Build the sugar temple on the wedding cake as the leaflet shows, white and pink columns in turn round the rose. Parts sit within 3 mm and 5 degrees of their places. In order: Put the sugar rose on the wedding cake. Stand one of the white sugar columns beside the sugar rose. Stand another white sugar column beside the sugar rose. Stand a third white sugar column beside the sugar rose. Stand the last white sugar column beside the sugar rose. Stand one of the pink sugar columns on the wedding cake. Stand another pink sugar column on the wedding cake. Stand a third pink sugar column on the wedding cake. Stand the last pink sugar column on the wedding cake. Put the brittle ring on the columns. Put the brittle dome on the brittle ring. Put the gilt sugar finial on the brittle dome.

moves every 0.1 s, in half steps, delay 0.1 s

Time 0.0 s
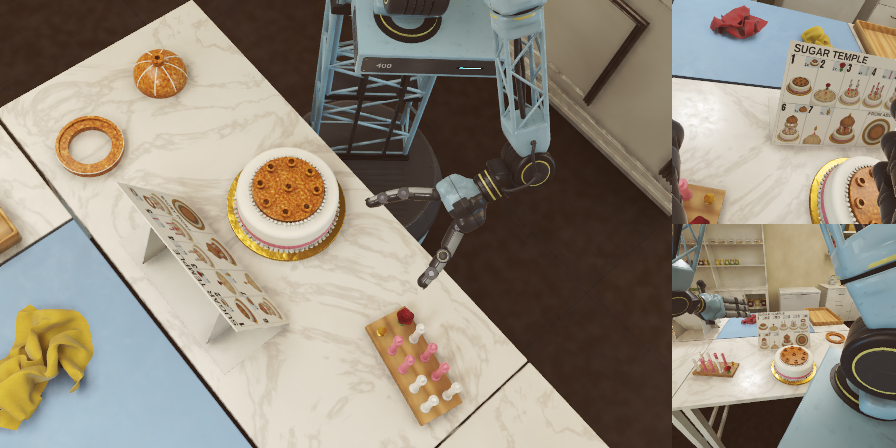C565 R562833396422549462446477581152t500408676i530590678m500590678r470590678e579709484

hold
B495500500
B484500500
B468500500
B454500500
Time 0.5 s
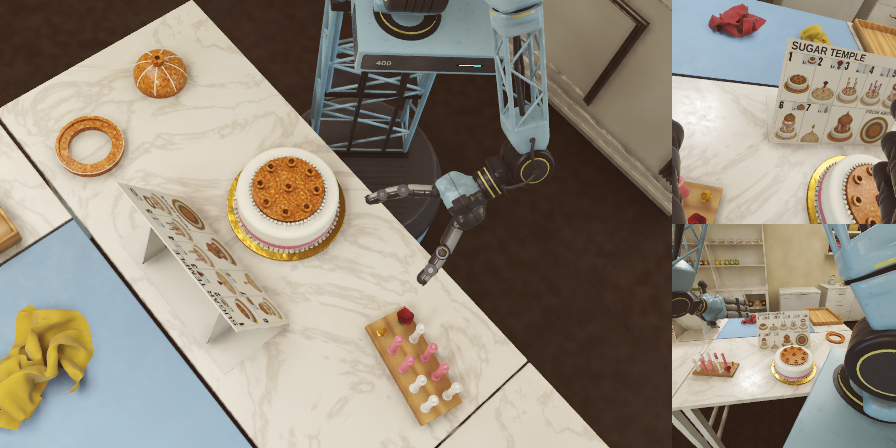C565 R562833402422549462446477581152t500408676i530590678m500590678r470590678e579709490

B445500500
B441500500
B442500500
B448500500
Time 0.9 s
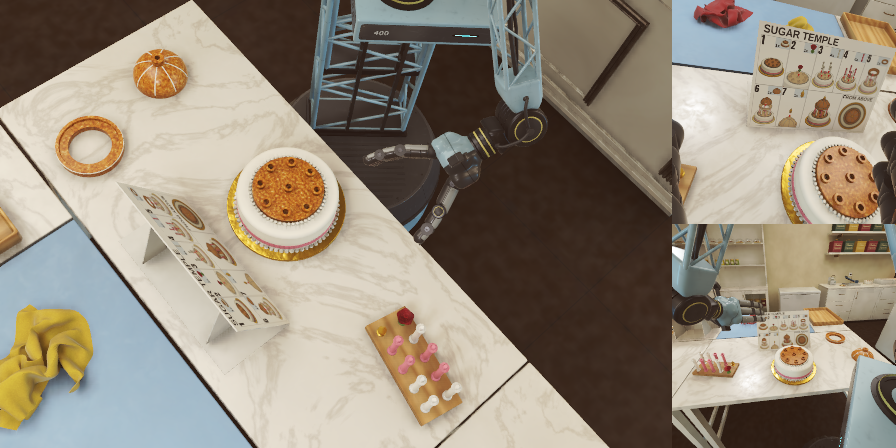C565 R561833426422549462446477581152t500408676i530590678m500590678r470590678e578709513

B460500500
B475500500
hold
hold
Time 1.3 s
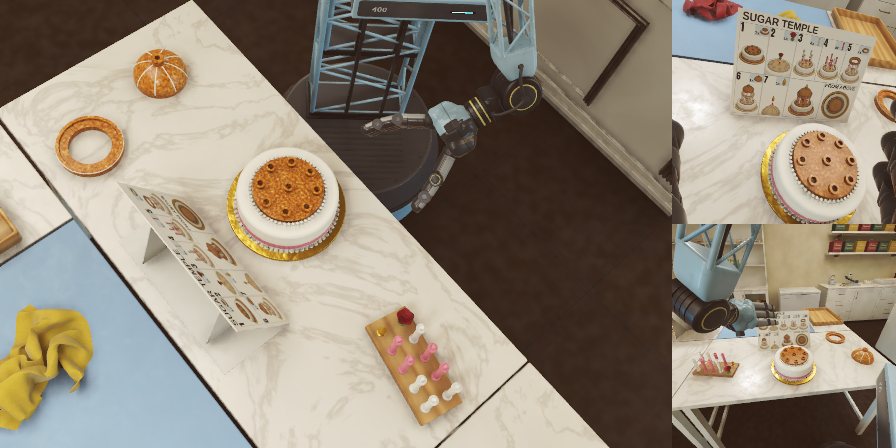C565 R561833437422549462446478581152t500408676i530590678m500590678r470590678e578709525

hold
hold
hold
hold
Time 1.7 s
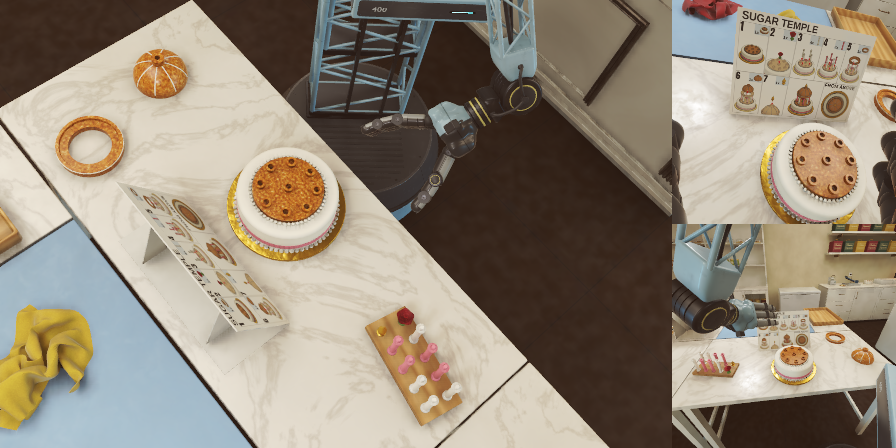C565 R561833437422549462446478581152t500408676i530590678m500590678r470590678e578709525

hold
Ri500504498r500504498
Ri500515493r500515493
Ri500524487r500524487
Ri500527483r500527483
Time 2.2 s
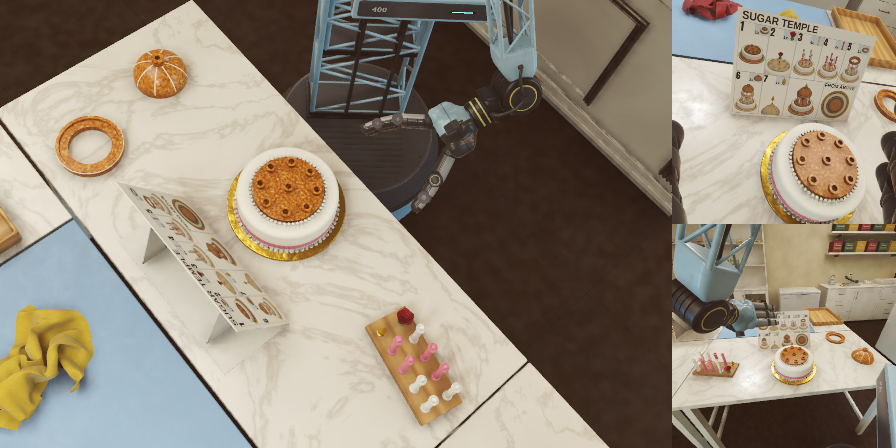C565 R561833437422549462446477581152t500408676i530600674m500590678r470600674e578709525

Ri500520485r500520485
hold
hold
hold
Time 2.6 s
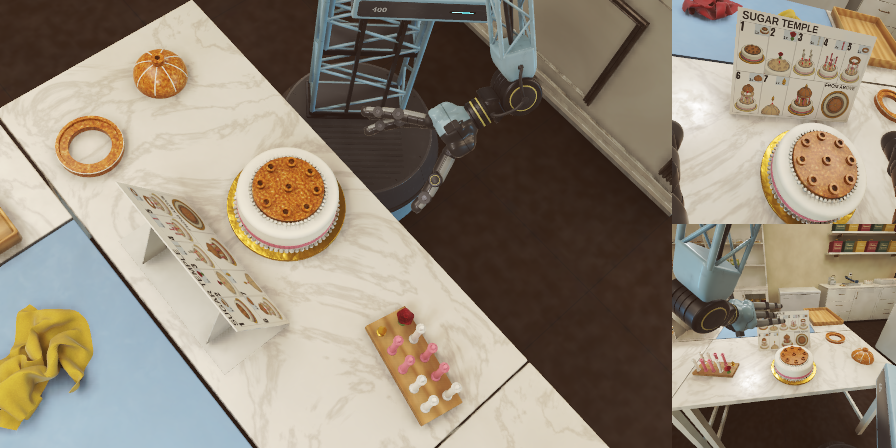C565 R561833437422549462446477581152t500407676i530623658m500590678r470623658e578709524

R501494492489506493500t500501500m500499500
R504492485478514485500t500504500m500496500
R505498477469520478500t500508500m500493500
R507508475464522473500t500510500m500491500
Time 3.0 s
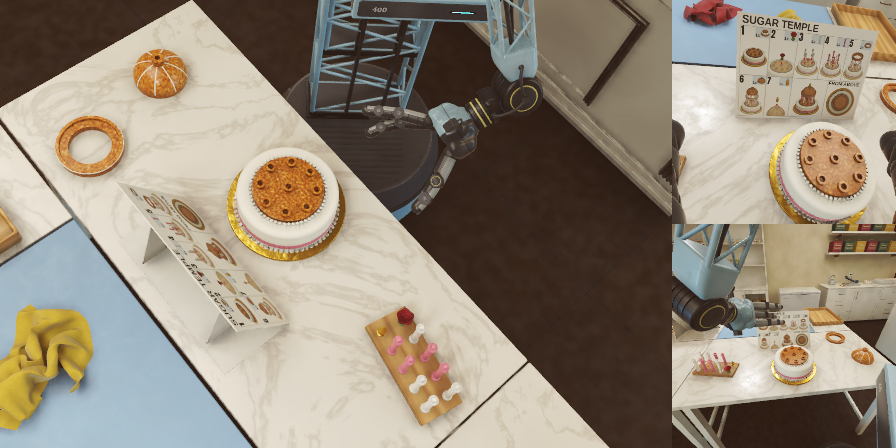C565 R561832435423551462450490586152t500410676i530624657m500587679r470624657e577709525

R506516471457528468500t500510500m500490500
R508518469450534463500t500509499m500490499
R508520469448538459500t500507499m500490499
R508520471448540459500t500506500m500490500
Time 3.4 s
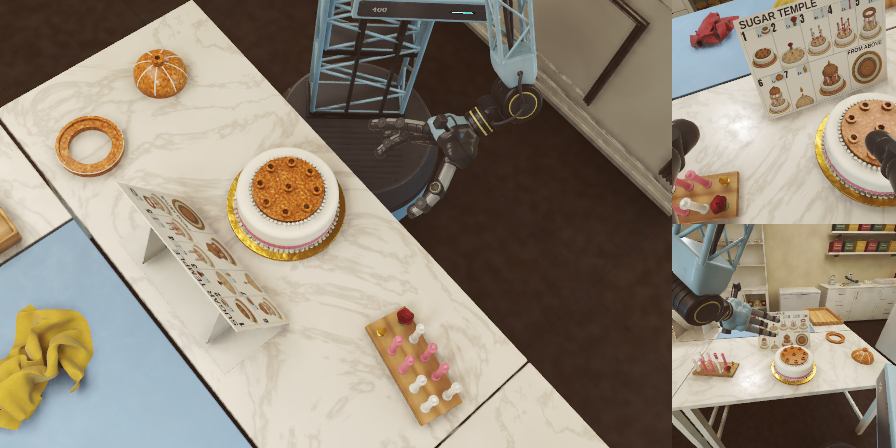C565 R563835429427556461472528592128t500423676i530624657m500573678r470624657e577710522

R507518475448540459500t500506500m500490500
R507518477447542457500t500507500m500489500
R505518477449542457500t500508500m500489500
R503518477451544456500t500508500m500489500
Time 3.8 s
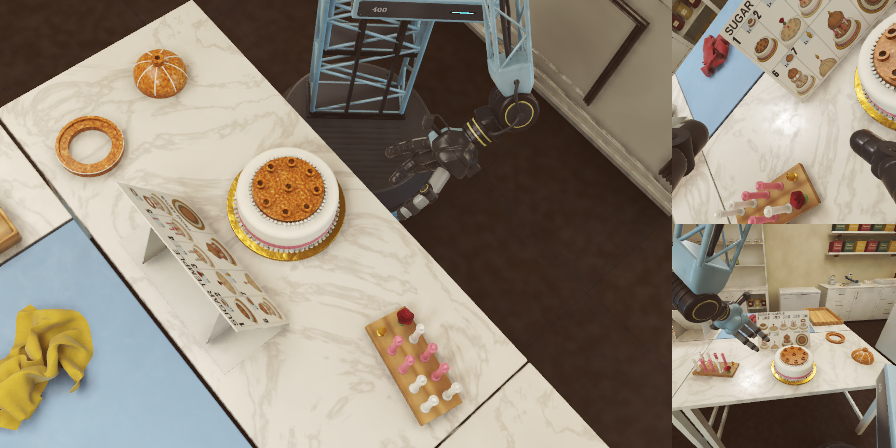C565 R565839423433562459512564576108t500430676i530624657m500561678r470624657e577711520

R503518479454544458500t500508500m500489500
R505518479456546458500t500509500m500488500e489504492
R505518479455546456500t500509499m500488500e487504492
R503516479455548456500t500509499m500488500
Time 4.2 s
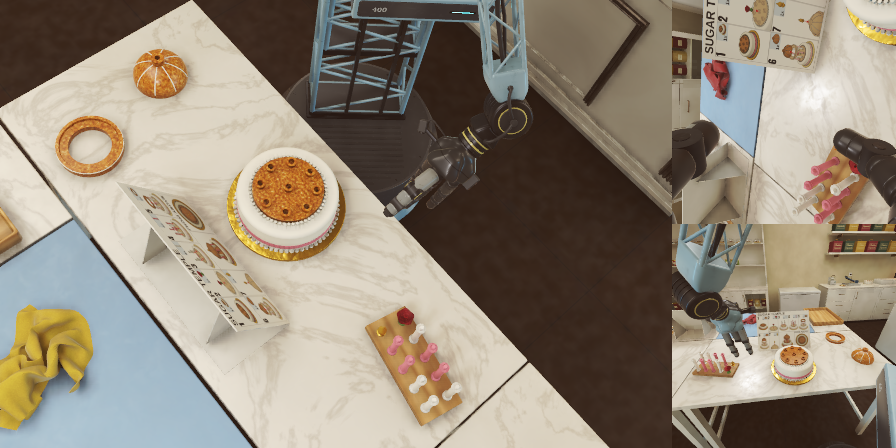C565 R566843419439567459553574541085t500439676i530624657m500547678r470624657e575712518

R503516481458550458500t500509500m500489500
R505516481460550457500t500509500m500495500
R505516481460550457500t500510500m500496500
R503516481461552455500t500511500
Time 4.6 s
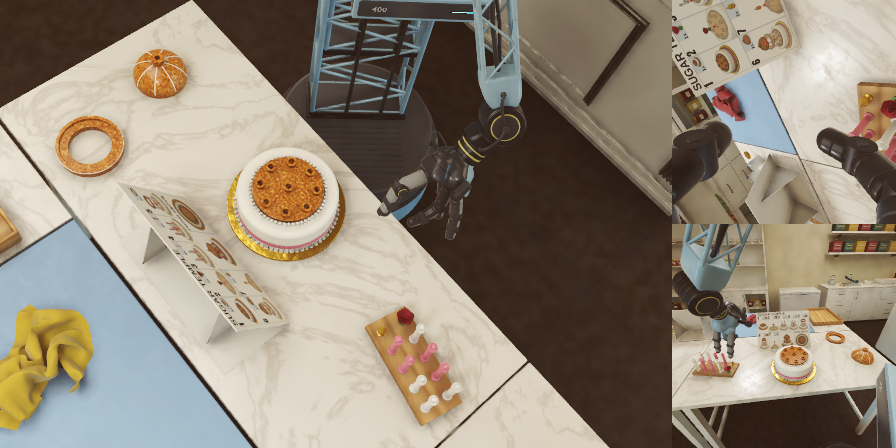C565 R567847414445572458581559495064t500449676i530624657m500536678r470624657e574713516

R504516483463552455500t500512500
R503518481464554457500t500501500m500496499
R503518481466554456500t500507499i500497503m500486497r500497503
R503518481468556456500t500502500i500501500m500501500r500501500
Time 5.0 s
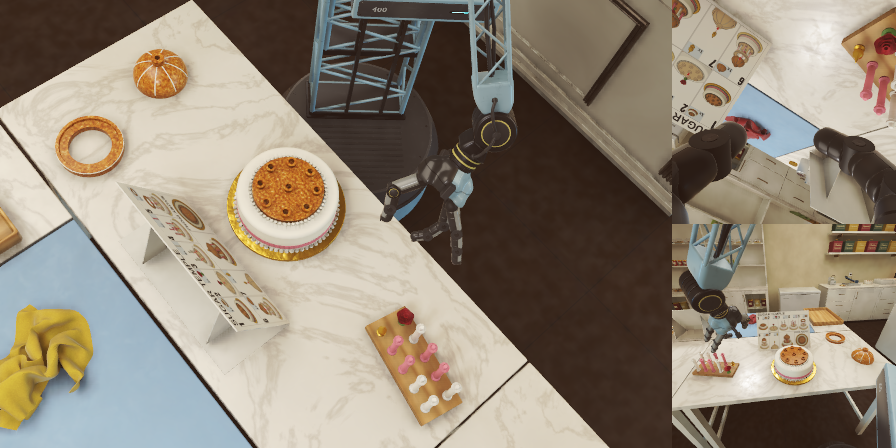C565 R568851411452577458583525451051t500458676i530624657m500532678r470624657e574714514

R501516482468556456500t500505500e489506492
R504516483469556456500i500501499r500501499
R504518483471558456500t500503500
R503518481471558456500m500501500
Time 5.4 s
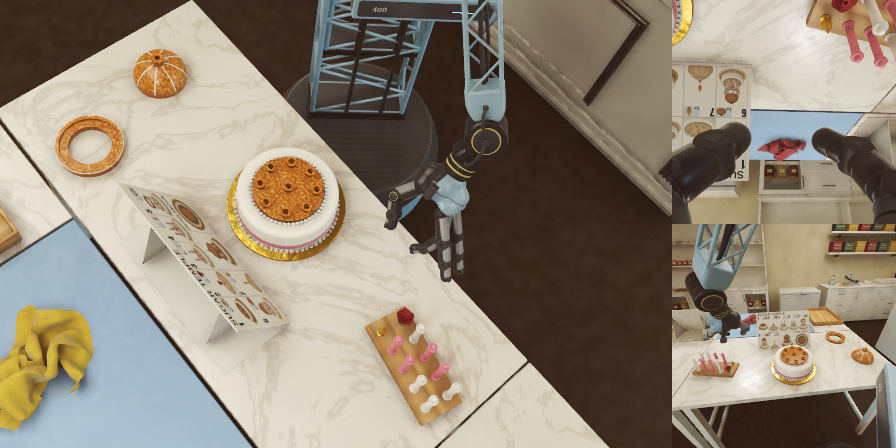C565 R569854407459581458558487420048t500463676i530625657m500534678r470625657e573716512

R503518481474560457500
R503518481476560457500
R503518481476560457500
R503518479478560457500
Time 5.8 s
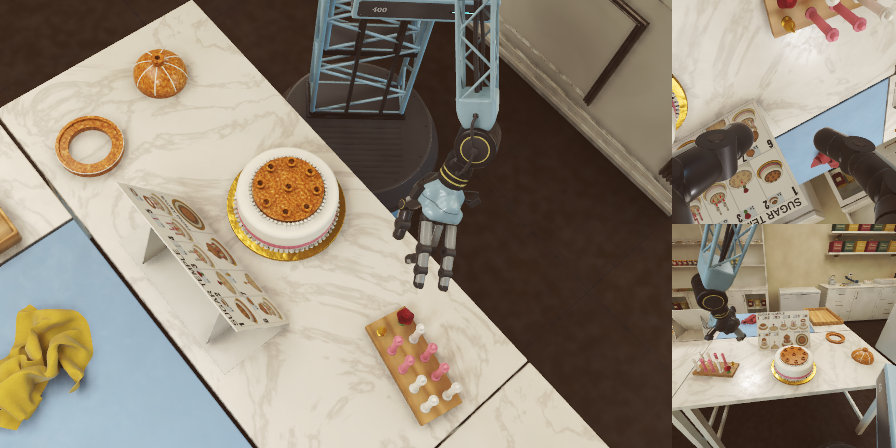C565 R570858403467585458512460409047t500464676i530625657m500534678r470625657e573718510

R505520481480562456500e494512485
R503522481482562456500e494512483
R503522479482562456500e495514482
R503520479482562458500e497514482
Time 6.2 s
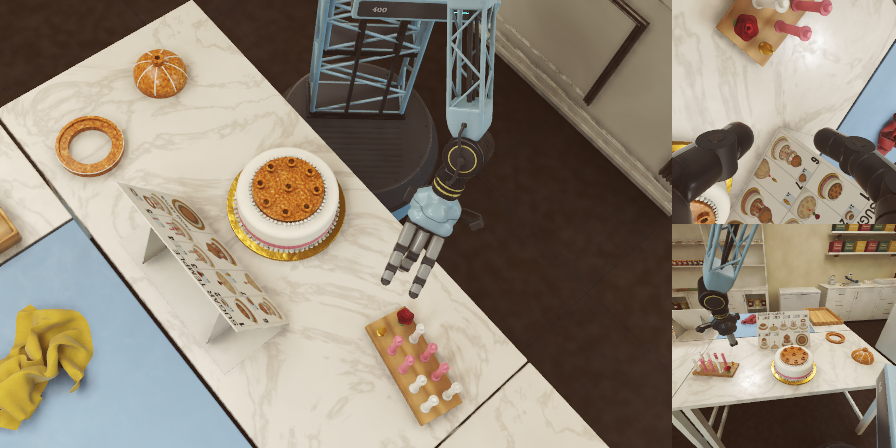C565 R571863399475588459459452423047t500464676i530625657m500534678r470625657e573720506

R505524479486564458500e497516480
R505524477488564457500e497518476
R505526475488564457500e495520477
R505530475488564459500e492522475
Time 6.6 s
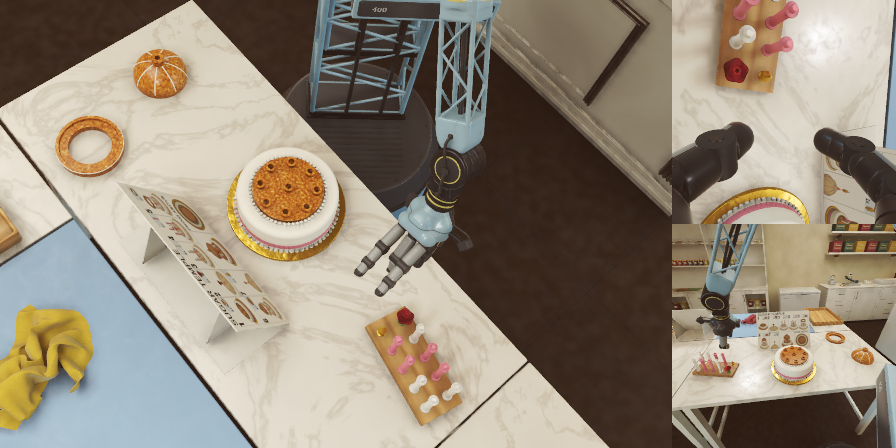C565 R572867394483590460417465456047t500464676i530625657m500534678r470625657e572724502

R504532473490566459500e490526471
R506538469492562461500e491530467
R509552462496546470500e498542456
R510564458497528480500
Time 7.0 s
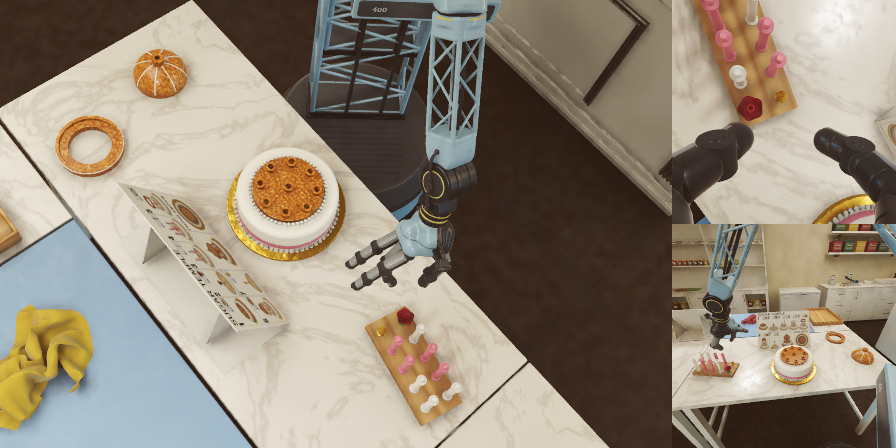C565 R573875388490591460401489501047t500464676i530625657m500534678r470625657e571731494

R509562466
R503548481500504498500
R503524493
R502508498
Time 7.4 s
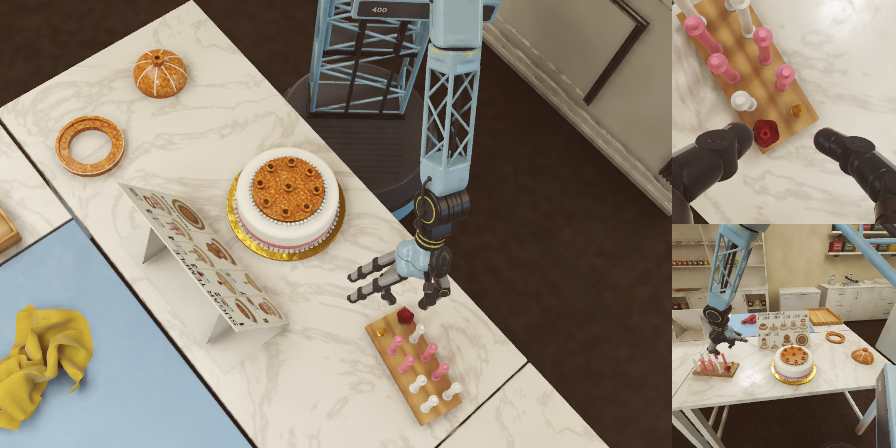C565 R575886382492592461401495510047t500464676i530625657m500534678r470625657e572739487

R500500500498498500500
hold
hold
R511520505
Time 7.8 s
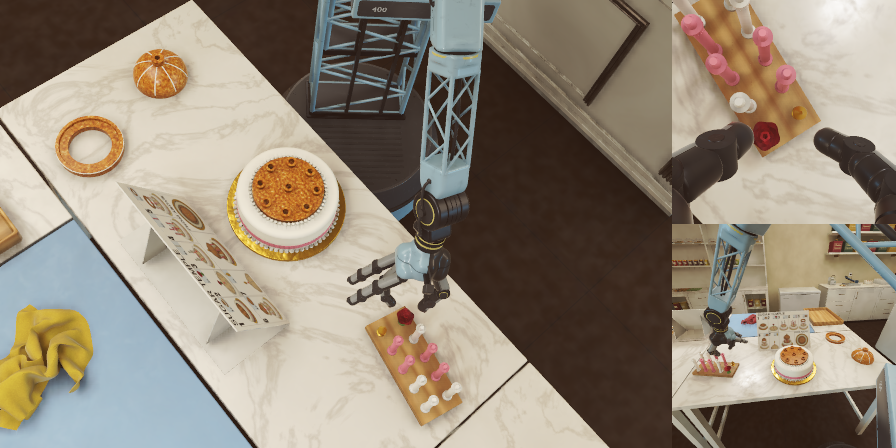C565 R575886382492592460401495509047t500464676i530625657m500534678r470625657e572739487

R522544511
R526574512
R520590509
R509596505
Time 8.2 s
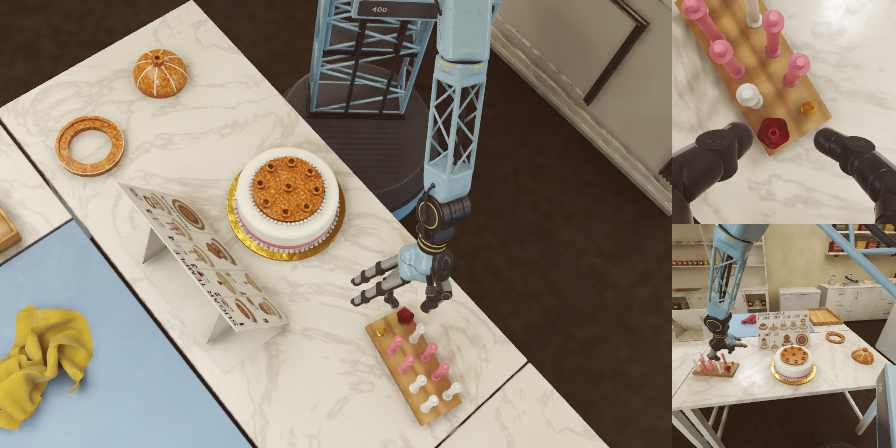C565 R579895384492592461400495509047t500464676i530625657m500534678r470625657e577743484

R502590502
R502568502
R500546502
R500522502
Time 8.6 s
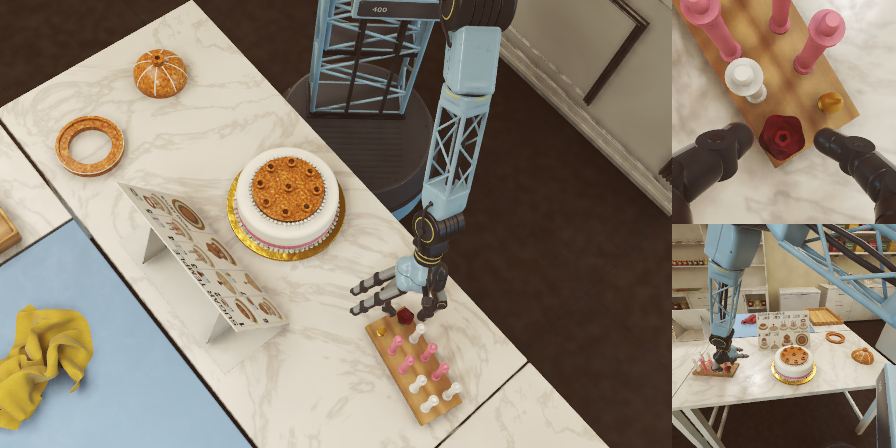C565 R580914384492592461401495509047t500464676i530625657m500534678r470625657e585756476

hold
hold
hold
hold
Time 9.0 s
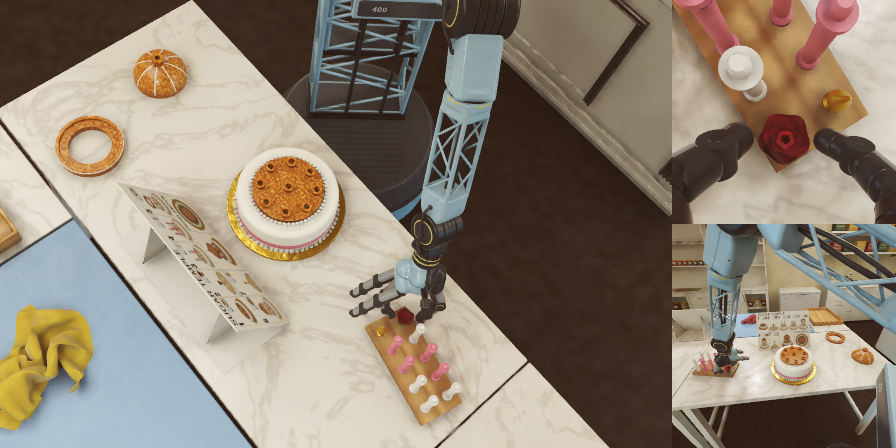C565 R580915385492591460401495509047t500464676i530625657m500534678r470625657e586756476

R498500498t500501500m500499500
Rt500505500m500495500
Rt500508500m500492500
R500498498t500511500m500490500
Rt500501500m500499500
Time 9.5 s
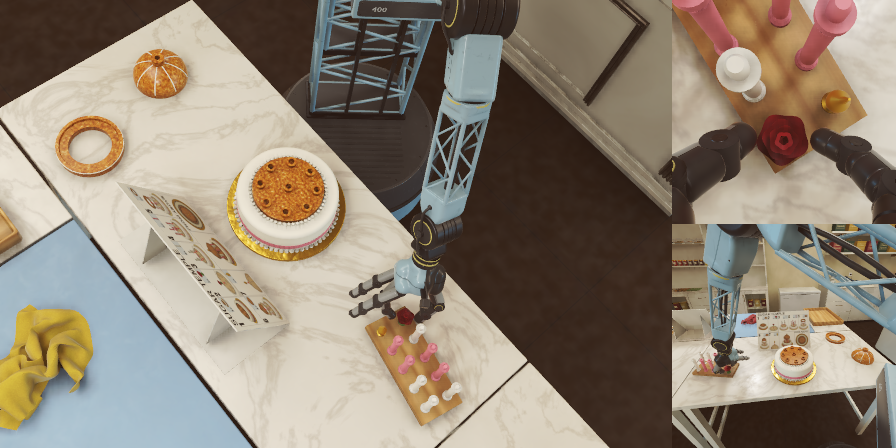C565 R579915384492592460401495509037t500469676i530625657m500529678r470625657e586757476

R500496500t500501499i500496503m500495498r500496503
R500484502i500493506r500493506
R499466504t500504499i500492506m500493498r500492506
R483452521t500505499i500493506m500494499r500493506
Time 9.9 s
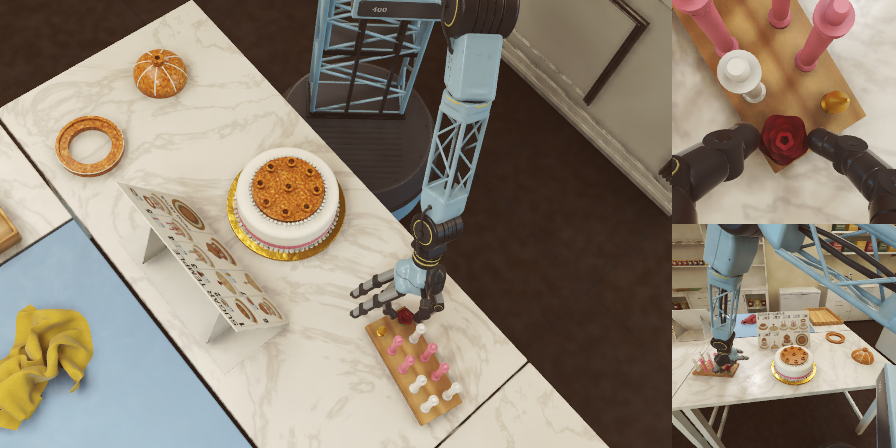C565 R580913384492591460401495509036t500469676i530620661m500528677r470620661e585754477

R465448539500502500500i500492506r500492506
R447450556500504500500i500493505r500493505
R439454565502506500500i500493505r500493505
R431458570502510500500i500494504r500494504
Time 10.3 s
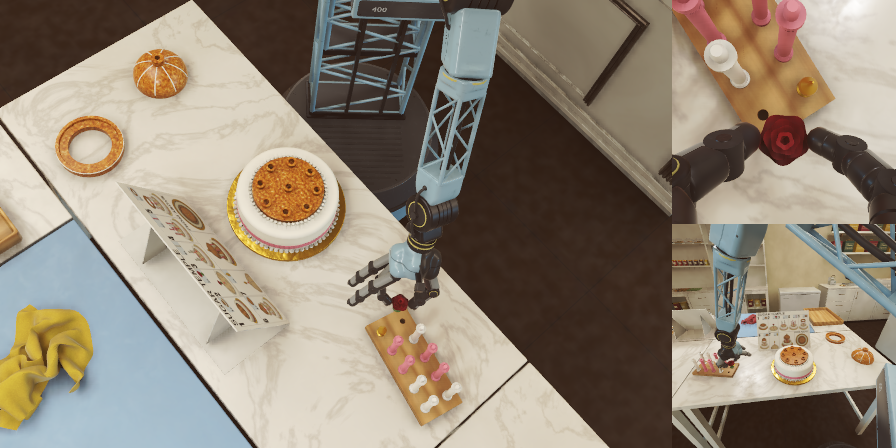C565 R572903393491591460401495511036t500469676i530611668m500528678r470611668e581742485

R430460573502510500500
R432464574500512500500
R430466575500512500500
R428468573502512500500
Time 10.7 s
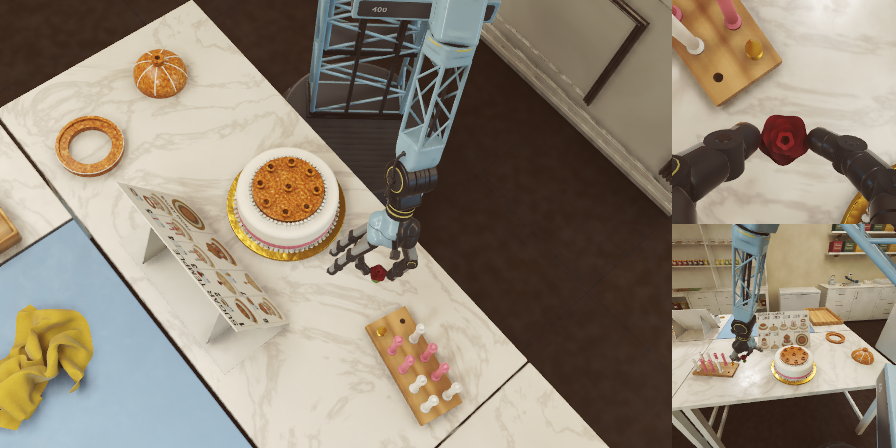C565 R558895408489591461402496518036t500470676i530606671m500529678r470606671e576732493

R428468573502512500500
R428470575502514502500
R430470575502514502500
R432472574500512500500
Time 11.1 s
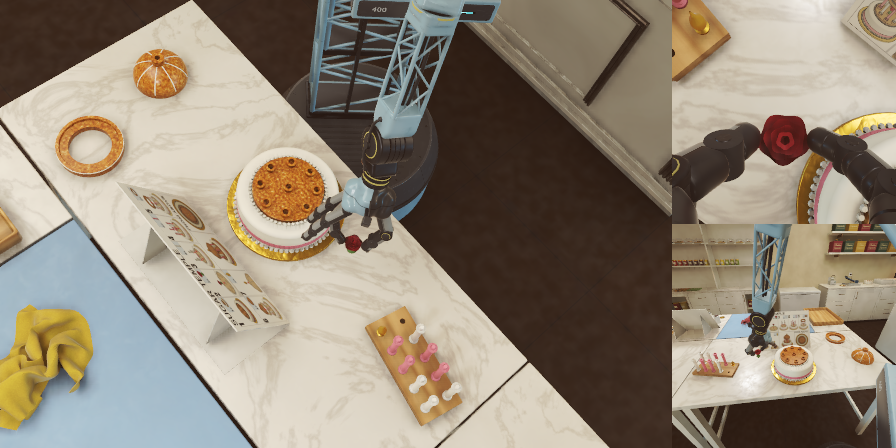C565 R545890421486591462403496526036t500470676i530606671m500529678r470606671e572726500

R426474575500512500500
R428476575502512500500
R430478575502510500500e469472541
R426480575500510500500e469474541
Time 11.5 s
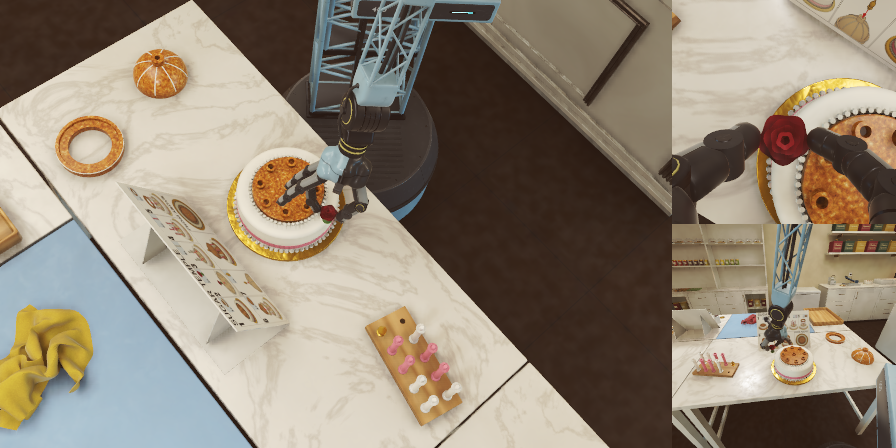C565 R528884438482591464406496535036t500470676i530606671m500529678r470606671e564717511

R423482582500508500500e461476542
R426486579502508500500e455480539
R439498565e459488526
R458512544e471502506
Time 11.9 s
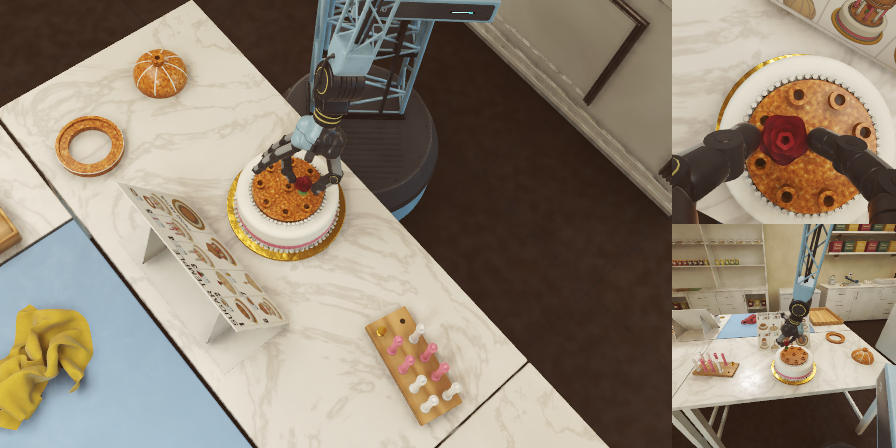C565 R514881454481591465408496540036t500470676i530606671m500529678r470606671e556713518

R474520528e486510490
R490516512e496510486
Re501504492
hold
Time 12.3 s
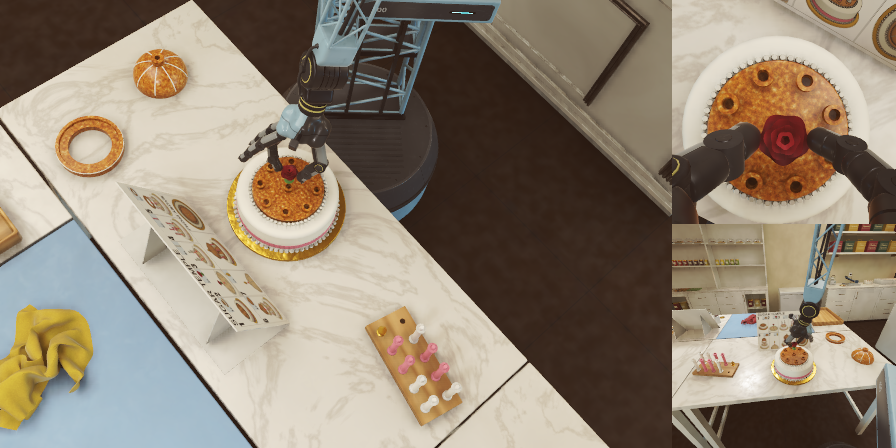C565 R509884459480592465408496540036t500470676i530606671m500528678r470606671e554715516

R500498500
R500502500
R500518500
R500532500
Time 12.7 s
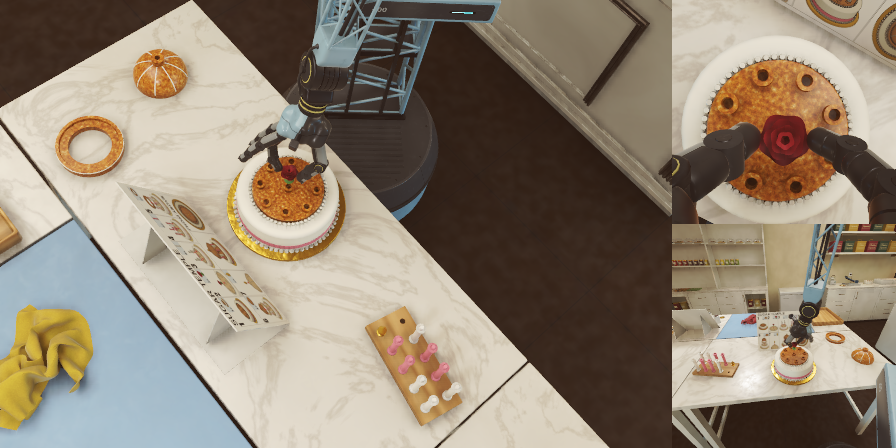C565 R509884459480592465408495540036t500470676i530606671m500529678r470606671e554716515

R500536500
R500528500
R500522502
R500518500
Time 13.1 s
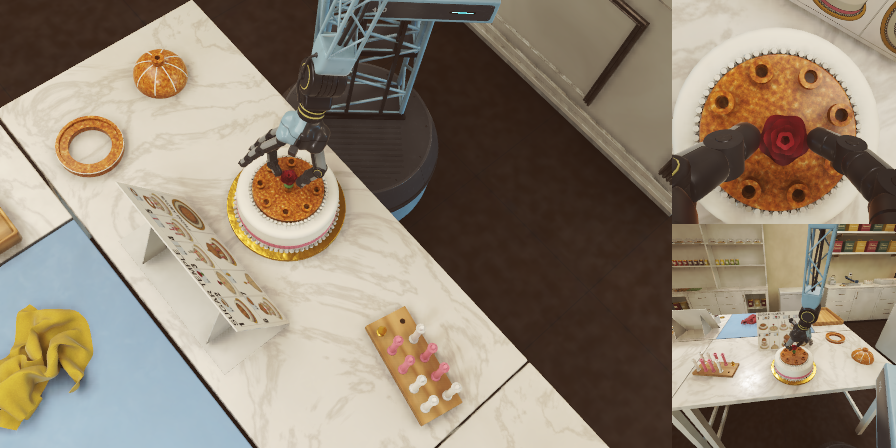C565 R509891459480592465408496540036t500470676i530606671m500529678r470606671e555720508

R500512500
hold
hold
Rt500503500m500495499
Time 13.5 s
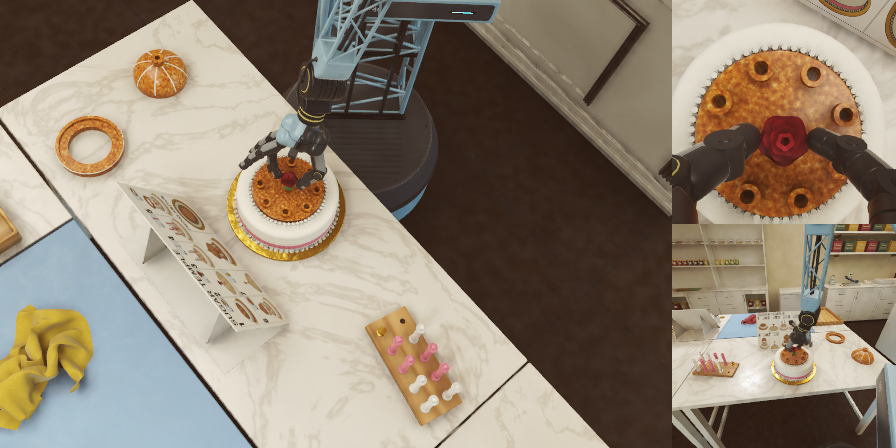C565 R509893459480592465408495540035t500470676i530606671m500528678r470606671e556721506

R500500500t500501500m500498500
Rt500499500m500501500
hold
Rt500499500m500501500
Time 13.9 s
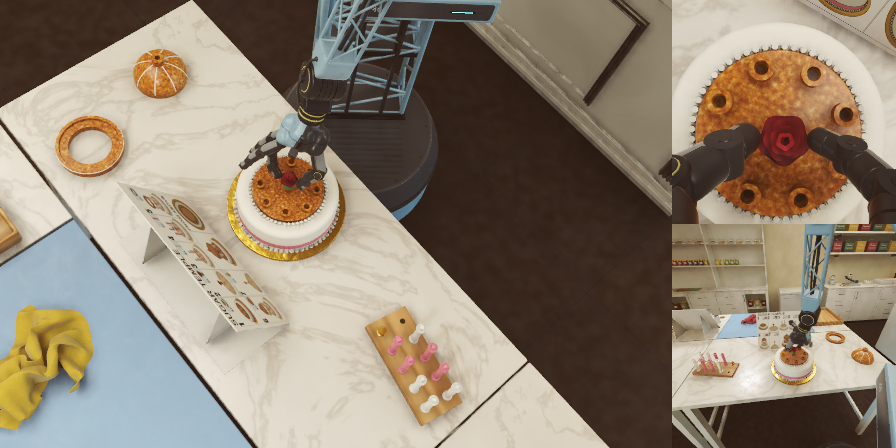C565 R509893459480592465408495540037t500469676i530606671m500529678r470606671e556721506

Rt500499500m500501500
Rt500497500m500503500
Rt500496500m500504500
Ri500506496r500506496
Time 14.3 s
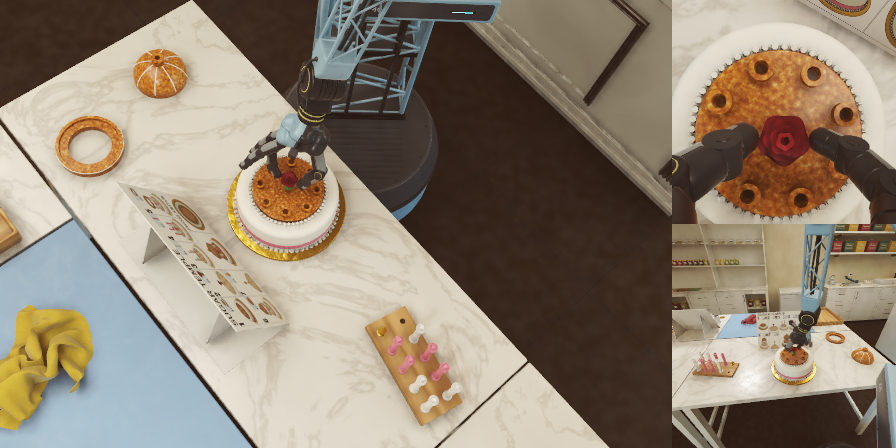C565 R509893459480592465408495540041t500467676i530606671m500531678r470606671e556721506

Ri500512492r500512492
Ri500514490r500514490
Rt500499500i500511491r500511491
Ri500507494r500507494
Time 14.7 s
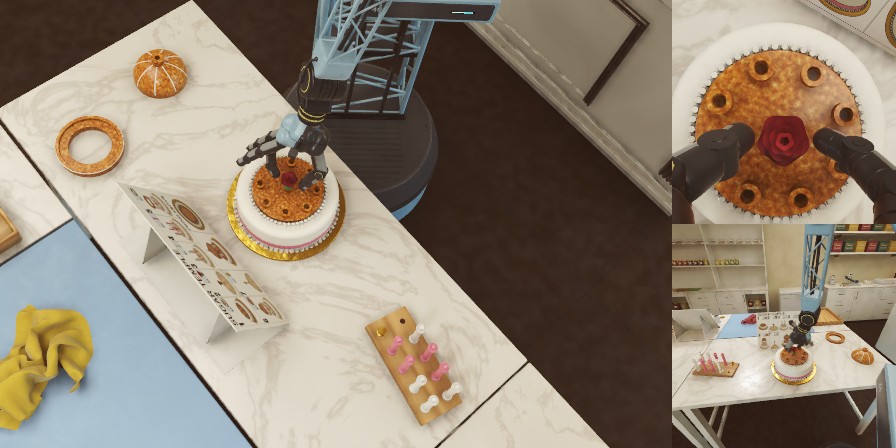C565 R509893459480592465408495540046t500464676i530618662m500534678r470618662e556721506

hold
R500496500i500503498r500503498
R500480500
R504462497
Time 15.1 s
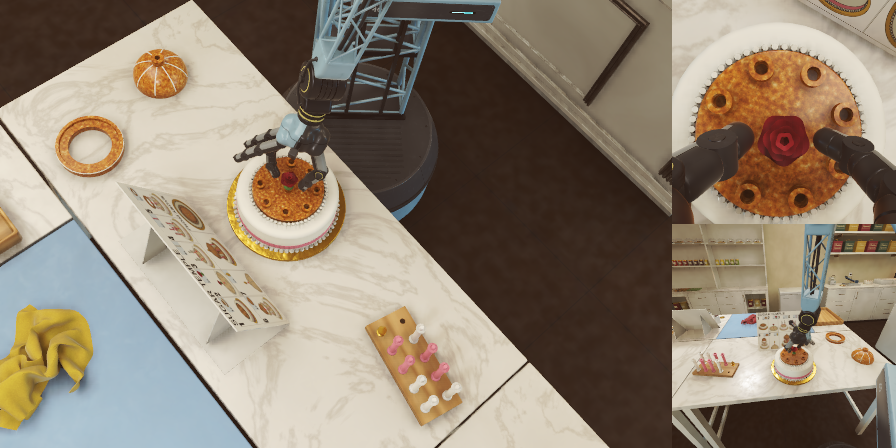C565 R509892459480592465408495540047t500464676i530624657m500534678r470624657e555720508

R516450484
R533448463500498500500
R554458438500494500500
R570470421500492500500
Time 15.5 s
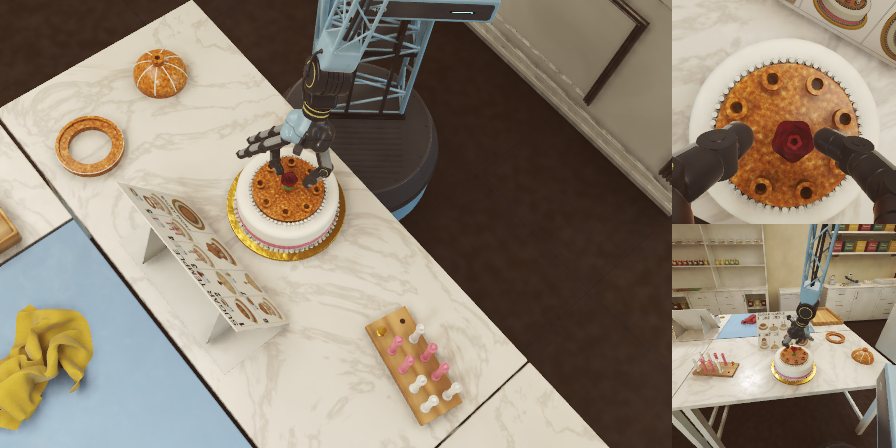C565 R514882454480592465408495539047t500464676i530625657m500534678r470625657e557714516

R576484412500490500500
R578490412500488500500
R576496412498488500500
R578498412498486500500
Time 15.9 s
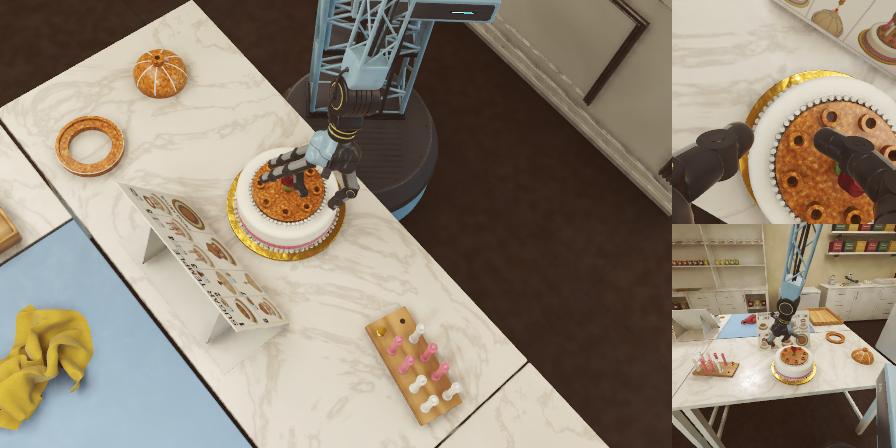C565 R529879436483592464406495532047t500464676i530625657m500534678r470625657e563716513

R578504412498486500500
R577506414500486500500
R577508414500486498500
R578508412498486498500
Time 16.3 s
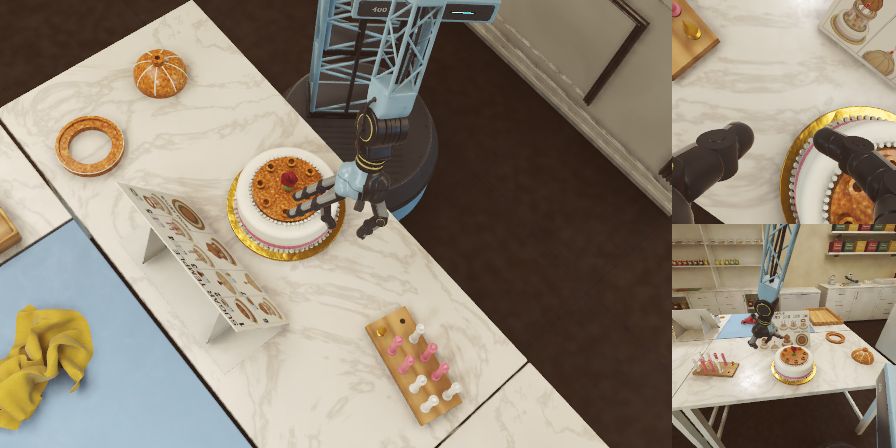C565 R545880419486592462403495523047t500464676i530625657m500534678r470625657e567721506

R576510412498484500500e506534459
R579512414498484500500
R575514415498486500500
R575518415498488498500
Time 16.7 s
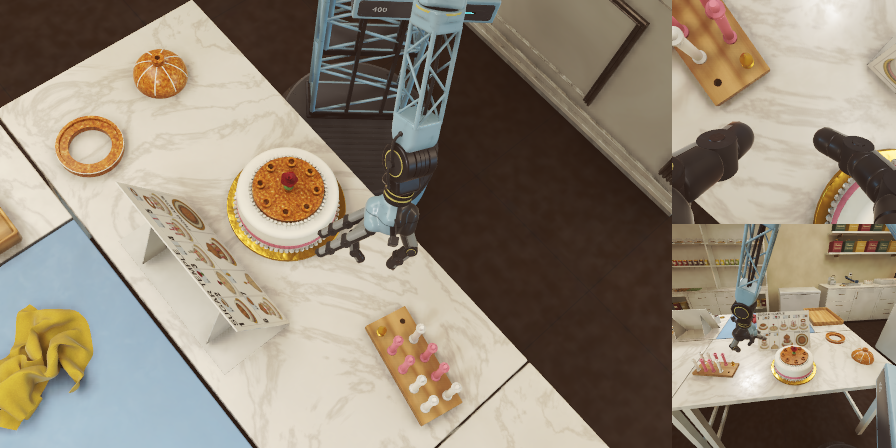C565 R561882401490591461401495513047t500464676i530625657m500534678r470625657e569729497

R577520414498490498500
R575524417498490498500
R573528419498492500500e521558451
R566532426
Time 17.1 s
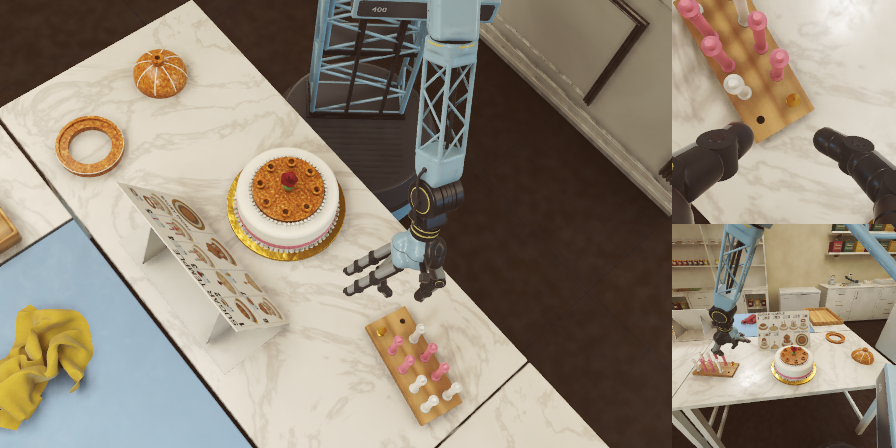C565 R577886383493591460400495506047t500464676i530625657m500534678r470625657e572740486

R547534447
R528534470
R510520488
hold
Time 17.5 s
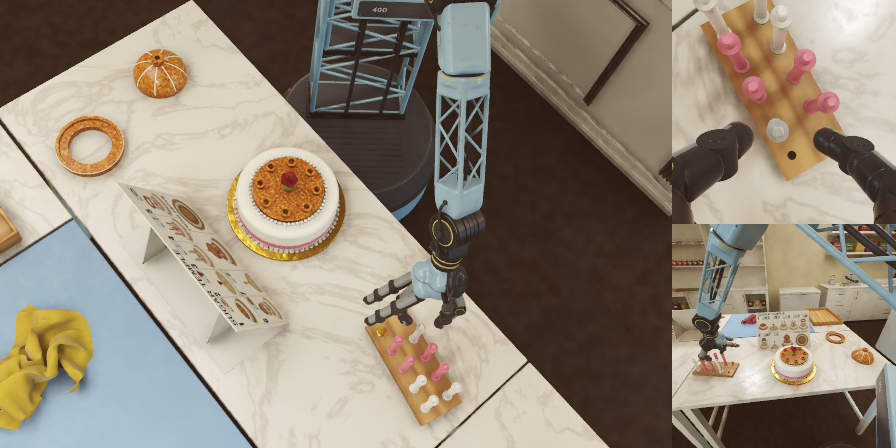C565 R585893374493591460400495505047t500464676i530625657m500534678r470625657e576748480

R500498500
hold
Rt500502500m500498500
R500506500t500505500m500495500
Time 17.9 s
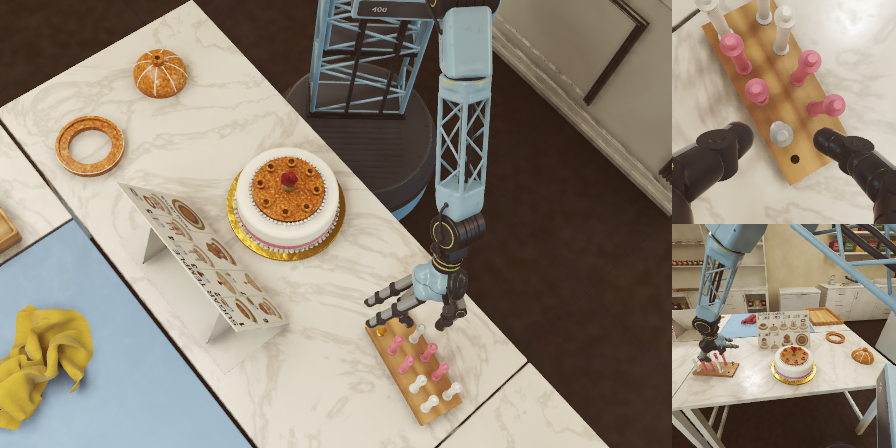C565 R586894373494591459400495505047t500464676i530625657m500534678r470625657e576748480

R500512500t500505500m500495500
R500516500t500505500m500495500
R500516500t500502499m500497499
R500516502t500509498i500498502m500487496r500498502
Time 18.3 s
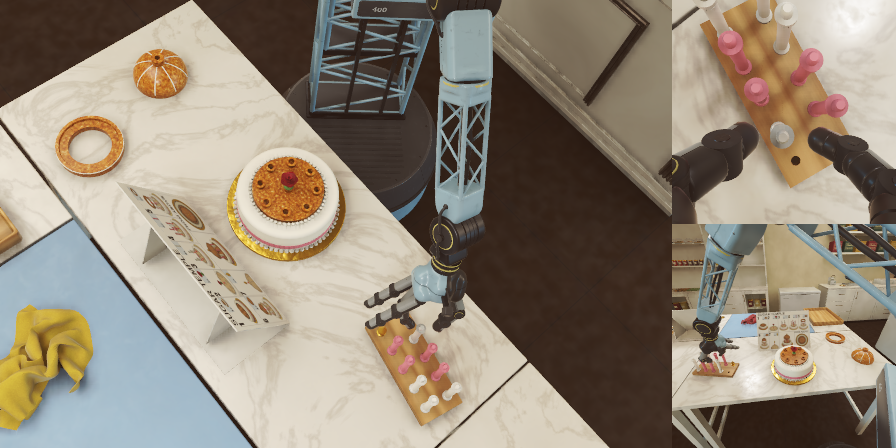C565 R586896373494591459400495505036t500469676i530625657m500528678r470625657e577750479

R500518502t500502500i500500499m500498500r500500499
R500526500t500506499i500499501m500493498r500499501
R498532500t500499501i500502498m500505502r500502498
R498534500
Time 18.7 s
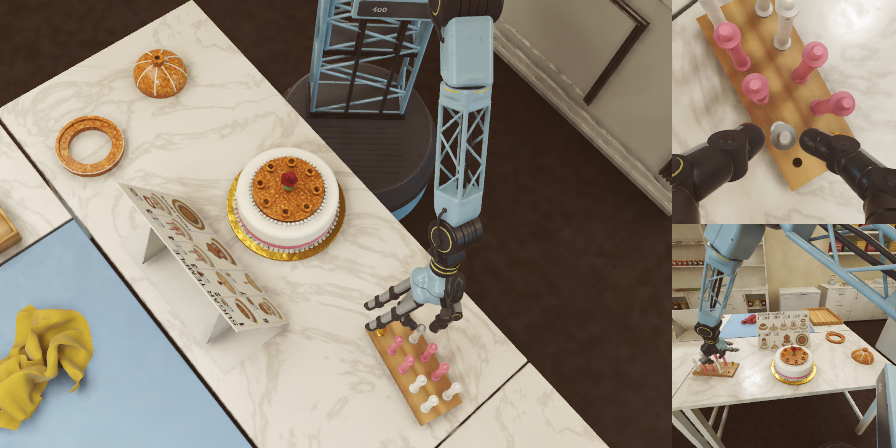C565 R586900373494591459400495505024t500474675i530622660m500521676r470622660e579753477

R500530502i500503497r500503497
R502518502
Rt500499500i500503497r500503497
hold
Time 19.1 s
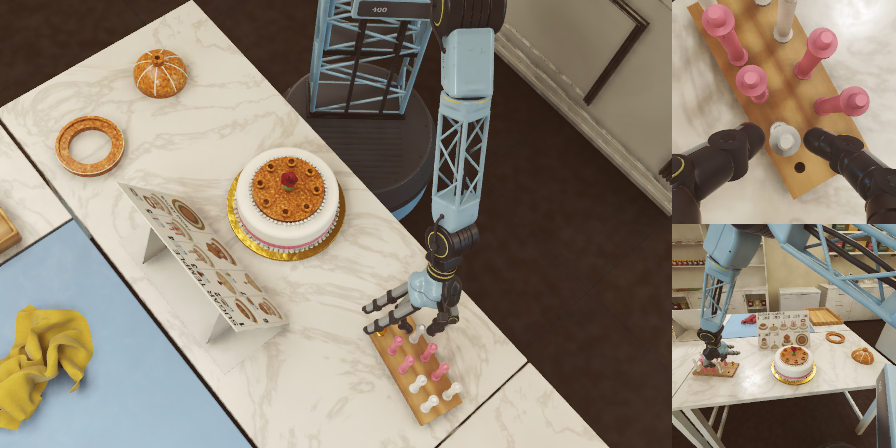C565 R586906373494591459400495505030t500473676i530622659m500526678r470622659e580755476

hold
Rt500502500i500502498m500498500r500502498
Rt500505500m500495500
Rt500509500m500492500
Rt500510500i500503497m500490500r500503497
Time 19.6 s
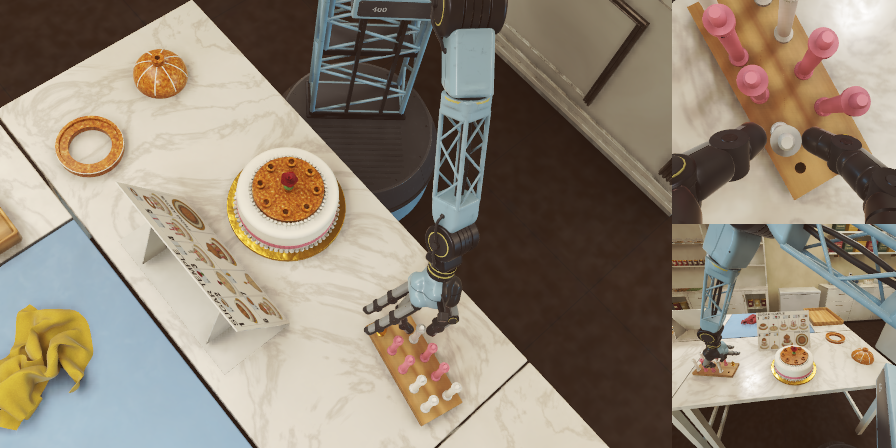C565 R586905373494591459400495505022t500476676i530621660m500522678r470621660e580755476

Rt500503499i500503497m500495498r500503497
Rt500509496i500500499m500485494r500500499
Rt500516493i500497502m500475488r500497502
Rt500521491i500495504m500470485r500495504
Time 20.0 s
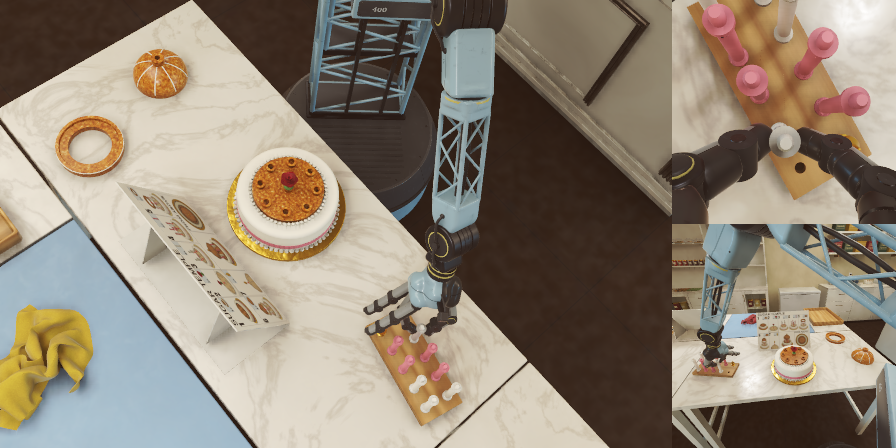C565 R586905373494591459400495505011t500482675i530617664m500515677r470617664e580755476

Ri500495504m500471486r500495504
Ri500496502r500496502
R498496500i500497502r500497502
R498480500i500497502r500497502
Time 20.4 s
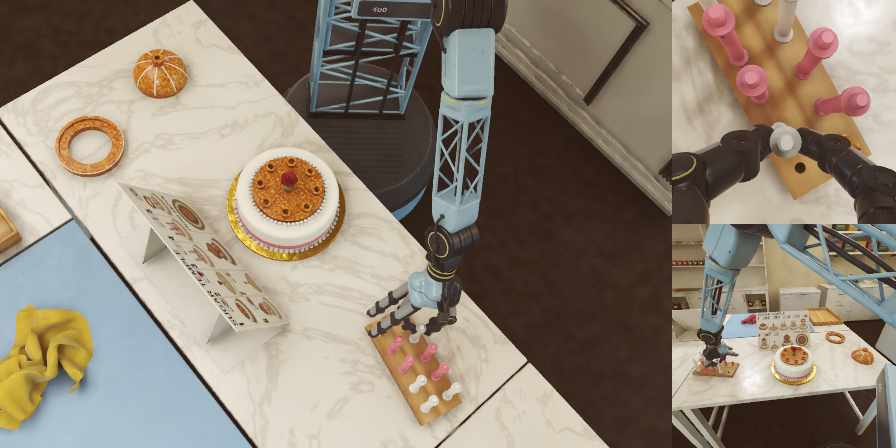C565 R586905373494591459400495505010t500483675i530609669m500515677r470609669e580755476

R495462505i500494504r500494504
R482450527i500496503r500496503
R465450555
R450452578500504500500
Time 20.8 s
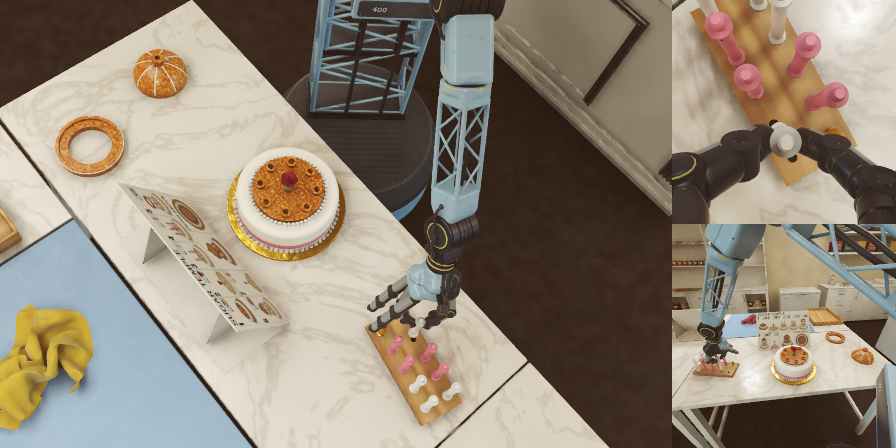C565 R582897379493591459400495505010t500483675i530606672m500515677r470606672e578746481

R444456587500508500500i500502498r500502498e479430553
R440462591502508500500e481436553
R438466592502510500500e488440554
R439468594502512500500i500496502r500496502
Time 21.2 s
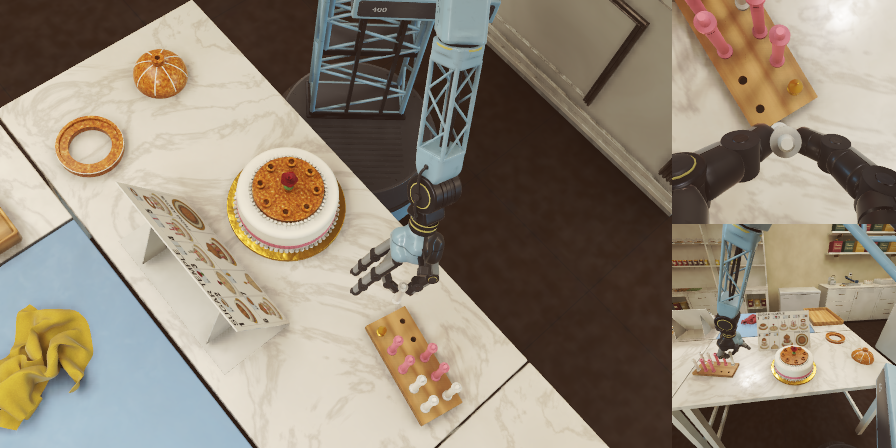C565 R570889397491591459401495510010t500483675i530607670m500515677r470607670e576733493

R439470596502512500500i500493504r500493504
R437472596502512500500
R437472594502512500500i500495503r500495503
R439474594502512502500
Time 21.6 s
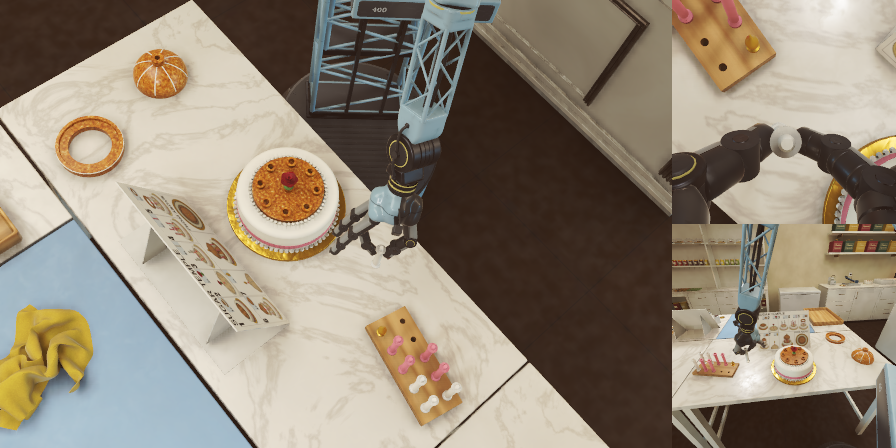C565 R557883416489591460402496519009t500483675i530600674m500515677r470600674e575722504

R437476596502512502500
R437478596502512502500
R437478594502512500500
R437478596502512500500
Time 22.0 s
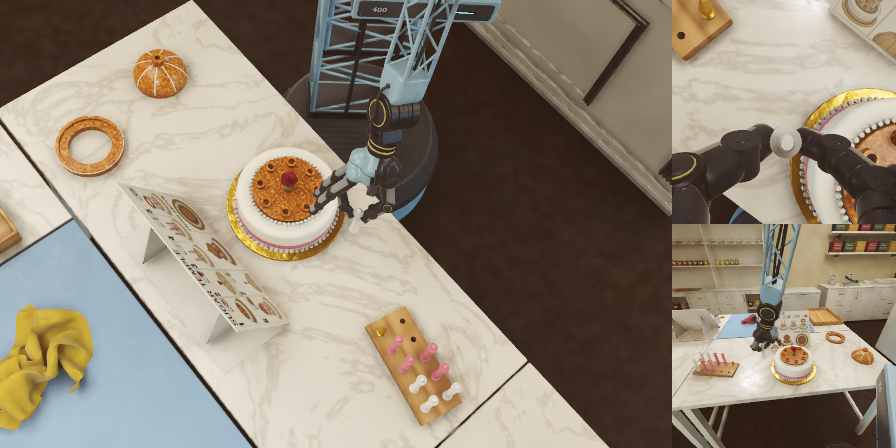C565 R544878436485591461404496527009t500483675i530598675m500515677r470598675e573714515

R435480596500512500500
R437484596500510502500
R437488596502508502500e484476543
R438492592502506500500e479480537
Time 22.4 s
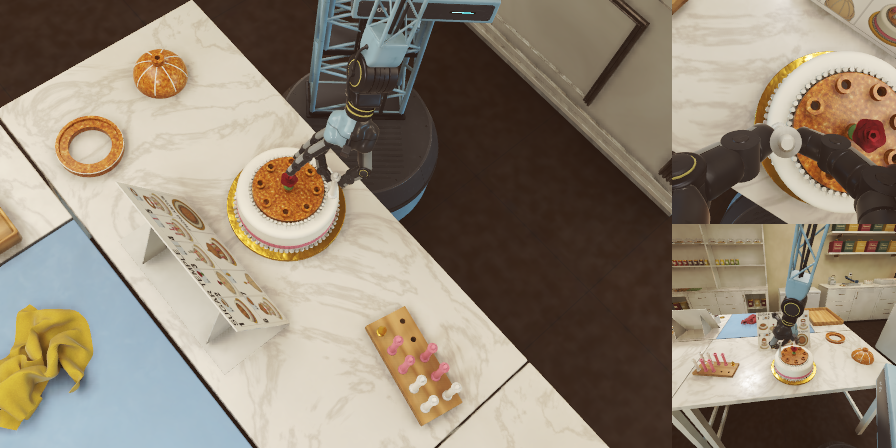C565 R531875456482591462406495533009t500483675i530598675m500515677r470598675e570708525

R443498585502504500500e476486528
R458512562e482498505
R475522536e494508485
R490518516e499510482
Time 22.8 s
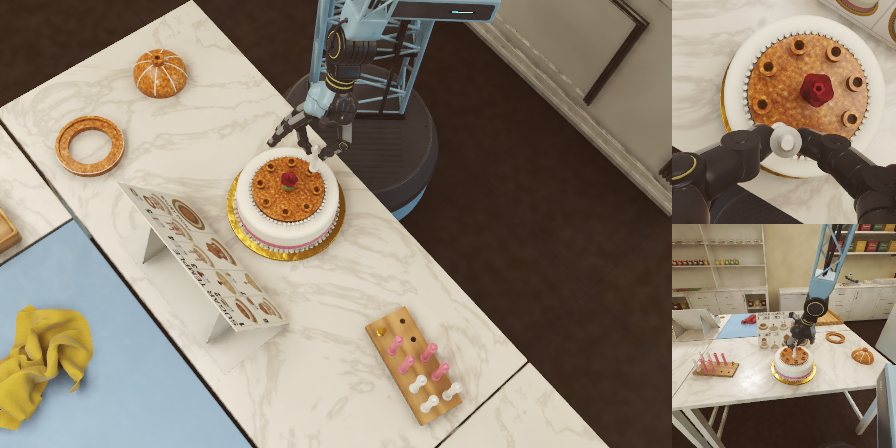C565 R522876469482591463406496535009t500483675i530598675m500515677r470598675e566707527

R497506505e503504492
Re502500500
hold
R500502498
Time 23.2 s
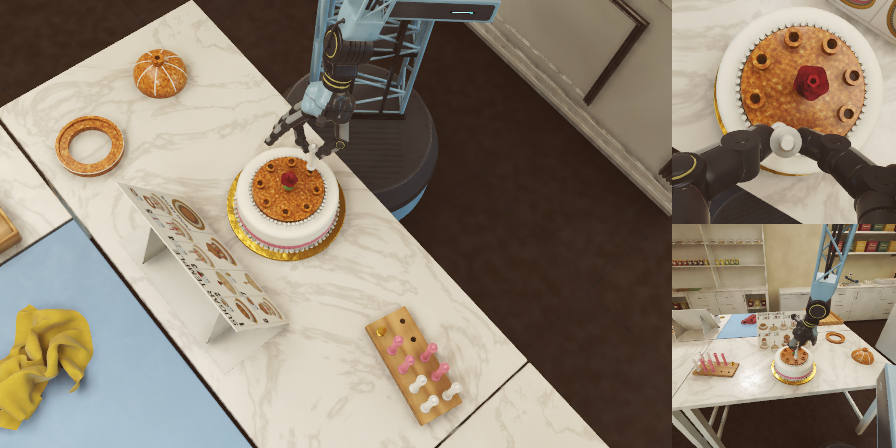C565 R522877470482591463406495535009t500483675i530598675m500515677r470598675e566708526

R498510502
R499518504
R499522504
R500520502
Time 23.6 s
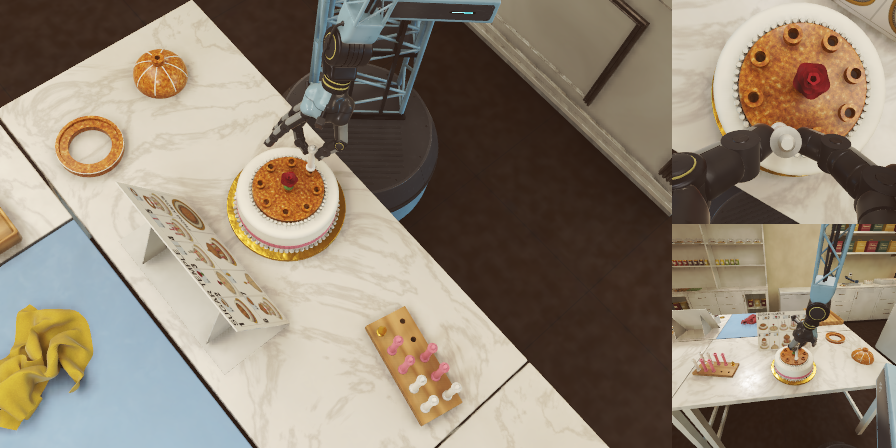C565 R522880470482591464406495535009t500483675i530598675m500515677r470598675e567710522

R500518502
R500514500
hold
R500502500
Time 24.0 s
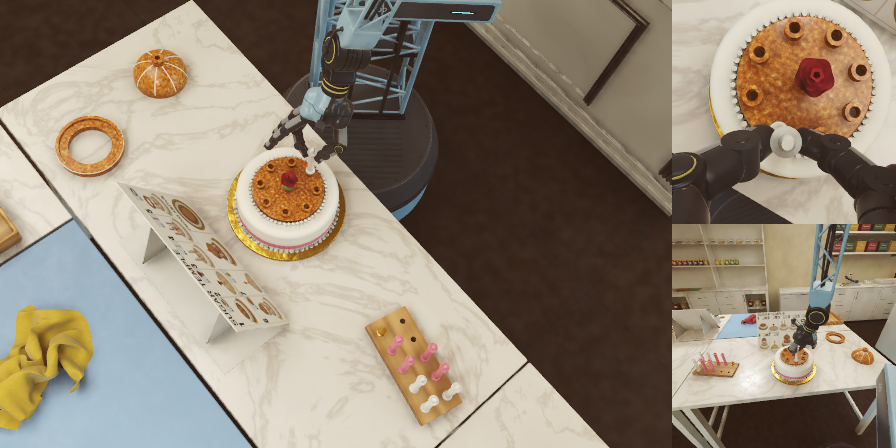C565 R522883470482591464406495535009t500483675i530598675m500515677r470598675e568712519

hold
R500502500
Rt500514494m500478490
Rt500505498m500492497
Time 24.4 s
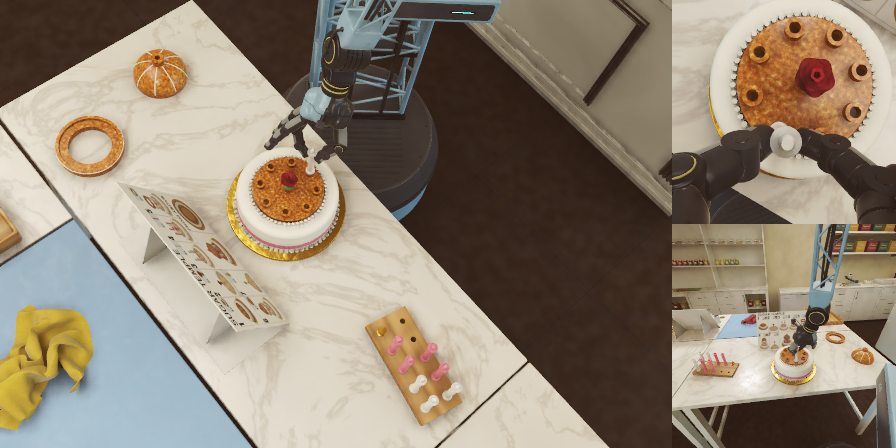C565 R522883470482591463406495535011t500482675i530598675m500516677r470598675e568712518

Rt500499500m500500501
Rm500501500
Rt500499500
Rt500499500m500500499
Rt500497500m500502500
Rt500492500i500509495m500507500r500509495
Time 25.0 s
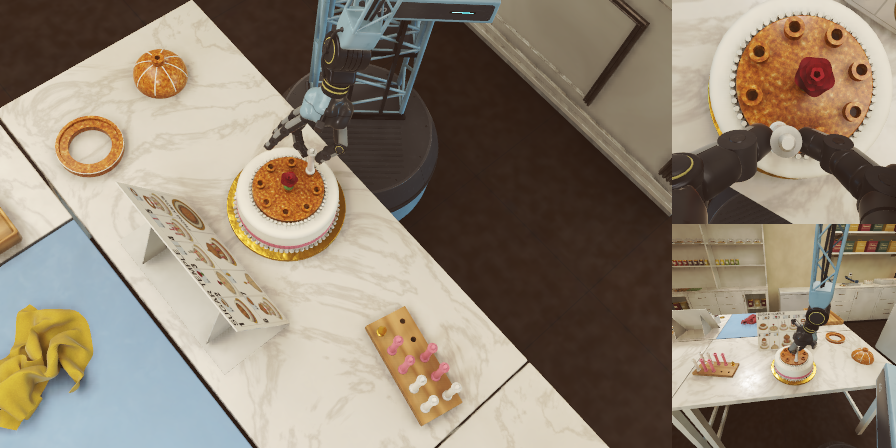C565 R522883470482591464406495535015t500480675i530598675m500518677r470598675e568712518

Rt500491501i500515491m500508501r500515491
Rt500494501i500518488r500518488
Ri500515488r500515488
Ri500510492m500501500
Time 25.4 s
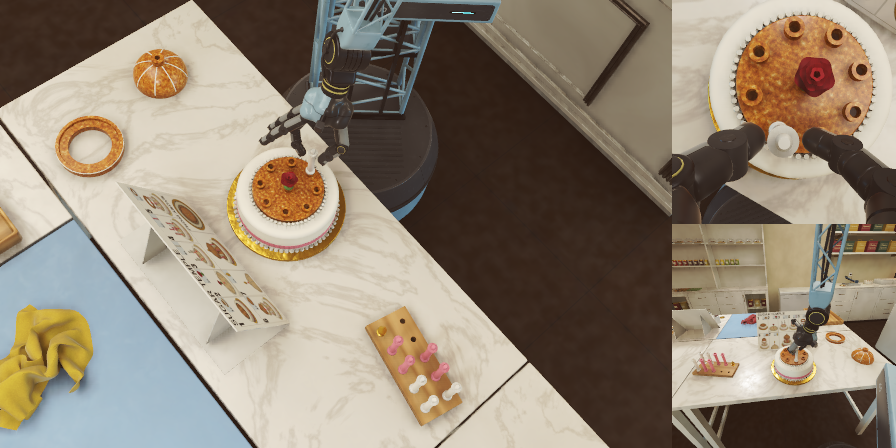C565 R522883470482591464406495535030t500472676i530616664m500526678r470616664e568712518

Ri500508494r500507494
Rr500505496
R500496500i500502498
R500482500
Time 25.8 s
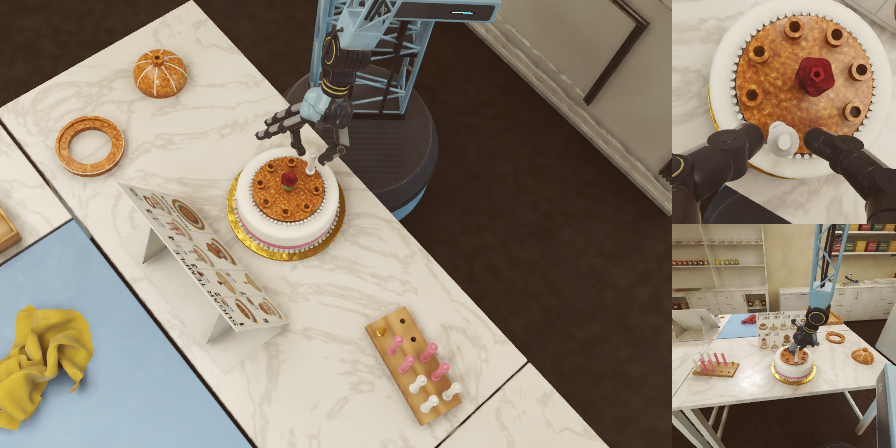C565 R522883470482591464406495535030t500472676i530623659m500526678r470624657e568712518

R502462498i500502498
R508444485i500504496
R517436465i500504496
R531446437
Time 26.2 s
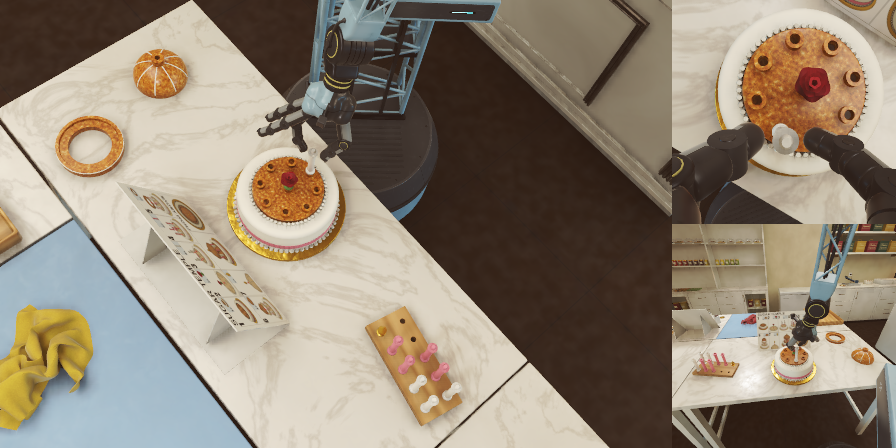C565 R523873467481591463406495535030t500472676i530622659m500526678r470624657e566706531

R542462415i500504496
R548478400500498500500
R550490398500496500500
R550498400
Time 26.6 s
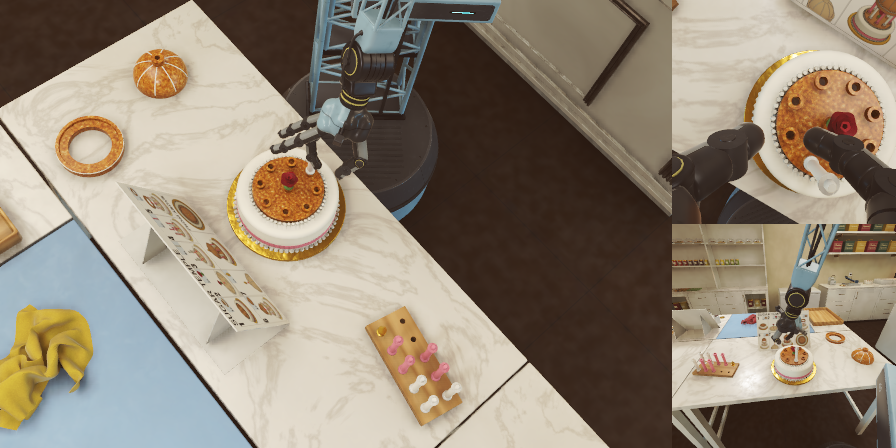C565 R532867449481591464406495534030t500472676i530622660m500526678r470624657e566706530

R550502400498496498500
R552506398498496498500e503528449
R550508400498496500500e502532445
R548510400498496500500e508534442
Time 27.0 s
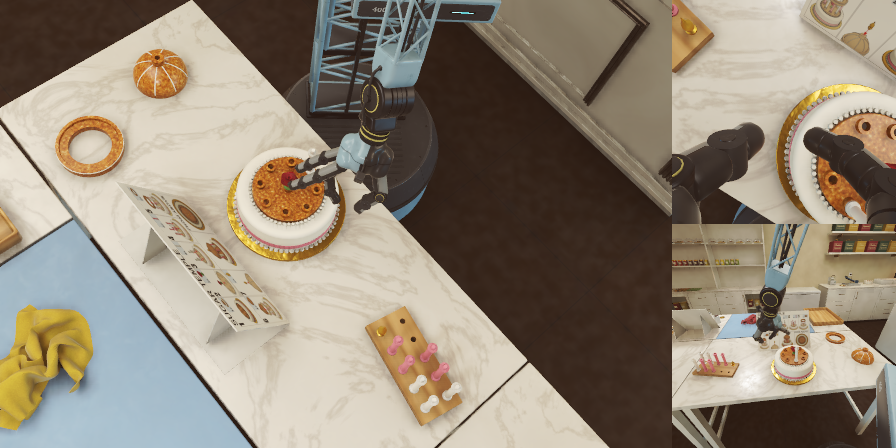C565 R543868428483591463405495532030t500472676i530622660m500526678r470624657e567712519

R550512400498496500500
R550514400500496500500
R548516400500496500500
R546518400498496498500
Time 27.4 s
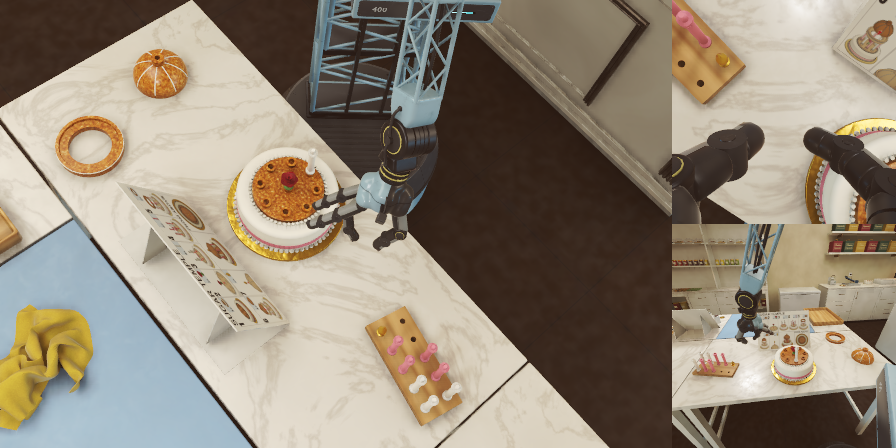C565 R553871407483592463405495530030t500472676i530622660m500526678r470624657e569720507

R549520402498496498500
R551522402498496500500
R551522402498494500500e510558442
R549524402e508560442
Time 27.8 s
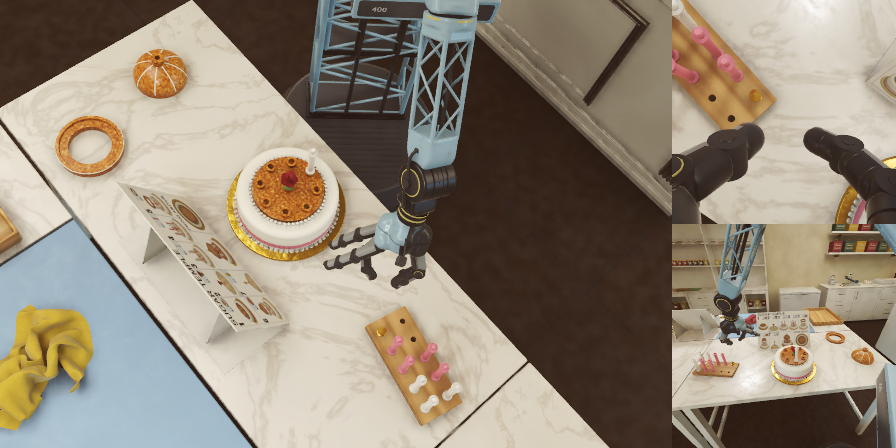C565 R562875390485592463404495527030t500472676i530622660m500526678r470624657e570728497

R545526403498498500500e508564442
R549528402498496500500
R549530404
R547530404
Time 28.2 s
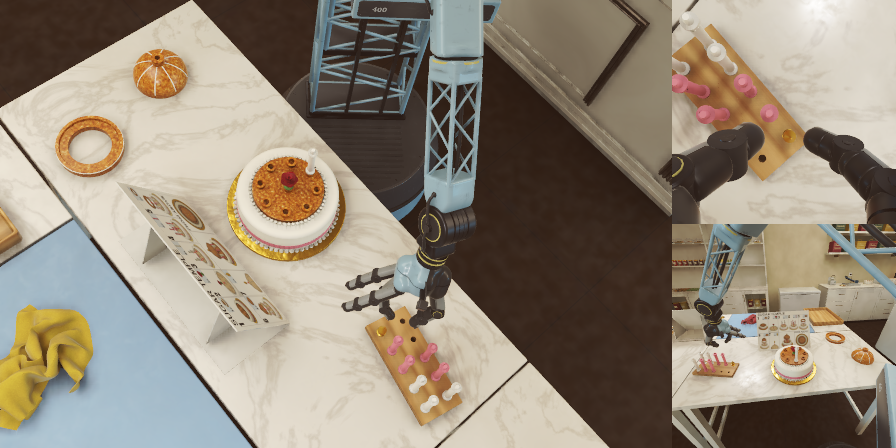C565 R574881367486592463403495524030t500472676i530622660m500526678r470624657e572746482

R545534405496498501500
R546538409
R541542417e513590452
R528538441e507574463
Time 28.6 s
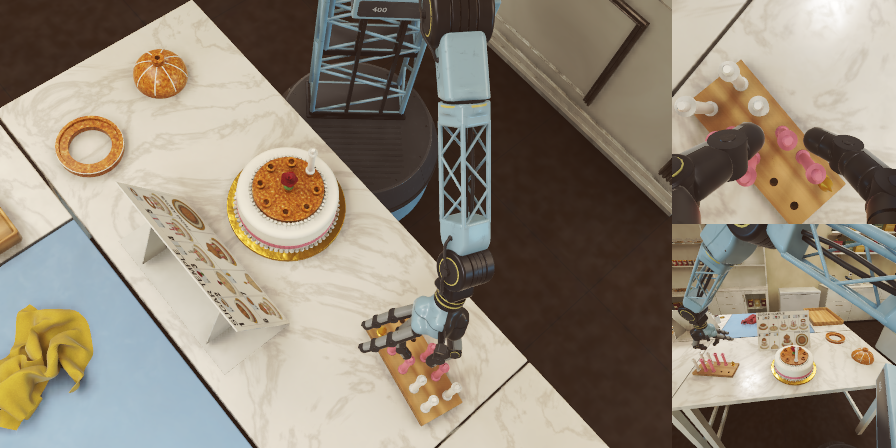C565 R583889348486591462403495524030t500472676i530622660m500526678r470624657e576764471

R515534466e507550479
R507520489e507522491
R504508497e504504499
Re502498500
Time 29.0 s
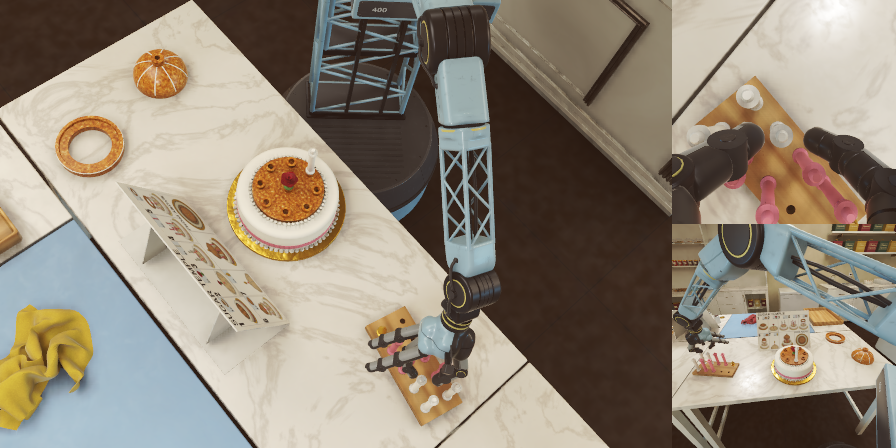C565 R585893344486591461403495524030t500472676i530622660m500526678r470624657e577771468

hold
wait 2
R498498500
R498498502
hold
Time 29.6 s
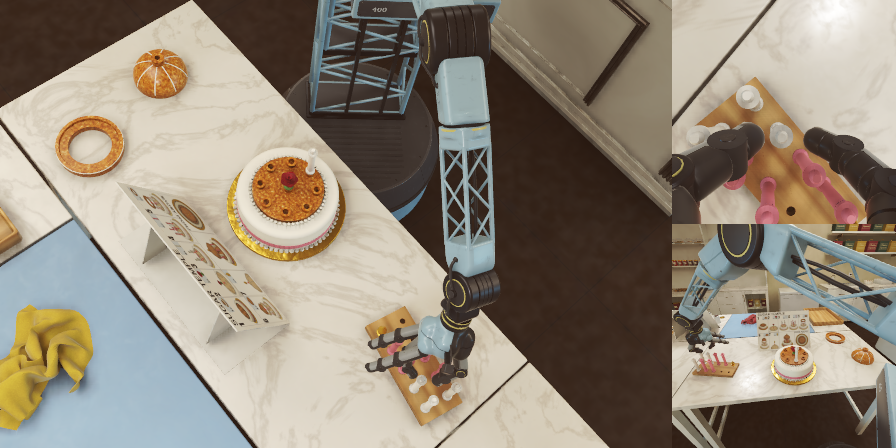C565 R585893344486591461403495524030t500472676i530622660m500526678r470624657e577771468

hold
hold
R502516500
R502532500
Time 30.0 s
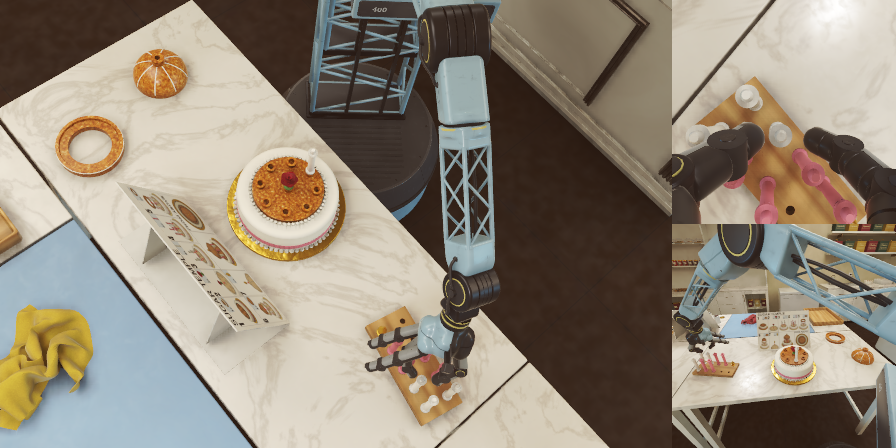C565 R585894344486591461403495524030t500472676i530622660m500526678r470624657e578771468

R502546500
R500546500
R500542502
R500530500
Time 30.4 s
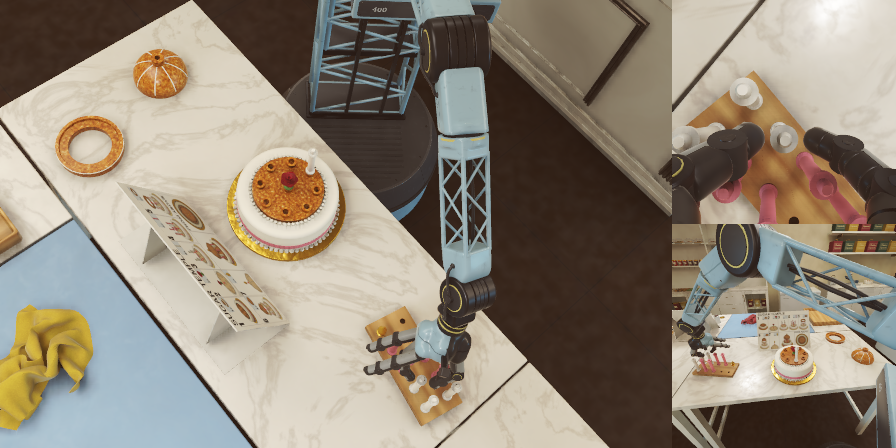C565 R585903344486591461403495524030t500472676i530622660m500526678r470624657e579777466

R500514500
hold
R500500500
hold
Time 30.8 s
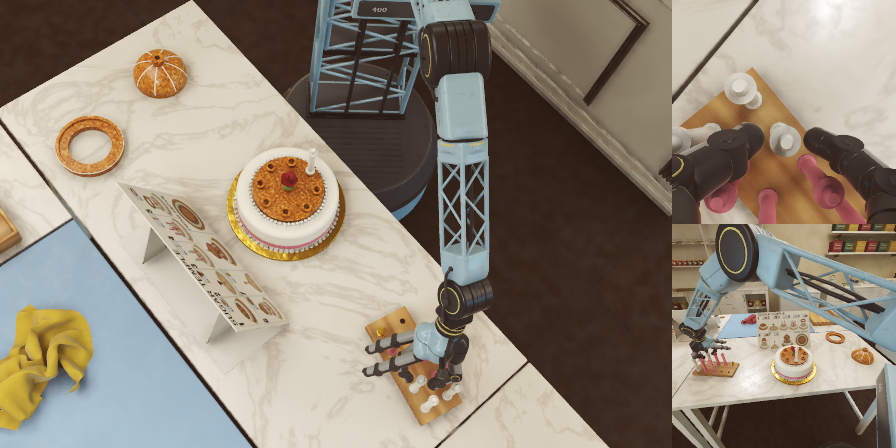C565 R585905344486591461403495524030t500472676i530622660m500526678r470624657e579778465

Rt500502500i500503497m500499500
Rt500505500m500495500
Rt500508500m500492500
Rt500510500m500490500
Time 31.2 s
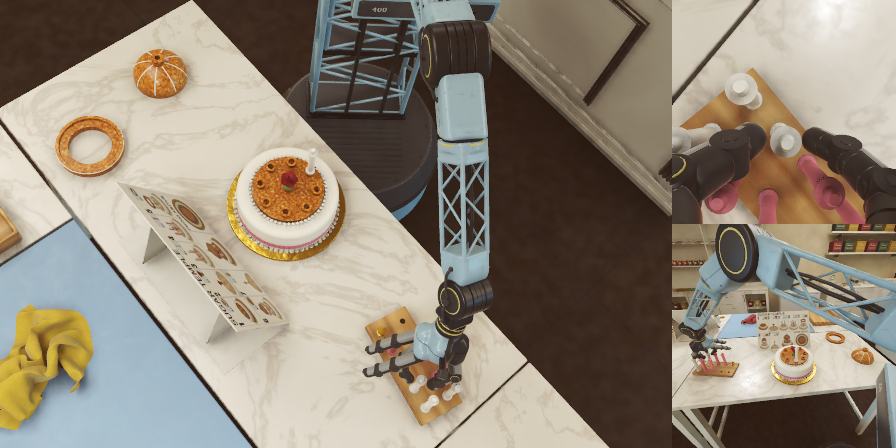C565 R585905344486591461403495524025t500475676i530621660m500523678r470624657e579778465

Rt500503499i500503497m500496499
Rt500509497i500501499m500486495r500495504
Rt500505498i500503497m500492497r500499501
Rt500512496i500501499m500482493r500495504
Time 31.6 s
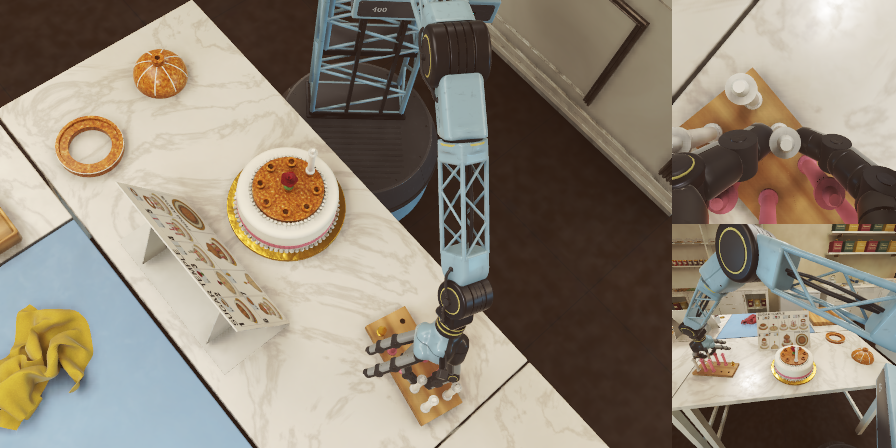C565 R585905344486591461403495524011t500481675i530620661m500516677r470622659e579778465

Rt500519492i500497502m500472487r500492506
Rt500520491i500494505m500470485
Rt500520491i500494504r500492506
Ri500496503r500492505
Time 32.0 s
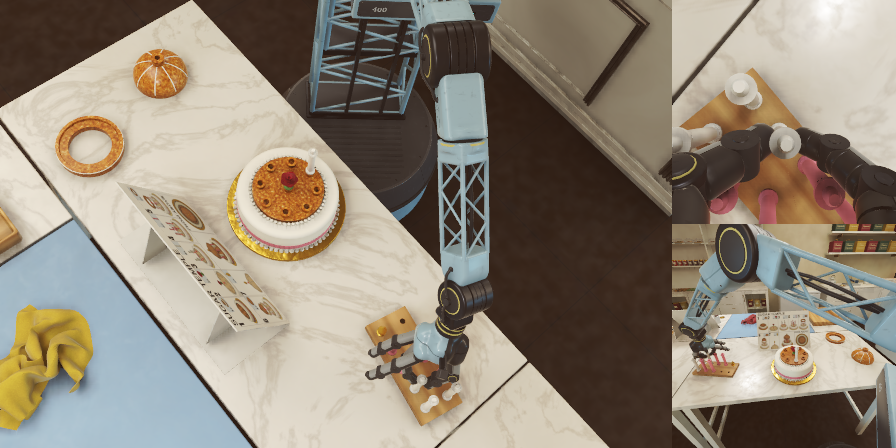C565 R585905344486591461403495524009t500483675i530612668m500515677r470614665e579778465

R500496500i500497502r500492505
R500482500r500492505
R500460500r500492505
R500432500i500499501r500492504
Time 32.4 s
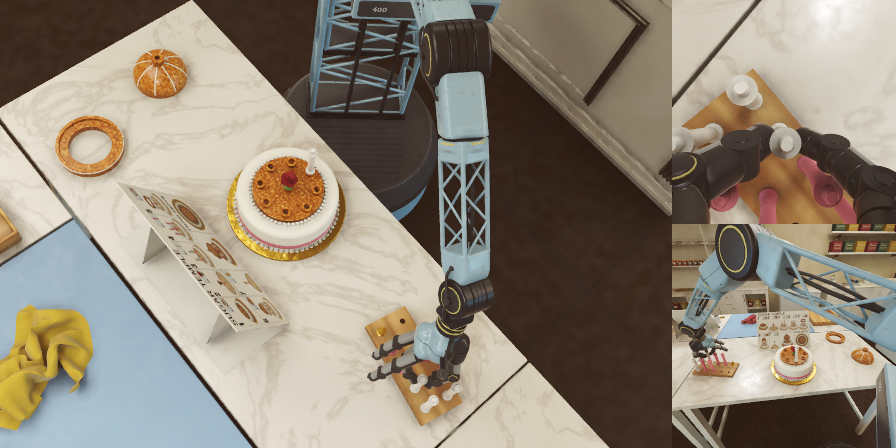C565 R585902344486591461403495524009t500483675i530608670m500515677r470604672e579776466

R498410500i500498501r500491504
R495396507i500499500e482436527
R490394516502502500500
R473404536502504500500
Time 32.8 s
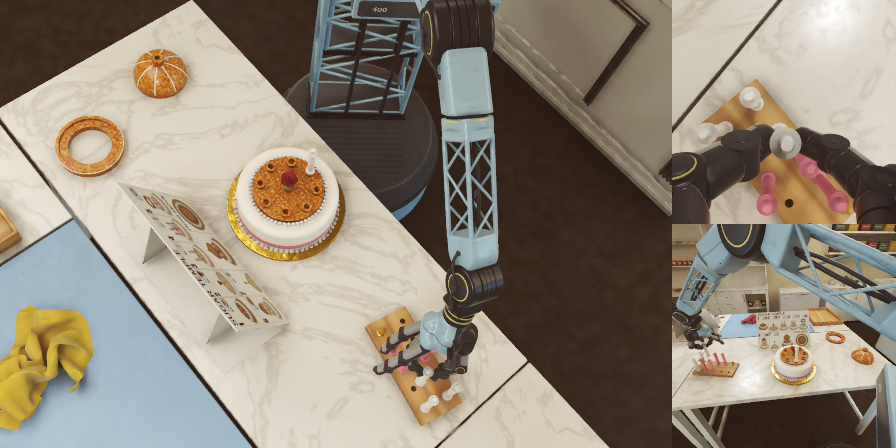C565 R584882345486591461403495524009t500483675i530602674m500515677r470595675e577763471

R460422560502504500500
R446442578500506500500
R440454587500506500500
R438464590502506500500e470420559
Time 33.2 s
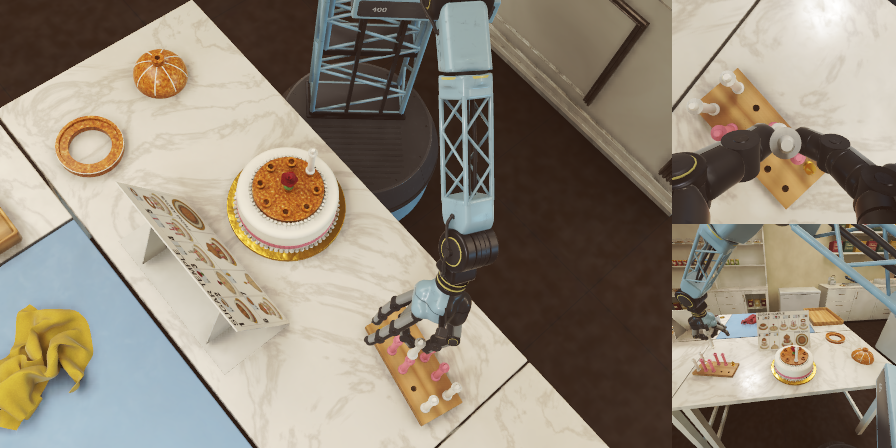C565 R574869360484591461404495528009t500483675i530602674m500515677r470595676e573744483

R438470592502506500500
R435476594502508500500
R437478594502508500500
R437480594502508500500
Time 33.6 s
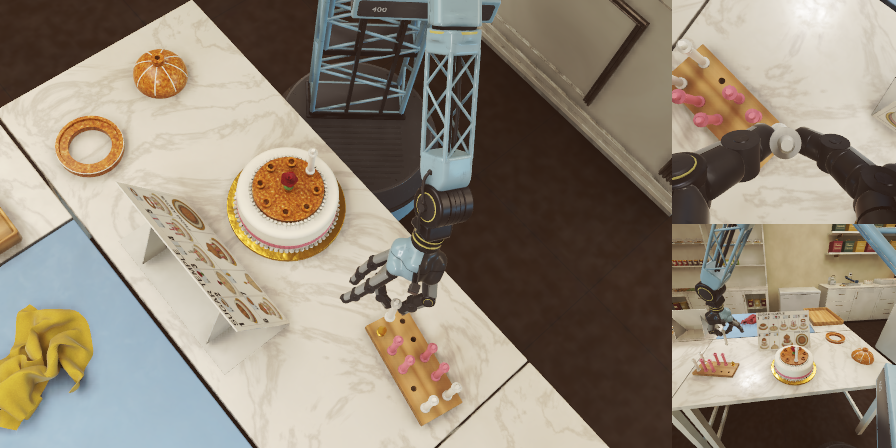C565 R562864379483591461405496532009t500483675i530602674m500515677r470595676e569730495

R437484594504506499500e476450558
R435486594504508499500e474454558
R437488594502508500500e478456558
R435490594502508502500e484458557
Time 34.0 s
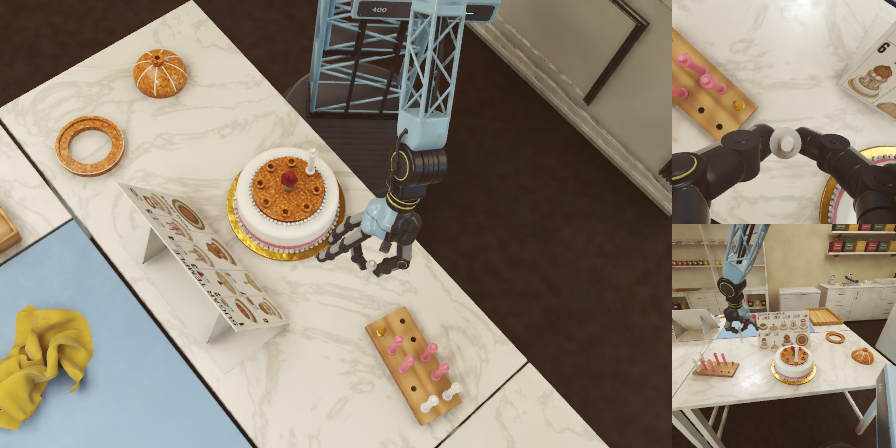C565 R548861398481591463407496537009t500483675i530602674m500515677r470595676e565720508

R437492594502508502500
R435494594502508500500
R435494594502508500500
R435496596502508500500
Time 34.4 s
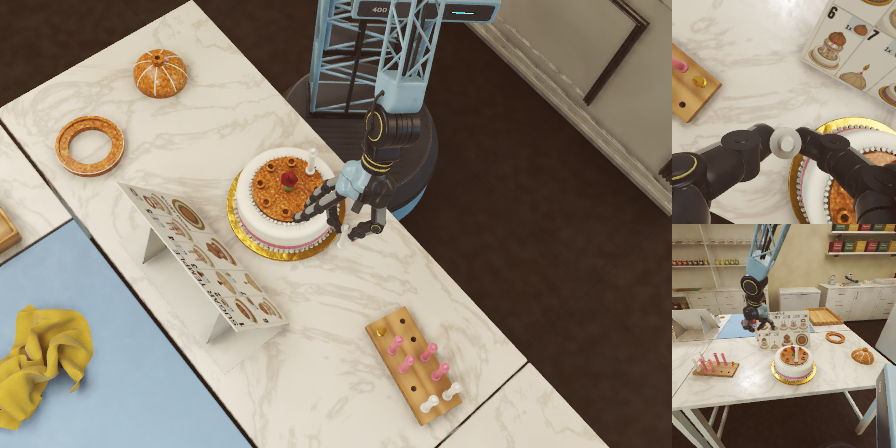C565 R535860417479591464409495542009t500483675i530602674m500515677r470595676e562712519

R437498594502506500500
R437500594500506500500
R435502594502508500500
R437504596502506500500
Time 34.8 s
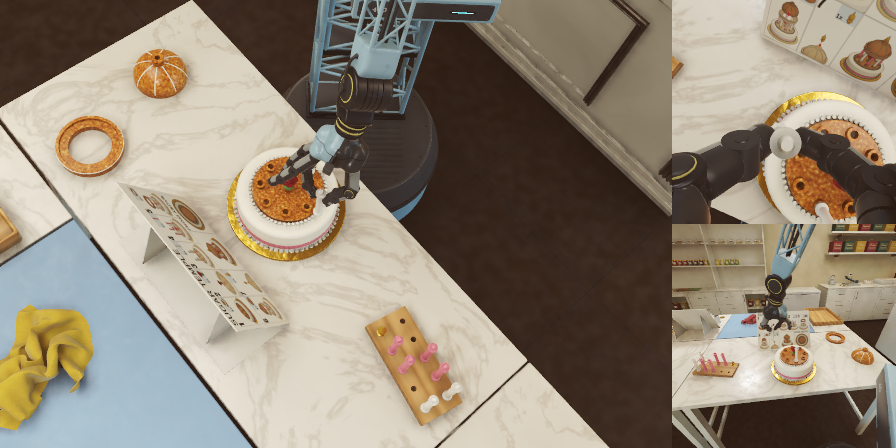C565 R522860437478591465411496546009t500483675i530602674m500515677r470595676e559707529

R435506594502506500500
R435510596502506502500
R437514594502506502500
R438520592500504500500
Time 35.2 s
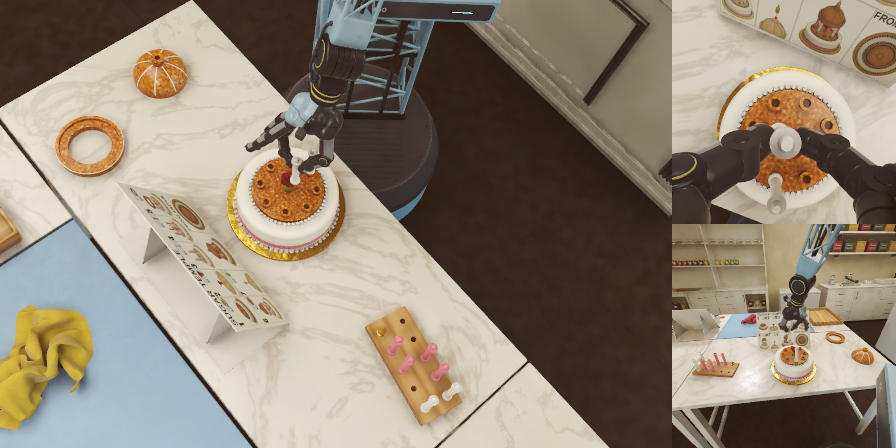C565 R509862456476591467413495549009t500483675i530602674m500515677r470595676e555704538

R438528588500504500500
R450546572
R469562549
R483562525e497528434
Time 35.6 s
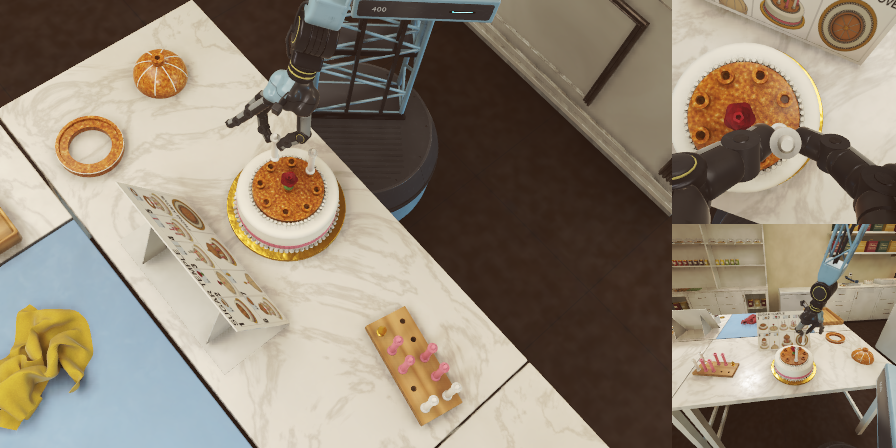C565 R499870471476591467414496551009t500483675i530602674m500515677r470595676e548706536

R493550509e509528434
R500528502
hold
hold
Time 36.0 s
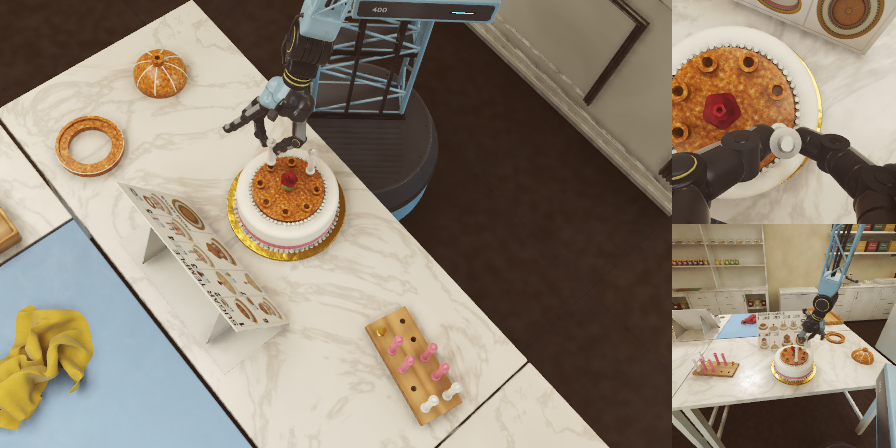C565 R498877472476591467414495551009t500483675i530602674m500515677r470595676e549709528

hold
hold
hold
R502500500
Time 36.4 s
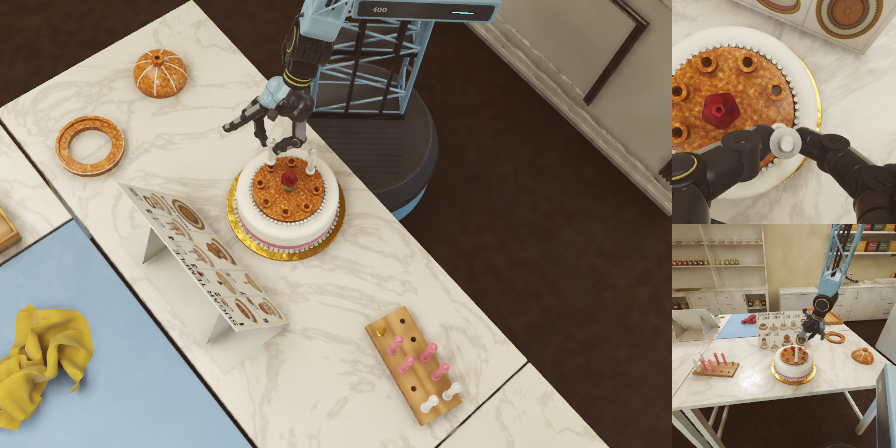C565 R498877472475591467414495551009t500483675i530602674m500515677r470595676e549709527

R502500498
hold
R500500500
hold
hold
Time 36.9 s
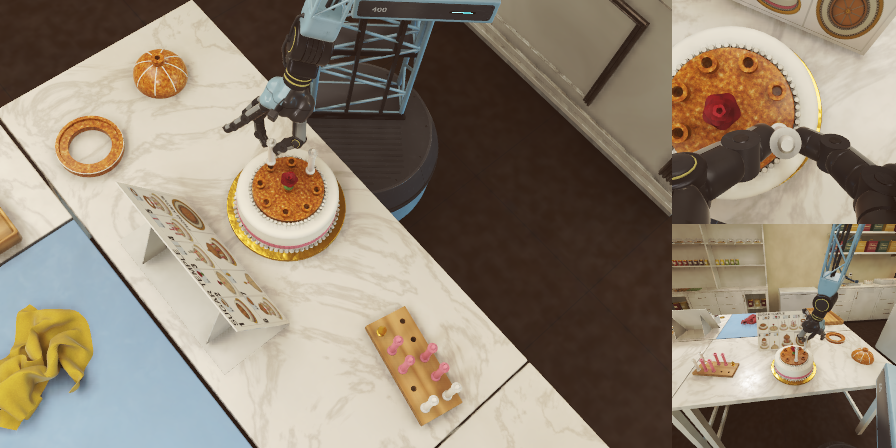C565 R498877472475591467414495551009t500483675i530602674m500515677r470595676e550709527

R500510500
R500520500
R500522500
R500518500
R500514502
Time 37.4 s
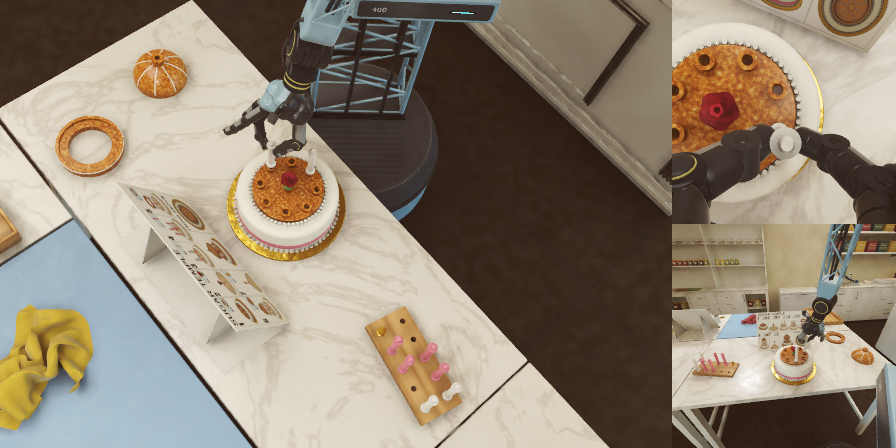C565 R498881472475591467414495551009t500483675i530602674m500515677r470595676e549712522

R500514500
R500510498
R500504500
hold
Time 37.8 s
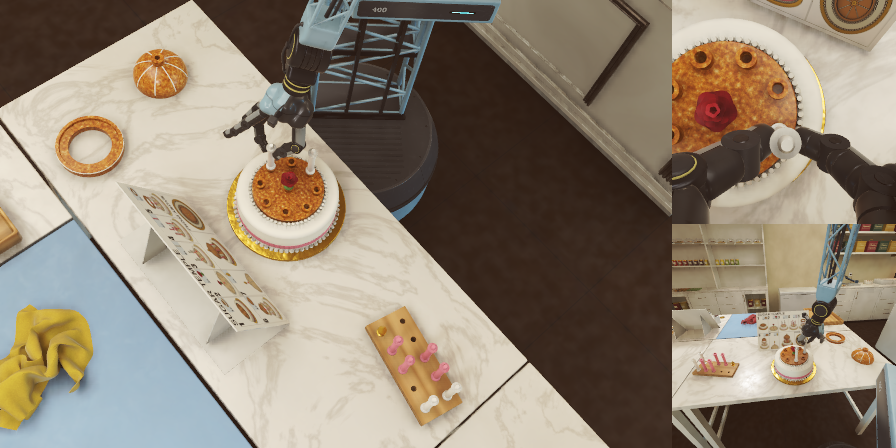C565 R498883472475591467414495551009t500483675i530602674m500515677r470595676e549713520

hold
Rt500515494i500505497m500477490
Rt500505498i500502499m500492497
Rt500499500i500501500m500500501
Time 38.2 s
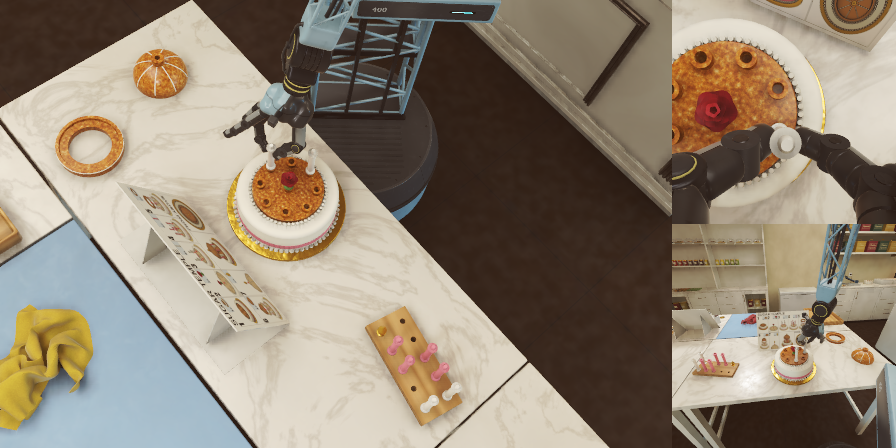C565 R498883472475591467414495551010t500483675i530603674m500516677r470595676e550713520

Ri500499500m500501500
Rt500499500
Ri500497502m500500499
Rt500497500i500501500m500503500r500505498
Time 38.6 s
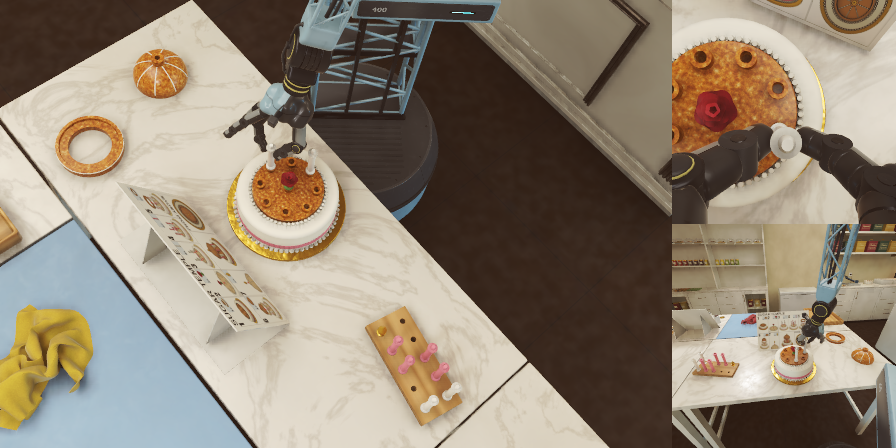C565 R498883472475591467414495551014t500481675i530601674m500517677r470595676e550713520

Rt500492500i500510494m500508500r500513494
Rt500490500i500511493m500509500r500517491
Rt500494501i500515489m500506501r500516490
Ri500509493r500515489
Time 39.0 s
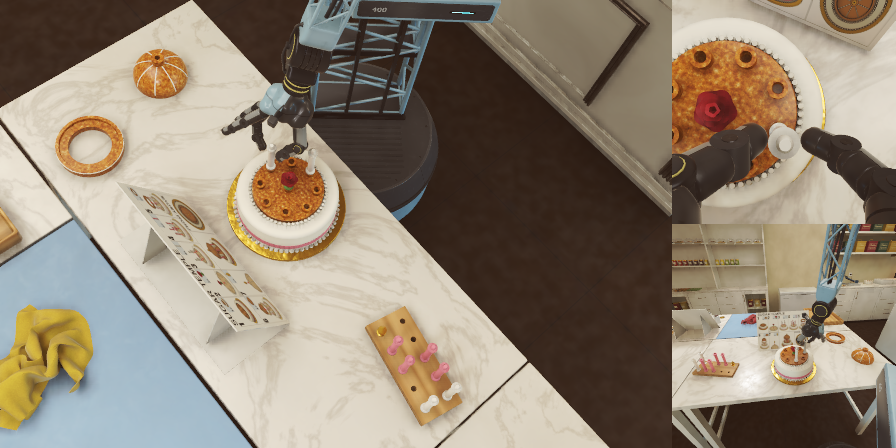C565 R498883472475591467414495551030t500473675i530612668m500526678r470612667e549713520

Ri500505496r500512491
Ri500505496r500508493
Ri500512490
R500496500r500501499
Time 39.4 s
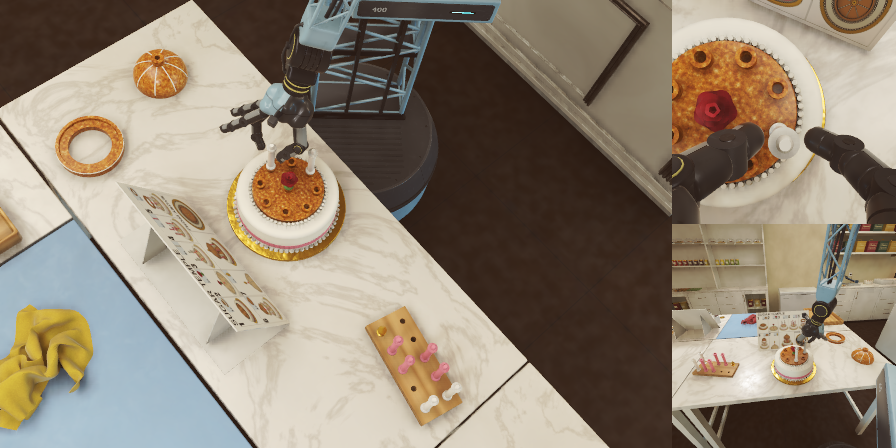C565 R498883472475591467414495551031t500472676i530617664m500527678r470621660e550713520

R500480500r500505496
R502462498i500503497r500505496
R514444484
R529438464
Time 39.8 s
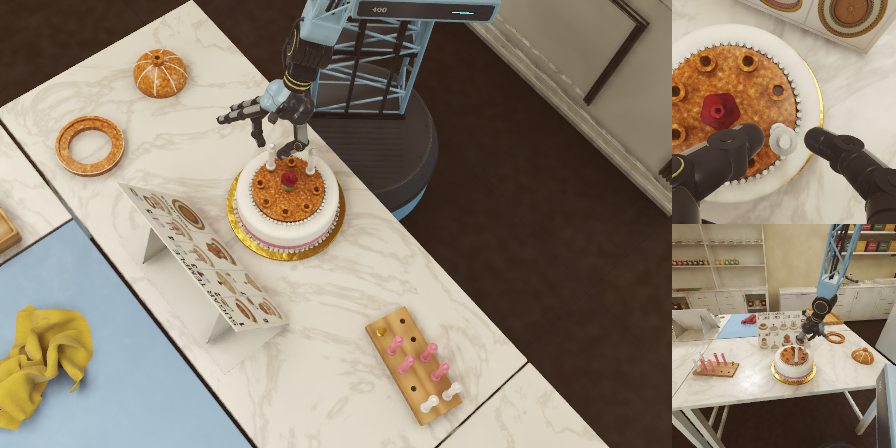C565 R499877471475591467414495551031t500472676i530624657m500527678r470624657e550709527

R550446438500496500500
R564462422500492500500
R569480414500490500500
R572490409500488500500
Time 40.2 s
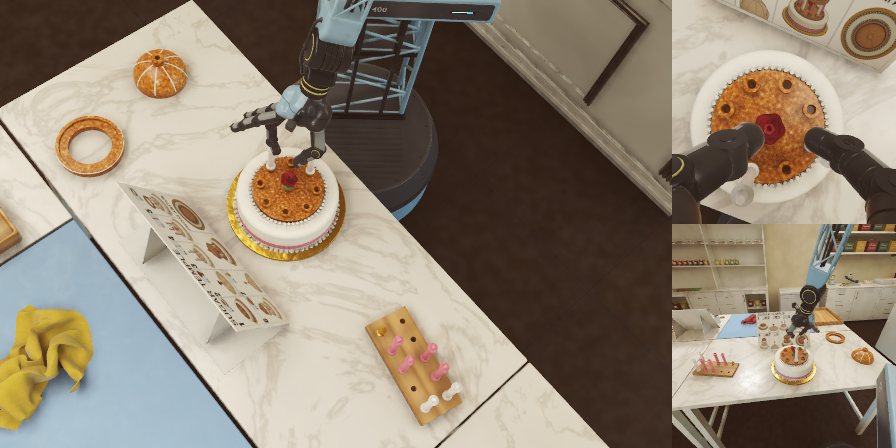C565 R511868456476591466412495547031t500472676i530625657m500527678r470623658e557706531

R572496411500486500500
R572498411500486498500
R572502411500486498500e505518465
R570504411498484500500e505520463
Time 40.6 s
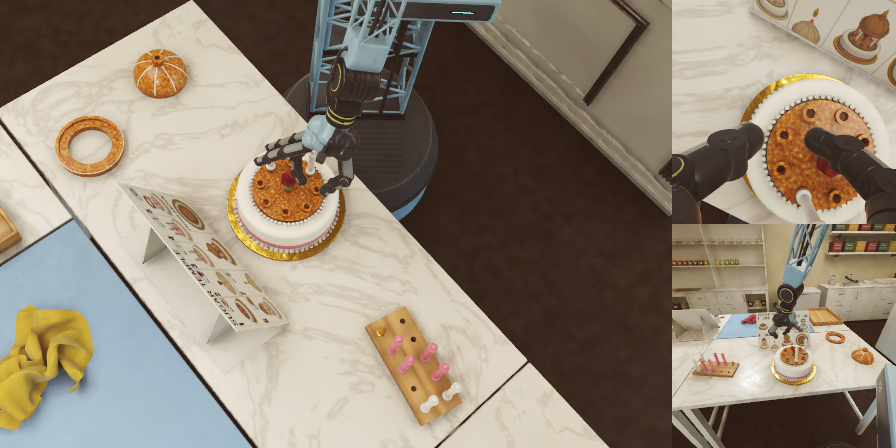C565 R525868438480591465408495539031t500472676i530625657m500527678r470623658e560709524

R570506411498482500500e506522459
R571508413498482498500e506526457
R570512411498482498500e504528455
R570514411498482500500e501532453
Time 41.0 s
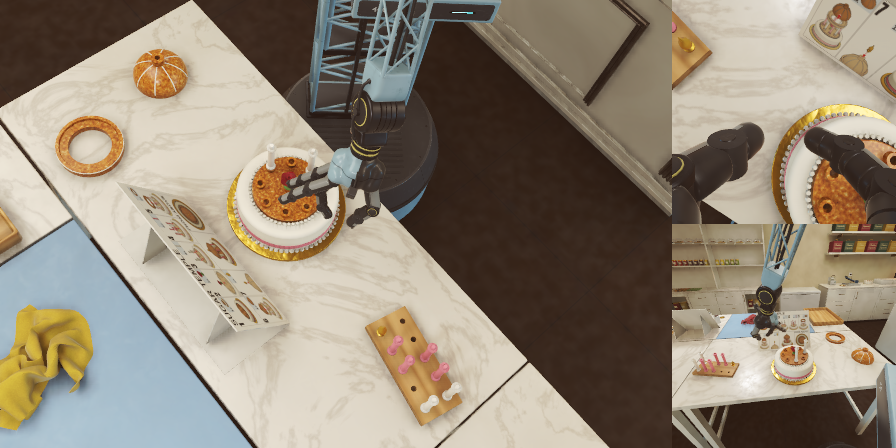C565 R540869420485591462404495527031t500472676i530625657m500527678r470623658e562715515

R571514413498482500500e499534452
R571514413498482498500e499536452
R569514414498482498500
R568516412500482500500
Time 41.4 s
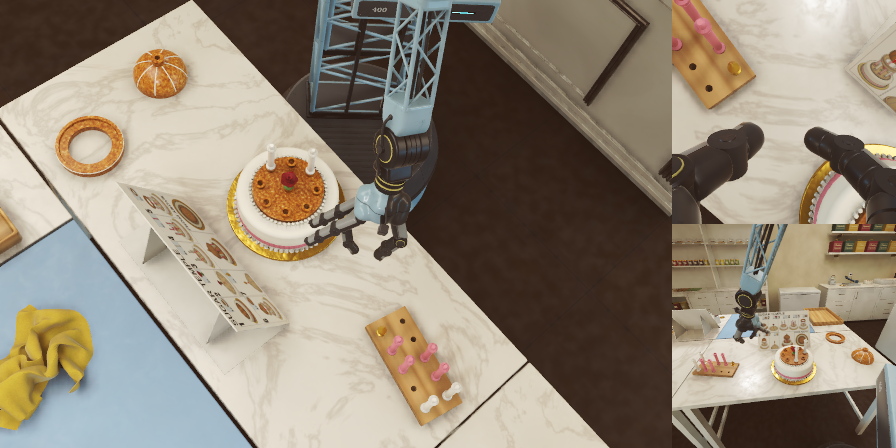C565 R554872402490591460401495515031t500472676i530625657m500527678r470623658e562722505

R571518413500482500500
R571520413498482500500
R571520413498482498500
R571520413498482498500e496556446
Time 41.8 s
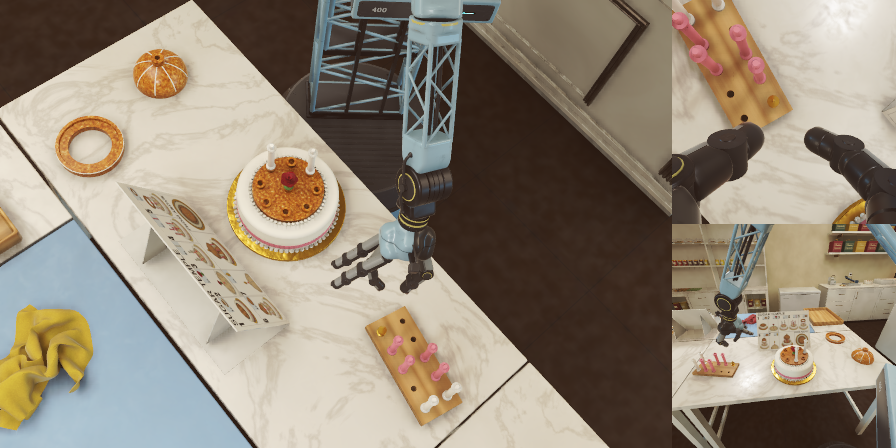C565 R569876384495591459400495502031t500472676i530625657m500527678r470623658e563732493

R567522414498484498500e498560446
R569524414498486500500e507564447
R571524413498486500500
R571526413498488500500
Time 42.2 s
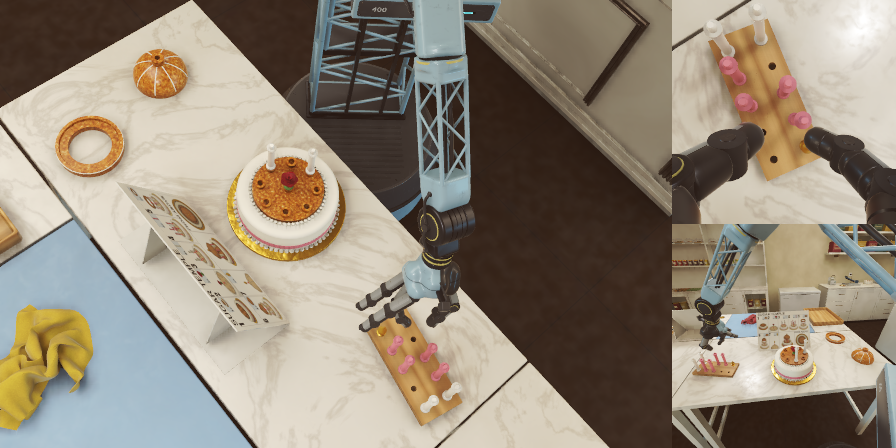C565 R584881366499591459401495491031t500472676i530625657m500527678r470623658e563746482

R567528414498490498500
R567532416498490498500
R565534418
R558538425
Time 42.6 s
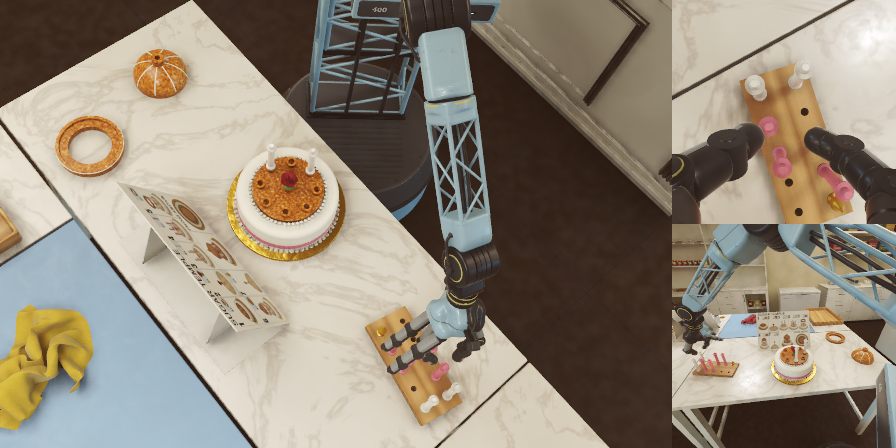C565 R597887348502591459401496485031t500472676i530625657m500527678r470623658e568764471

R545536447496500501500e529572466
R526534470e519548479
R510518486
hold
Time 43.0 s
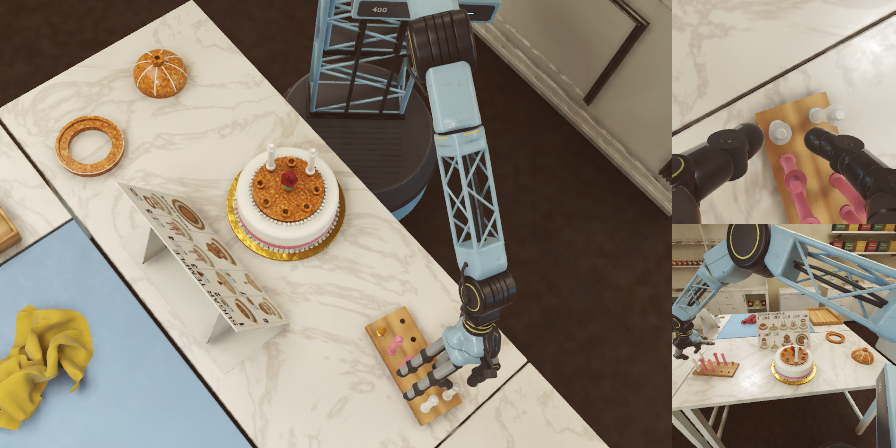C565 R604893341502591459401495485031t500472676i530625657m500527678r470623658e573775466

hold
R498500502
R498502500
R498516500
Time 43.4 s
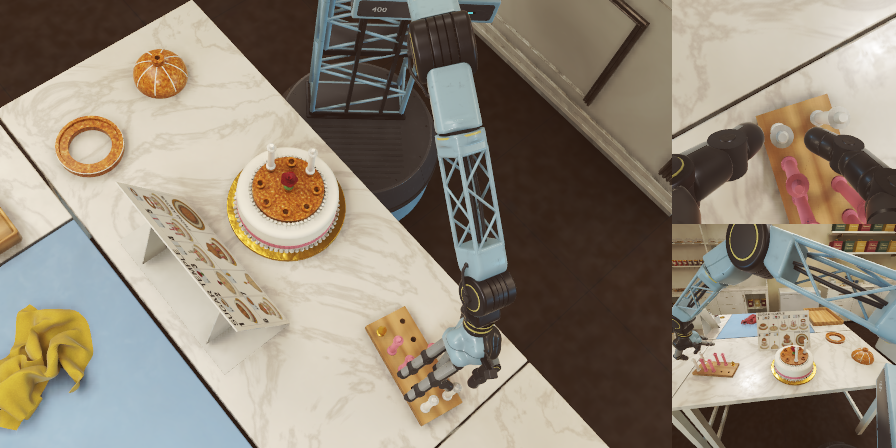C565 R604894340502591458401495485031t500472676i530625657m500527678r470623658e573775466

R498530502
R500544502
R500548500
R500542500
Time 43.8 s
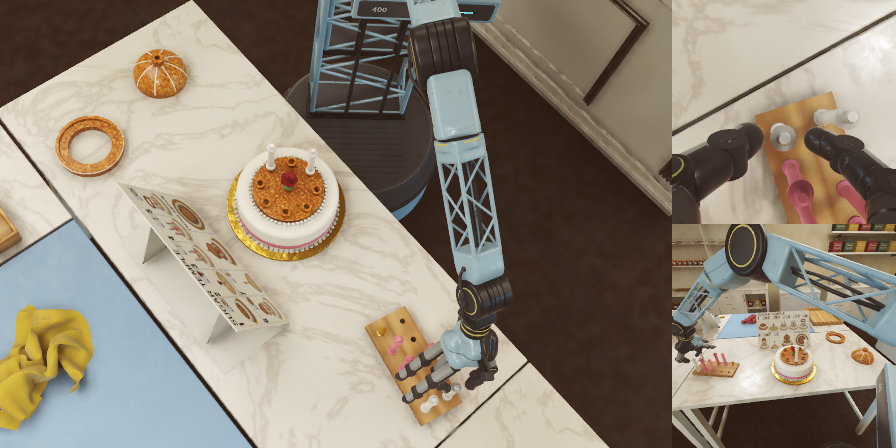C565 R604901341502591458401495485031t500472676i530625657m500527678r470623658e574780464

R500530502
R500516502
hold
hold
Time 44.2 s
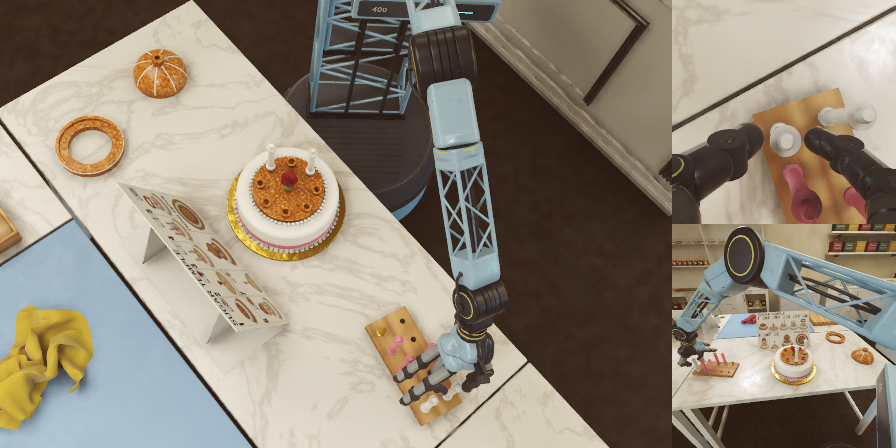C565 R604906341502591458401495485031t500472676i530625657m500527678r470623658e574782464

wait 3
Rt500504500m500496500
Rt500507500m500492500
Rt500510500m500489500
Rt500502500m500496499
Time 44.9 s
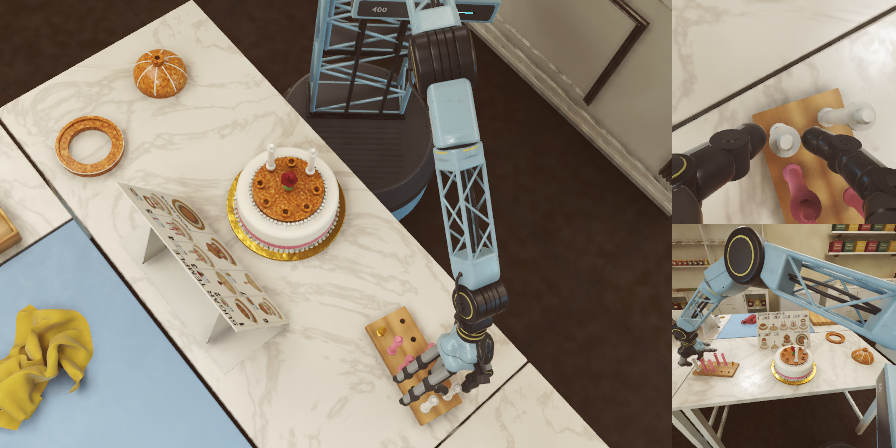C565 R604905341502591458401495485022t500476676i530625657m500521679r470623658e574782464

Rt500510497i500496504m500486495r500499501
Rt500503500i500500501m500497500r500501498
Rt500502500m500499500
Rt500509496i500498501m500486494r500499500
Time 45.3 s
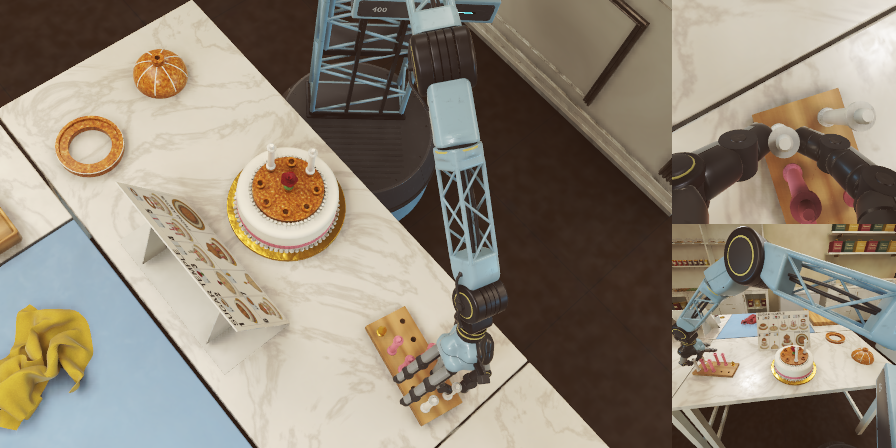C565 R604905341502591458401495485013t500481676i530624658m500516678r470622660e574782464

Rt500517492i500495505m500474487r500497502
Rt500520491i500492507m500471485r500495504
Rt500520491i500492506m500470485r500495504
Ri500492506r500497502
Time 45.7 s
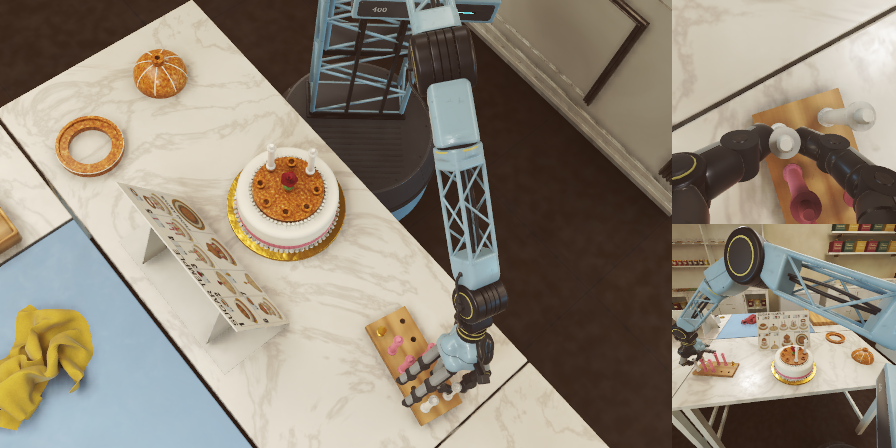C565 R604906341502591458401495485009t500482675i530616664m500515677r470612667e574782464

R500490500i500493505r500497502
R500472500i500494504
R500446500r500496502
R500422500
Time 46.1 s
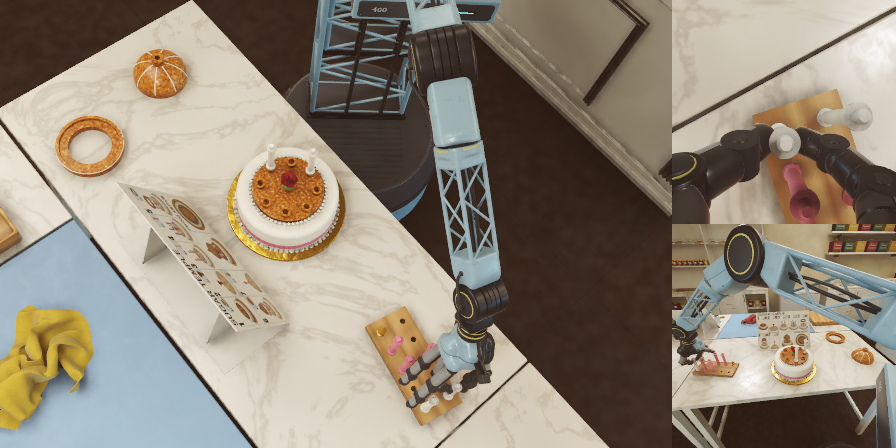C565 R604902341502591458401495485009t500482675i530608670m500515677r470609670e574779465

R498402502500502500500i500497501r500496502e487444520
R495394507502504500500i500497501r500494503
R483400521502506500500i500496502r500494503
R467414541500506500500i500494503r500494503
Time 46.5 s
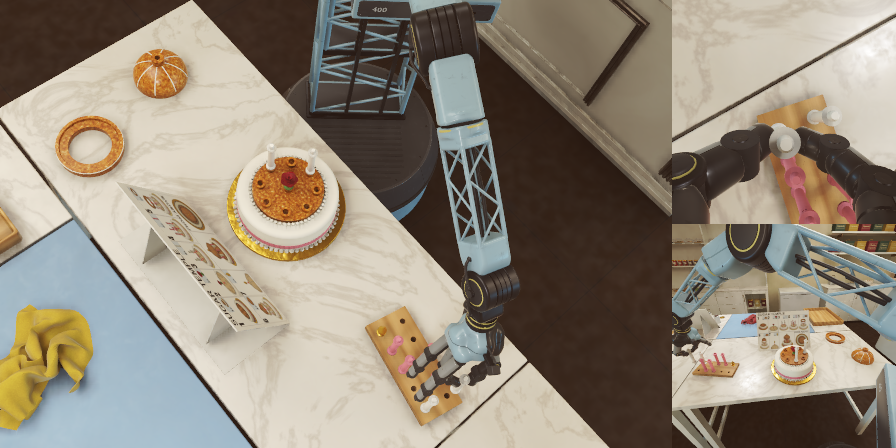C565 R603883342502591458401495487009t500482675i530604672m500515677r470602673e572766470

R450432564500508500500i500494503r500495502
R438448575502510500500
R433462582502510500500i500496502r500496501e470416557
R433472584502510500500e472422557
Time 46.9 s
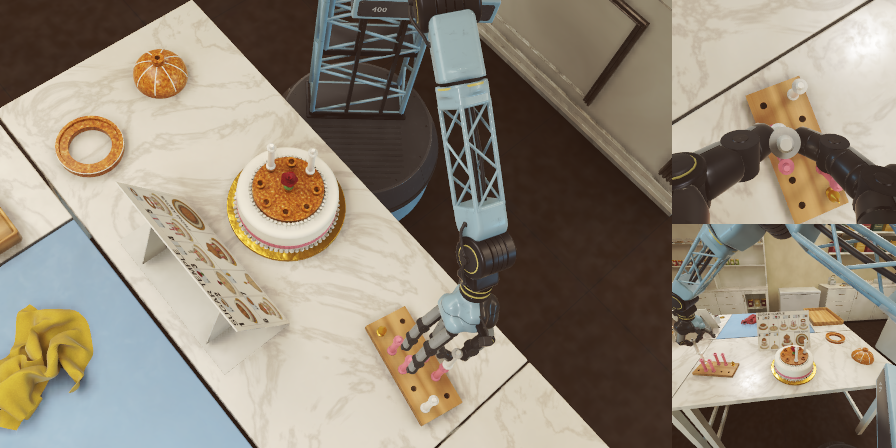C565 R593870354499590457400496493009t500482675i530598675m500515677r470596676e567746481

R431476586502512500500e476428558
R429480587502512502500e482434557
R432486588502512502500
R430488589502512500500
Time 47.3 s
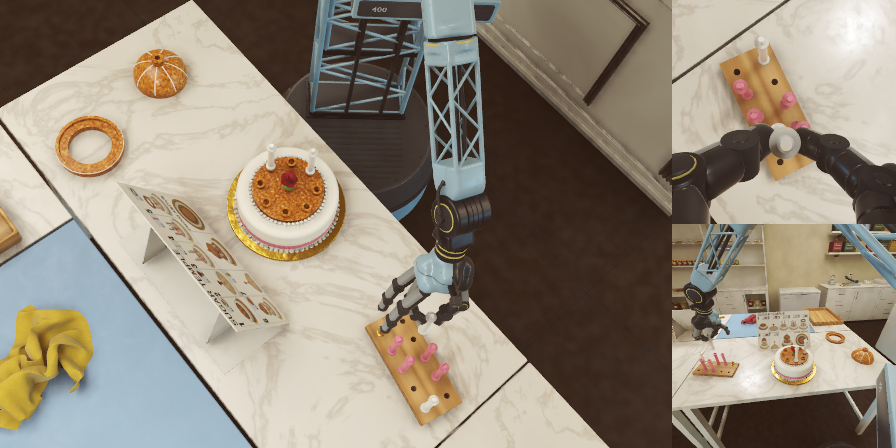C565 R579865372495590457400495501009t500482675i530596676m500515677r470594676e564732494

R429492587502512500500
R429494587502512500500
R431496586502512500500
R430498589502514502500
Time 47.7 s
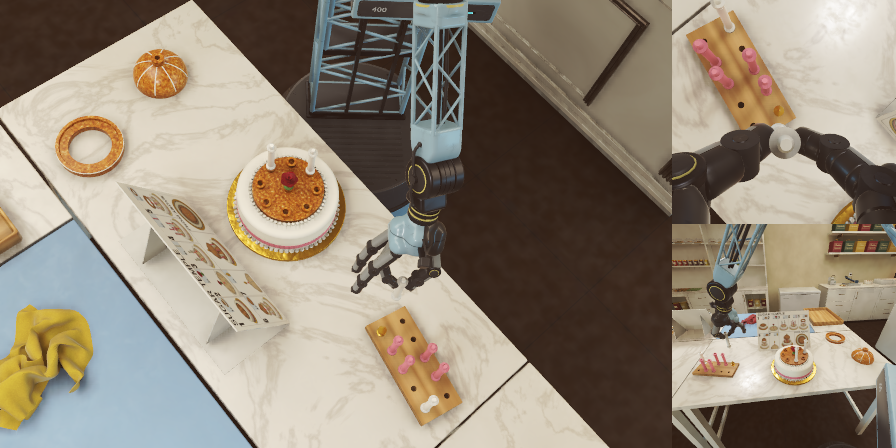C565 R565863390492590458401496509009t500482675i530596676m500515677r470594676e562722505

R430500589502512502500e489466548
R431502586502512500500
R429504587502512500500
R430506589502512500500
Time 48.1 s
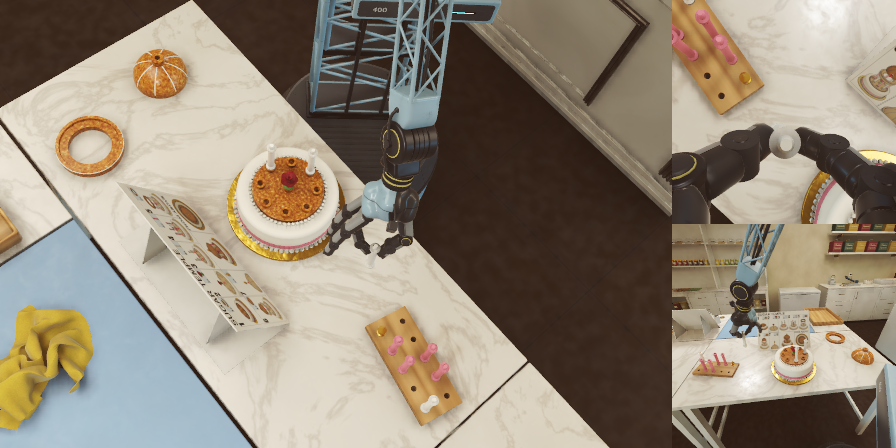C565 R550863408489590459402496518009t500482675i530596676m500515677r470594676e560715515

R434510588502510502500
R431512586502508502500
R429516587502508500500
R429522587502508500500
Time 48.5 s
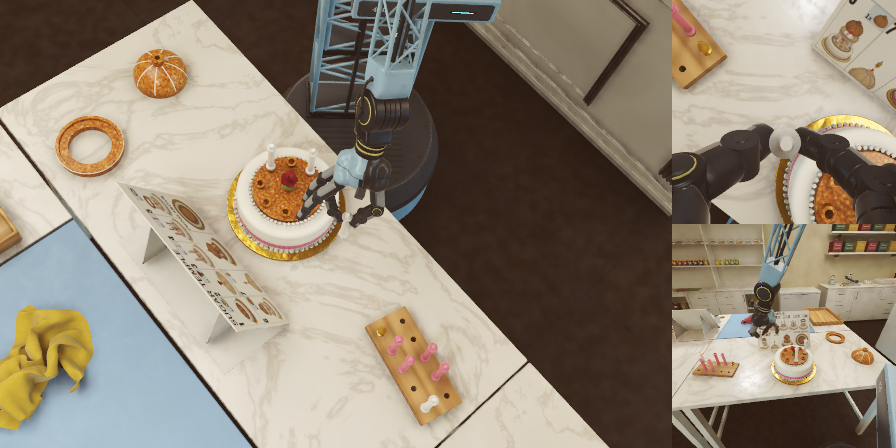C565 R536866426486591460403495524009t500482675i530596676m500515677r470594676e557711522

R433528582
R440536577
R452542561500502500500
R471542536
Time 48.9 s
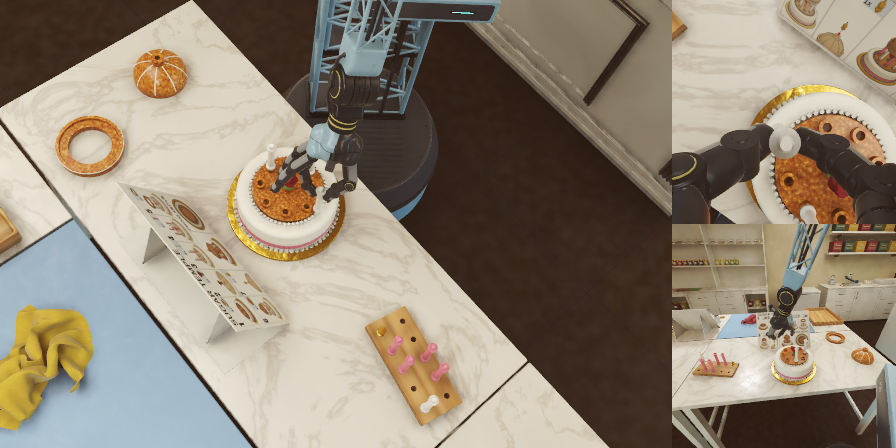C565 R523872443485591461404495527009t500482675i530596676m500515677r470594676e553710524

R490532514
R499516504
hold
hold
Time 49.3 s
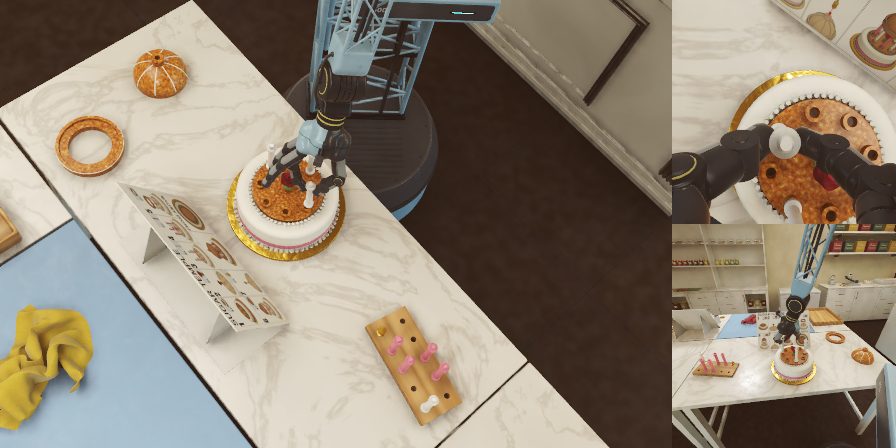C565 R520878446485591461404496528009t500482675i530596676m500515677r470594676e554712520

hold
R496508503
R495516505e509510480
R497520505e513512476
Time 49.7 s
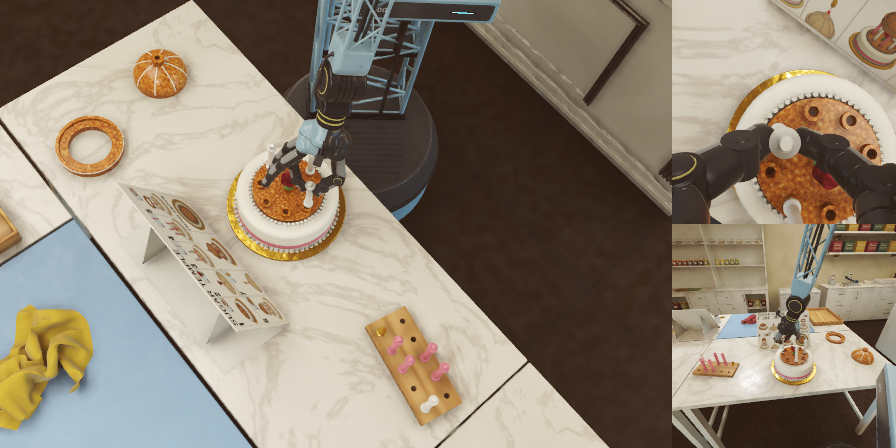C565 R520878446484591461404495528009t500482675i530596676m500515677r470594676e554713519

R500518502e511510478
R498516502e508510483
R498514500e506510485
Re505506491
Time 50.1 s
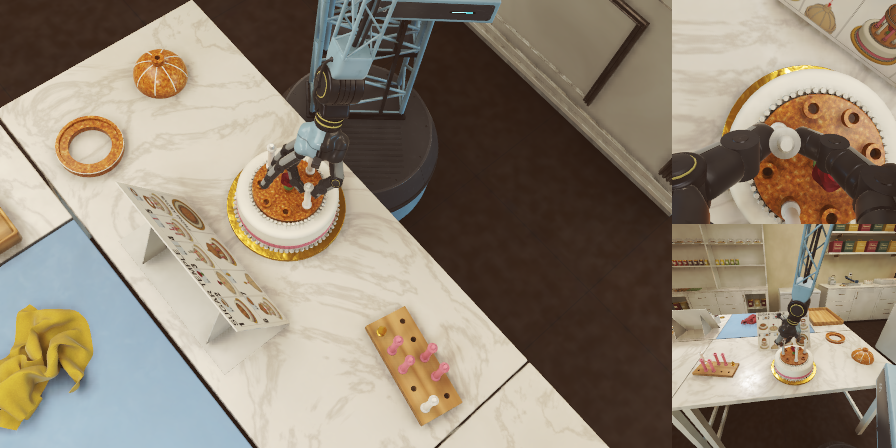C565 R519882446485591461404496528009t500482675i530596676m500515677r470594676e556715515

R500502500
hold
hold
Rt500515494i500499500m500477489
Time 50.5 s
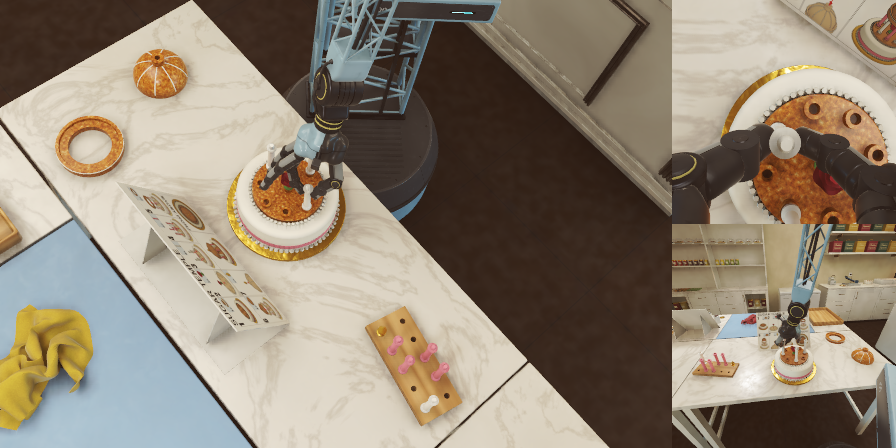C565 R519883446484591461404496528009t500482675i530596676m500515677r470594676e556716514

Rt500505498m500492497
Rt500499500i500501500m500500501
Ri500501500m500501500
Rt500499500
R500502500m500500499
Rt500497500i500503498m500503500r500504498
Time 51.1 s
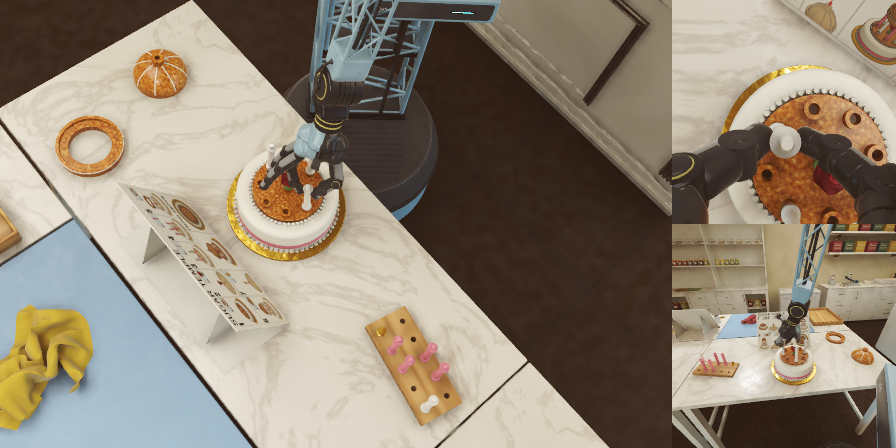C565 R519883446484591461404495528014t500480675i530596676m500517678r470594676e556716514

Rt500492500i500512493m500508500r500512494
Rt500491500i500517490m500509500r500516491
Rt500494500i500519488r500520488
Ri500515489r500514491
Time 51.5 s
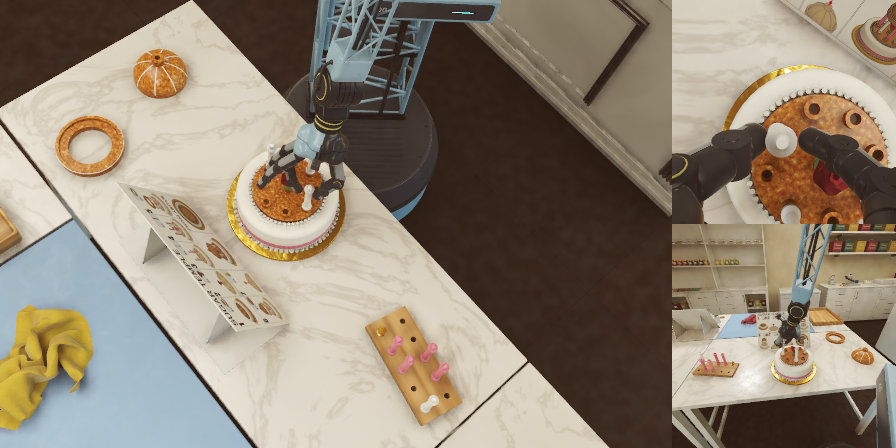C565 R519883446484591461404495528028t500473675i530609669m500524677r470607669e556716514

Ri500511491m500501501r500510493
Ri500507494r500508494
hold
R500496500i500502498r500504497
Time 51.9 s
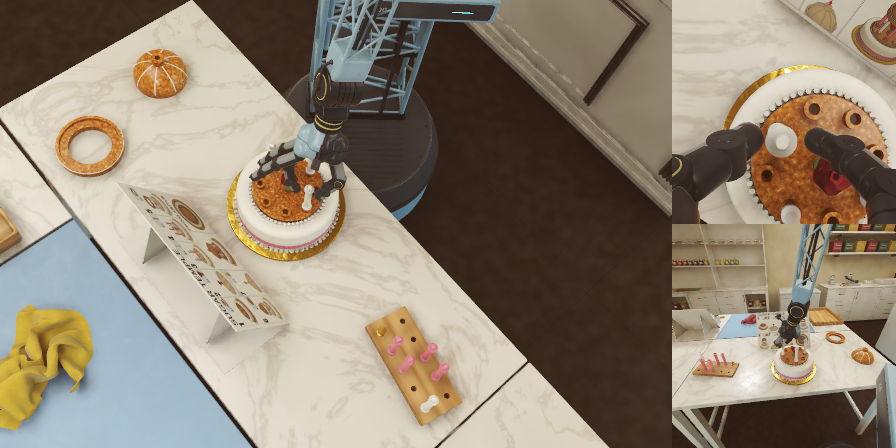C565 R519883446484591461404495528032t500472675i530623658m500527678r470622659e556716514

R500482500
R502464498
R513452480i500501500
R528450458
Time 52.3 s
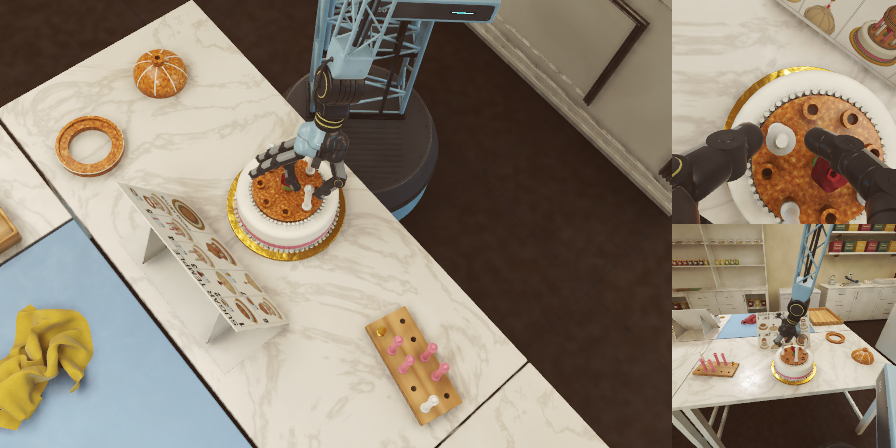C565 R520878446484591461404495528032t500472675i530624657m500526678r470625657e555712520

R545464431500498500500
R554478413500496500500
R559492403500494500500
R561498402500494500500
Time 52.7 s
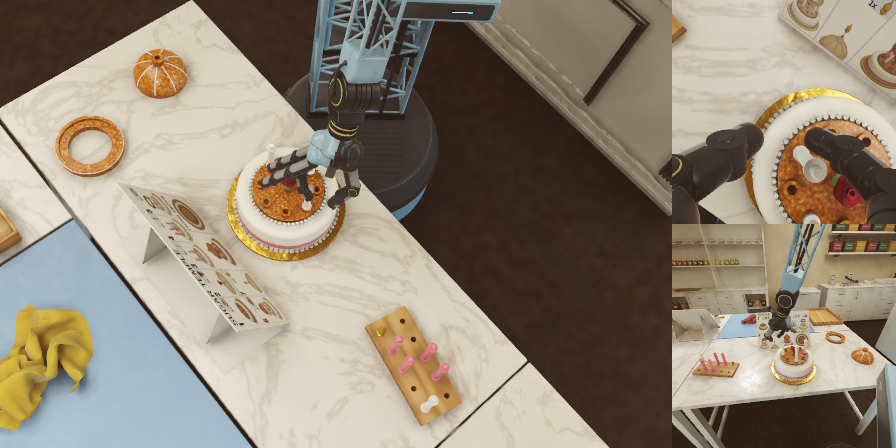C565 R529872431485591461404495526032t500472675i530625657m500526678r470625657e556713518

R561502402500494500500
R561504404500492500500
R561508404498492500500
R559510405498492500500e509538448
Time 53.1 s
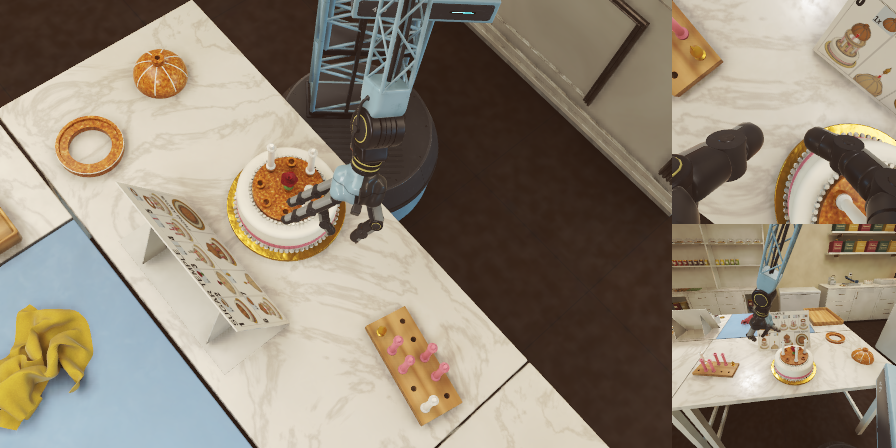C565 R541872412487591461402495521032t500472675i530625657m500526678r470625657e559720508

R561512404498492500500
R559512405498492498500
R561514404498492498500
R559516405498492500500
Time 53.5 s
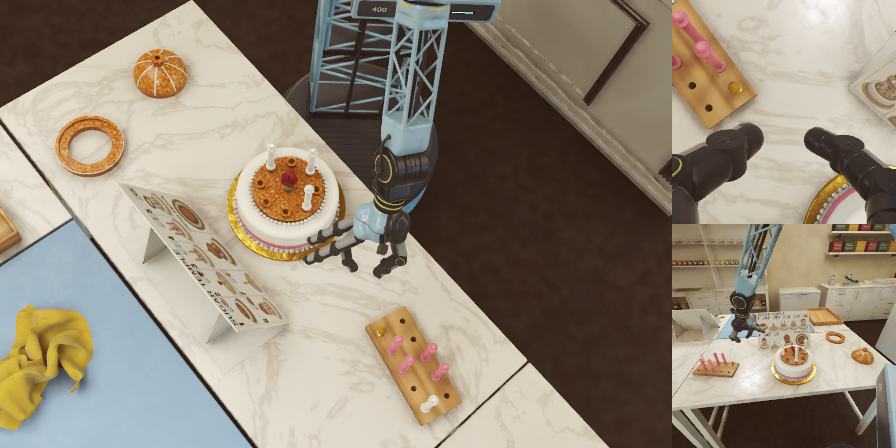C565 R554875392489591460401495516032t500472675i530625657m500526678r470625657e561729497

R559518405498490500500
R559518405498490500500e507560447
R559518407498492500500e509564446
R557520407498494500500
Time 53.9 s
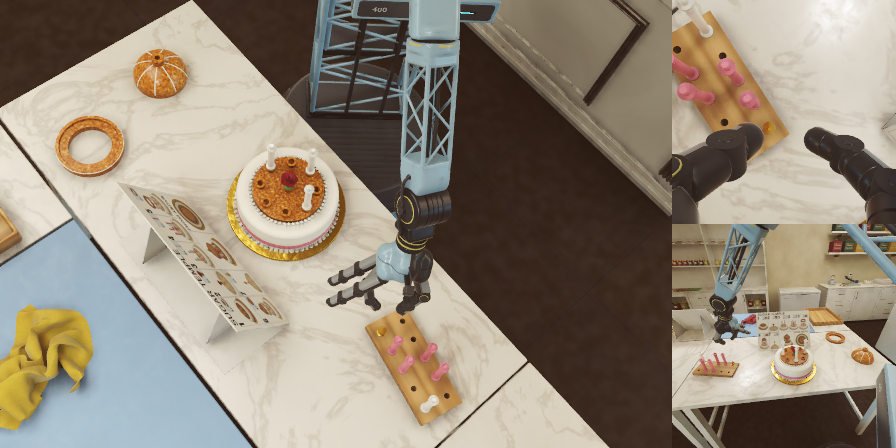C565 R566878372491591459401495510032t500472675i530625657m500526678r470625657e562742485

R559524407498494498500
R557526407498494498500
R557526407498494500500
R557528407498494500500
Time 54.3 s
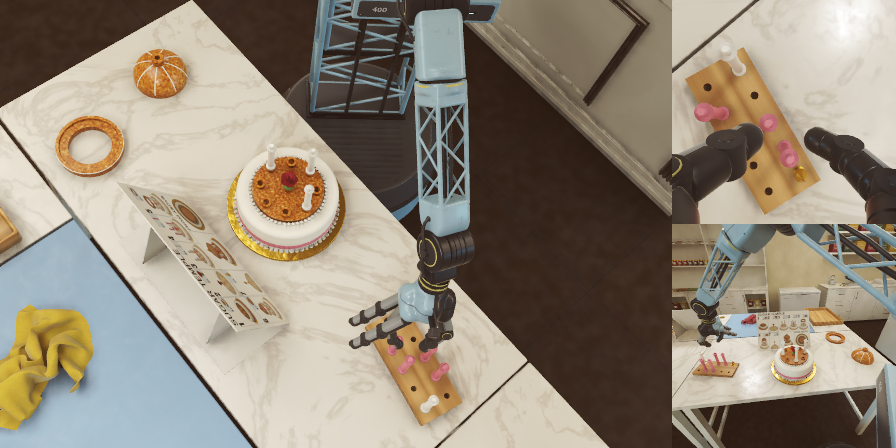C565 R578883353494591459400496506032t500472675i530625657m500526678r470625657e566758474

R556534411e527600450
R551538420496498501500e528600456
R536538442e524580468
R522534467e518554481
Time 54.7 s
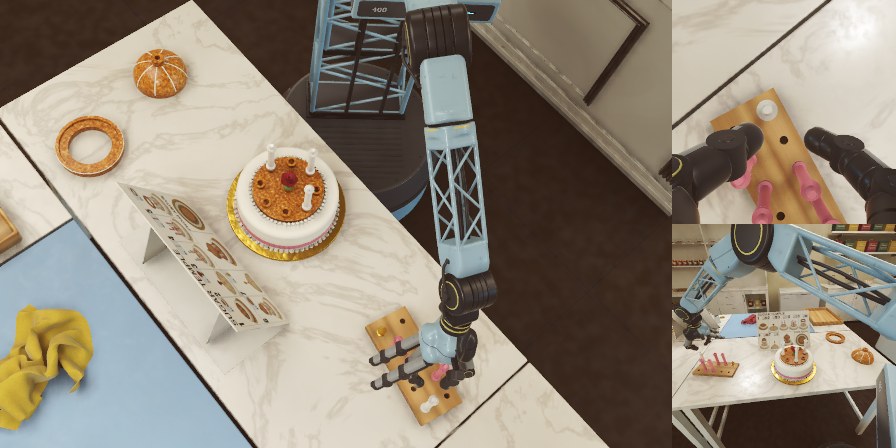C565 R589890336494591459400495503032t500472675i530625657m500526678r470625657e572778465

R508520485e509526493
Re504506499
hold
hold
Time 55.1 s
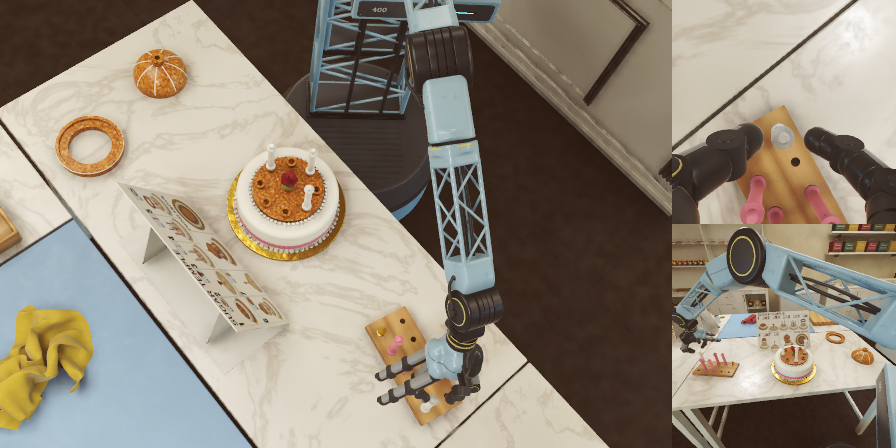C565 R591894333494591458400495503032t500472675i530625657m500526678r470625657e573782464

hold
hold
R498514502
R498532502
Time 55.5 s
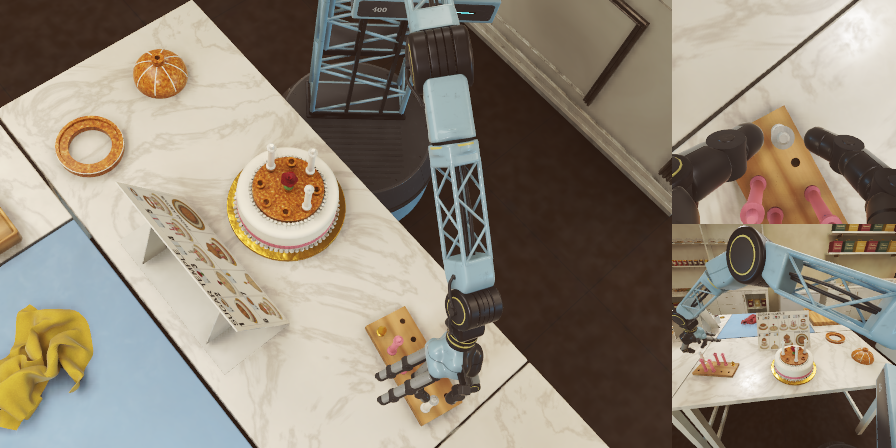C565 R591894333494590458400495503032t500472675i530625657m500526678r470625657e573782464

R498548502
R498548500
R498540502
R500530502
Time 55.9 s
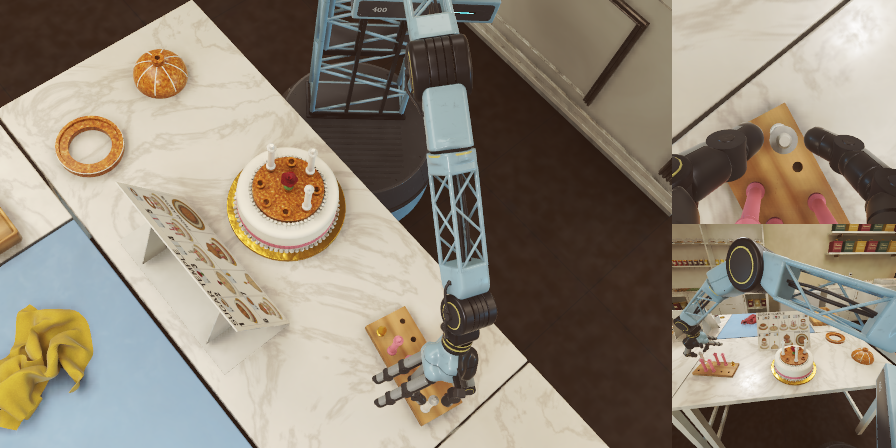C565 R591904333494591458400495503032t500472675i530625657m500526678r470625657e574787462

hold
R502504500
R500500500
hold
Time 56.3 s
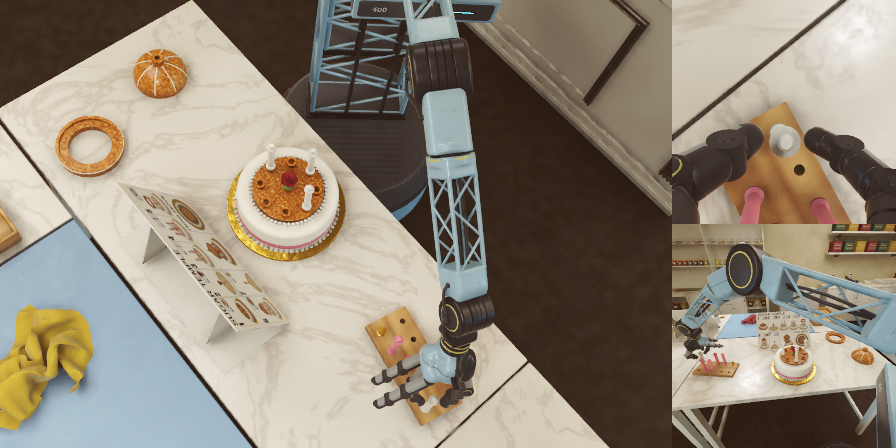C565 R591905333494590458400495503032t500472675i530625657m500526678r470625657e574788462

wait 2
Rt500503501m500496500
Rt500506501m500492500
Rt500509500m500490500
Rm500494500
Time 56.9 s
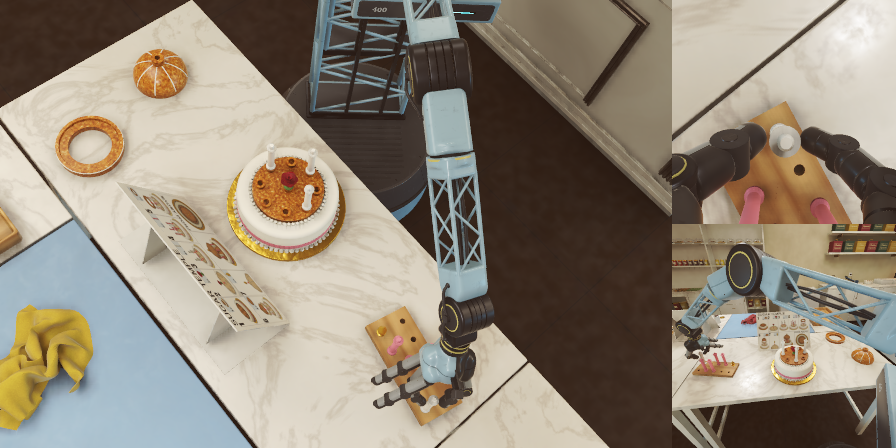C565 R591905333494590458400495503020t500476676i530625657m500520678r470625657e574788462

Rt500506500m500494500
Rt500505500
Rt500504498m500493497
Rt500511495i500496503m500481491r500496503
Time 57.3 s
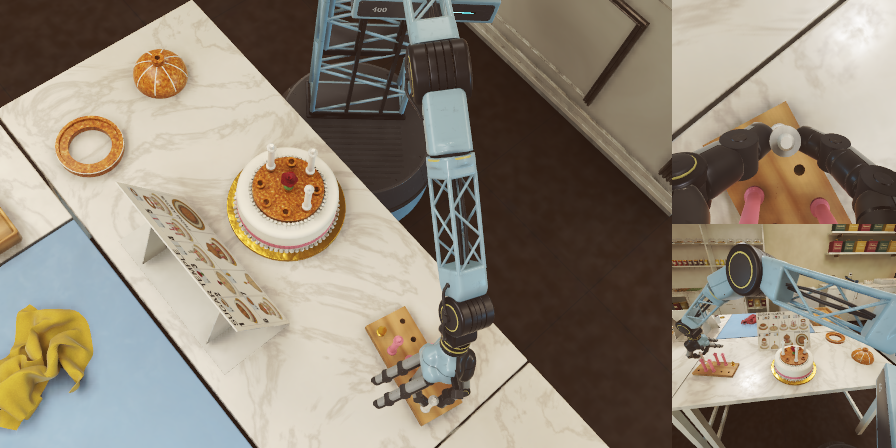C565 R591905333494590458400495503012t500481676i530625657m500517679r470625657e574788462

Rt500516492i500492507m500472486r500492507
Ri500490508m500475488r500493506
R500490500t500517492i500493506m500473486r500492506
R500472500t500517492i500494504m500471485r500492506
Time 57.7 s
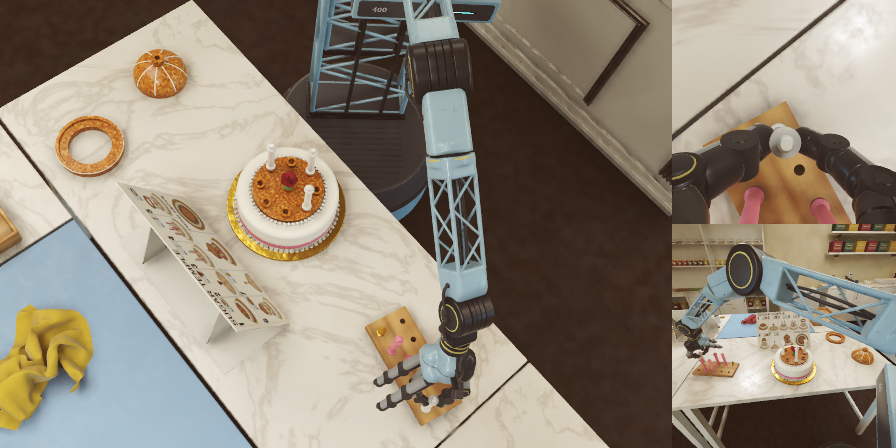C565 R591905333494590458400495503010t500482675i530614666m500515678r470616664e574788462

R484456504t500518492i500495503m500470485r500492505
R459446512i500497502m500469484r500492505
R431446524t500519492i500501499r500493505
R417450538502504500500r500492505e441430527
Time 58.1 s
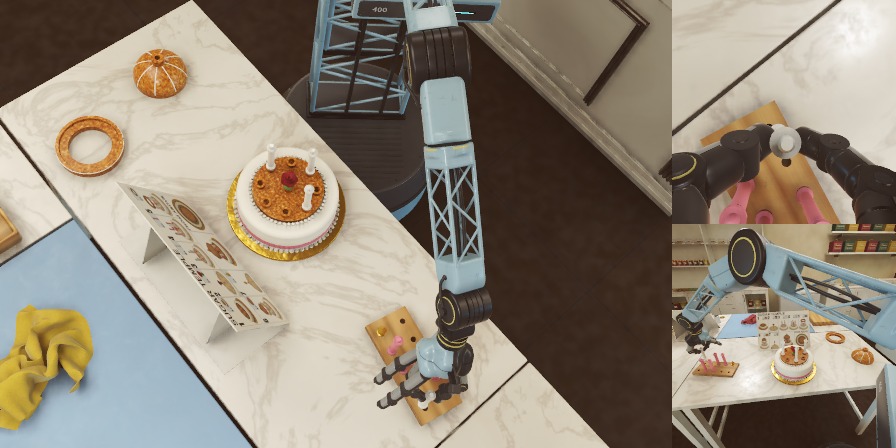C565 R584896336494590457400495503009t500482675i530605672m500515678r470607671e569778465

R415458553502506500500r500496502e442424532
R413464559502508500500i500504497r500501499e451424537
R414468565500508500500t500518492r500499500
R417472566502508500500
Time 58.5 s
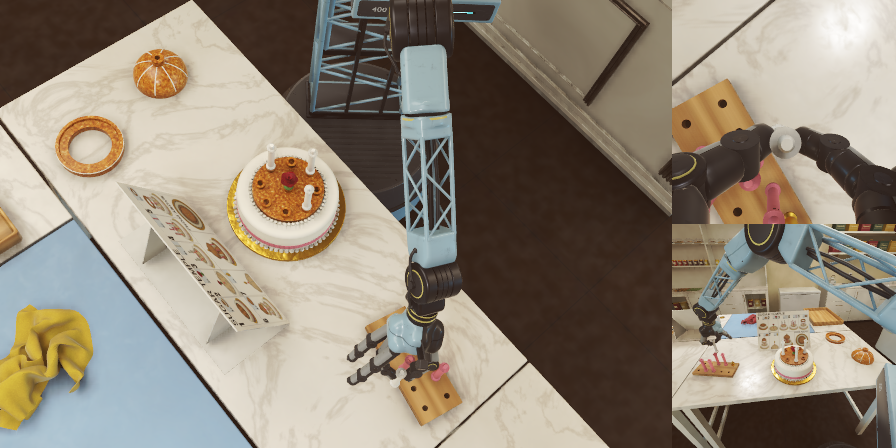C565 R566888347492590458400495508009t500482675i530602674m500515678r470603673e559763472

R419474570502508500500r500496502
R419476572502510500500r500496502
R422476576502510500500
R424478577502512500500
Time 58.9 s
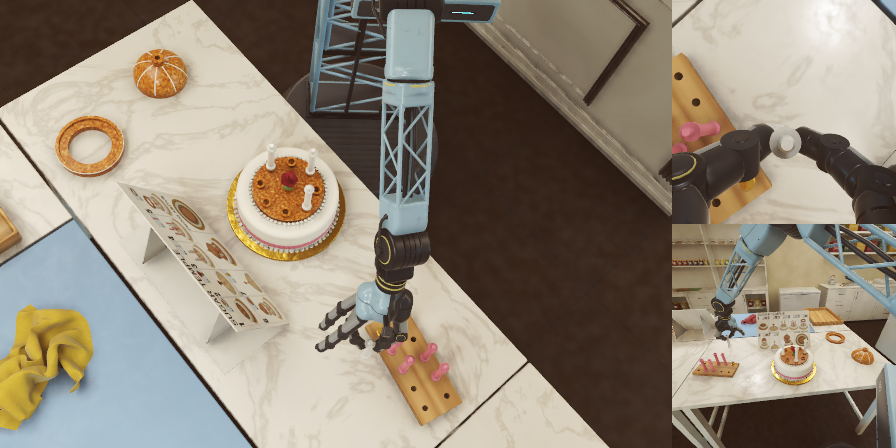C565 R550883362490590458401495515009t500482675i530602674m500515678r470598675e553749481

R424480577502512500500e474446544
R426482579502512500500r500498501e474450546
R429482581502512500500e476452546
R431484585502512500500e480454547
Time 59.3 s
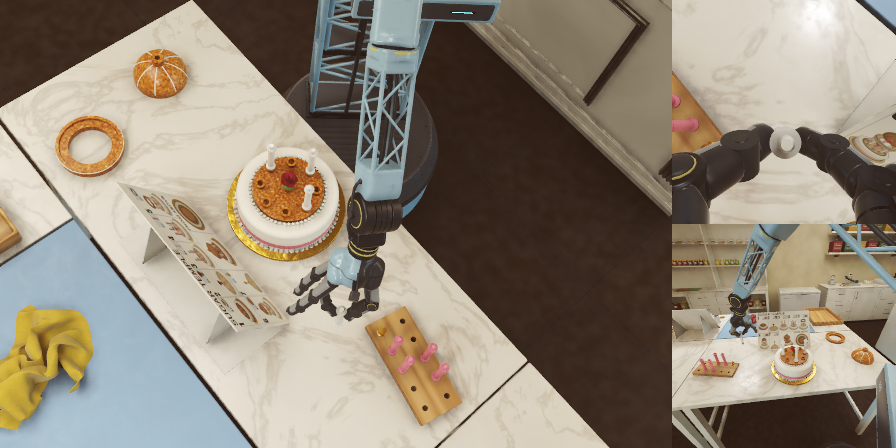C565 R534879378486590460403496523009t500482675i530602674m500515678r470597676e548738490

R433484584500510500500e484454547
R433486586502510502500e484458547
R434486588502512502500
R438486590502512500500
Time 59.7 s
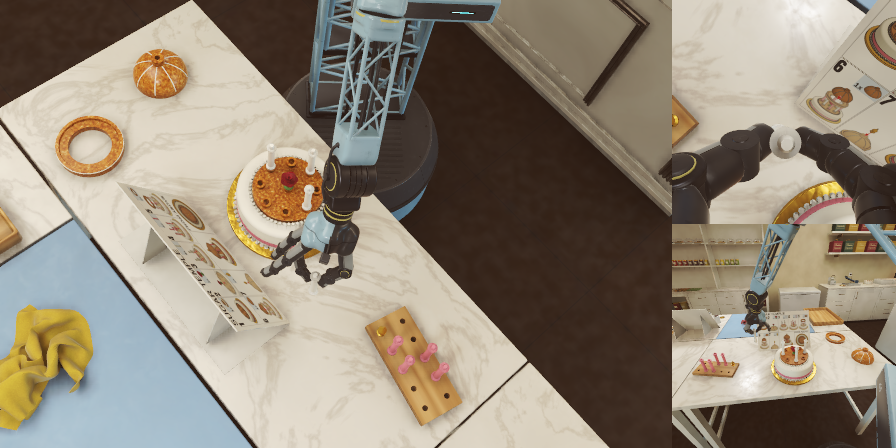C565 R522876394483590461405495529009t500482675i530602674m500515678r470596676e546731498

R440488591502510500500
R440488591502510500500
R443492593500510500500
R445492597500508500500
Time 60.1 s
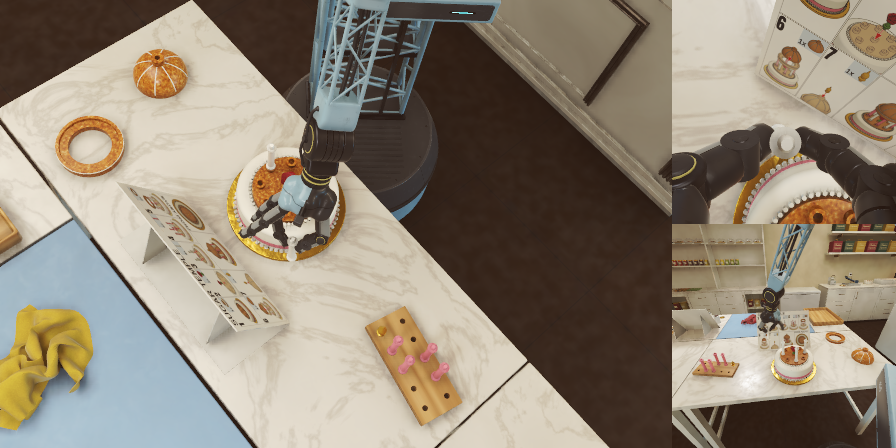C565 R508874415480590462407496537009t500482675i530602674m500515678r470596676e543722510

R451496598502506500500
R454498600502506500500
R459502599502506500500
R467504598
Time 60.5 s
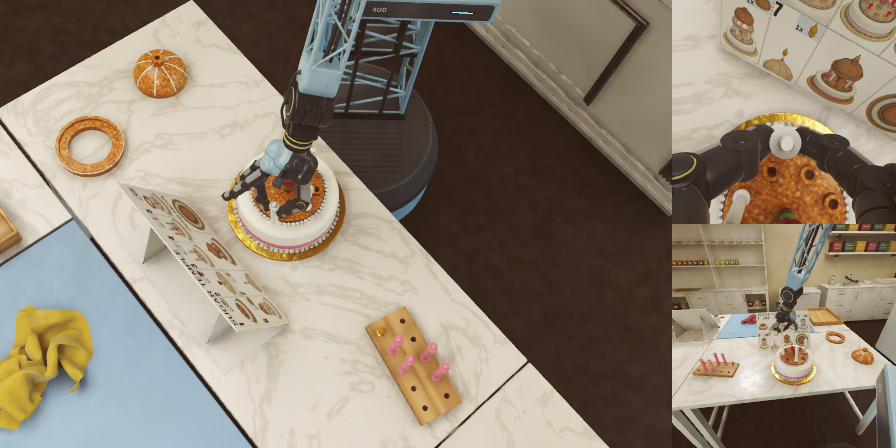C565 R500874433479590463409496541009t500482675i530602674m500515678r470596676e541717517

R479512582
R492520556
R500520528
R503512510
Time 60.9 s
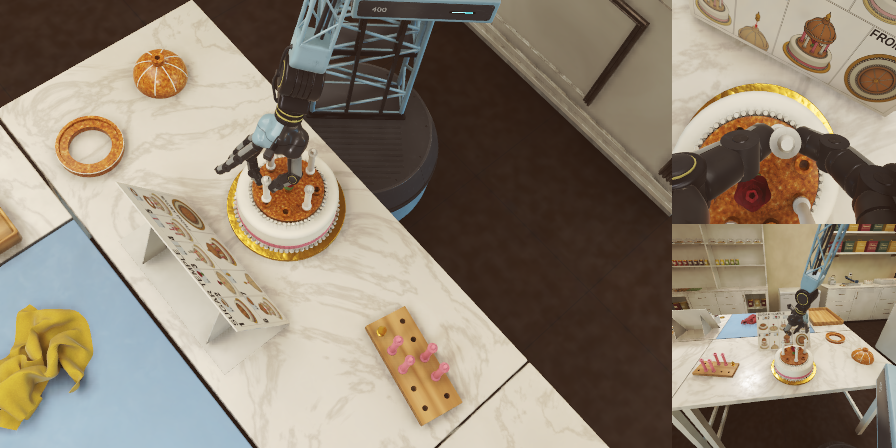C565 R496877448479591463409496542009t500482675i530602674m500515678r470596676e540714523

hold
hold
hold
R500510500500500502500
R500520500501500506500
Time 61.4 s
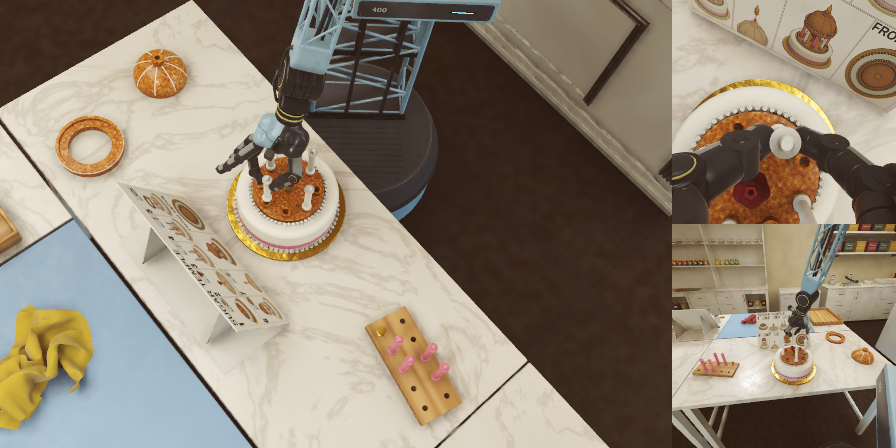C565 R496877448479591464409495542009t500482675i530602674m500515678r470596676e540715521

R502522500
R502518500
R498514502e511510478
R498514500
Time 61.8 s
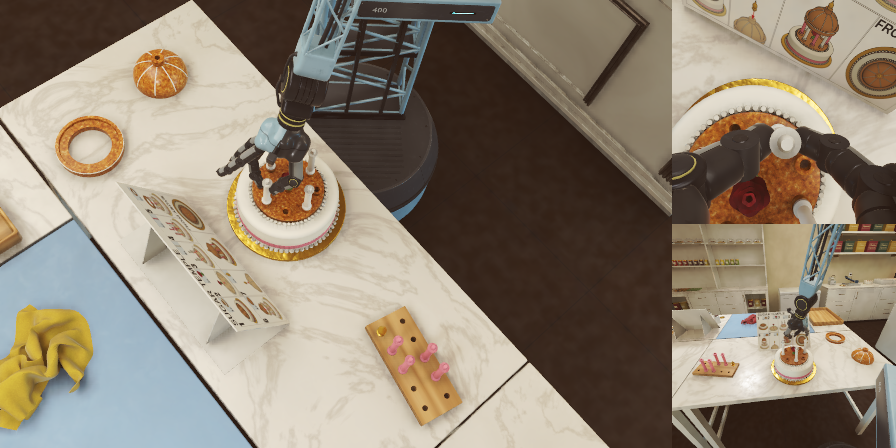C565 R496881448476590464409493542009t500482675i530602674m500515678r470596676e544717515

R502510500
hold
hold
hold
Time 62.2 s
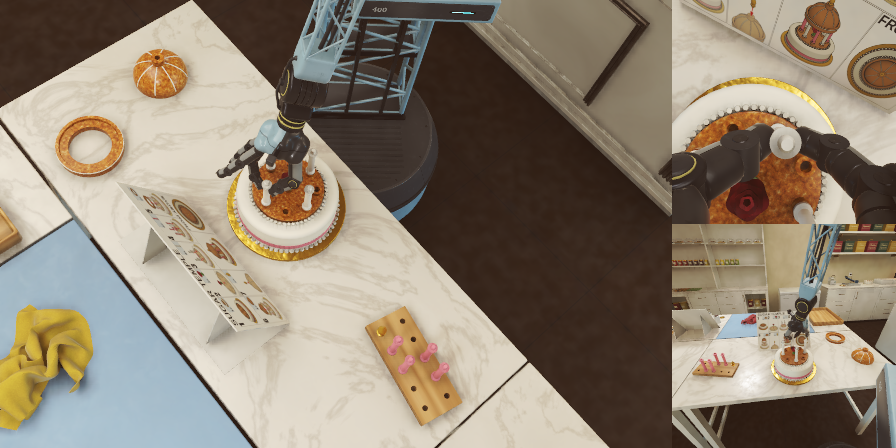C565 R496883448476590464409493542009t500482675i530602674m500515678r470596676e545718514

Rt500514494i500505497m500476489
Rt500505498i500502499m500492497
Rt500499500i500501500m500500501
Ri500499500m500501500
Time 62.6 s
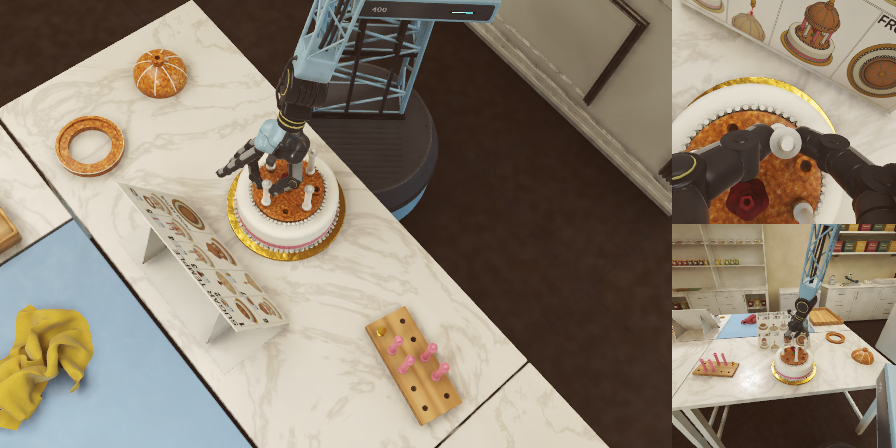C565 R496883448476590464409493542011t500482675i530603674m500516678r470596676e545718514

Rt500499500
Rt500499500i500497502m500500499
Rt500497500i500501500m500503499r500505497
Rt500492500i500510494m500508499r500513493
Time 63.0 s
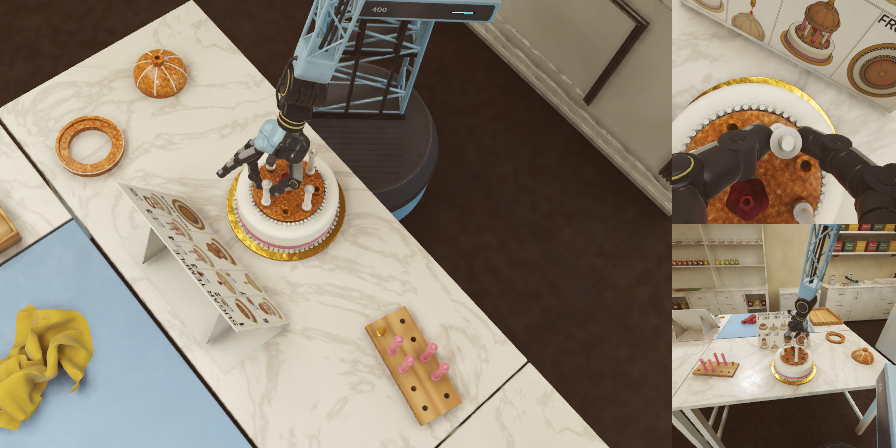C565 R496883448476590464409493542015t500480675i530601674m500518678r470596676e545718514

Rt500490500i500511493m500509500r500517490
Rt500494501i500515489m500506501r500516489
Ri500509493r500513490
Ri500505496r500511491
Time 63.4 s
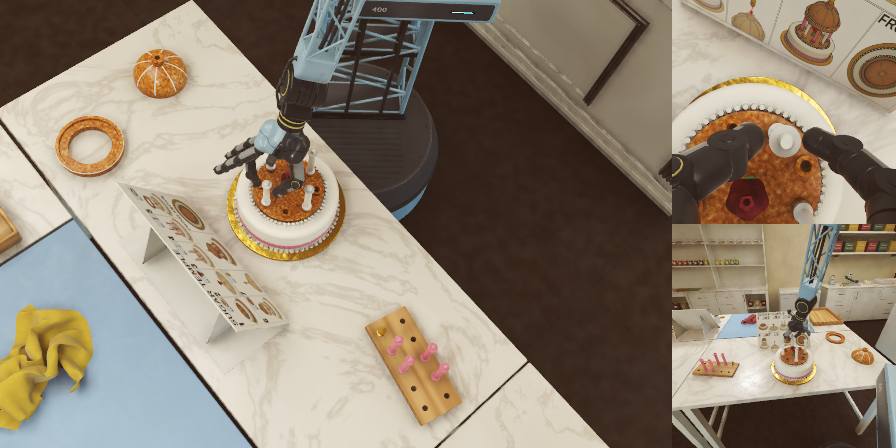C565 R496883448476590464409493542031t500472676i530613667m500526678r470614665e545718514

R500496500i500505496
R500482500r500504496
R502464498i500512490r500502498
R508444489
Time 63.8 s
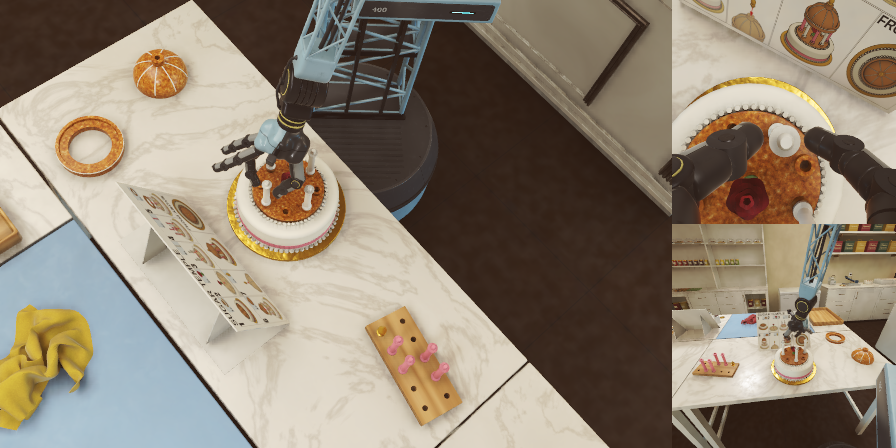C565 R496881448476590464409493542032t500471676i530616665m500526678r470623658e545716517

R521436477i500508493
R542444454500498500500i500502498r500501500
R559460435500496500500
R572478423500496498500
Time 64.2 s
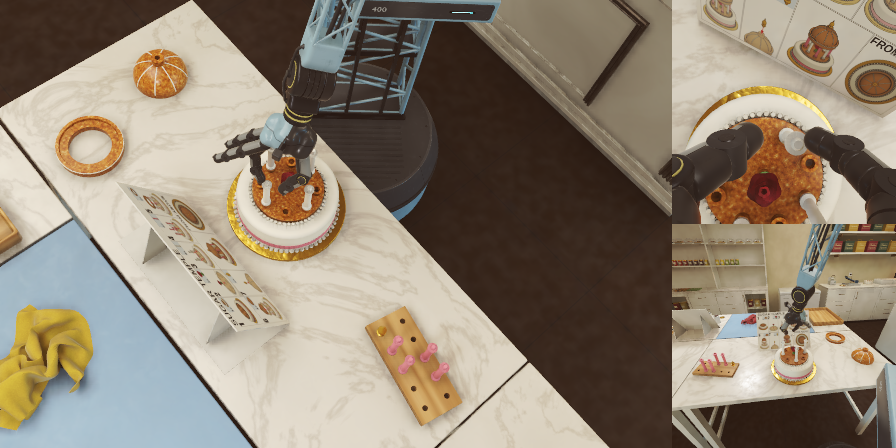C565 R502869441476590463409493541032t500471676i530624657m500526678r470625656e549712523

R574490421500496498500
R574500421500494500500e529518464
R576506421500494500500e529522460
R574510421500494498500e528524456
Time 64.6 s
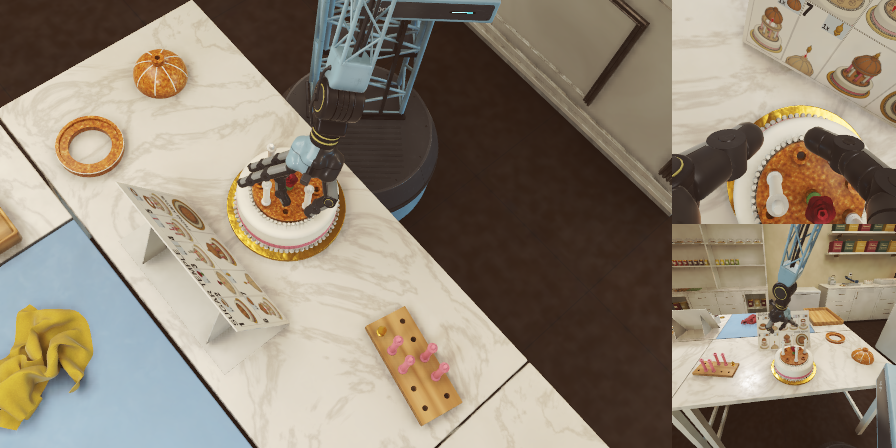C565 R517868425478590463408493538032t500471676i530624657m500526678r470625657e555715516

R574514421500494498500e529528451
R573518419500494500500e529532451
R574520421500494500500e529534451
R574522423498494498500
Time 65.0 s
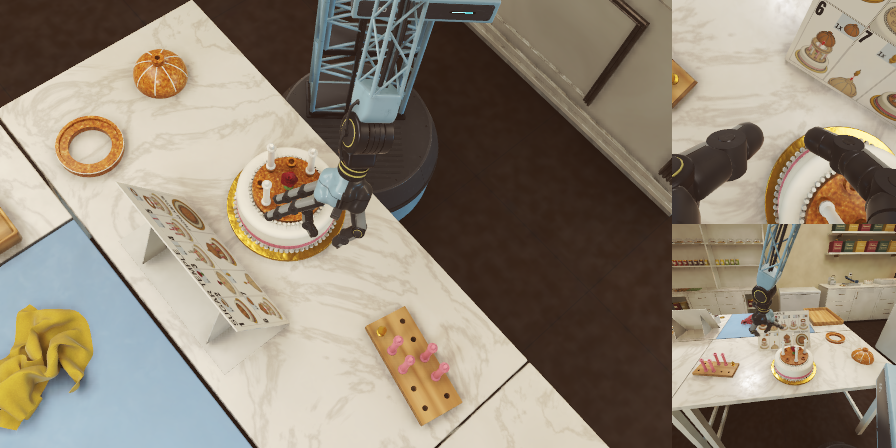C565 R532871409480591463406494534032t500471676i530624657m500526678r470625657e561721506

R572524423498494498500
R572528423500492498500
R572528423
R570530423498494500500
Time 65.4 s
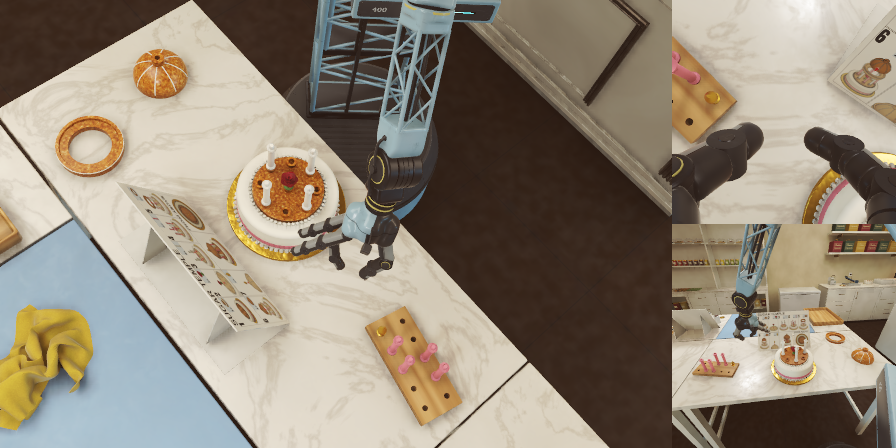C565 R547876393483591462405495530032t500471676i530624657m500526678r470625657e566730496

R572532425498494500500
R572536425e527556450
R569540428498496498500e525560450
R565544430e529562451
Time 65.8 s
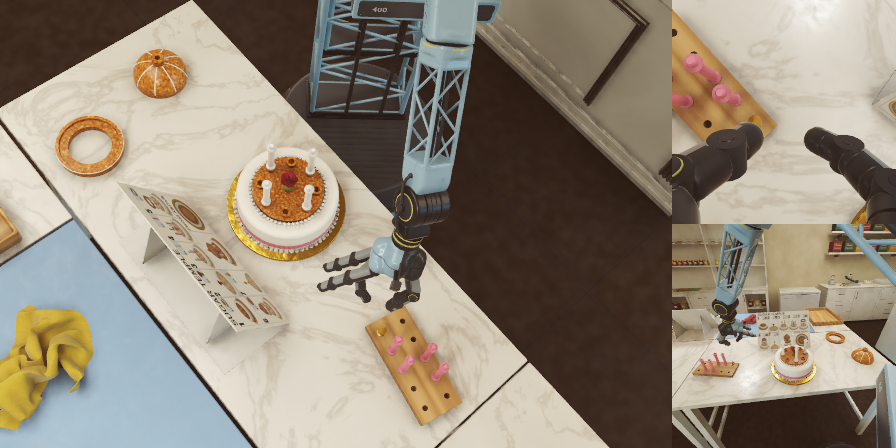C565 R562883377484591462404495527032t500471676i530624657m500526678r470625657e572741485

R560544439
R542542456
R521536477
R507522493
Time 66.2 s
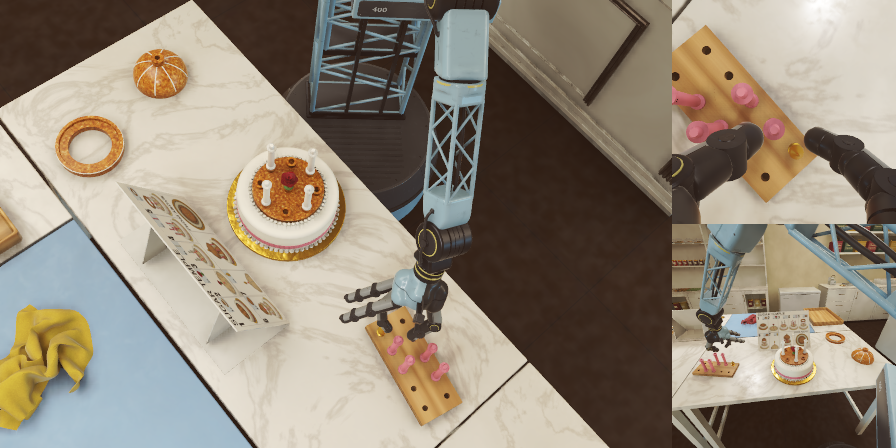C565 R573892366485591462404495526032t500471676i530624657m500526678r470625657e578752478

hold
hold
R498500500
hold
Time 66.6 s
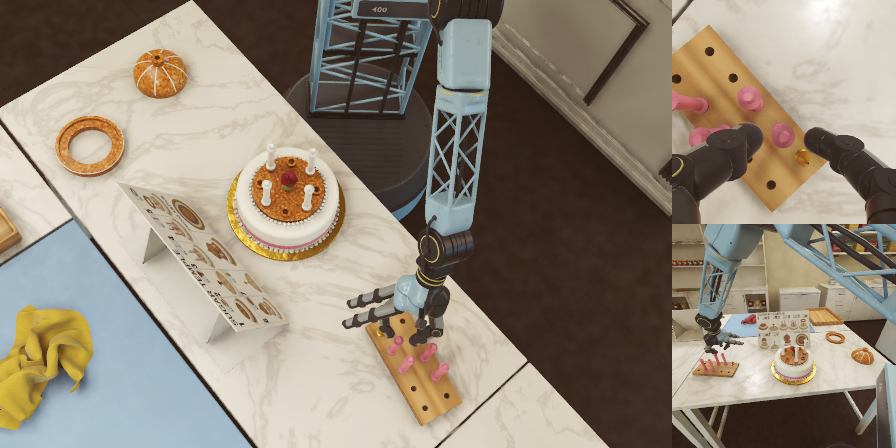C565 R573893366485591461404495526032t500471676i530624657m500526678r470625657e578753477

hold
hold
R498498500
hold
hold
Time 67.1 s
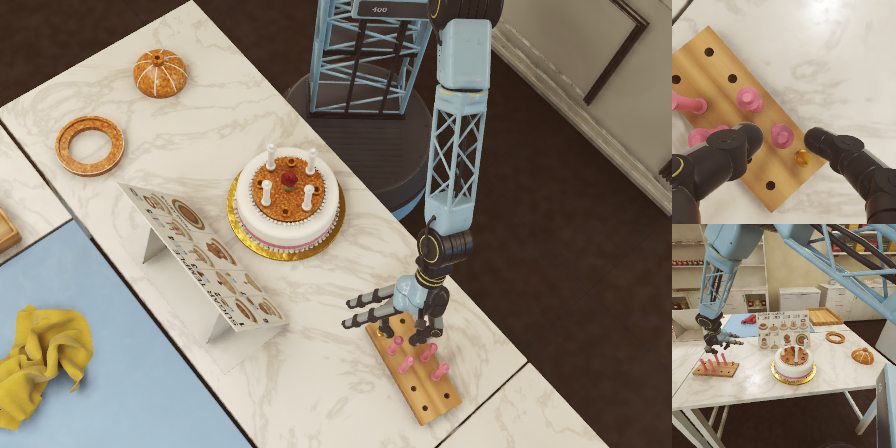C565 R573893366485591461404495526032t500471676i530624657m500526678r470625657e578753477

hold
R500516502
R500532502
R500546502
R500546500
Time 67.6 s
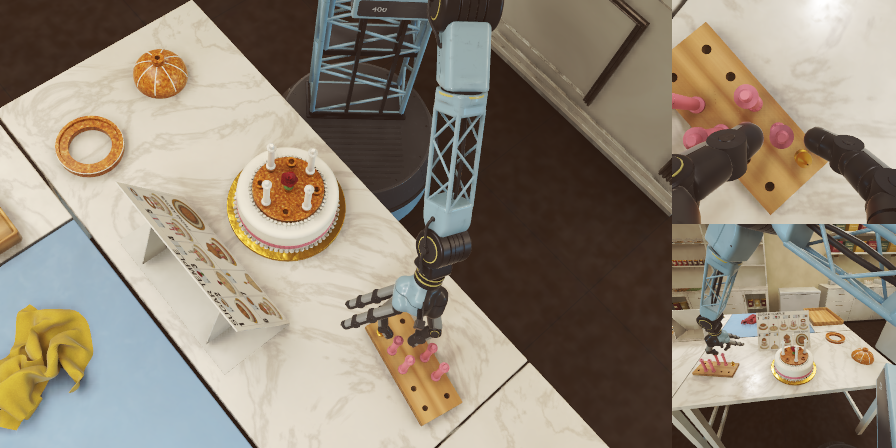C565 R573898366485591461404495526032t500471676i530624657m500526678r470625657e579756475

R498542502
R498532502
R500516500
hold
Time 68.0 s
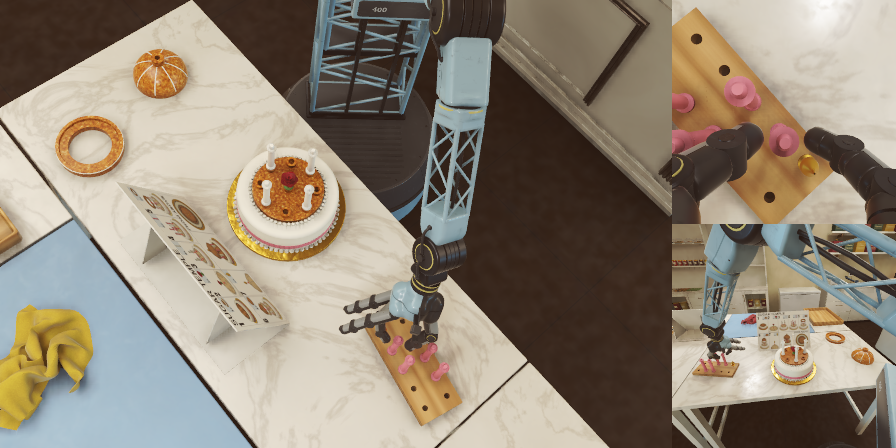C565 R573905366485591461404495526032t500471676i530624657m500526678r470625657e581760473

hold
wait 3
R500498502
hold
hold
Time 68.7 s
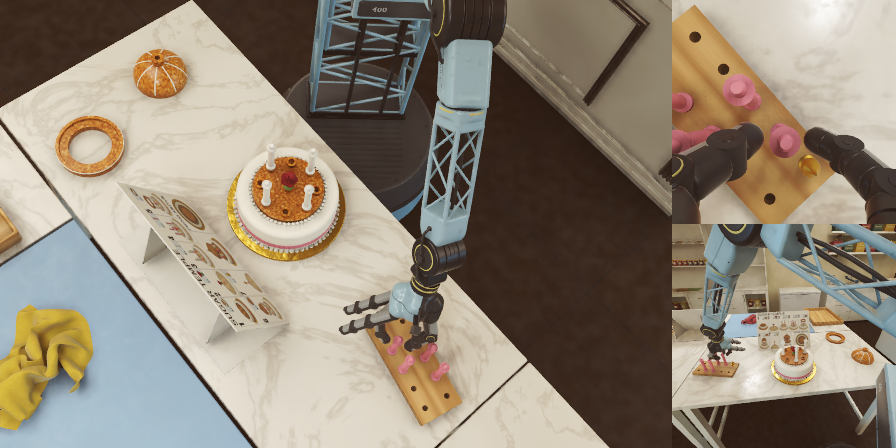C565 R573906366485591461404495526032t500471676i530624657m500526678r470625657e581760473

hold
Rt500502500m500498500
Rt500506500m500494500
Rt500509500m500491500
Rt500511500m500489500
Rt500504499m500495498r500499500
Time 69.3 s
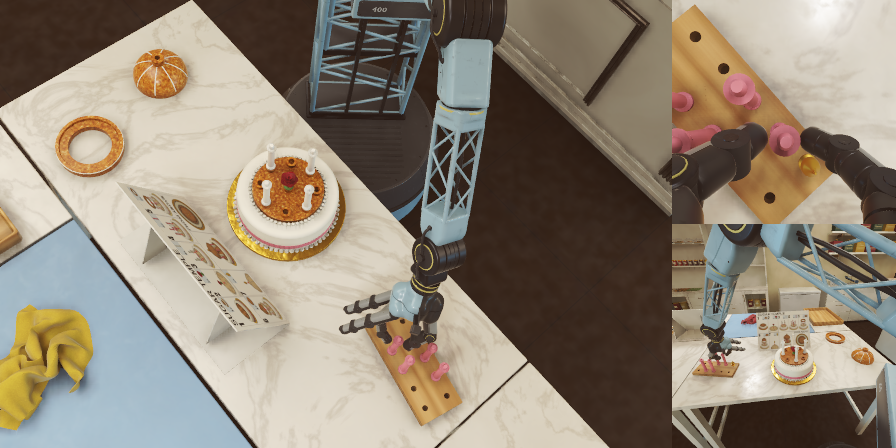C565 R573905366485591461404495526019t500478676i530624657m500520678r470625657e581760473

R500500500t500511496i500495504m500485494r500497503
Rt500517493i500493506m500474488r500494505
Rt500521491i500492506m500469485r500493506
Ri500492506r500492506
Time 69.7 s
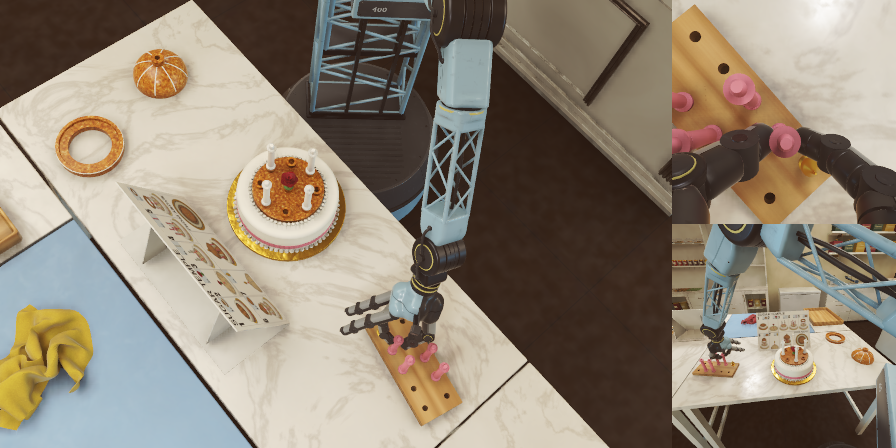C565 R573905366485591461404495526009t500482675i530619662m500515677r470619662e581760473

Rt500520491i500492506m500470485r500492506
R500496500i500492505r500492505
R500482500i500492505r500493505
R498460502i500492505r500493504
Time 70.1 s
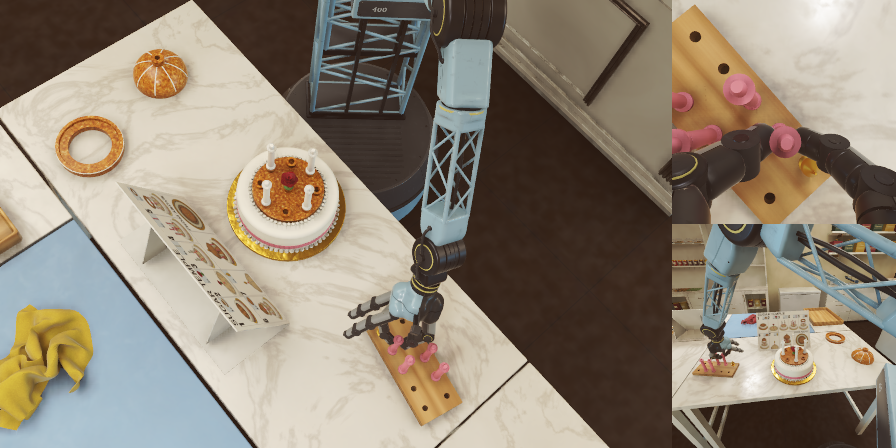C565 R573905366485591461404495526009t500483675i530609669m500515677r470609669e581759474

R490436512500502500500i500492505e482454527
R477420525500506500500i500492505e479438537
R461416542502514500500t500519491i500494503r500496502
R454420557502520500500r500495502
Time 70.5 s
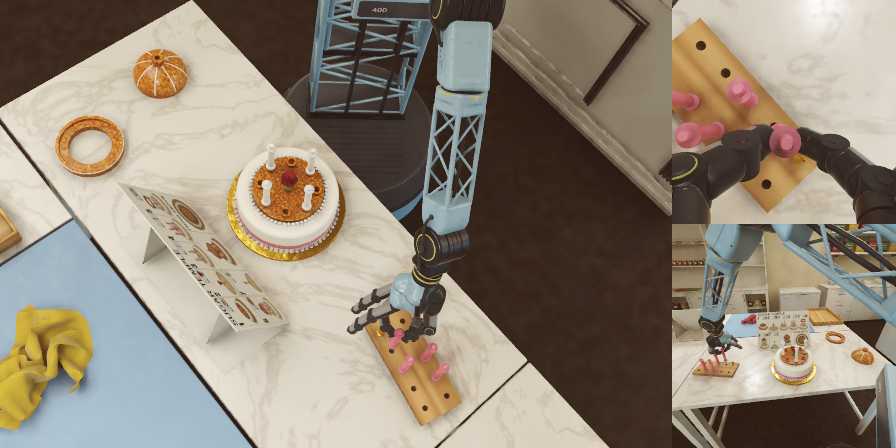C565 R570892370484591461404496529009t500483675i530600674m500515677r470603673e578747481

R445430566502526500500
R439438571500530500500i500498501r500496502
R434446576502534502500t500520491i500497501r500496502
R432452578502536502500e511450547
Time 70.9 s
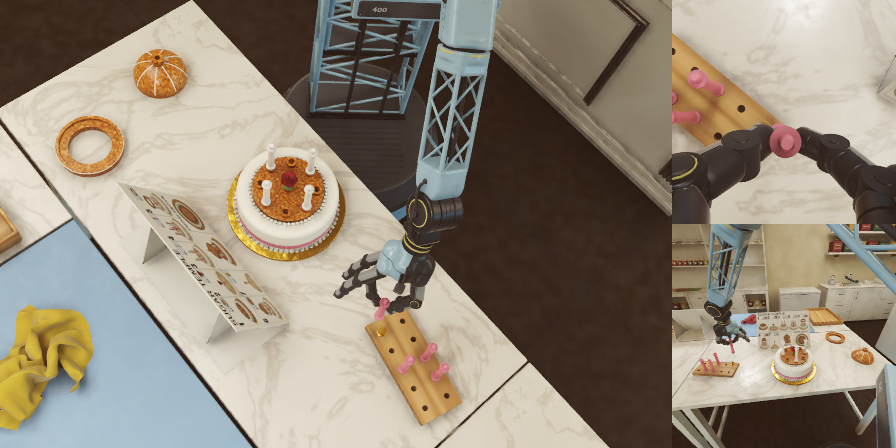C565 R558878383478591464411496546009t500483675i530596676m500515677r470598675e580734492

R430458579502538502500
R429462581502538502500
R431468583502538500500
R429470583502540500500
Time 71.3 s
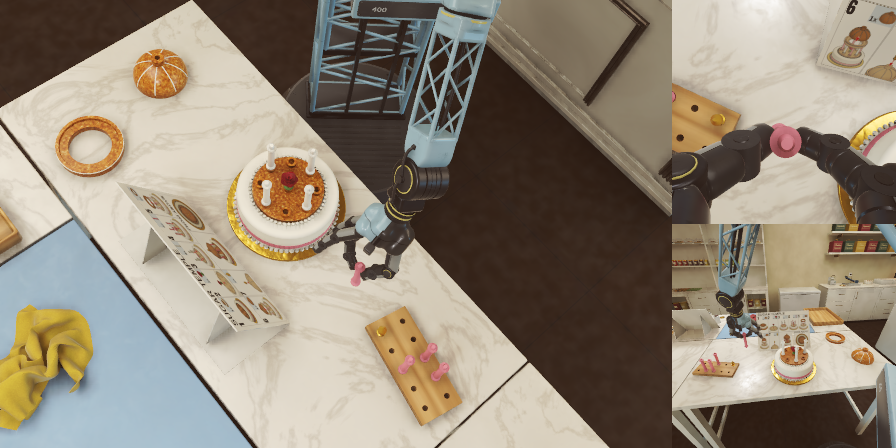C565 R544870400469591472426496567009t500483675i530594677m500515677r470595676e581725501

R425476583502540502500e522478529
R425480583502538502500e536484525
R427488585502534502500e537490519
R425492585500532502500e526492514
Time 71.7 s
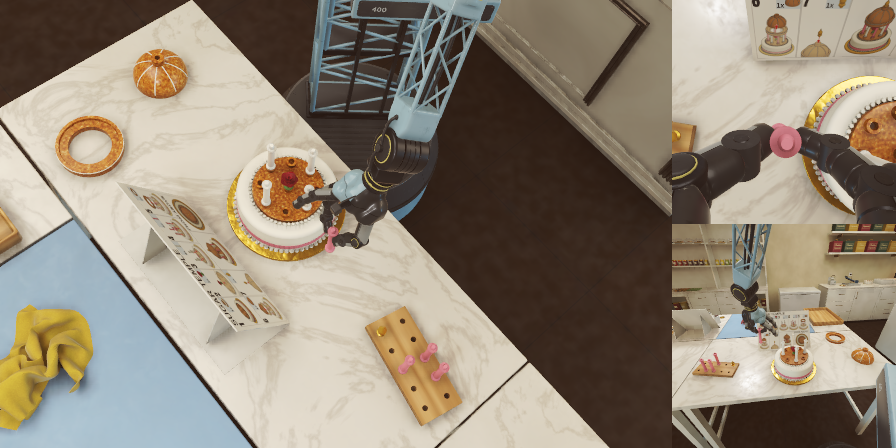C565 R529865417463591481446496584009t500483675i530594677m500515677r470595676e586721507

R423502586502530502500e513496508
R427514583502526502500e510502499
R436536574502518502500e502512484
R448550562500512502500
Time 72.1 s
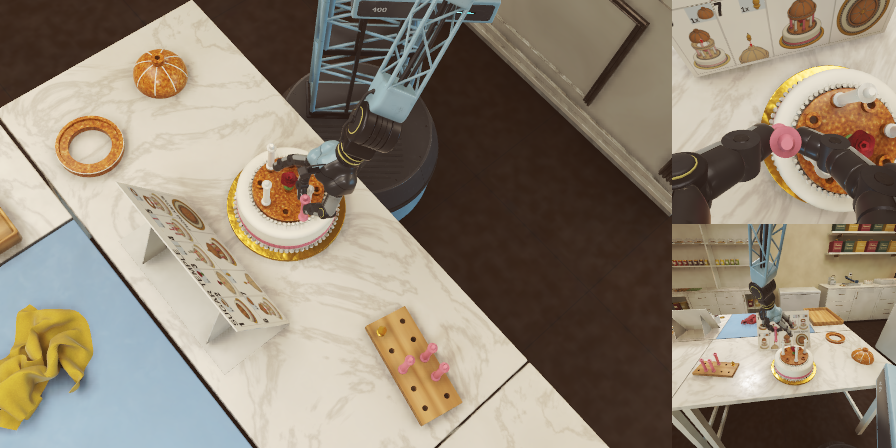C565 R514867434460591488464496593009t500483675i530594677m500515677r470595676e587721507

R467554539
R484546518
R497528505
hold
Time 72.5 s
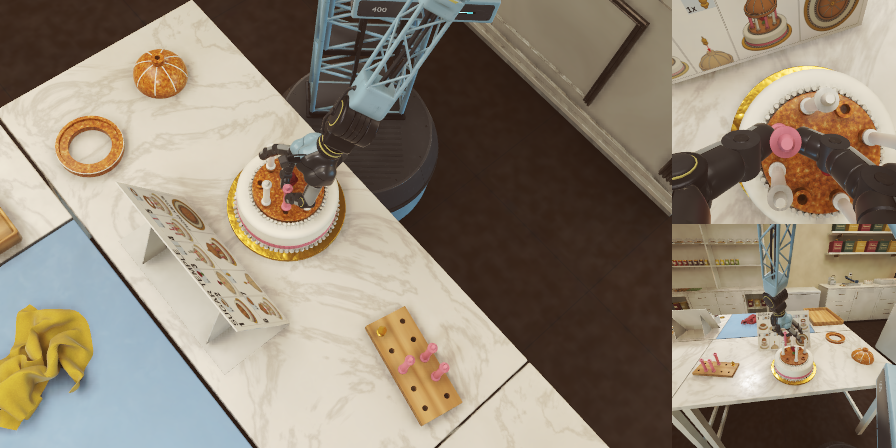C565 R508877441459591490467496594009t500483675i530594677m500515677r470595676e586725502

hold
hold
R502510500
R502520502
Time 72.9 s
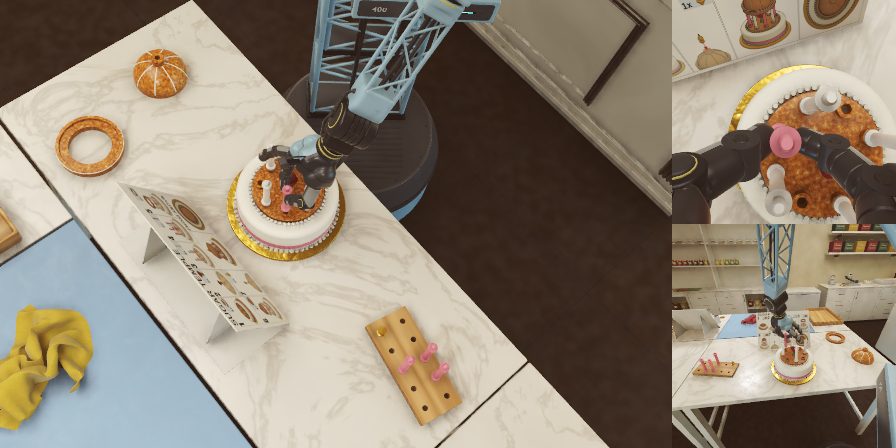C565 R508877441459591490467495594009t500483675i530594677m500515677r470595676e586726501

R500524502e508518483
R500518502e510516484
R500516500
R500514500
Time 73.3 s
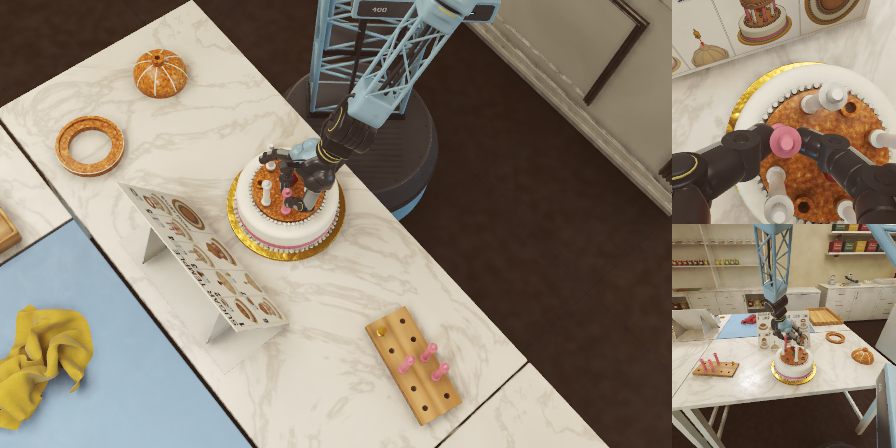C565 R509882442459591490467495594009t500483675i530594677m500515677r470595676e588729498

hold
hold
R500502502
hold
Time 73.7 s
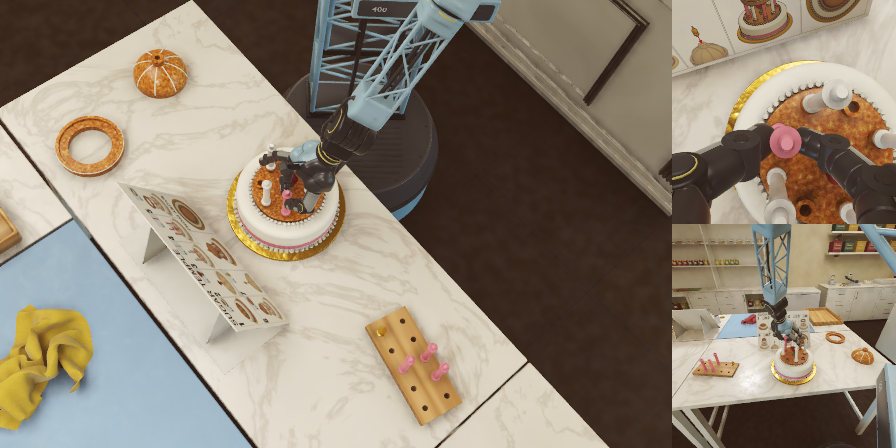C565 R509883442459591490467496594009t500483675i530594677m500515677r470595676e588729497

Rt500515494m500477490
Rt500505498m500492497
Rt500499500m500500501
Rm500501500
Rt500499500
Rm500500499
Rt500497500m500502499
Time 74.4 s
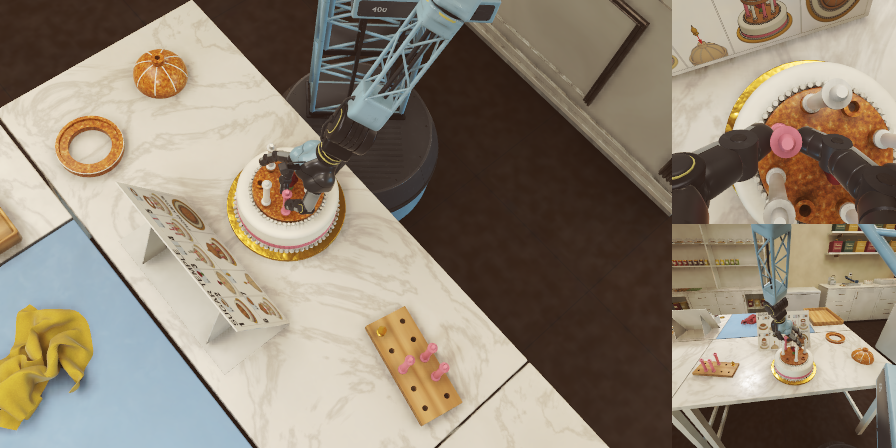C565 R509883442459591490467495594014t500481675i530594677m500518678r470595676e588729497

Rt500492500i500510495m500507500r500510495
Rt500490500i500519489m500509500r500517491
Rt500493501i500520488m500506501r500522486
Rt500497500i500519488
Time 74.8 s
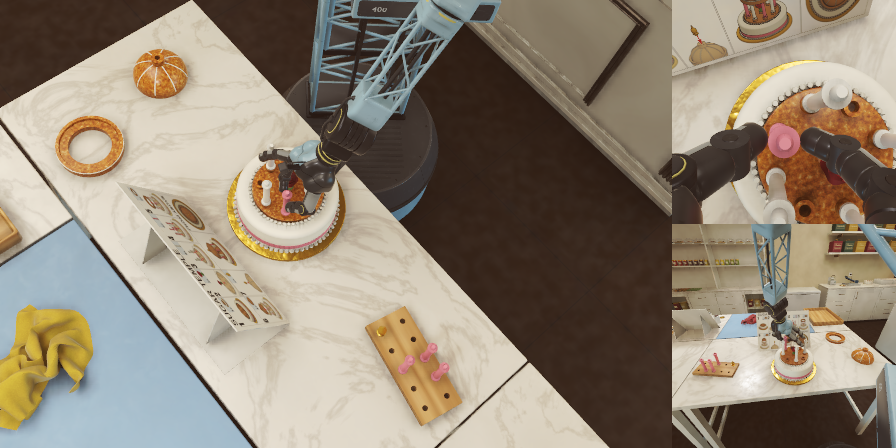C565 R509883442459591490467495594030t500472676i530610668m500525678r470611668e588729497

Ri500513491r500512490
Ri500508494r500508494
Ri500504497
R500496500r500503498
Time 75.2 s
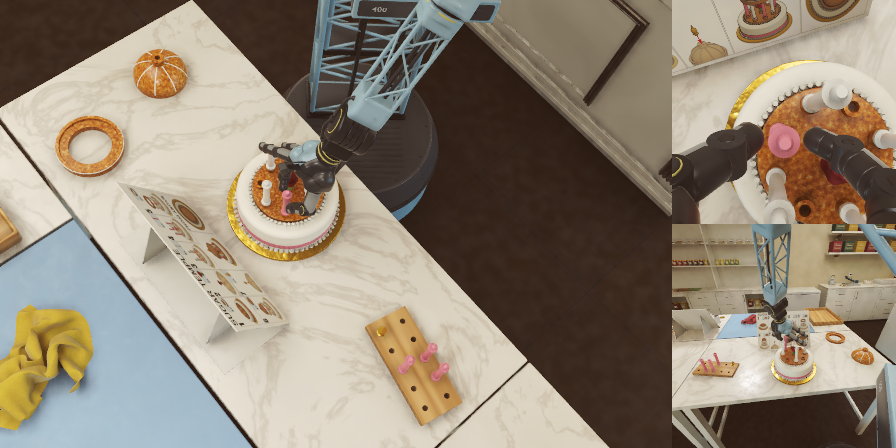C565 R509883442459591490467495594031t500472675i530624658m500526678r470624658e588729497

R500482500
R502462498i500502498
R512442488500498500500i500502498
R527432474500494500500
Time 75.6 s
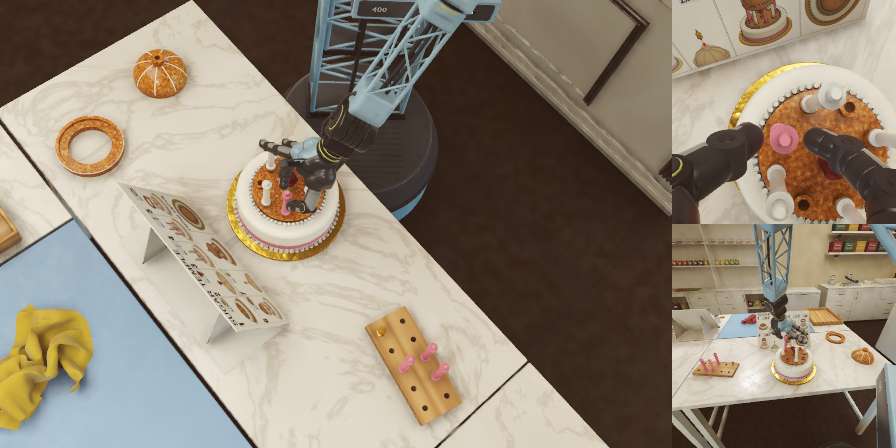C565 R509876441459591490467496594031t500472675i530623659m500526678r470624658e589726502

R550444453500486500500
R568462436502480500500
R580480422502472500500i500503497
R582492422500468500500
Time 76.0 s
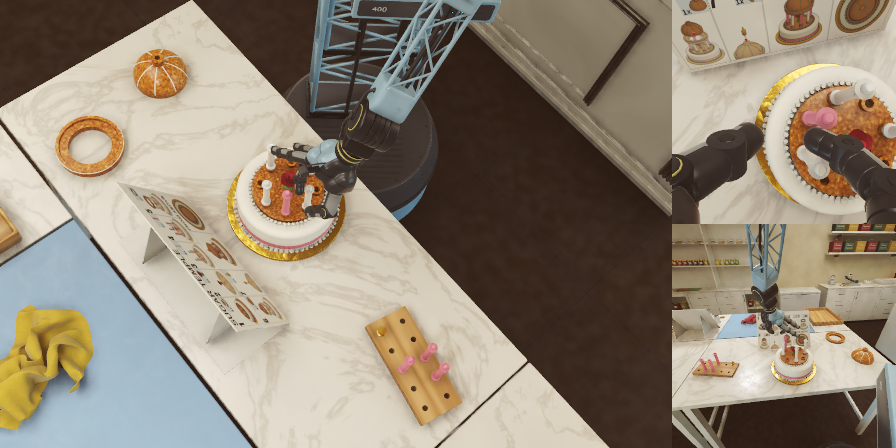C565 R522868429461591485454495589031t500472675i530623659m500526678r470624658e593722506

R582502424500464500500e503506495
R580508424500462500500
R576512427500460498500
R575514429498460498500
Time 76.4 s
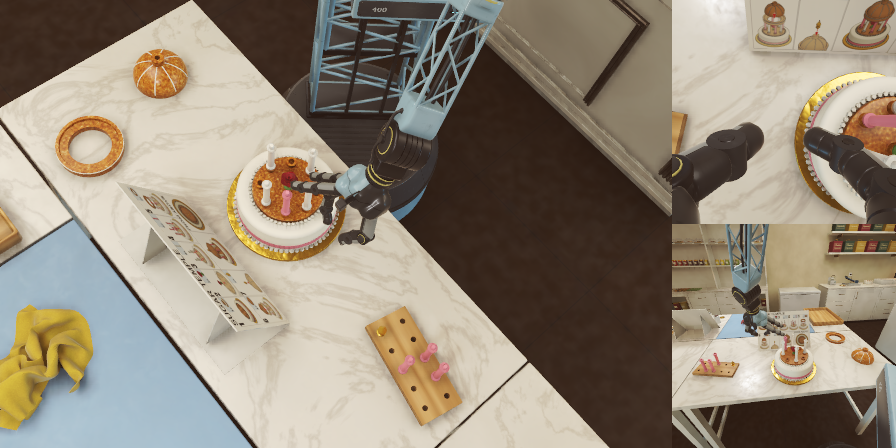C565 R539869413466591476433494574031t500472675i530622659m500526678r470624658e594724504

R571516431498460498500
R571520433500460498500
R571522433500460498500
R571522431498460498500
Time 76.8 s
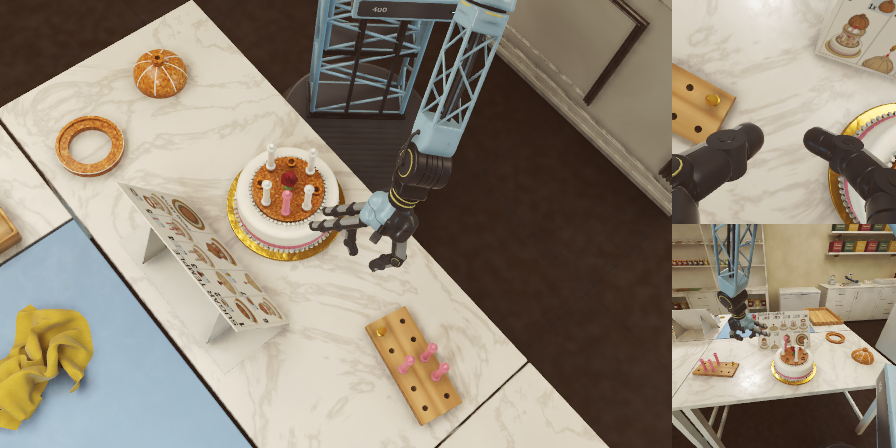C565 R554872399474591468415494552031t500472675i530622659m500526678r470624658e591728500

R573524429498460498500
R572528427500460498500
R574532427500462498500
R576534427500464498500e468542456
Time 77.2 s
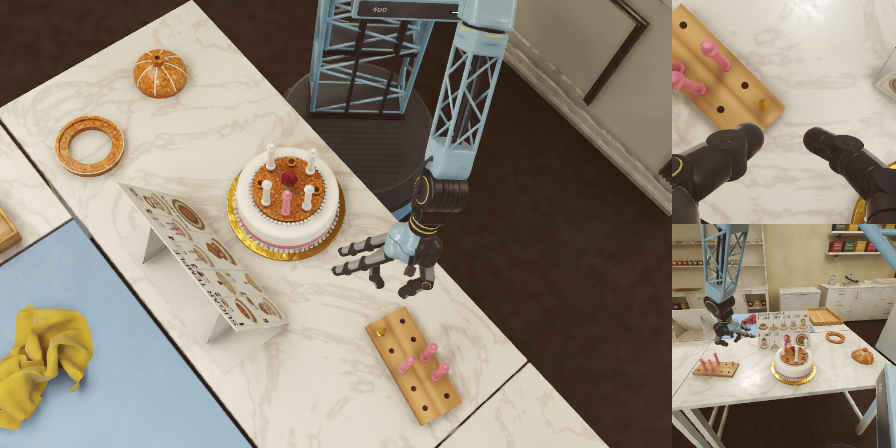C565 R569878384484591462404494527031t500472675i530622659m500526678r470624658e587735492

R578536426498468498500
R574540427498472498500
R573546431498480498500
R566548436500488498500
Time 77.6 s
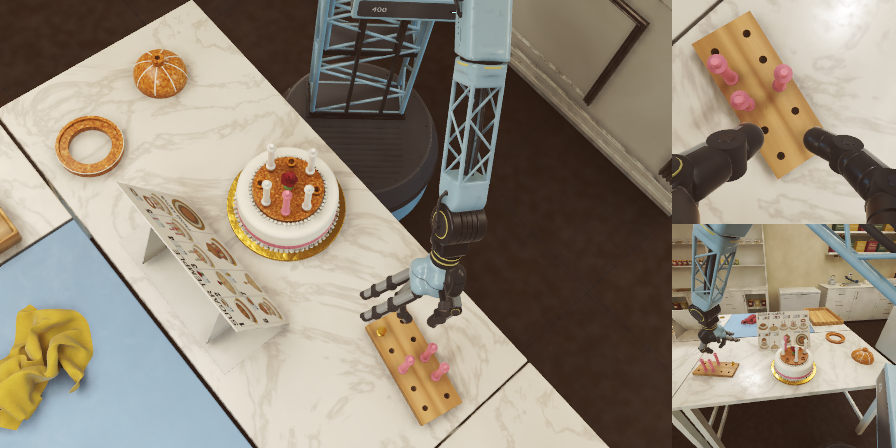C565 R585886369492591460400494507031t500472675i530622659m500526678r470624658e585746482

R546544455500494498500
R525538474498498498500
R509524491
hold
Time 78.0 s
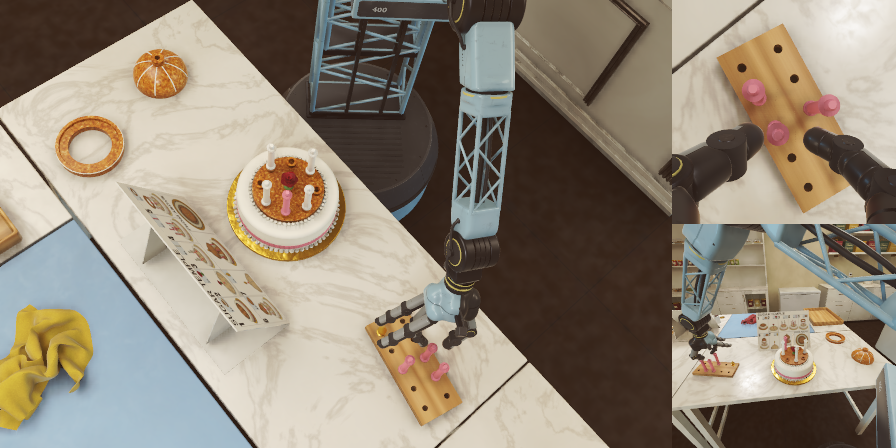C565 R592893362493591460400495505031t500472675i530622659m500526678r470624658e588755477

hold
hold
R500514502
R502532502
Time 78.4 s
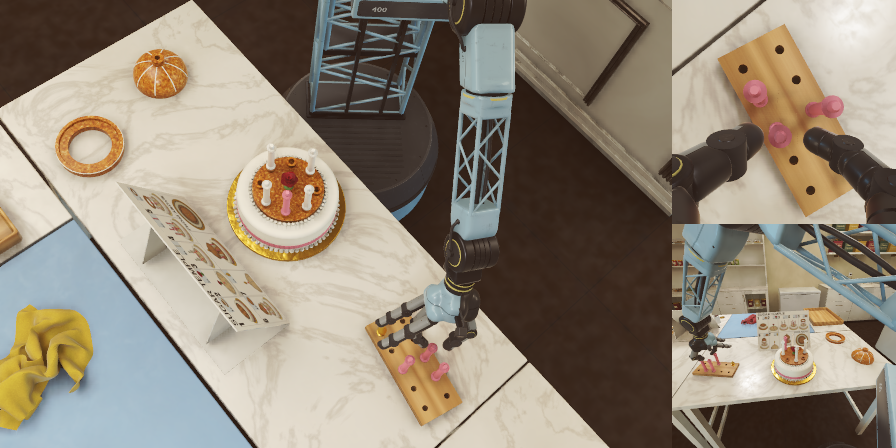C565 R592894362494591459400495505031t500472675i530622659m500526678r470624658e588755477

R502548502
R502550500
R500540500
R498530500
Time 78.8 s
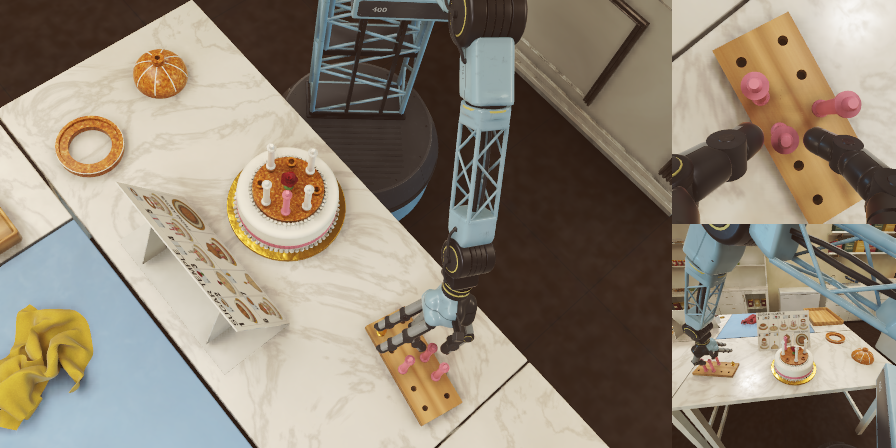C565 R592904362494591459400495505031t500472675i530622659m500526678r470624658e590761474

R498516500
hold
hold
hold
Rt500503500i500502498m500496500
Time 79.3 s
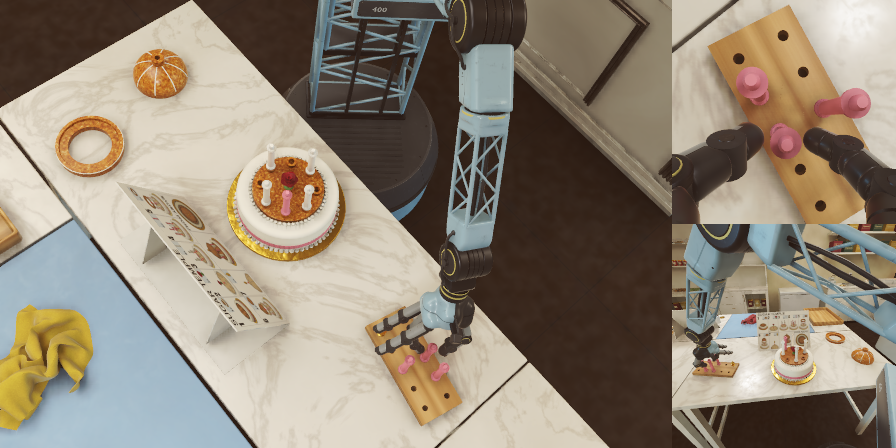C565 R592906362494591459400495505031t500472675i530622659m500526678r470624658e590763473

Rt500506500m500493500
Rt500509500m500490500
Rt500510500i500503497m500495500
Rt500504500m500495500
Rm500499500
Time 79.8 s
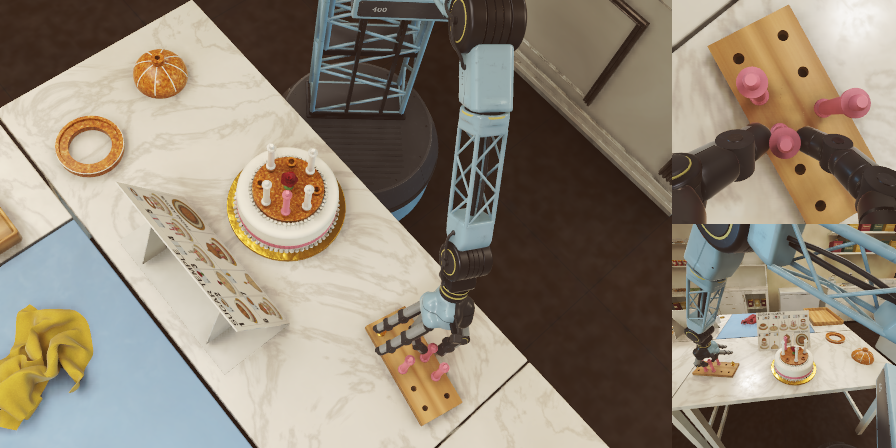C565 R592906362494591459400495505015t500480676i530621660m500518678r470624658e590763473

Rt500506498i500502498m500487495r500499500
Rt500514494i500499501m500475489r500496503
Rt500520490i500495504m500468483r500493506
Rt500520491i500493506m500470484r500493505
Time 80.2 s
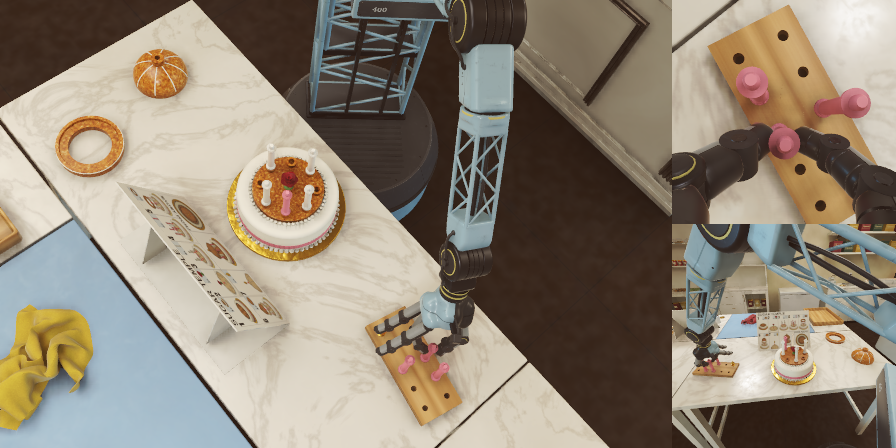C565 R592906362494591459400495505010t500481675i530619662m500515678r470617663e590763473

Rt500518492i500492506m500473486r500494504
Rt500512496i500492506m500481492r500494504
R500488502t500508497m500486494r500492505
R500470502r500492505
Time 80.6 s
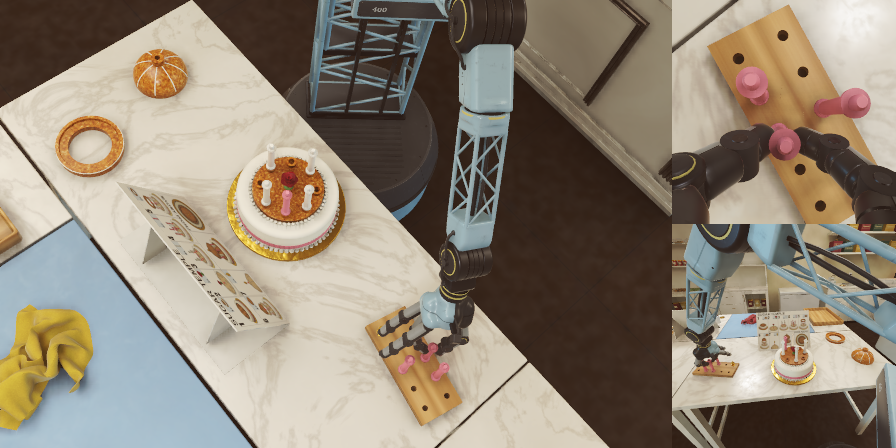C565 R592906362493591459400495505010t500482675i530609670m500515678r470610669e590762473

R495446509t500509497r500493504e482460519
R485426522r500495503e476438532
R467416541500504500500
R458420560500506500500t500510496m500484493r500497501
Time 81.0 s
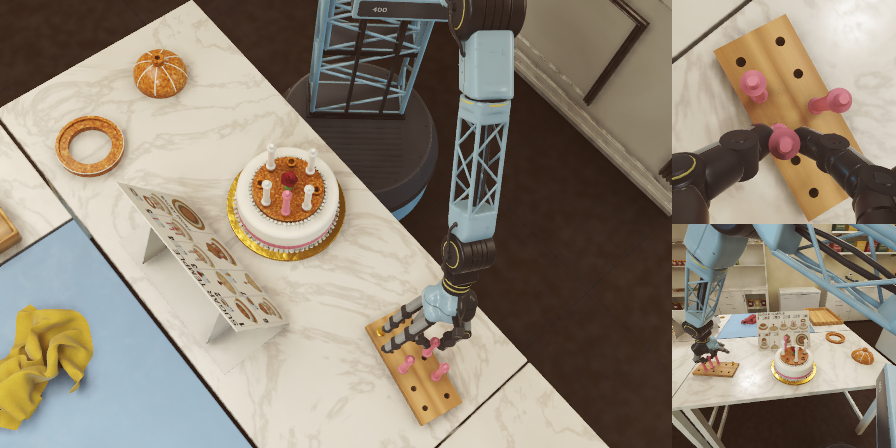C565 R590894365493591459400495505011t500481675i530608670m500515678r470601674e587751479

R450430574502508500500t500513495m500481492r500499500
R443440581502510500500t500515494m500478490r500499500
R441446585502512500500t500517493m500475488r500497501
R442452589502512500500t500518492m500472486
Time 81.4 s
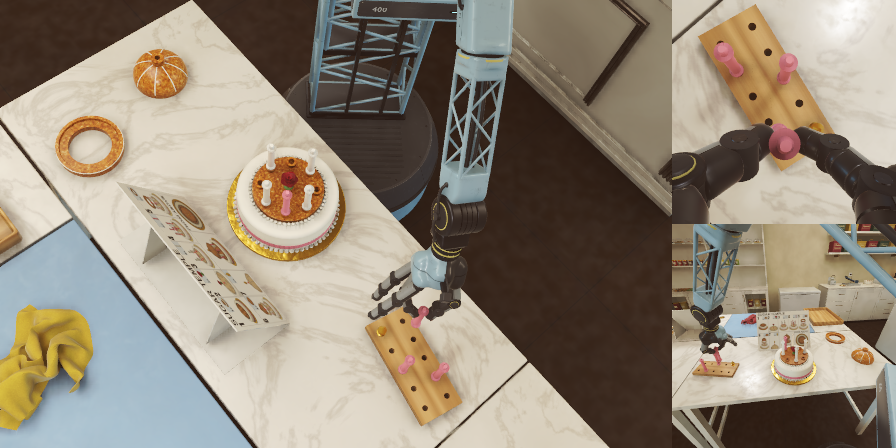C565 R579880380491591459401496511010t500482675i530608670m500515678r470599675e584734492

R438458590502514500500t500520491m500469484r500496501
R436462590502514500500
R436466592502516502500m500470485
R436470592502516502500t500519492
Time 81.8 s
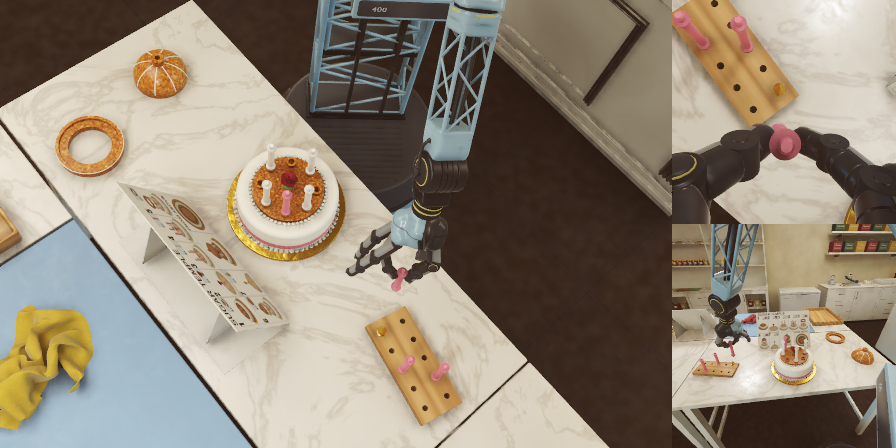C565 R567872399488591460402496520009t500482675i530608670m500515677r470594676e582722505

R437474594502514502500e484456559
R433478594502514500500
R433480594502514500500
R435484594502514500500
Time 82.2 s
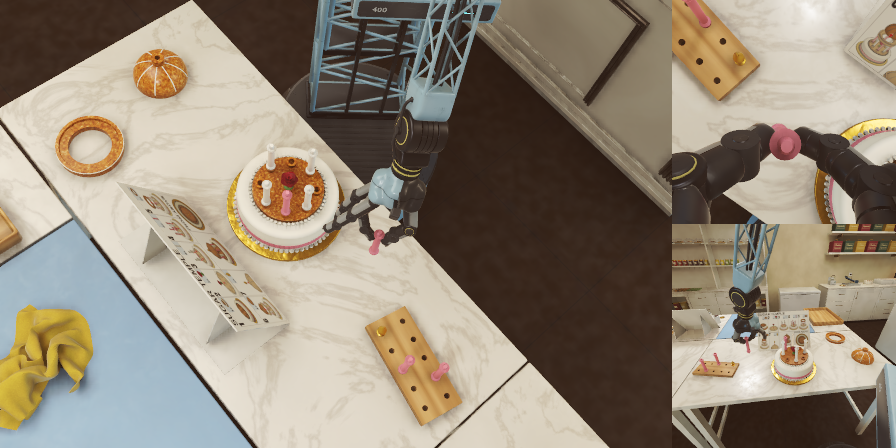C565 R554867418484591462405496530009t500482675i530608670m500515677r470594676e578713517

R437490594502514502500
R433494594502514502500t500518492m500471486
R435502594502512500500t500516493i500499500m500474488
R433510594502510500500t500515494m500476489r500500501
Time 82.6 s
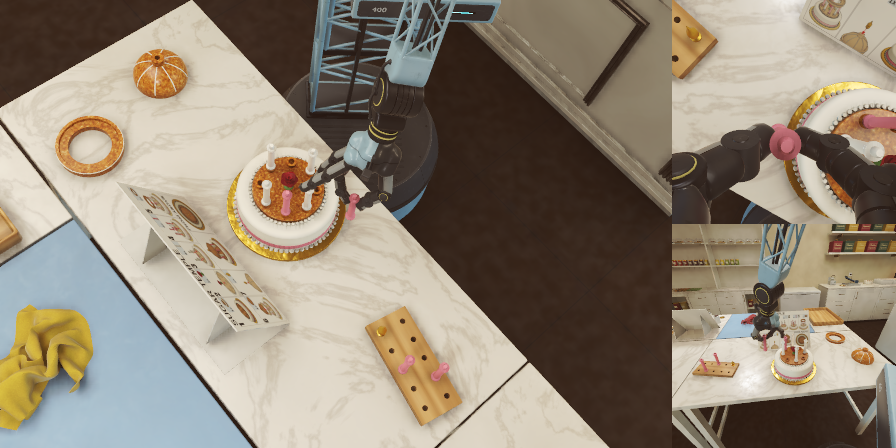C565 R540865437480591464408496539009t500482675i530608670m500515678r470594676e575708527

R436526590500508500500t500513495i500499500m500478491r500499501
R447542580t500507497i500495503m500487495
R462554560502504502500i500493504
R478552531
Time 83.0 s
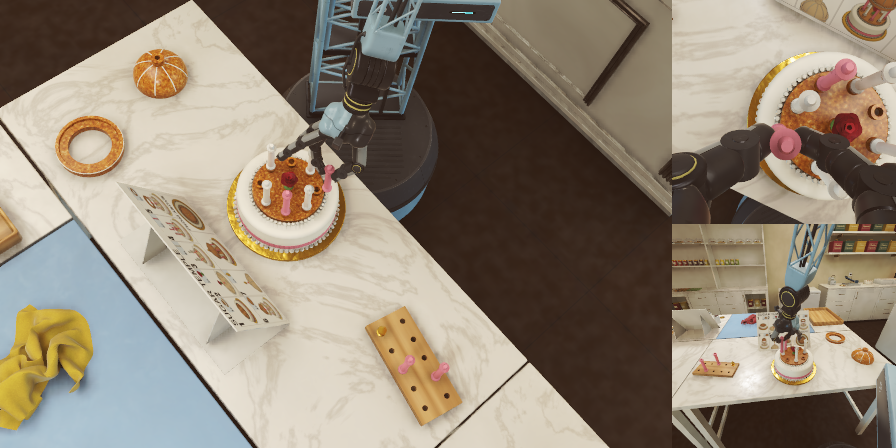C565 R528871455479591464410496543010t500482675i530604672m500515678r470594677e569708526

R493538511t500509497m500485494r500501500
R498518502i500498501m500486495
Ri500498501
hold
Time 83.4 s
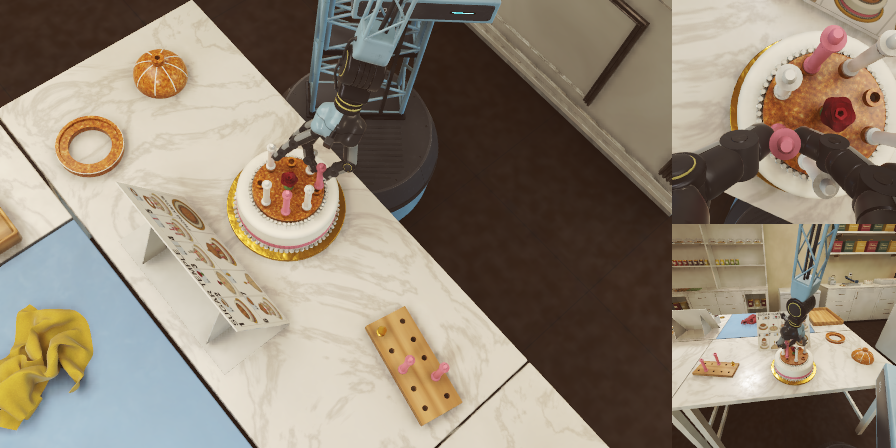C565 R526878457478591465410495544011t500482675i530600675m500515678r470595677e569710522

hold
R498508500t500508497i500499500m500487495
R494516501
R494520501i500499500
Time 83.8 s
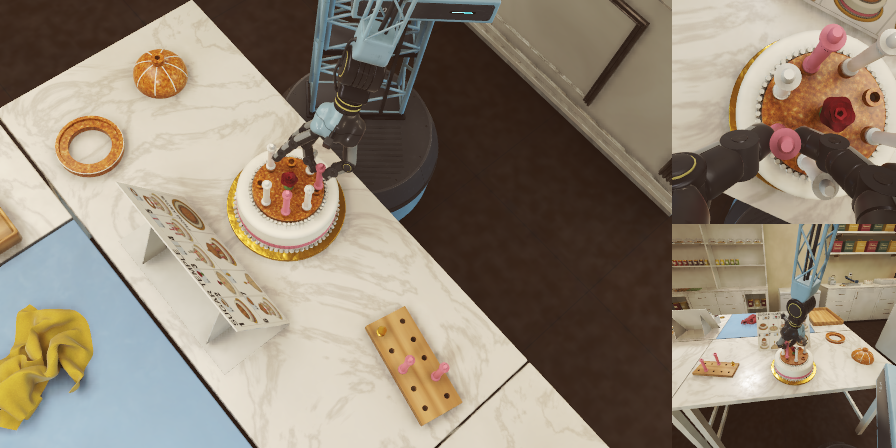C565 R526879457478591465410495544011t500482675i530598675m500515678r470595677e569711520

R498518500i500497501
R500516502
R500514500
R500508500
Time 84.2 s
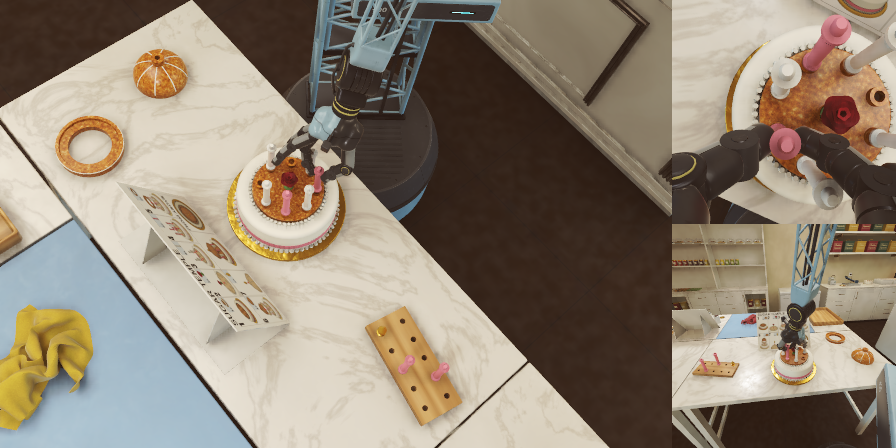C565 R526883458478591465410495544011t500482675i530595676m500515678r470595677e569713516

hold
Rm500486494
Rt500507497m500488495
Rt500506498m500491496
Rt500502499m500497499
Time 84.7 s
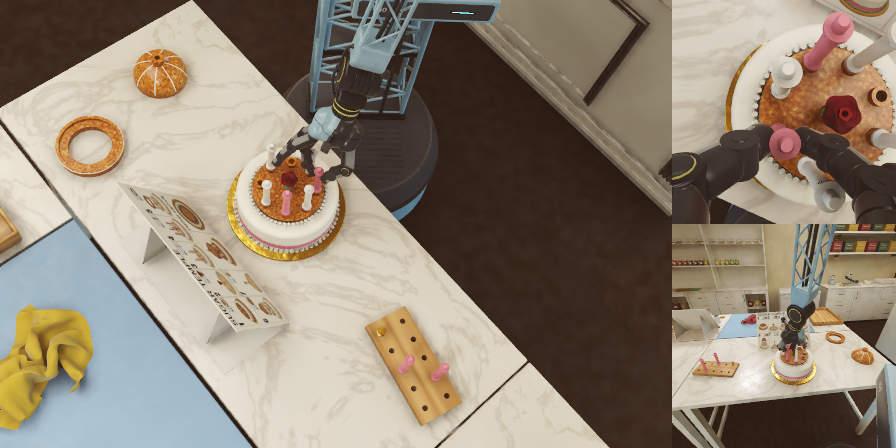C565 R526883458478591465410495544011t500481675i530595676m500516678r470595677e569713516

Rt500499500m500501500
hold
Rt500499500
Rt500499500m500501500
Rt500497500m500503500
Rt500492500i500510495m500508500r500510495
Rt500492500i500517491m500508500r500517491
Rt500495500i500517490r500517490
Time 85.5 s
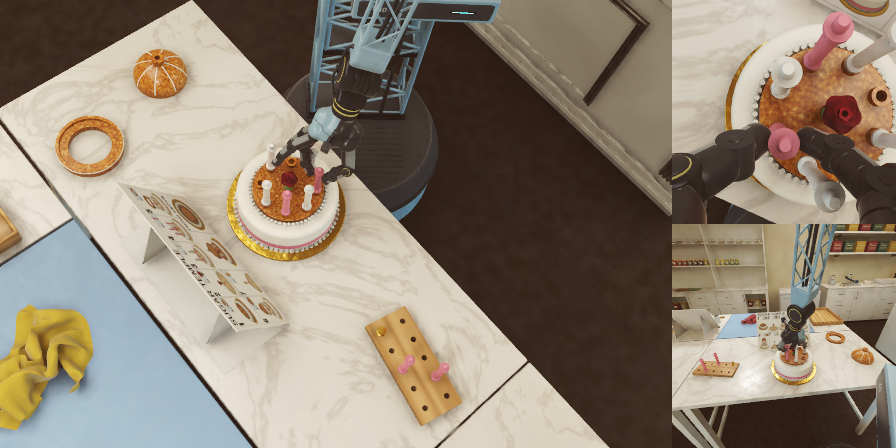C565 R526883458478591465410495544024t500475676i530600674m500522678r470600674e569714516

Ri500516489r500514490
Ri500513490r500511492
Ri500510492r500511491
Ri500506495
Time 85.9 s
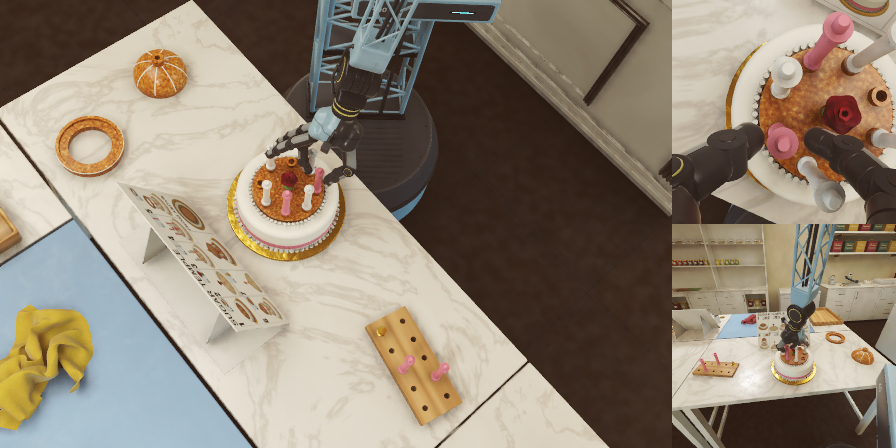C565 R526883458478591465410495544031t500472676i530620661m500526678r470619662e569714516

R500498500r500504496
R500482500
R502464498
R506442487
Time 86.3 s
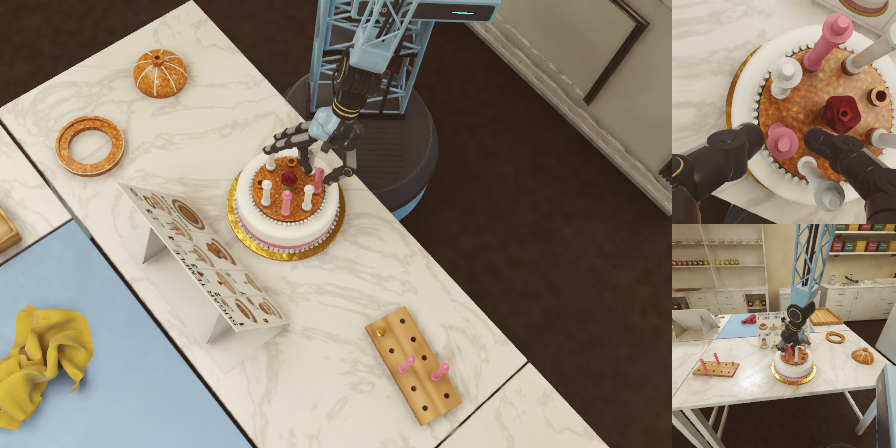C565 R526881457478591465410495544031t500472676i530624657m500526678r470624657e569711520

R516434469500498500500
R530444441
R543462419500496500500
R549480402500496500500
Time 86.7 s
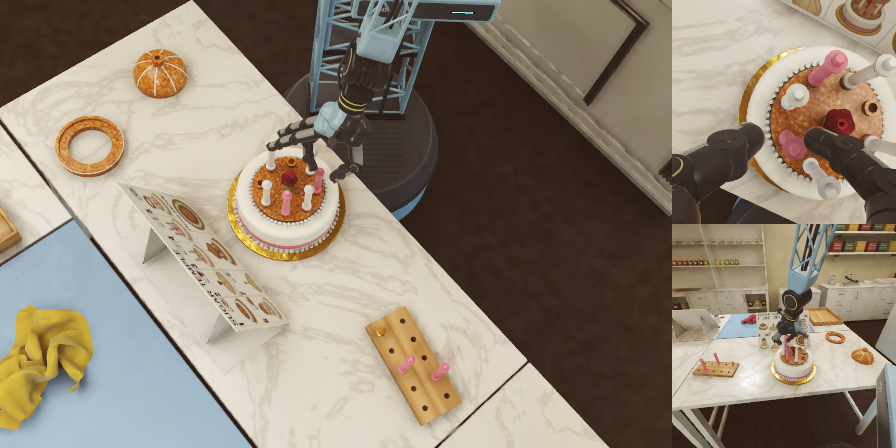C565 R530869449478591465410495543031t500472676i530624657m500526678r470624657e573708526

R550492400500494500500e515520464
R550500400500494500500e512526454
R551506402500494500500e513530450
R553512402498494498500e517534447
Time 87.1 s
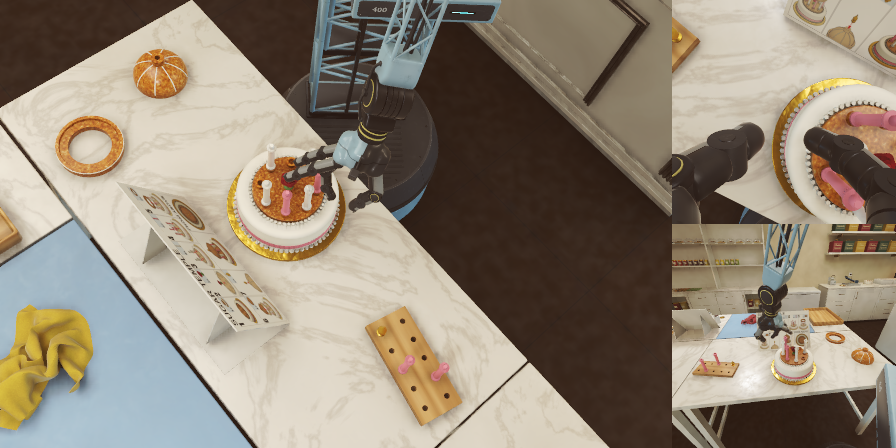C565 R540867429479591465408495540031t500472676i530624657m500526678r470624657e576713517

R551516402498492498500
R551518402498492500500
R551520402500492500500
R553522404500492500500
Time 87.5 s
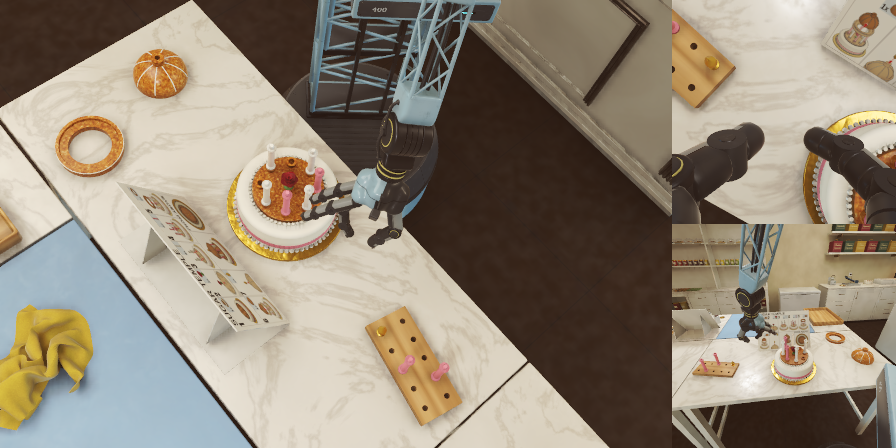C565 R551871409481591464407495535031t500472676i530624657m500526678r470624657e580721505

R549524404498494500500
R547526404498494498500
R551530404498492498500
R549532404e506562443
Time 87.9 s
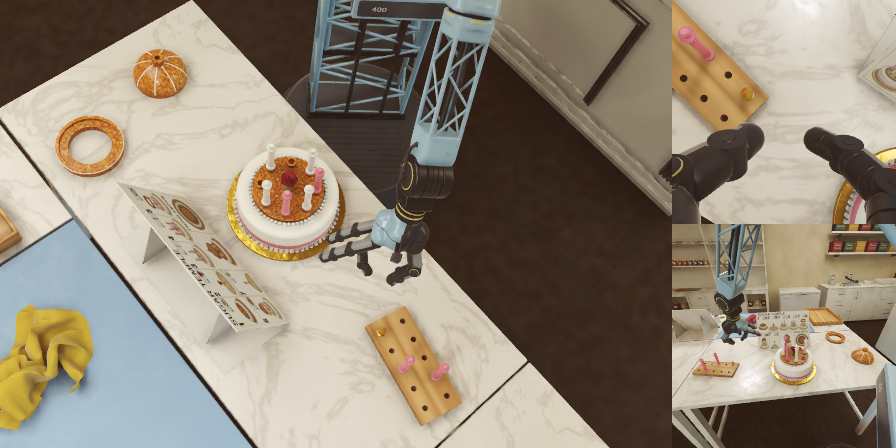C565 R560875391483592464405495531031t500472676i530624657m500526678r470624657e583730496

R547534406498494500500
R548536408498494500500
R548538408498494500500
R546542413
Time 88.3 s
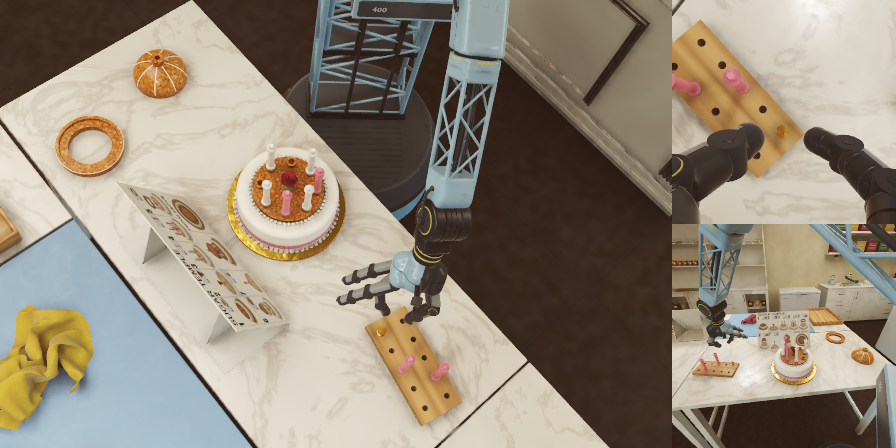C565 R571883370485592463404495527031t500472676i530624657m500526678r470624657e586747482

R541546421
R529544445
R516538469
R505520489
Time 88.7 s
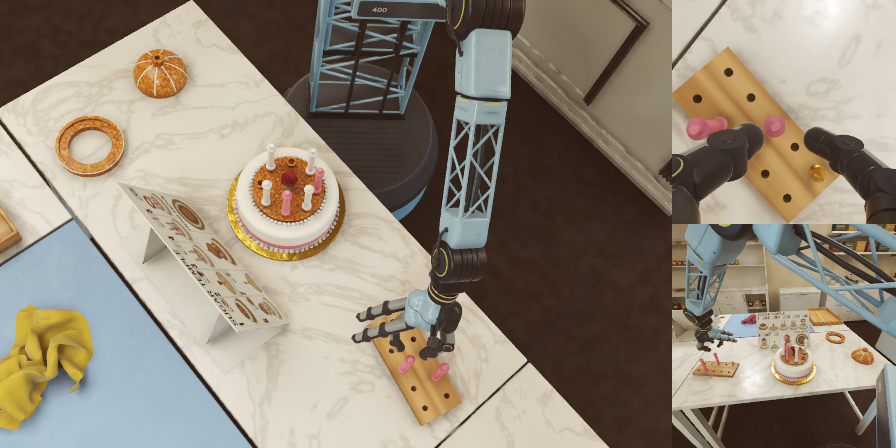C565 R579892355485592463404495526031t500472676i530624657m500526678r470624657e589761474

hold
R500498500
hold
R500502500
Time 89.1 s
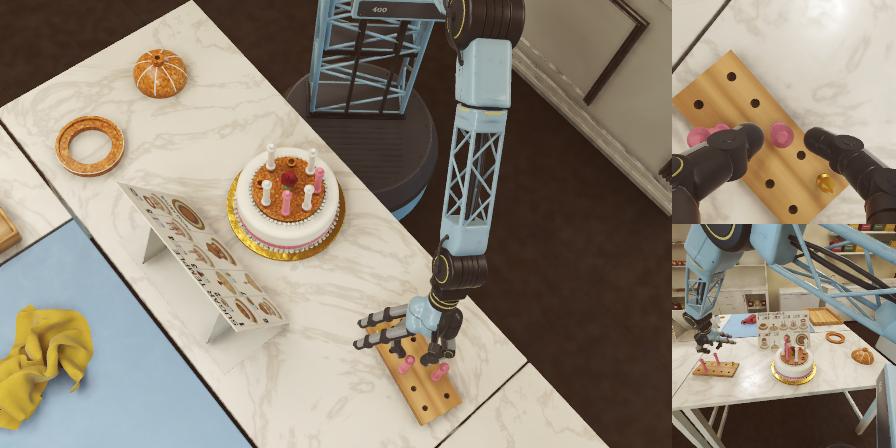C565 R579894355485591462404495526031t500472676i530624657m500526678r470624657e589762473

R498516502
R498530502
R500544502
R500548502
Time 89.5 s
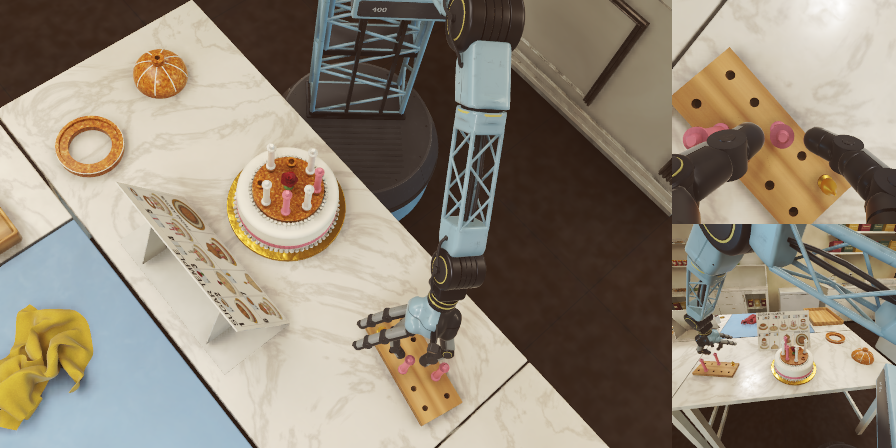C565 R579898355485591462404495526031t500472676i530624657m500526678r470624657e590765472

R500540502
R498530500
hold
R500506500
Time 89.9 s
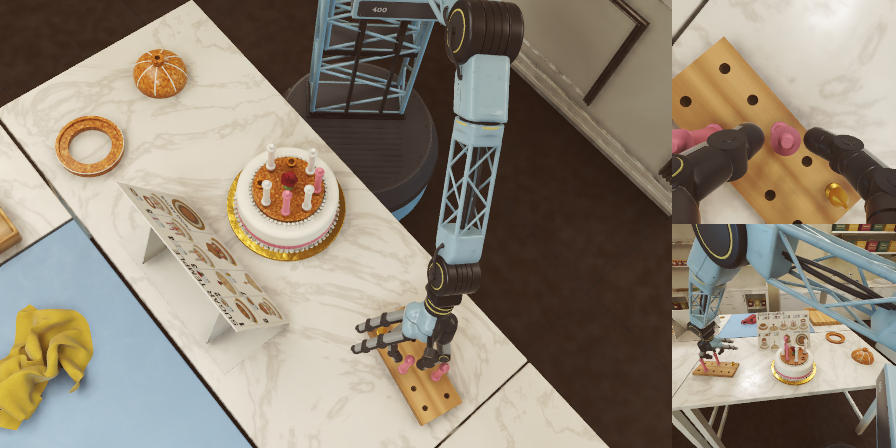C565 R579905355485591462404495526031t500472676i530624657m500526678r470624657e590769470

hold
R500500502
Rt500501500m500498500
Rt500505500m500494500
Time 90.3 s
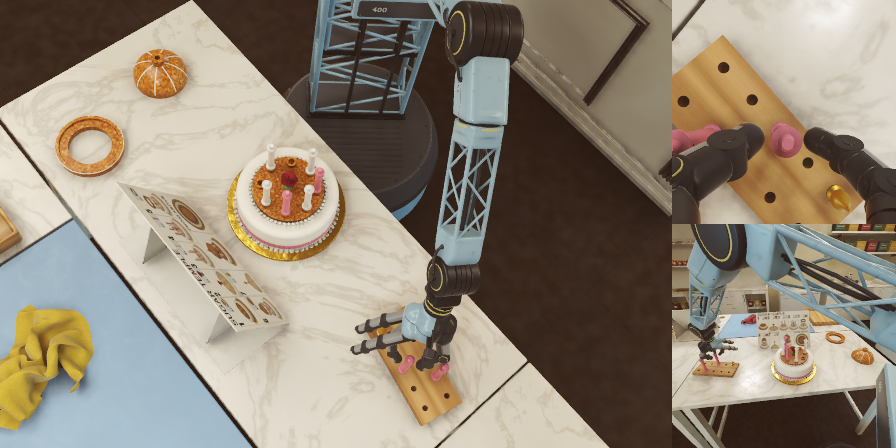C565 R579906355485591462404495526030t500472676i530624657m500526678r470624657e590769470

Rt500508500m500491500
Rt500510500
Rt500504500m500494499
Rt500504500m500495499
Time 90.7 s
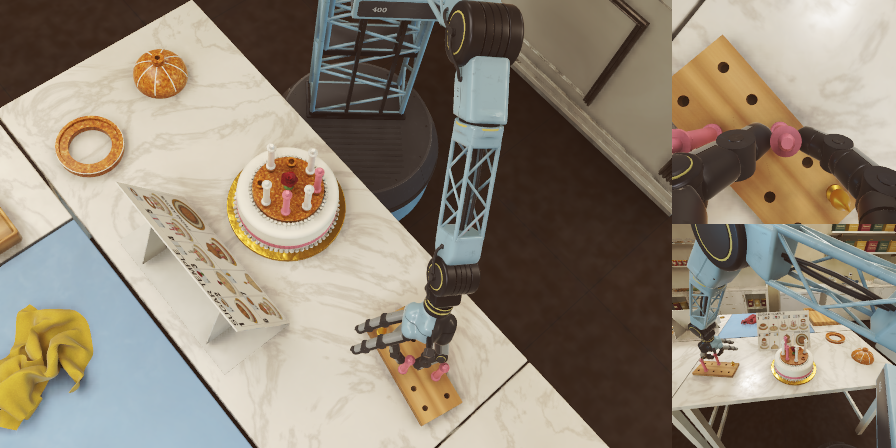C565 R579906355485591462404495526014t500480676i530624657m500518678r470624657e590769470

Rt500503499m500493498
Rt500511495i500495505m500482492r500496504
Rt500519492i500493506m500472486r500493506
Rt500520491i500493506m500470485r500493506
Rt500520491i500492506m500470485r500492506
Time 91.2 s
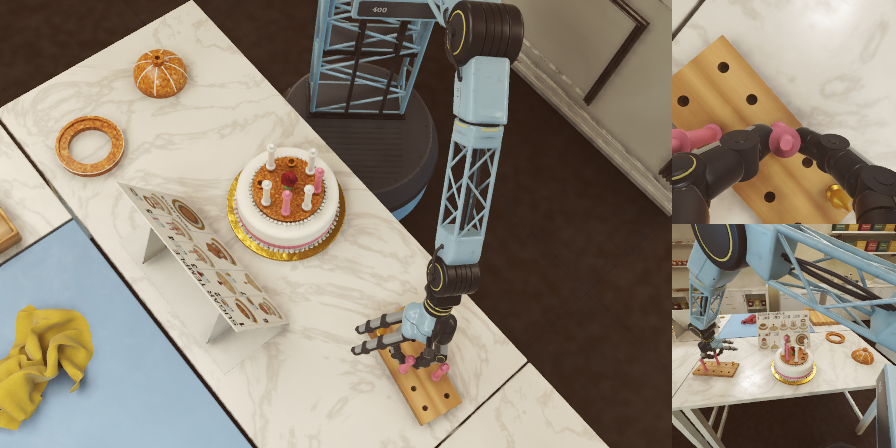C565 R579906355485591462404495526009t500482675i530619662m500515677r470620661e590769470

Ri500492506r500492506
R500496500i500492506r500492505
R500482500i500492505r500492505
R497464505i500494504r500492505e485472510
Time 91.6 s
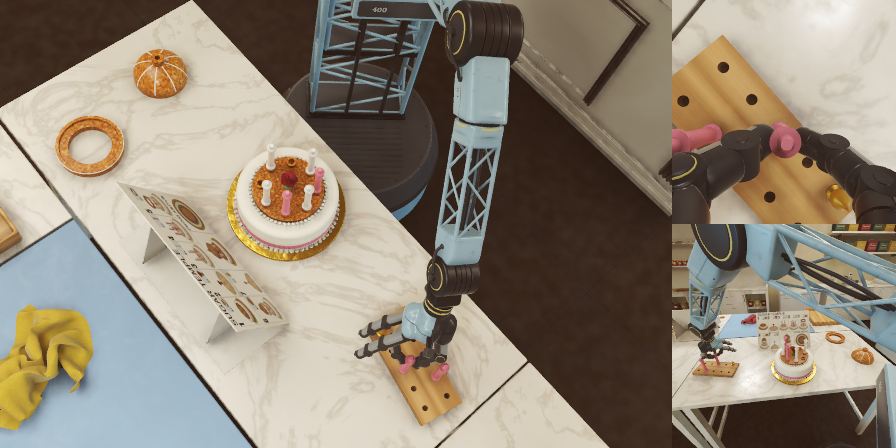C565 R579905355485591462404495526009t500483675i530611668m500515677r470611667e590769470

R485446524i500496502r500492505e481446523
R472438546i500496502r500492505e480428533
R463436566500506500500i500496502r500493504e490418544
R458438577502512500500i500495502e497418551
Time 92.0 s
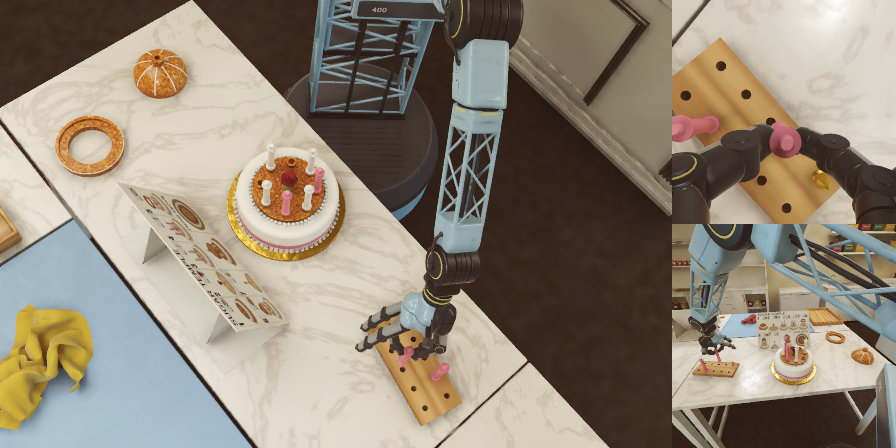C565 R575894361485591462404495526009t500483675i530603673m500515677r470601674e587755477

R455442583502516500500
R453444583502518500500i500495502
R453446583502520500500i500495502r500499500
R452448586502522500500
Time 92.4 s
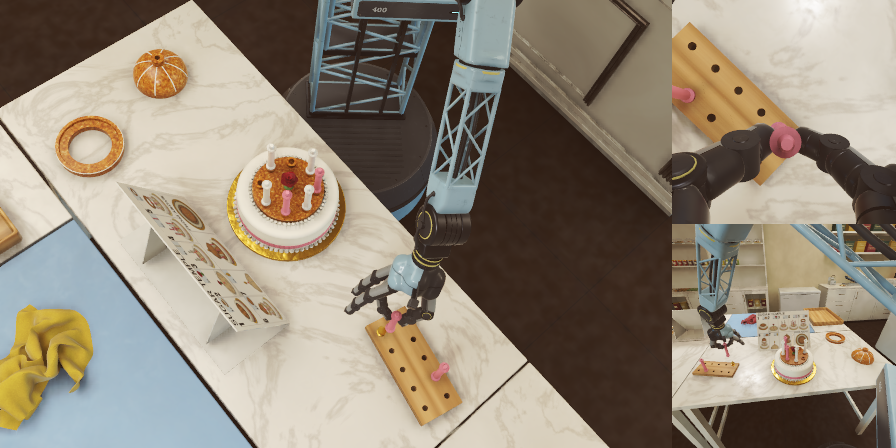C565 R566883378481591463407496537009t500483675i530598675m500515677r470597676e588739488

R452450588502524500500r500498500
R450450588502526502500
R452452586502528502500
R450454586502530502500e514454555
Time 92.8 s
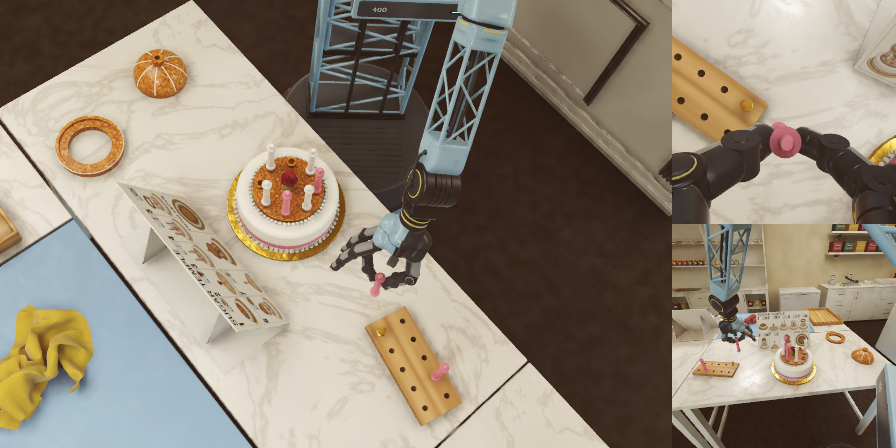C565 R556873396476591467415496552009t500483675i530595676m500515677r470595676e591728500

R450456588502530502500
R448456588502530502500
R450458588502530502500
R448458588502530500500
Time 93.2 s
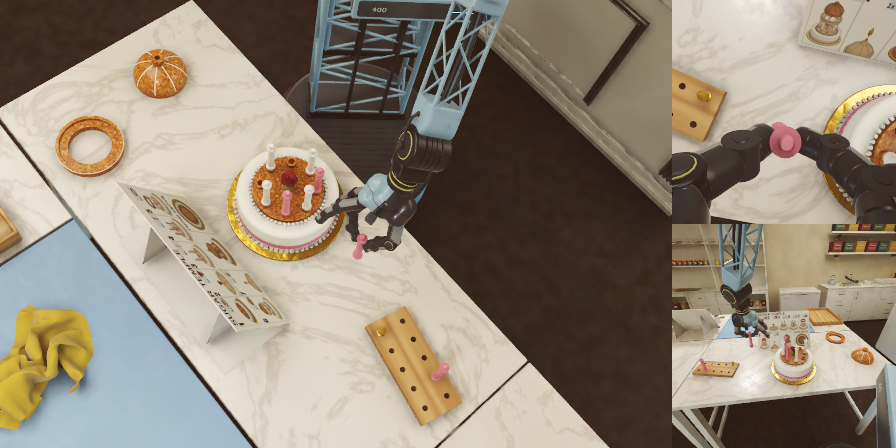C565 R546864414470591473427496568009t500483675i530595676m500515677r470595676e593719512

R448462590502530500500
R446462590502530502500
R448466592502530502500
R448468592502530502500e497470549
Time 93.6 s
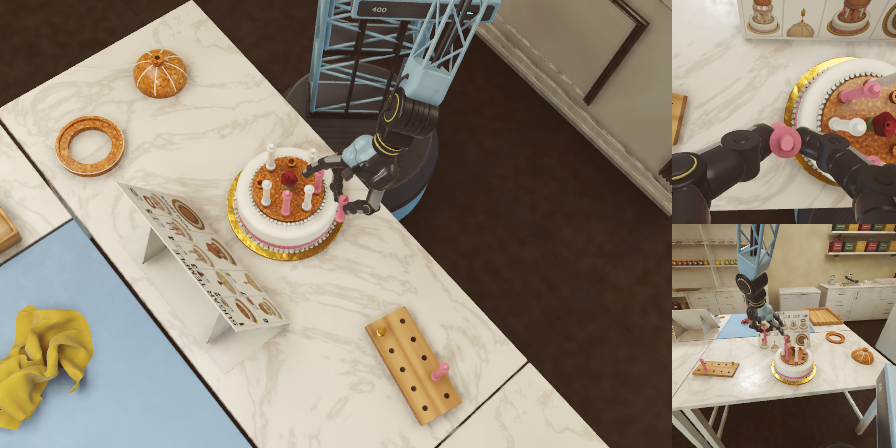C565 R535856433465591480442496582009t500483675i530595676m500515677r470595676e593712523

R444472593500528502500e493472548
R444476593502528502500e492476546
R447484594502526502500
R445492595502524502500e499486533
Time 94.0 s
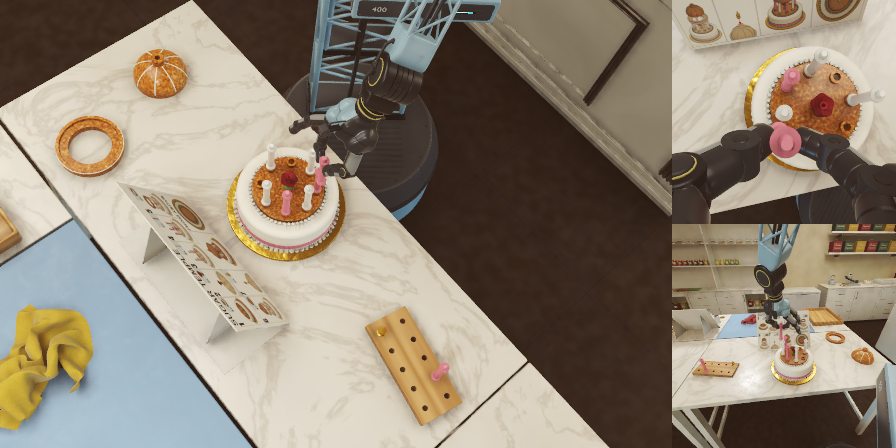C565 R524851452462592487459496591009t500483675i530595676m500515677r470595676e591706533

R444506593502522502500e506494517
R448524588502520500500e516504496
R459552570502518502500e522522458
R472578546500516502500e516536429
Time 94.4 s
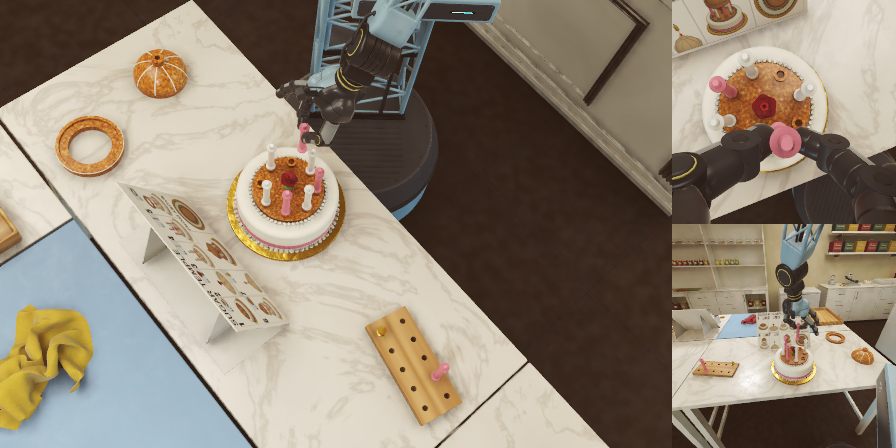C565 R515852469461592492471496596009t500483675i530595676m500515677r470595676e592705535

R485594522e505546410
R493596509
R500578502
R502554502
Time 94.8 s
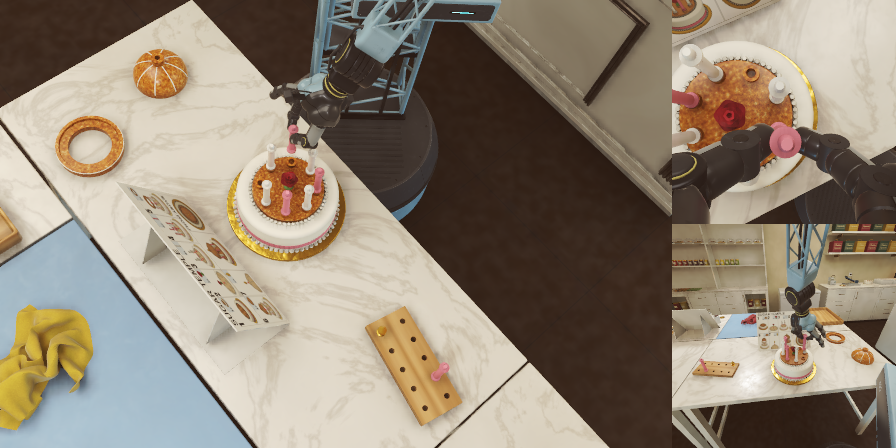C565 R511872475459591496479495598009t500483675i530595676m500515677r470595676e593716515

R502526500500500498500
hold
R500500500
hold
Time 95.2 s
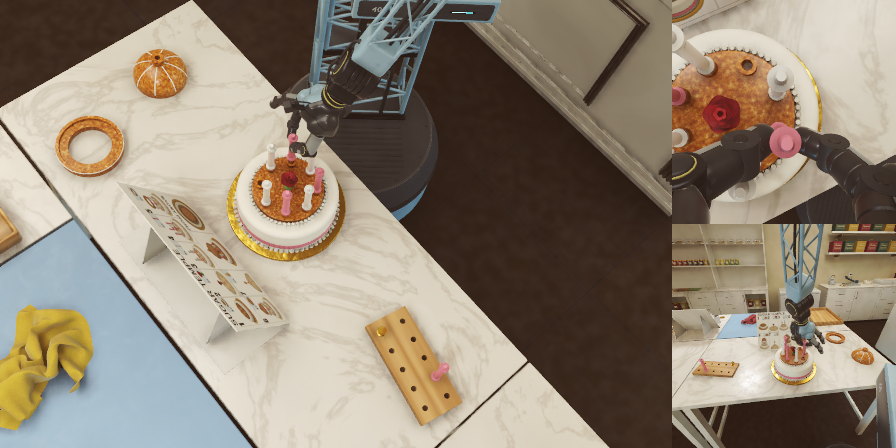C565 R511877475460591496479495598009t500483675i530595676m500515677r470595676e592718512

hold
R500510502
R503520504
R503522504
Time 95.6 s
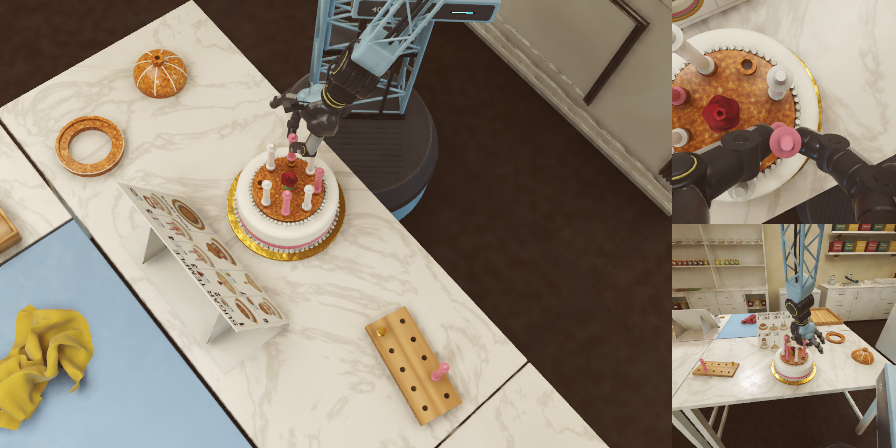C565 R511879475460591496479495598009t500483675i530595676m500515677r470595676e591719511

R502518502
R500516502
R500516500
hold
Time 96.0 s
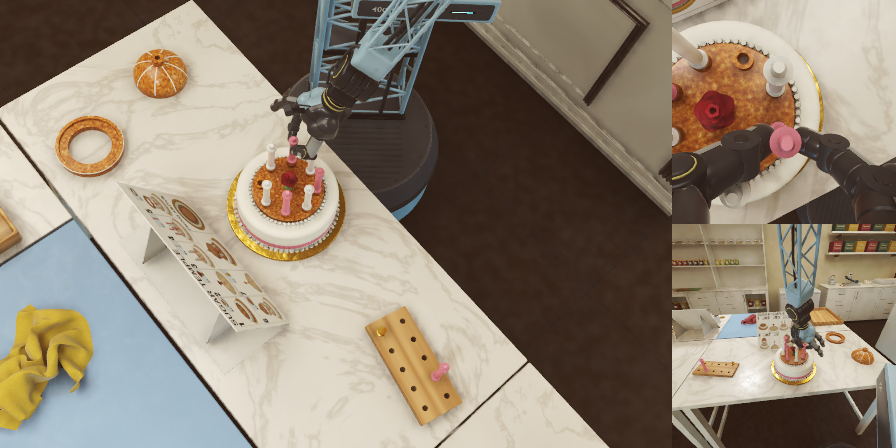C565 R511883476460591496479495598009t500483675i530595676m500515677r470595676e591721508

hold
hold
hold
Rt500515494m500477490
Rt500505498m500492497
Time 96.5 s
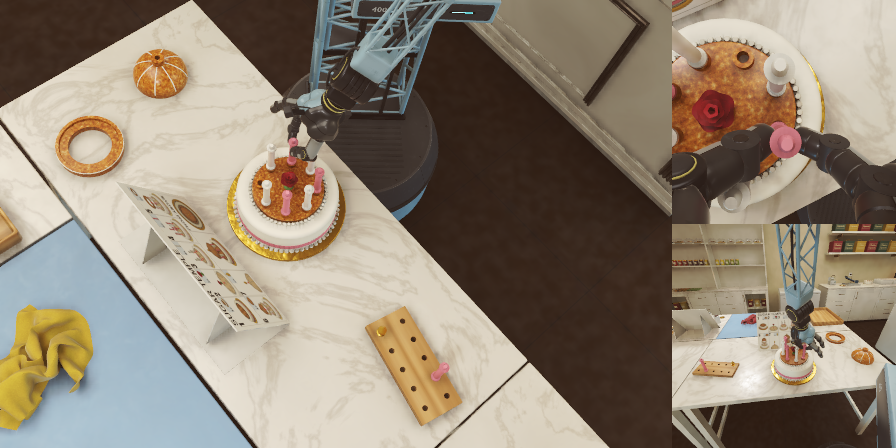C565 R511883476460591496479495598010t500482675i530595676m500515678r470595676e591721508

Rt500499500m500500501
Rm500501500
R498502500t500499500
Rm500500499
Rt500497500m500502499
Rt500492500i500510495m500508500r500510495
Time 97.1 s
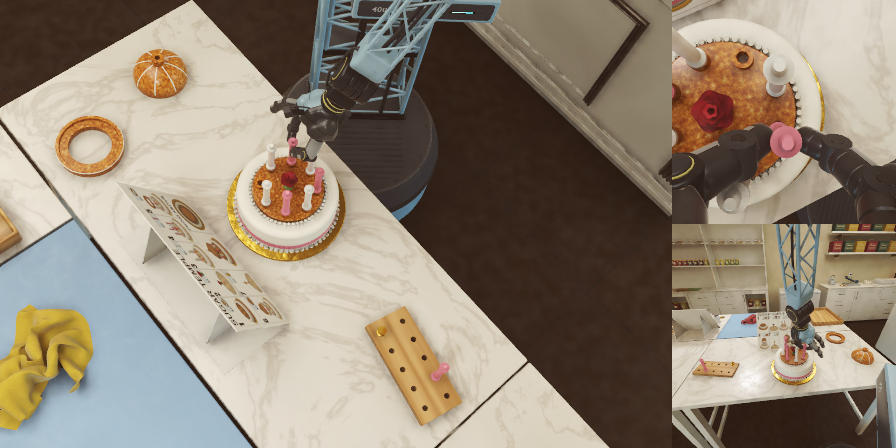C565 R511883476460591496479495598014t500480675i530595676m500517678r470595676e591721507

Rt500490500i500517491m500509500r500519489
Rt500494501i500517490r500520488
Ri500516489m500503500r500517488
Ri500513490r500512491
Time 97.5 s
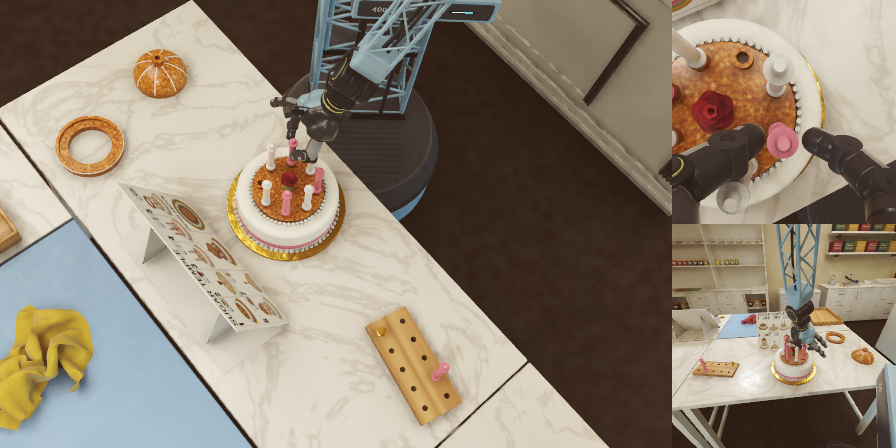C565 R511883476460591496479495598031t500472676i530611667m500526678r470614665e591721507

Ri500510493r500507495
Ri500506495r500504497
R500496500r500502499
R500482500i500501499r500501499
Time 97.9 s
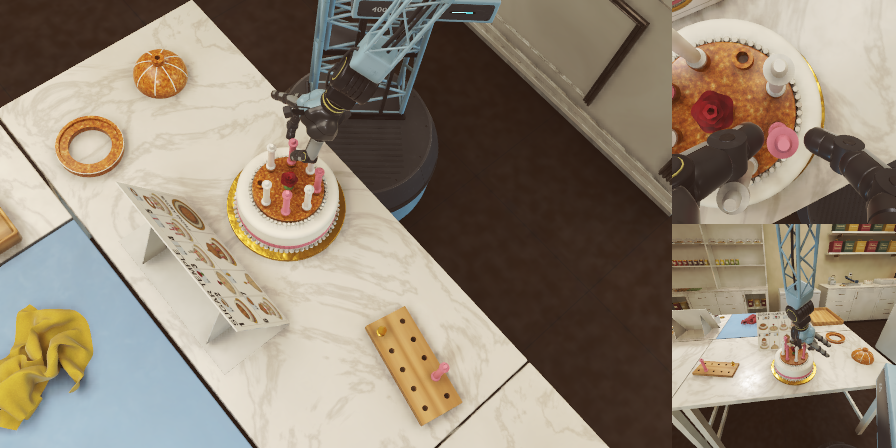C565 R511883476460591496479495598031t500472676i530623658m500526678r470623658e591721508

R502464498
R512444484i500501499
R524436466
R540446442500492502500e534482540
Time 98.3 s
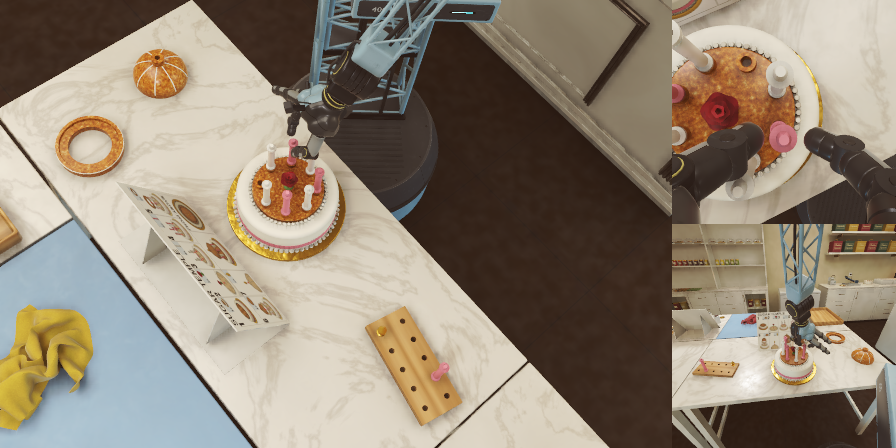C565 R513875474460592495478496598031t500472676i530624657m500526678r470624657e594716516

R554462424500484502500e532494524
R562478410500478500500
R564488408500476500500
R564496410500474500500
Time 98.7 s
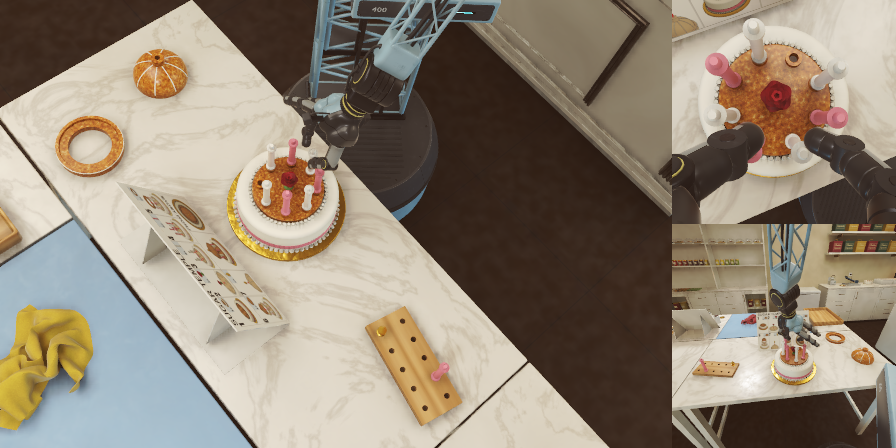C565 R524868458461591491467495594031t500472676i530625657m500526678r470624657e600716519

R564500410500470500500
R564504410500468500500
R564506410498466500500
R564510410498464498500
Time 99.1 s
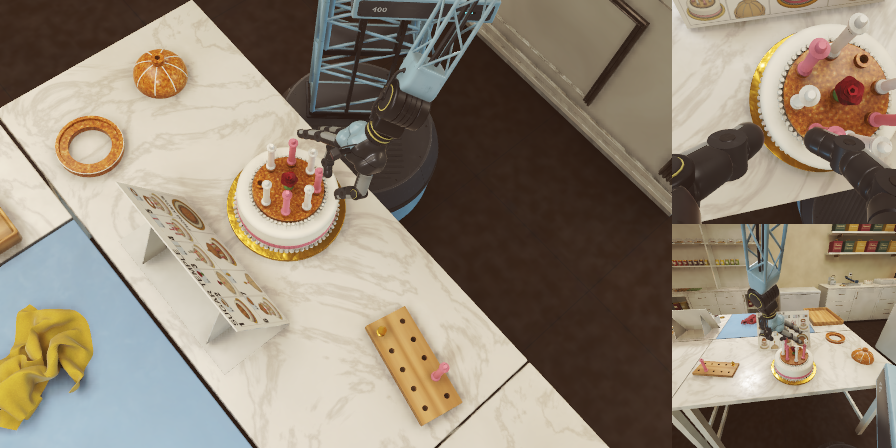C565 R537868439463591484449494586031t500472676i530625657m500526678r470624657e603719515

R562512410498464498500e481510477
R560514411500462498500
R560514411500462498500
R562514412498460498500
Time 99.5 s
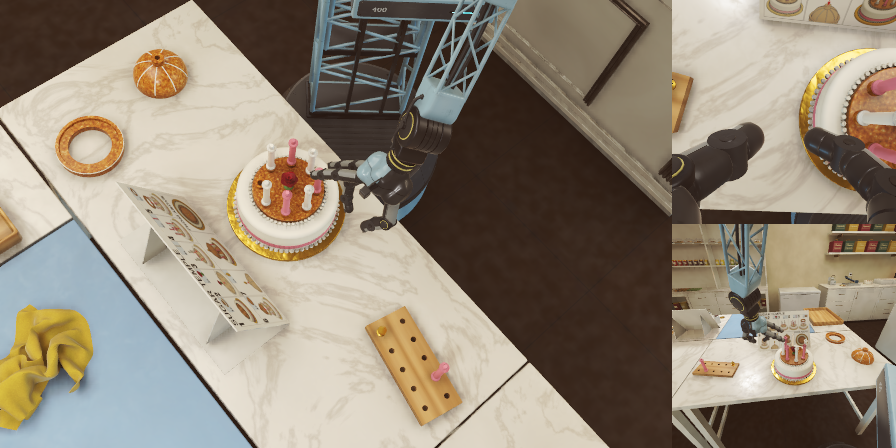C565 R550870421468591475428494569031t500472676i530625657m500526678r470624657e600722509

R562516412498462498500
R560518411498462498500
R560520411498462498500
R560522413498462498500
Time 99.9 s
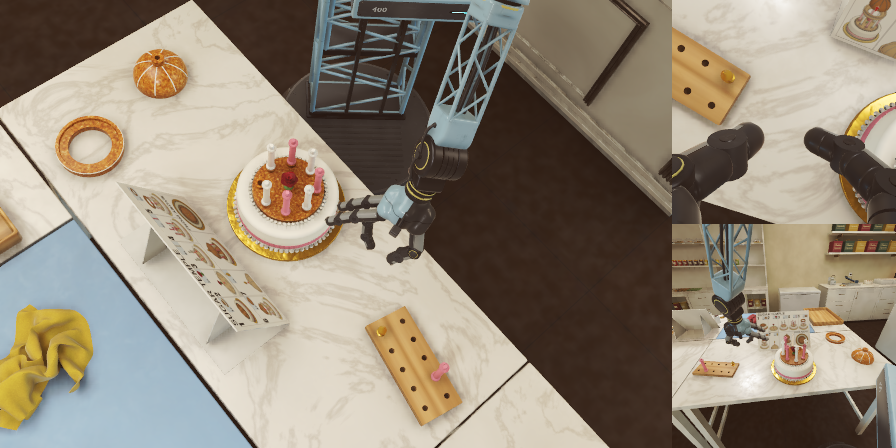C565 R563874402476591467412494548031t500472676i530625657m500526678r470624657e596728501

R560522413498464498500
R560524411498466498500
R558526411498468498500
R558526411498472498500e464550448
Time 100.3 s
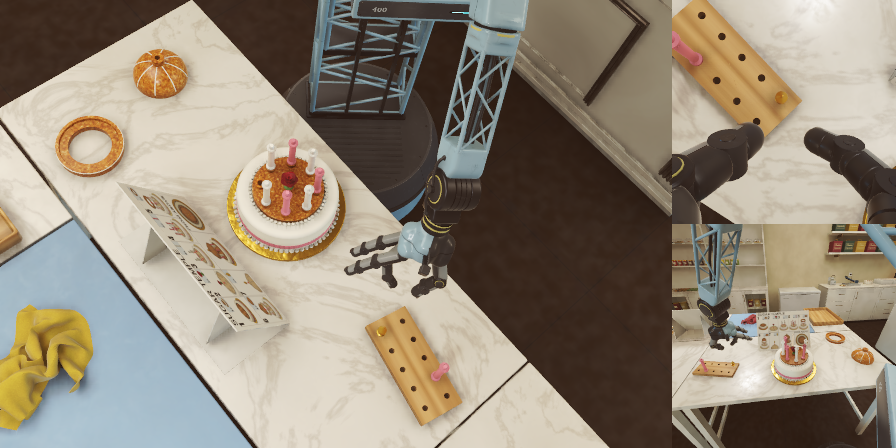C565 R576878384485591462403494525031t500472676i530625657m500526678r470624657e591736491

R558526413498474498500e468556448
R558530413498476498500
R558534413500478498500
R557538417500486498500
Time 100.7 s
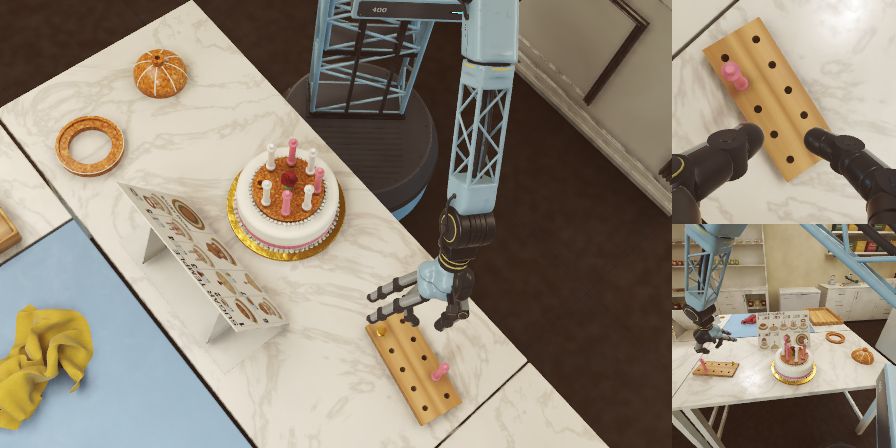C565 R588884366492591460400494507031t500472676i530625657m500526678r470624657e587749480

R550538424498494498500
R539538446
R522534469
R506522487
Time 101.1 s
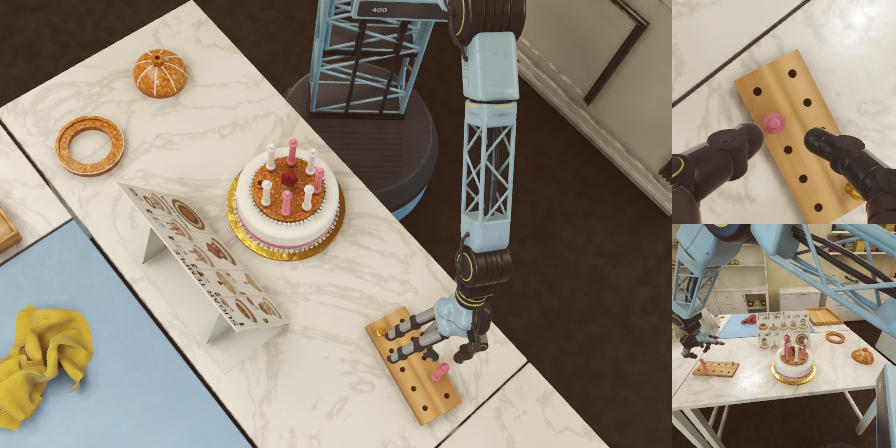C565 R598892352494591460400495502031t500472676i530625657m500526678r470624657e590763473

hold
hold
hold
R498516502
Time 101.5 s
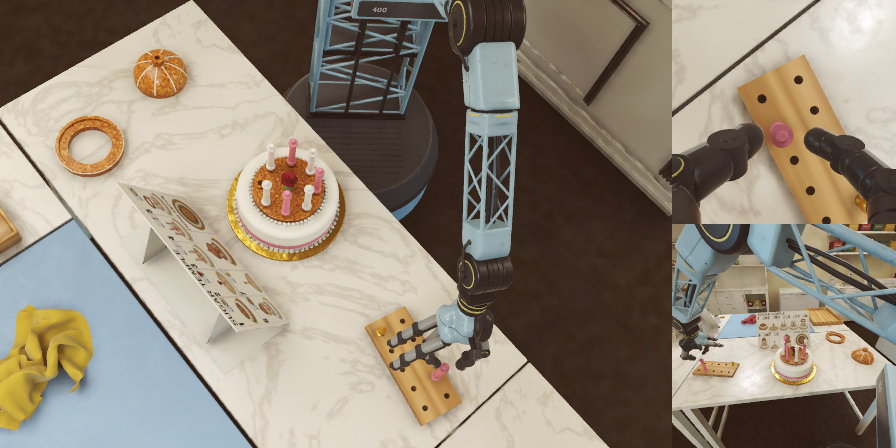C565 R598893351495591459400495502031t500472676i530625657m500526678r470624657e590764473

R498532502
R500548502
R500548500
R500542502
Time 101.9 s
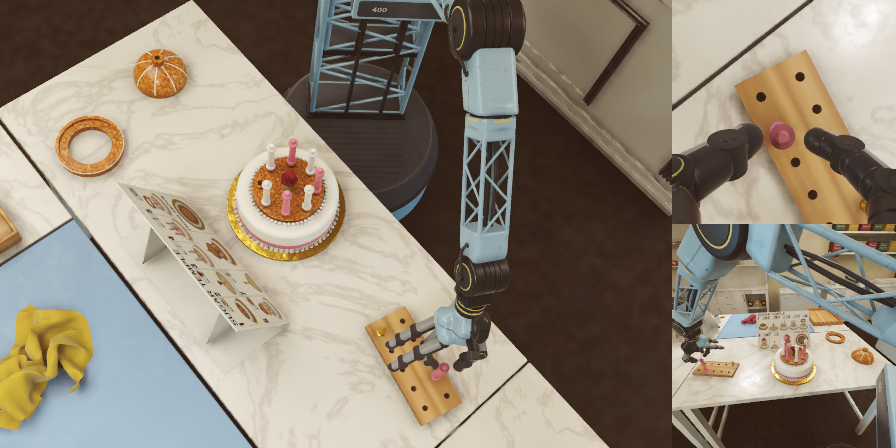C565 R598900352495591459400495502031t500472676i530625657m500526678r470624657e591768470

R500530502
R500514502
R500506500
hold
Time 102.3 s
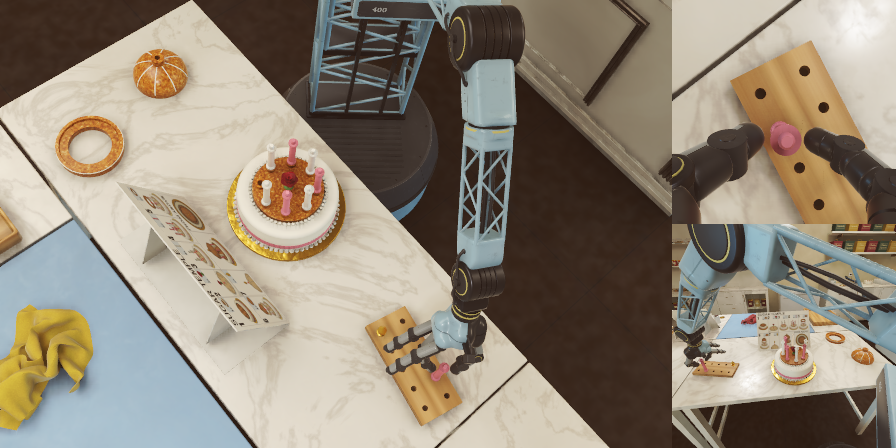C565 R598906352495591459400495502031t500472676i530625657m500526678r470624657e592771470

hold
Rt500502500m500499501
Rt500506500m500496501
Rt500509500m500492500
Rt500510500m500490500
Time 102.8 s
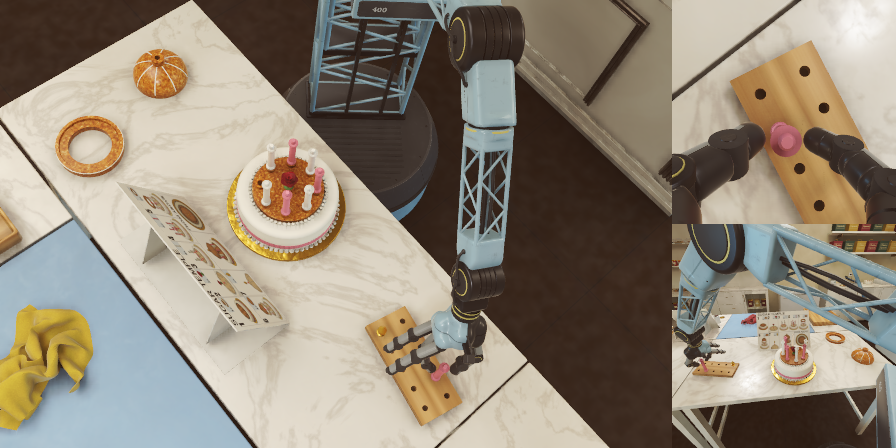C565 R598906352495591459400495502026t500475676i530625657m500524679r470624657e592771469

Rt500506500m500494500
Rt500505500m500494500
Rt500504498i500499501m500493497r500499501
Rt500511495i500496504m500481492r500494505
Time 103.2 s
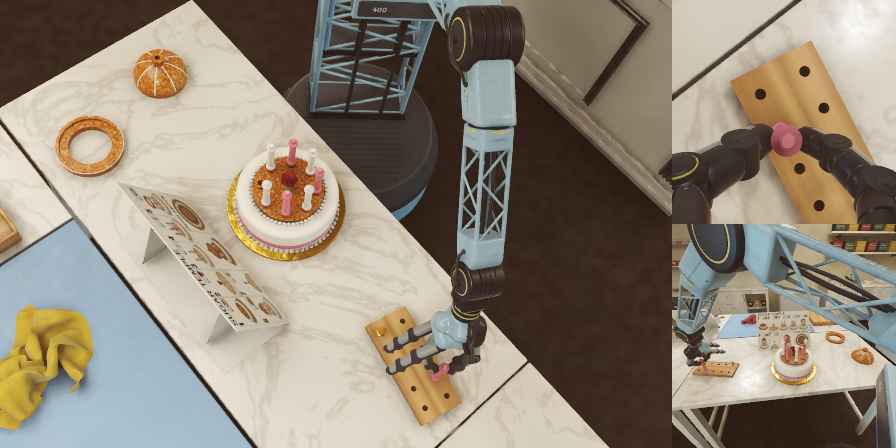C565 R598906352495591459400495502012t500482676i530624657m500517679r470624657e592771470

Rt500517492i500493506m500474487r500493506
Rt500515493i500492506m500477489r500492506
R498496500t500516493i500492506m500475488r500492506
R498482500t500517493i500492506m500474488r500492506
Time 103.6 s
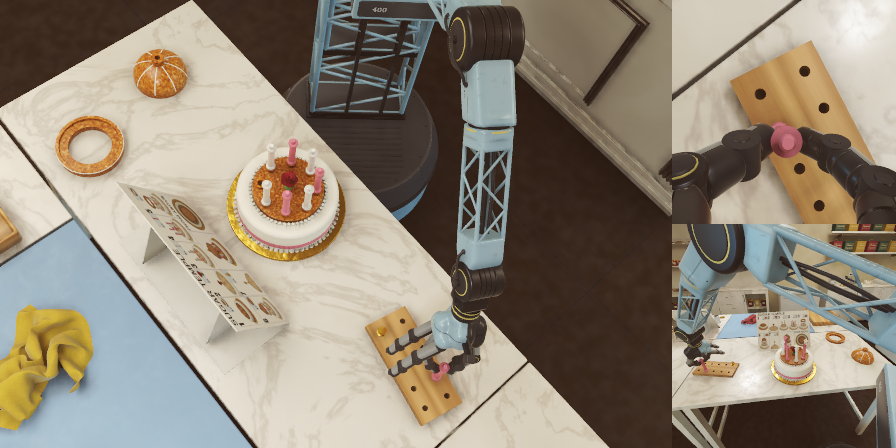C565 R598906352495591459400495502010t500483675i530616664m500516678r470615664e592771470

R495464505i500492505m500473487r500492505
R481448521i500492505r500492505
R461440542i500492505r500492505
R443438557500502500500i500492505r500492505
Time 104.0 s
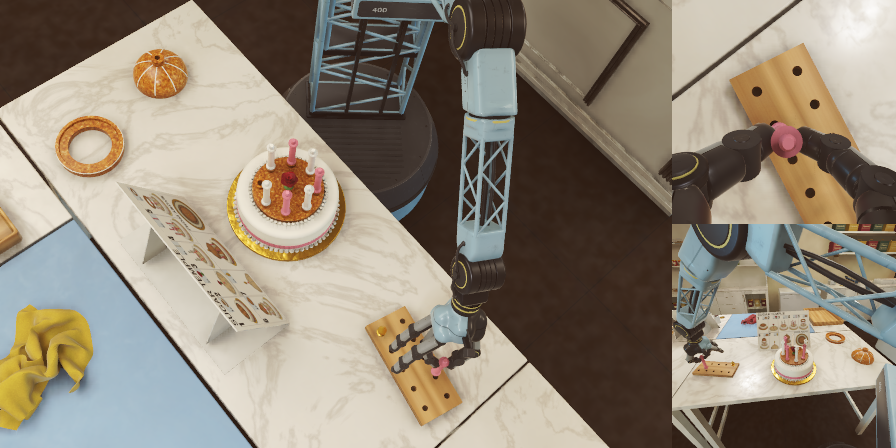C565 R594896356495591459400495502010t500483675i530606670m500516678r470605671e589761474

R435440566500504500500i500492505r500492504e458416542
R433446570502506500500i500492504r500494503e458420544
R431446570502506500500r500495502
R431450570502506500500
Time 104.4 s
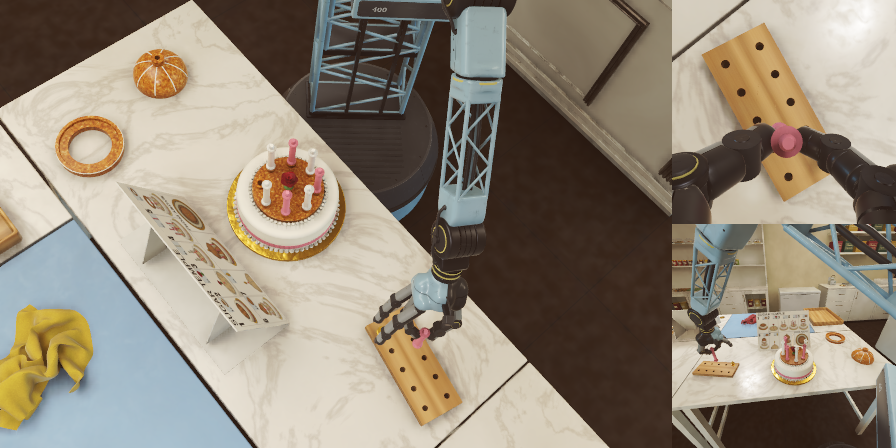C565 R581885369493591458400495506010t500483675i530597675m500516678r470597675e582745483

R430452573502508500500
R430454573502510500500
R430452573502510500500
R430454573502510500500
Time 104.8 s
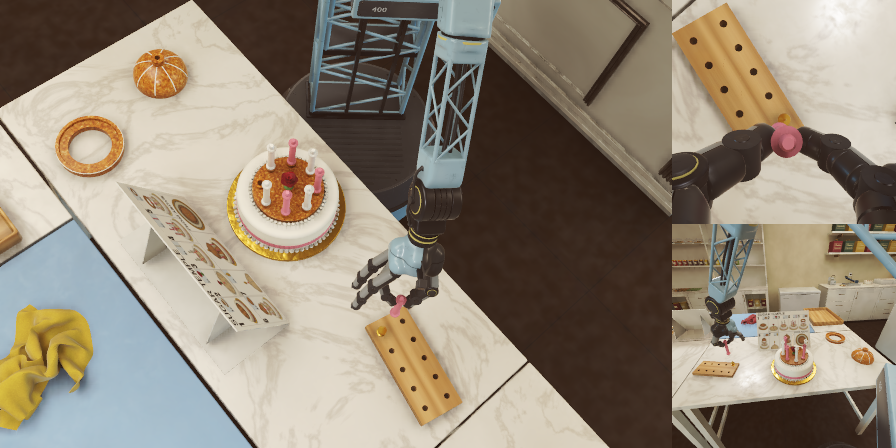C565 R566875384491591459401496512010t500483675i530596676m500516678r470595676e576731494

R428456573502510502500
R428458573502512502500
R430458573502512500500
R428460573502512500500
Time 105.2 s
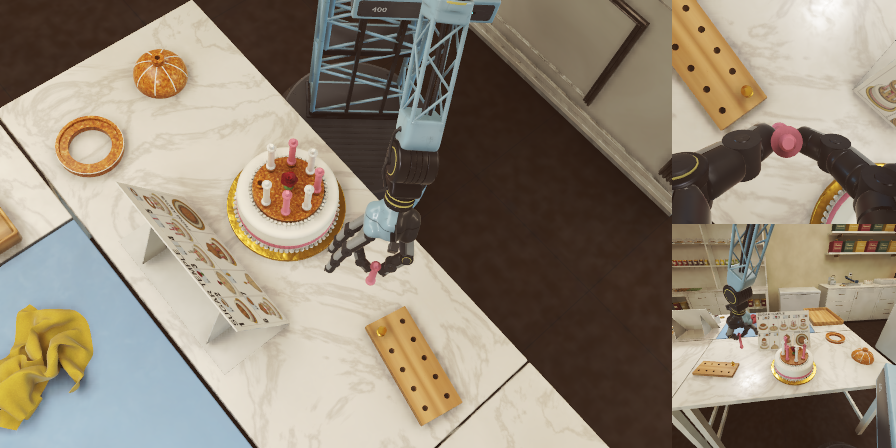C565 R552867399488591460402495519010t500483675i530596676m500516678r470595676e571721506

R424462575502510500500
R426464575502510500500
R426464575502512500500
R426466575502512502500e472466561
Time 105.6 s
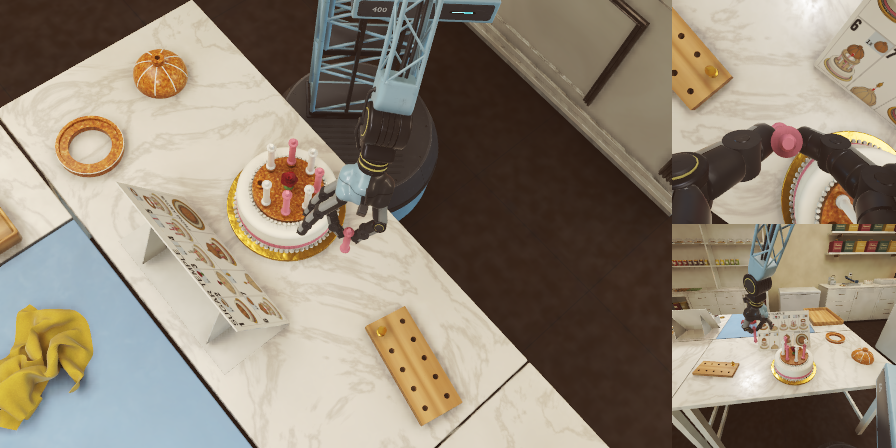C565 R536859415485591461404496527010t500483675i530596676m500516678r470595676e565712518

R426468575502512502500e472468561
R426470577500510500500e474472560
R424474577500510500500e474474558
R424478577502510500500
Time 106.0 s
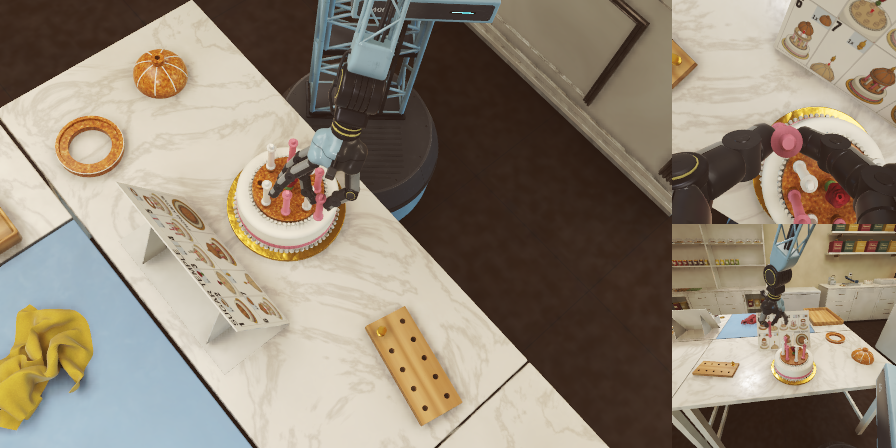C565 R521853431482591462406496534010t500483675i530596676m500516678r470595676e559706531

R422480578502510500500
R422488578500510500500
R422496580500510500500
R424510577502508500500
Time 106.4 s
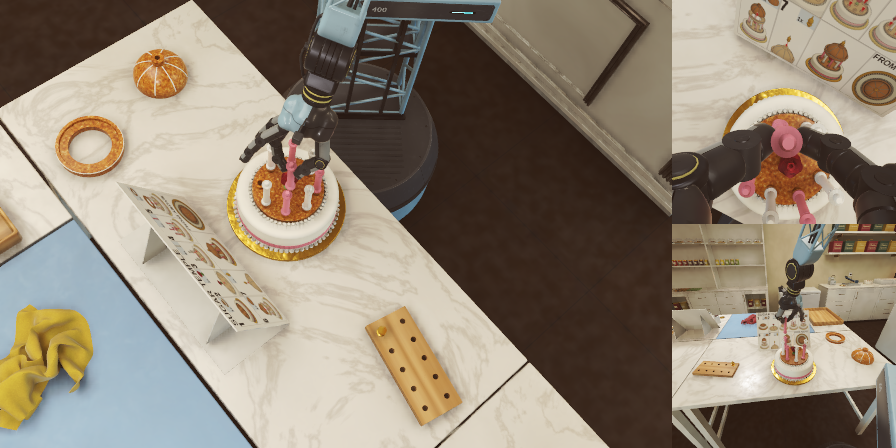C565 R505850447480591463409496540010t500483675i530596676m500516678r470595676e553702541

R428526575502508500500
R442552559
R460576542500506500500
R481594521
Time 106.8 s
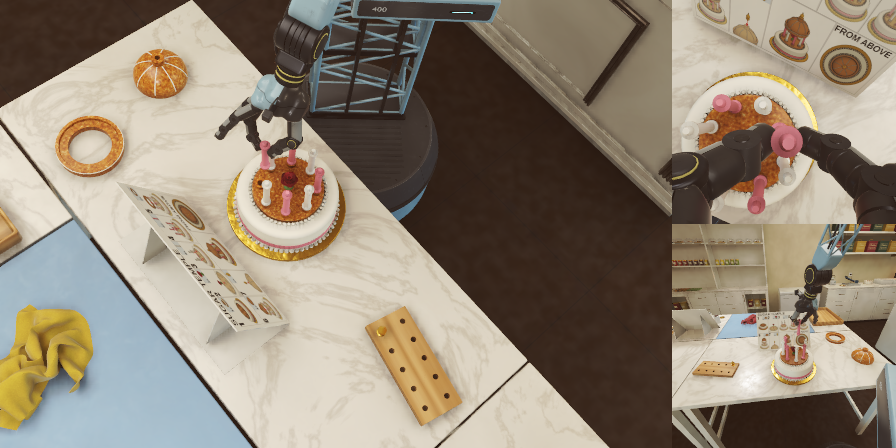C565 R493860459478591465410496544010t500483675i530596676m500516678r470595676e544704541

R495596509
R500578502
R502554500
R502528500
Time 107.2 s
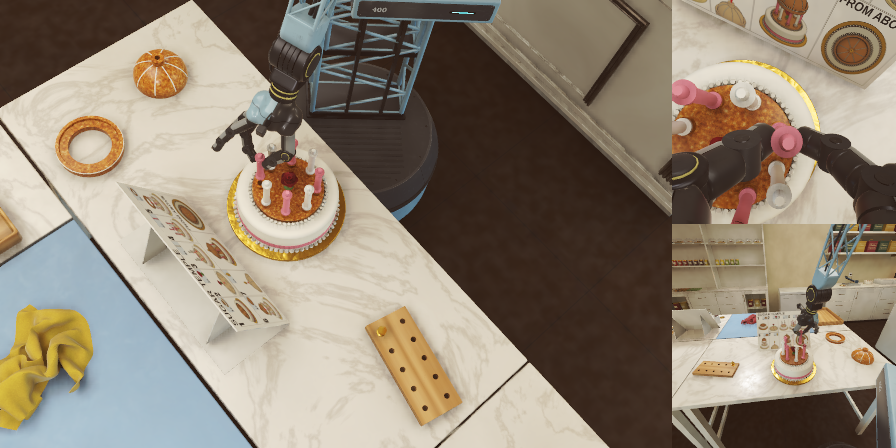C565 R492876460478591465411496545010t500483675i530596676m500516678r470595676e536711530

hold
hold
hold
R500508502502500502500
R502516502503500504500
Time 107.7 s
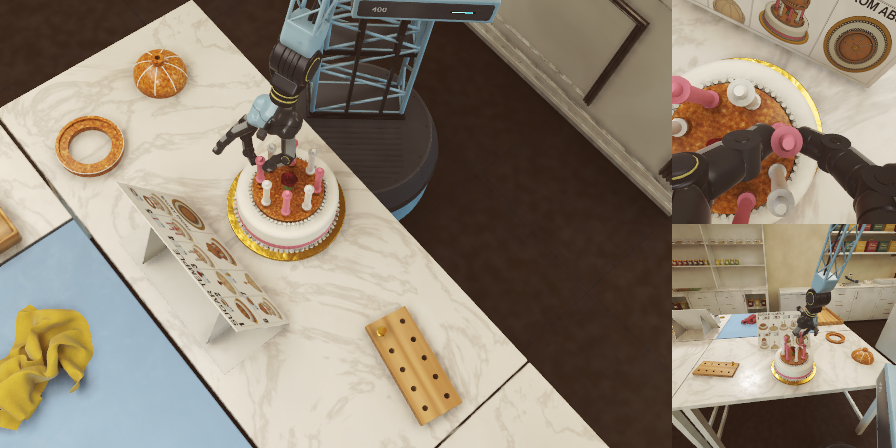C565 R493878460478591465411496545010t500483675i530596676m500516678r470595676e536712528

R502520500
R502516500
R500516502500500502500
R500514500
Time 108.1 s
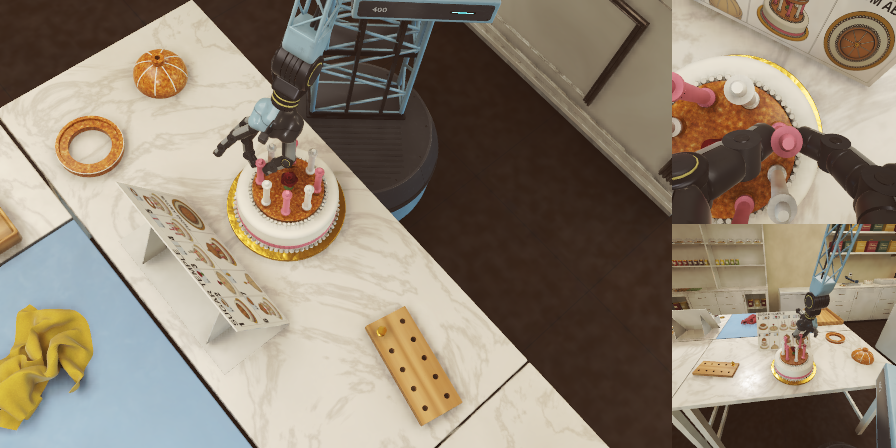C565 R493881460476591466411494545010t500483675i530596676m500516678r470595676e537714523

R500510500
hold
hold
hold
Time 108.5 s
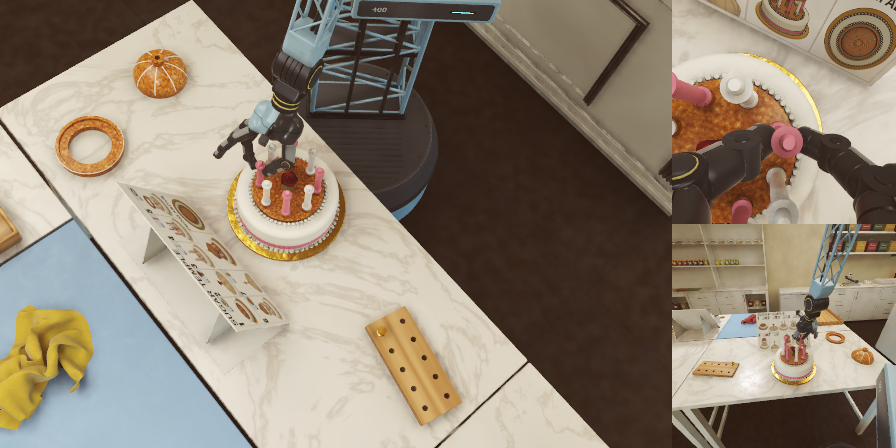C565 R493883460476591466411493545010t500483675i530596676m500516678r470595676e537715522

Rt500513495i500499500m500479491r500499500
Rt500504499m500493498r500499500
Rt500499500i500501500m500501500r500501500
Ri500501500r500501500
Rt500499500
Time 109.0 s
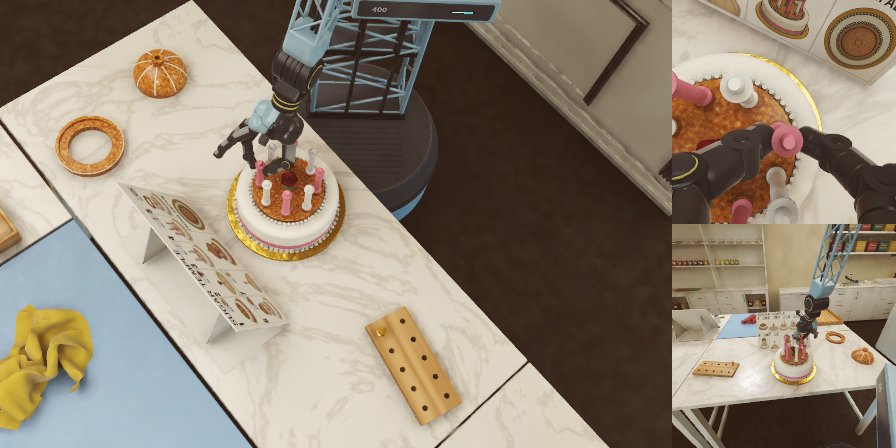C565 R493883460476591466411493545014t500481676i530596676m500518678r470596676e537715522

Rm500500499
Rt500497500m500502500
Rt500492500i500509495m500507500r500509495
Rt500490500i500517490m500508500r500517491
Rt500493500i500517490m500506500r500517490
Ri500515490m500502500r500516489
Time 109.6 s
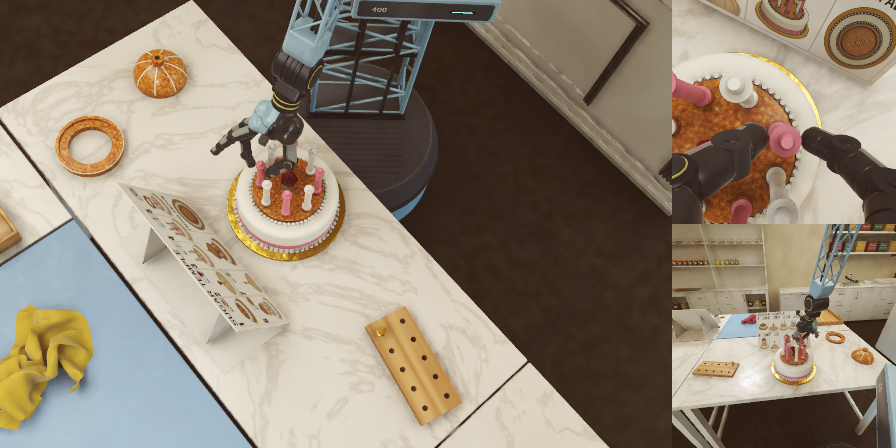C565 R493883460476591466411493545030t500473676i530611668m500526678r470610668e537715522

Rt500499500i500512491r500513490
Ri500509493r500510492
Ri500506495
R500496500
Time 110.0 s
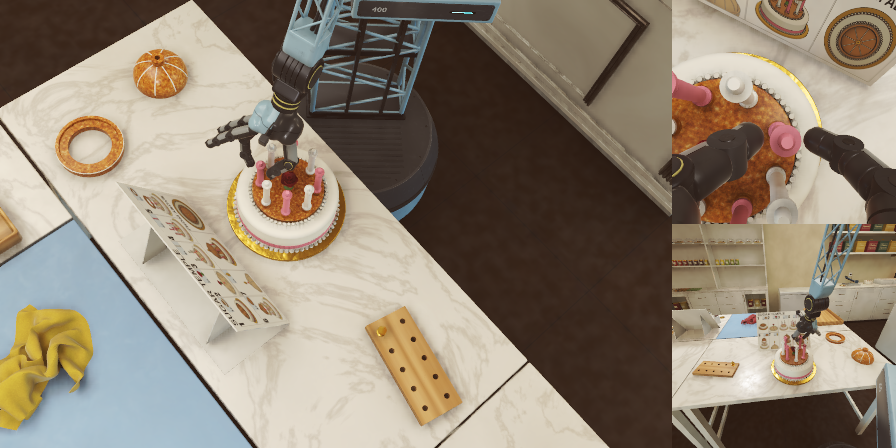C565 R493883460476591466411493545031t500472676i530623658m500526678r470623658e537715522

R500480500
R498462500i500501499r500501499
R484444504500502500500
R465438511502504498500
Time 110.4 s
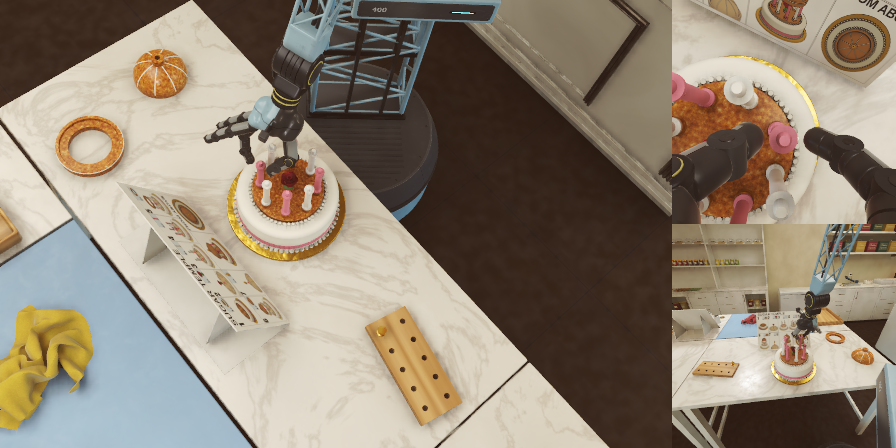C565 R492876461476591466411493545031t500472676i530624657m500526678r470624657e539712527

R434448519502506498500
R411468527503510495500
R395490531505514493500
R391502532505516493500
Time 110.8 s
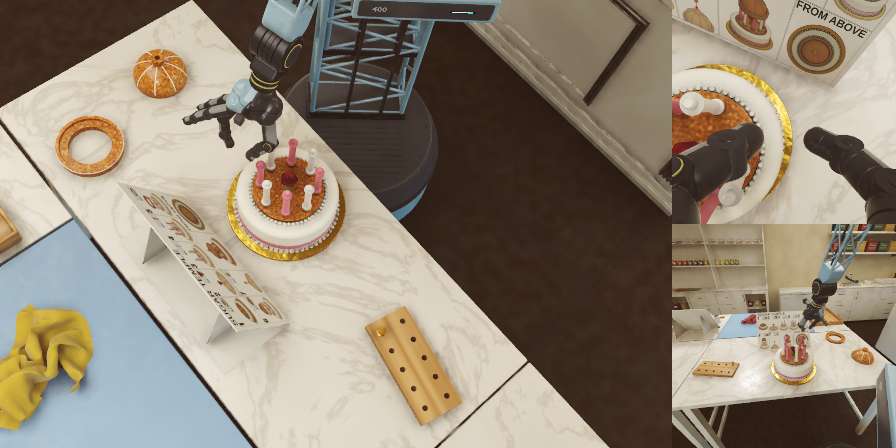C565 R475869465476592470414494551031t500472676i530625657m500526678r470625657e532710536

R392512534505518493500
R392516534505520491500
R391522532507522491500
R391526532507522493500
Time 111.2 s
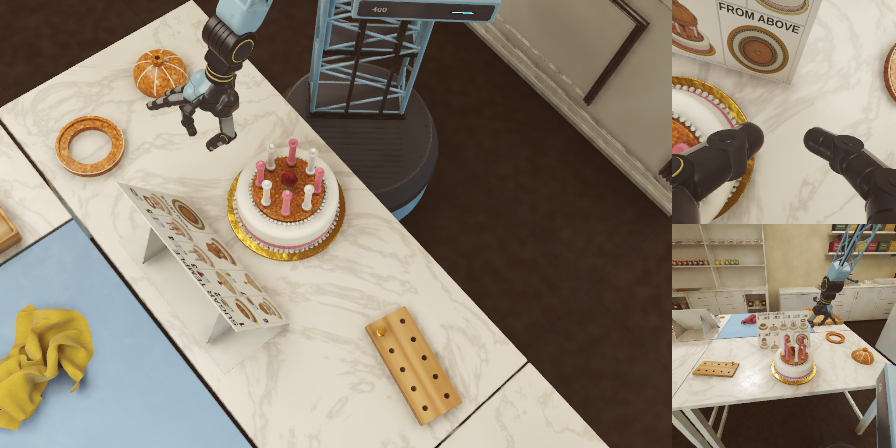C565 R453872472478595477422497562031t500472676i530625657m500526678r470625657e519715537

R395530531507522493500
R396532533507524491500
R394536533507524491500e435552481
R395538531507524493500e435556481
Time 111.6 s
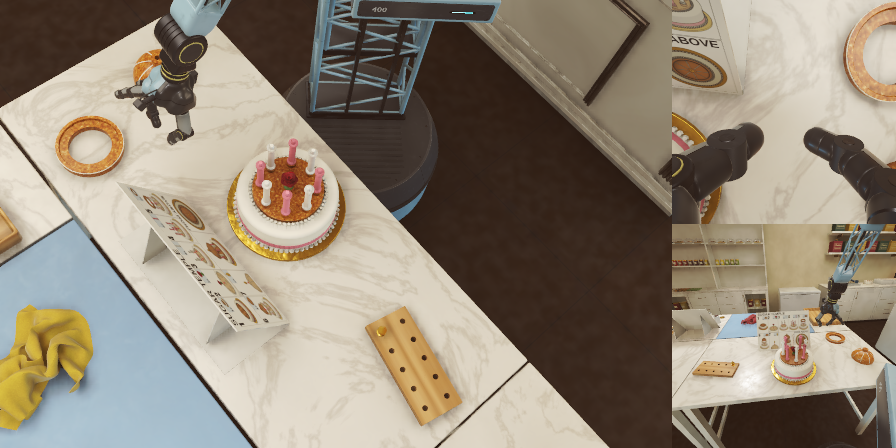C565 R432879479482597485433499574031t500472676i530625657m500526678r470625657e506725533

R397540531507522493500
R397542531507522493500
R399546530507520493500
R401550530507518495500
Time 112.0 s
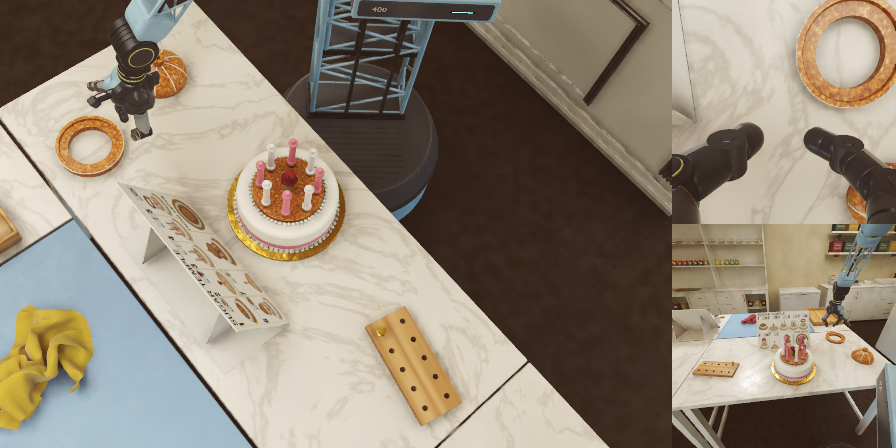C565 R411887485486599493445499584031t500472676i530625657m500526678r470625657e492738529

R403554530505516495500
R407556529503514495500
R413562527502510498500e436582505
R425566525502506500500e441580508
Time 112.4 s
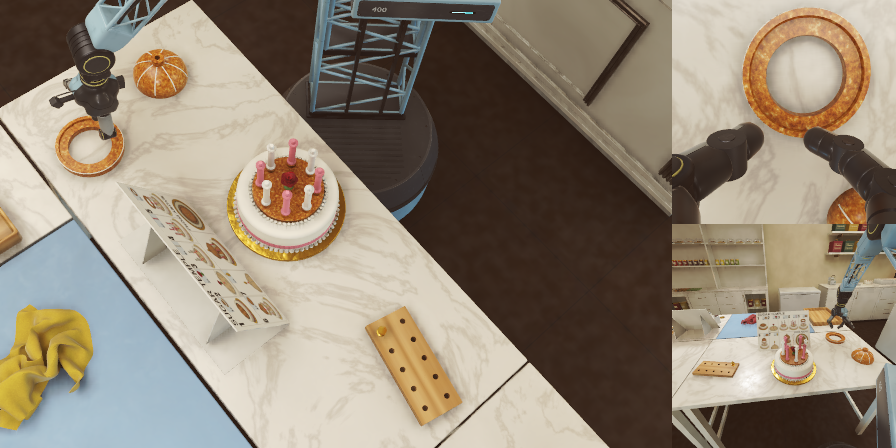C565 R391899491490599497454498589031t500472676i530625657m500526678r470625657e479756528

R450562517
R473550508
R492528501
R498508500498502502500
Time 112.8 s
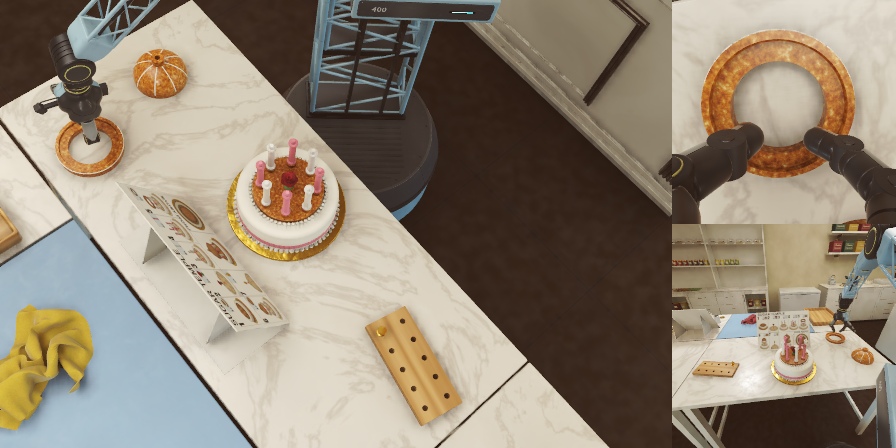C565 R384909493490600498454497589031t500472676i530625657m500526678r470625657e472766528

hold
hold
Rt500496501m500504501
Rt500475504i500499501m500525504r500499501
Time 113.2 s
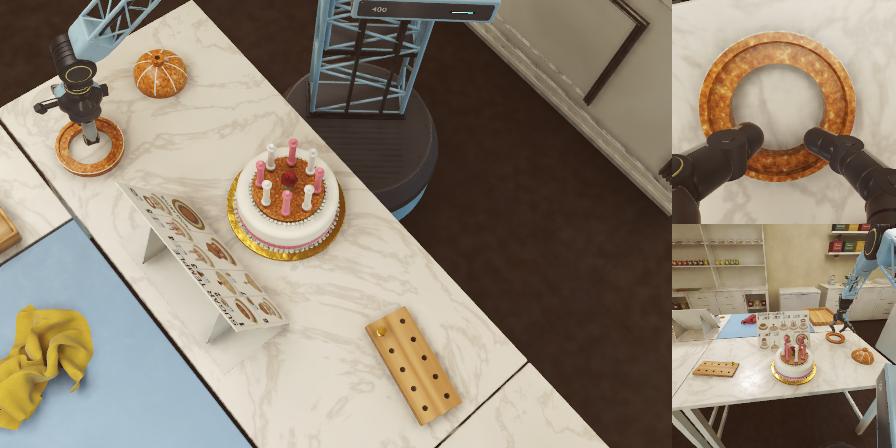C565 R384909493490599498455498589032t500471676i530625657m500527678r470625657e472766528

Rt500444500i500496502m500548502r500497502
Rt500429489i500495502m500568490r500497501
Rt500438482i500496502m500559484
Rt500457480m500538485r500497501
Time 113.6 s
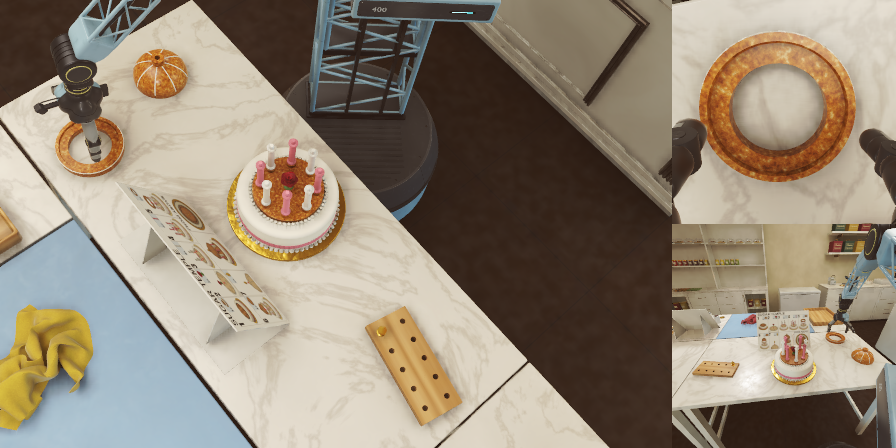C565 R384909493490599497455498589152t500405672i530619660m500594674r470621659e472766528

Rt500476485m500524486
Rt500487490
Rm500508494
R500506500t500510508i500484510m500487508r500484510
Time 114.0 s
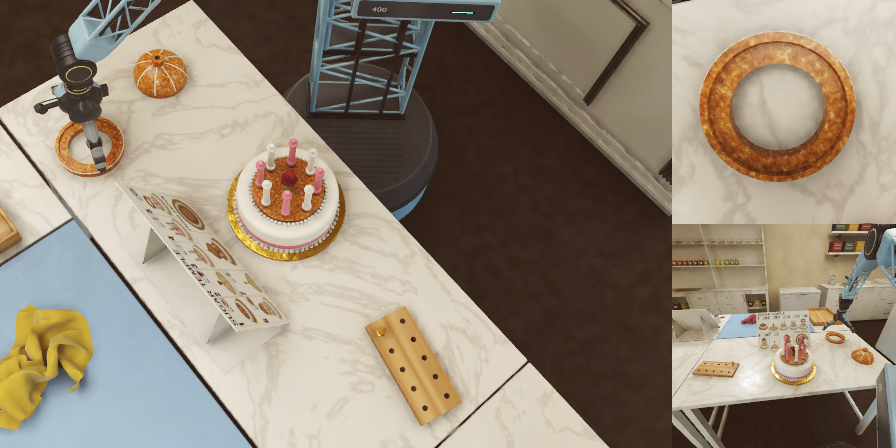C565 R384909493490599497455498589152t500382658i530619660m500617661r470618660e472766528

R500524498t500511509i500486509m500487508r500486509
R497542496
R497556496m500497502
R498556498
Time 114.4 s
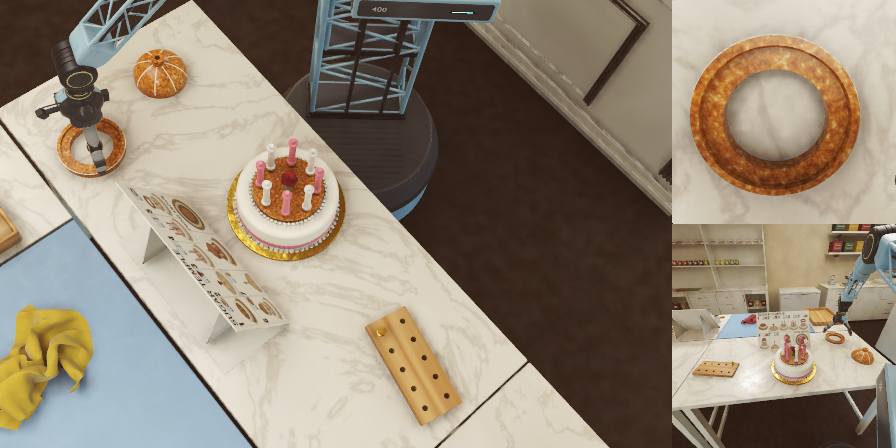C565 R384917493490599498455498589152t500393666i530606669m500605669r470605669e470771527

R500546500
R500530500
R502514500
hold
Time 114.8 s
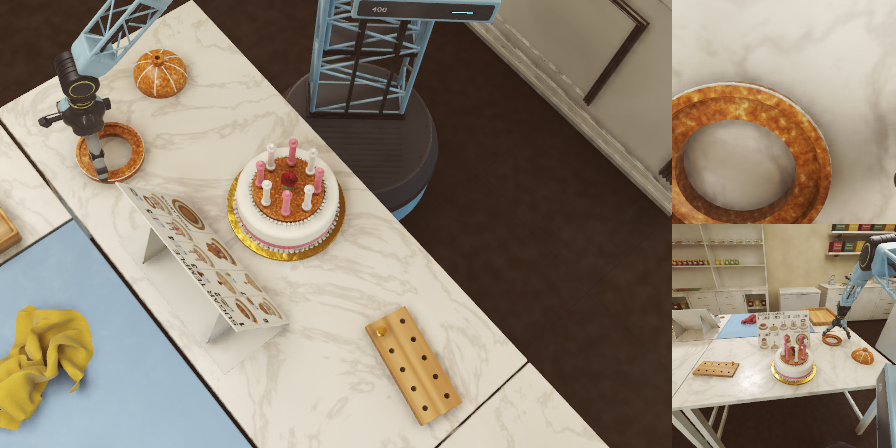C565 R383923492490599496455499589152t500391665i530605669m500605669r470605669e468776527

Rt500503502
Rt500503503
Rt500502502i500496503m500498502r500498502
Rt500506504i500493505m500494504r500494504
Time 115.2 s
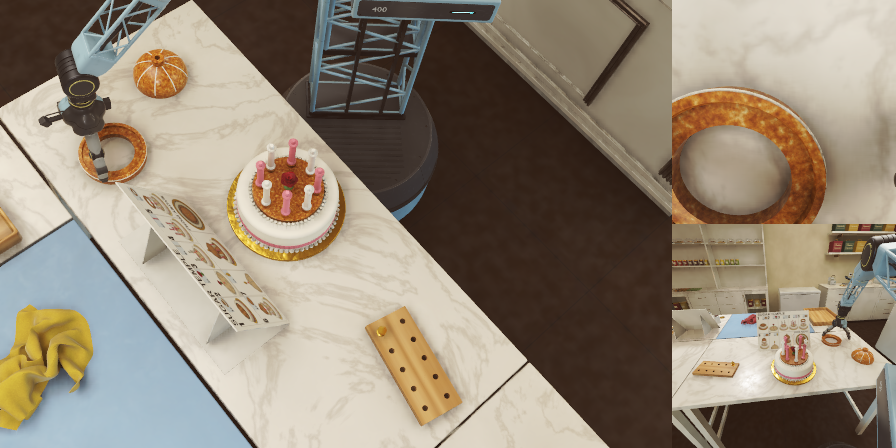C565 R383923493490599496455499589152t500391666i530605670m500604669r470604669e468776528

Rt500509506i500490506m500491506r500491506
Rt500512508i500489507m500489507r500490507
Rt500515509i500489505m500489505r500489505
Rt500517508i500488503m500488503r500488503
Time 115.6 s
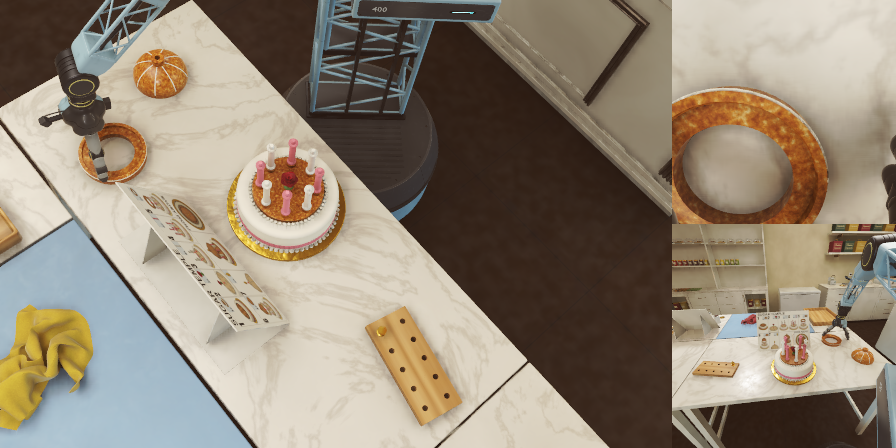C565 R384923492491599495455500589152t500395669i530592677m500593677r470593677e468776528

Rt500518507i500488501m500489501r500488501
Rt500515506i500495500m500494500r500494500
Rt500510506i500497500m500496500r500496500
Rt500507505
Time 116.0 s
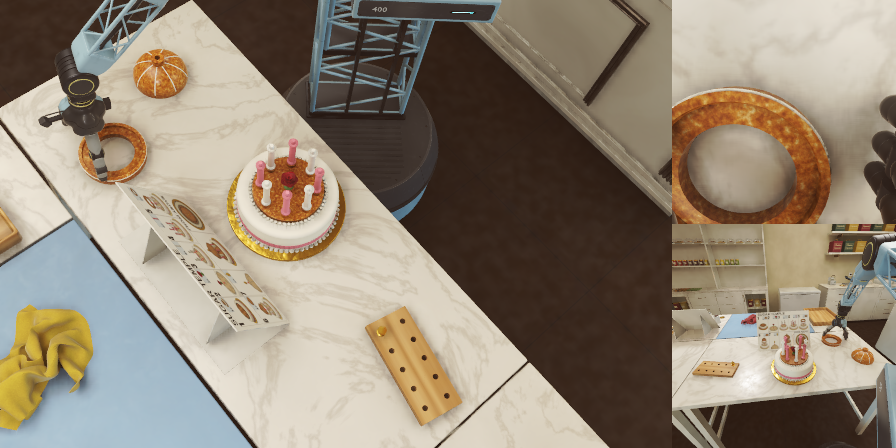C565 R384922492491599494455501589152t500399671i530582678m500582678r470582678e467775529

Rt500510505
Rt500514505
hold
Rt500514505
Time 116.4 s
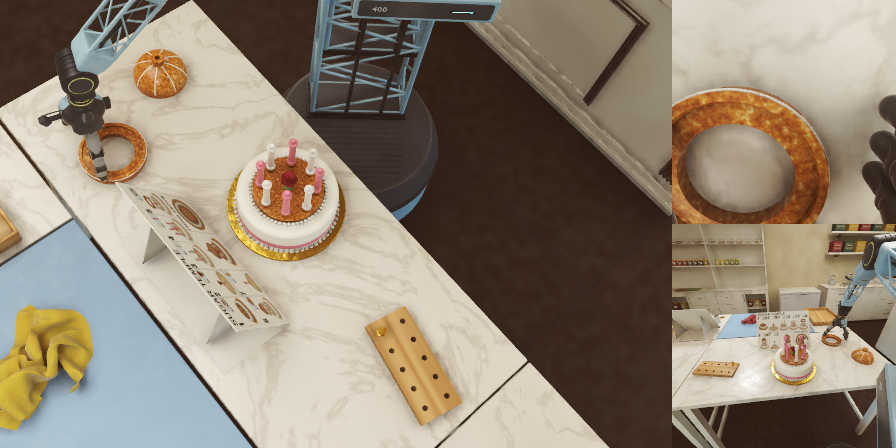C565 R384922492491599494455501589152t500400671i530581678m500581678r470581678e467775529

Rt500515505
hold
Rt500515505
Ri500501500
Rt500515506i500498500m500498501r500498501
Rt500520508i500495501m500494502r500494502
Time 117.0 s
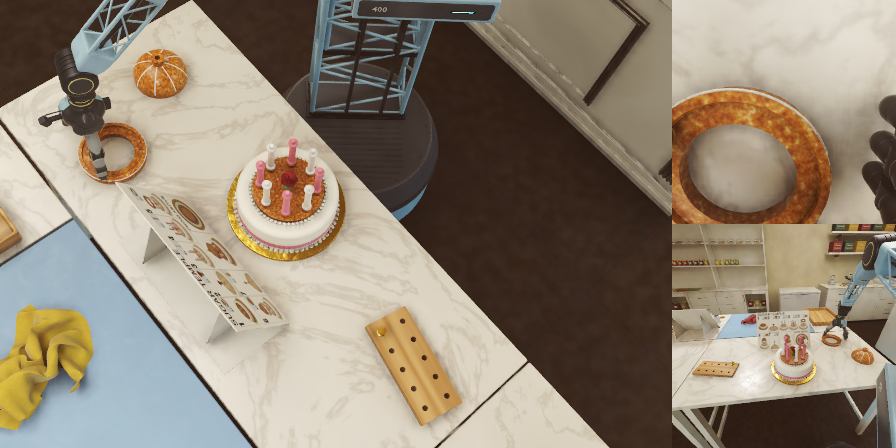C565 R384922492491599494455502589152t500403671i530581678m500580678r470580678e467775529

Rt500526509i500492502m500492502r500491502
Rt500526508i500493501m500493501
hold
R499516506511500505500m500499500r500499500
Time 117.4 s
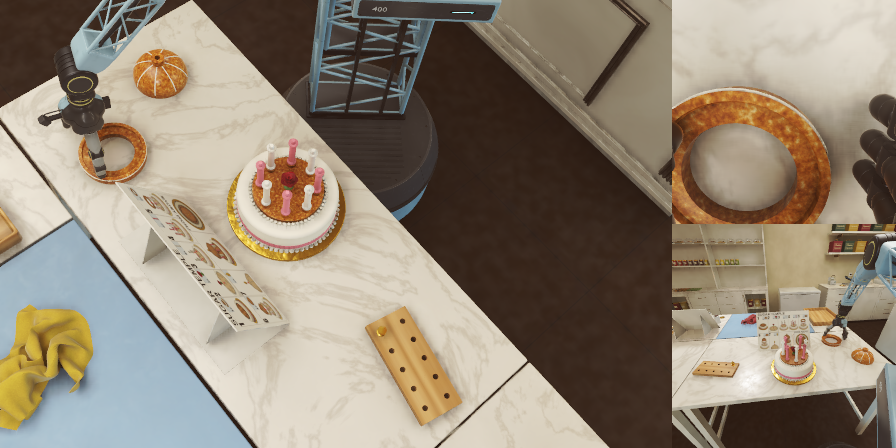C565 R384922491492599493455503589139t500410675i530572680m500572680r470572680e467775530

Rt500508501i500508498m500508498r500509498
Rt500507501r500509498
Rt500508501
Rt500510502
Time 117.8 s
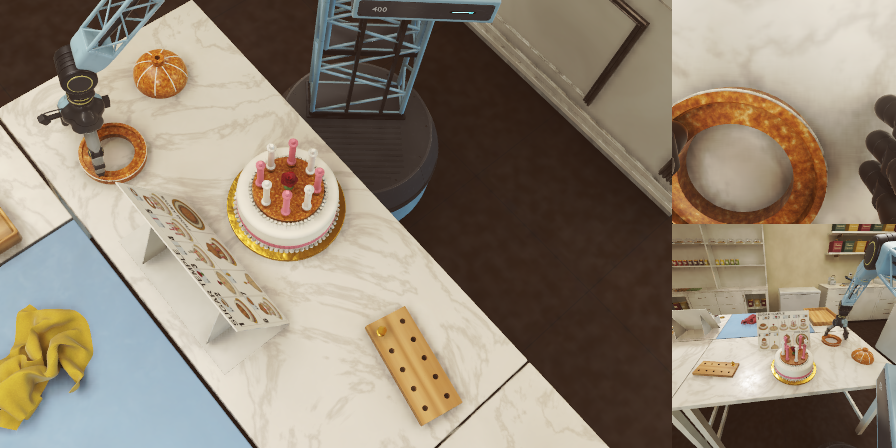C565 R383922492491599493455502589145t500411674i530579678m500579678r470580678e467775530

Rt500512503
R503510504i500502500m500502500r500501500
R503502504t500509504i500505500m500505500r500505500
R501492504t500507505i500507500m500507500r500507500
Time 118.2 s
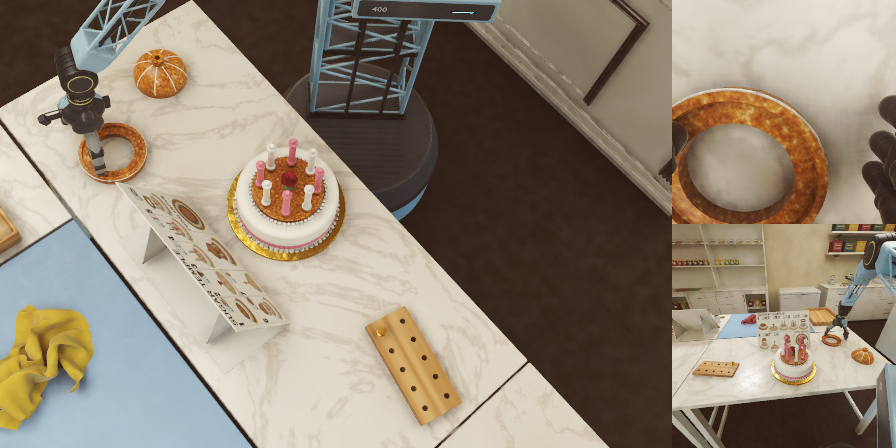C565 R383921492491599494455502589146t500413674i530582678m500582678r470582678e467774529

R500484502t500504506i500507500m500507500r500510499
R502474500t500497502i500510498m500511498r500510498
R508462497t500489496i500511495m500511495r500510495
R514456496502498502500t500481491i500512494m500512494r500510494
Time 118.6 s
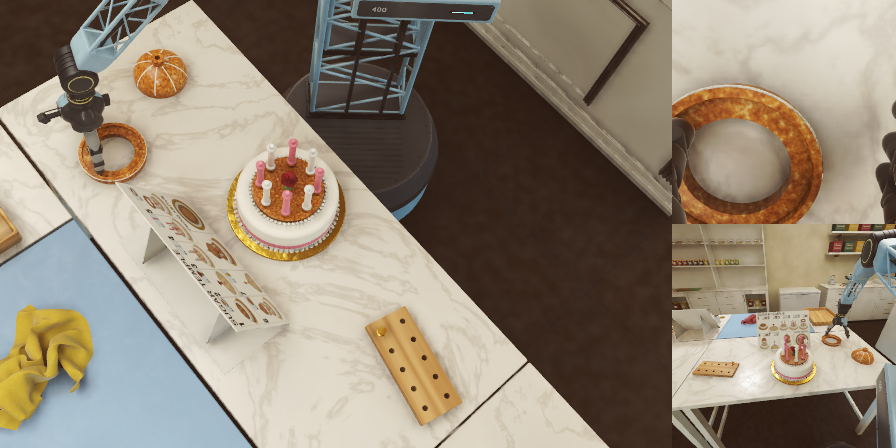C565 R384917492490599497455498589152t500413677i530594676m500595676r470595676e470771527

R525462492502496500500t500480489i500511493m500511493r500511493
R539476488502494500500
R546486485r500504497
R548492485500496500500
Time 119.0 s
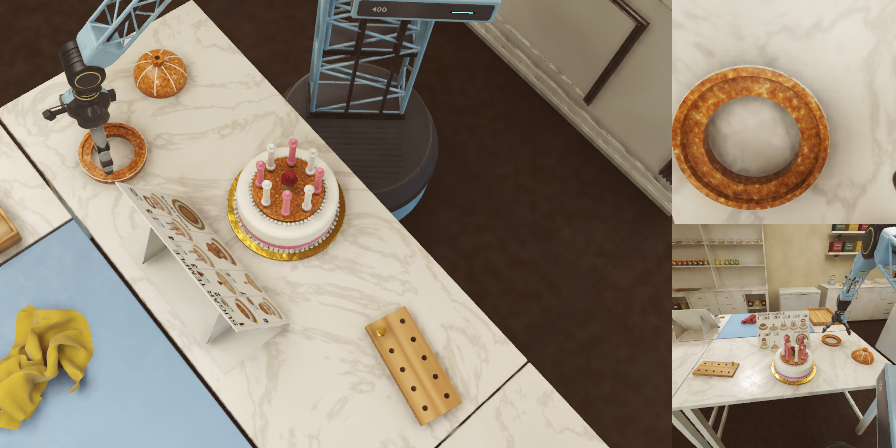C565 R391911490489599497452497588152t500394667i530605669m500605669r470605669e475763525

R543494488500496500500i500501499e516476500
R535496489e510484501
Re506492499
R506500497
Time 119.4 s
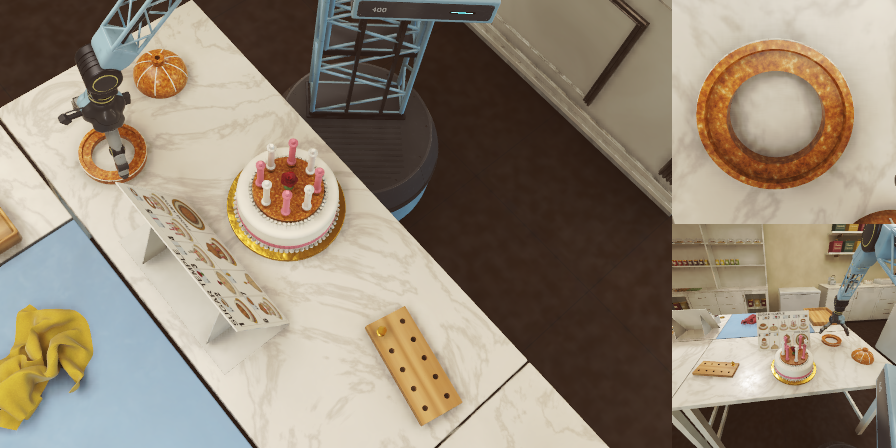C565 R397910488489599497451497587152t500392666i530605669m500605669r470605669e478760525

hold
hold
hold
R502516500t500501501i500499501m500499500r500499501
R502536502
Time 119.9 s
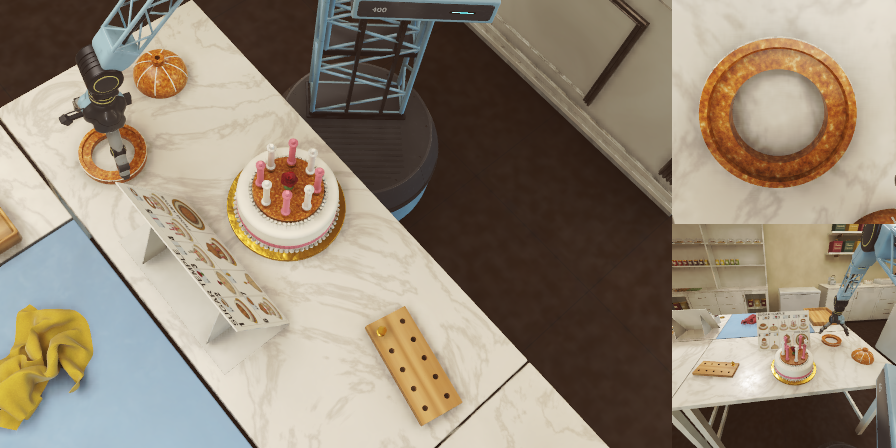C565 R398910488489599497451497587152t500392666i530605668m500605669r470605669e478760524

R504552501
R502552500
R502546500
R500534500
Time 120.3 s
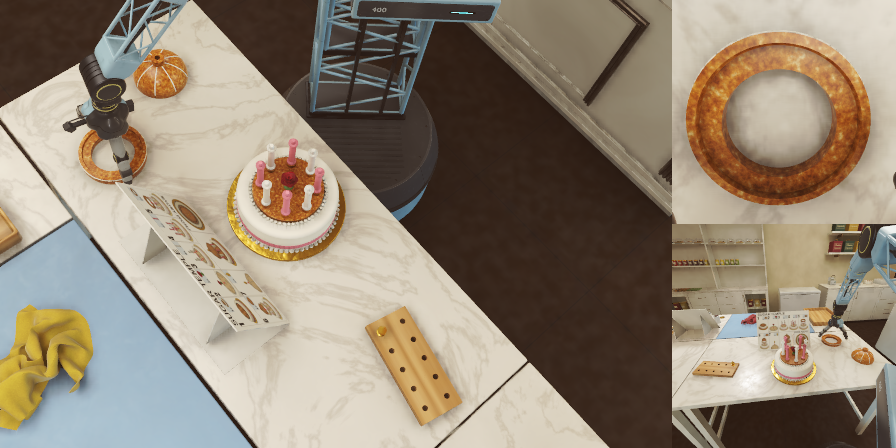C565 R398920488490599497451497587152t500393667i530605669m500604669r470604669e475767523

hold
R500504500
hold
hold
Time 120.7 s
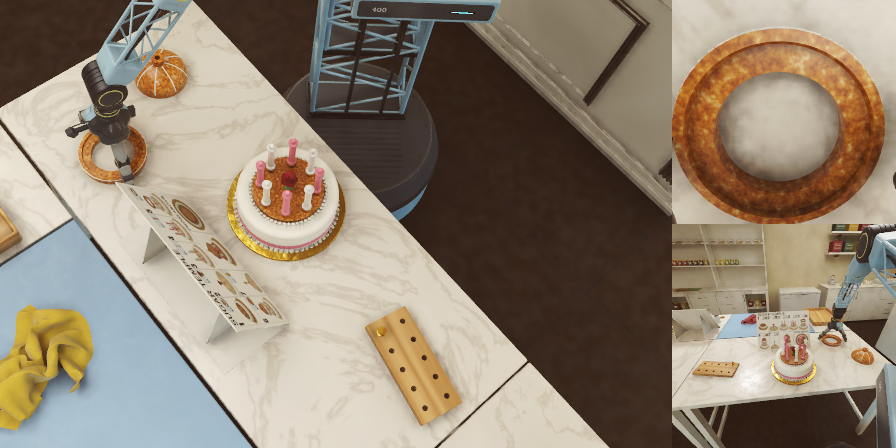C565 R398924488489599497451497587152t500393667i530605669m500604669r470604670e474769522

Rt500504503i500498502m500499501r500498502
Rt500507505i500494504m500496504r500494504
Rt500510507i500491506m500492506r500491506
Rt500511506i500489506m500489506r500489506
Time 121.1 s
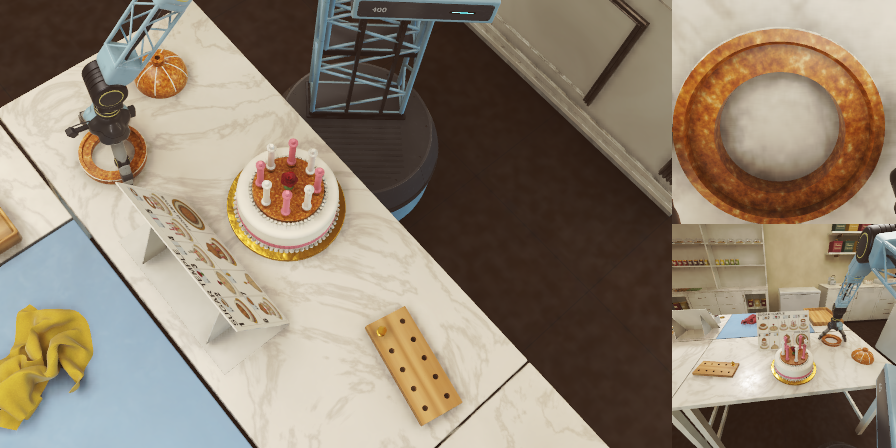C565 R398924488489599497451497587152t500399671i530600673m500601672r470599673e474769522

Rt500512505i500489505m500488506r500489505
Ri500489503m500489504r500488503
Rt500498499i500490501m500490502r500490501
Rt500495497m500502499r500499500
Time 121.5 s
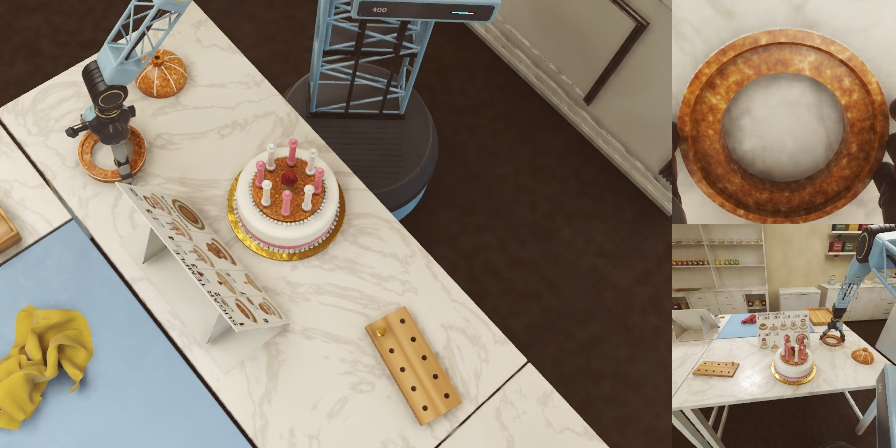C565 R398924488489599497451497587152t500405674i530586678m500591677r470586678e474769522

Rt500498499i500498500m500497501r500499500
Rt500510505i500498502m500494503r500495502
Rt500518507i500491503m500486504r500489503
Rt500524509i500487504m500484505r500486504
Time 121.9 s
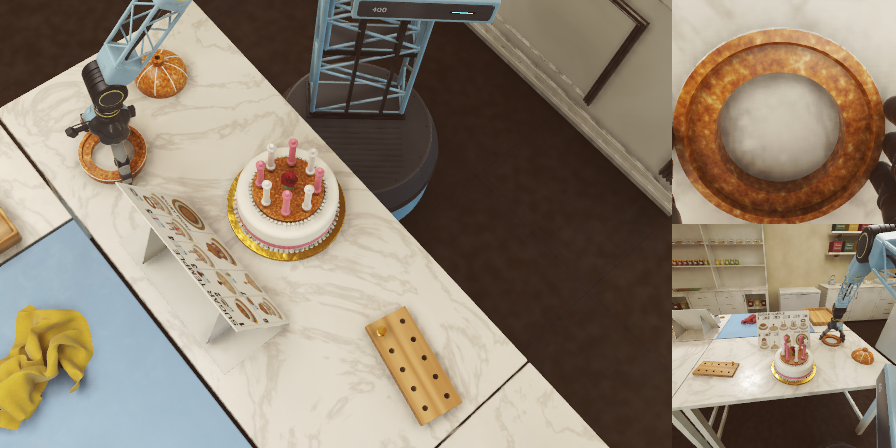C565 R398923488489599497451497587152t500405674i530583679m500589677r470584678e474768522

hold
Rt500526509i500485502m500482504r500484503
R502502500i500486502
hold
hold
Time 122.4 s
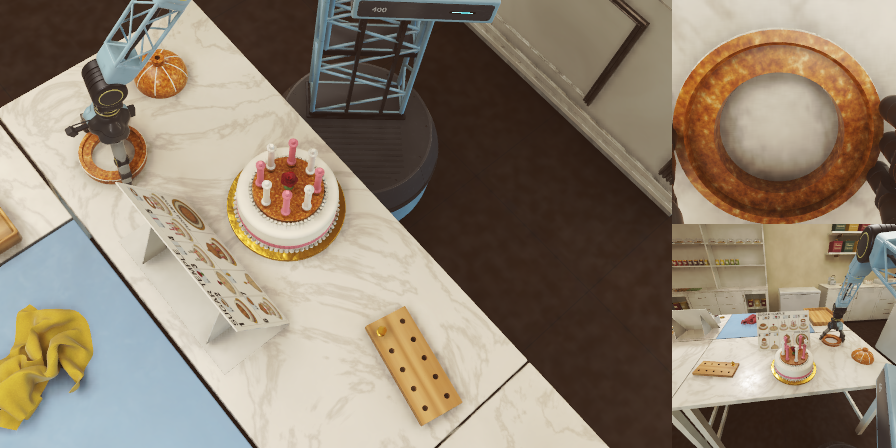C565 R398923488489599497451498587152t500404674i530581678m500588677r470582678e474768523

R502482500
R504460499
R510430497500498500500
R521412493
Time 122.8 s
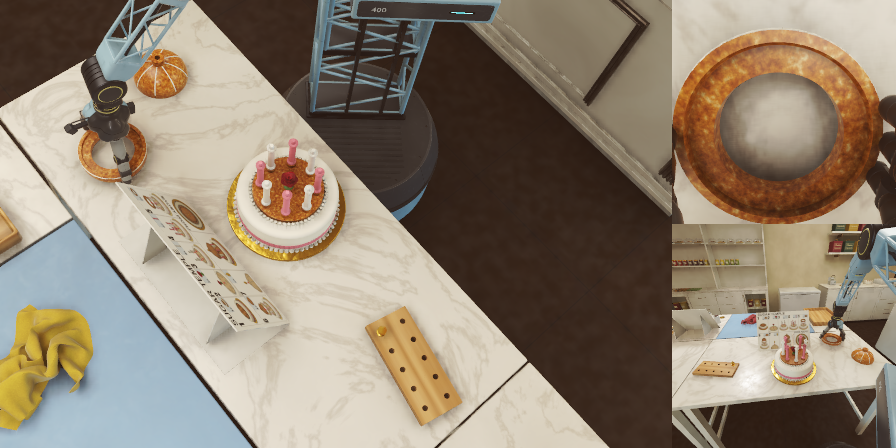C565 R399917488489599497450498587152t500404674i530581678m500587677r470582678e477763523

R539404488500494500500
R554406484502492500500
R568412482502490500500
R576420479502488500500e560424510
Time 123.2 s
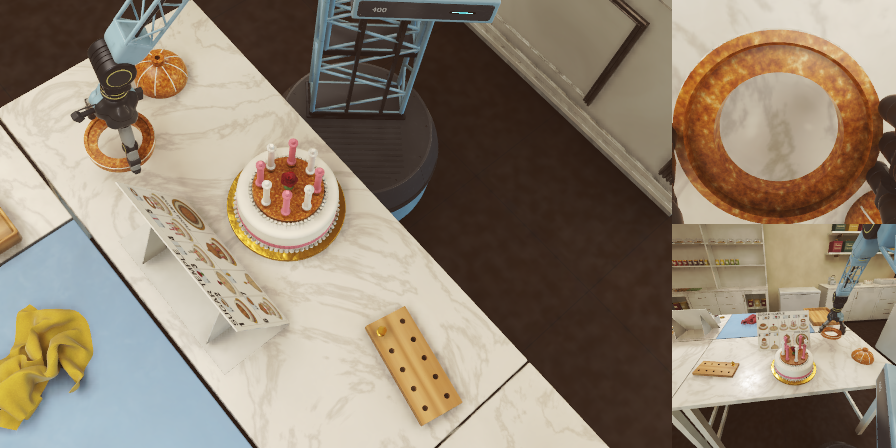C565 R409898485489599496446497584152t500404674i530581678m500587677r470582678e488747524

R584428478500488498500
R587432475500488498500
R591438473500486498500
R595442472502484498500
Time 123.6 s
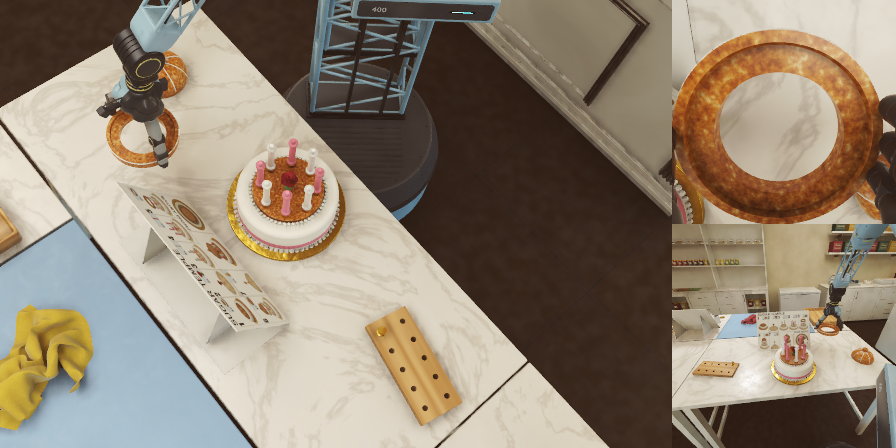C565 R427884480489599495439497579152t500404674i530581678m500587677r470582678e501732527

R597446472502484498500
R599450472502484498500
R601454472500484500500
R601456472500484500500e561456516
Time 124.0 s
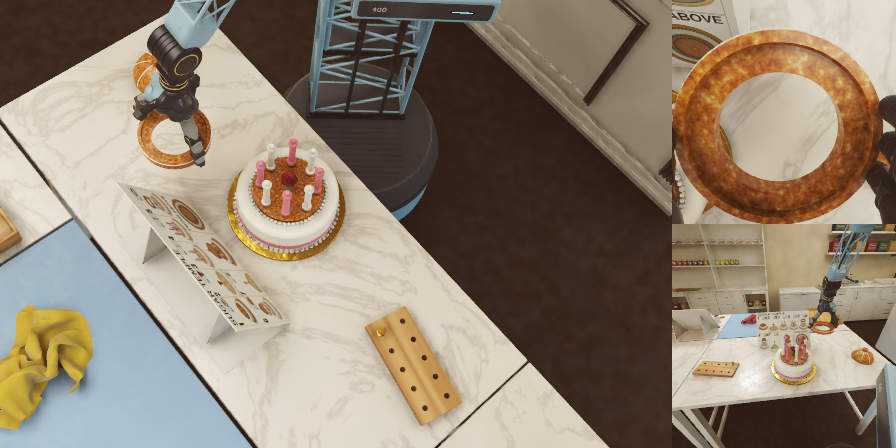C565 R447874475490599494430497572152t500404674i530581678m500587677r470582678e515722528

R601460472500486498500
R601462474502486498500
R603466471502486498500
R605468469500486498500
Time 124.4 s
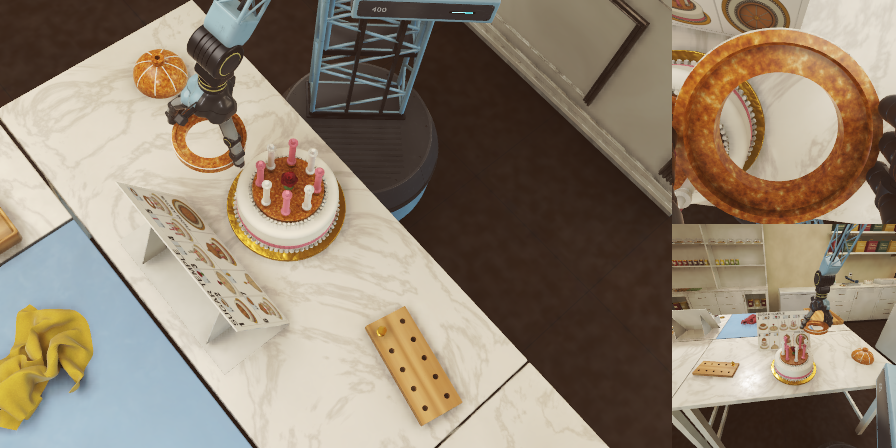C565 R468867469491599494423497564152t500404674i530581678m500587677r470582678e528714531

R605472471500486498500
R605476471500488498500
R607482471500490500500e548482507
R607488471500490500500
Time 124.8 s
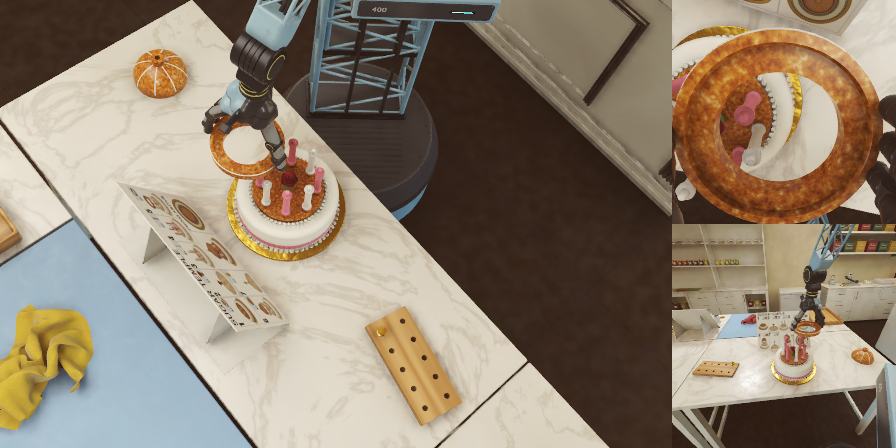C565 R489862463491599493418497557152t500404674i530581678m500587677r470582678e539709533

R601500474
R591512475
R562528483502498498500
R531532490
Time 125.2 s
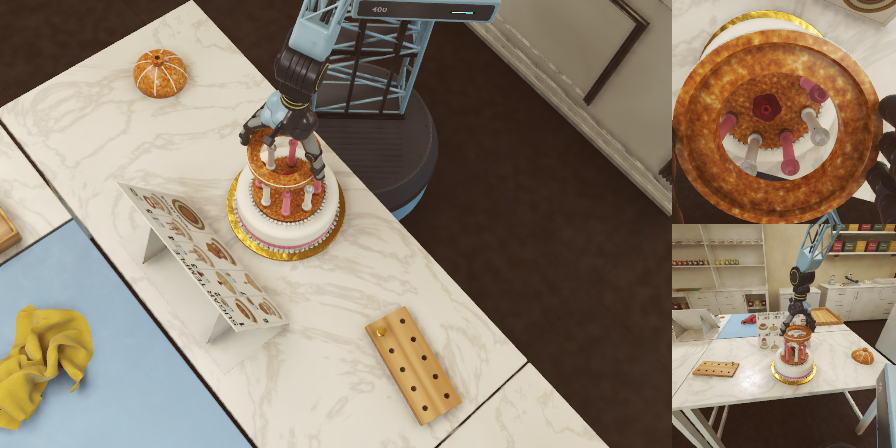C565 R507864459491599493416497555152t500404674i530581678m500587677r470582678e547708530

R508522497500500498500
hold
R502498502
hold
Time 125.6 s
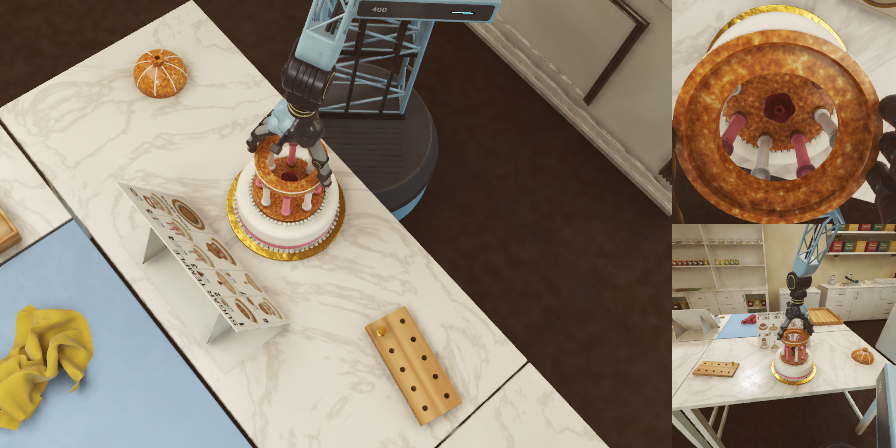C565 R509867458492599493416497555152t500404674i530581678m500587677r470582678e546709528

R500502500
R498508502
R498514502498500500500
R498518502
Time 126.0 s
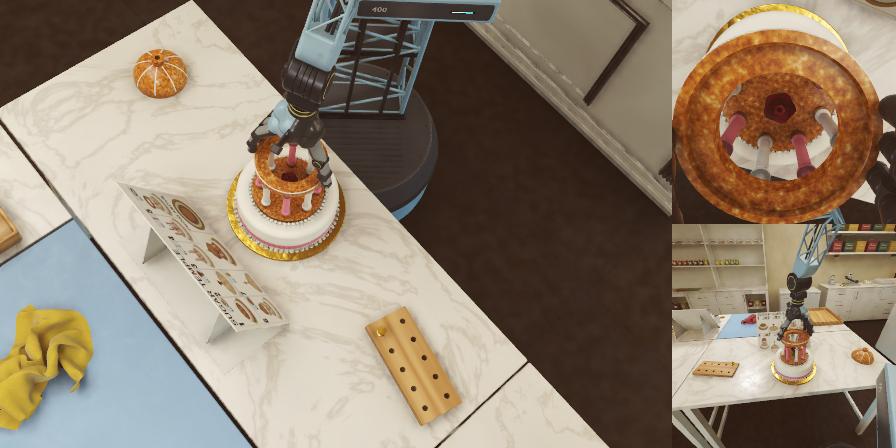C565 R508869458492599492416498555152t500404674i530581678m500587677r470582678e546710527

R500518502
R500516502
R500512500
R500508500
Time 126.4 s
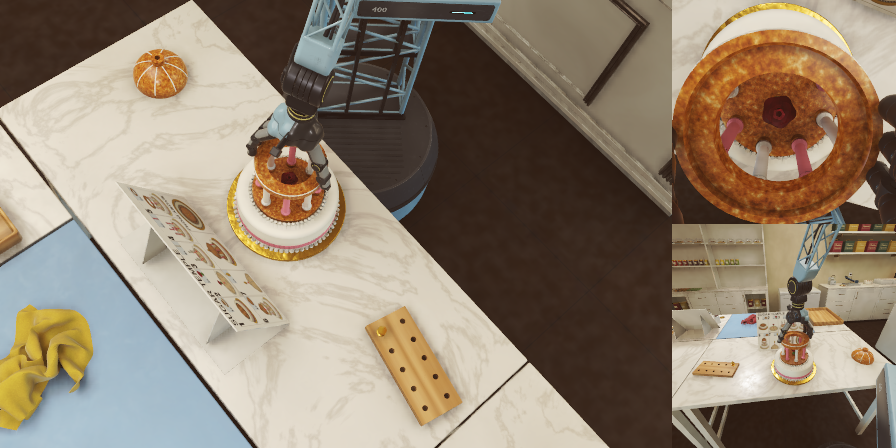C565 R508873459492599492416498555152t500404674i530581678m500587677r470582678e545711525

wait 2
Rt500513505i500494501m500491502r500493501
Rt500501500i500499500m500500501r500500501
Rt500499500i500501500m500501500r500501500
hold
Rt500499500i500501501m500501500r500500501
Rr500501500
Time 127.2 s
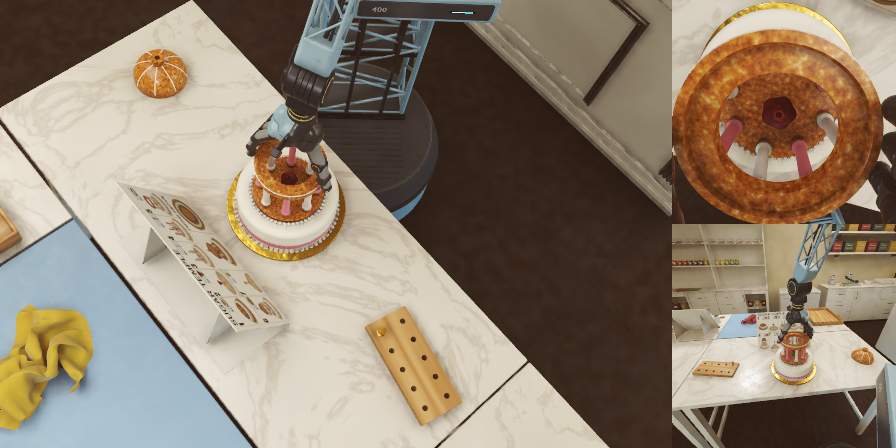C565 R508873459492599492416498555152t500401673i530583678m500590677r470585678e545712525

Rt500495497i500504501m500504500r500505501
Rt500494495i500511497m500507497r500511496
Rt500491493i500515494m500509495r500513494
Rt500495495i500513493m500508495r500511493
Rt500498498r500507496
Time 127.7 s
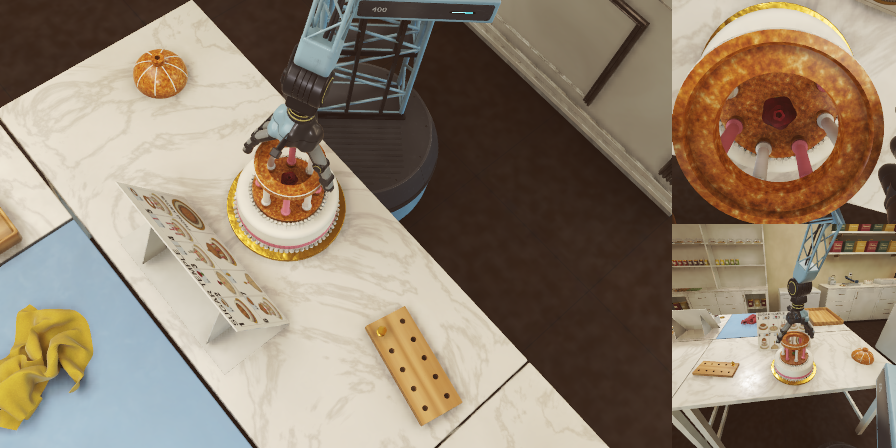C565 R508873459492599492416498555152t500394667i530597674m500599673r470598673e545712525

Rt500501501
Rt500502502
Ri500501500
hold
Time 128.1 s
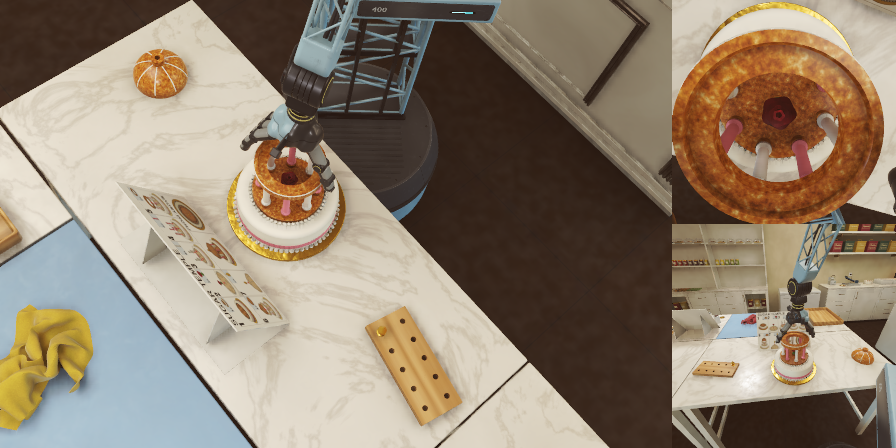C565 R508873459492599492416498555152t500395669i530602671m500601671r470601672e545712525

Rt500501501
R500494500
R500482500
R500466500
R500452500
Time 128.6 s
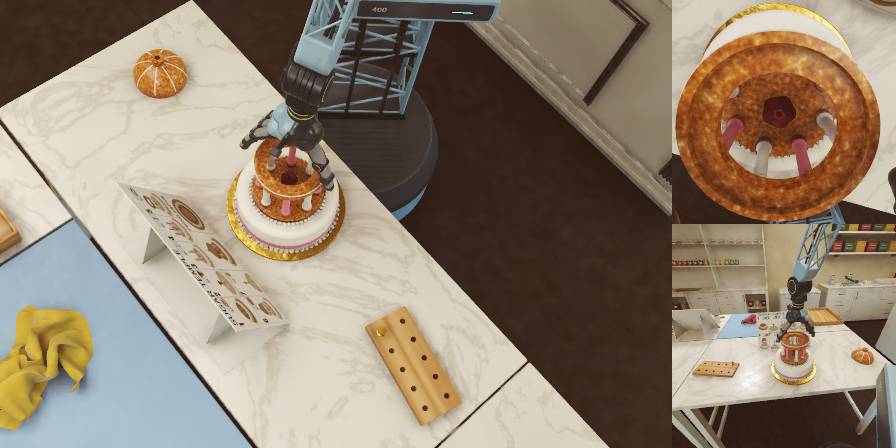C565 R508870459492599492416498555152t500396669i530602671m500601671r470601672e546710527

R500448500
R500456500
R500472500
R500488500
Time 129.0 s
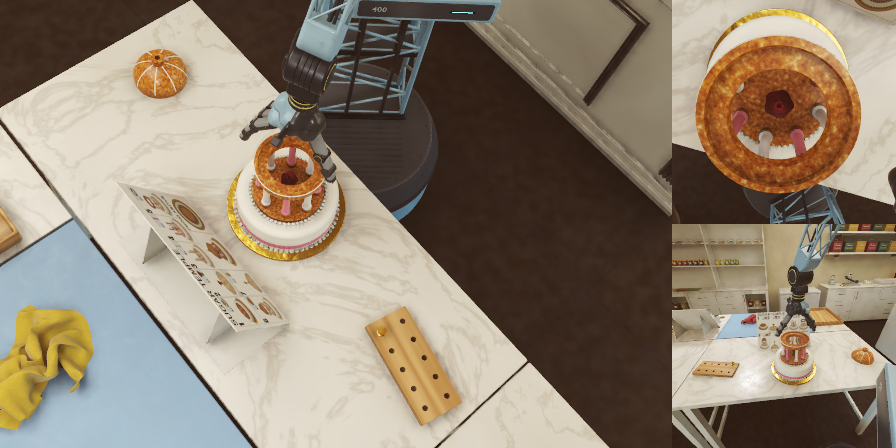C565 R508861459492599492416498555152t500396669i530602671m500601671r470601672e548707533

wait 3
Rt500502501i500504498m500498501r500504498
Rt500505503i500510495m500495503r500509495
Rt500509505i500517490m500491505r500517490
Rt500509506m500491506r500519488
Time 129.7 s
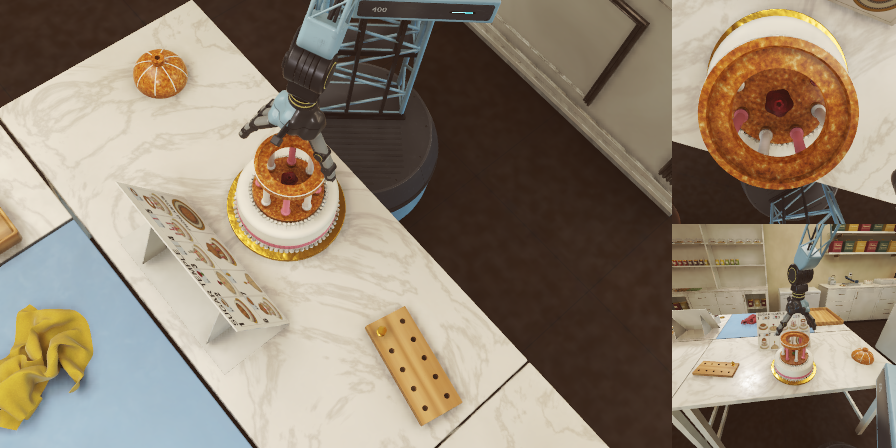C565 R508861459492599492416498555152t500399671i530609668m500598673r470607668e549707533

Rt500507504i500513490
Ri500508494
Rr500502498
hold
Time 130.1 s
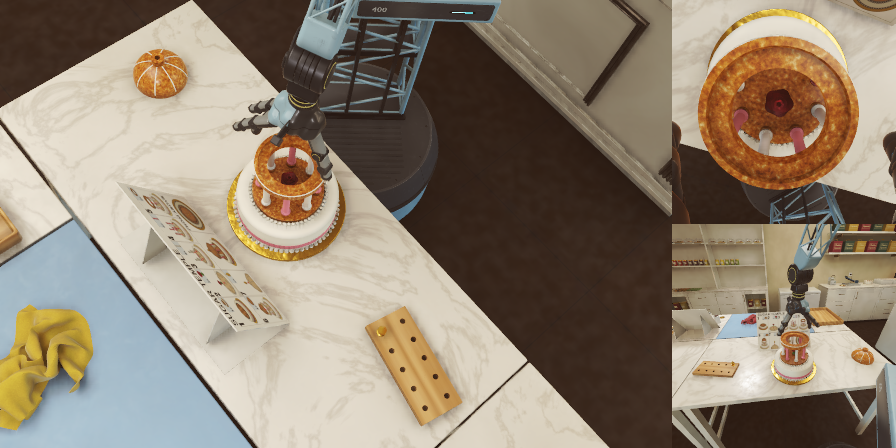C565 R508861459492599492416498555152t500407676i530625657m500591678r470624658e549707533

R500496500t500502500m500498500
R500482500t500505500m500494500
R496466503t500508500m500492500e500490526
R482466519t500510500m500491500
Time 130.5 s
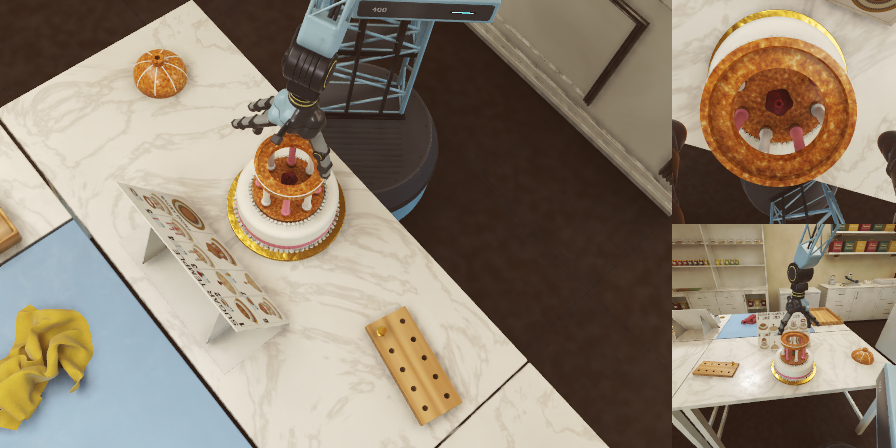C565 R508857459492599492416498555149t500412676i530625657m500584679r470625657e549705535

R463478540500502500500t500511500m500490500
R444498560498506500500t500509499m500490499
R434512574498510502500t500507499m500490499
R429520581499516504500t500506500m500490500
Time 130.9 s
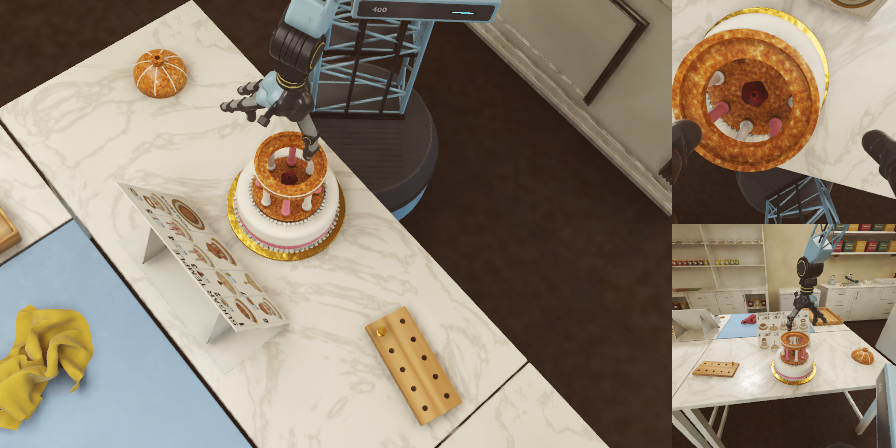C565 R498856470491599491418498558124t500424676i530625657m500571678r470625657e547703542

R429524581497518507500t500506500m500490500
R428528579497520507500t500507500m500489500
R429530581497522508500t500508500m500489500
R428532579497522508500t500508500m500489500
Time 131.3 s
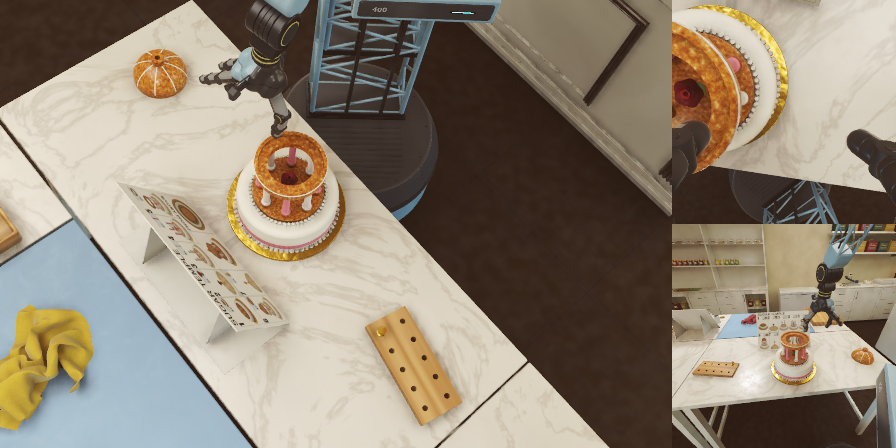C565 R483862486486599490427496568104t500431676i530625657m500558678r470625657e543703545

R428532579497524508500t500509500m500489500
R428532579497524508500t500509500m500489500
R430534579495526511500t500509500m500489500
R430536579495526511500t500509500m500488500
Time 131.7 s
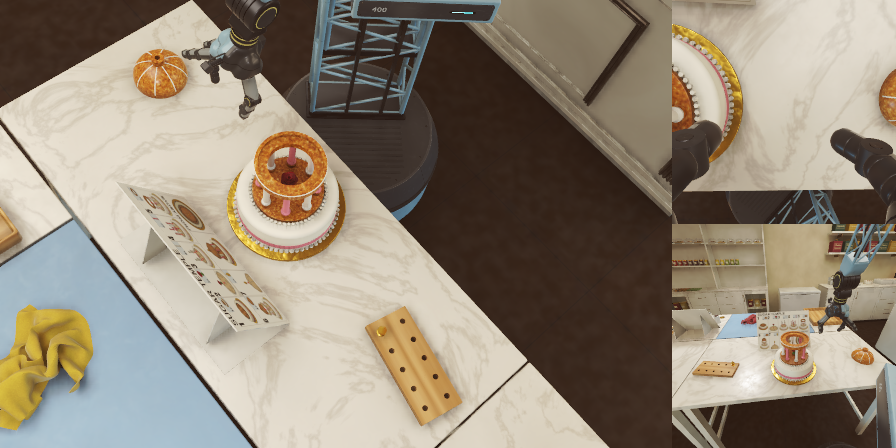C565 R468868502479597491440495580081t500441676i530625657m500545678r470625657e536705544

R432536578495526511500t500509500m500489500
R430536577497526508500t500509500m500495500
R430538577497524508500t500510500m500496500
R430540577497524508500t500511500
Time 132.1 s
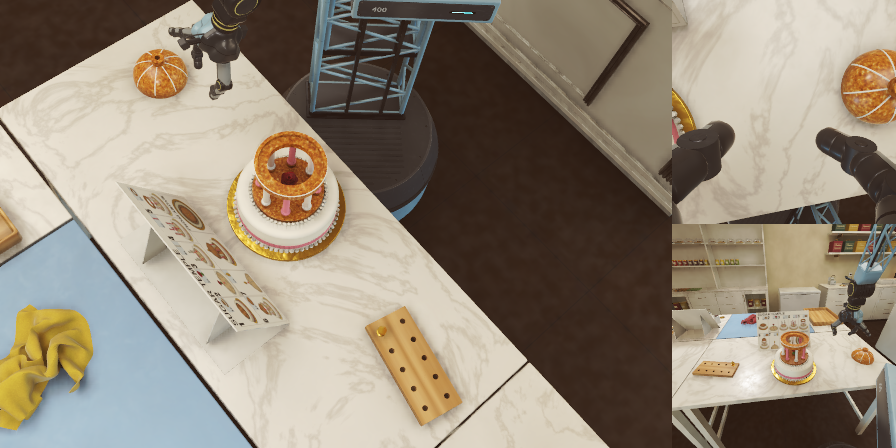C565 R454876517472596492456494590061t500451676i530625657m500536678r470625657e526709544

R430540579497524508500t500512500
R432540576497522508500t500502499m500496499
R432542574497520508500t500508498i500497502m500485496r500496504
R434544574497518508500t500503500i500499500m500501500r500500501
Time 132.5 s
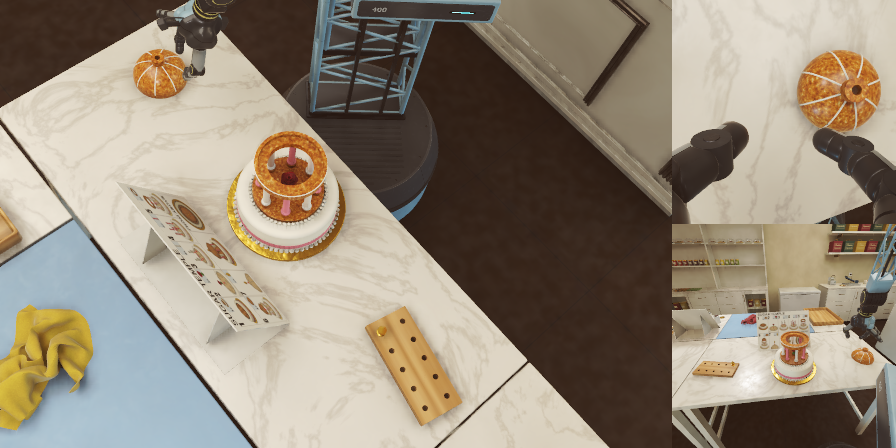C565 R440884533466594495471494595046t500460676i530624658m500529677r470624657e512715547

R434546574497514507500t500501500i500501499m500503501
R437548570497510505500t500502501m500507502r500501499
R442550563498506502500
R462546544r500502498
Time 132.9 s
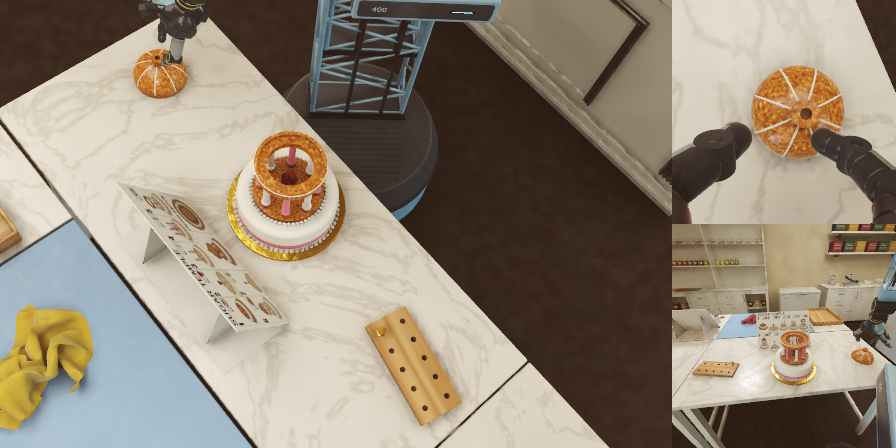C565 R427894547463593496479495598046t500463676i530625657m500532678r470623659e496724555

R479538525t500501500m500501500e461530508
R493520509e481518497
R498508502e493506497
hold
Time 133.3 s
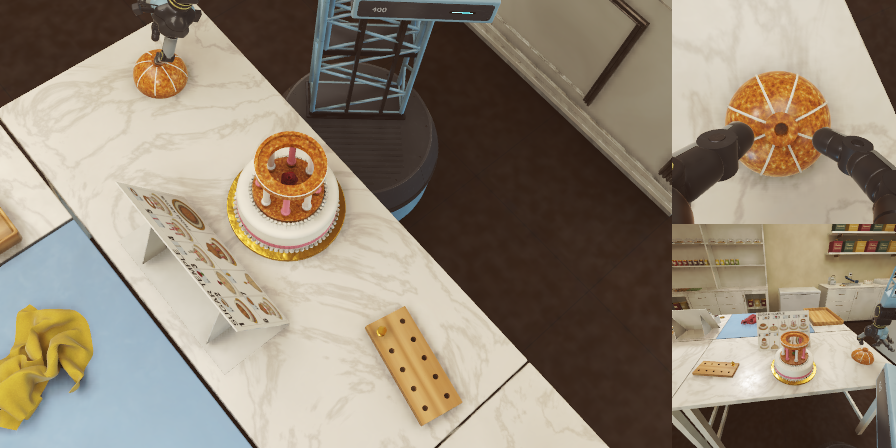C565 R424899551463593496479495598046t500464676i530625657m500533678r470623659e490728556

hold
R500512498
R498528498
R496540501
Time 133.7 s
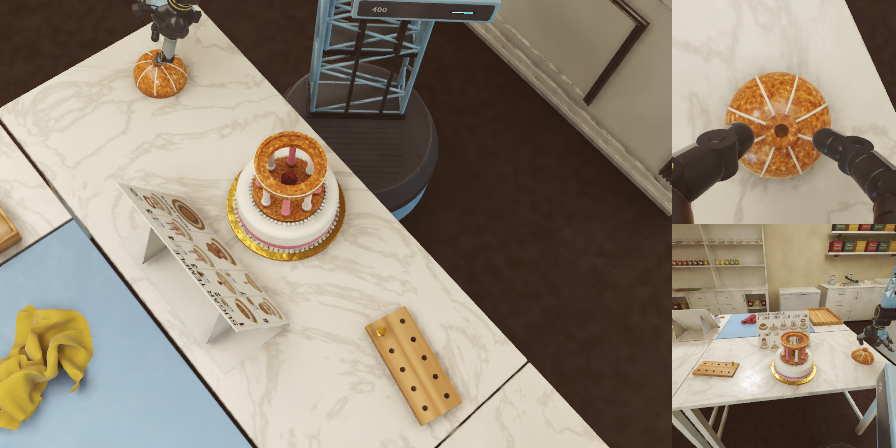C565 R423902550463593496479495598046t500464676i530625657m500533678r470623659e488730555

R498542500
R500534500
R502524500
R500514500
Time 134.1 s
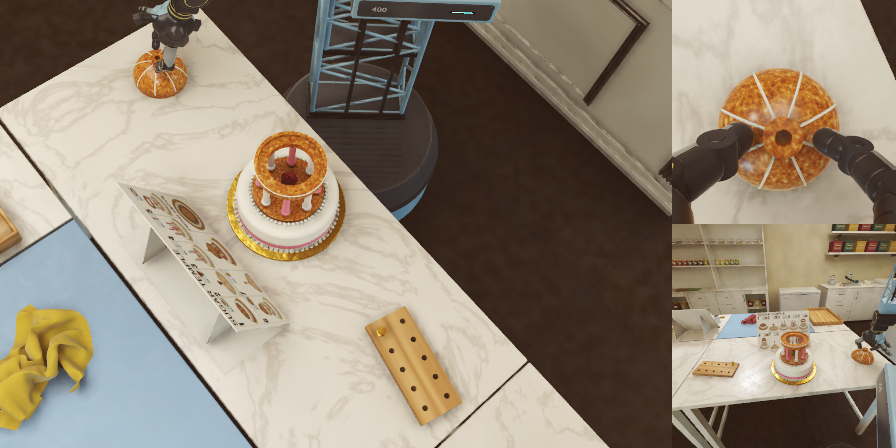C565 R423909550463593496479495598046t500464676i530625657m500533678r470623659e484734554

hold
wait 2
Rt500504500m500497500r500502498
Rt500507500m500493500
Rt500510500m500490500
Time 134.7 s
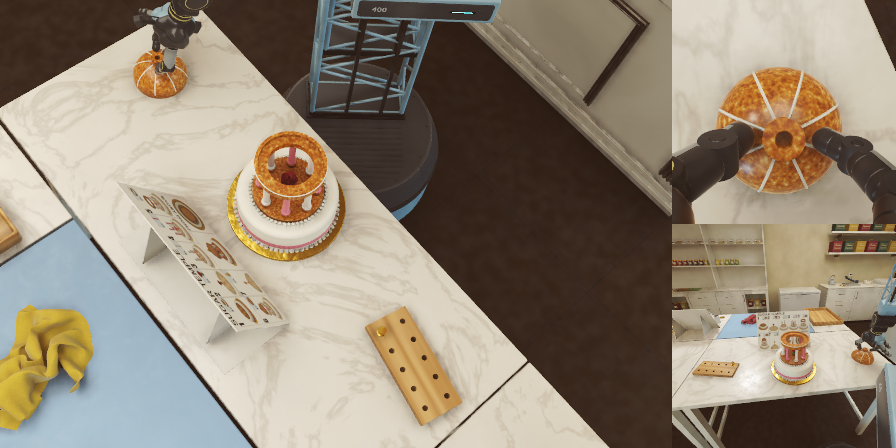C565 R423910550463593496479495598043t500466676i530625657m500532678r470623659e483736554

Rt500504500m500497500
Rt500507498i500497502m500491497r500501499
Rt500514496i500493506m500480493r500498502
Rt500521492i500493506m500469487r500495504
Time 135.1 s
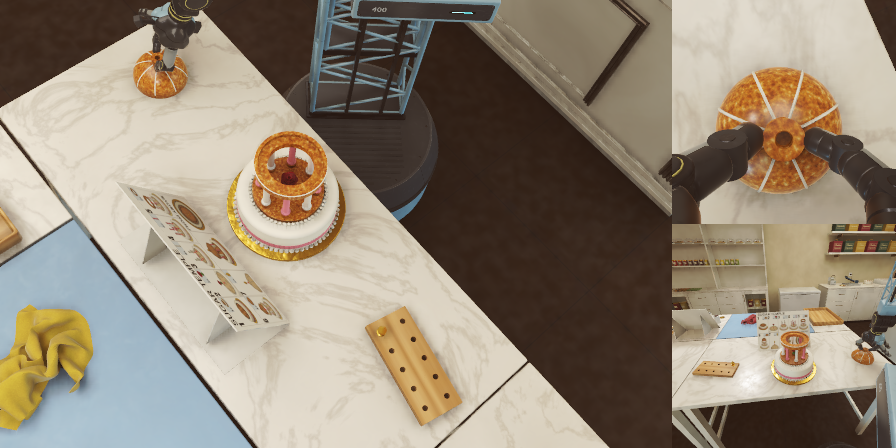C565 R423910550463593496479495598027t500473675i530622659m500523677r470621661e483736554

Rt500521492i500492506m500469487r500492506
Rt500521492i500492506r500492506
Ri500492506r500495503
Ri500492505r500499501
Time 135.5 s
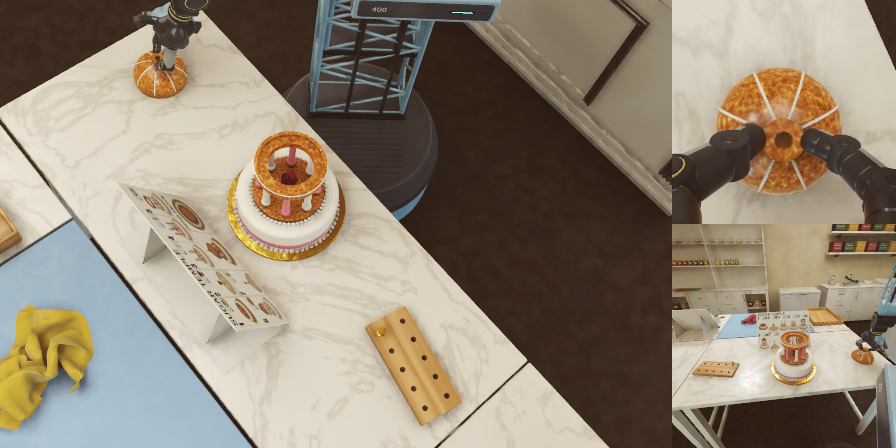C565 R423910550463593496479495598025t500474675i530612667m500523677r470608670e483736554

Ri500492505r500501499
Ri500492505
R502488500i500492505r500502499
R502468500i500493504
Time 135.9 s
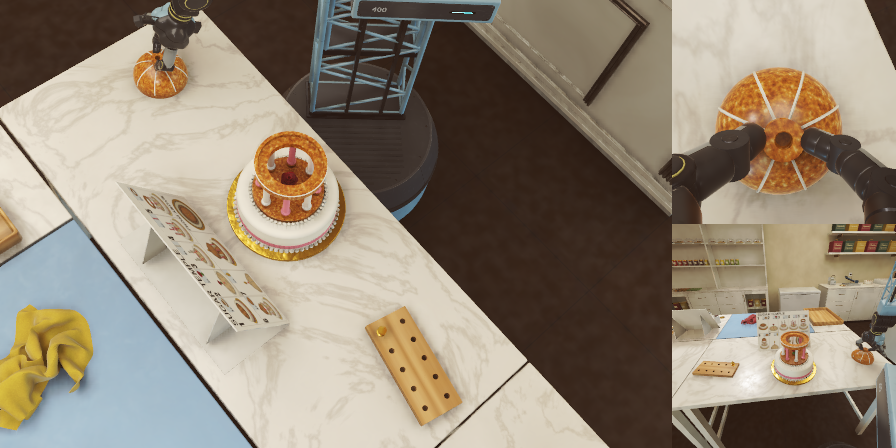C565 R423909550463593496479495598025t500474675i530602673m500523677r470605672e483735554

R505442495
R514418488500498500500
R526406472500496500500
R539404458500492500500
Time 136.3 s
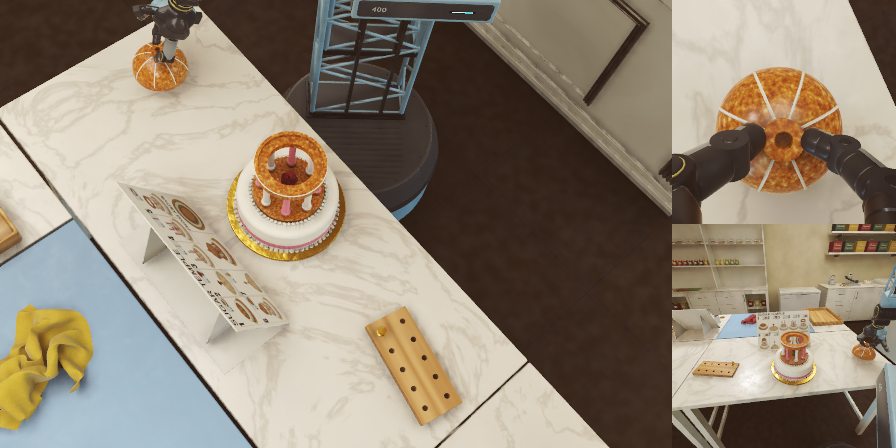C565 R426895548462593496478495597025t500474675i530598675m500523677r470608670e495724555

R549412447500488500500
R554418440500484500500
R561426435502482500500
R565432432502482498500
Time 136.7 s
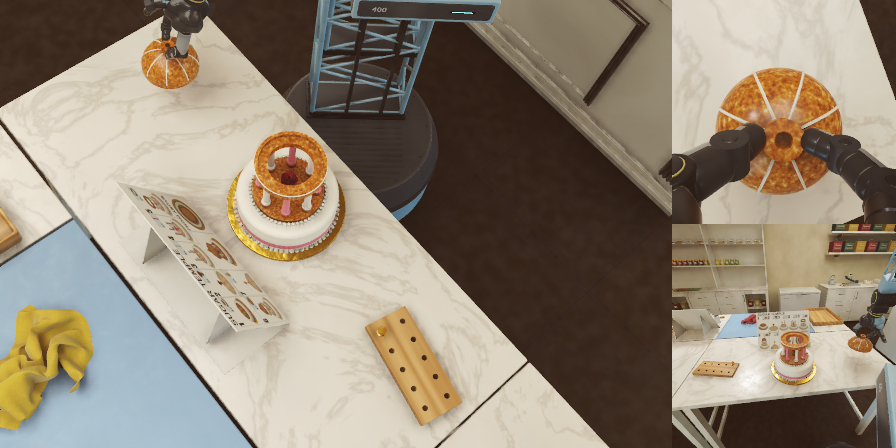C565 R436878536463592492468495595025t500474675i530598675m500523677r470608670e514712554

R567438428500482498500
R567442428500480500500
R568446426500478500500
R572448423500478498500
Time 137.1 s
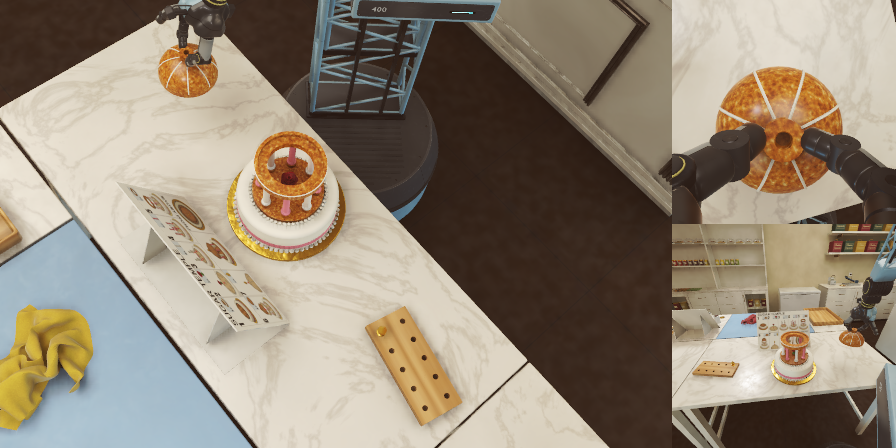C565 R450866521464592487455495589025t500474675i530598675m500523677r470608670e532704553

R572452423500478498500
R572454423500476498500e559480518
R574458421500476500500e553482521
R574460421500478500500
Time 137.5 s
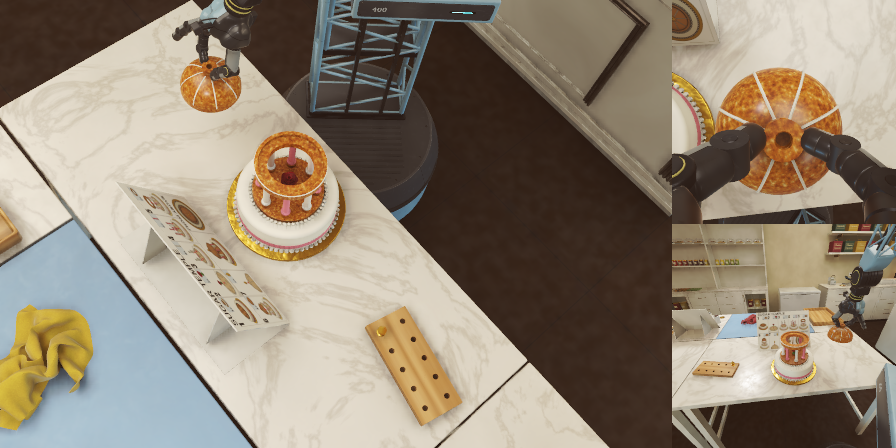C565 R465856506467593482441495581025t500474675i530598675m500523677r470608670e545700556

R576462421500478498500
R575464419500480498500
R575468419498480498500
R577472416498480500500
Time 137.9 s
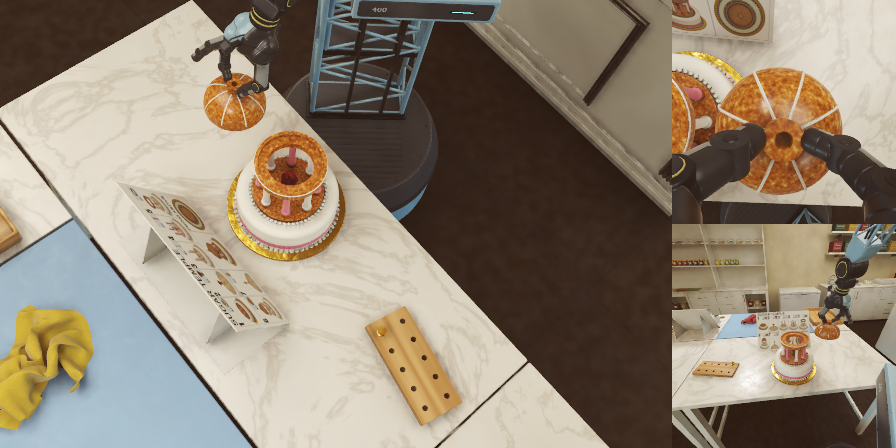C565 R481849490470593477430495572025t500474675i530598675m500523677r470608670e554698558

R577474416500482500500
R579478416500484498500
R579484416500486498500
R577490418500488498500
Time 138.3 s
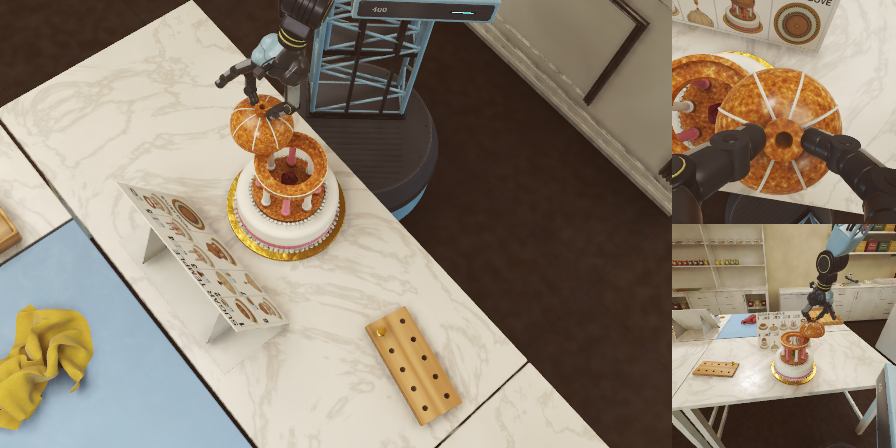C565 R497845472473593474423495563025t500474675i530598675m500523677r470608670e559697556

R572500425498492500500
R558512439498496500500
R540522458
R521528477
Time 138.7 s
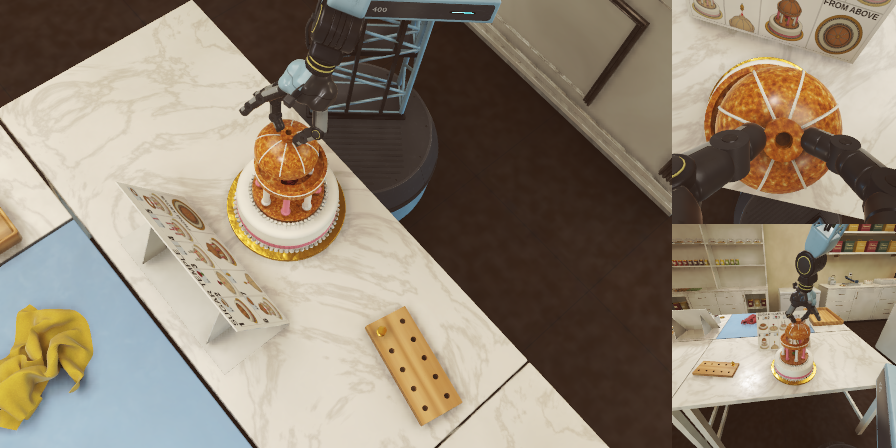C565 R509847460473593473420494560025t500474675i530598675m500523677r470608670e562699549

R509522491
R502512500
hold
hold
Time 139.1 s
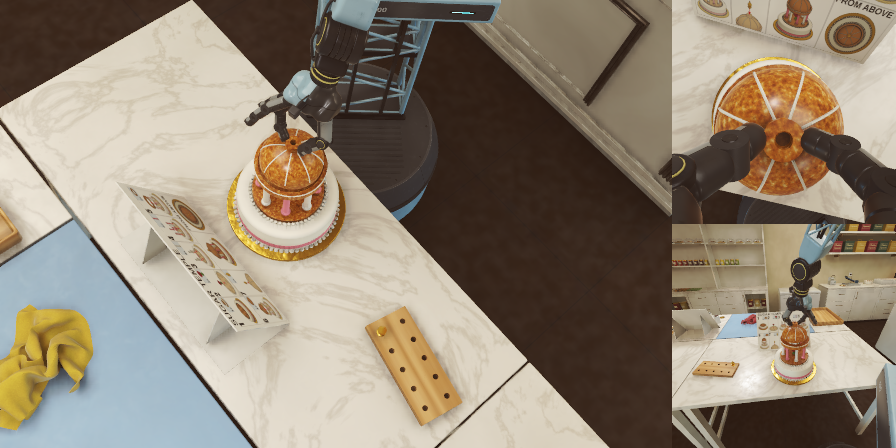C565 R510850459474593473420495560025t500474675i530598675m500523677r470608670e562700546

hold
R500506502
R501514504e489504492
R498518502e488506490
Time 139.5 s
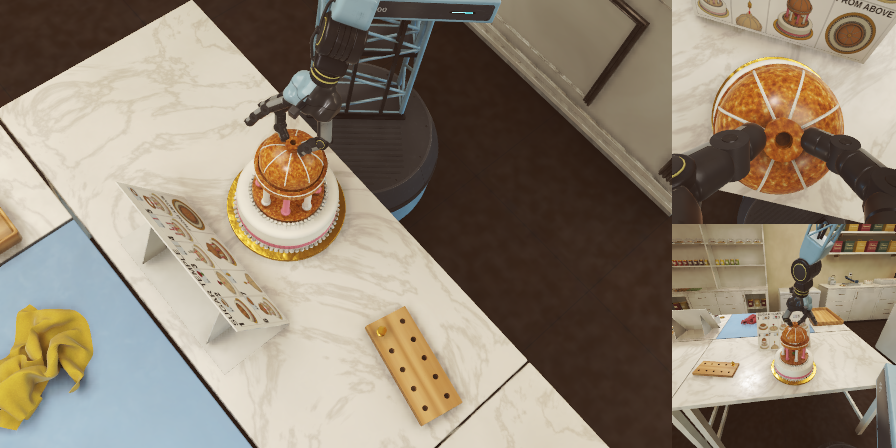C565 R510851459474593473420495560025t500474675i530598675m500523677r470608670e561700545

R498516502e492506489
R500514502e498506488
R502512502e498504488
R500508500e499502492
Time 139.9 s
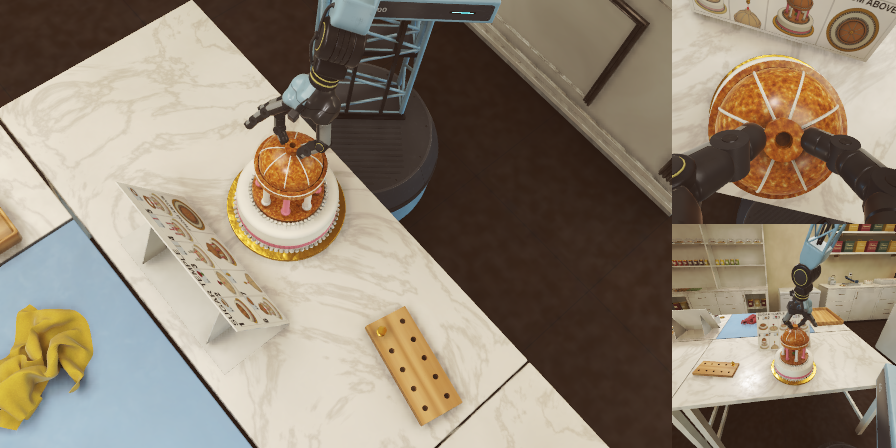C565 R510855459474593473420495560025t500474675i530598675m500523677r470608670e560701542

Re499502496
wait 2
R500500500t500511497i500499500m500484495
Rt500499500i500501500m500499500
Ri500501500m500501500
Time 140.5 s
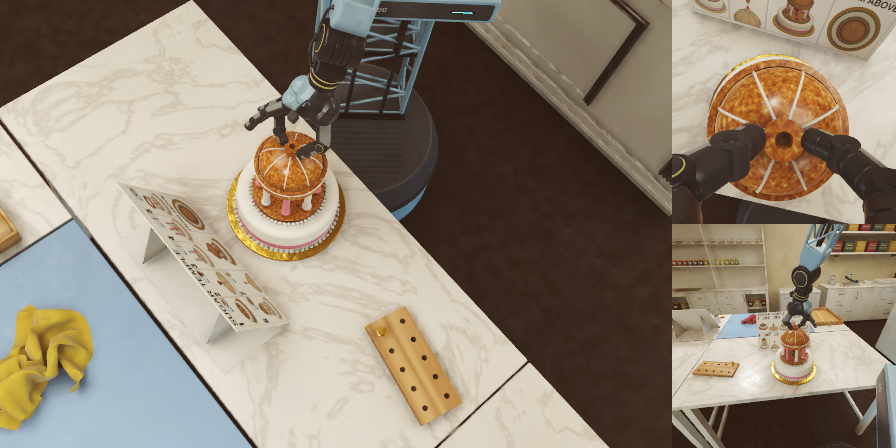C565 R510855459473593473420495560029t500473676i530599675m500524678r470608670e560701542

hold
Rt500500499i500499500
Rt500499500m500500499
Rt500495500i500502499m500504500r500501499
Rt500491500i500514492m500509500r500509494
Ri500516490m500508501r500513490
Rt500496500i500514490
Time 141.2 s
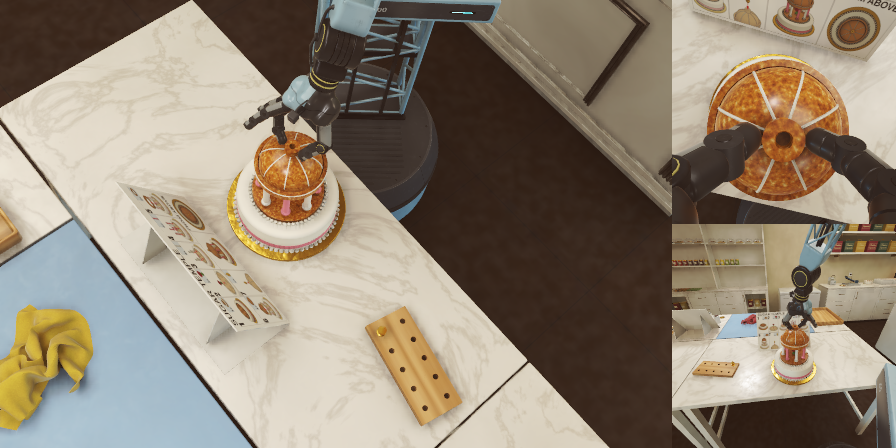C565 R510855459474593473420495560041t500467675i530606671m500531677r470612667e560701542

Ri500513490r500509493
Ri500511491
Ri500508494r500503497
Rr500502498
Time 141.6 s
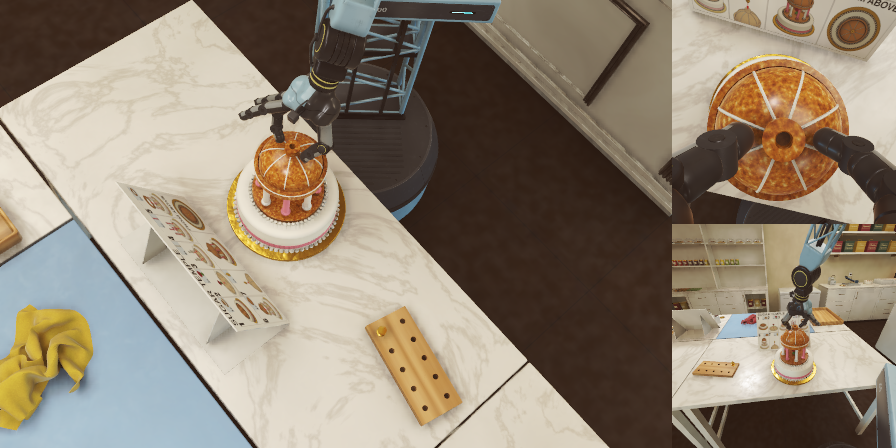C565 R510855459474593473420495560046t500464675i530622659m500534678r470623659e560701542

Rr500503497
Rr500504496
R500490500r500504496
R500472500
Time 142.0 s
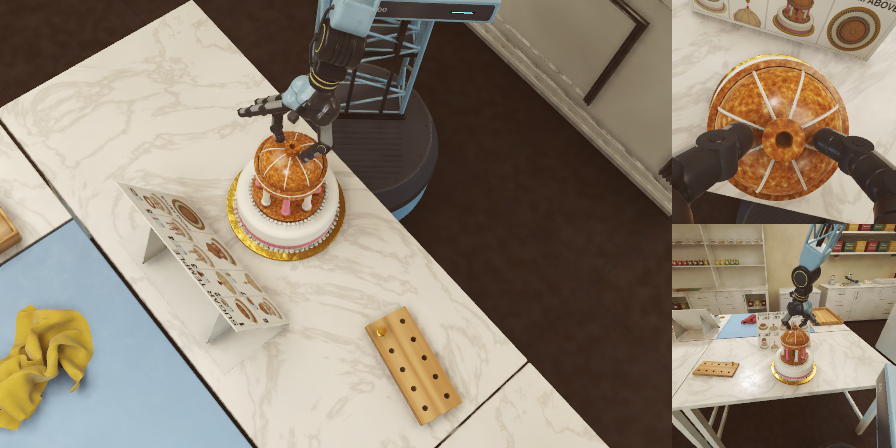C565 R510855459474593473420495560046t500464675i530624657m500534678r470622660e560701542

R498460488r500503497
R493460465
R496476432500496500500
R505500406502492500500
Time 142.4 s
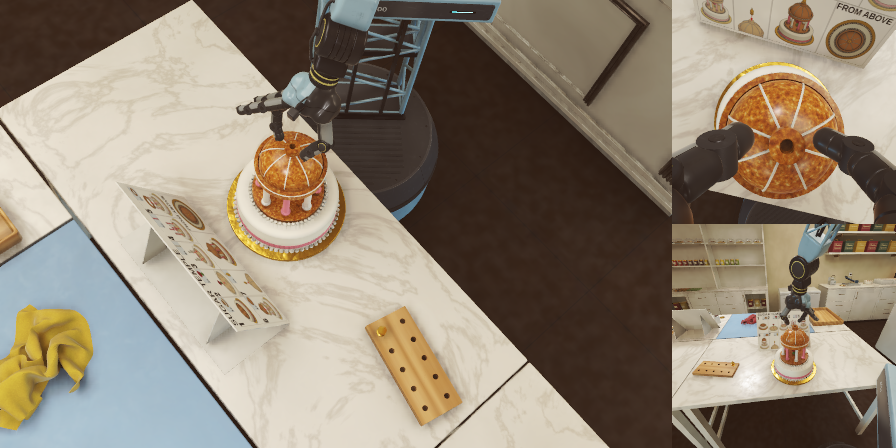C565 R509847452474592473420495560046t500464675i530624657m500534678r470621660e560701544

R518520396500488498500r500503497
R528532397500486500500
R534538400498486500500
R543544403498484500500r500503497
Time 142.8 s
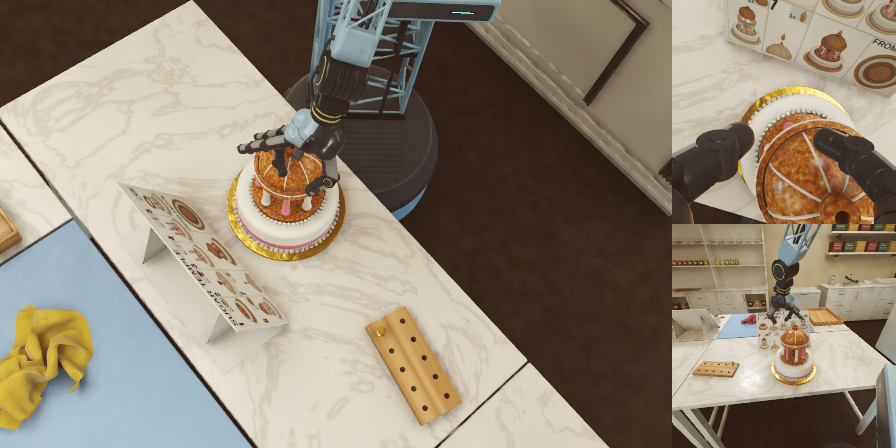C565 R514853431477593471415495552046t500464675i530624657m500534678r470620661e558708528

R545548407498482500500
R548550412498480500500r500503497
R553552416498480500500r500503497
R555554417498480500500r500503497e493548434
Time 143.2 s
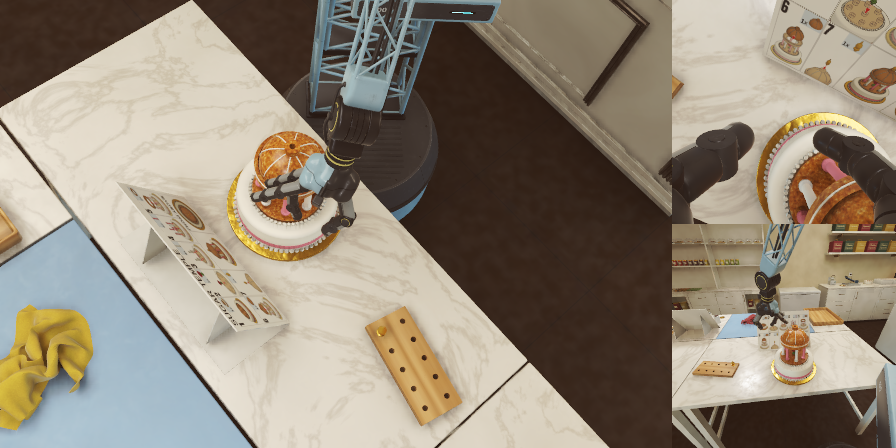C565 R524863413480593469409495541046t500464675i530624657m500534678r470618663e557717512

R559556419498480500500r500503497
R560558425498480498500
R565560428498480498500r500505496
R565562432498482500500
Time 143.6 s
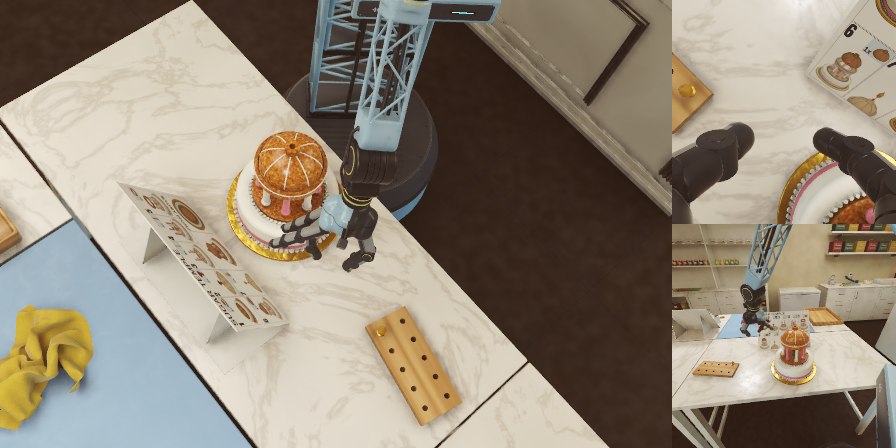C565 R536875397485593466404495528046t500464675i530624657m500534678r470616664e557728499

R567564434498482500500r500506495
R570566440498482500500r500505496
R571566445498484498500r500504496
R574568451498486498500
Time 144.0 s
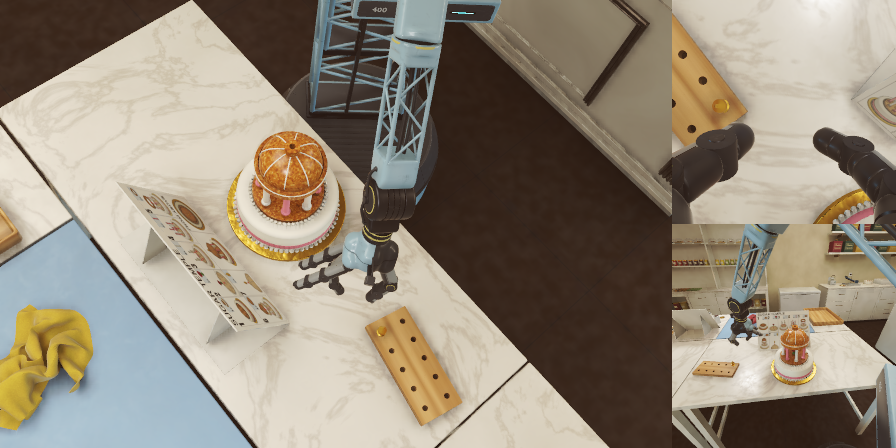C565 R550888384490593465401495516046t500464675i530624657m500534678r470623659e561740487

R575572459498490500500
R574574467498494500500
R562566479e539550464
R537554493498498500500e527538474
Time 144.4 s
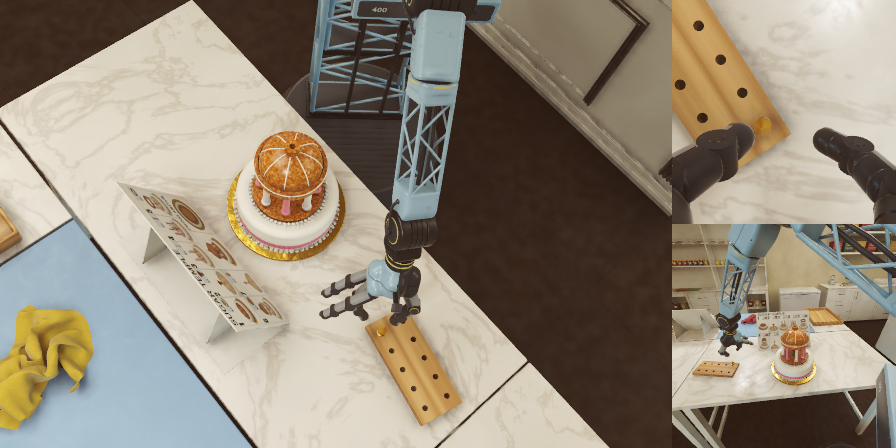C565 R565903377492593464401495511046t500464675i530624657m500534678r470624657e569752478

R516536502i500500499e516522486
Re509510495
Ri500502498
R500498500
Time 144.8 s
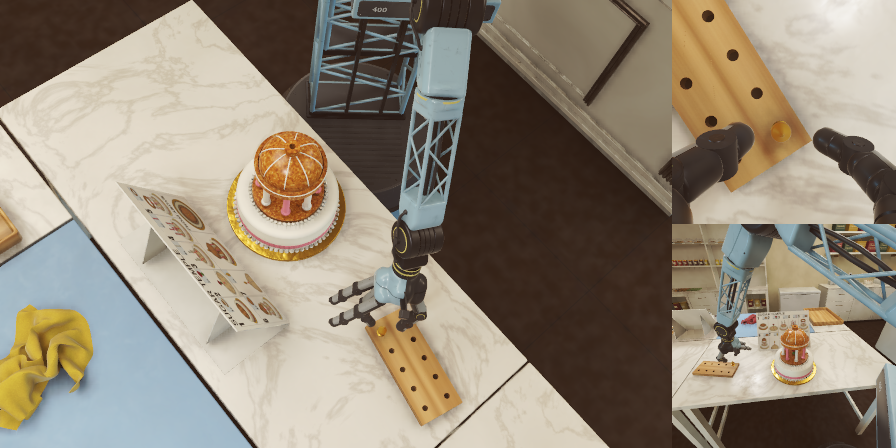C565 R567907377492593464401495510046t500464675i530621661m500534678r470624657e571755476

hold
R500504500t500503500i500503497m500497500
R500508500t500504500i500502498m500495500
R500514500
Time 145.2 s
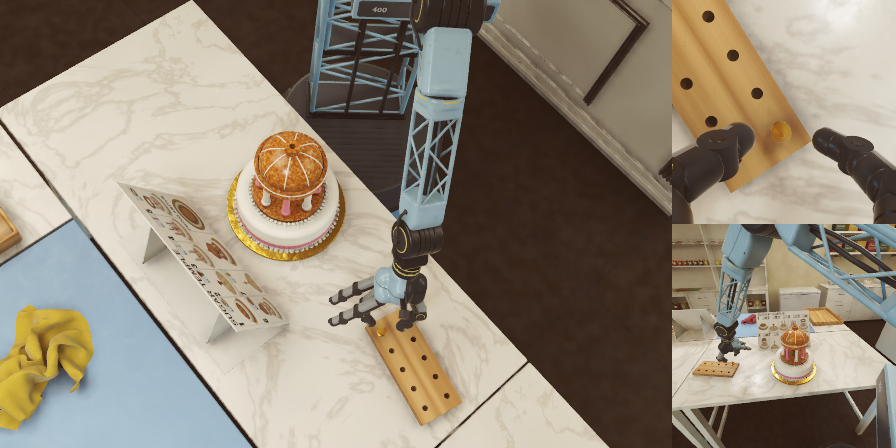C565 R567908377492593463401495510042t500466675i530622659m500531678r470624657e571755475

R500516500t500504500m500496500
R500516500t500505499i500502498m500492498r500498502
R500516500t500500501i500503497m500499500r500501500
R500520500t500501500i500503497m500498500
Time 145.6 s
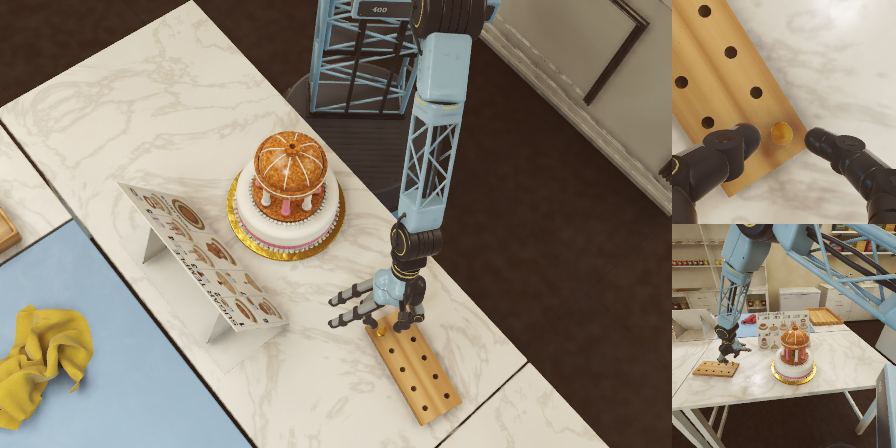C565 R567911377492593463401495510032t500470675i530621660m500525677r470624657e572758474

R500526500t500500501i500505496m500503501
R498530502
R498532502i500503497
R500524500
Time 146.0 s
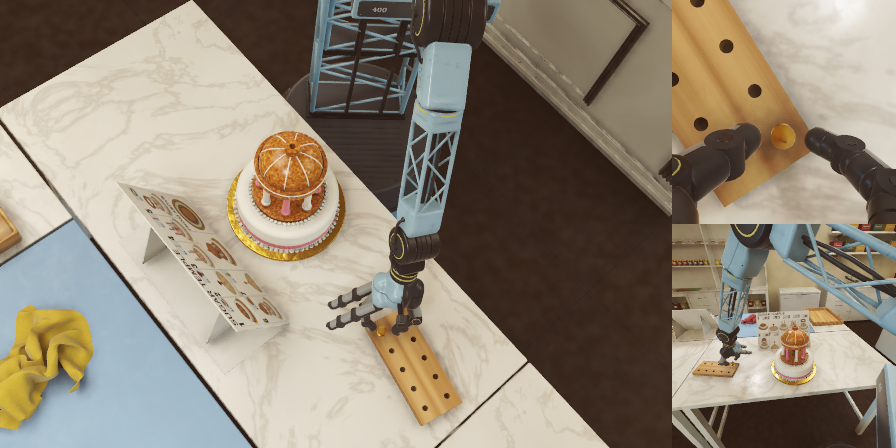C565 R567917377492593464401495510034t500470676i530625657m500527678r470624658e573762472

hold
hold
hold
Rt500504500m500497500r500501499
Rt500507500m500493500
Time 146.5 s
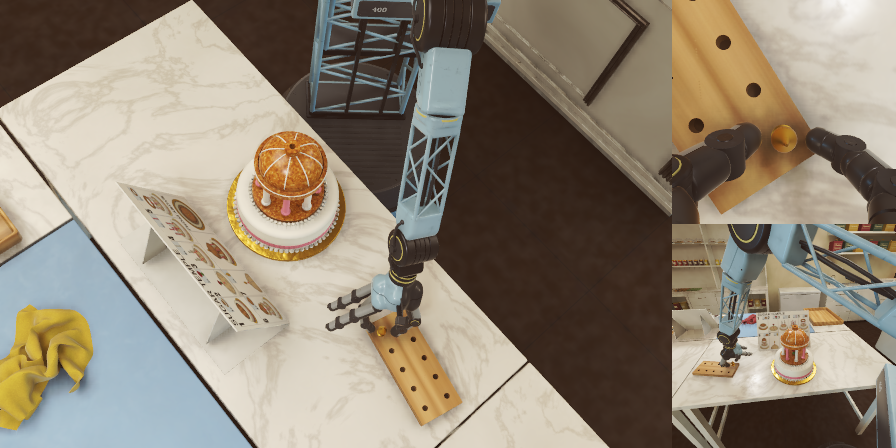C565 R567919377492593463401495510033t500471676i530625657m500527678r470624658e573763471

Rt500510500m500490500
Rt500506500m500495500
Rt500506500m500495500
Rt500504498i500499501m500495498
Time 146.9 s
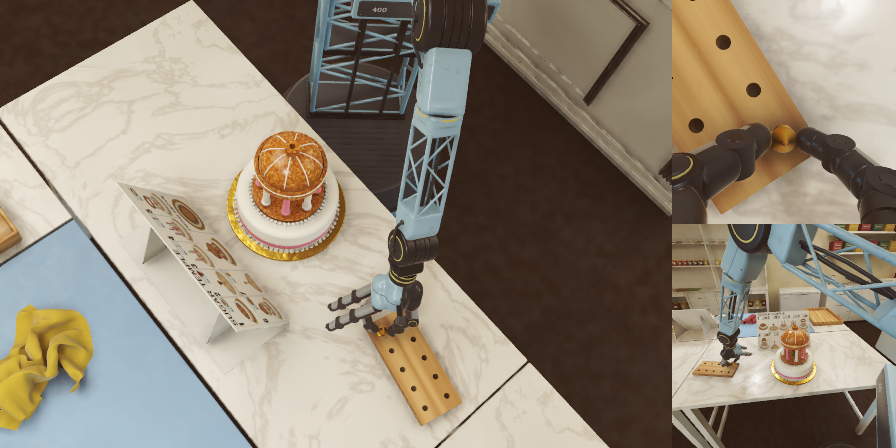C565 R567919377492593463401495510018t500479676i530625657m500520678r470623659e573763471

Rt500510496i500493506m500484494r500498502
Rt500514494m500477490r500494505
Rt500514494i500492506m500477490r500491507
Rt500514494i500492506m500477490r500491507
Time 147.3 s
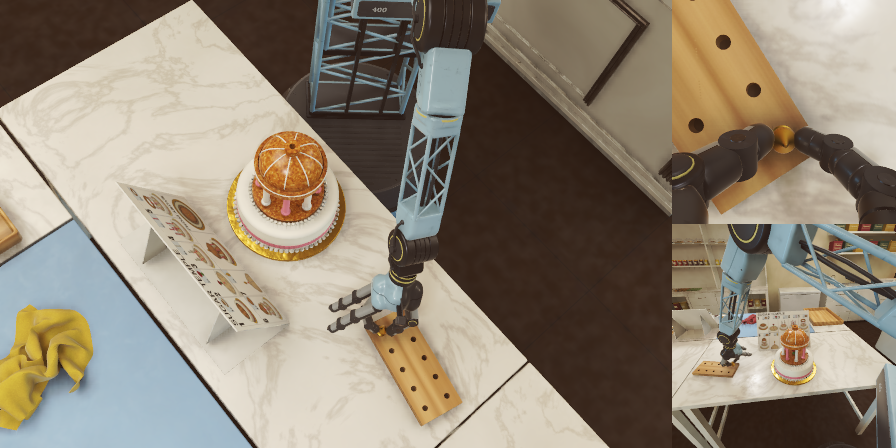C565 R567919377492593463401495510014t500480675i530618662m500517677r470616665e573763471

Rt500515494i500492506m500476490r500494504
Ri500492505m500476489r500497502
R500490502t500516494i500492505m500475489
R500474502i500492505
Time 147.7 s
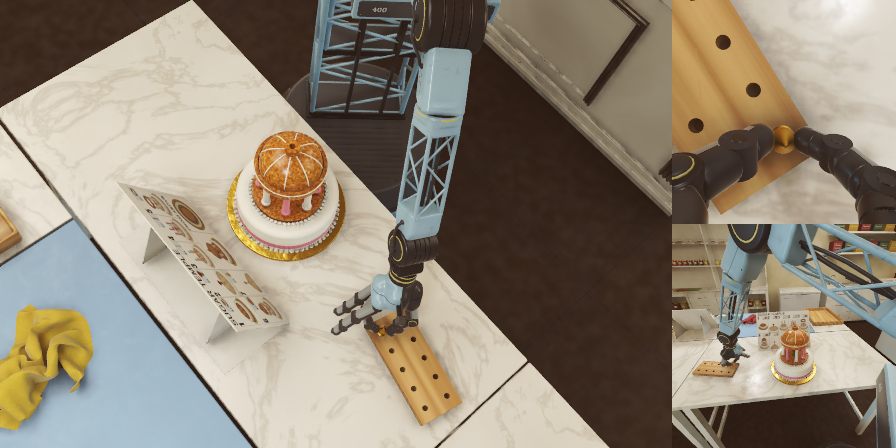C565 R567918377492593463401495510013t500481675i530608669m500517677r470606672e573762472

R496448503i500492505m500474488
R493426507t500516493i500492505
R486410518500502500500t500517493i500494503m500473487
R480404531502504500500
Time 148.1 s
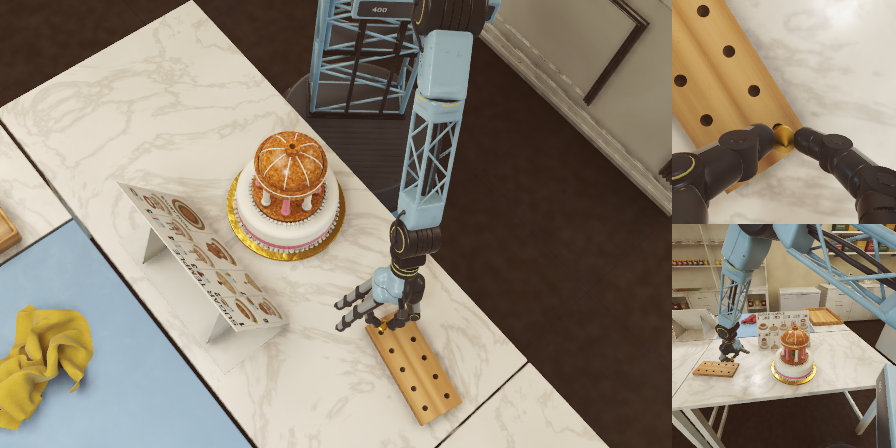C565 R565905379491593463401495511013t500481675i530599675m500517677r470606672e572752477

R471404540502506500500t500518492m500471486r500502499e476420556
R464408547502508500500i500498501e474422560
R459414554500508500500e477424564
R460418558500508500500
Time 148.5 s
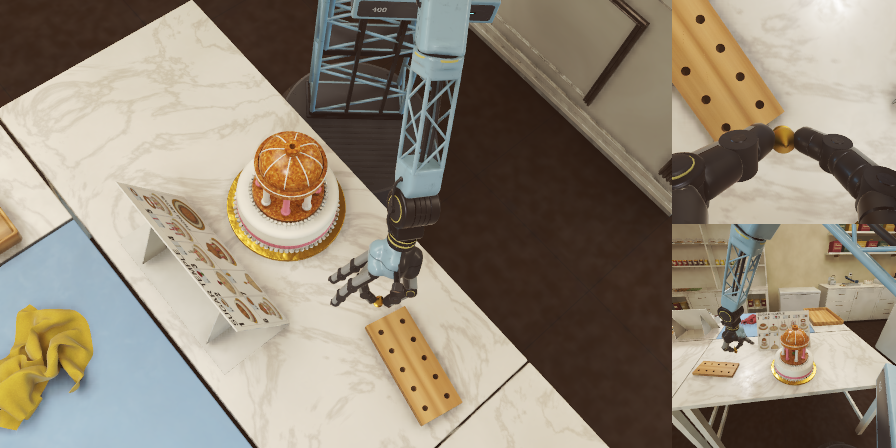C565 R560888387490593464401495515013t500481675i530596676m500517677r470607671e569740486

R456422563502508500500
R453426565502510500500
R451428570502510500500
R450432572502510500500
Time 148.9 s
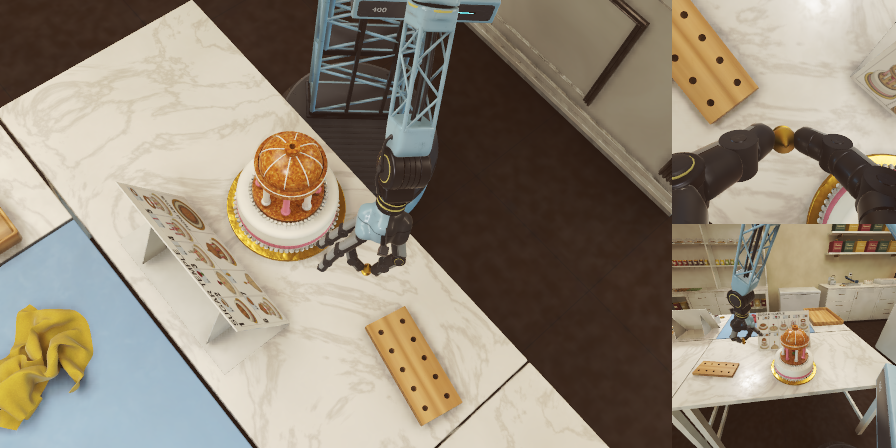C565 R549871402488593464403495522013t500481675i530595676m500517677r470608671e564722504

R448434572502510500500
R448438572502510500500
R448440574502510500500
R446442576502512500500
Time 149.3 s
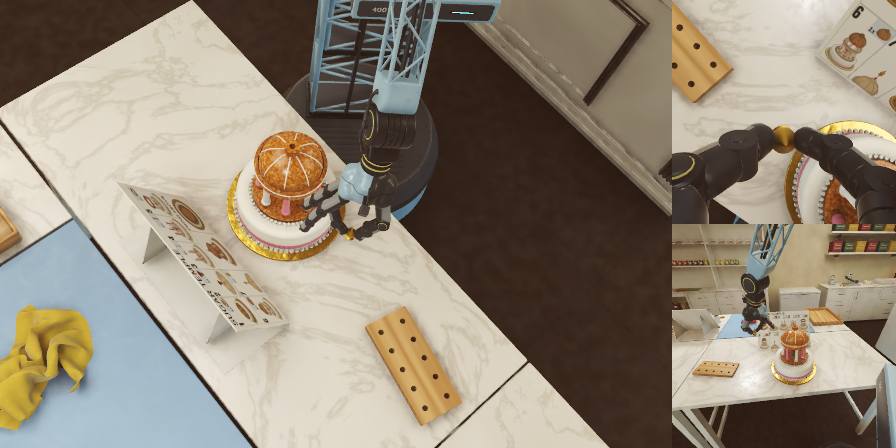C565 R539858417485593465404496529013t500481675i530595676m500517677r470608671e561711520

R444444577502510500500
R443446579502510502500
R443450581502510502500e487466581
R443454581502508500500
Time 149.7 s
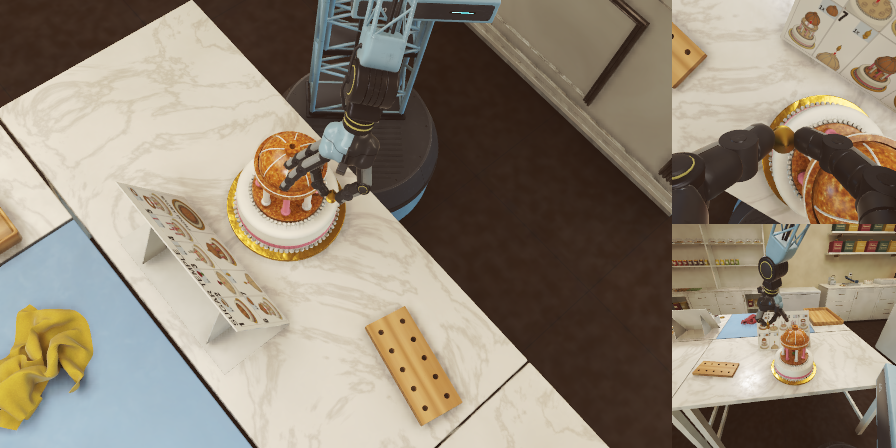C565 R528847433482593467407495535013t500481675i530595676m500517677r470608671e559703537

R439458583500508500500
R439464583500506500500
R443474583502504500500
R444488577502504500500
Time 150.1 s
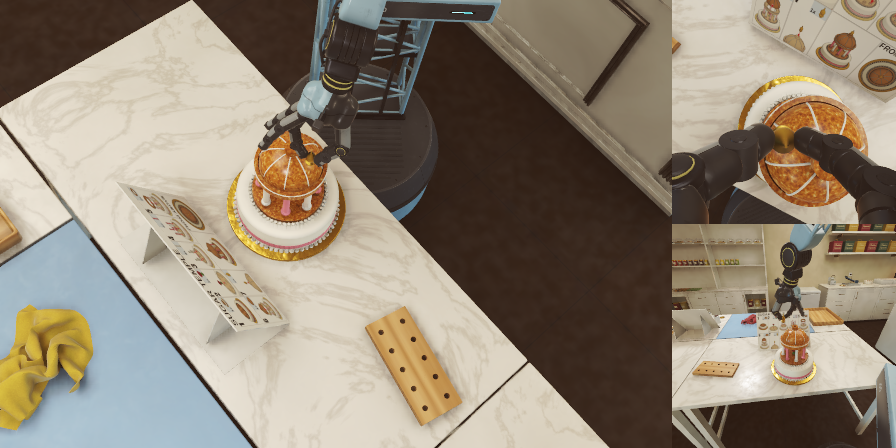C565 R516839450481593467408495539013t500481675i530595676m500517677r470608671e558698553

R454506561
R473522538
R488524516
R497516505
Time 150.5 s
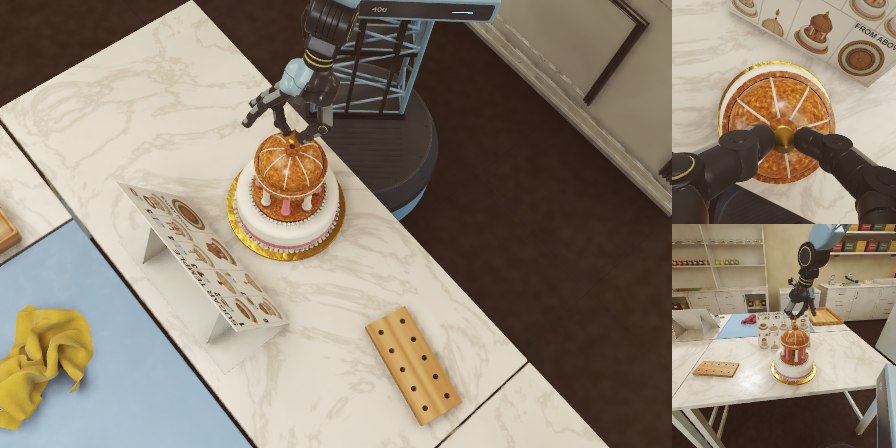C565 R509843459481593468409496540013t500481675i530595676m500517677r470608671e557698556

hold
hold
hold
R500512498
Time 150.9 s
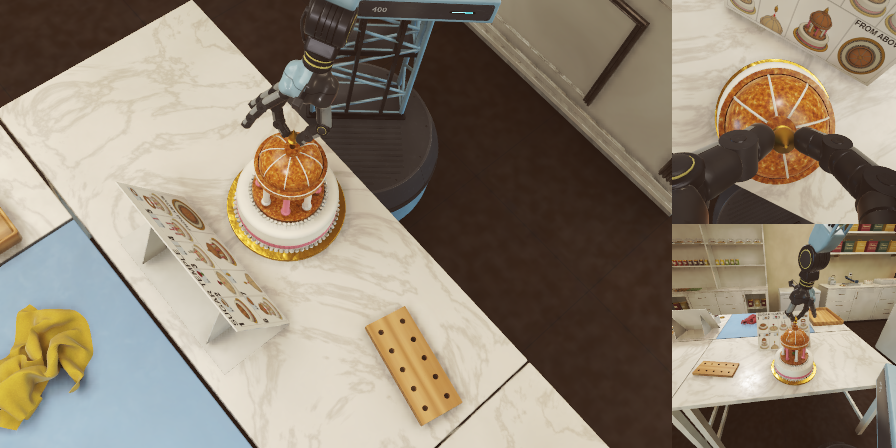C565 R509843459481593468409495540013t500481675i530595676m500517677r470608671e557698555

R502520500
R502524500
R502518500
R500516500
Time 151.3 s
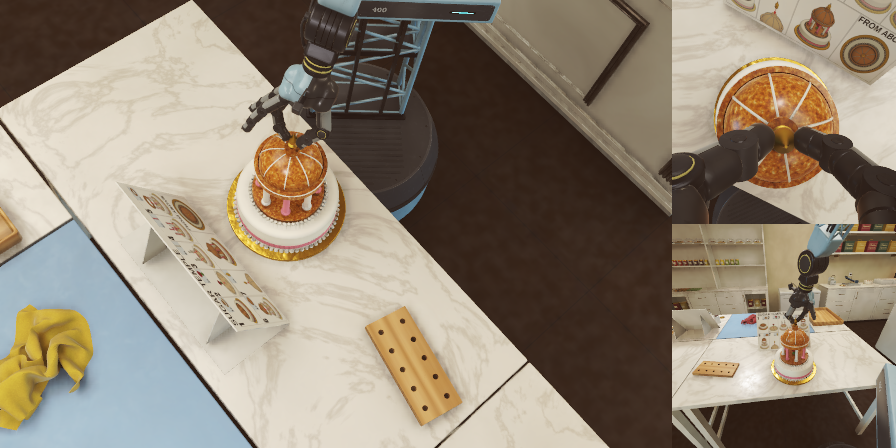C565 R510847459481593468409495540013t500481675i530595676m500517677r470608671e556699552

R500514500
R500510500
hold
hold
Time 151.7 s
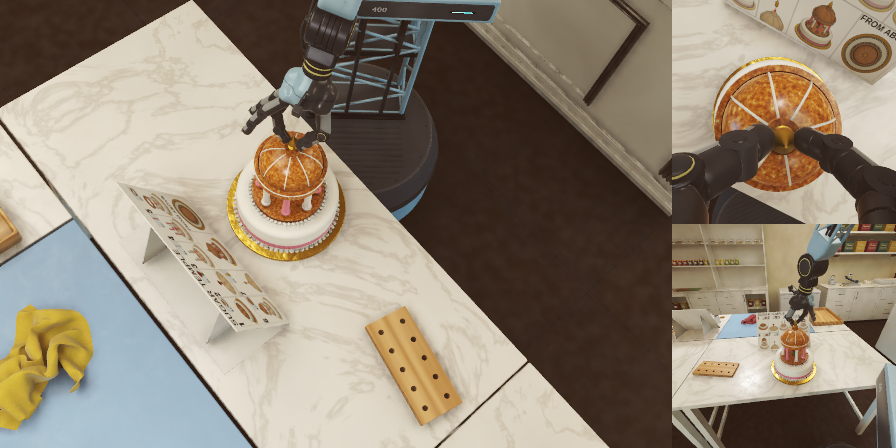C565 R510849459481593468409495540015t500480675i530595676m500518678r470608671e555699551

Rt500514495i500499500m500477490
Rt500505498i500499500m500492497
Rt500499500i500501500m500500501
Ri500501500m500501500
Rt500499500
Rt500499500m500500499
Rt500497500m500502500
Rt500493500i500509495m500507500r500506496
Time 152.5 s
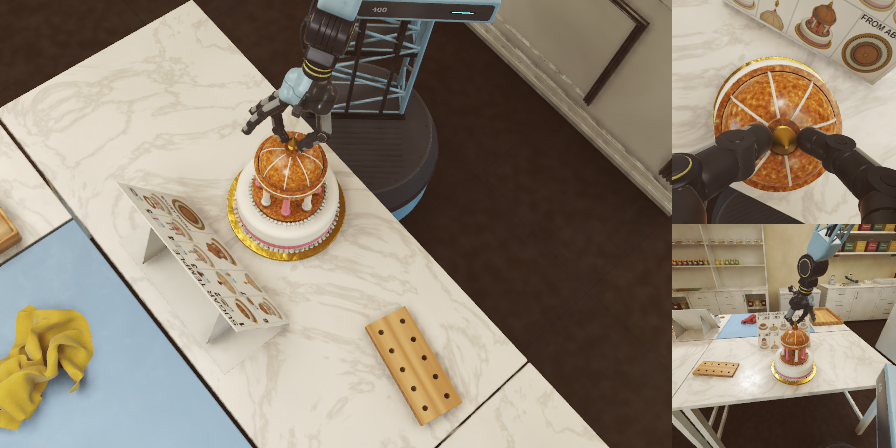C565 R510849459481593468409495540019t500478675i530596676m500521678r470608671e555699551

Rt500489500i500516491m500510500r500508494
Rt500493500i500520487m500507500r500508494
Ri500516489m500503500r500508494
Ri500513490r500510492
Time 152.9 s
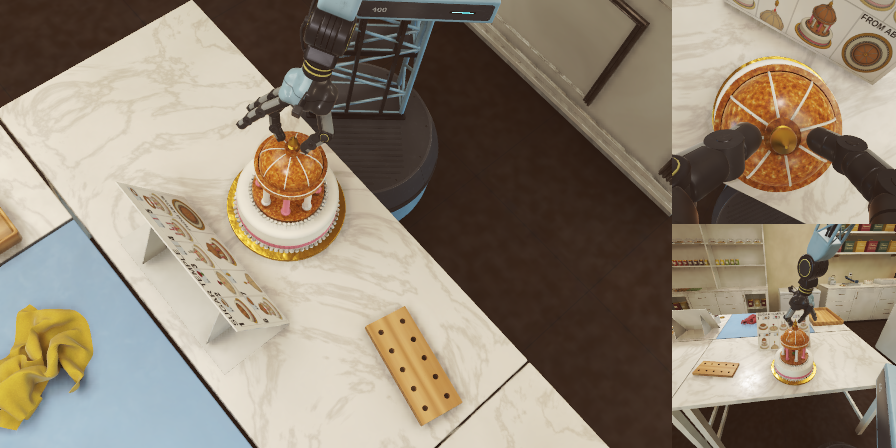C565 R510849459481593468409495540036t500469675i530615664m500529678r470617664e555699551

Ri500509493
hold
Rr500502498
Rr500502498
R500498500
R500484500r500503497
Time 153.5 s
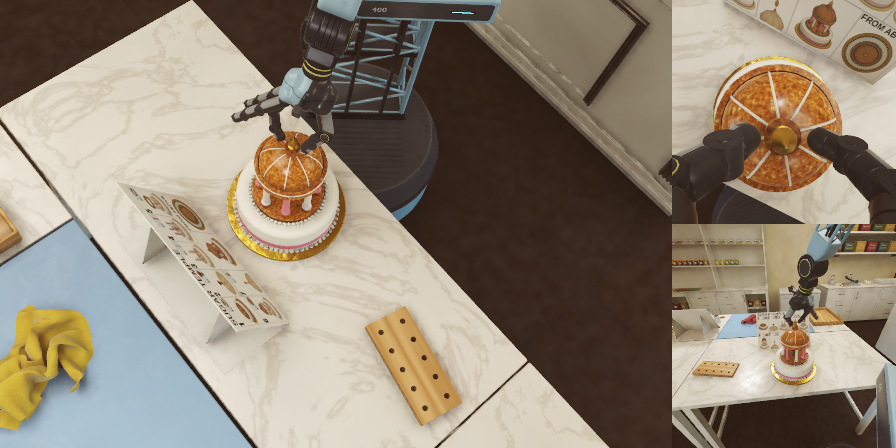C565 R510849459481593468409495540036t500469675i530624657m500529678r470622659e555699551

R500466502
R503444508
R508430517r500504496
R517428534
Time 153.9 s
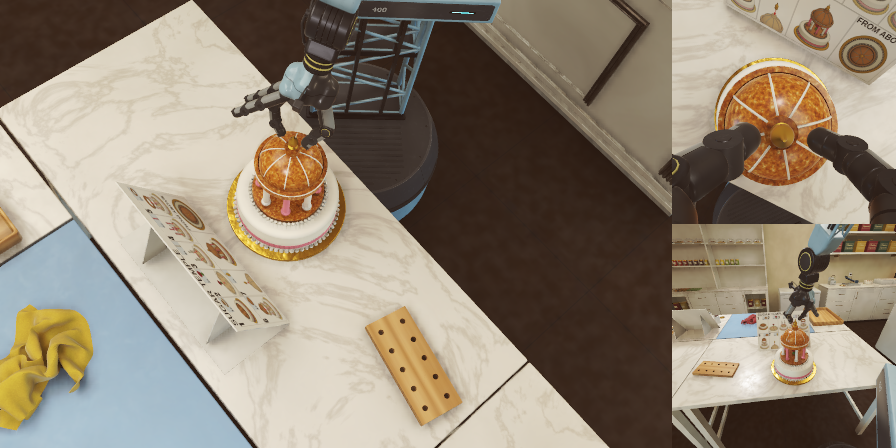C565 R510841460481593468409495540036t500469675i530624657m500529678r470622660e559697559

R525434549
R523450549
R517468536
R508486517r500503497
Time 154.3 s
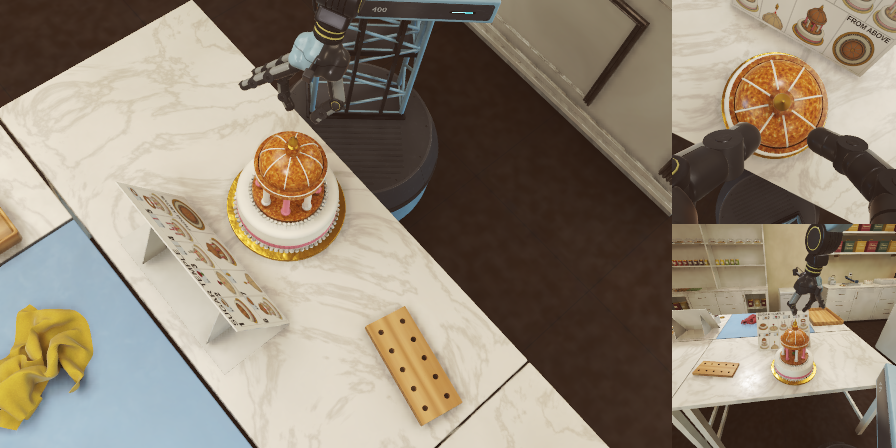C565 R514829469481593467409495540036t500469675i530624657m500529678r470622659e567694574

hold
Rr500504496
R500502500
Rr500503497
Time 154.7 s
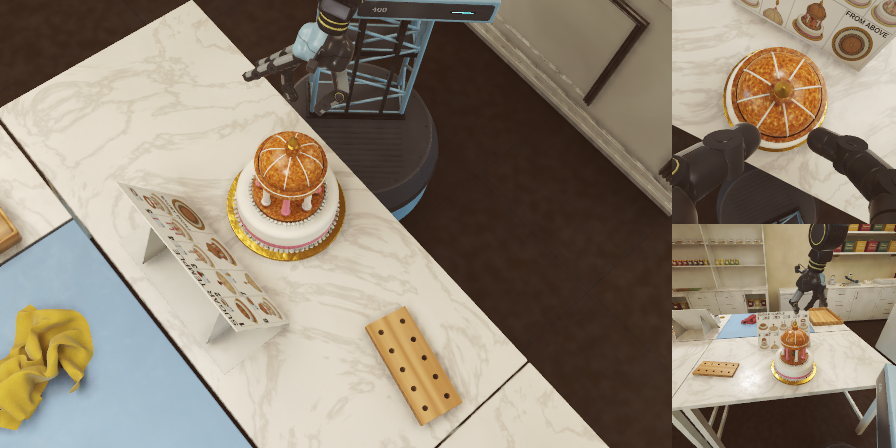C565 R515828470481593468409495540036t500469675i530624657m500529678r470621660e568694575

hold
hold
hold
Rr500503497
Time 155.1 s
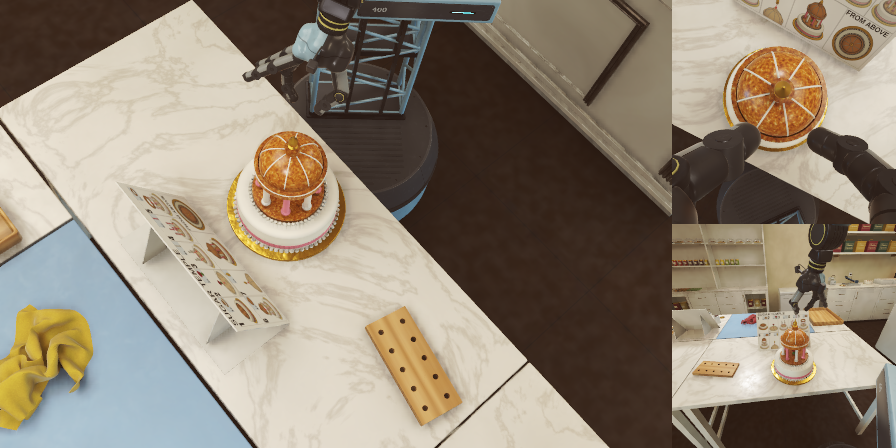C565 R515828470481593468409495540036t500469675i530624657m500529678r470620661e567694575

hold
hold
Rr500503497
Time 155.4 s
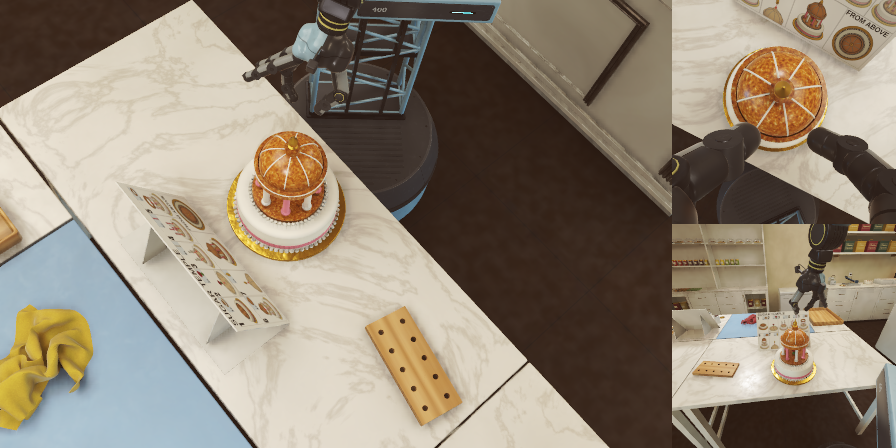C565 R515828470481593468409495540036t500469675i530624657m500529678r470619662e567694575

hold
Rr500503497
Rr500503497
Rr500503497
hold
Rr500505496
hold
Rr500506495
Rr500505496
Rr500504496
Rr500503497
done
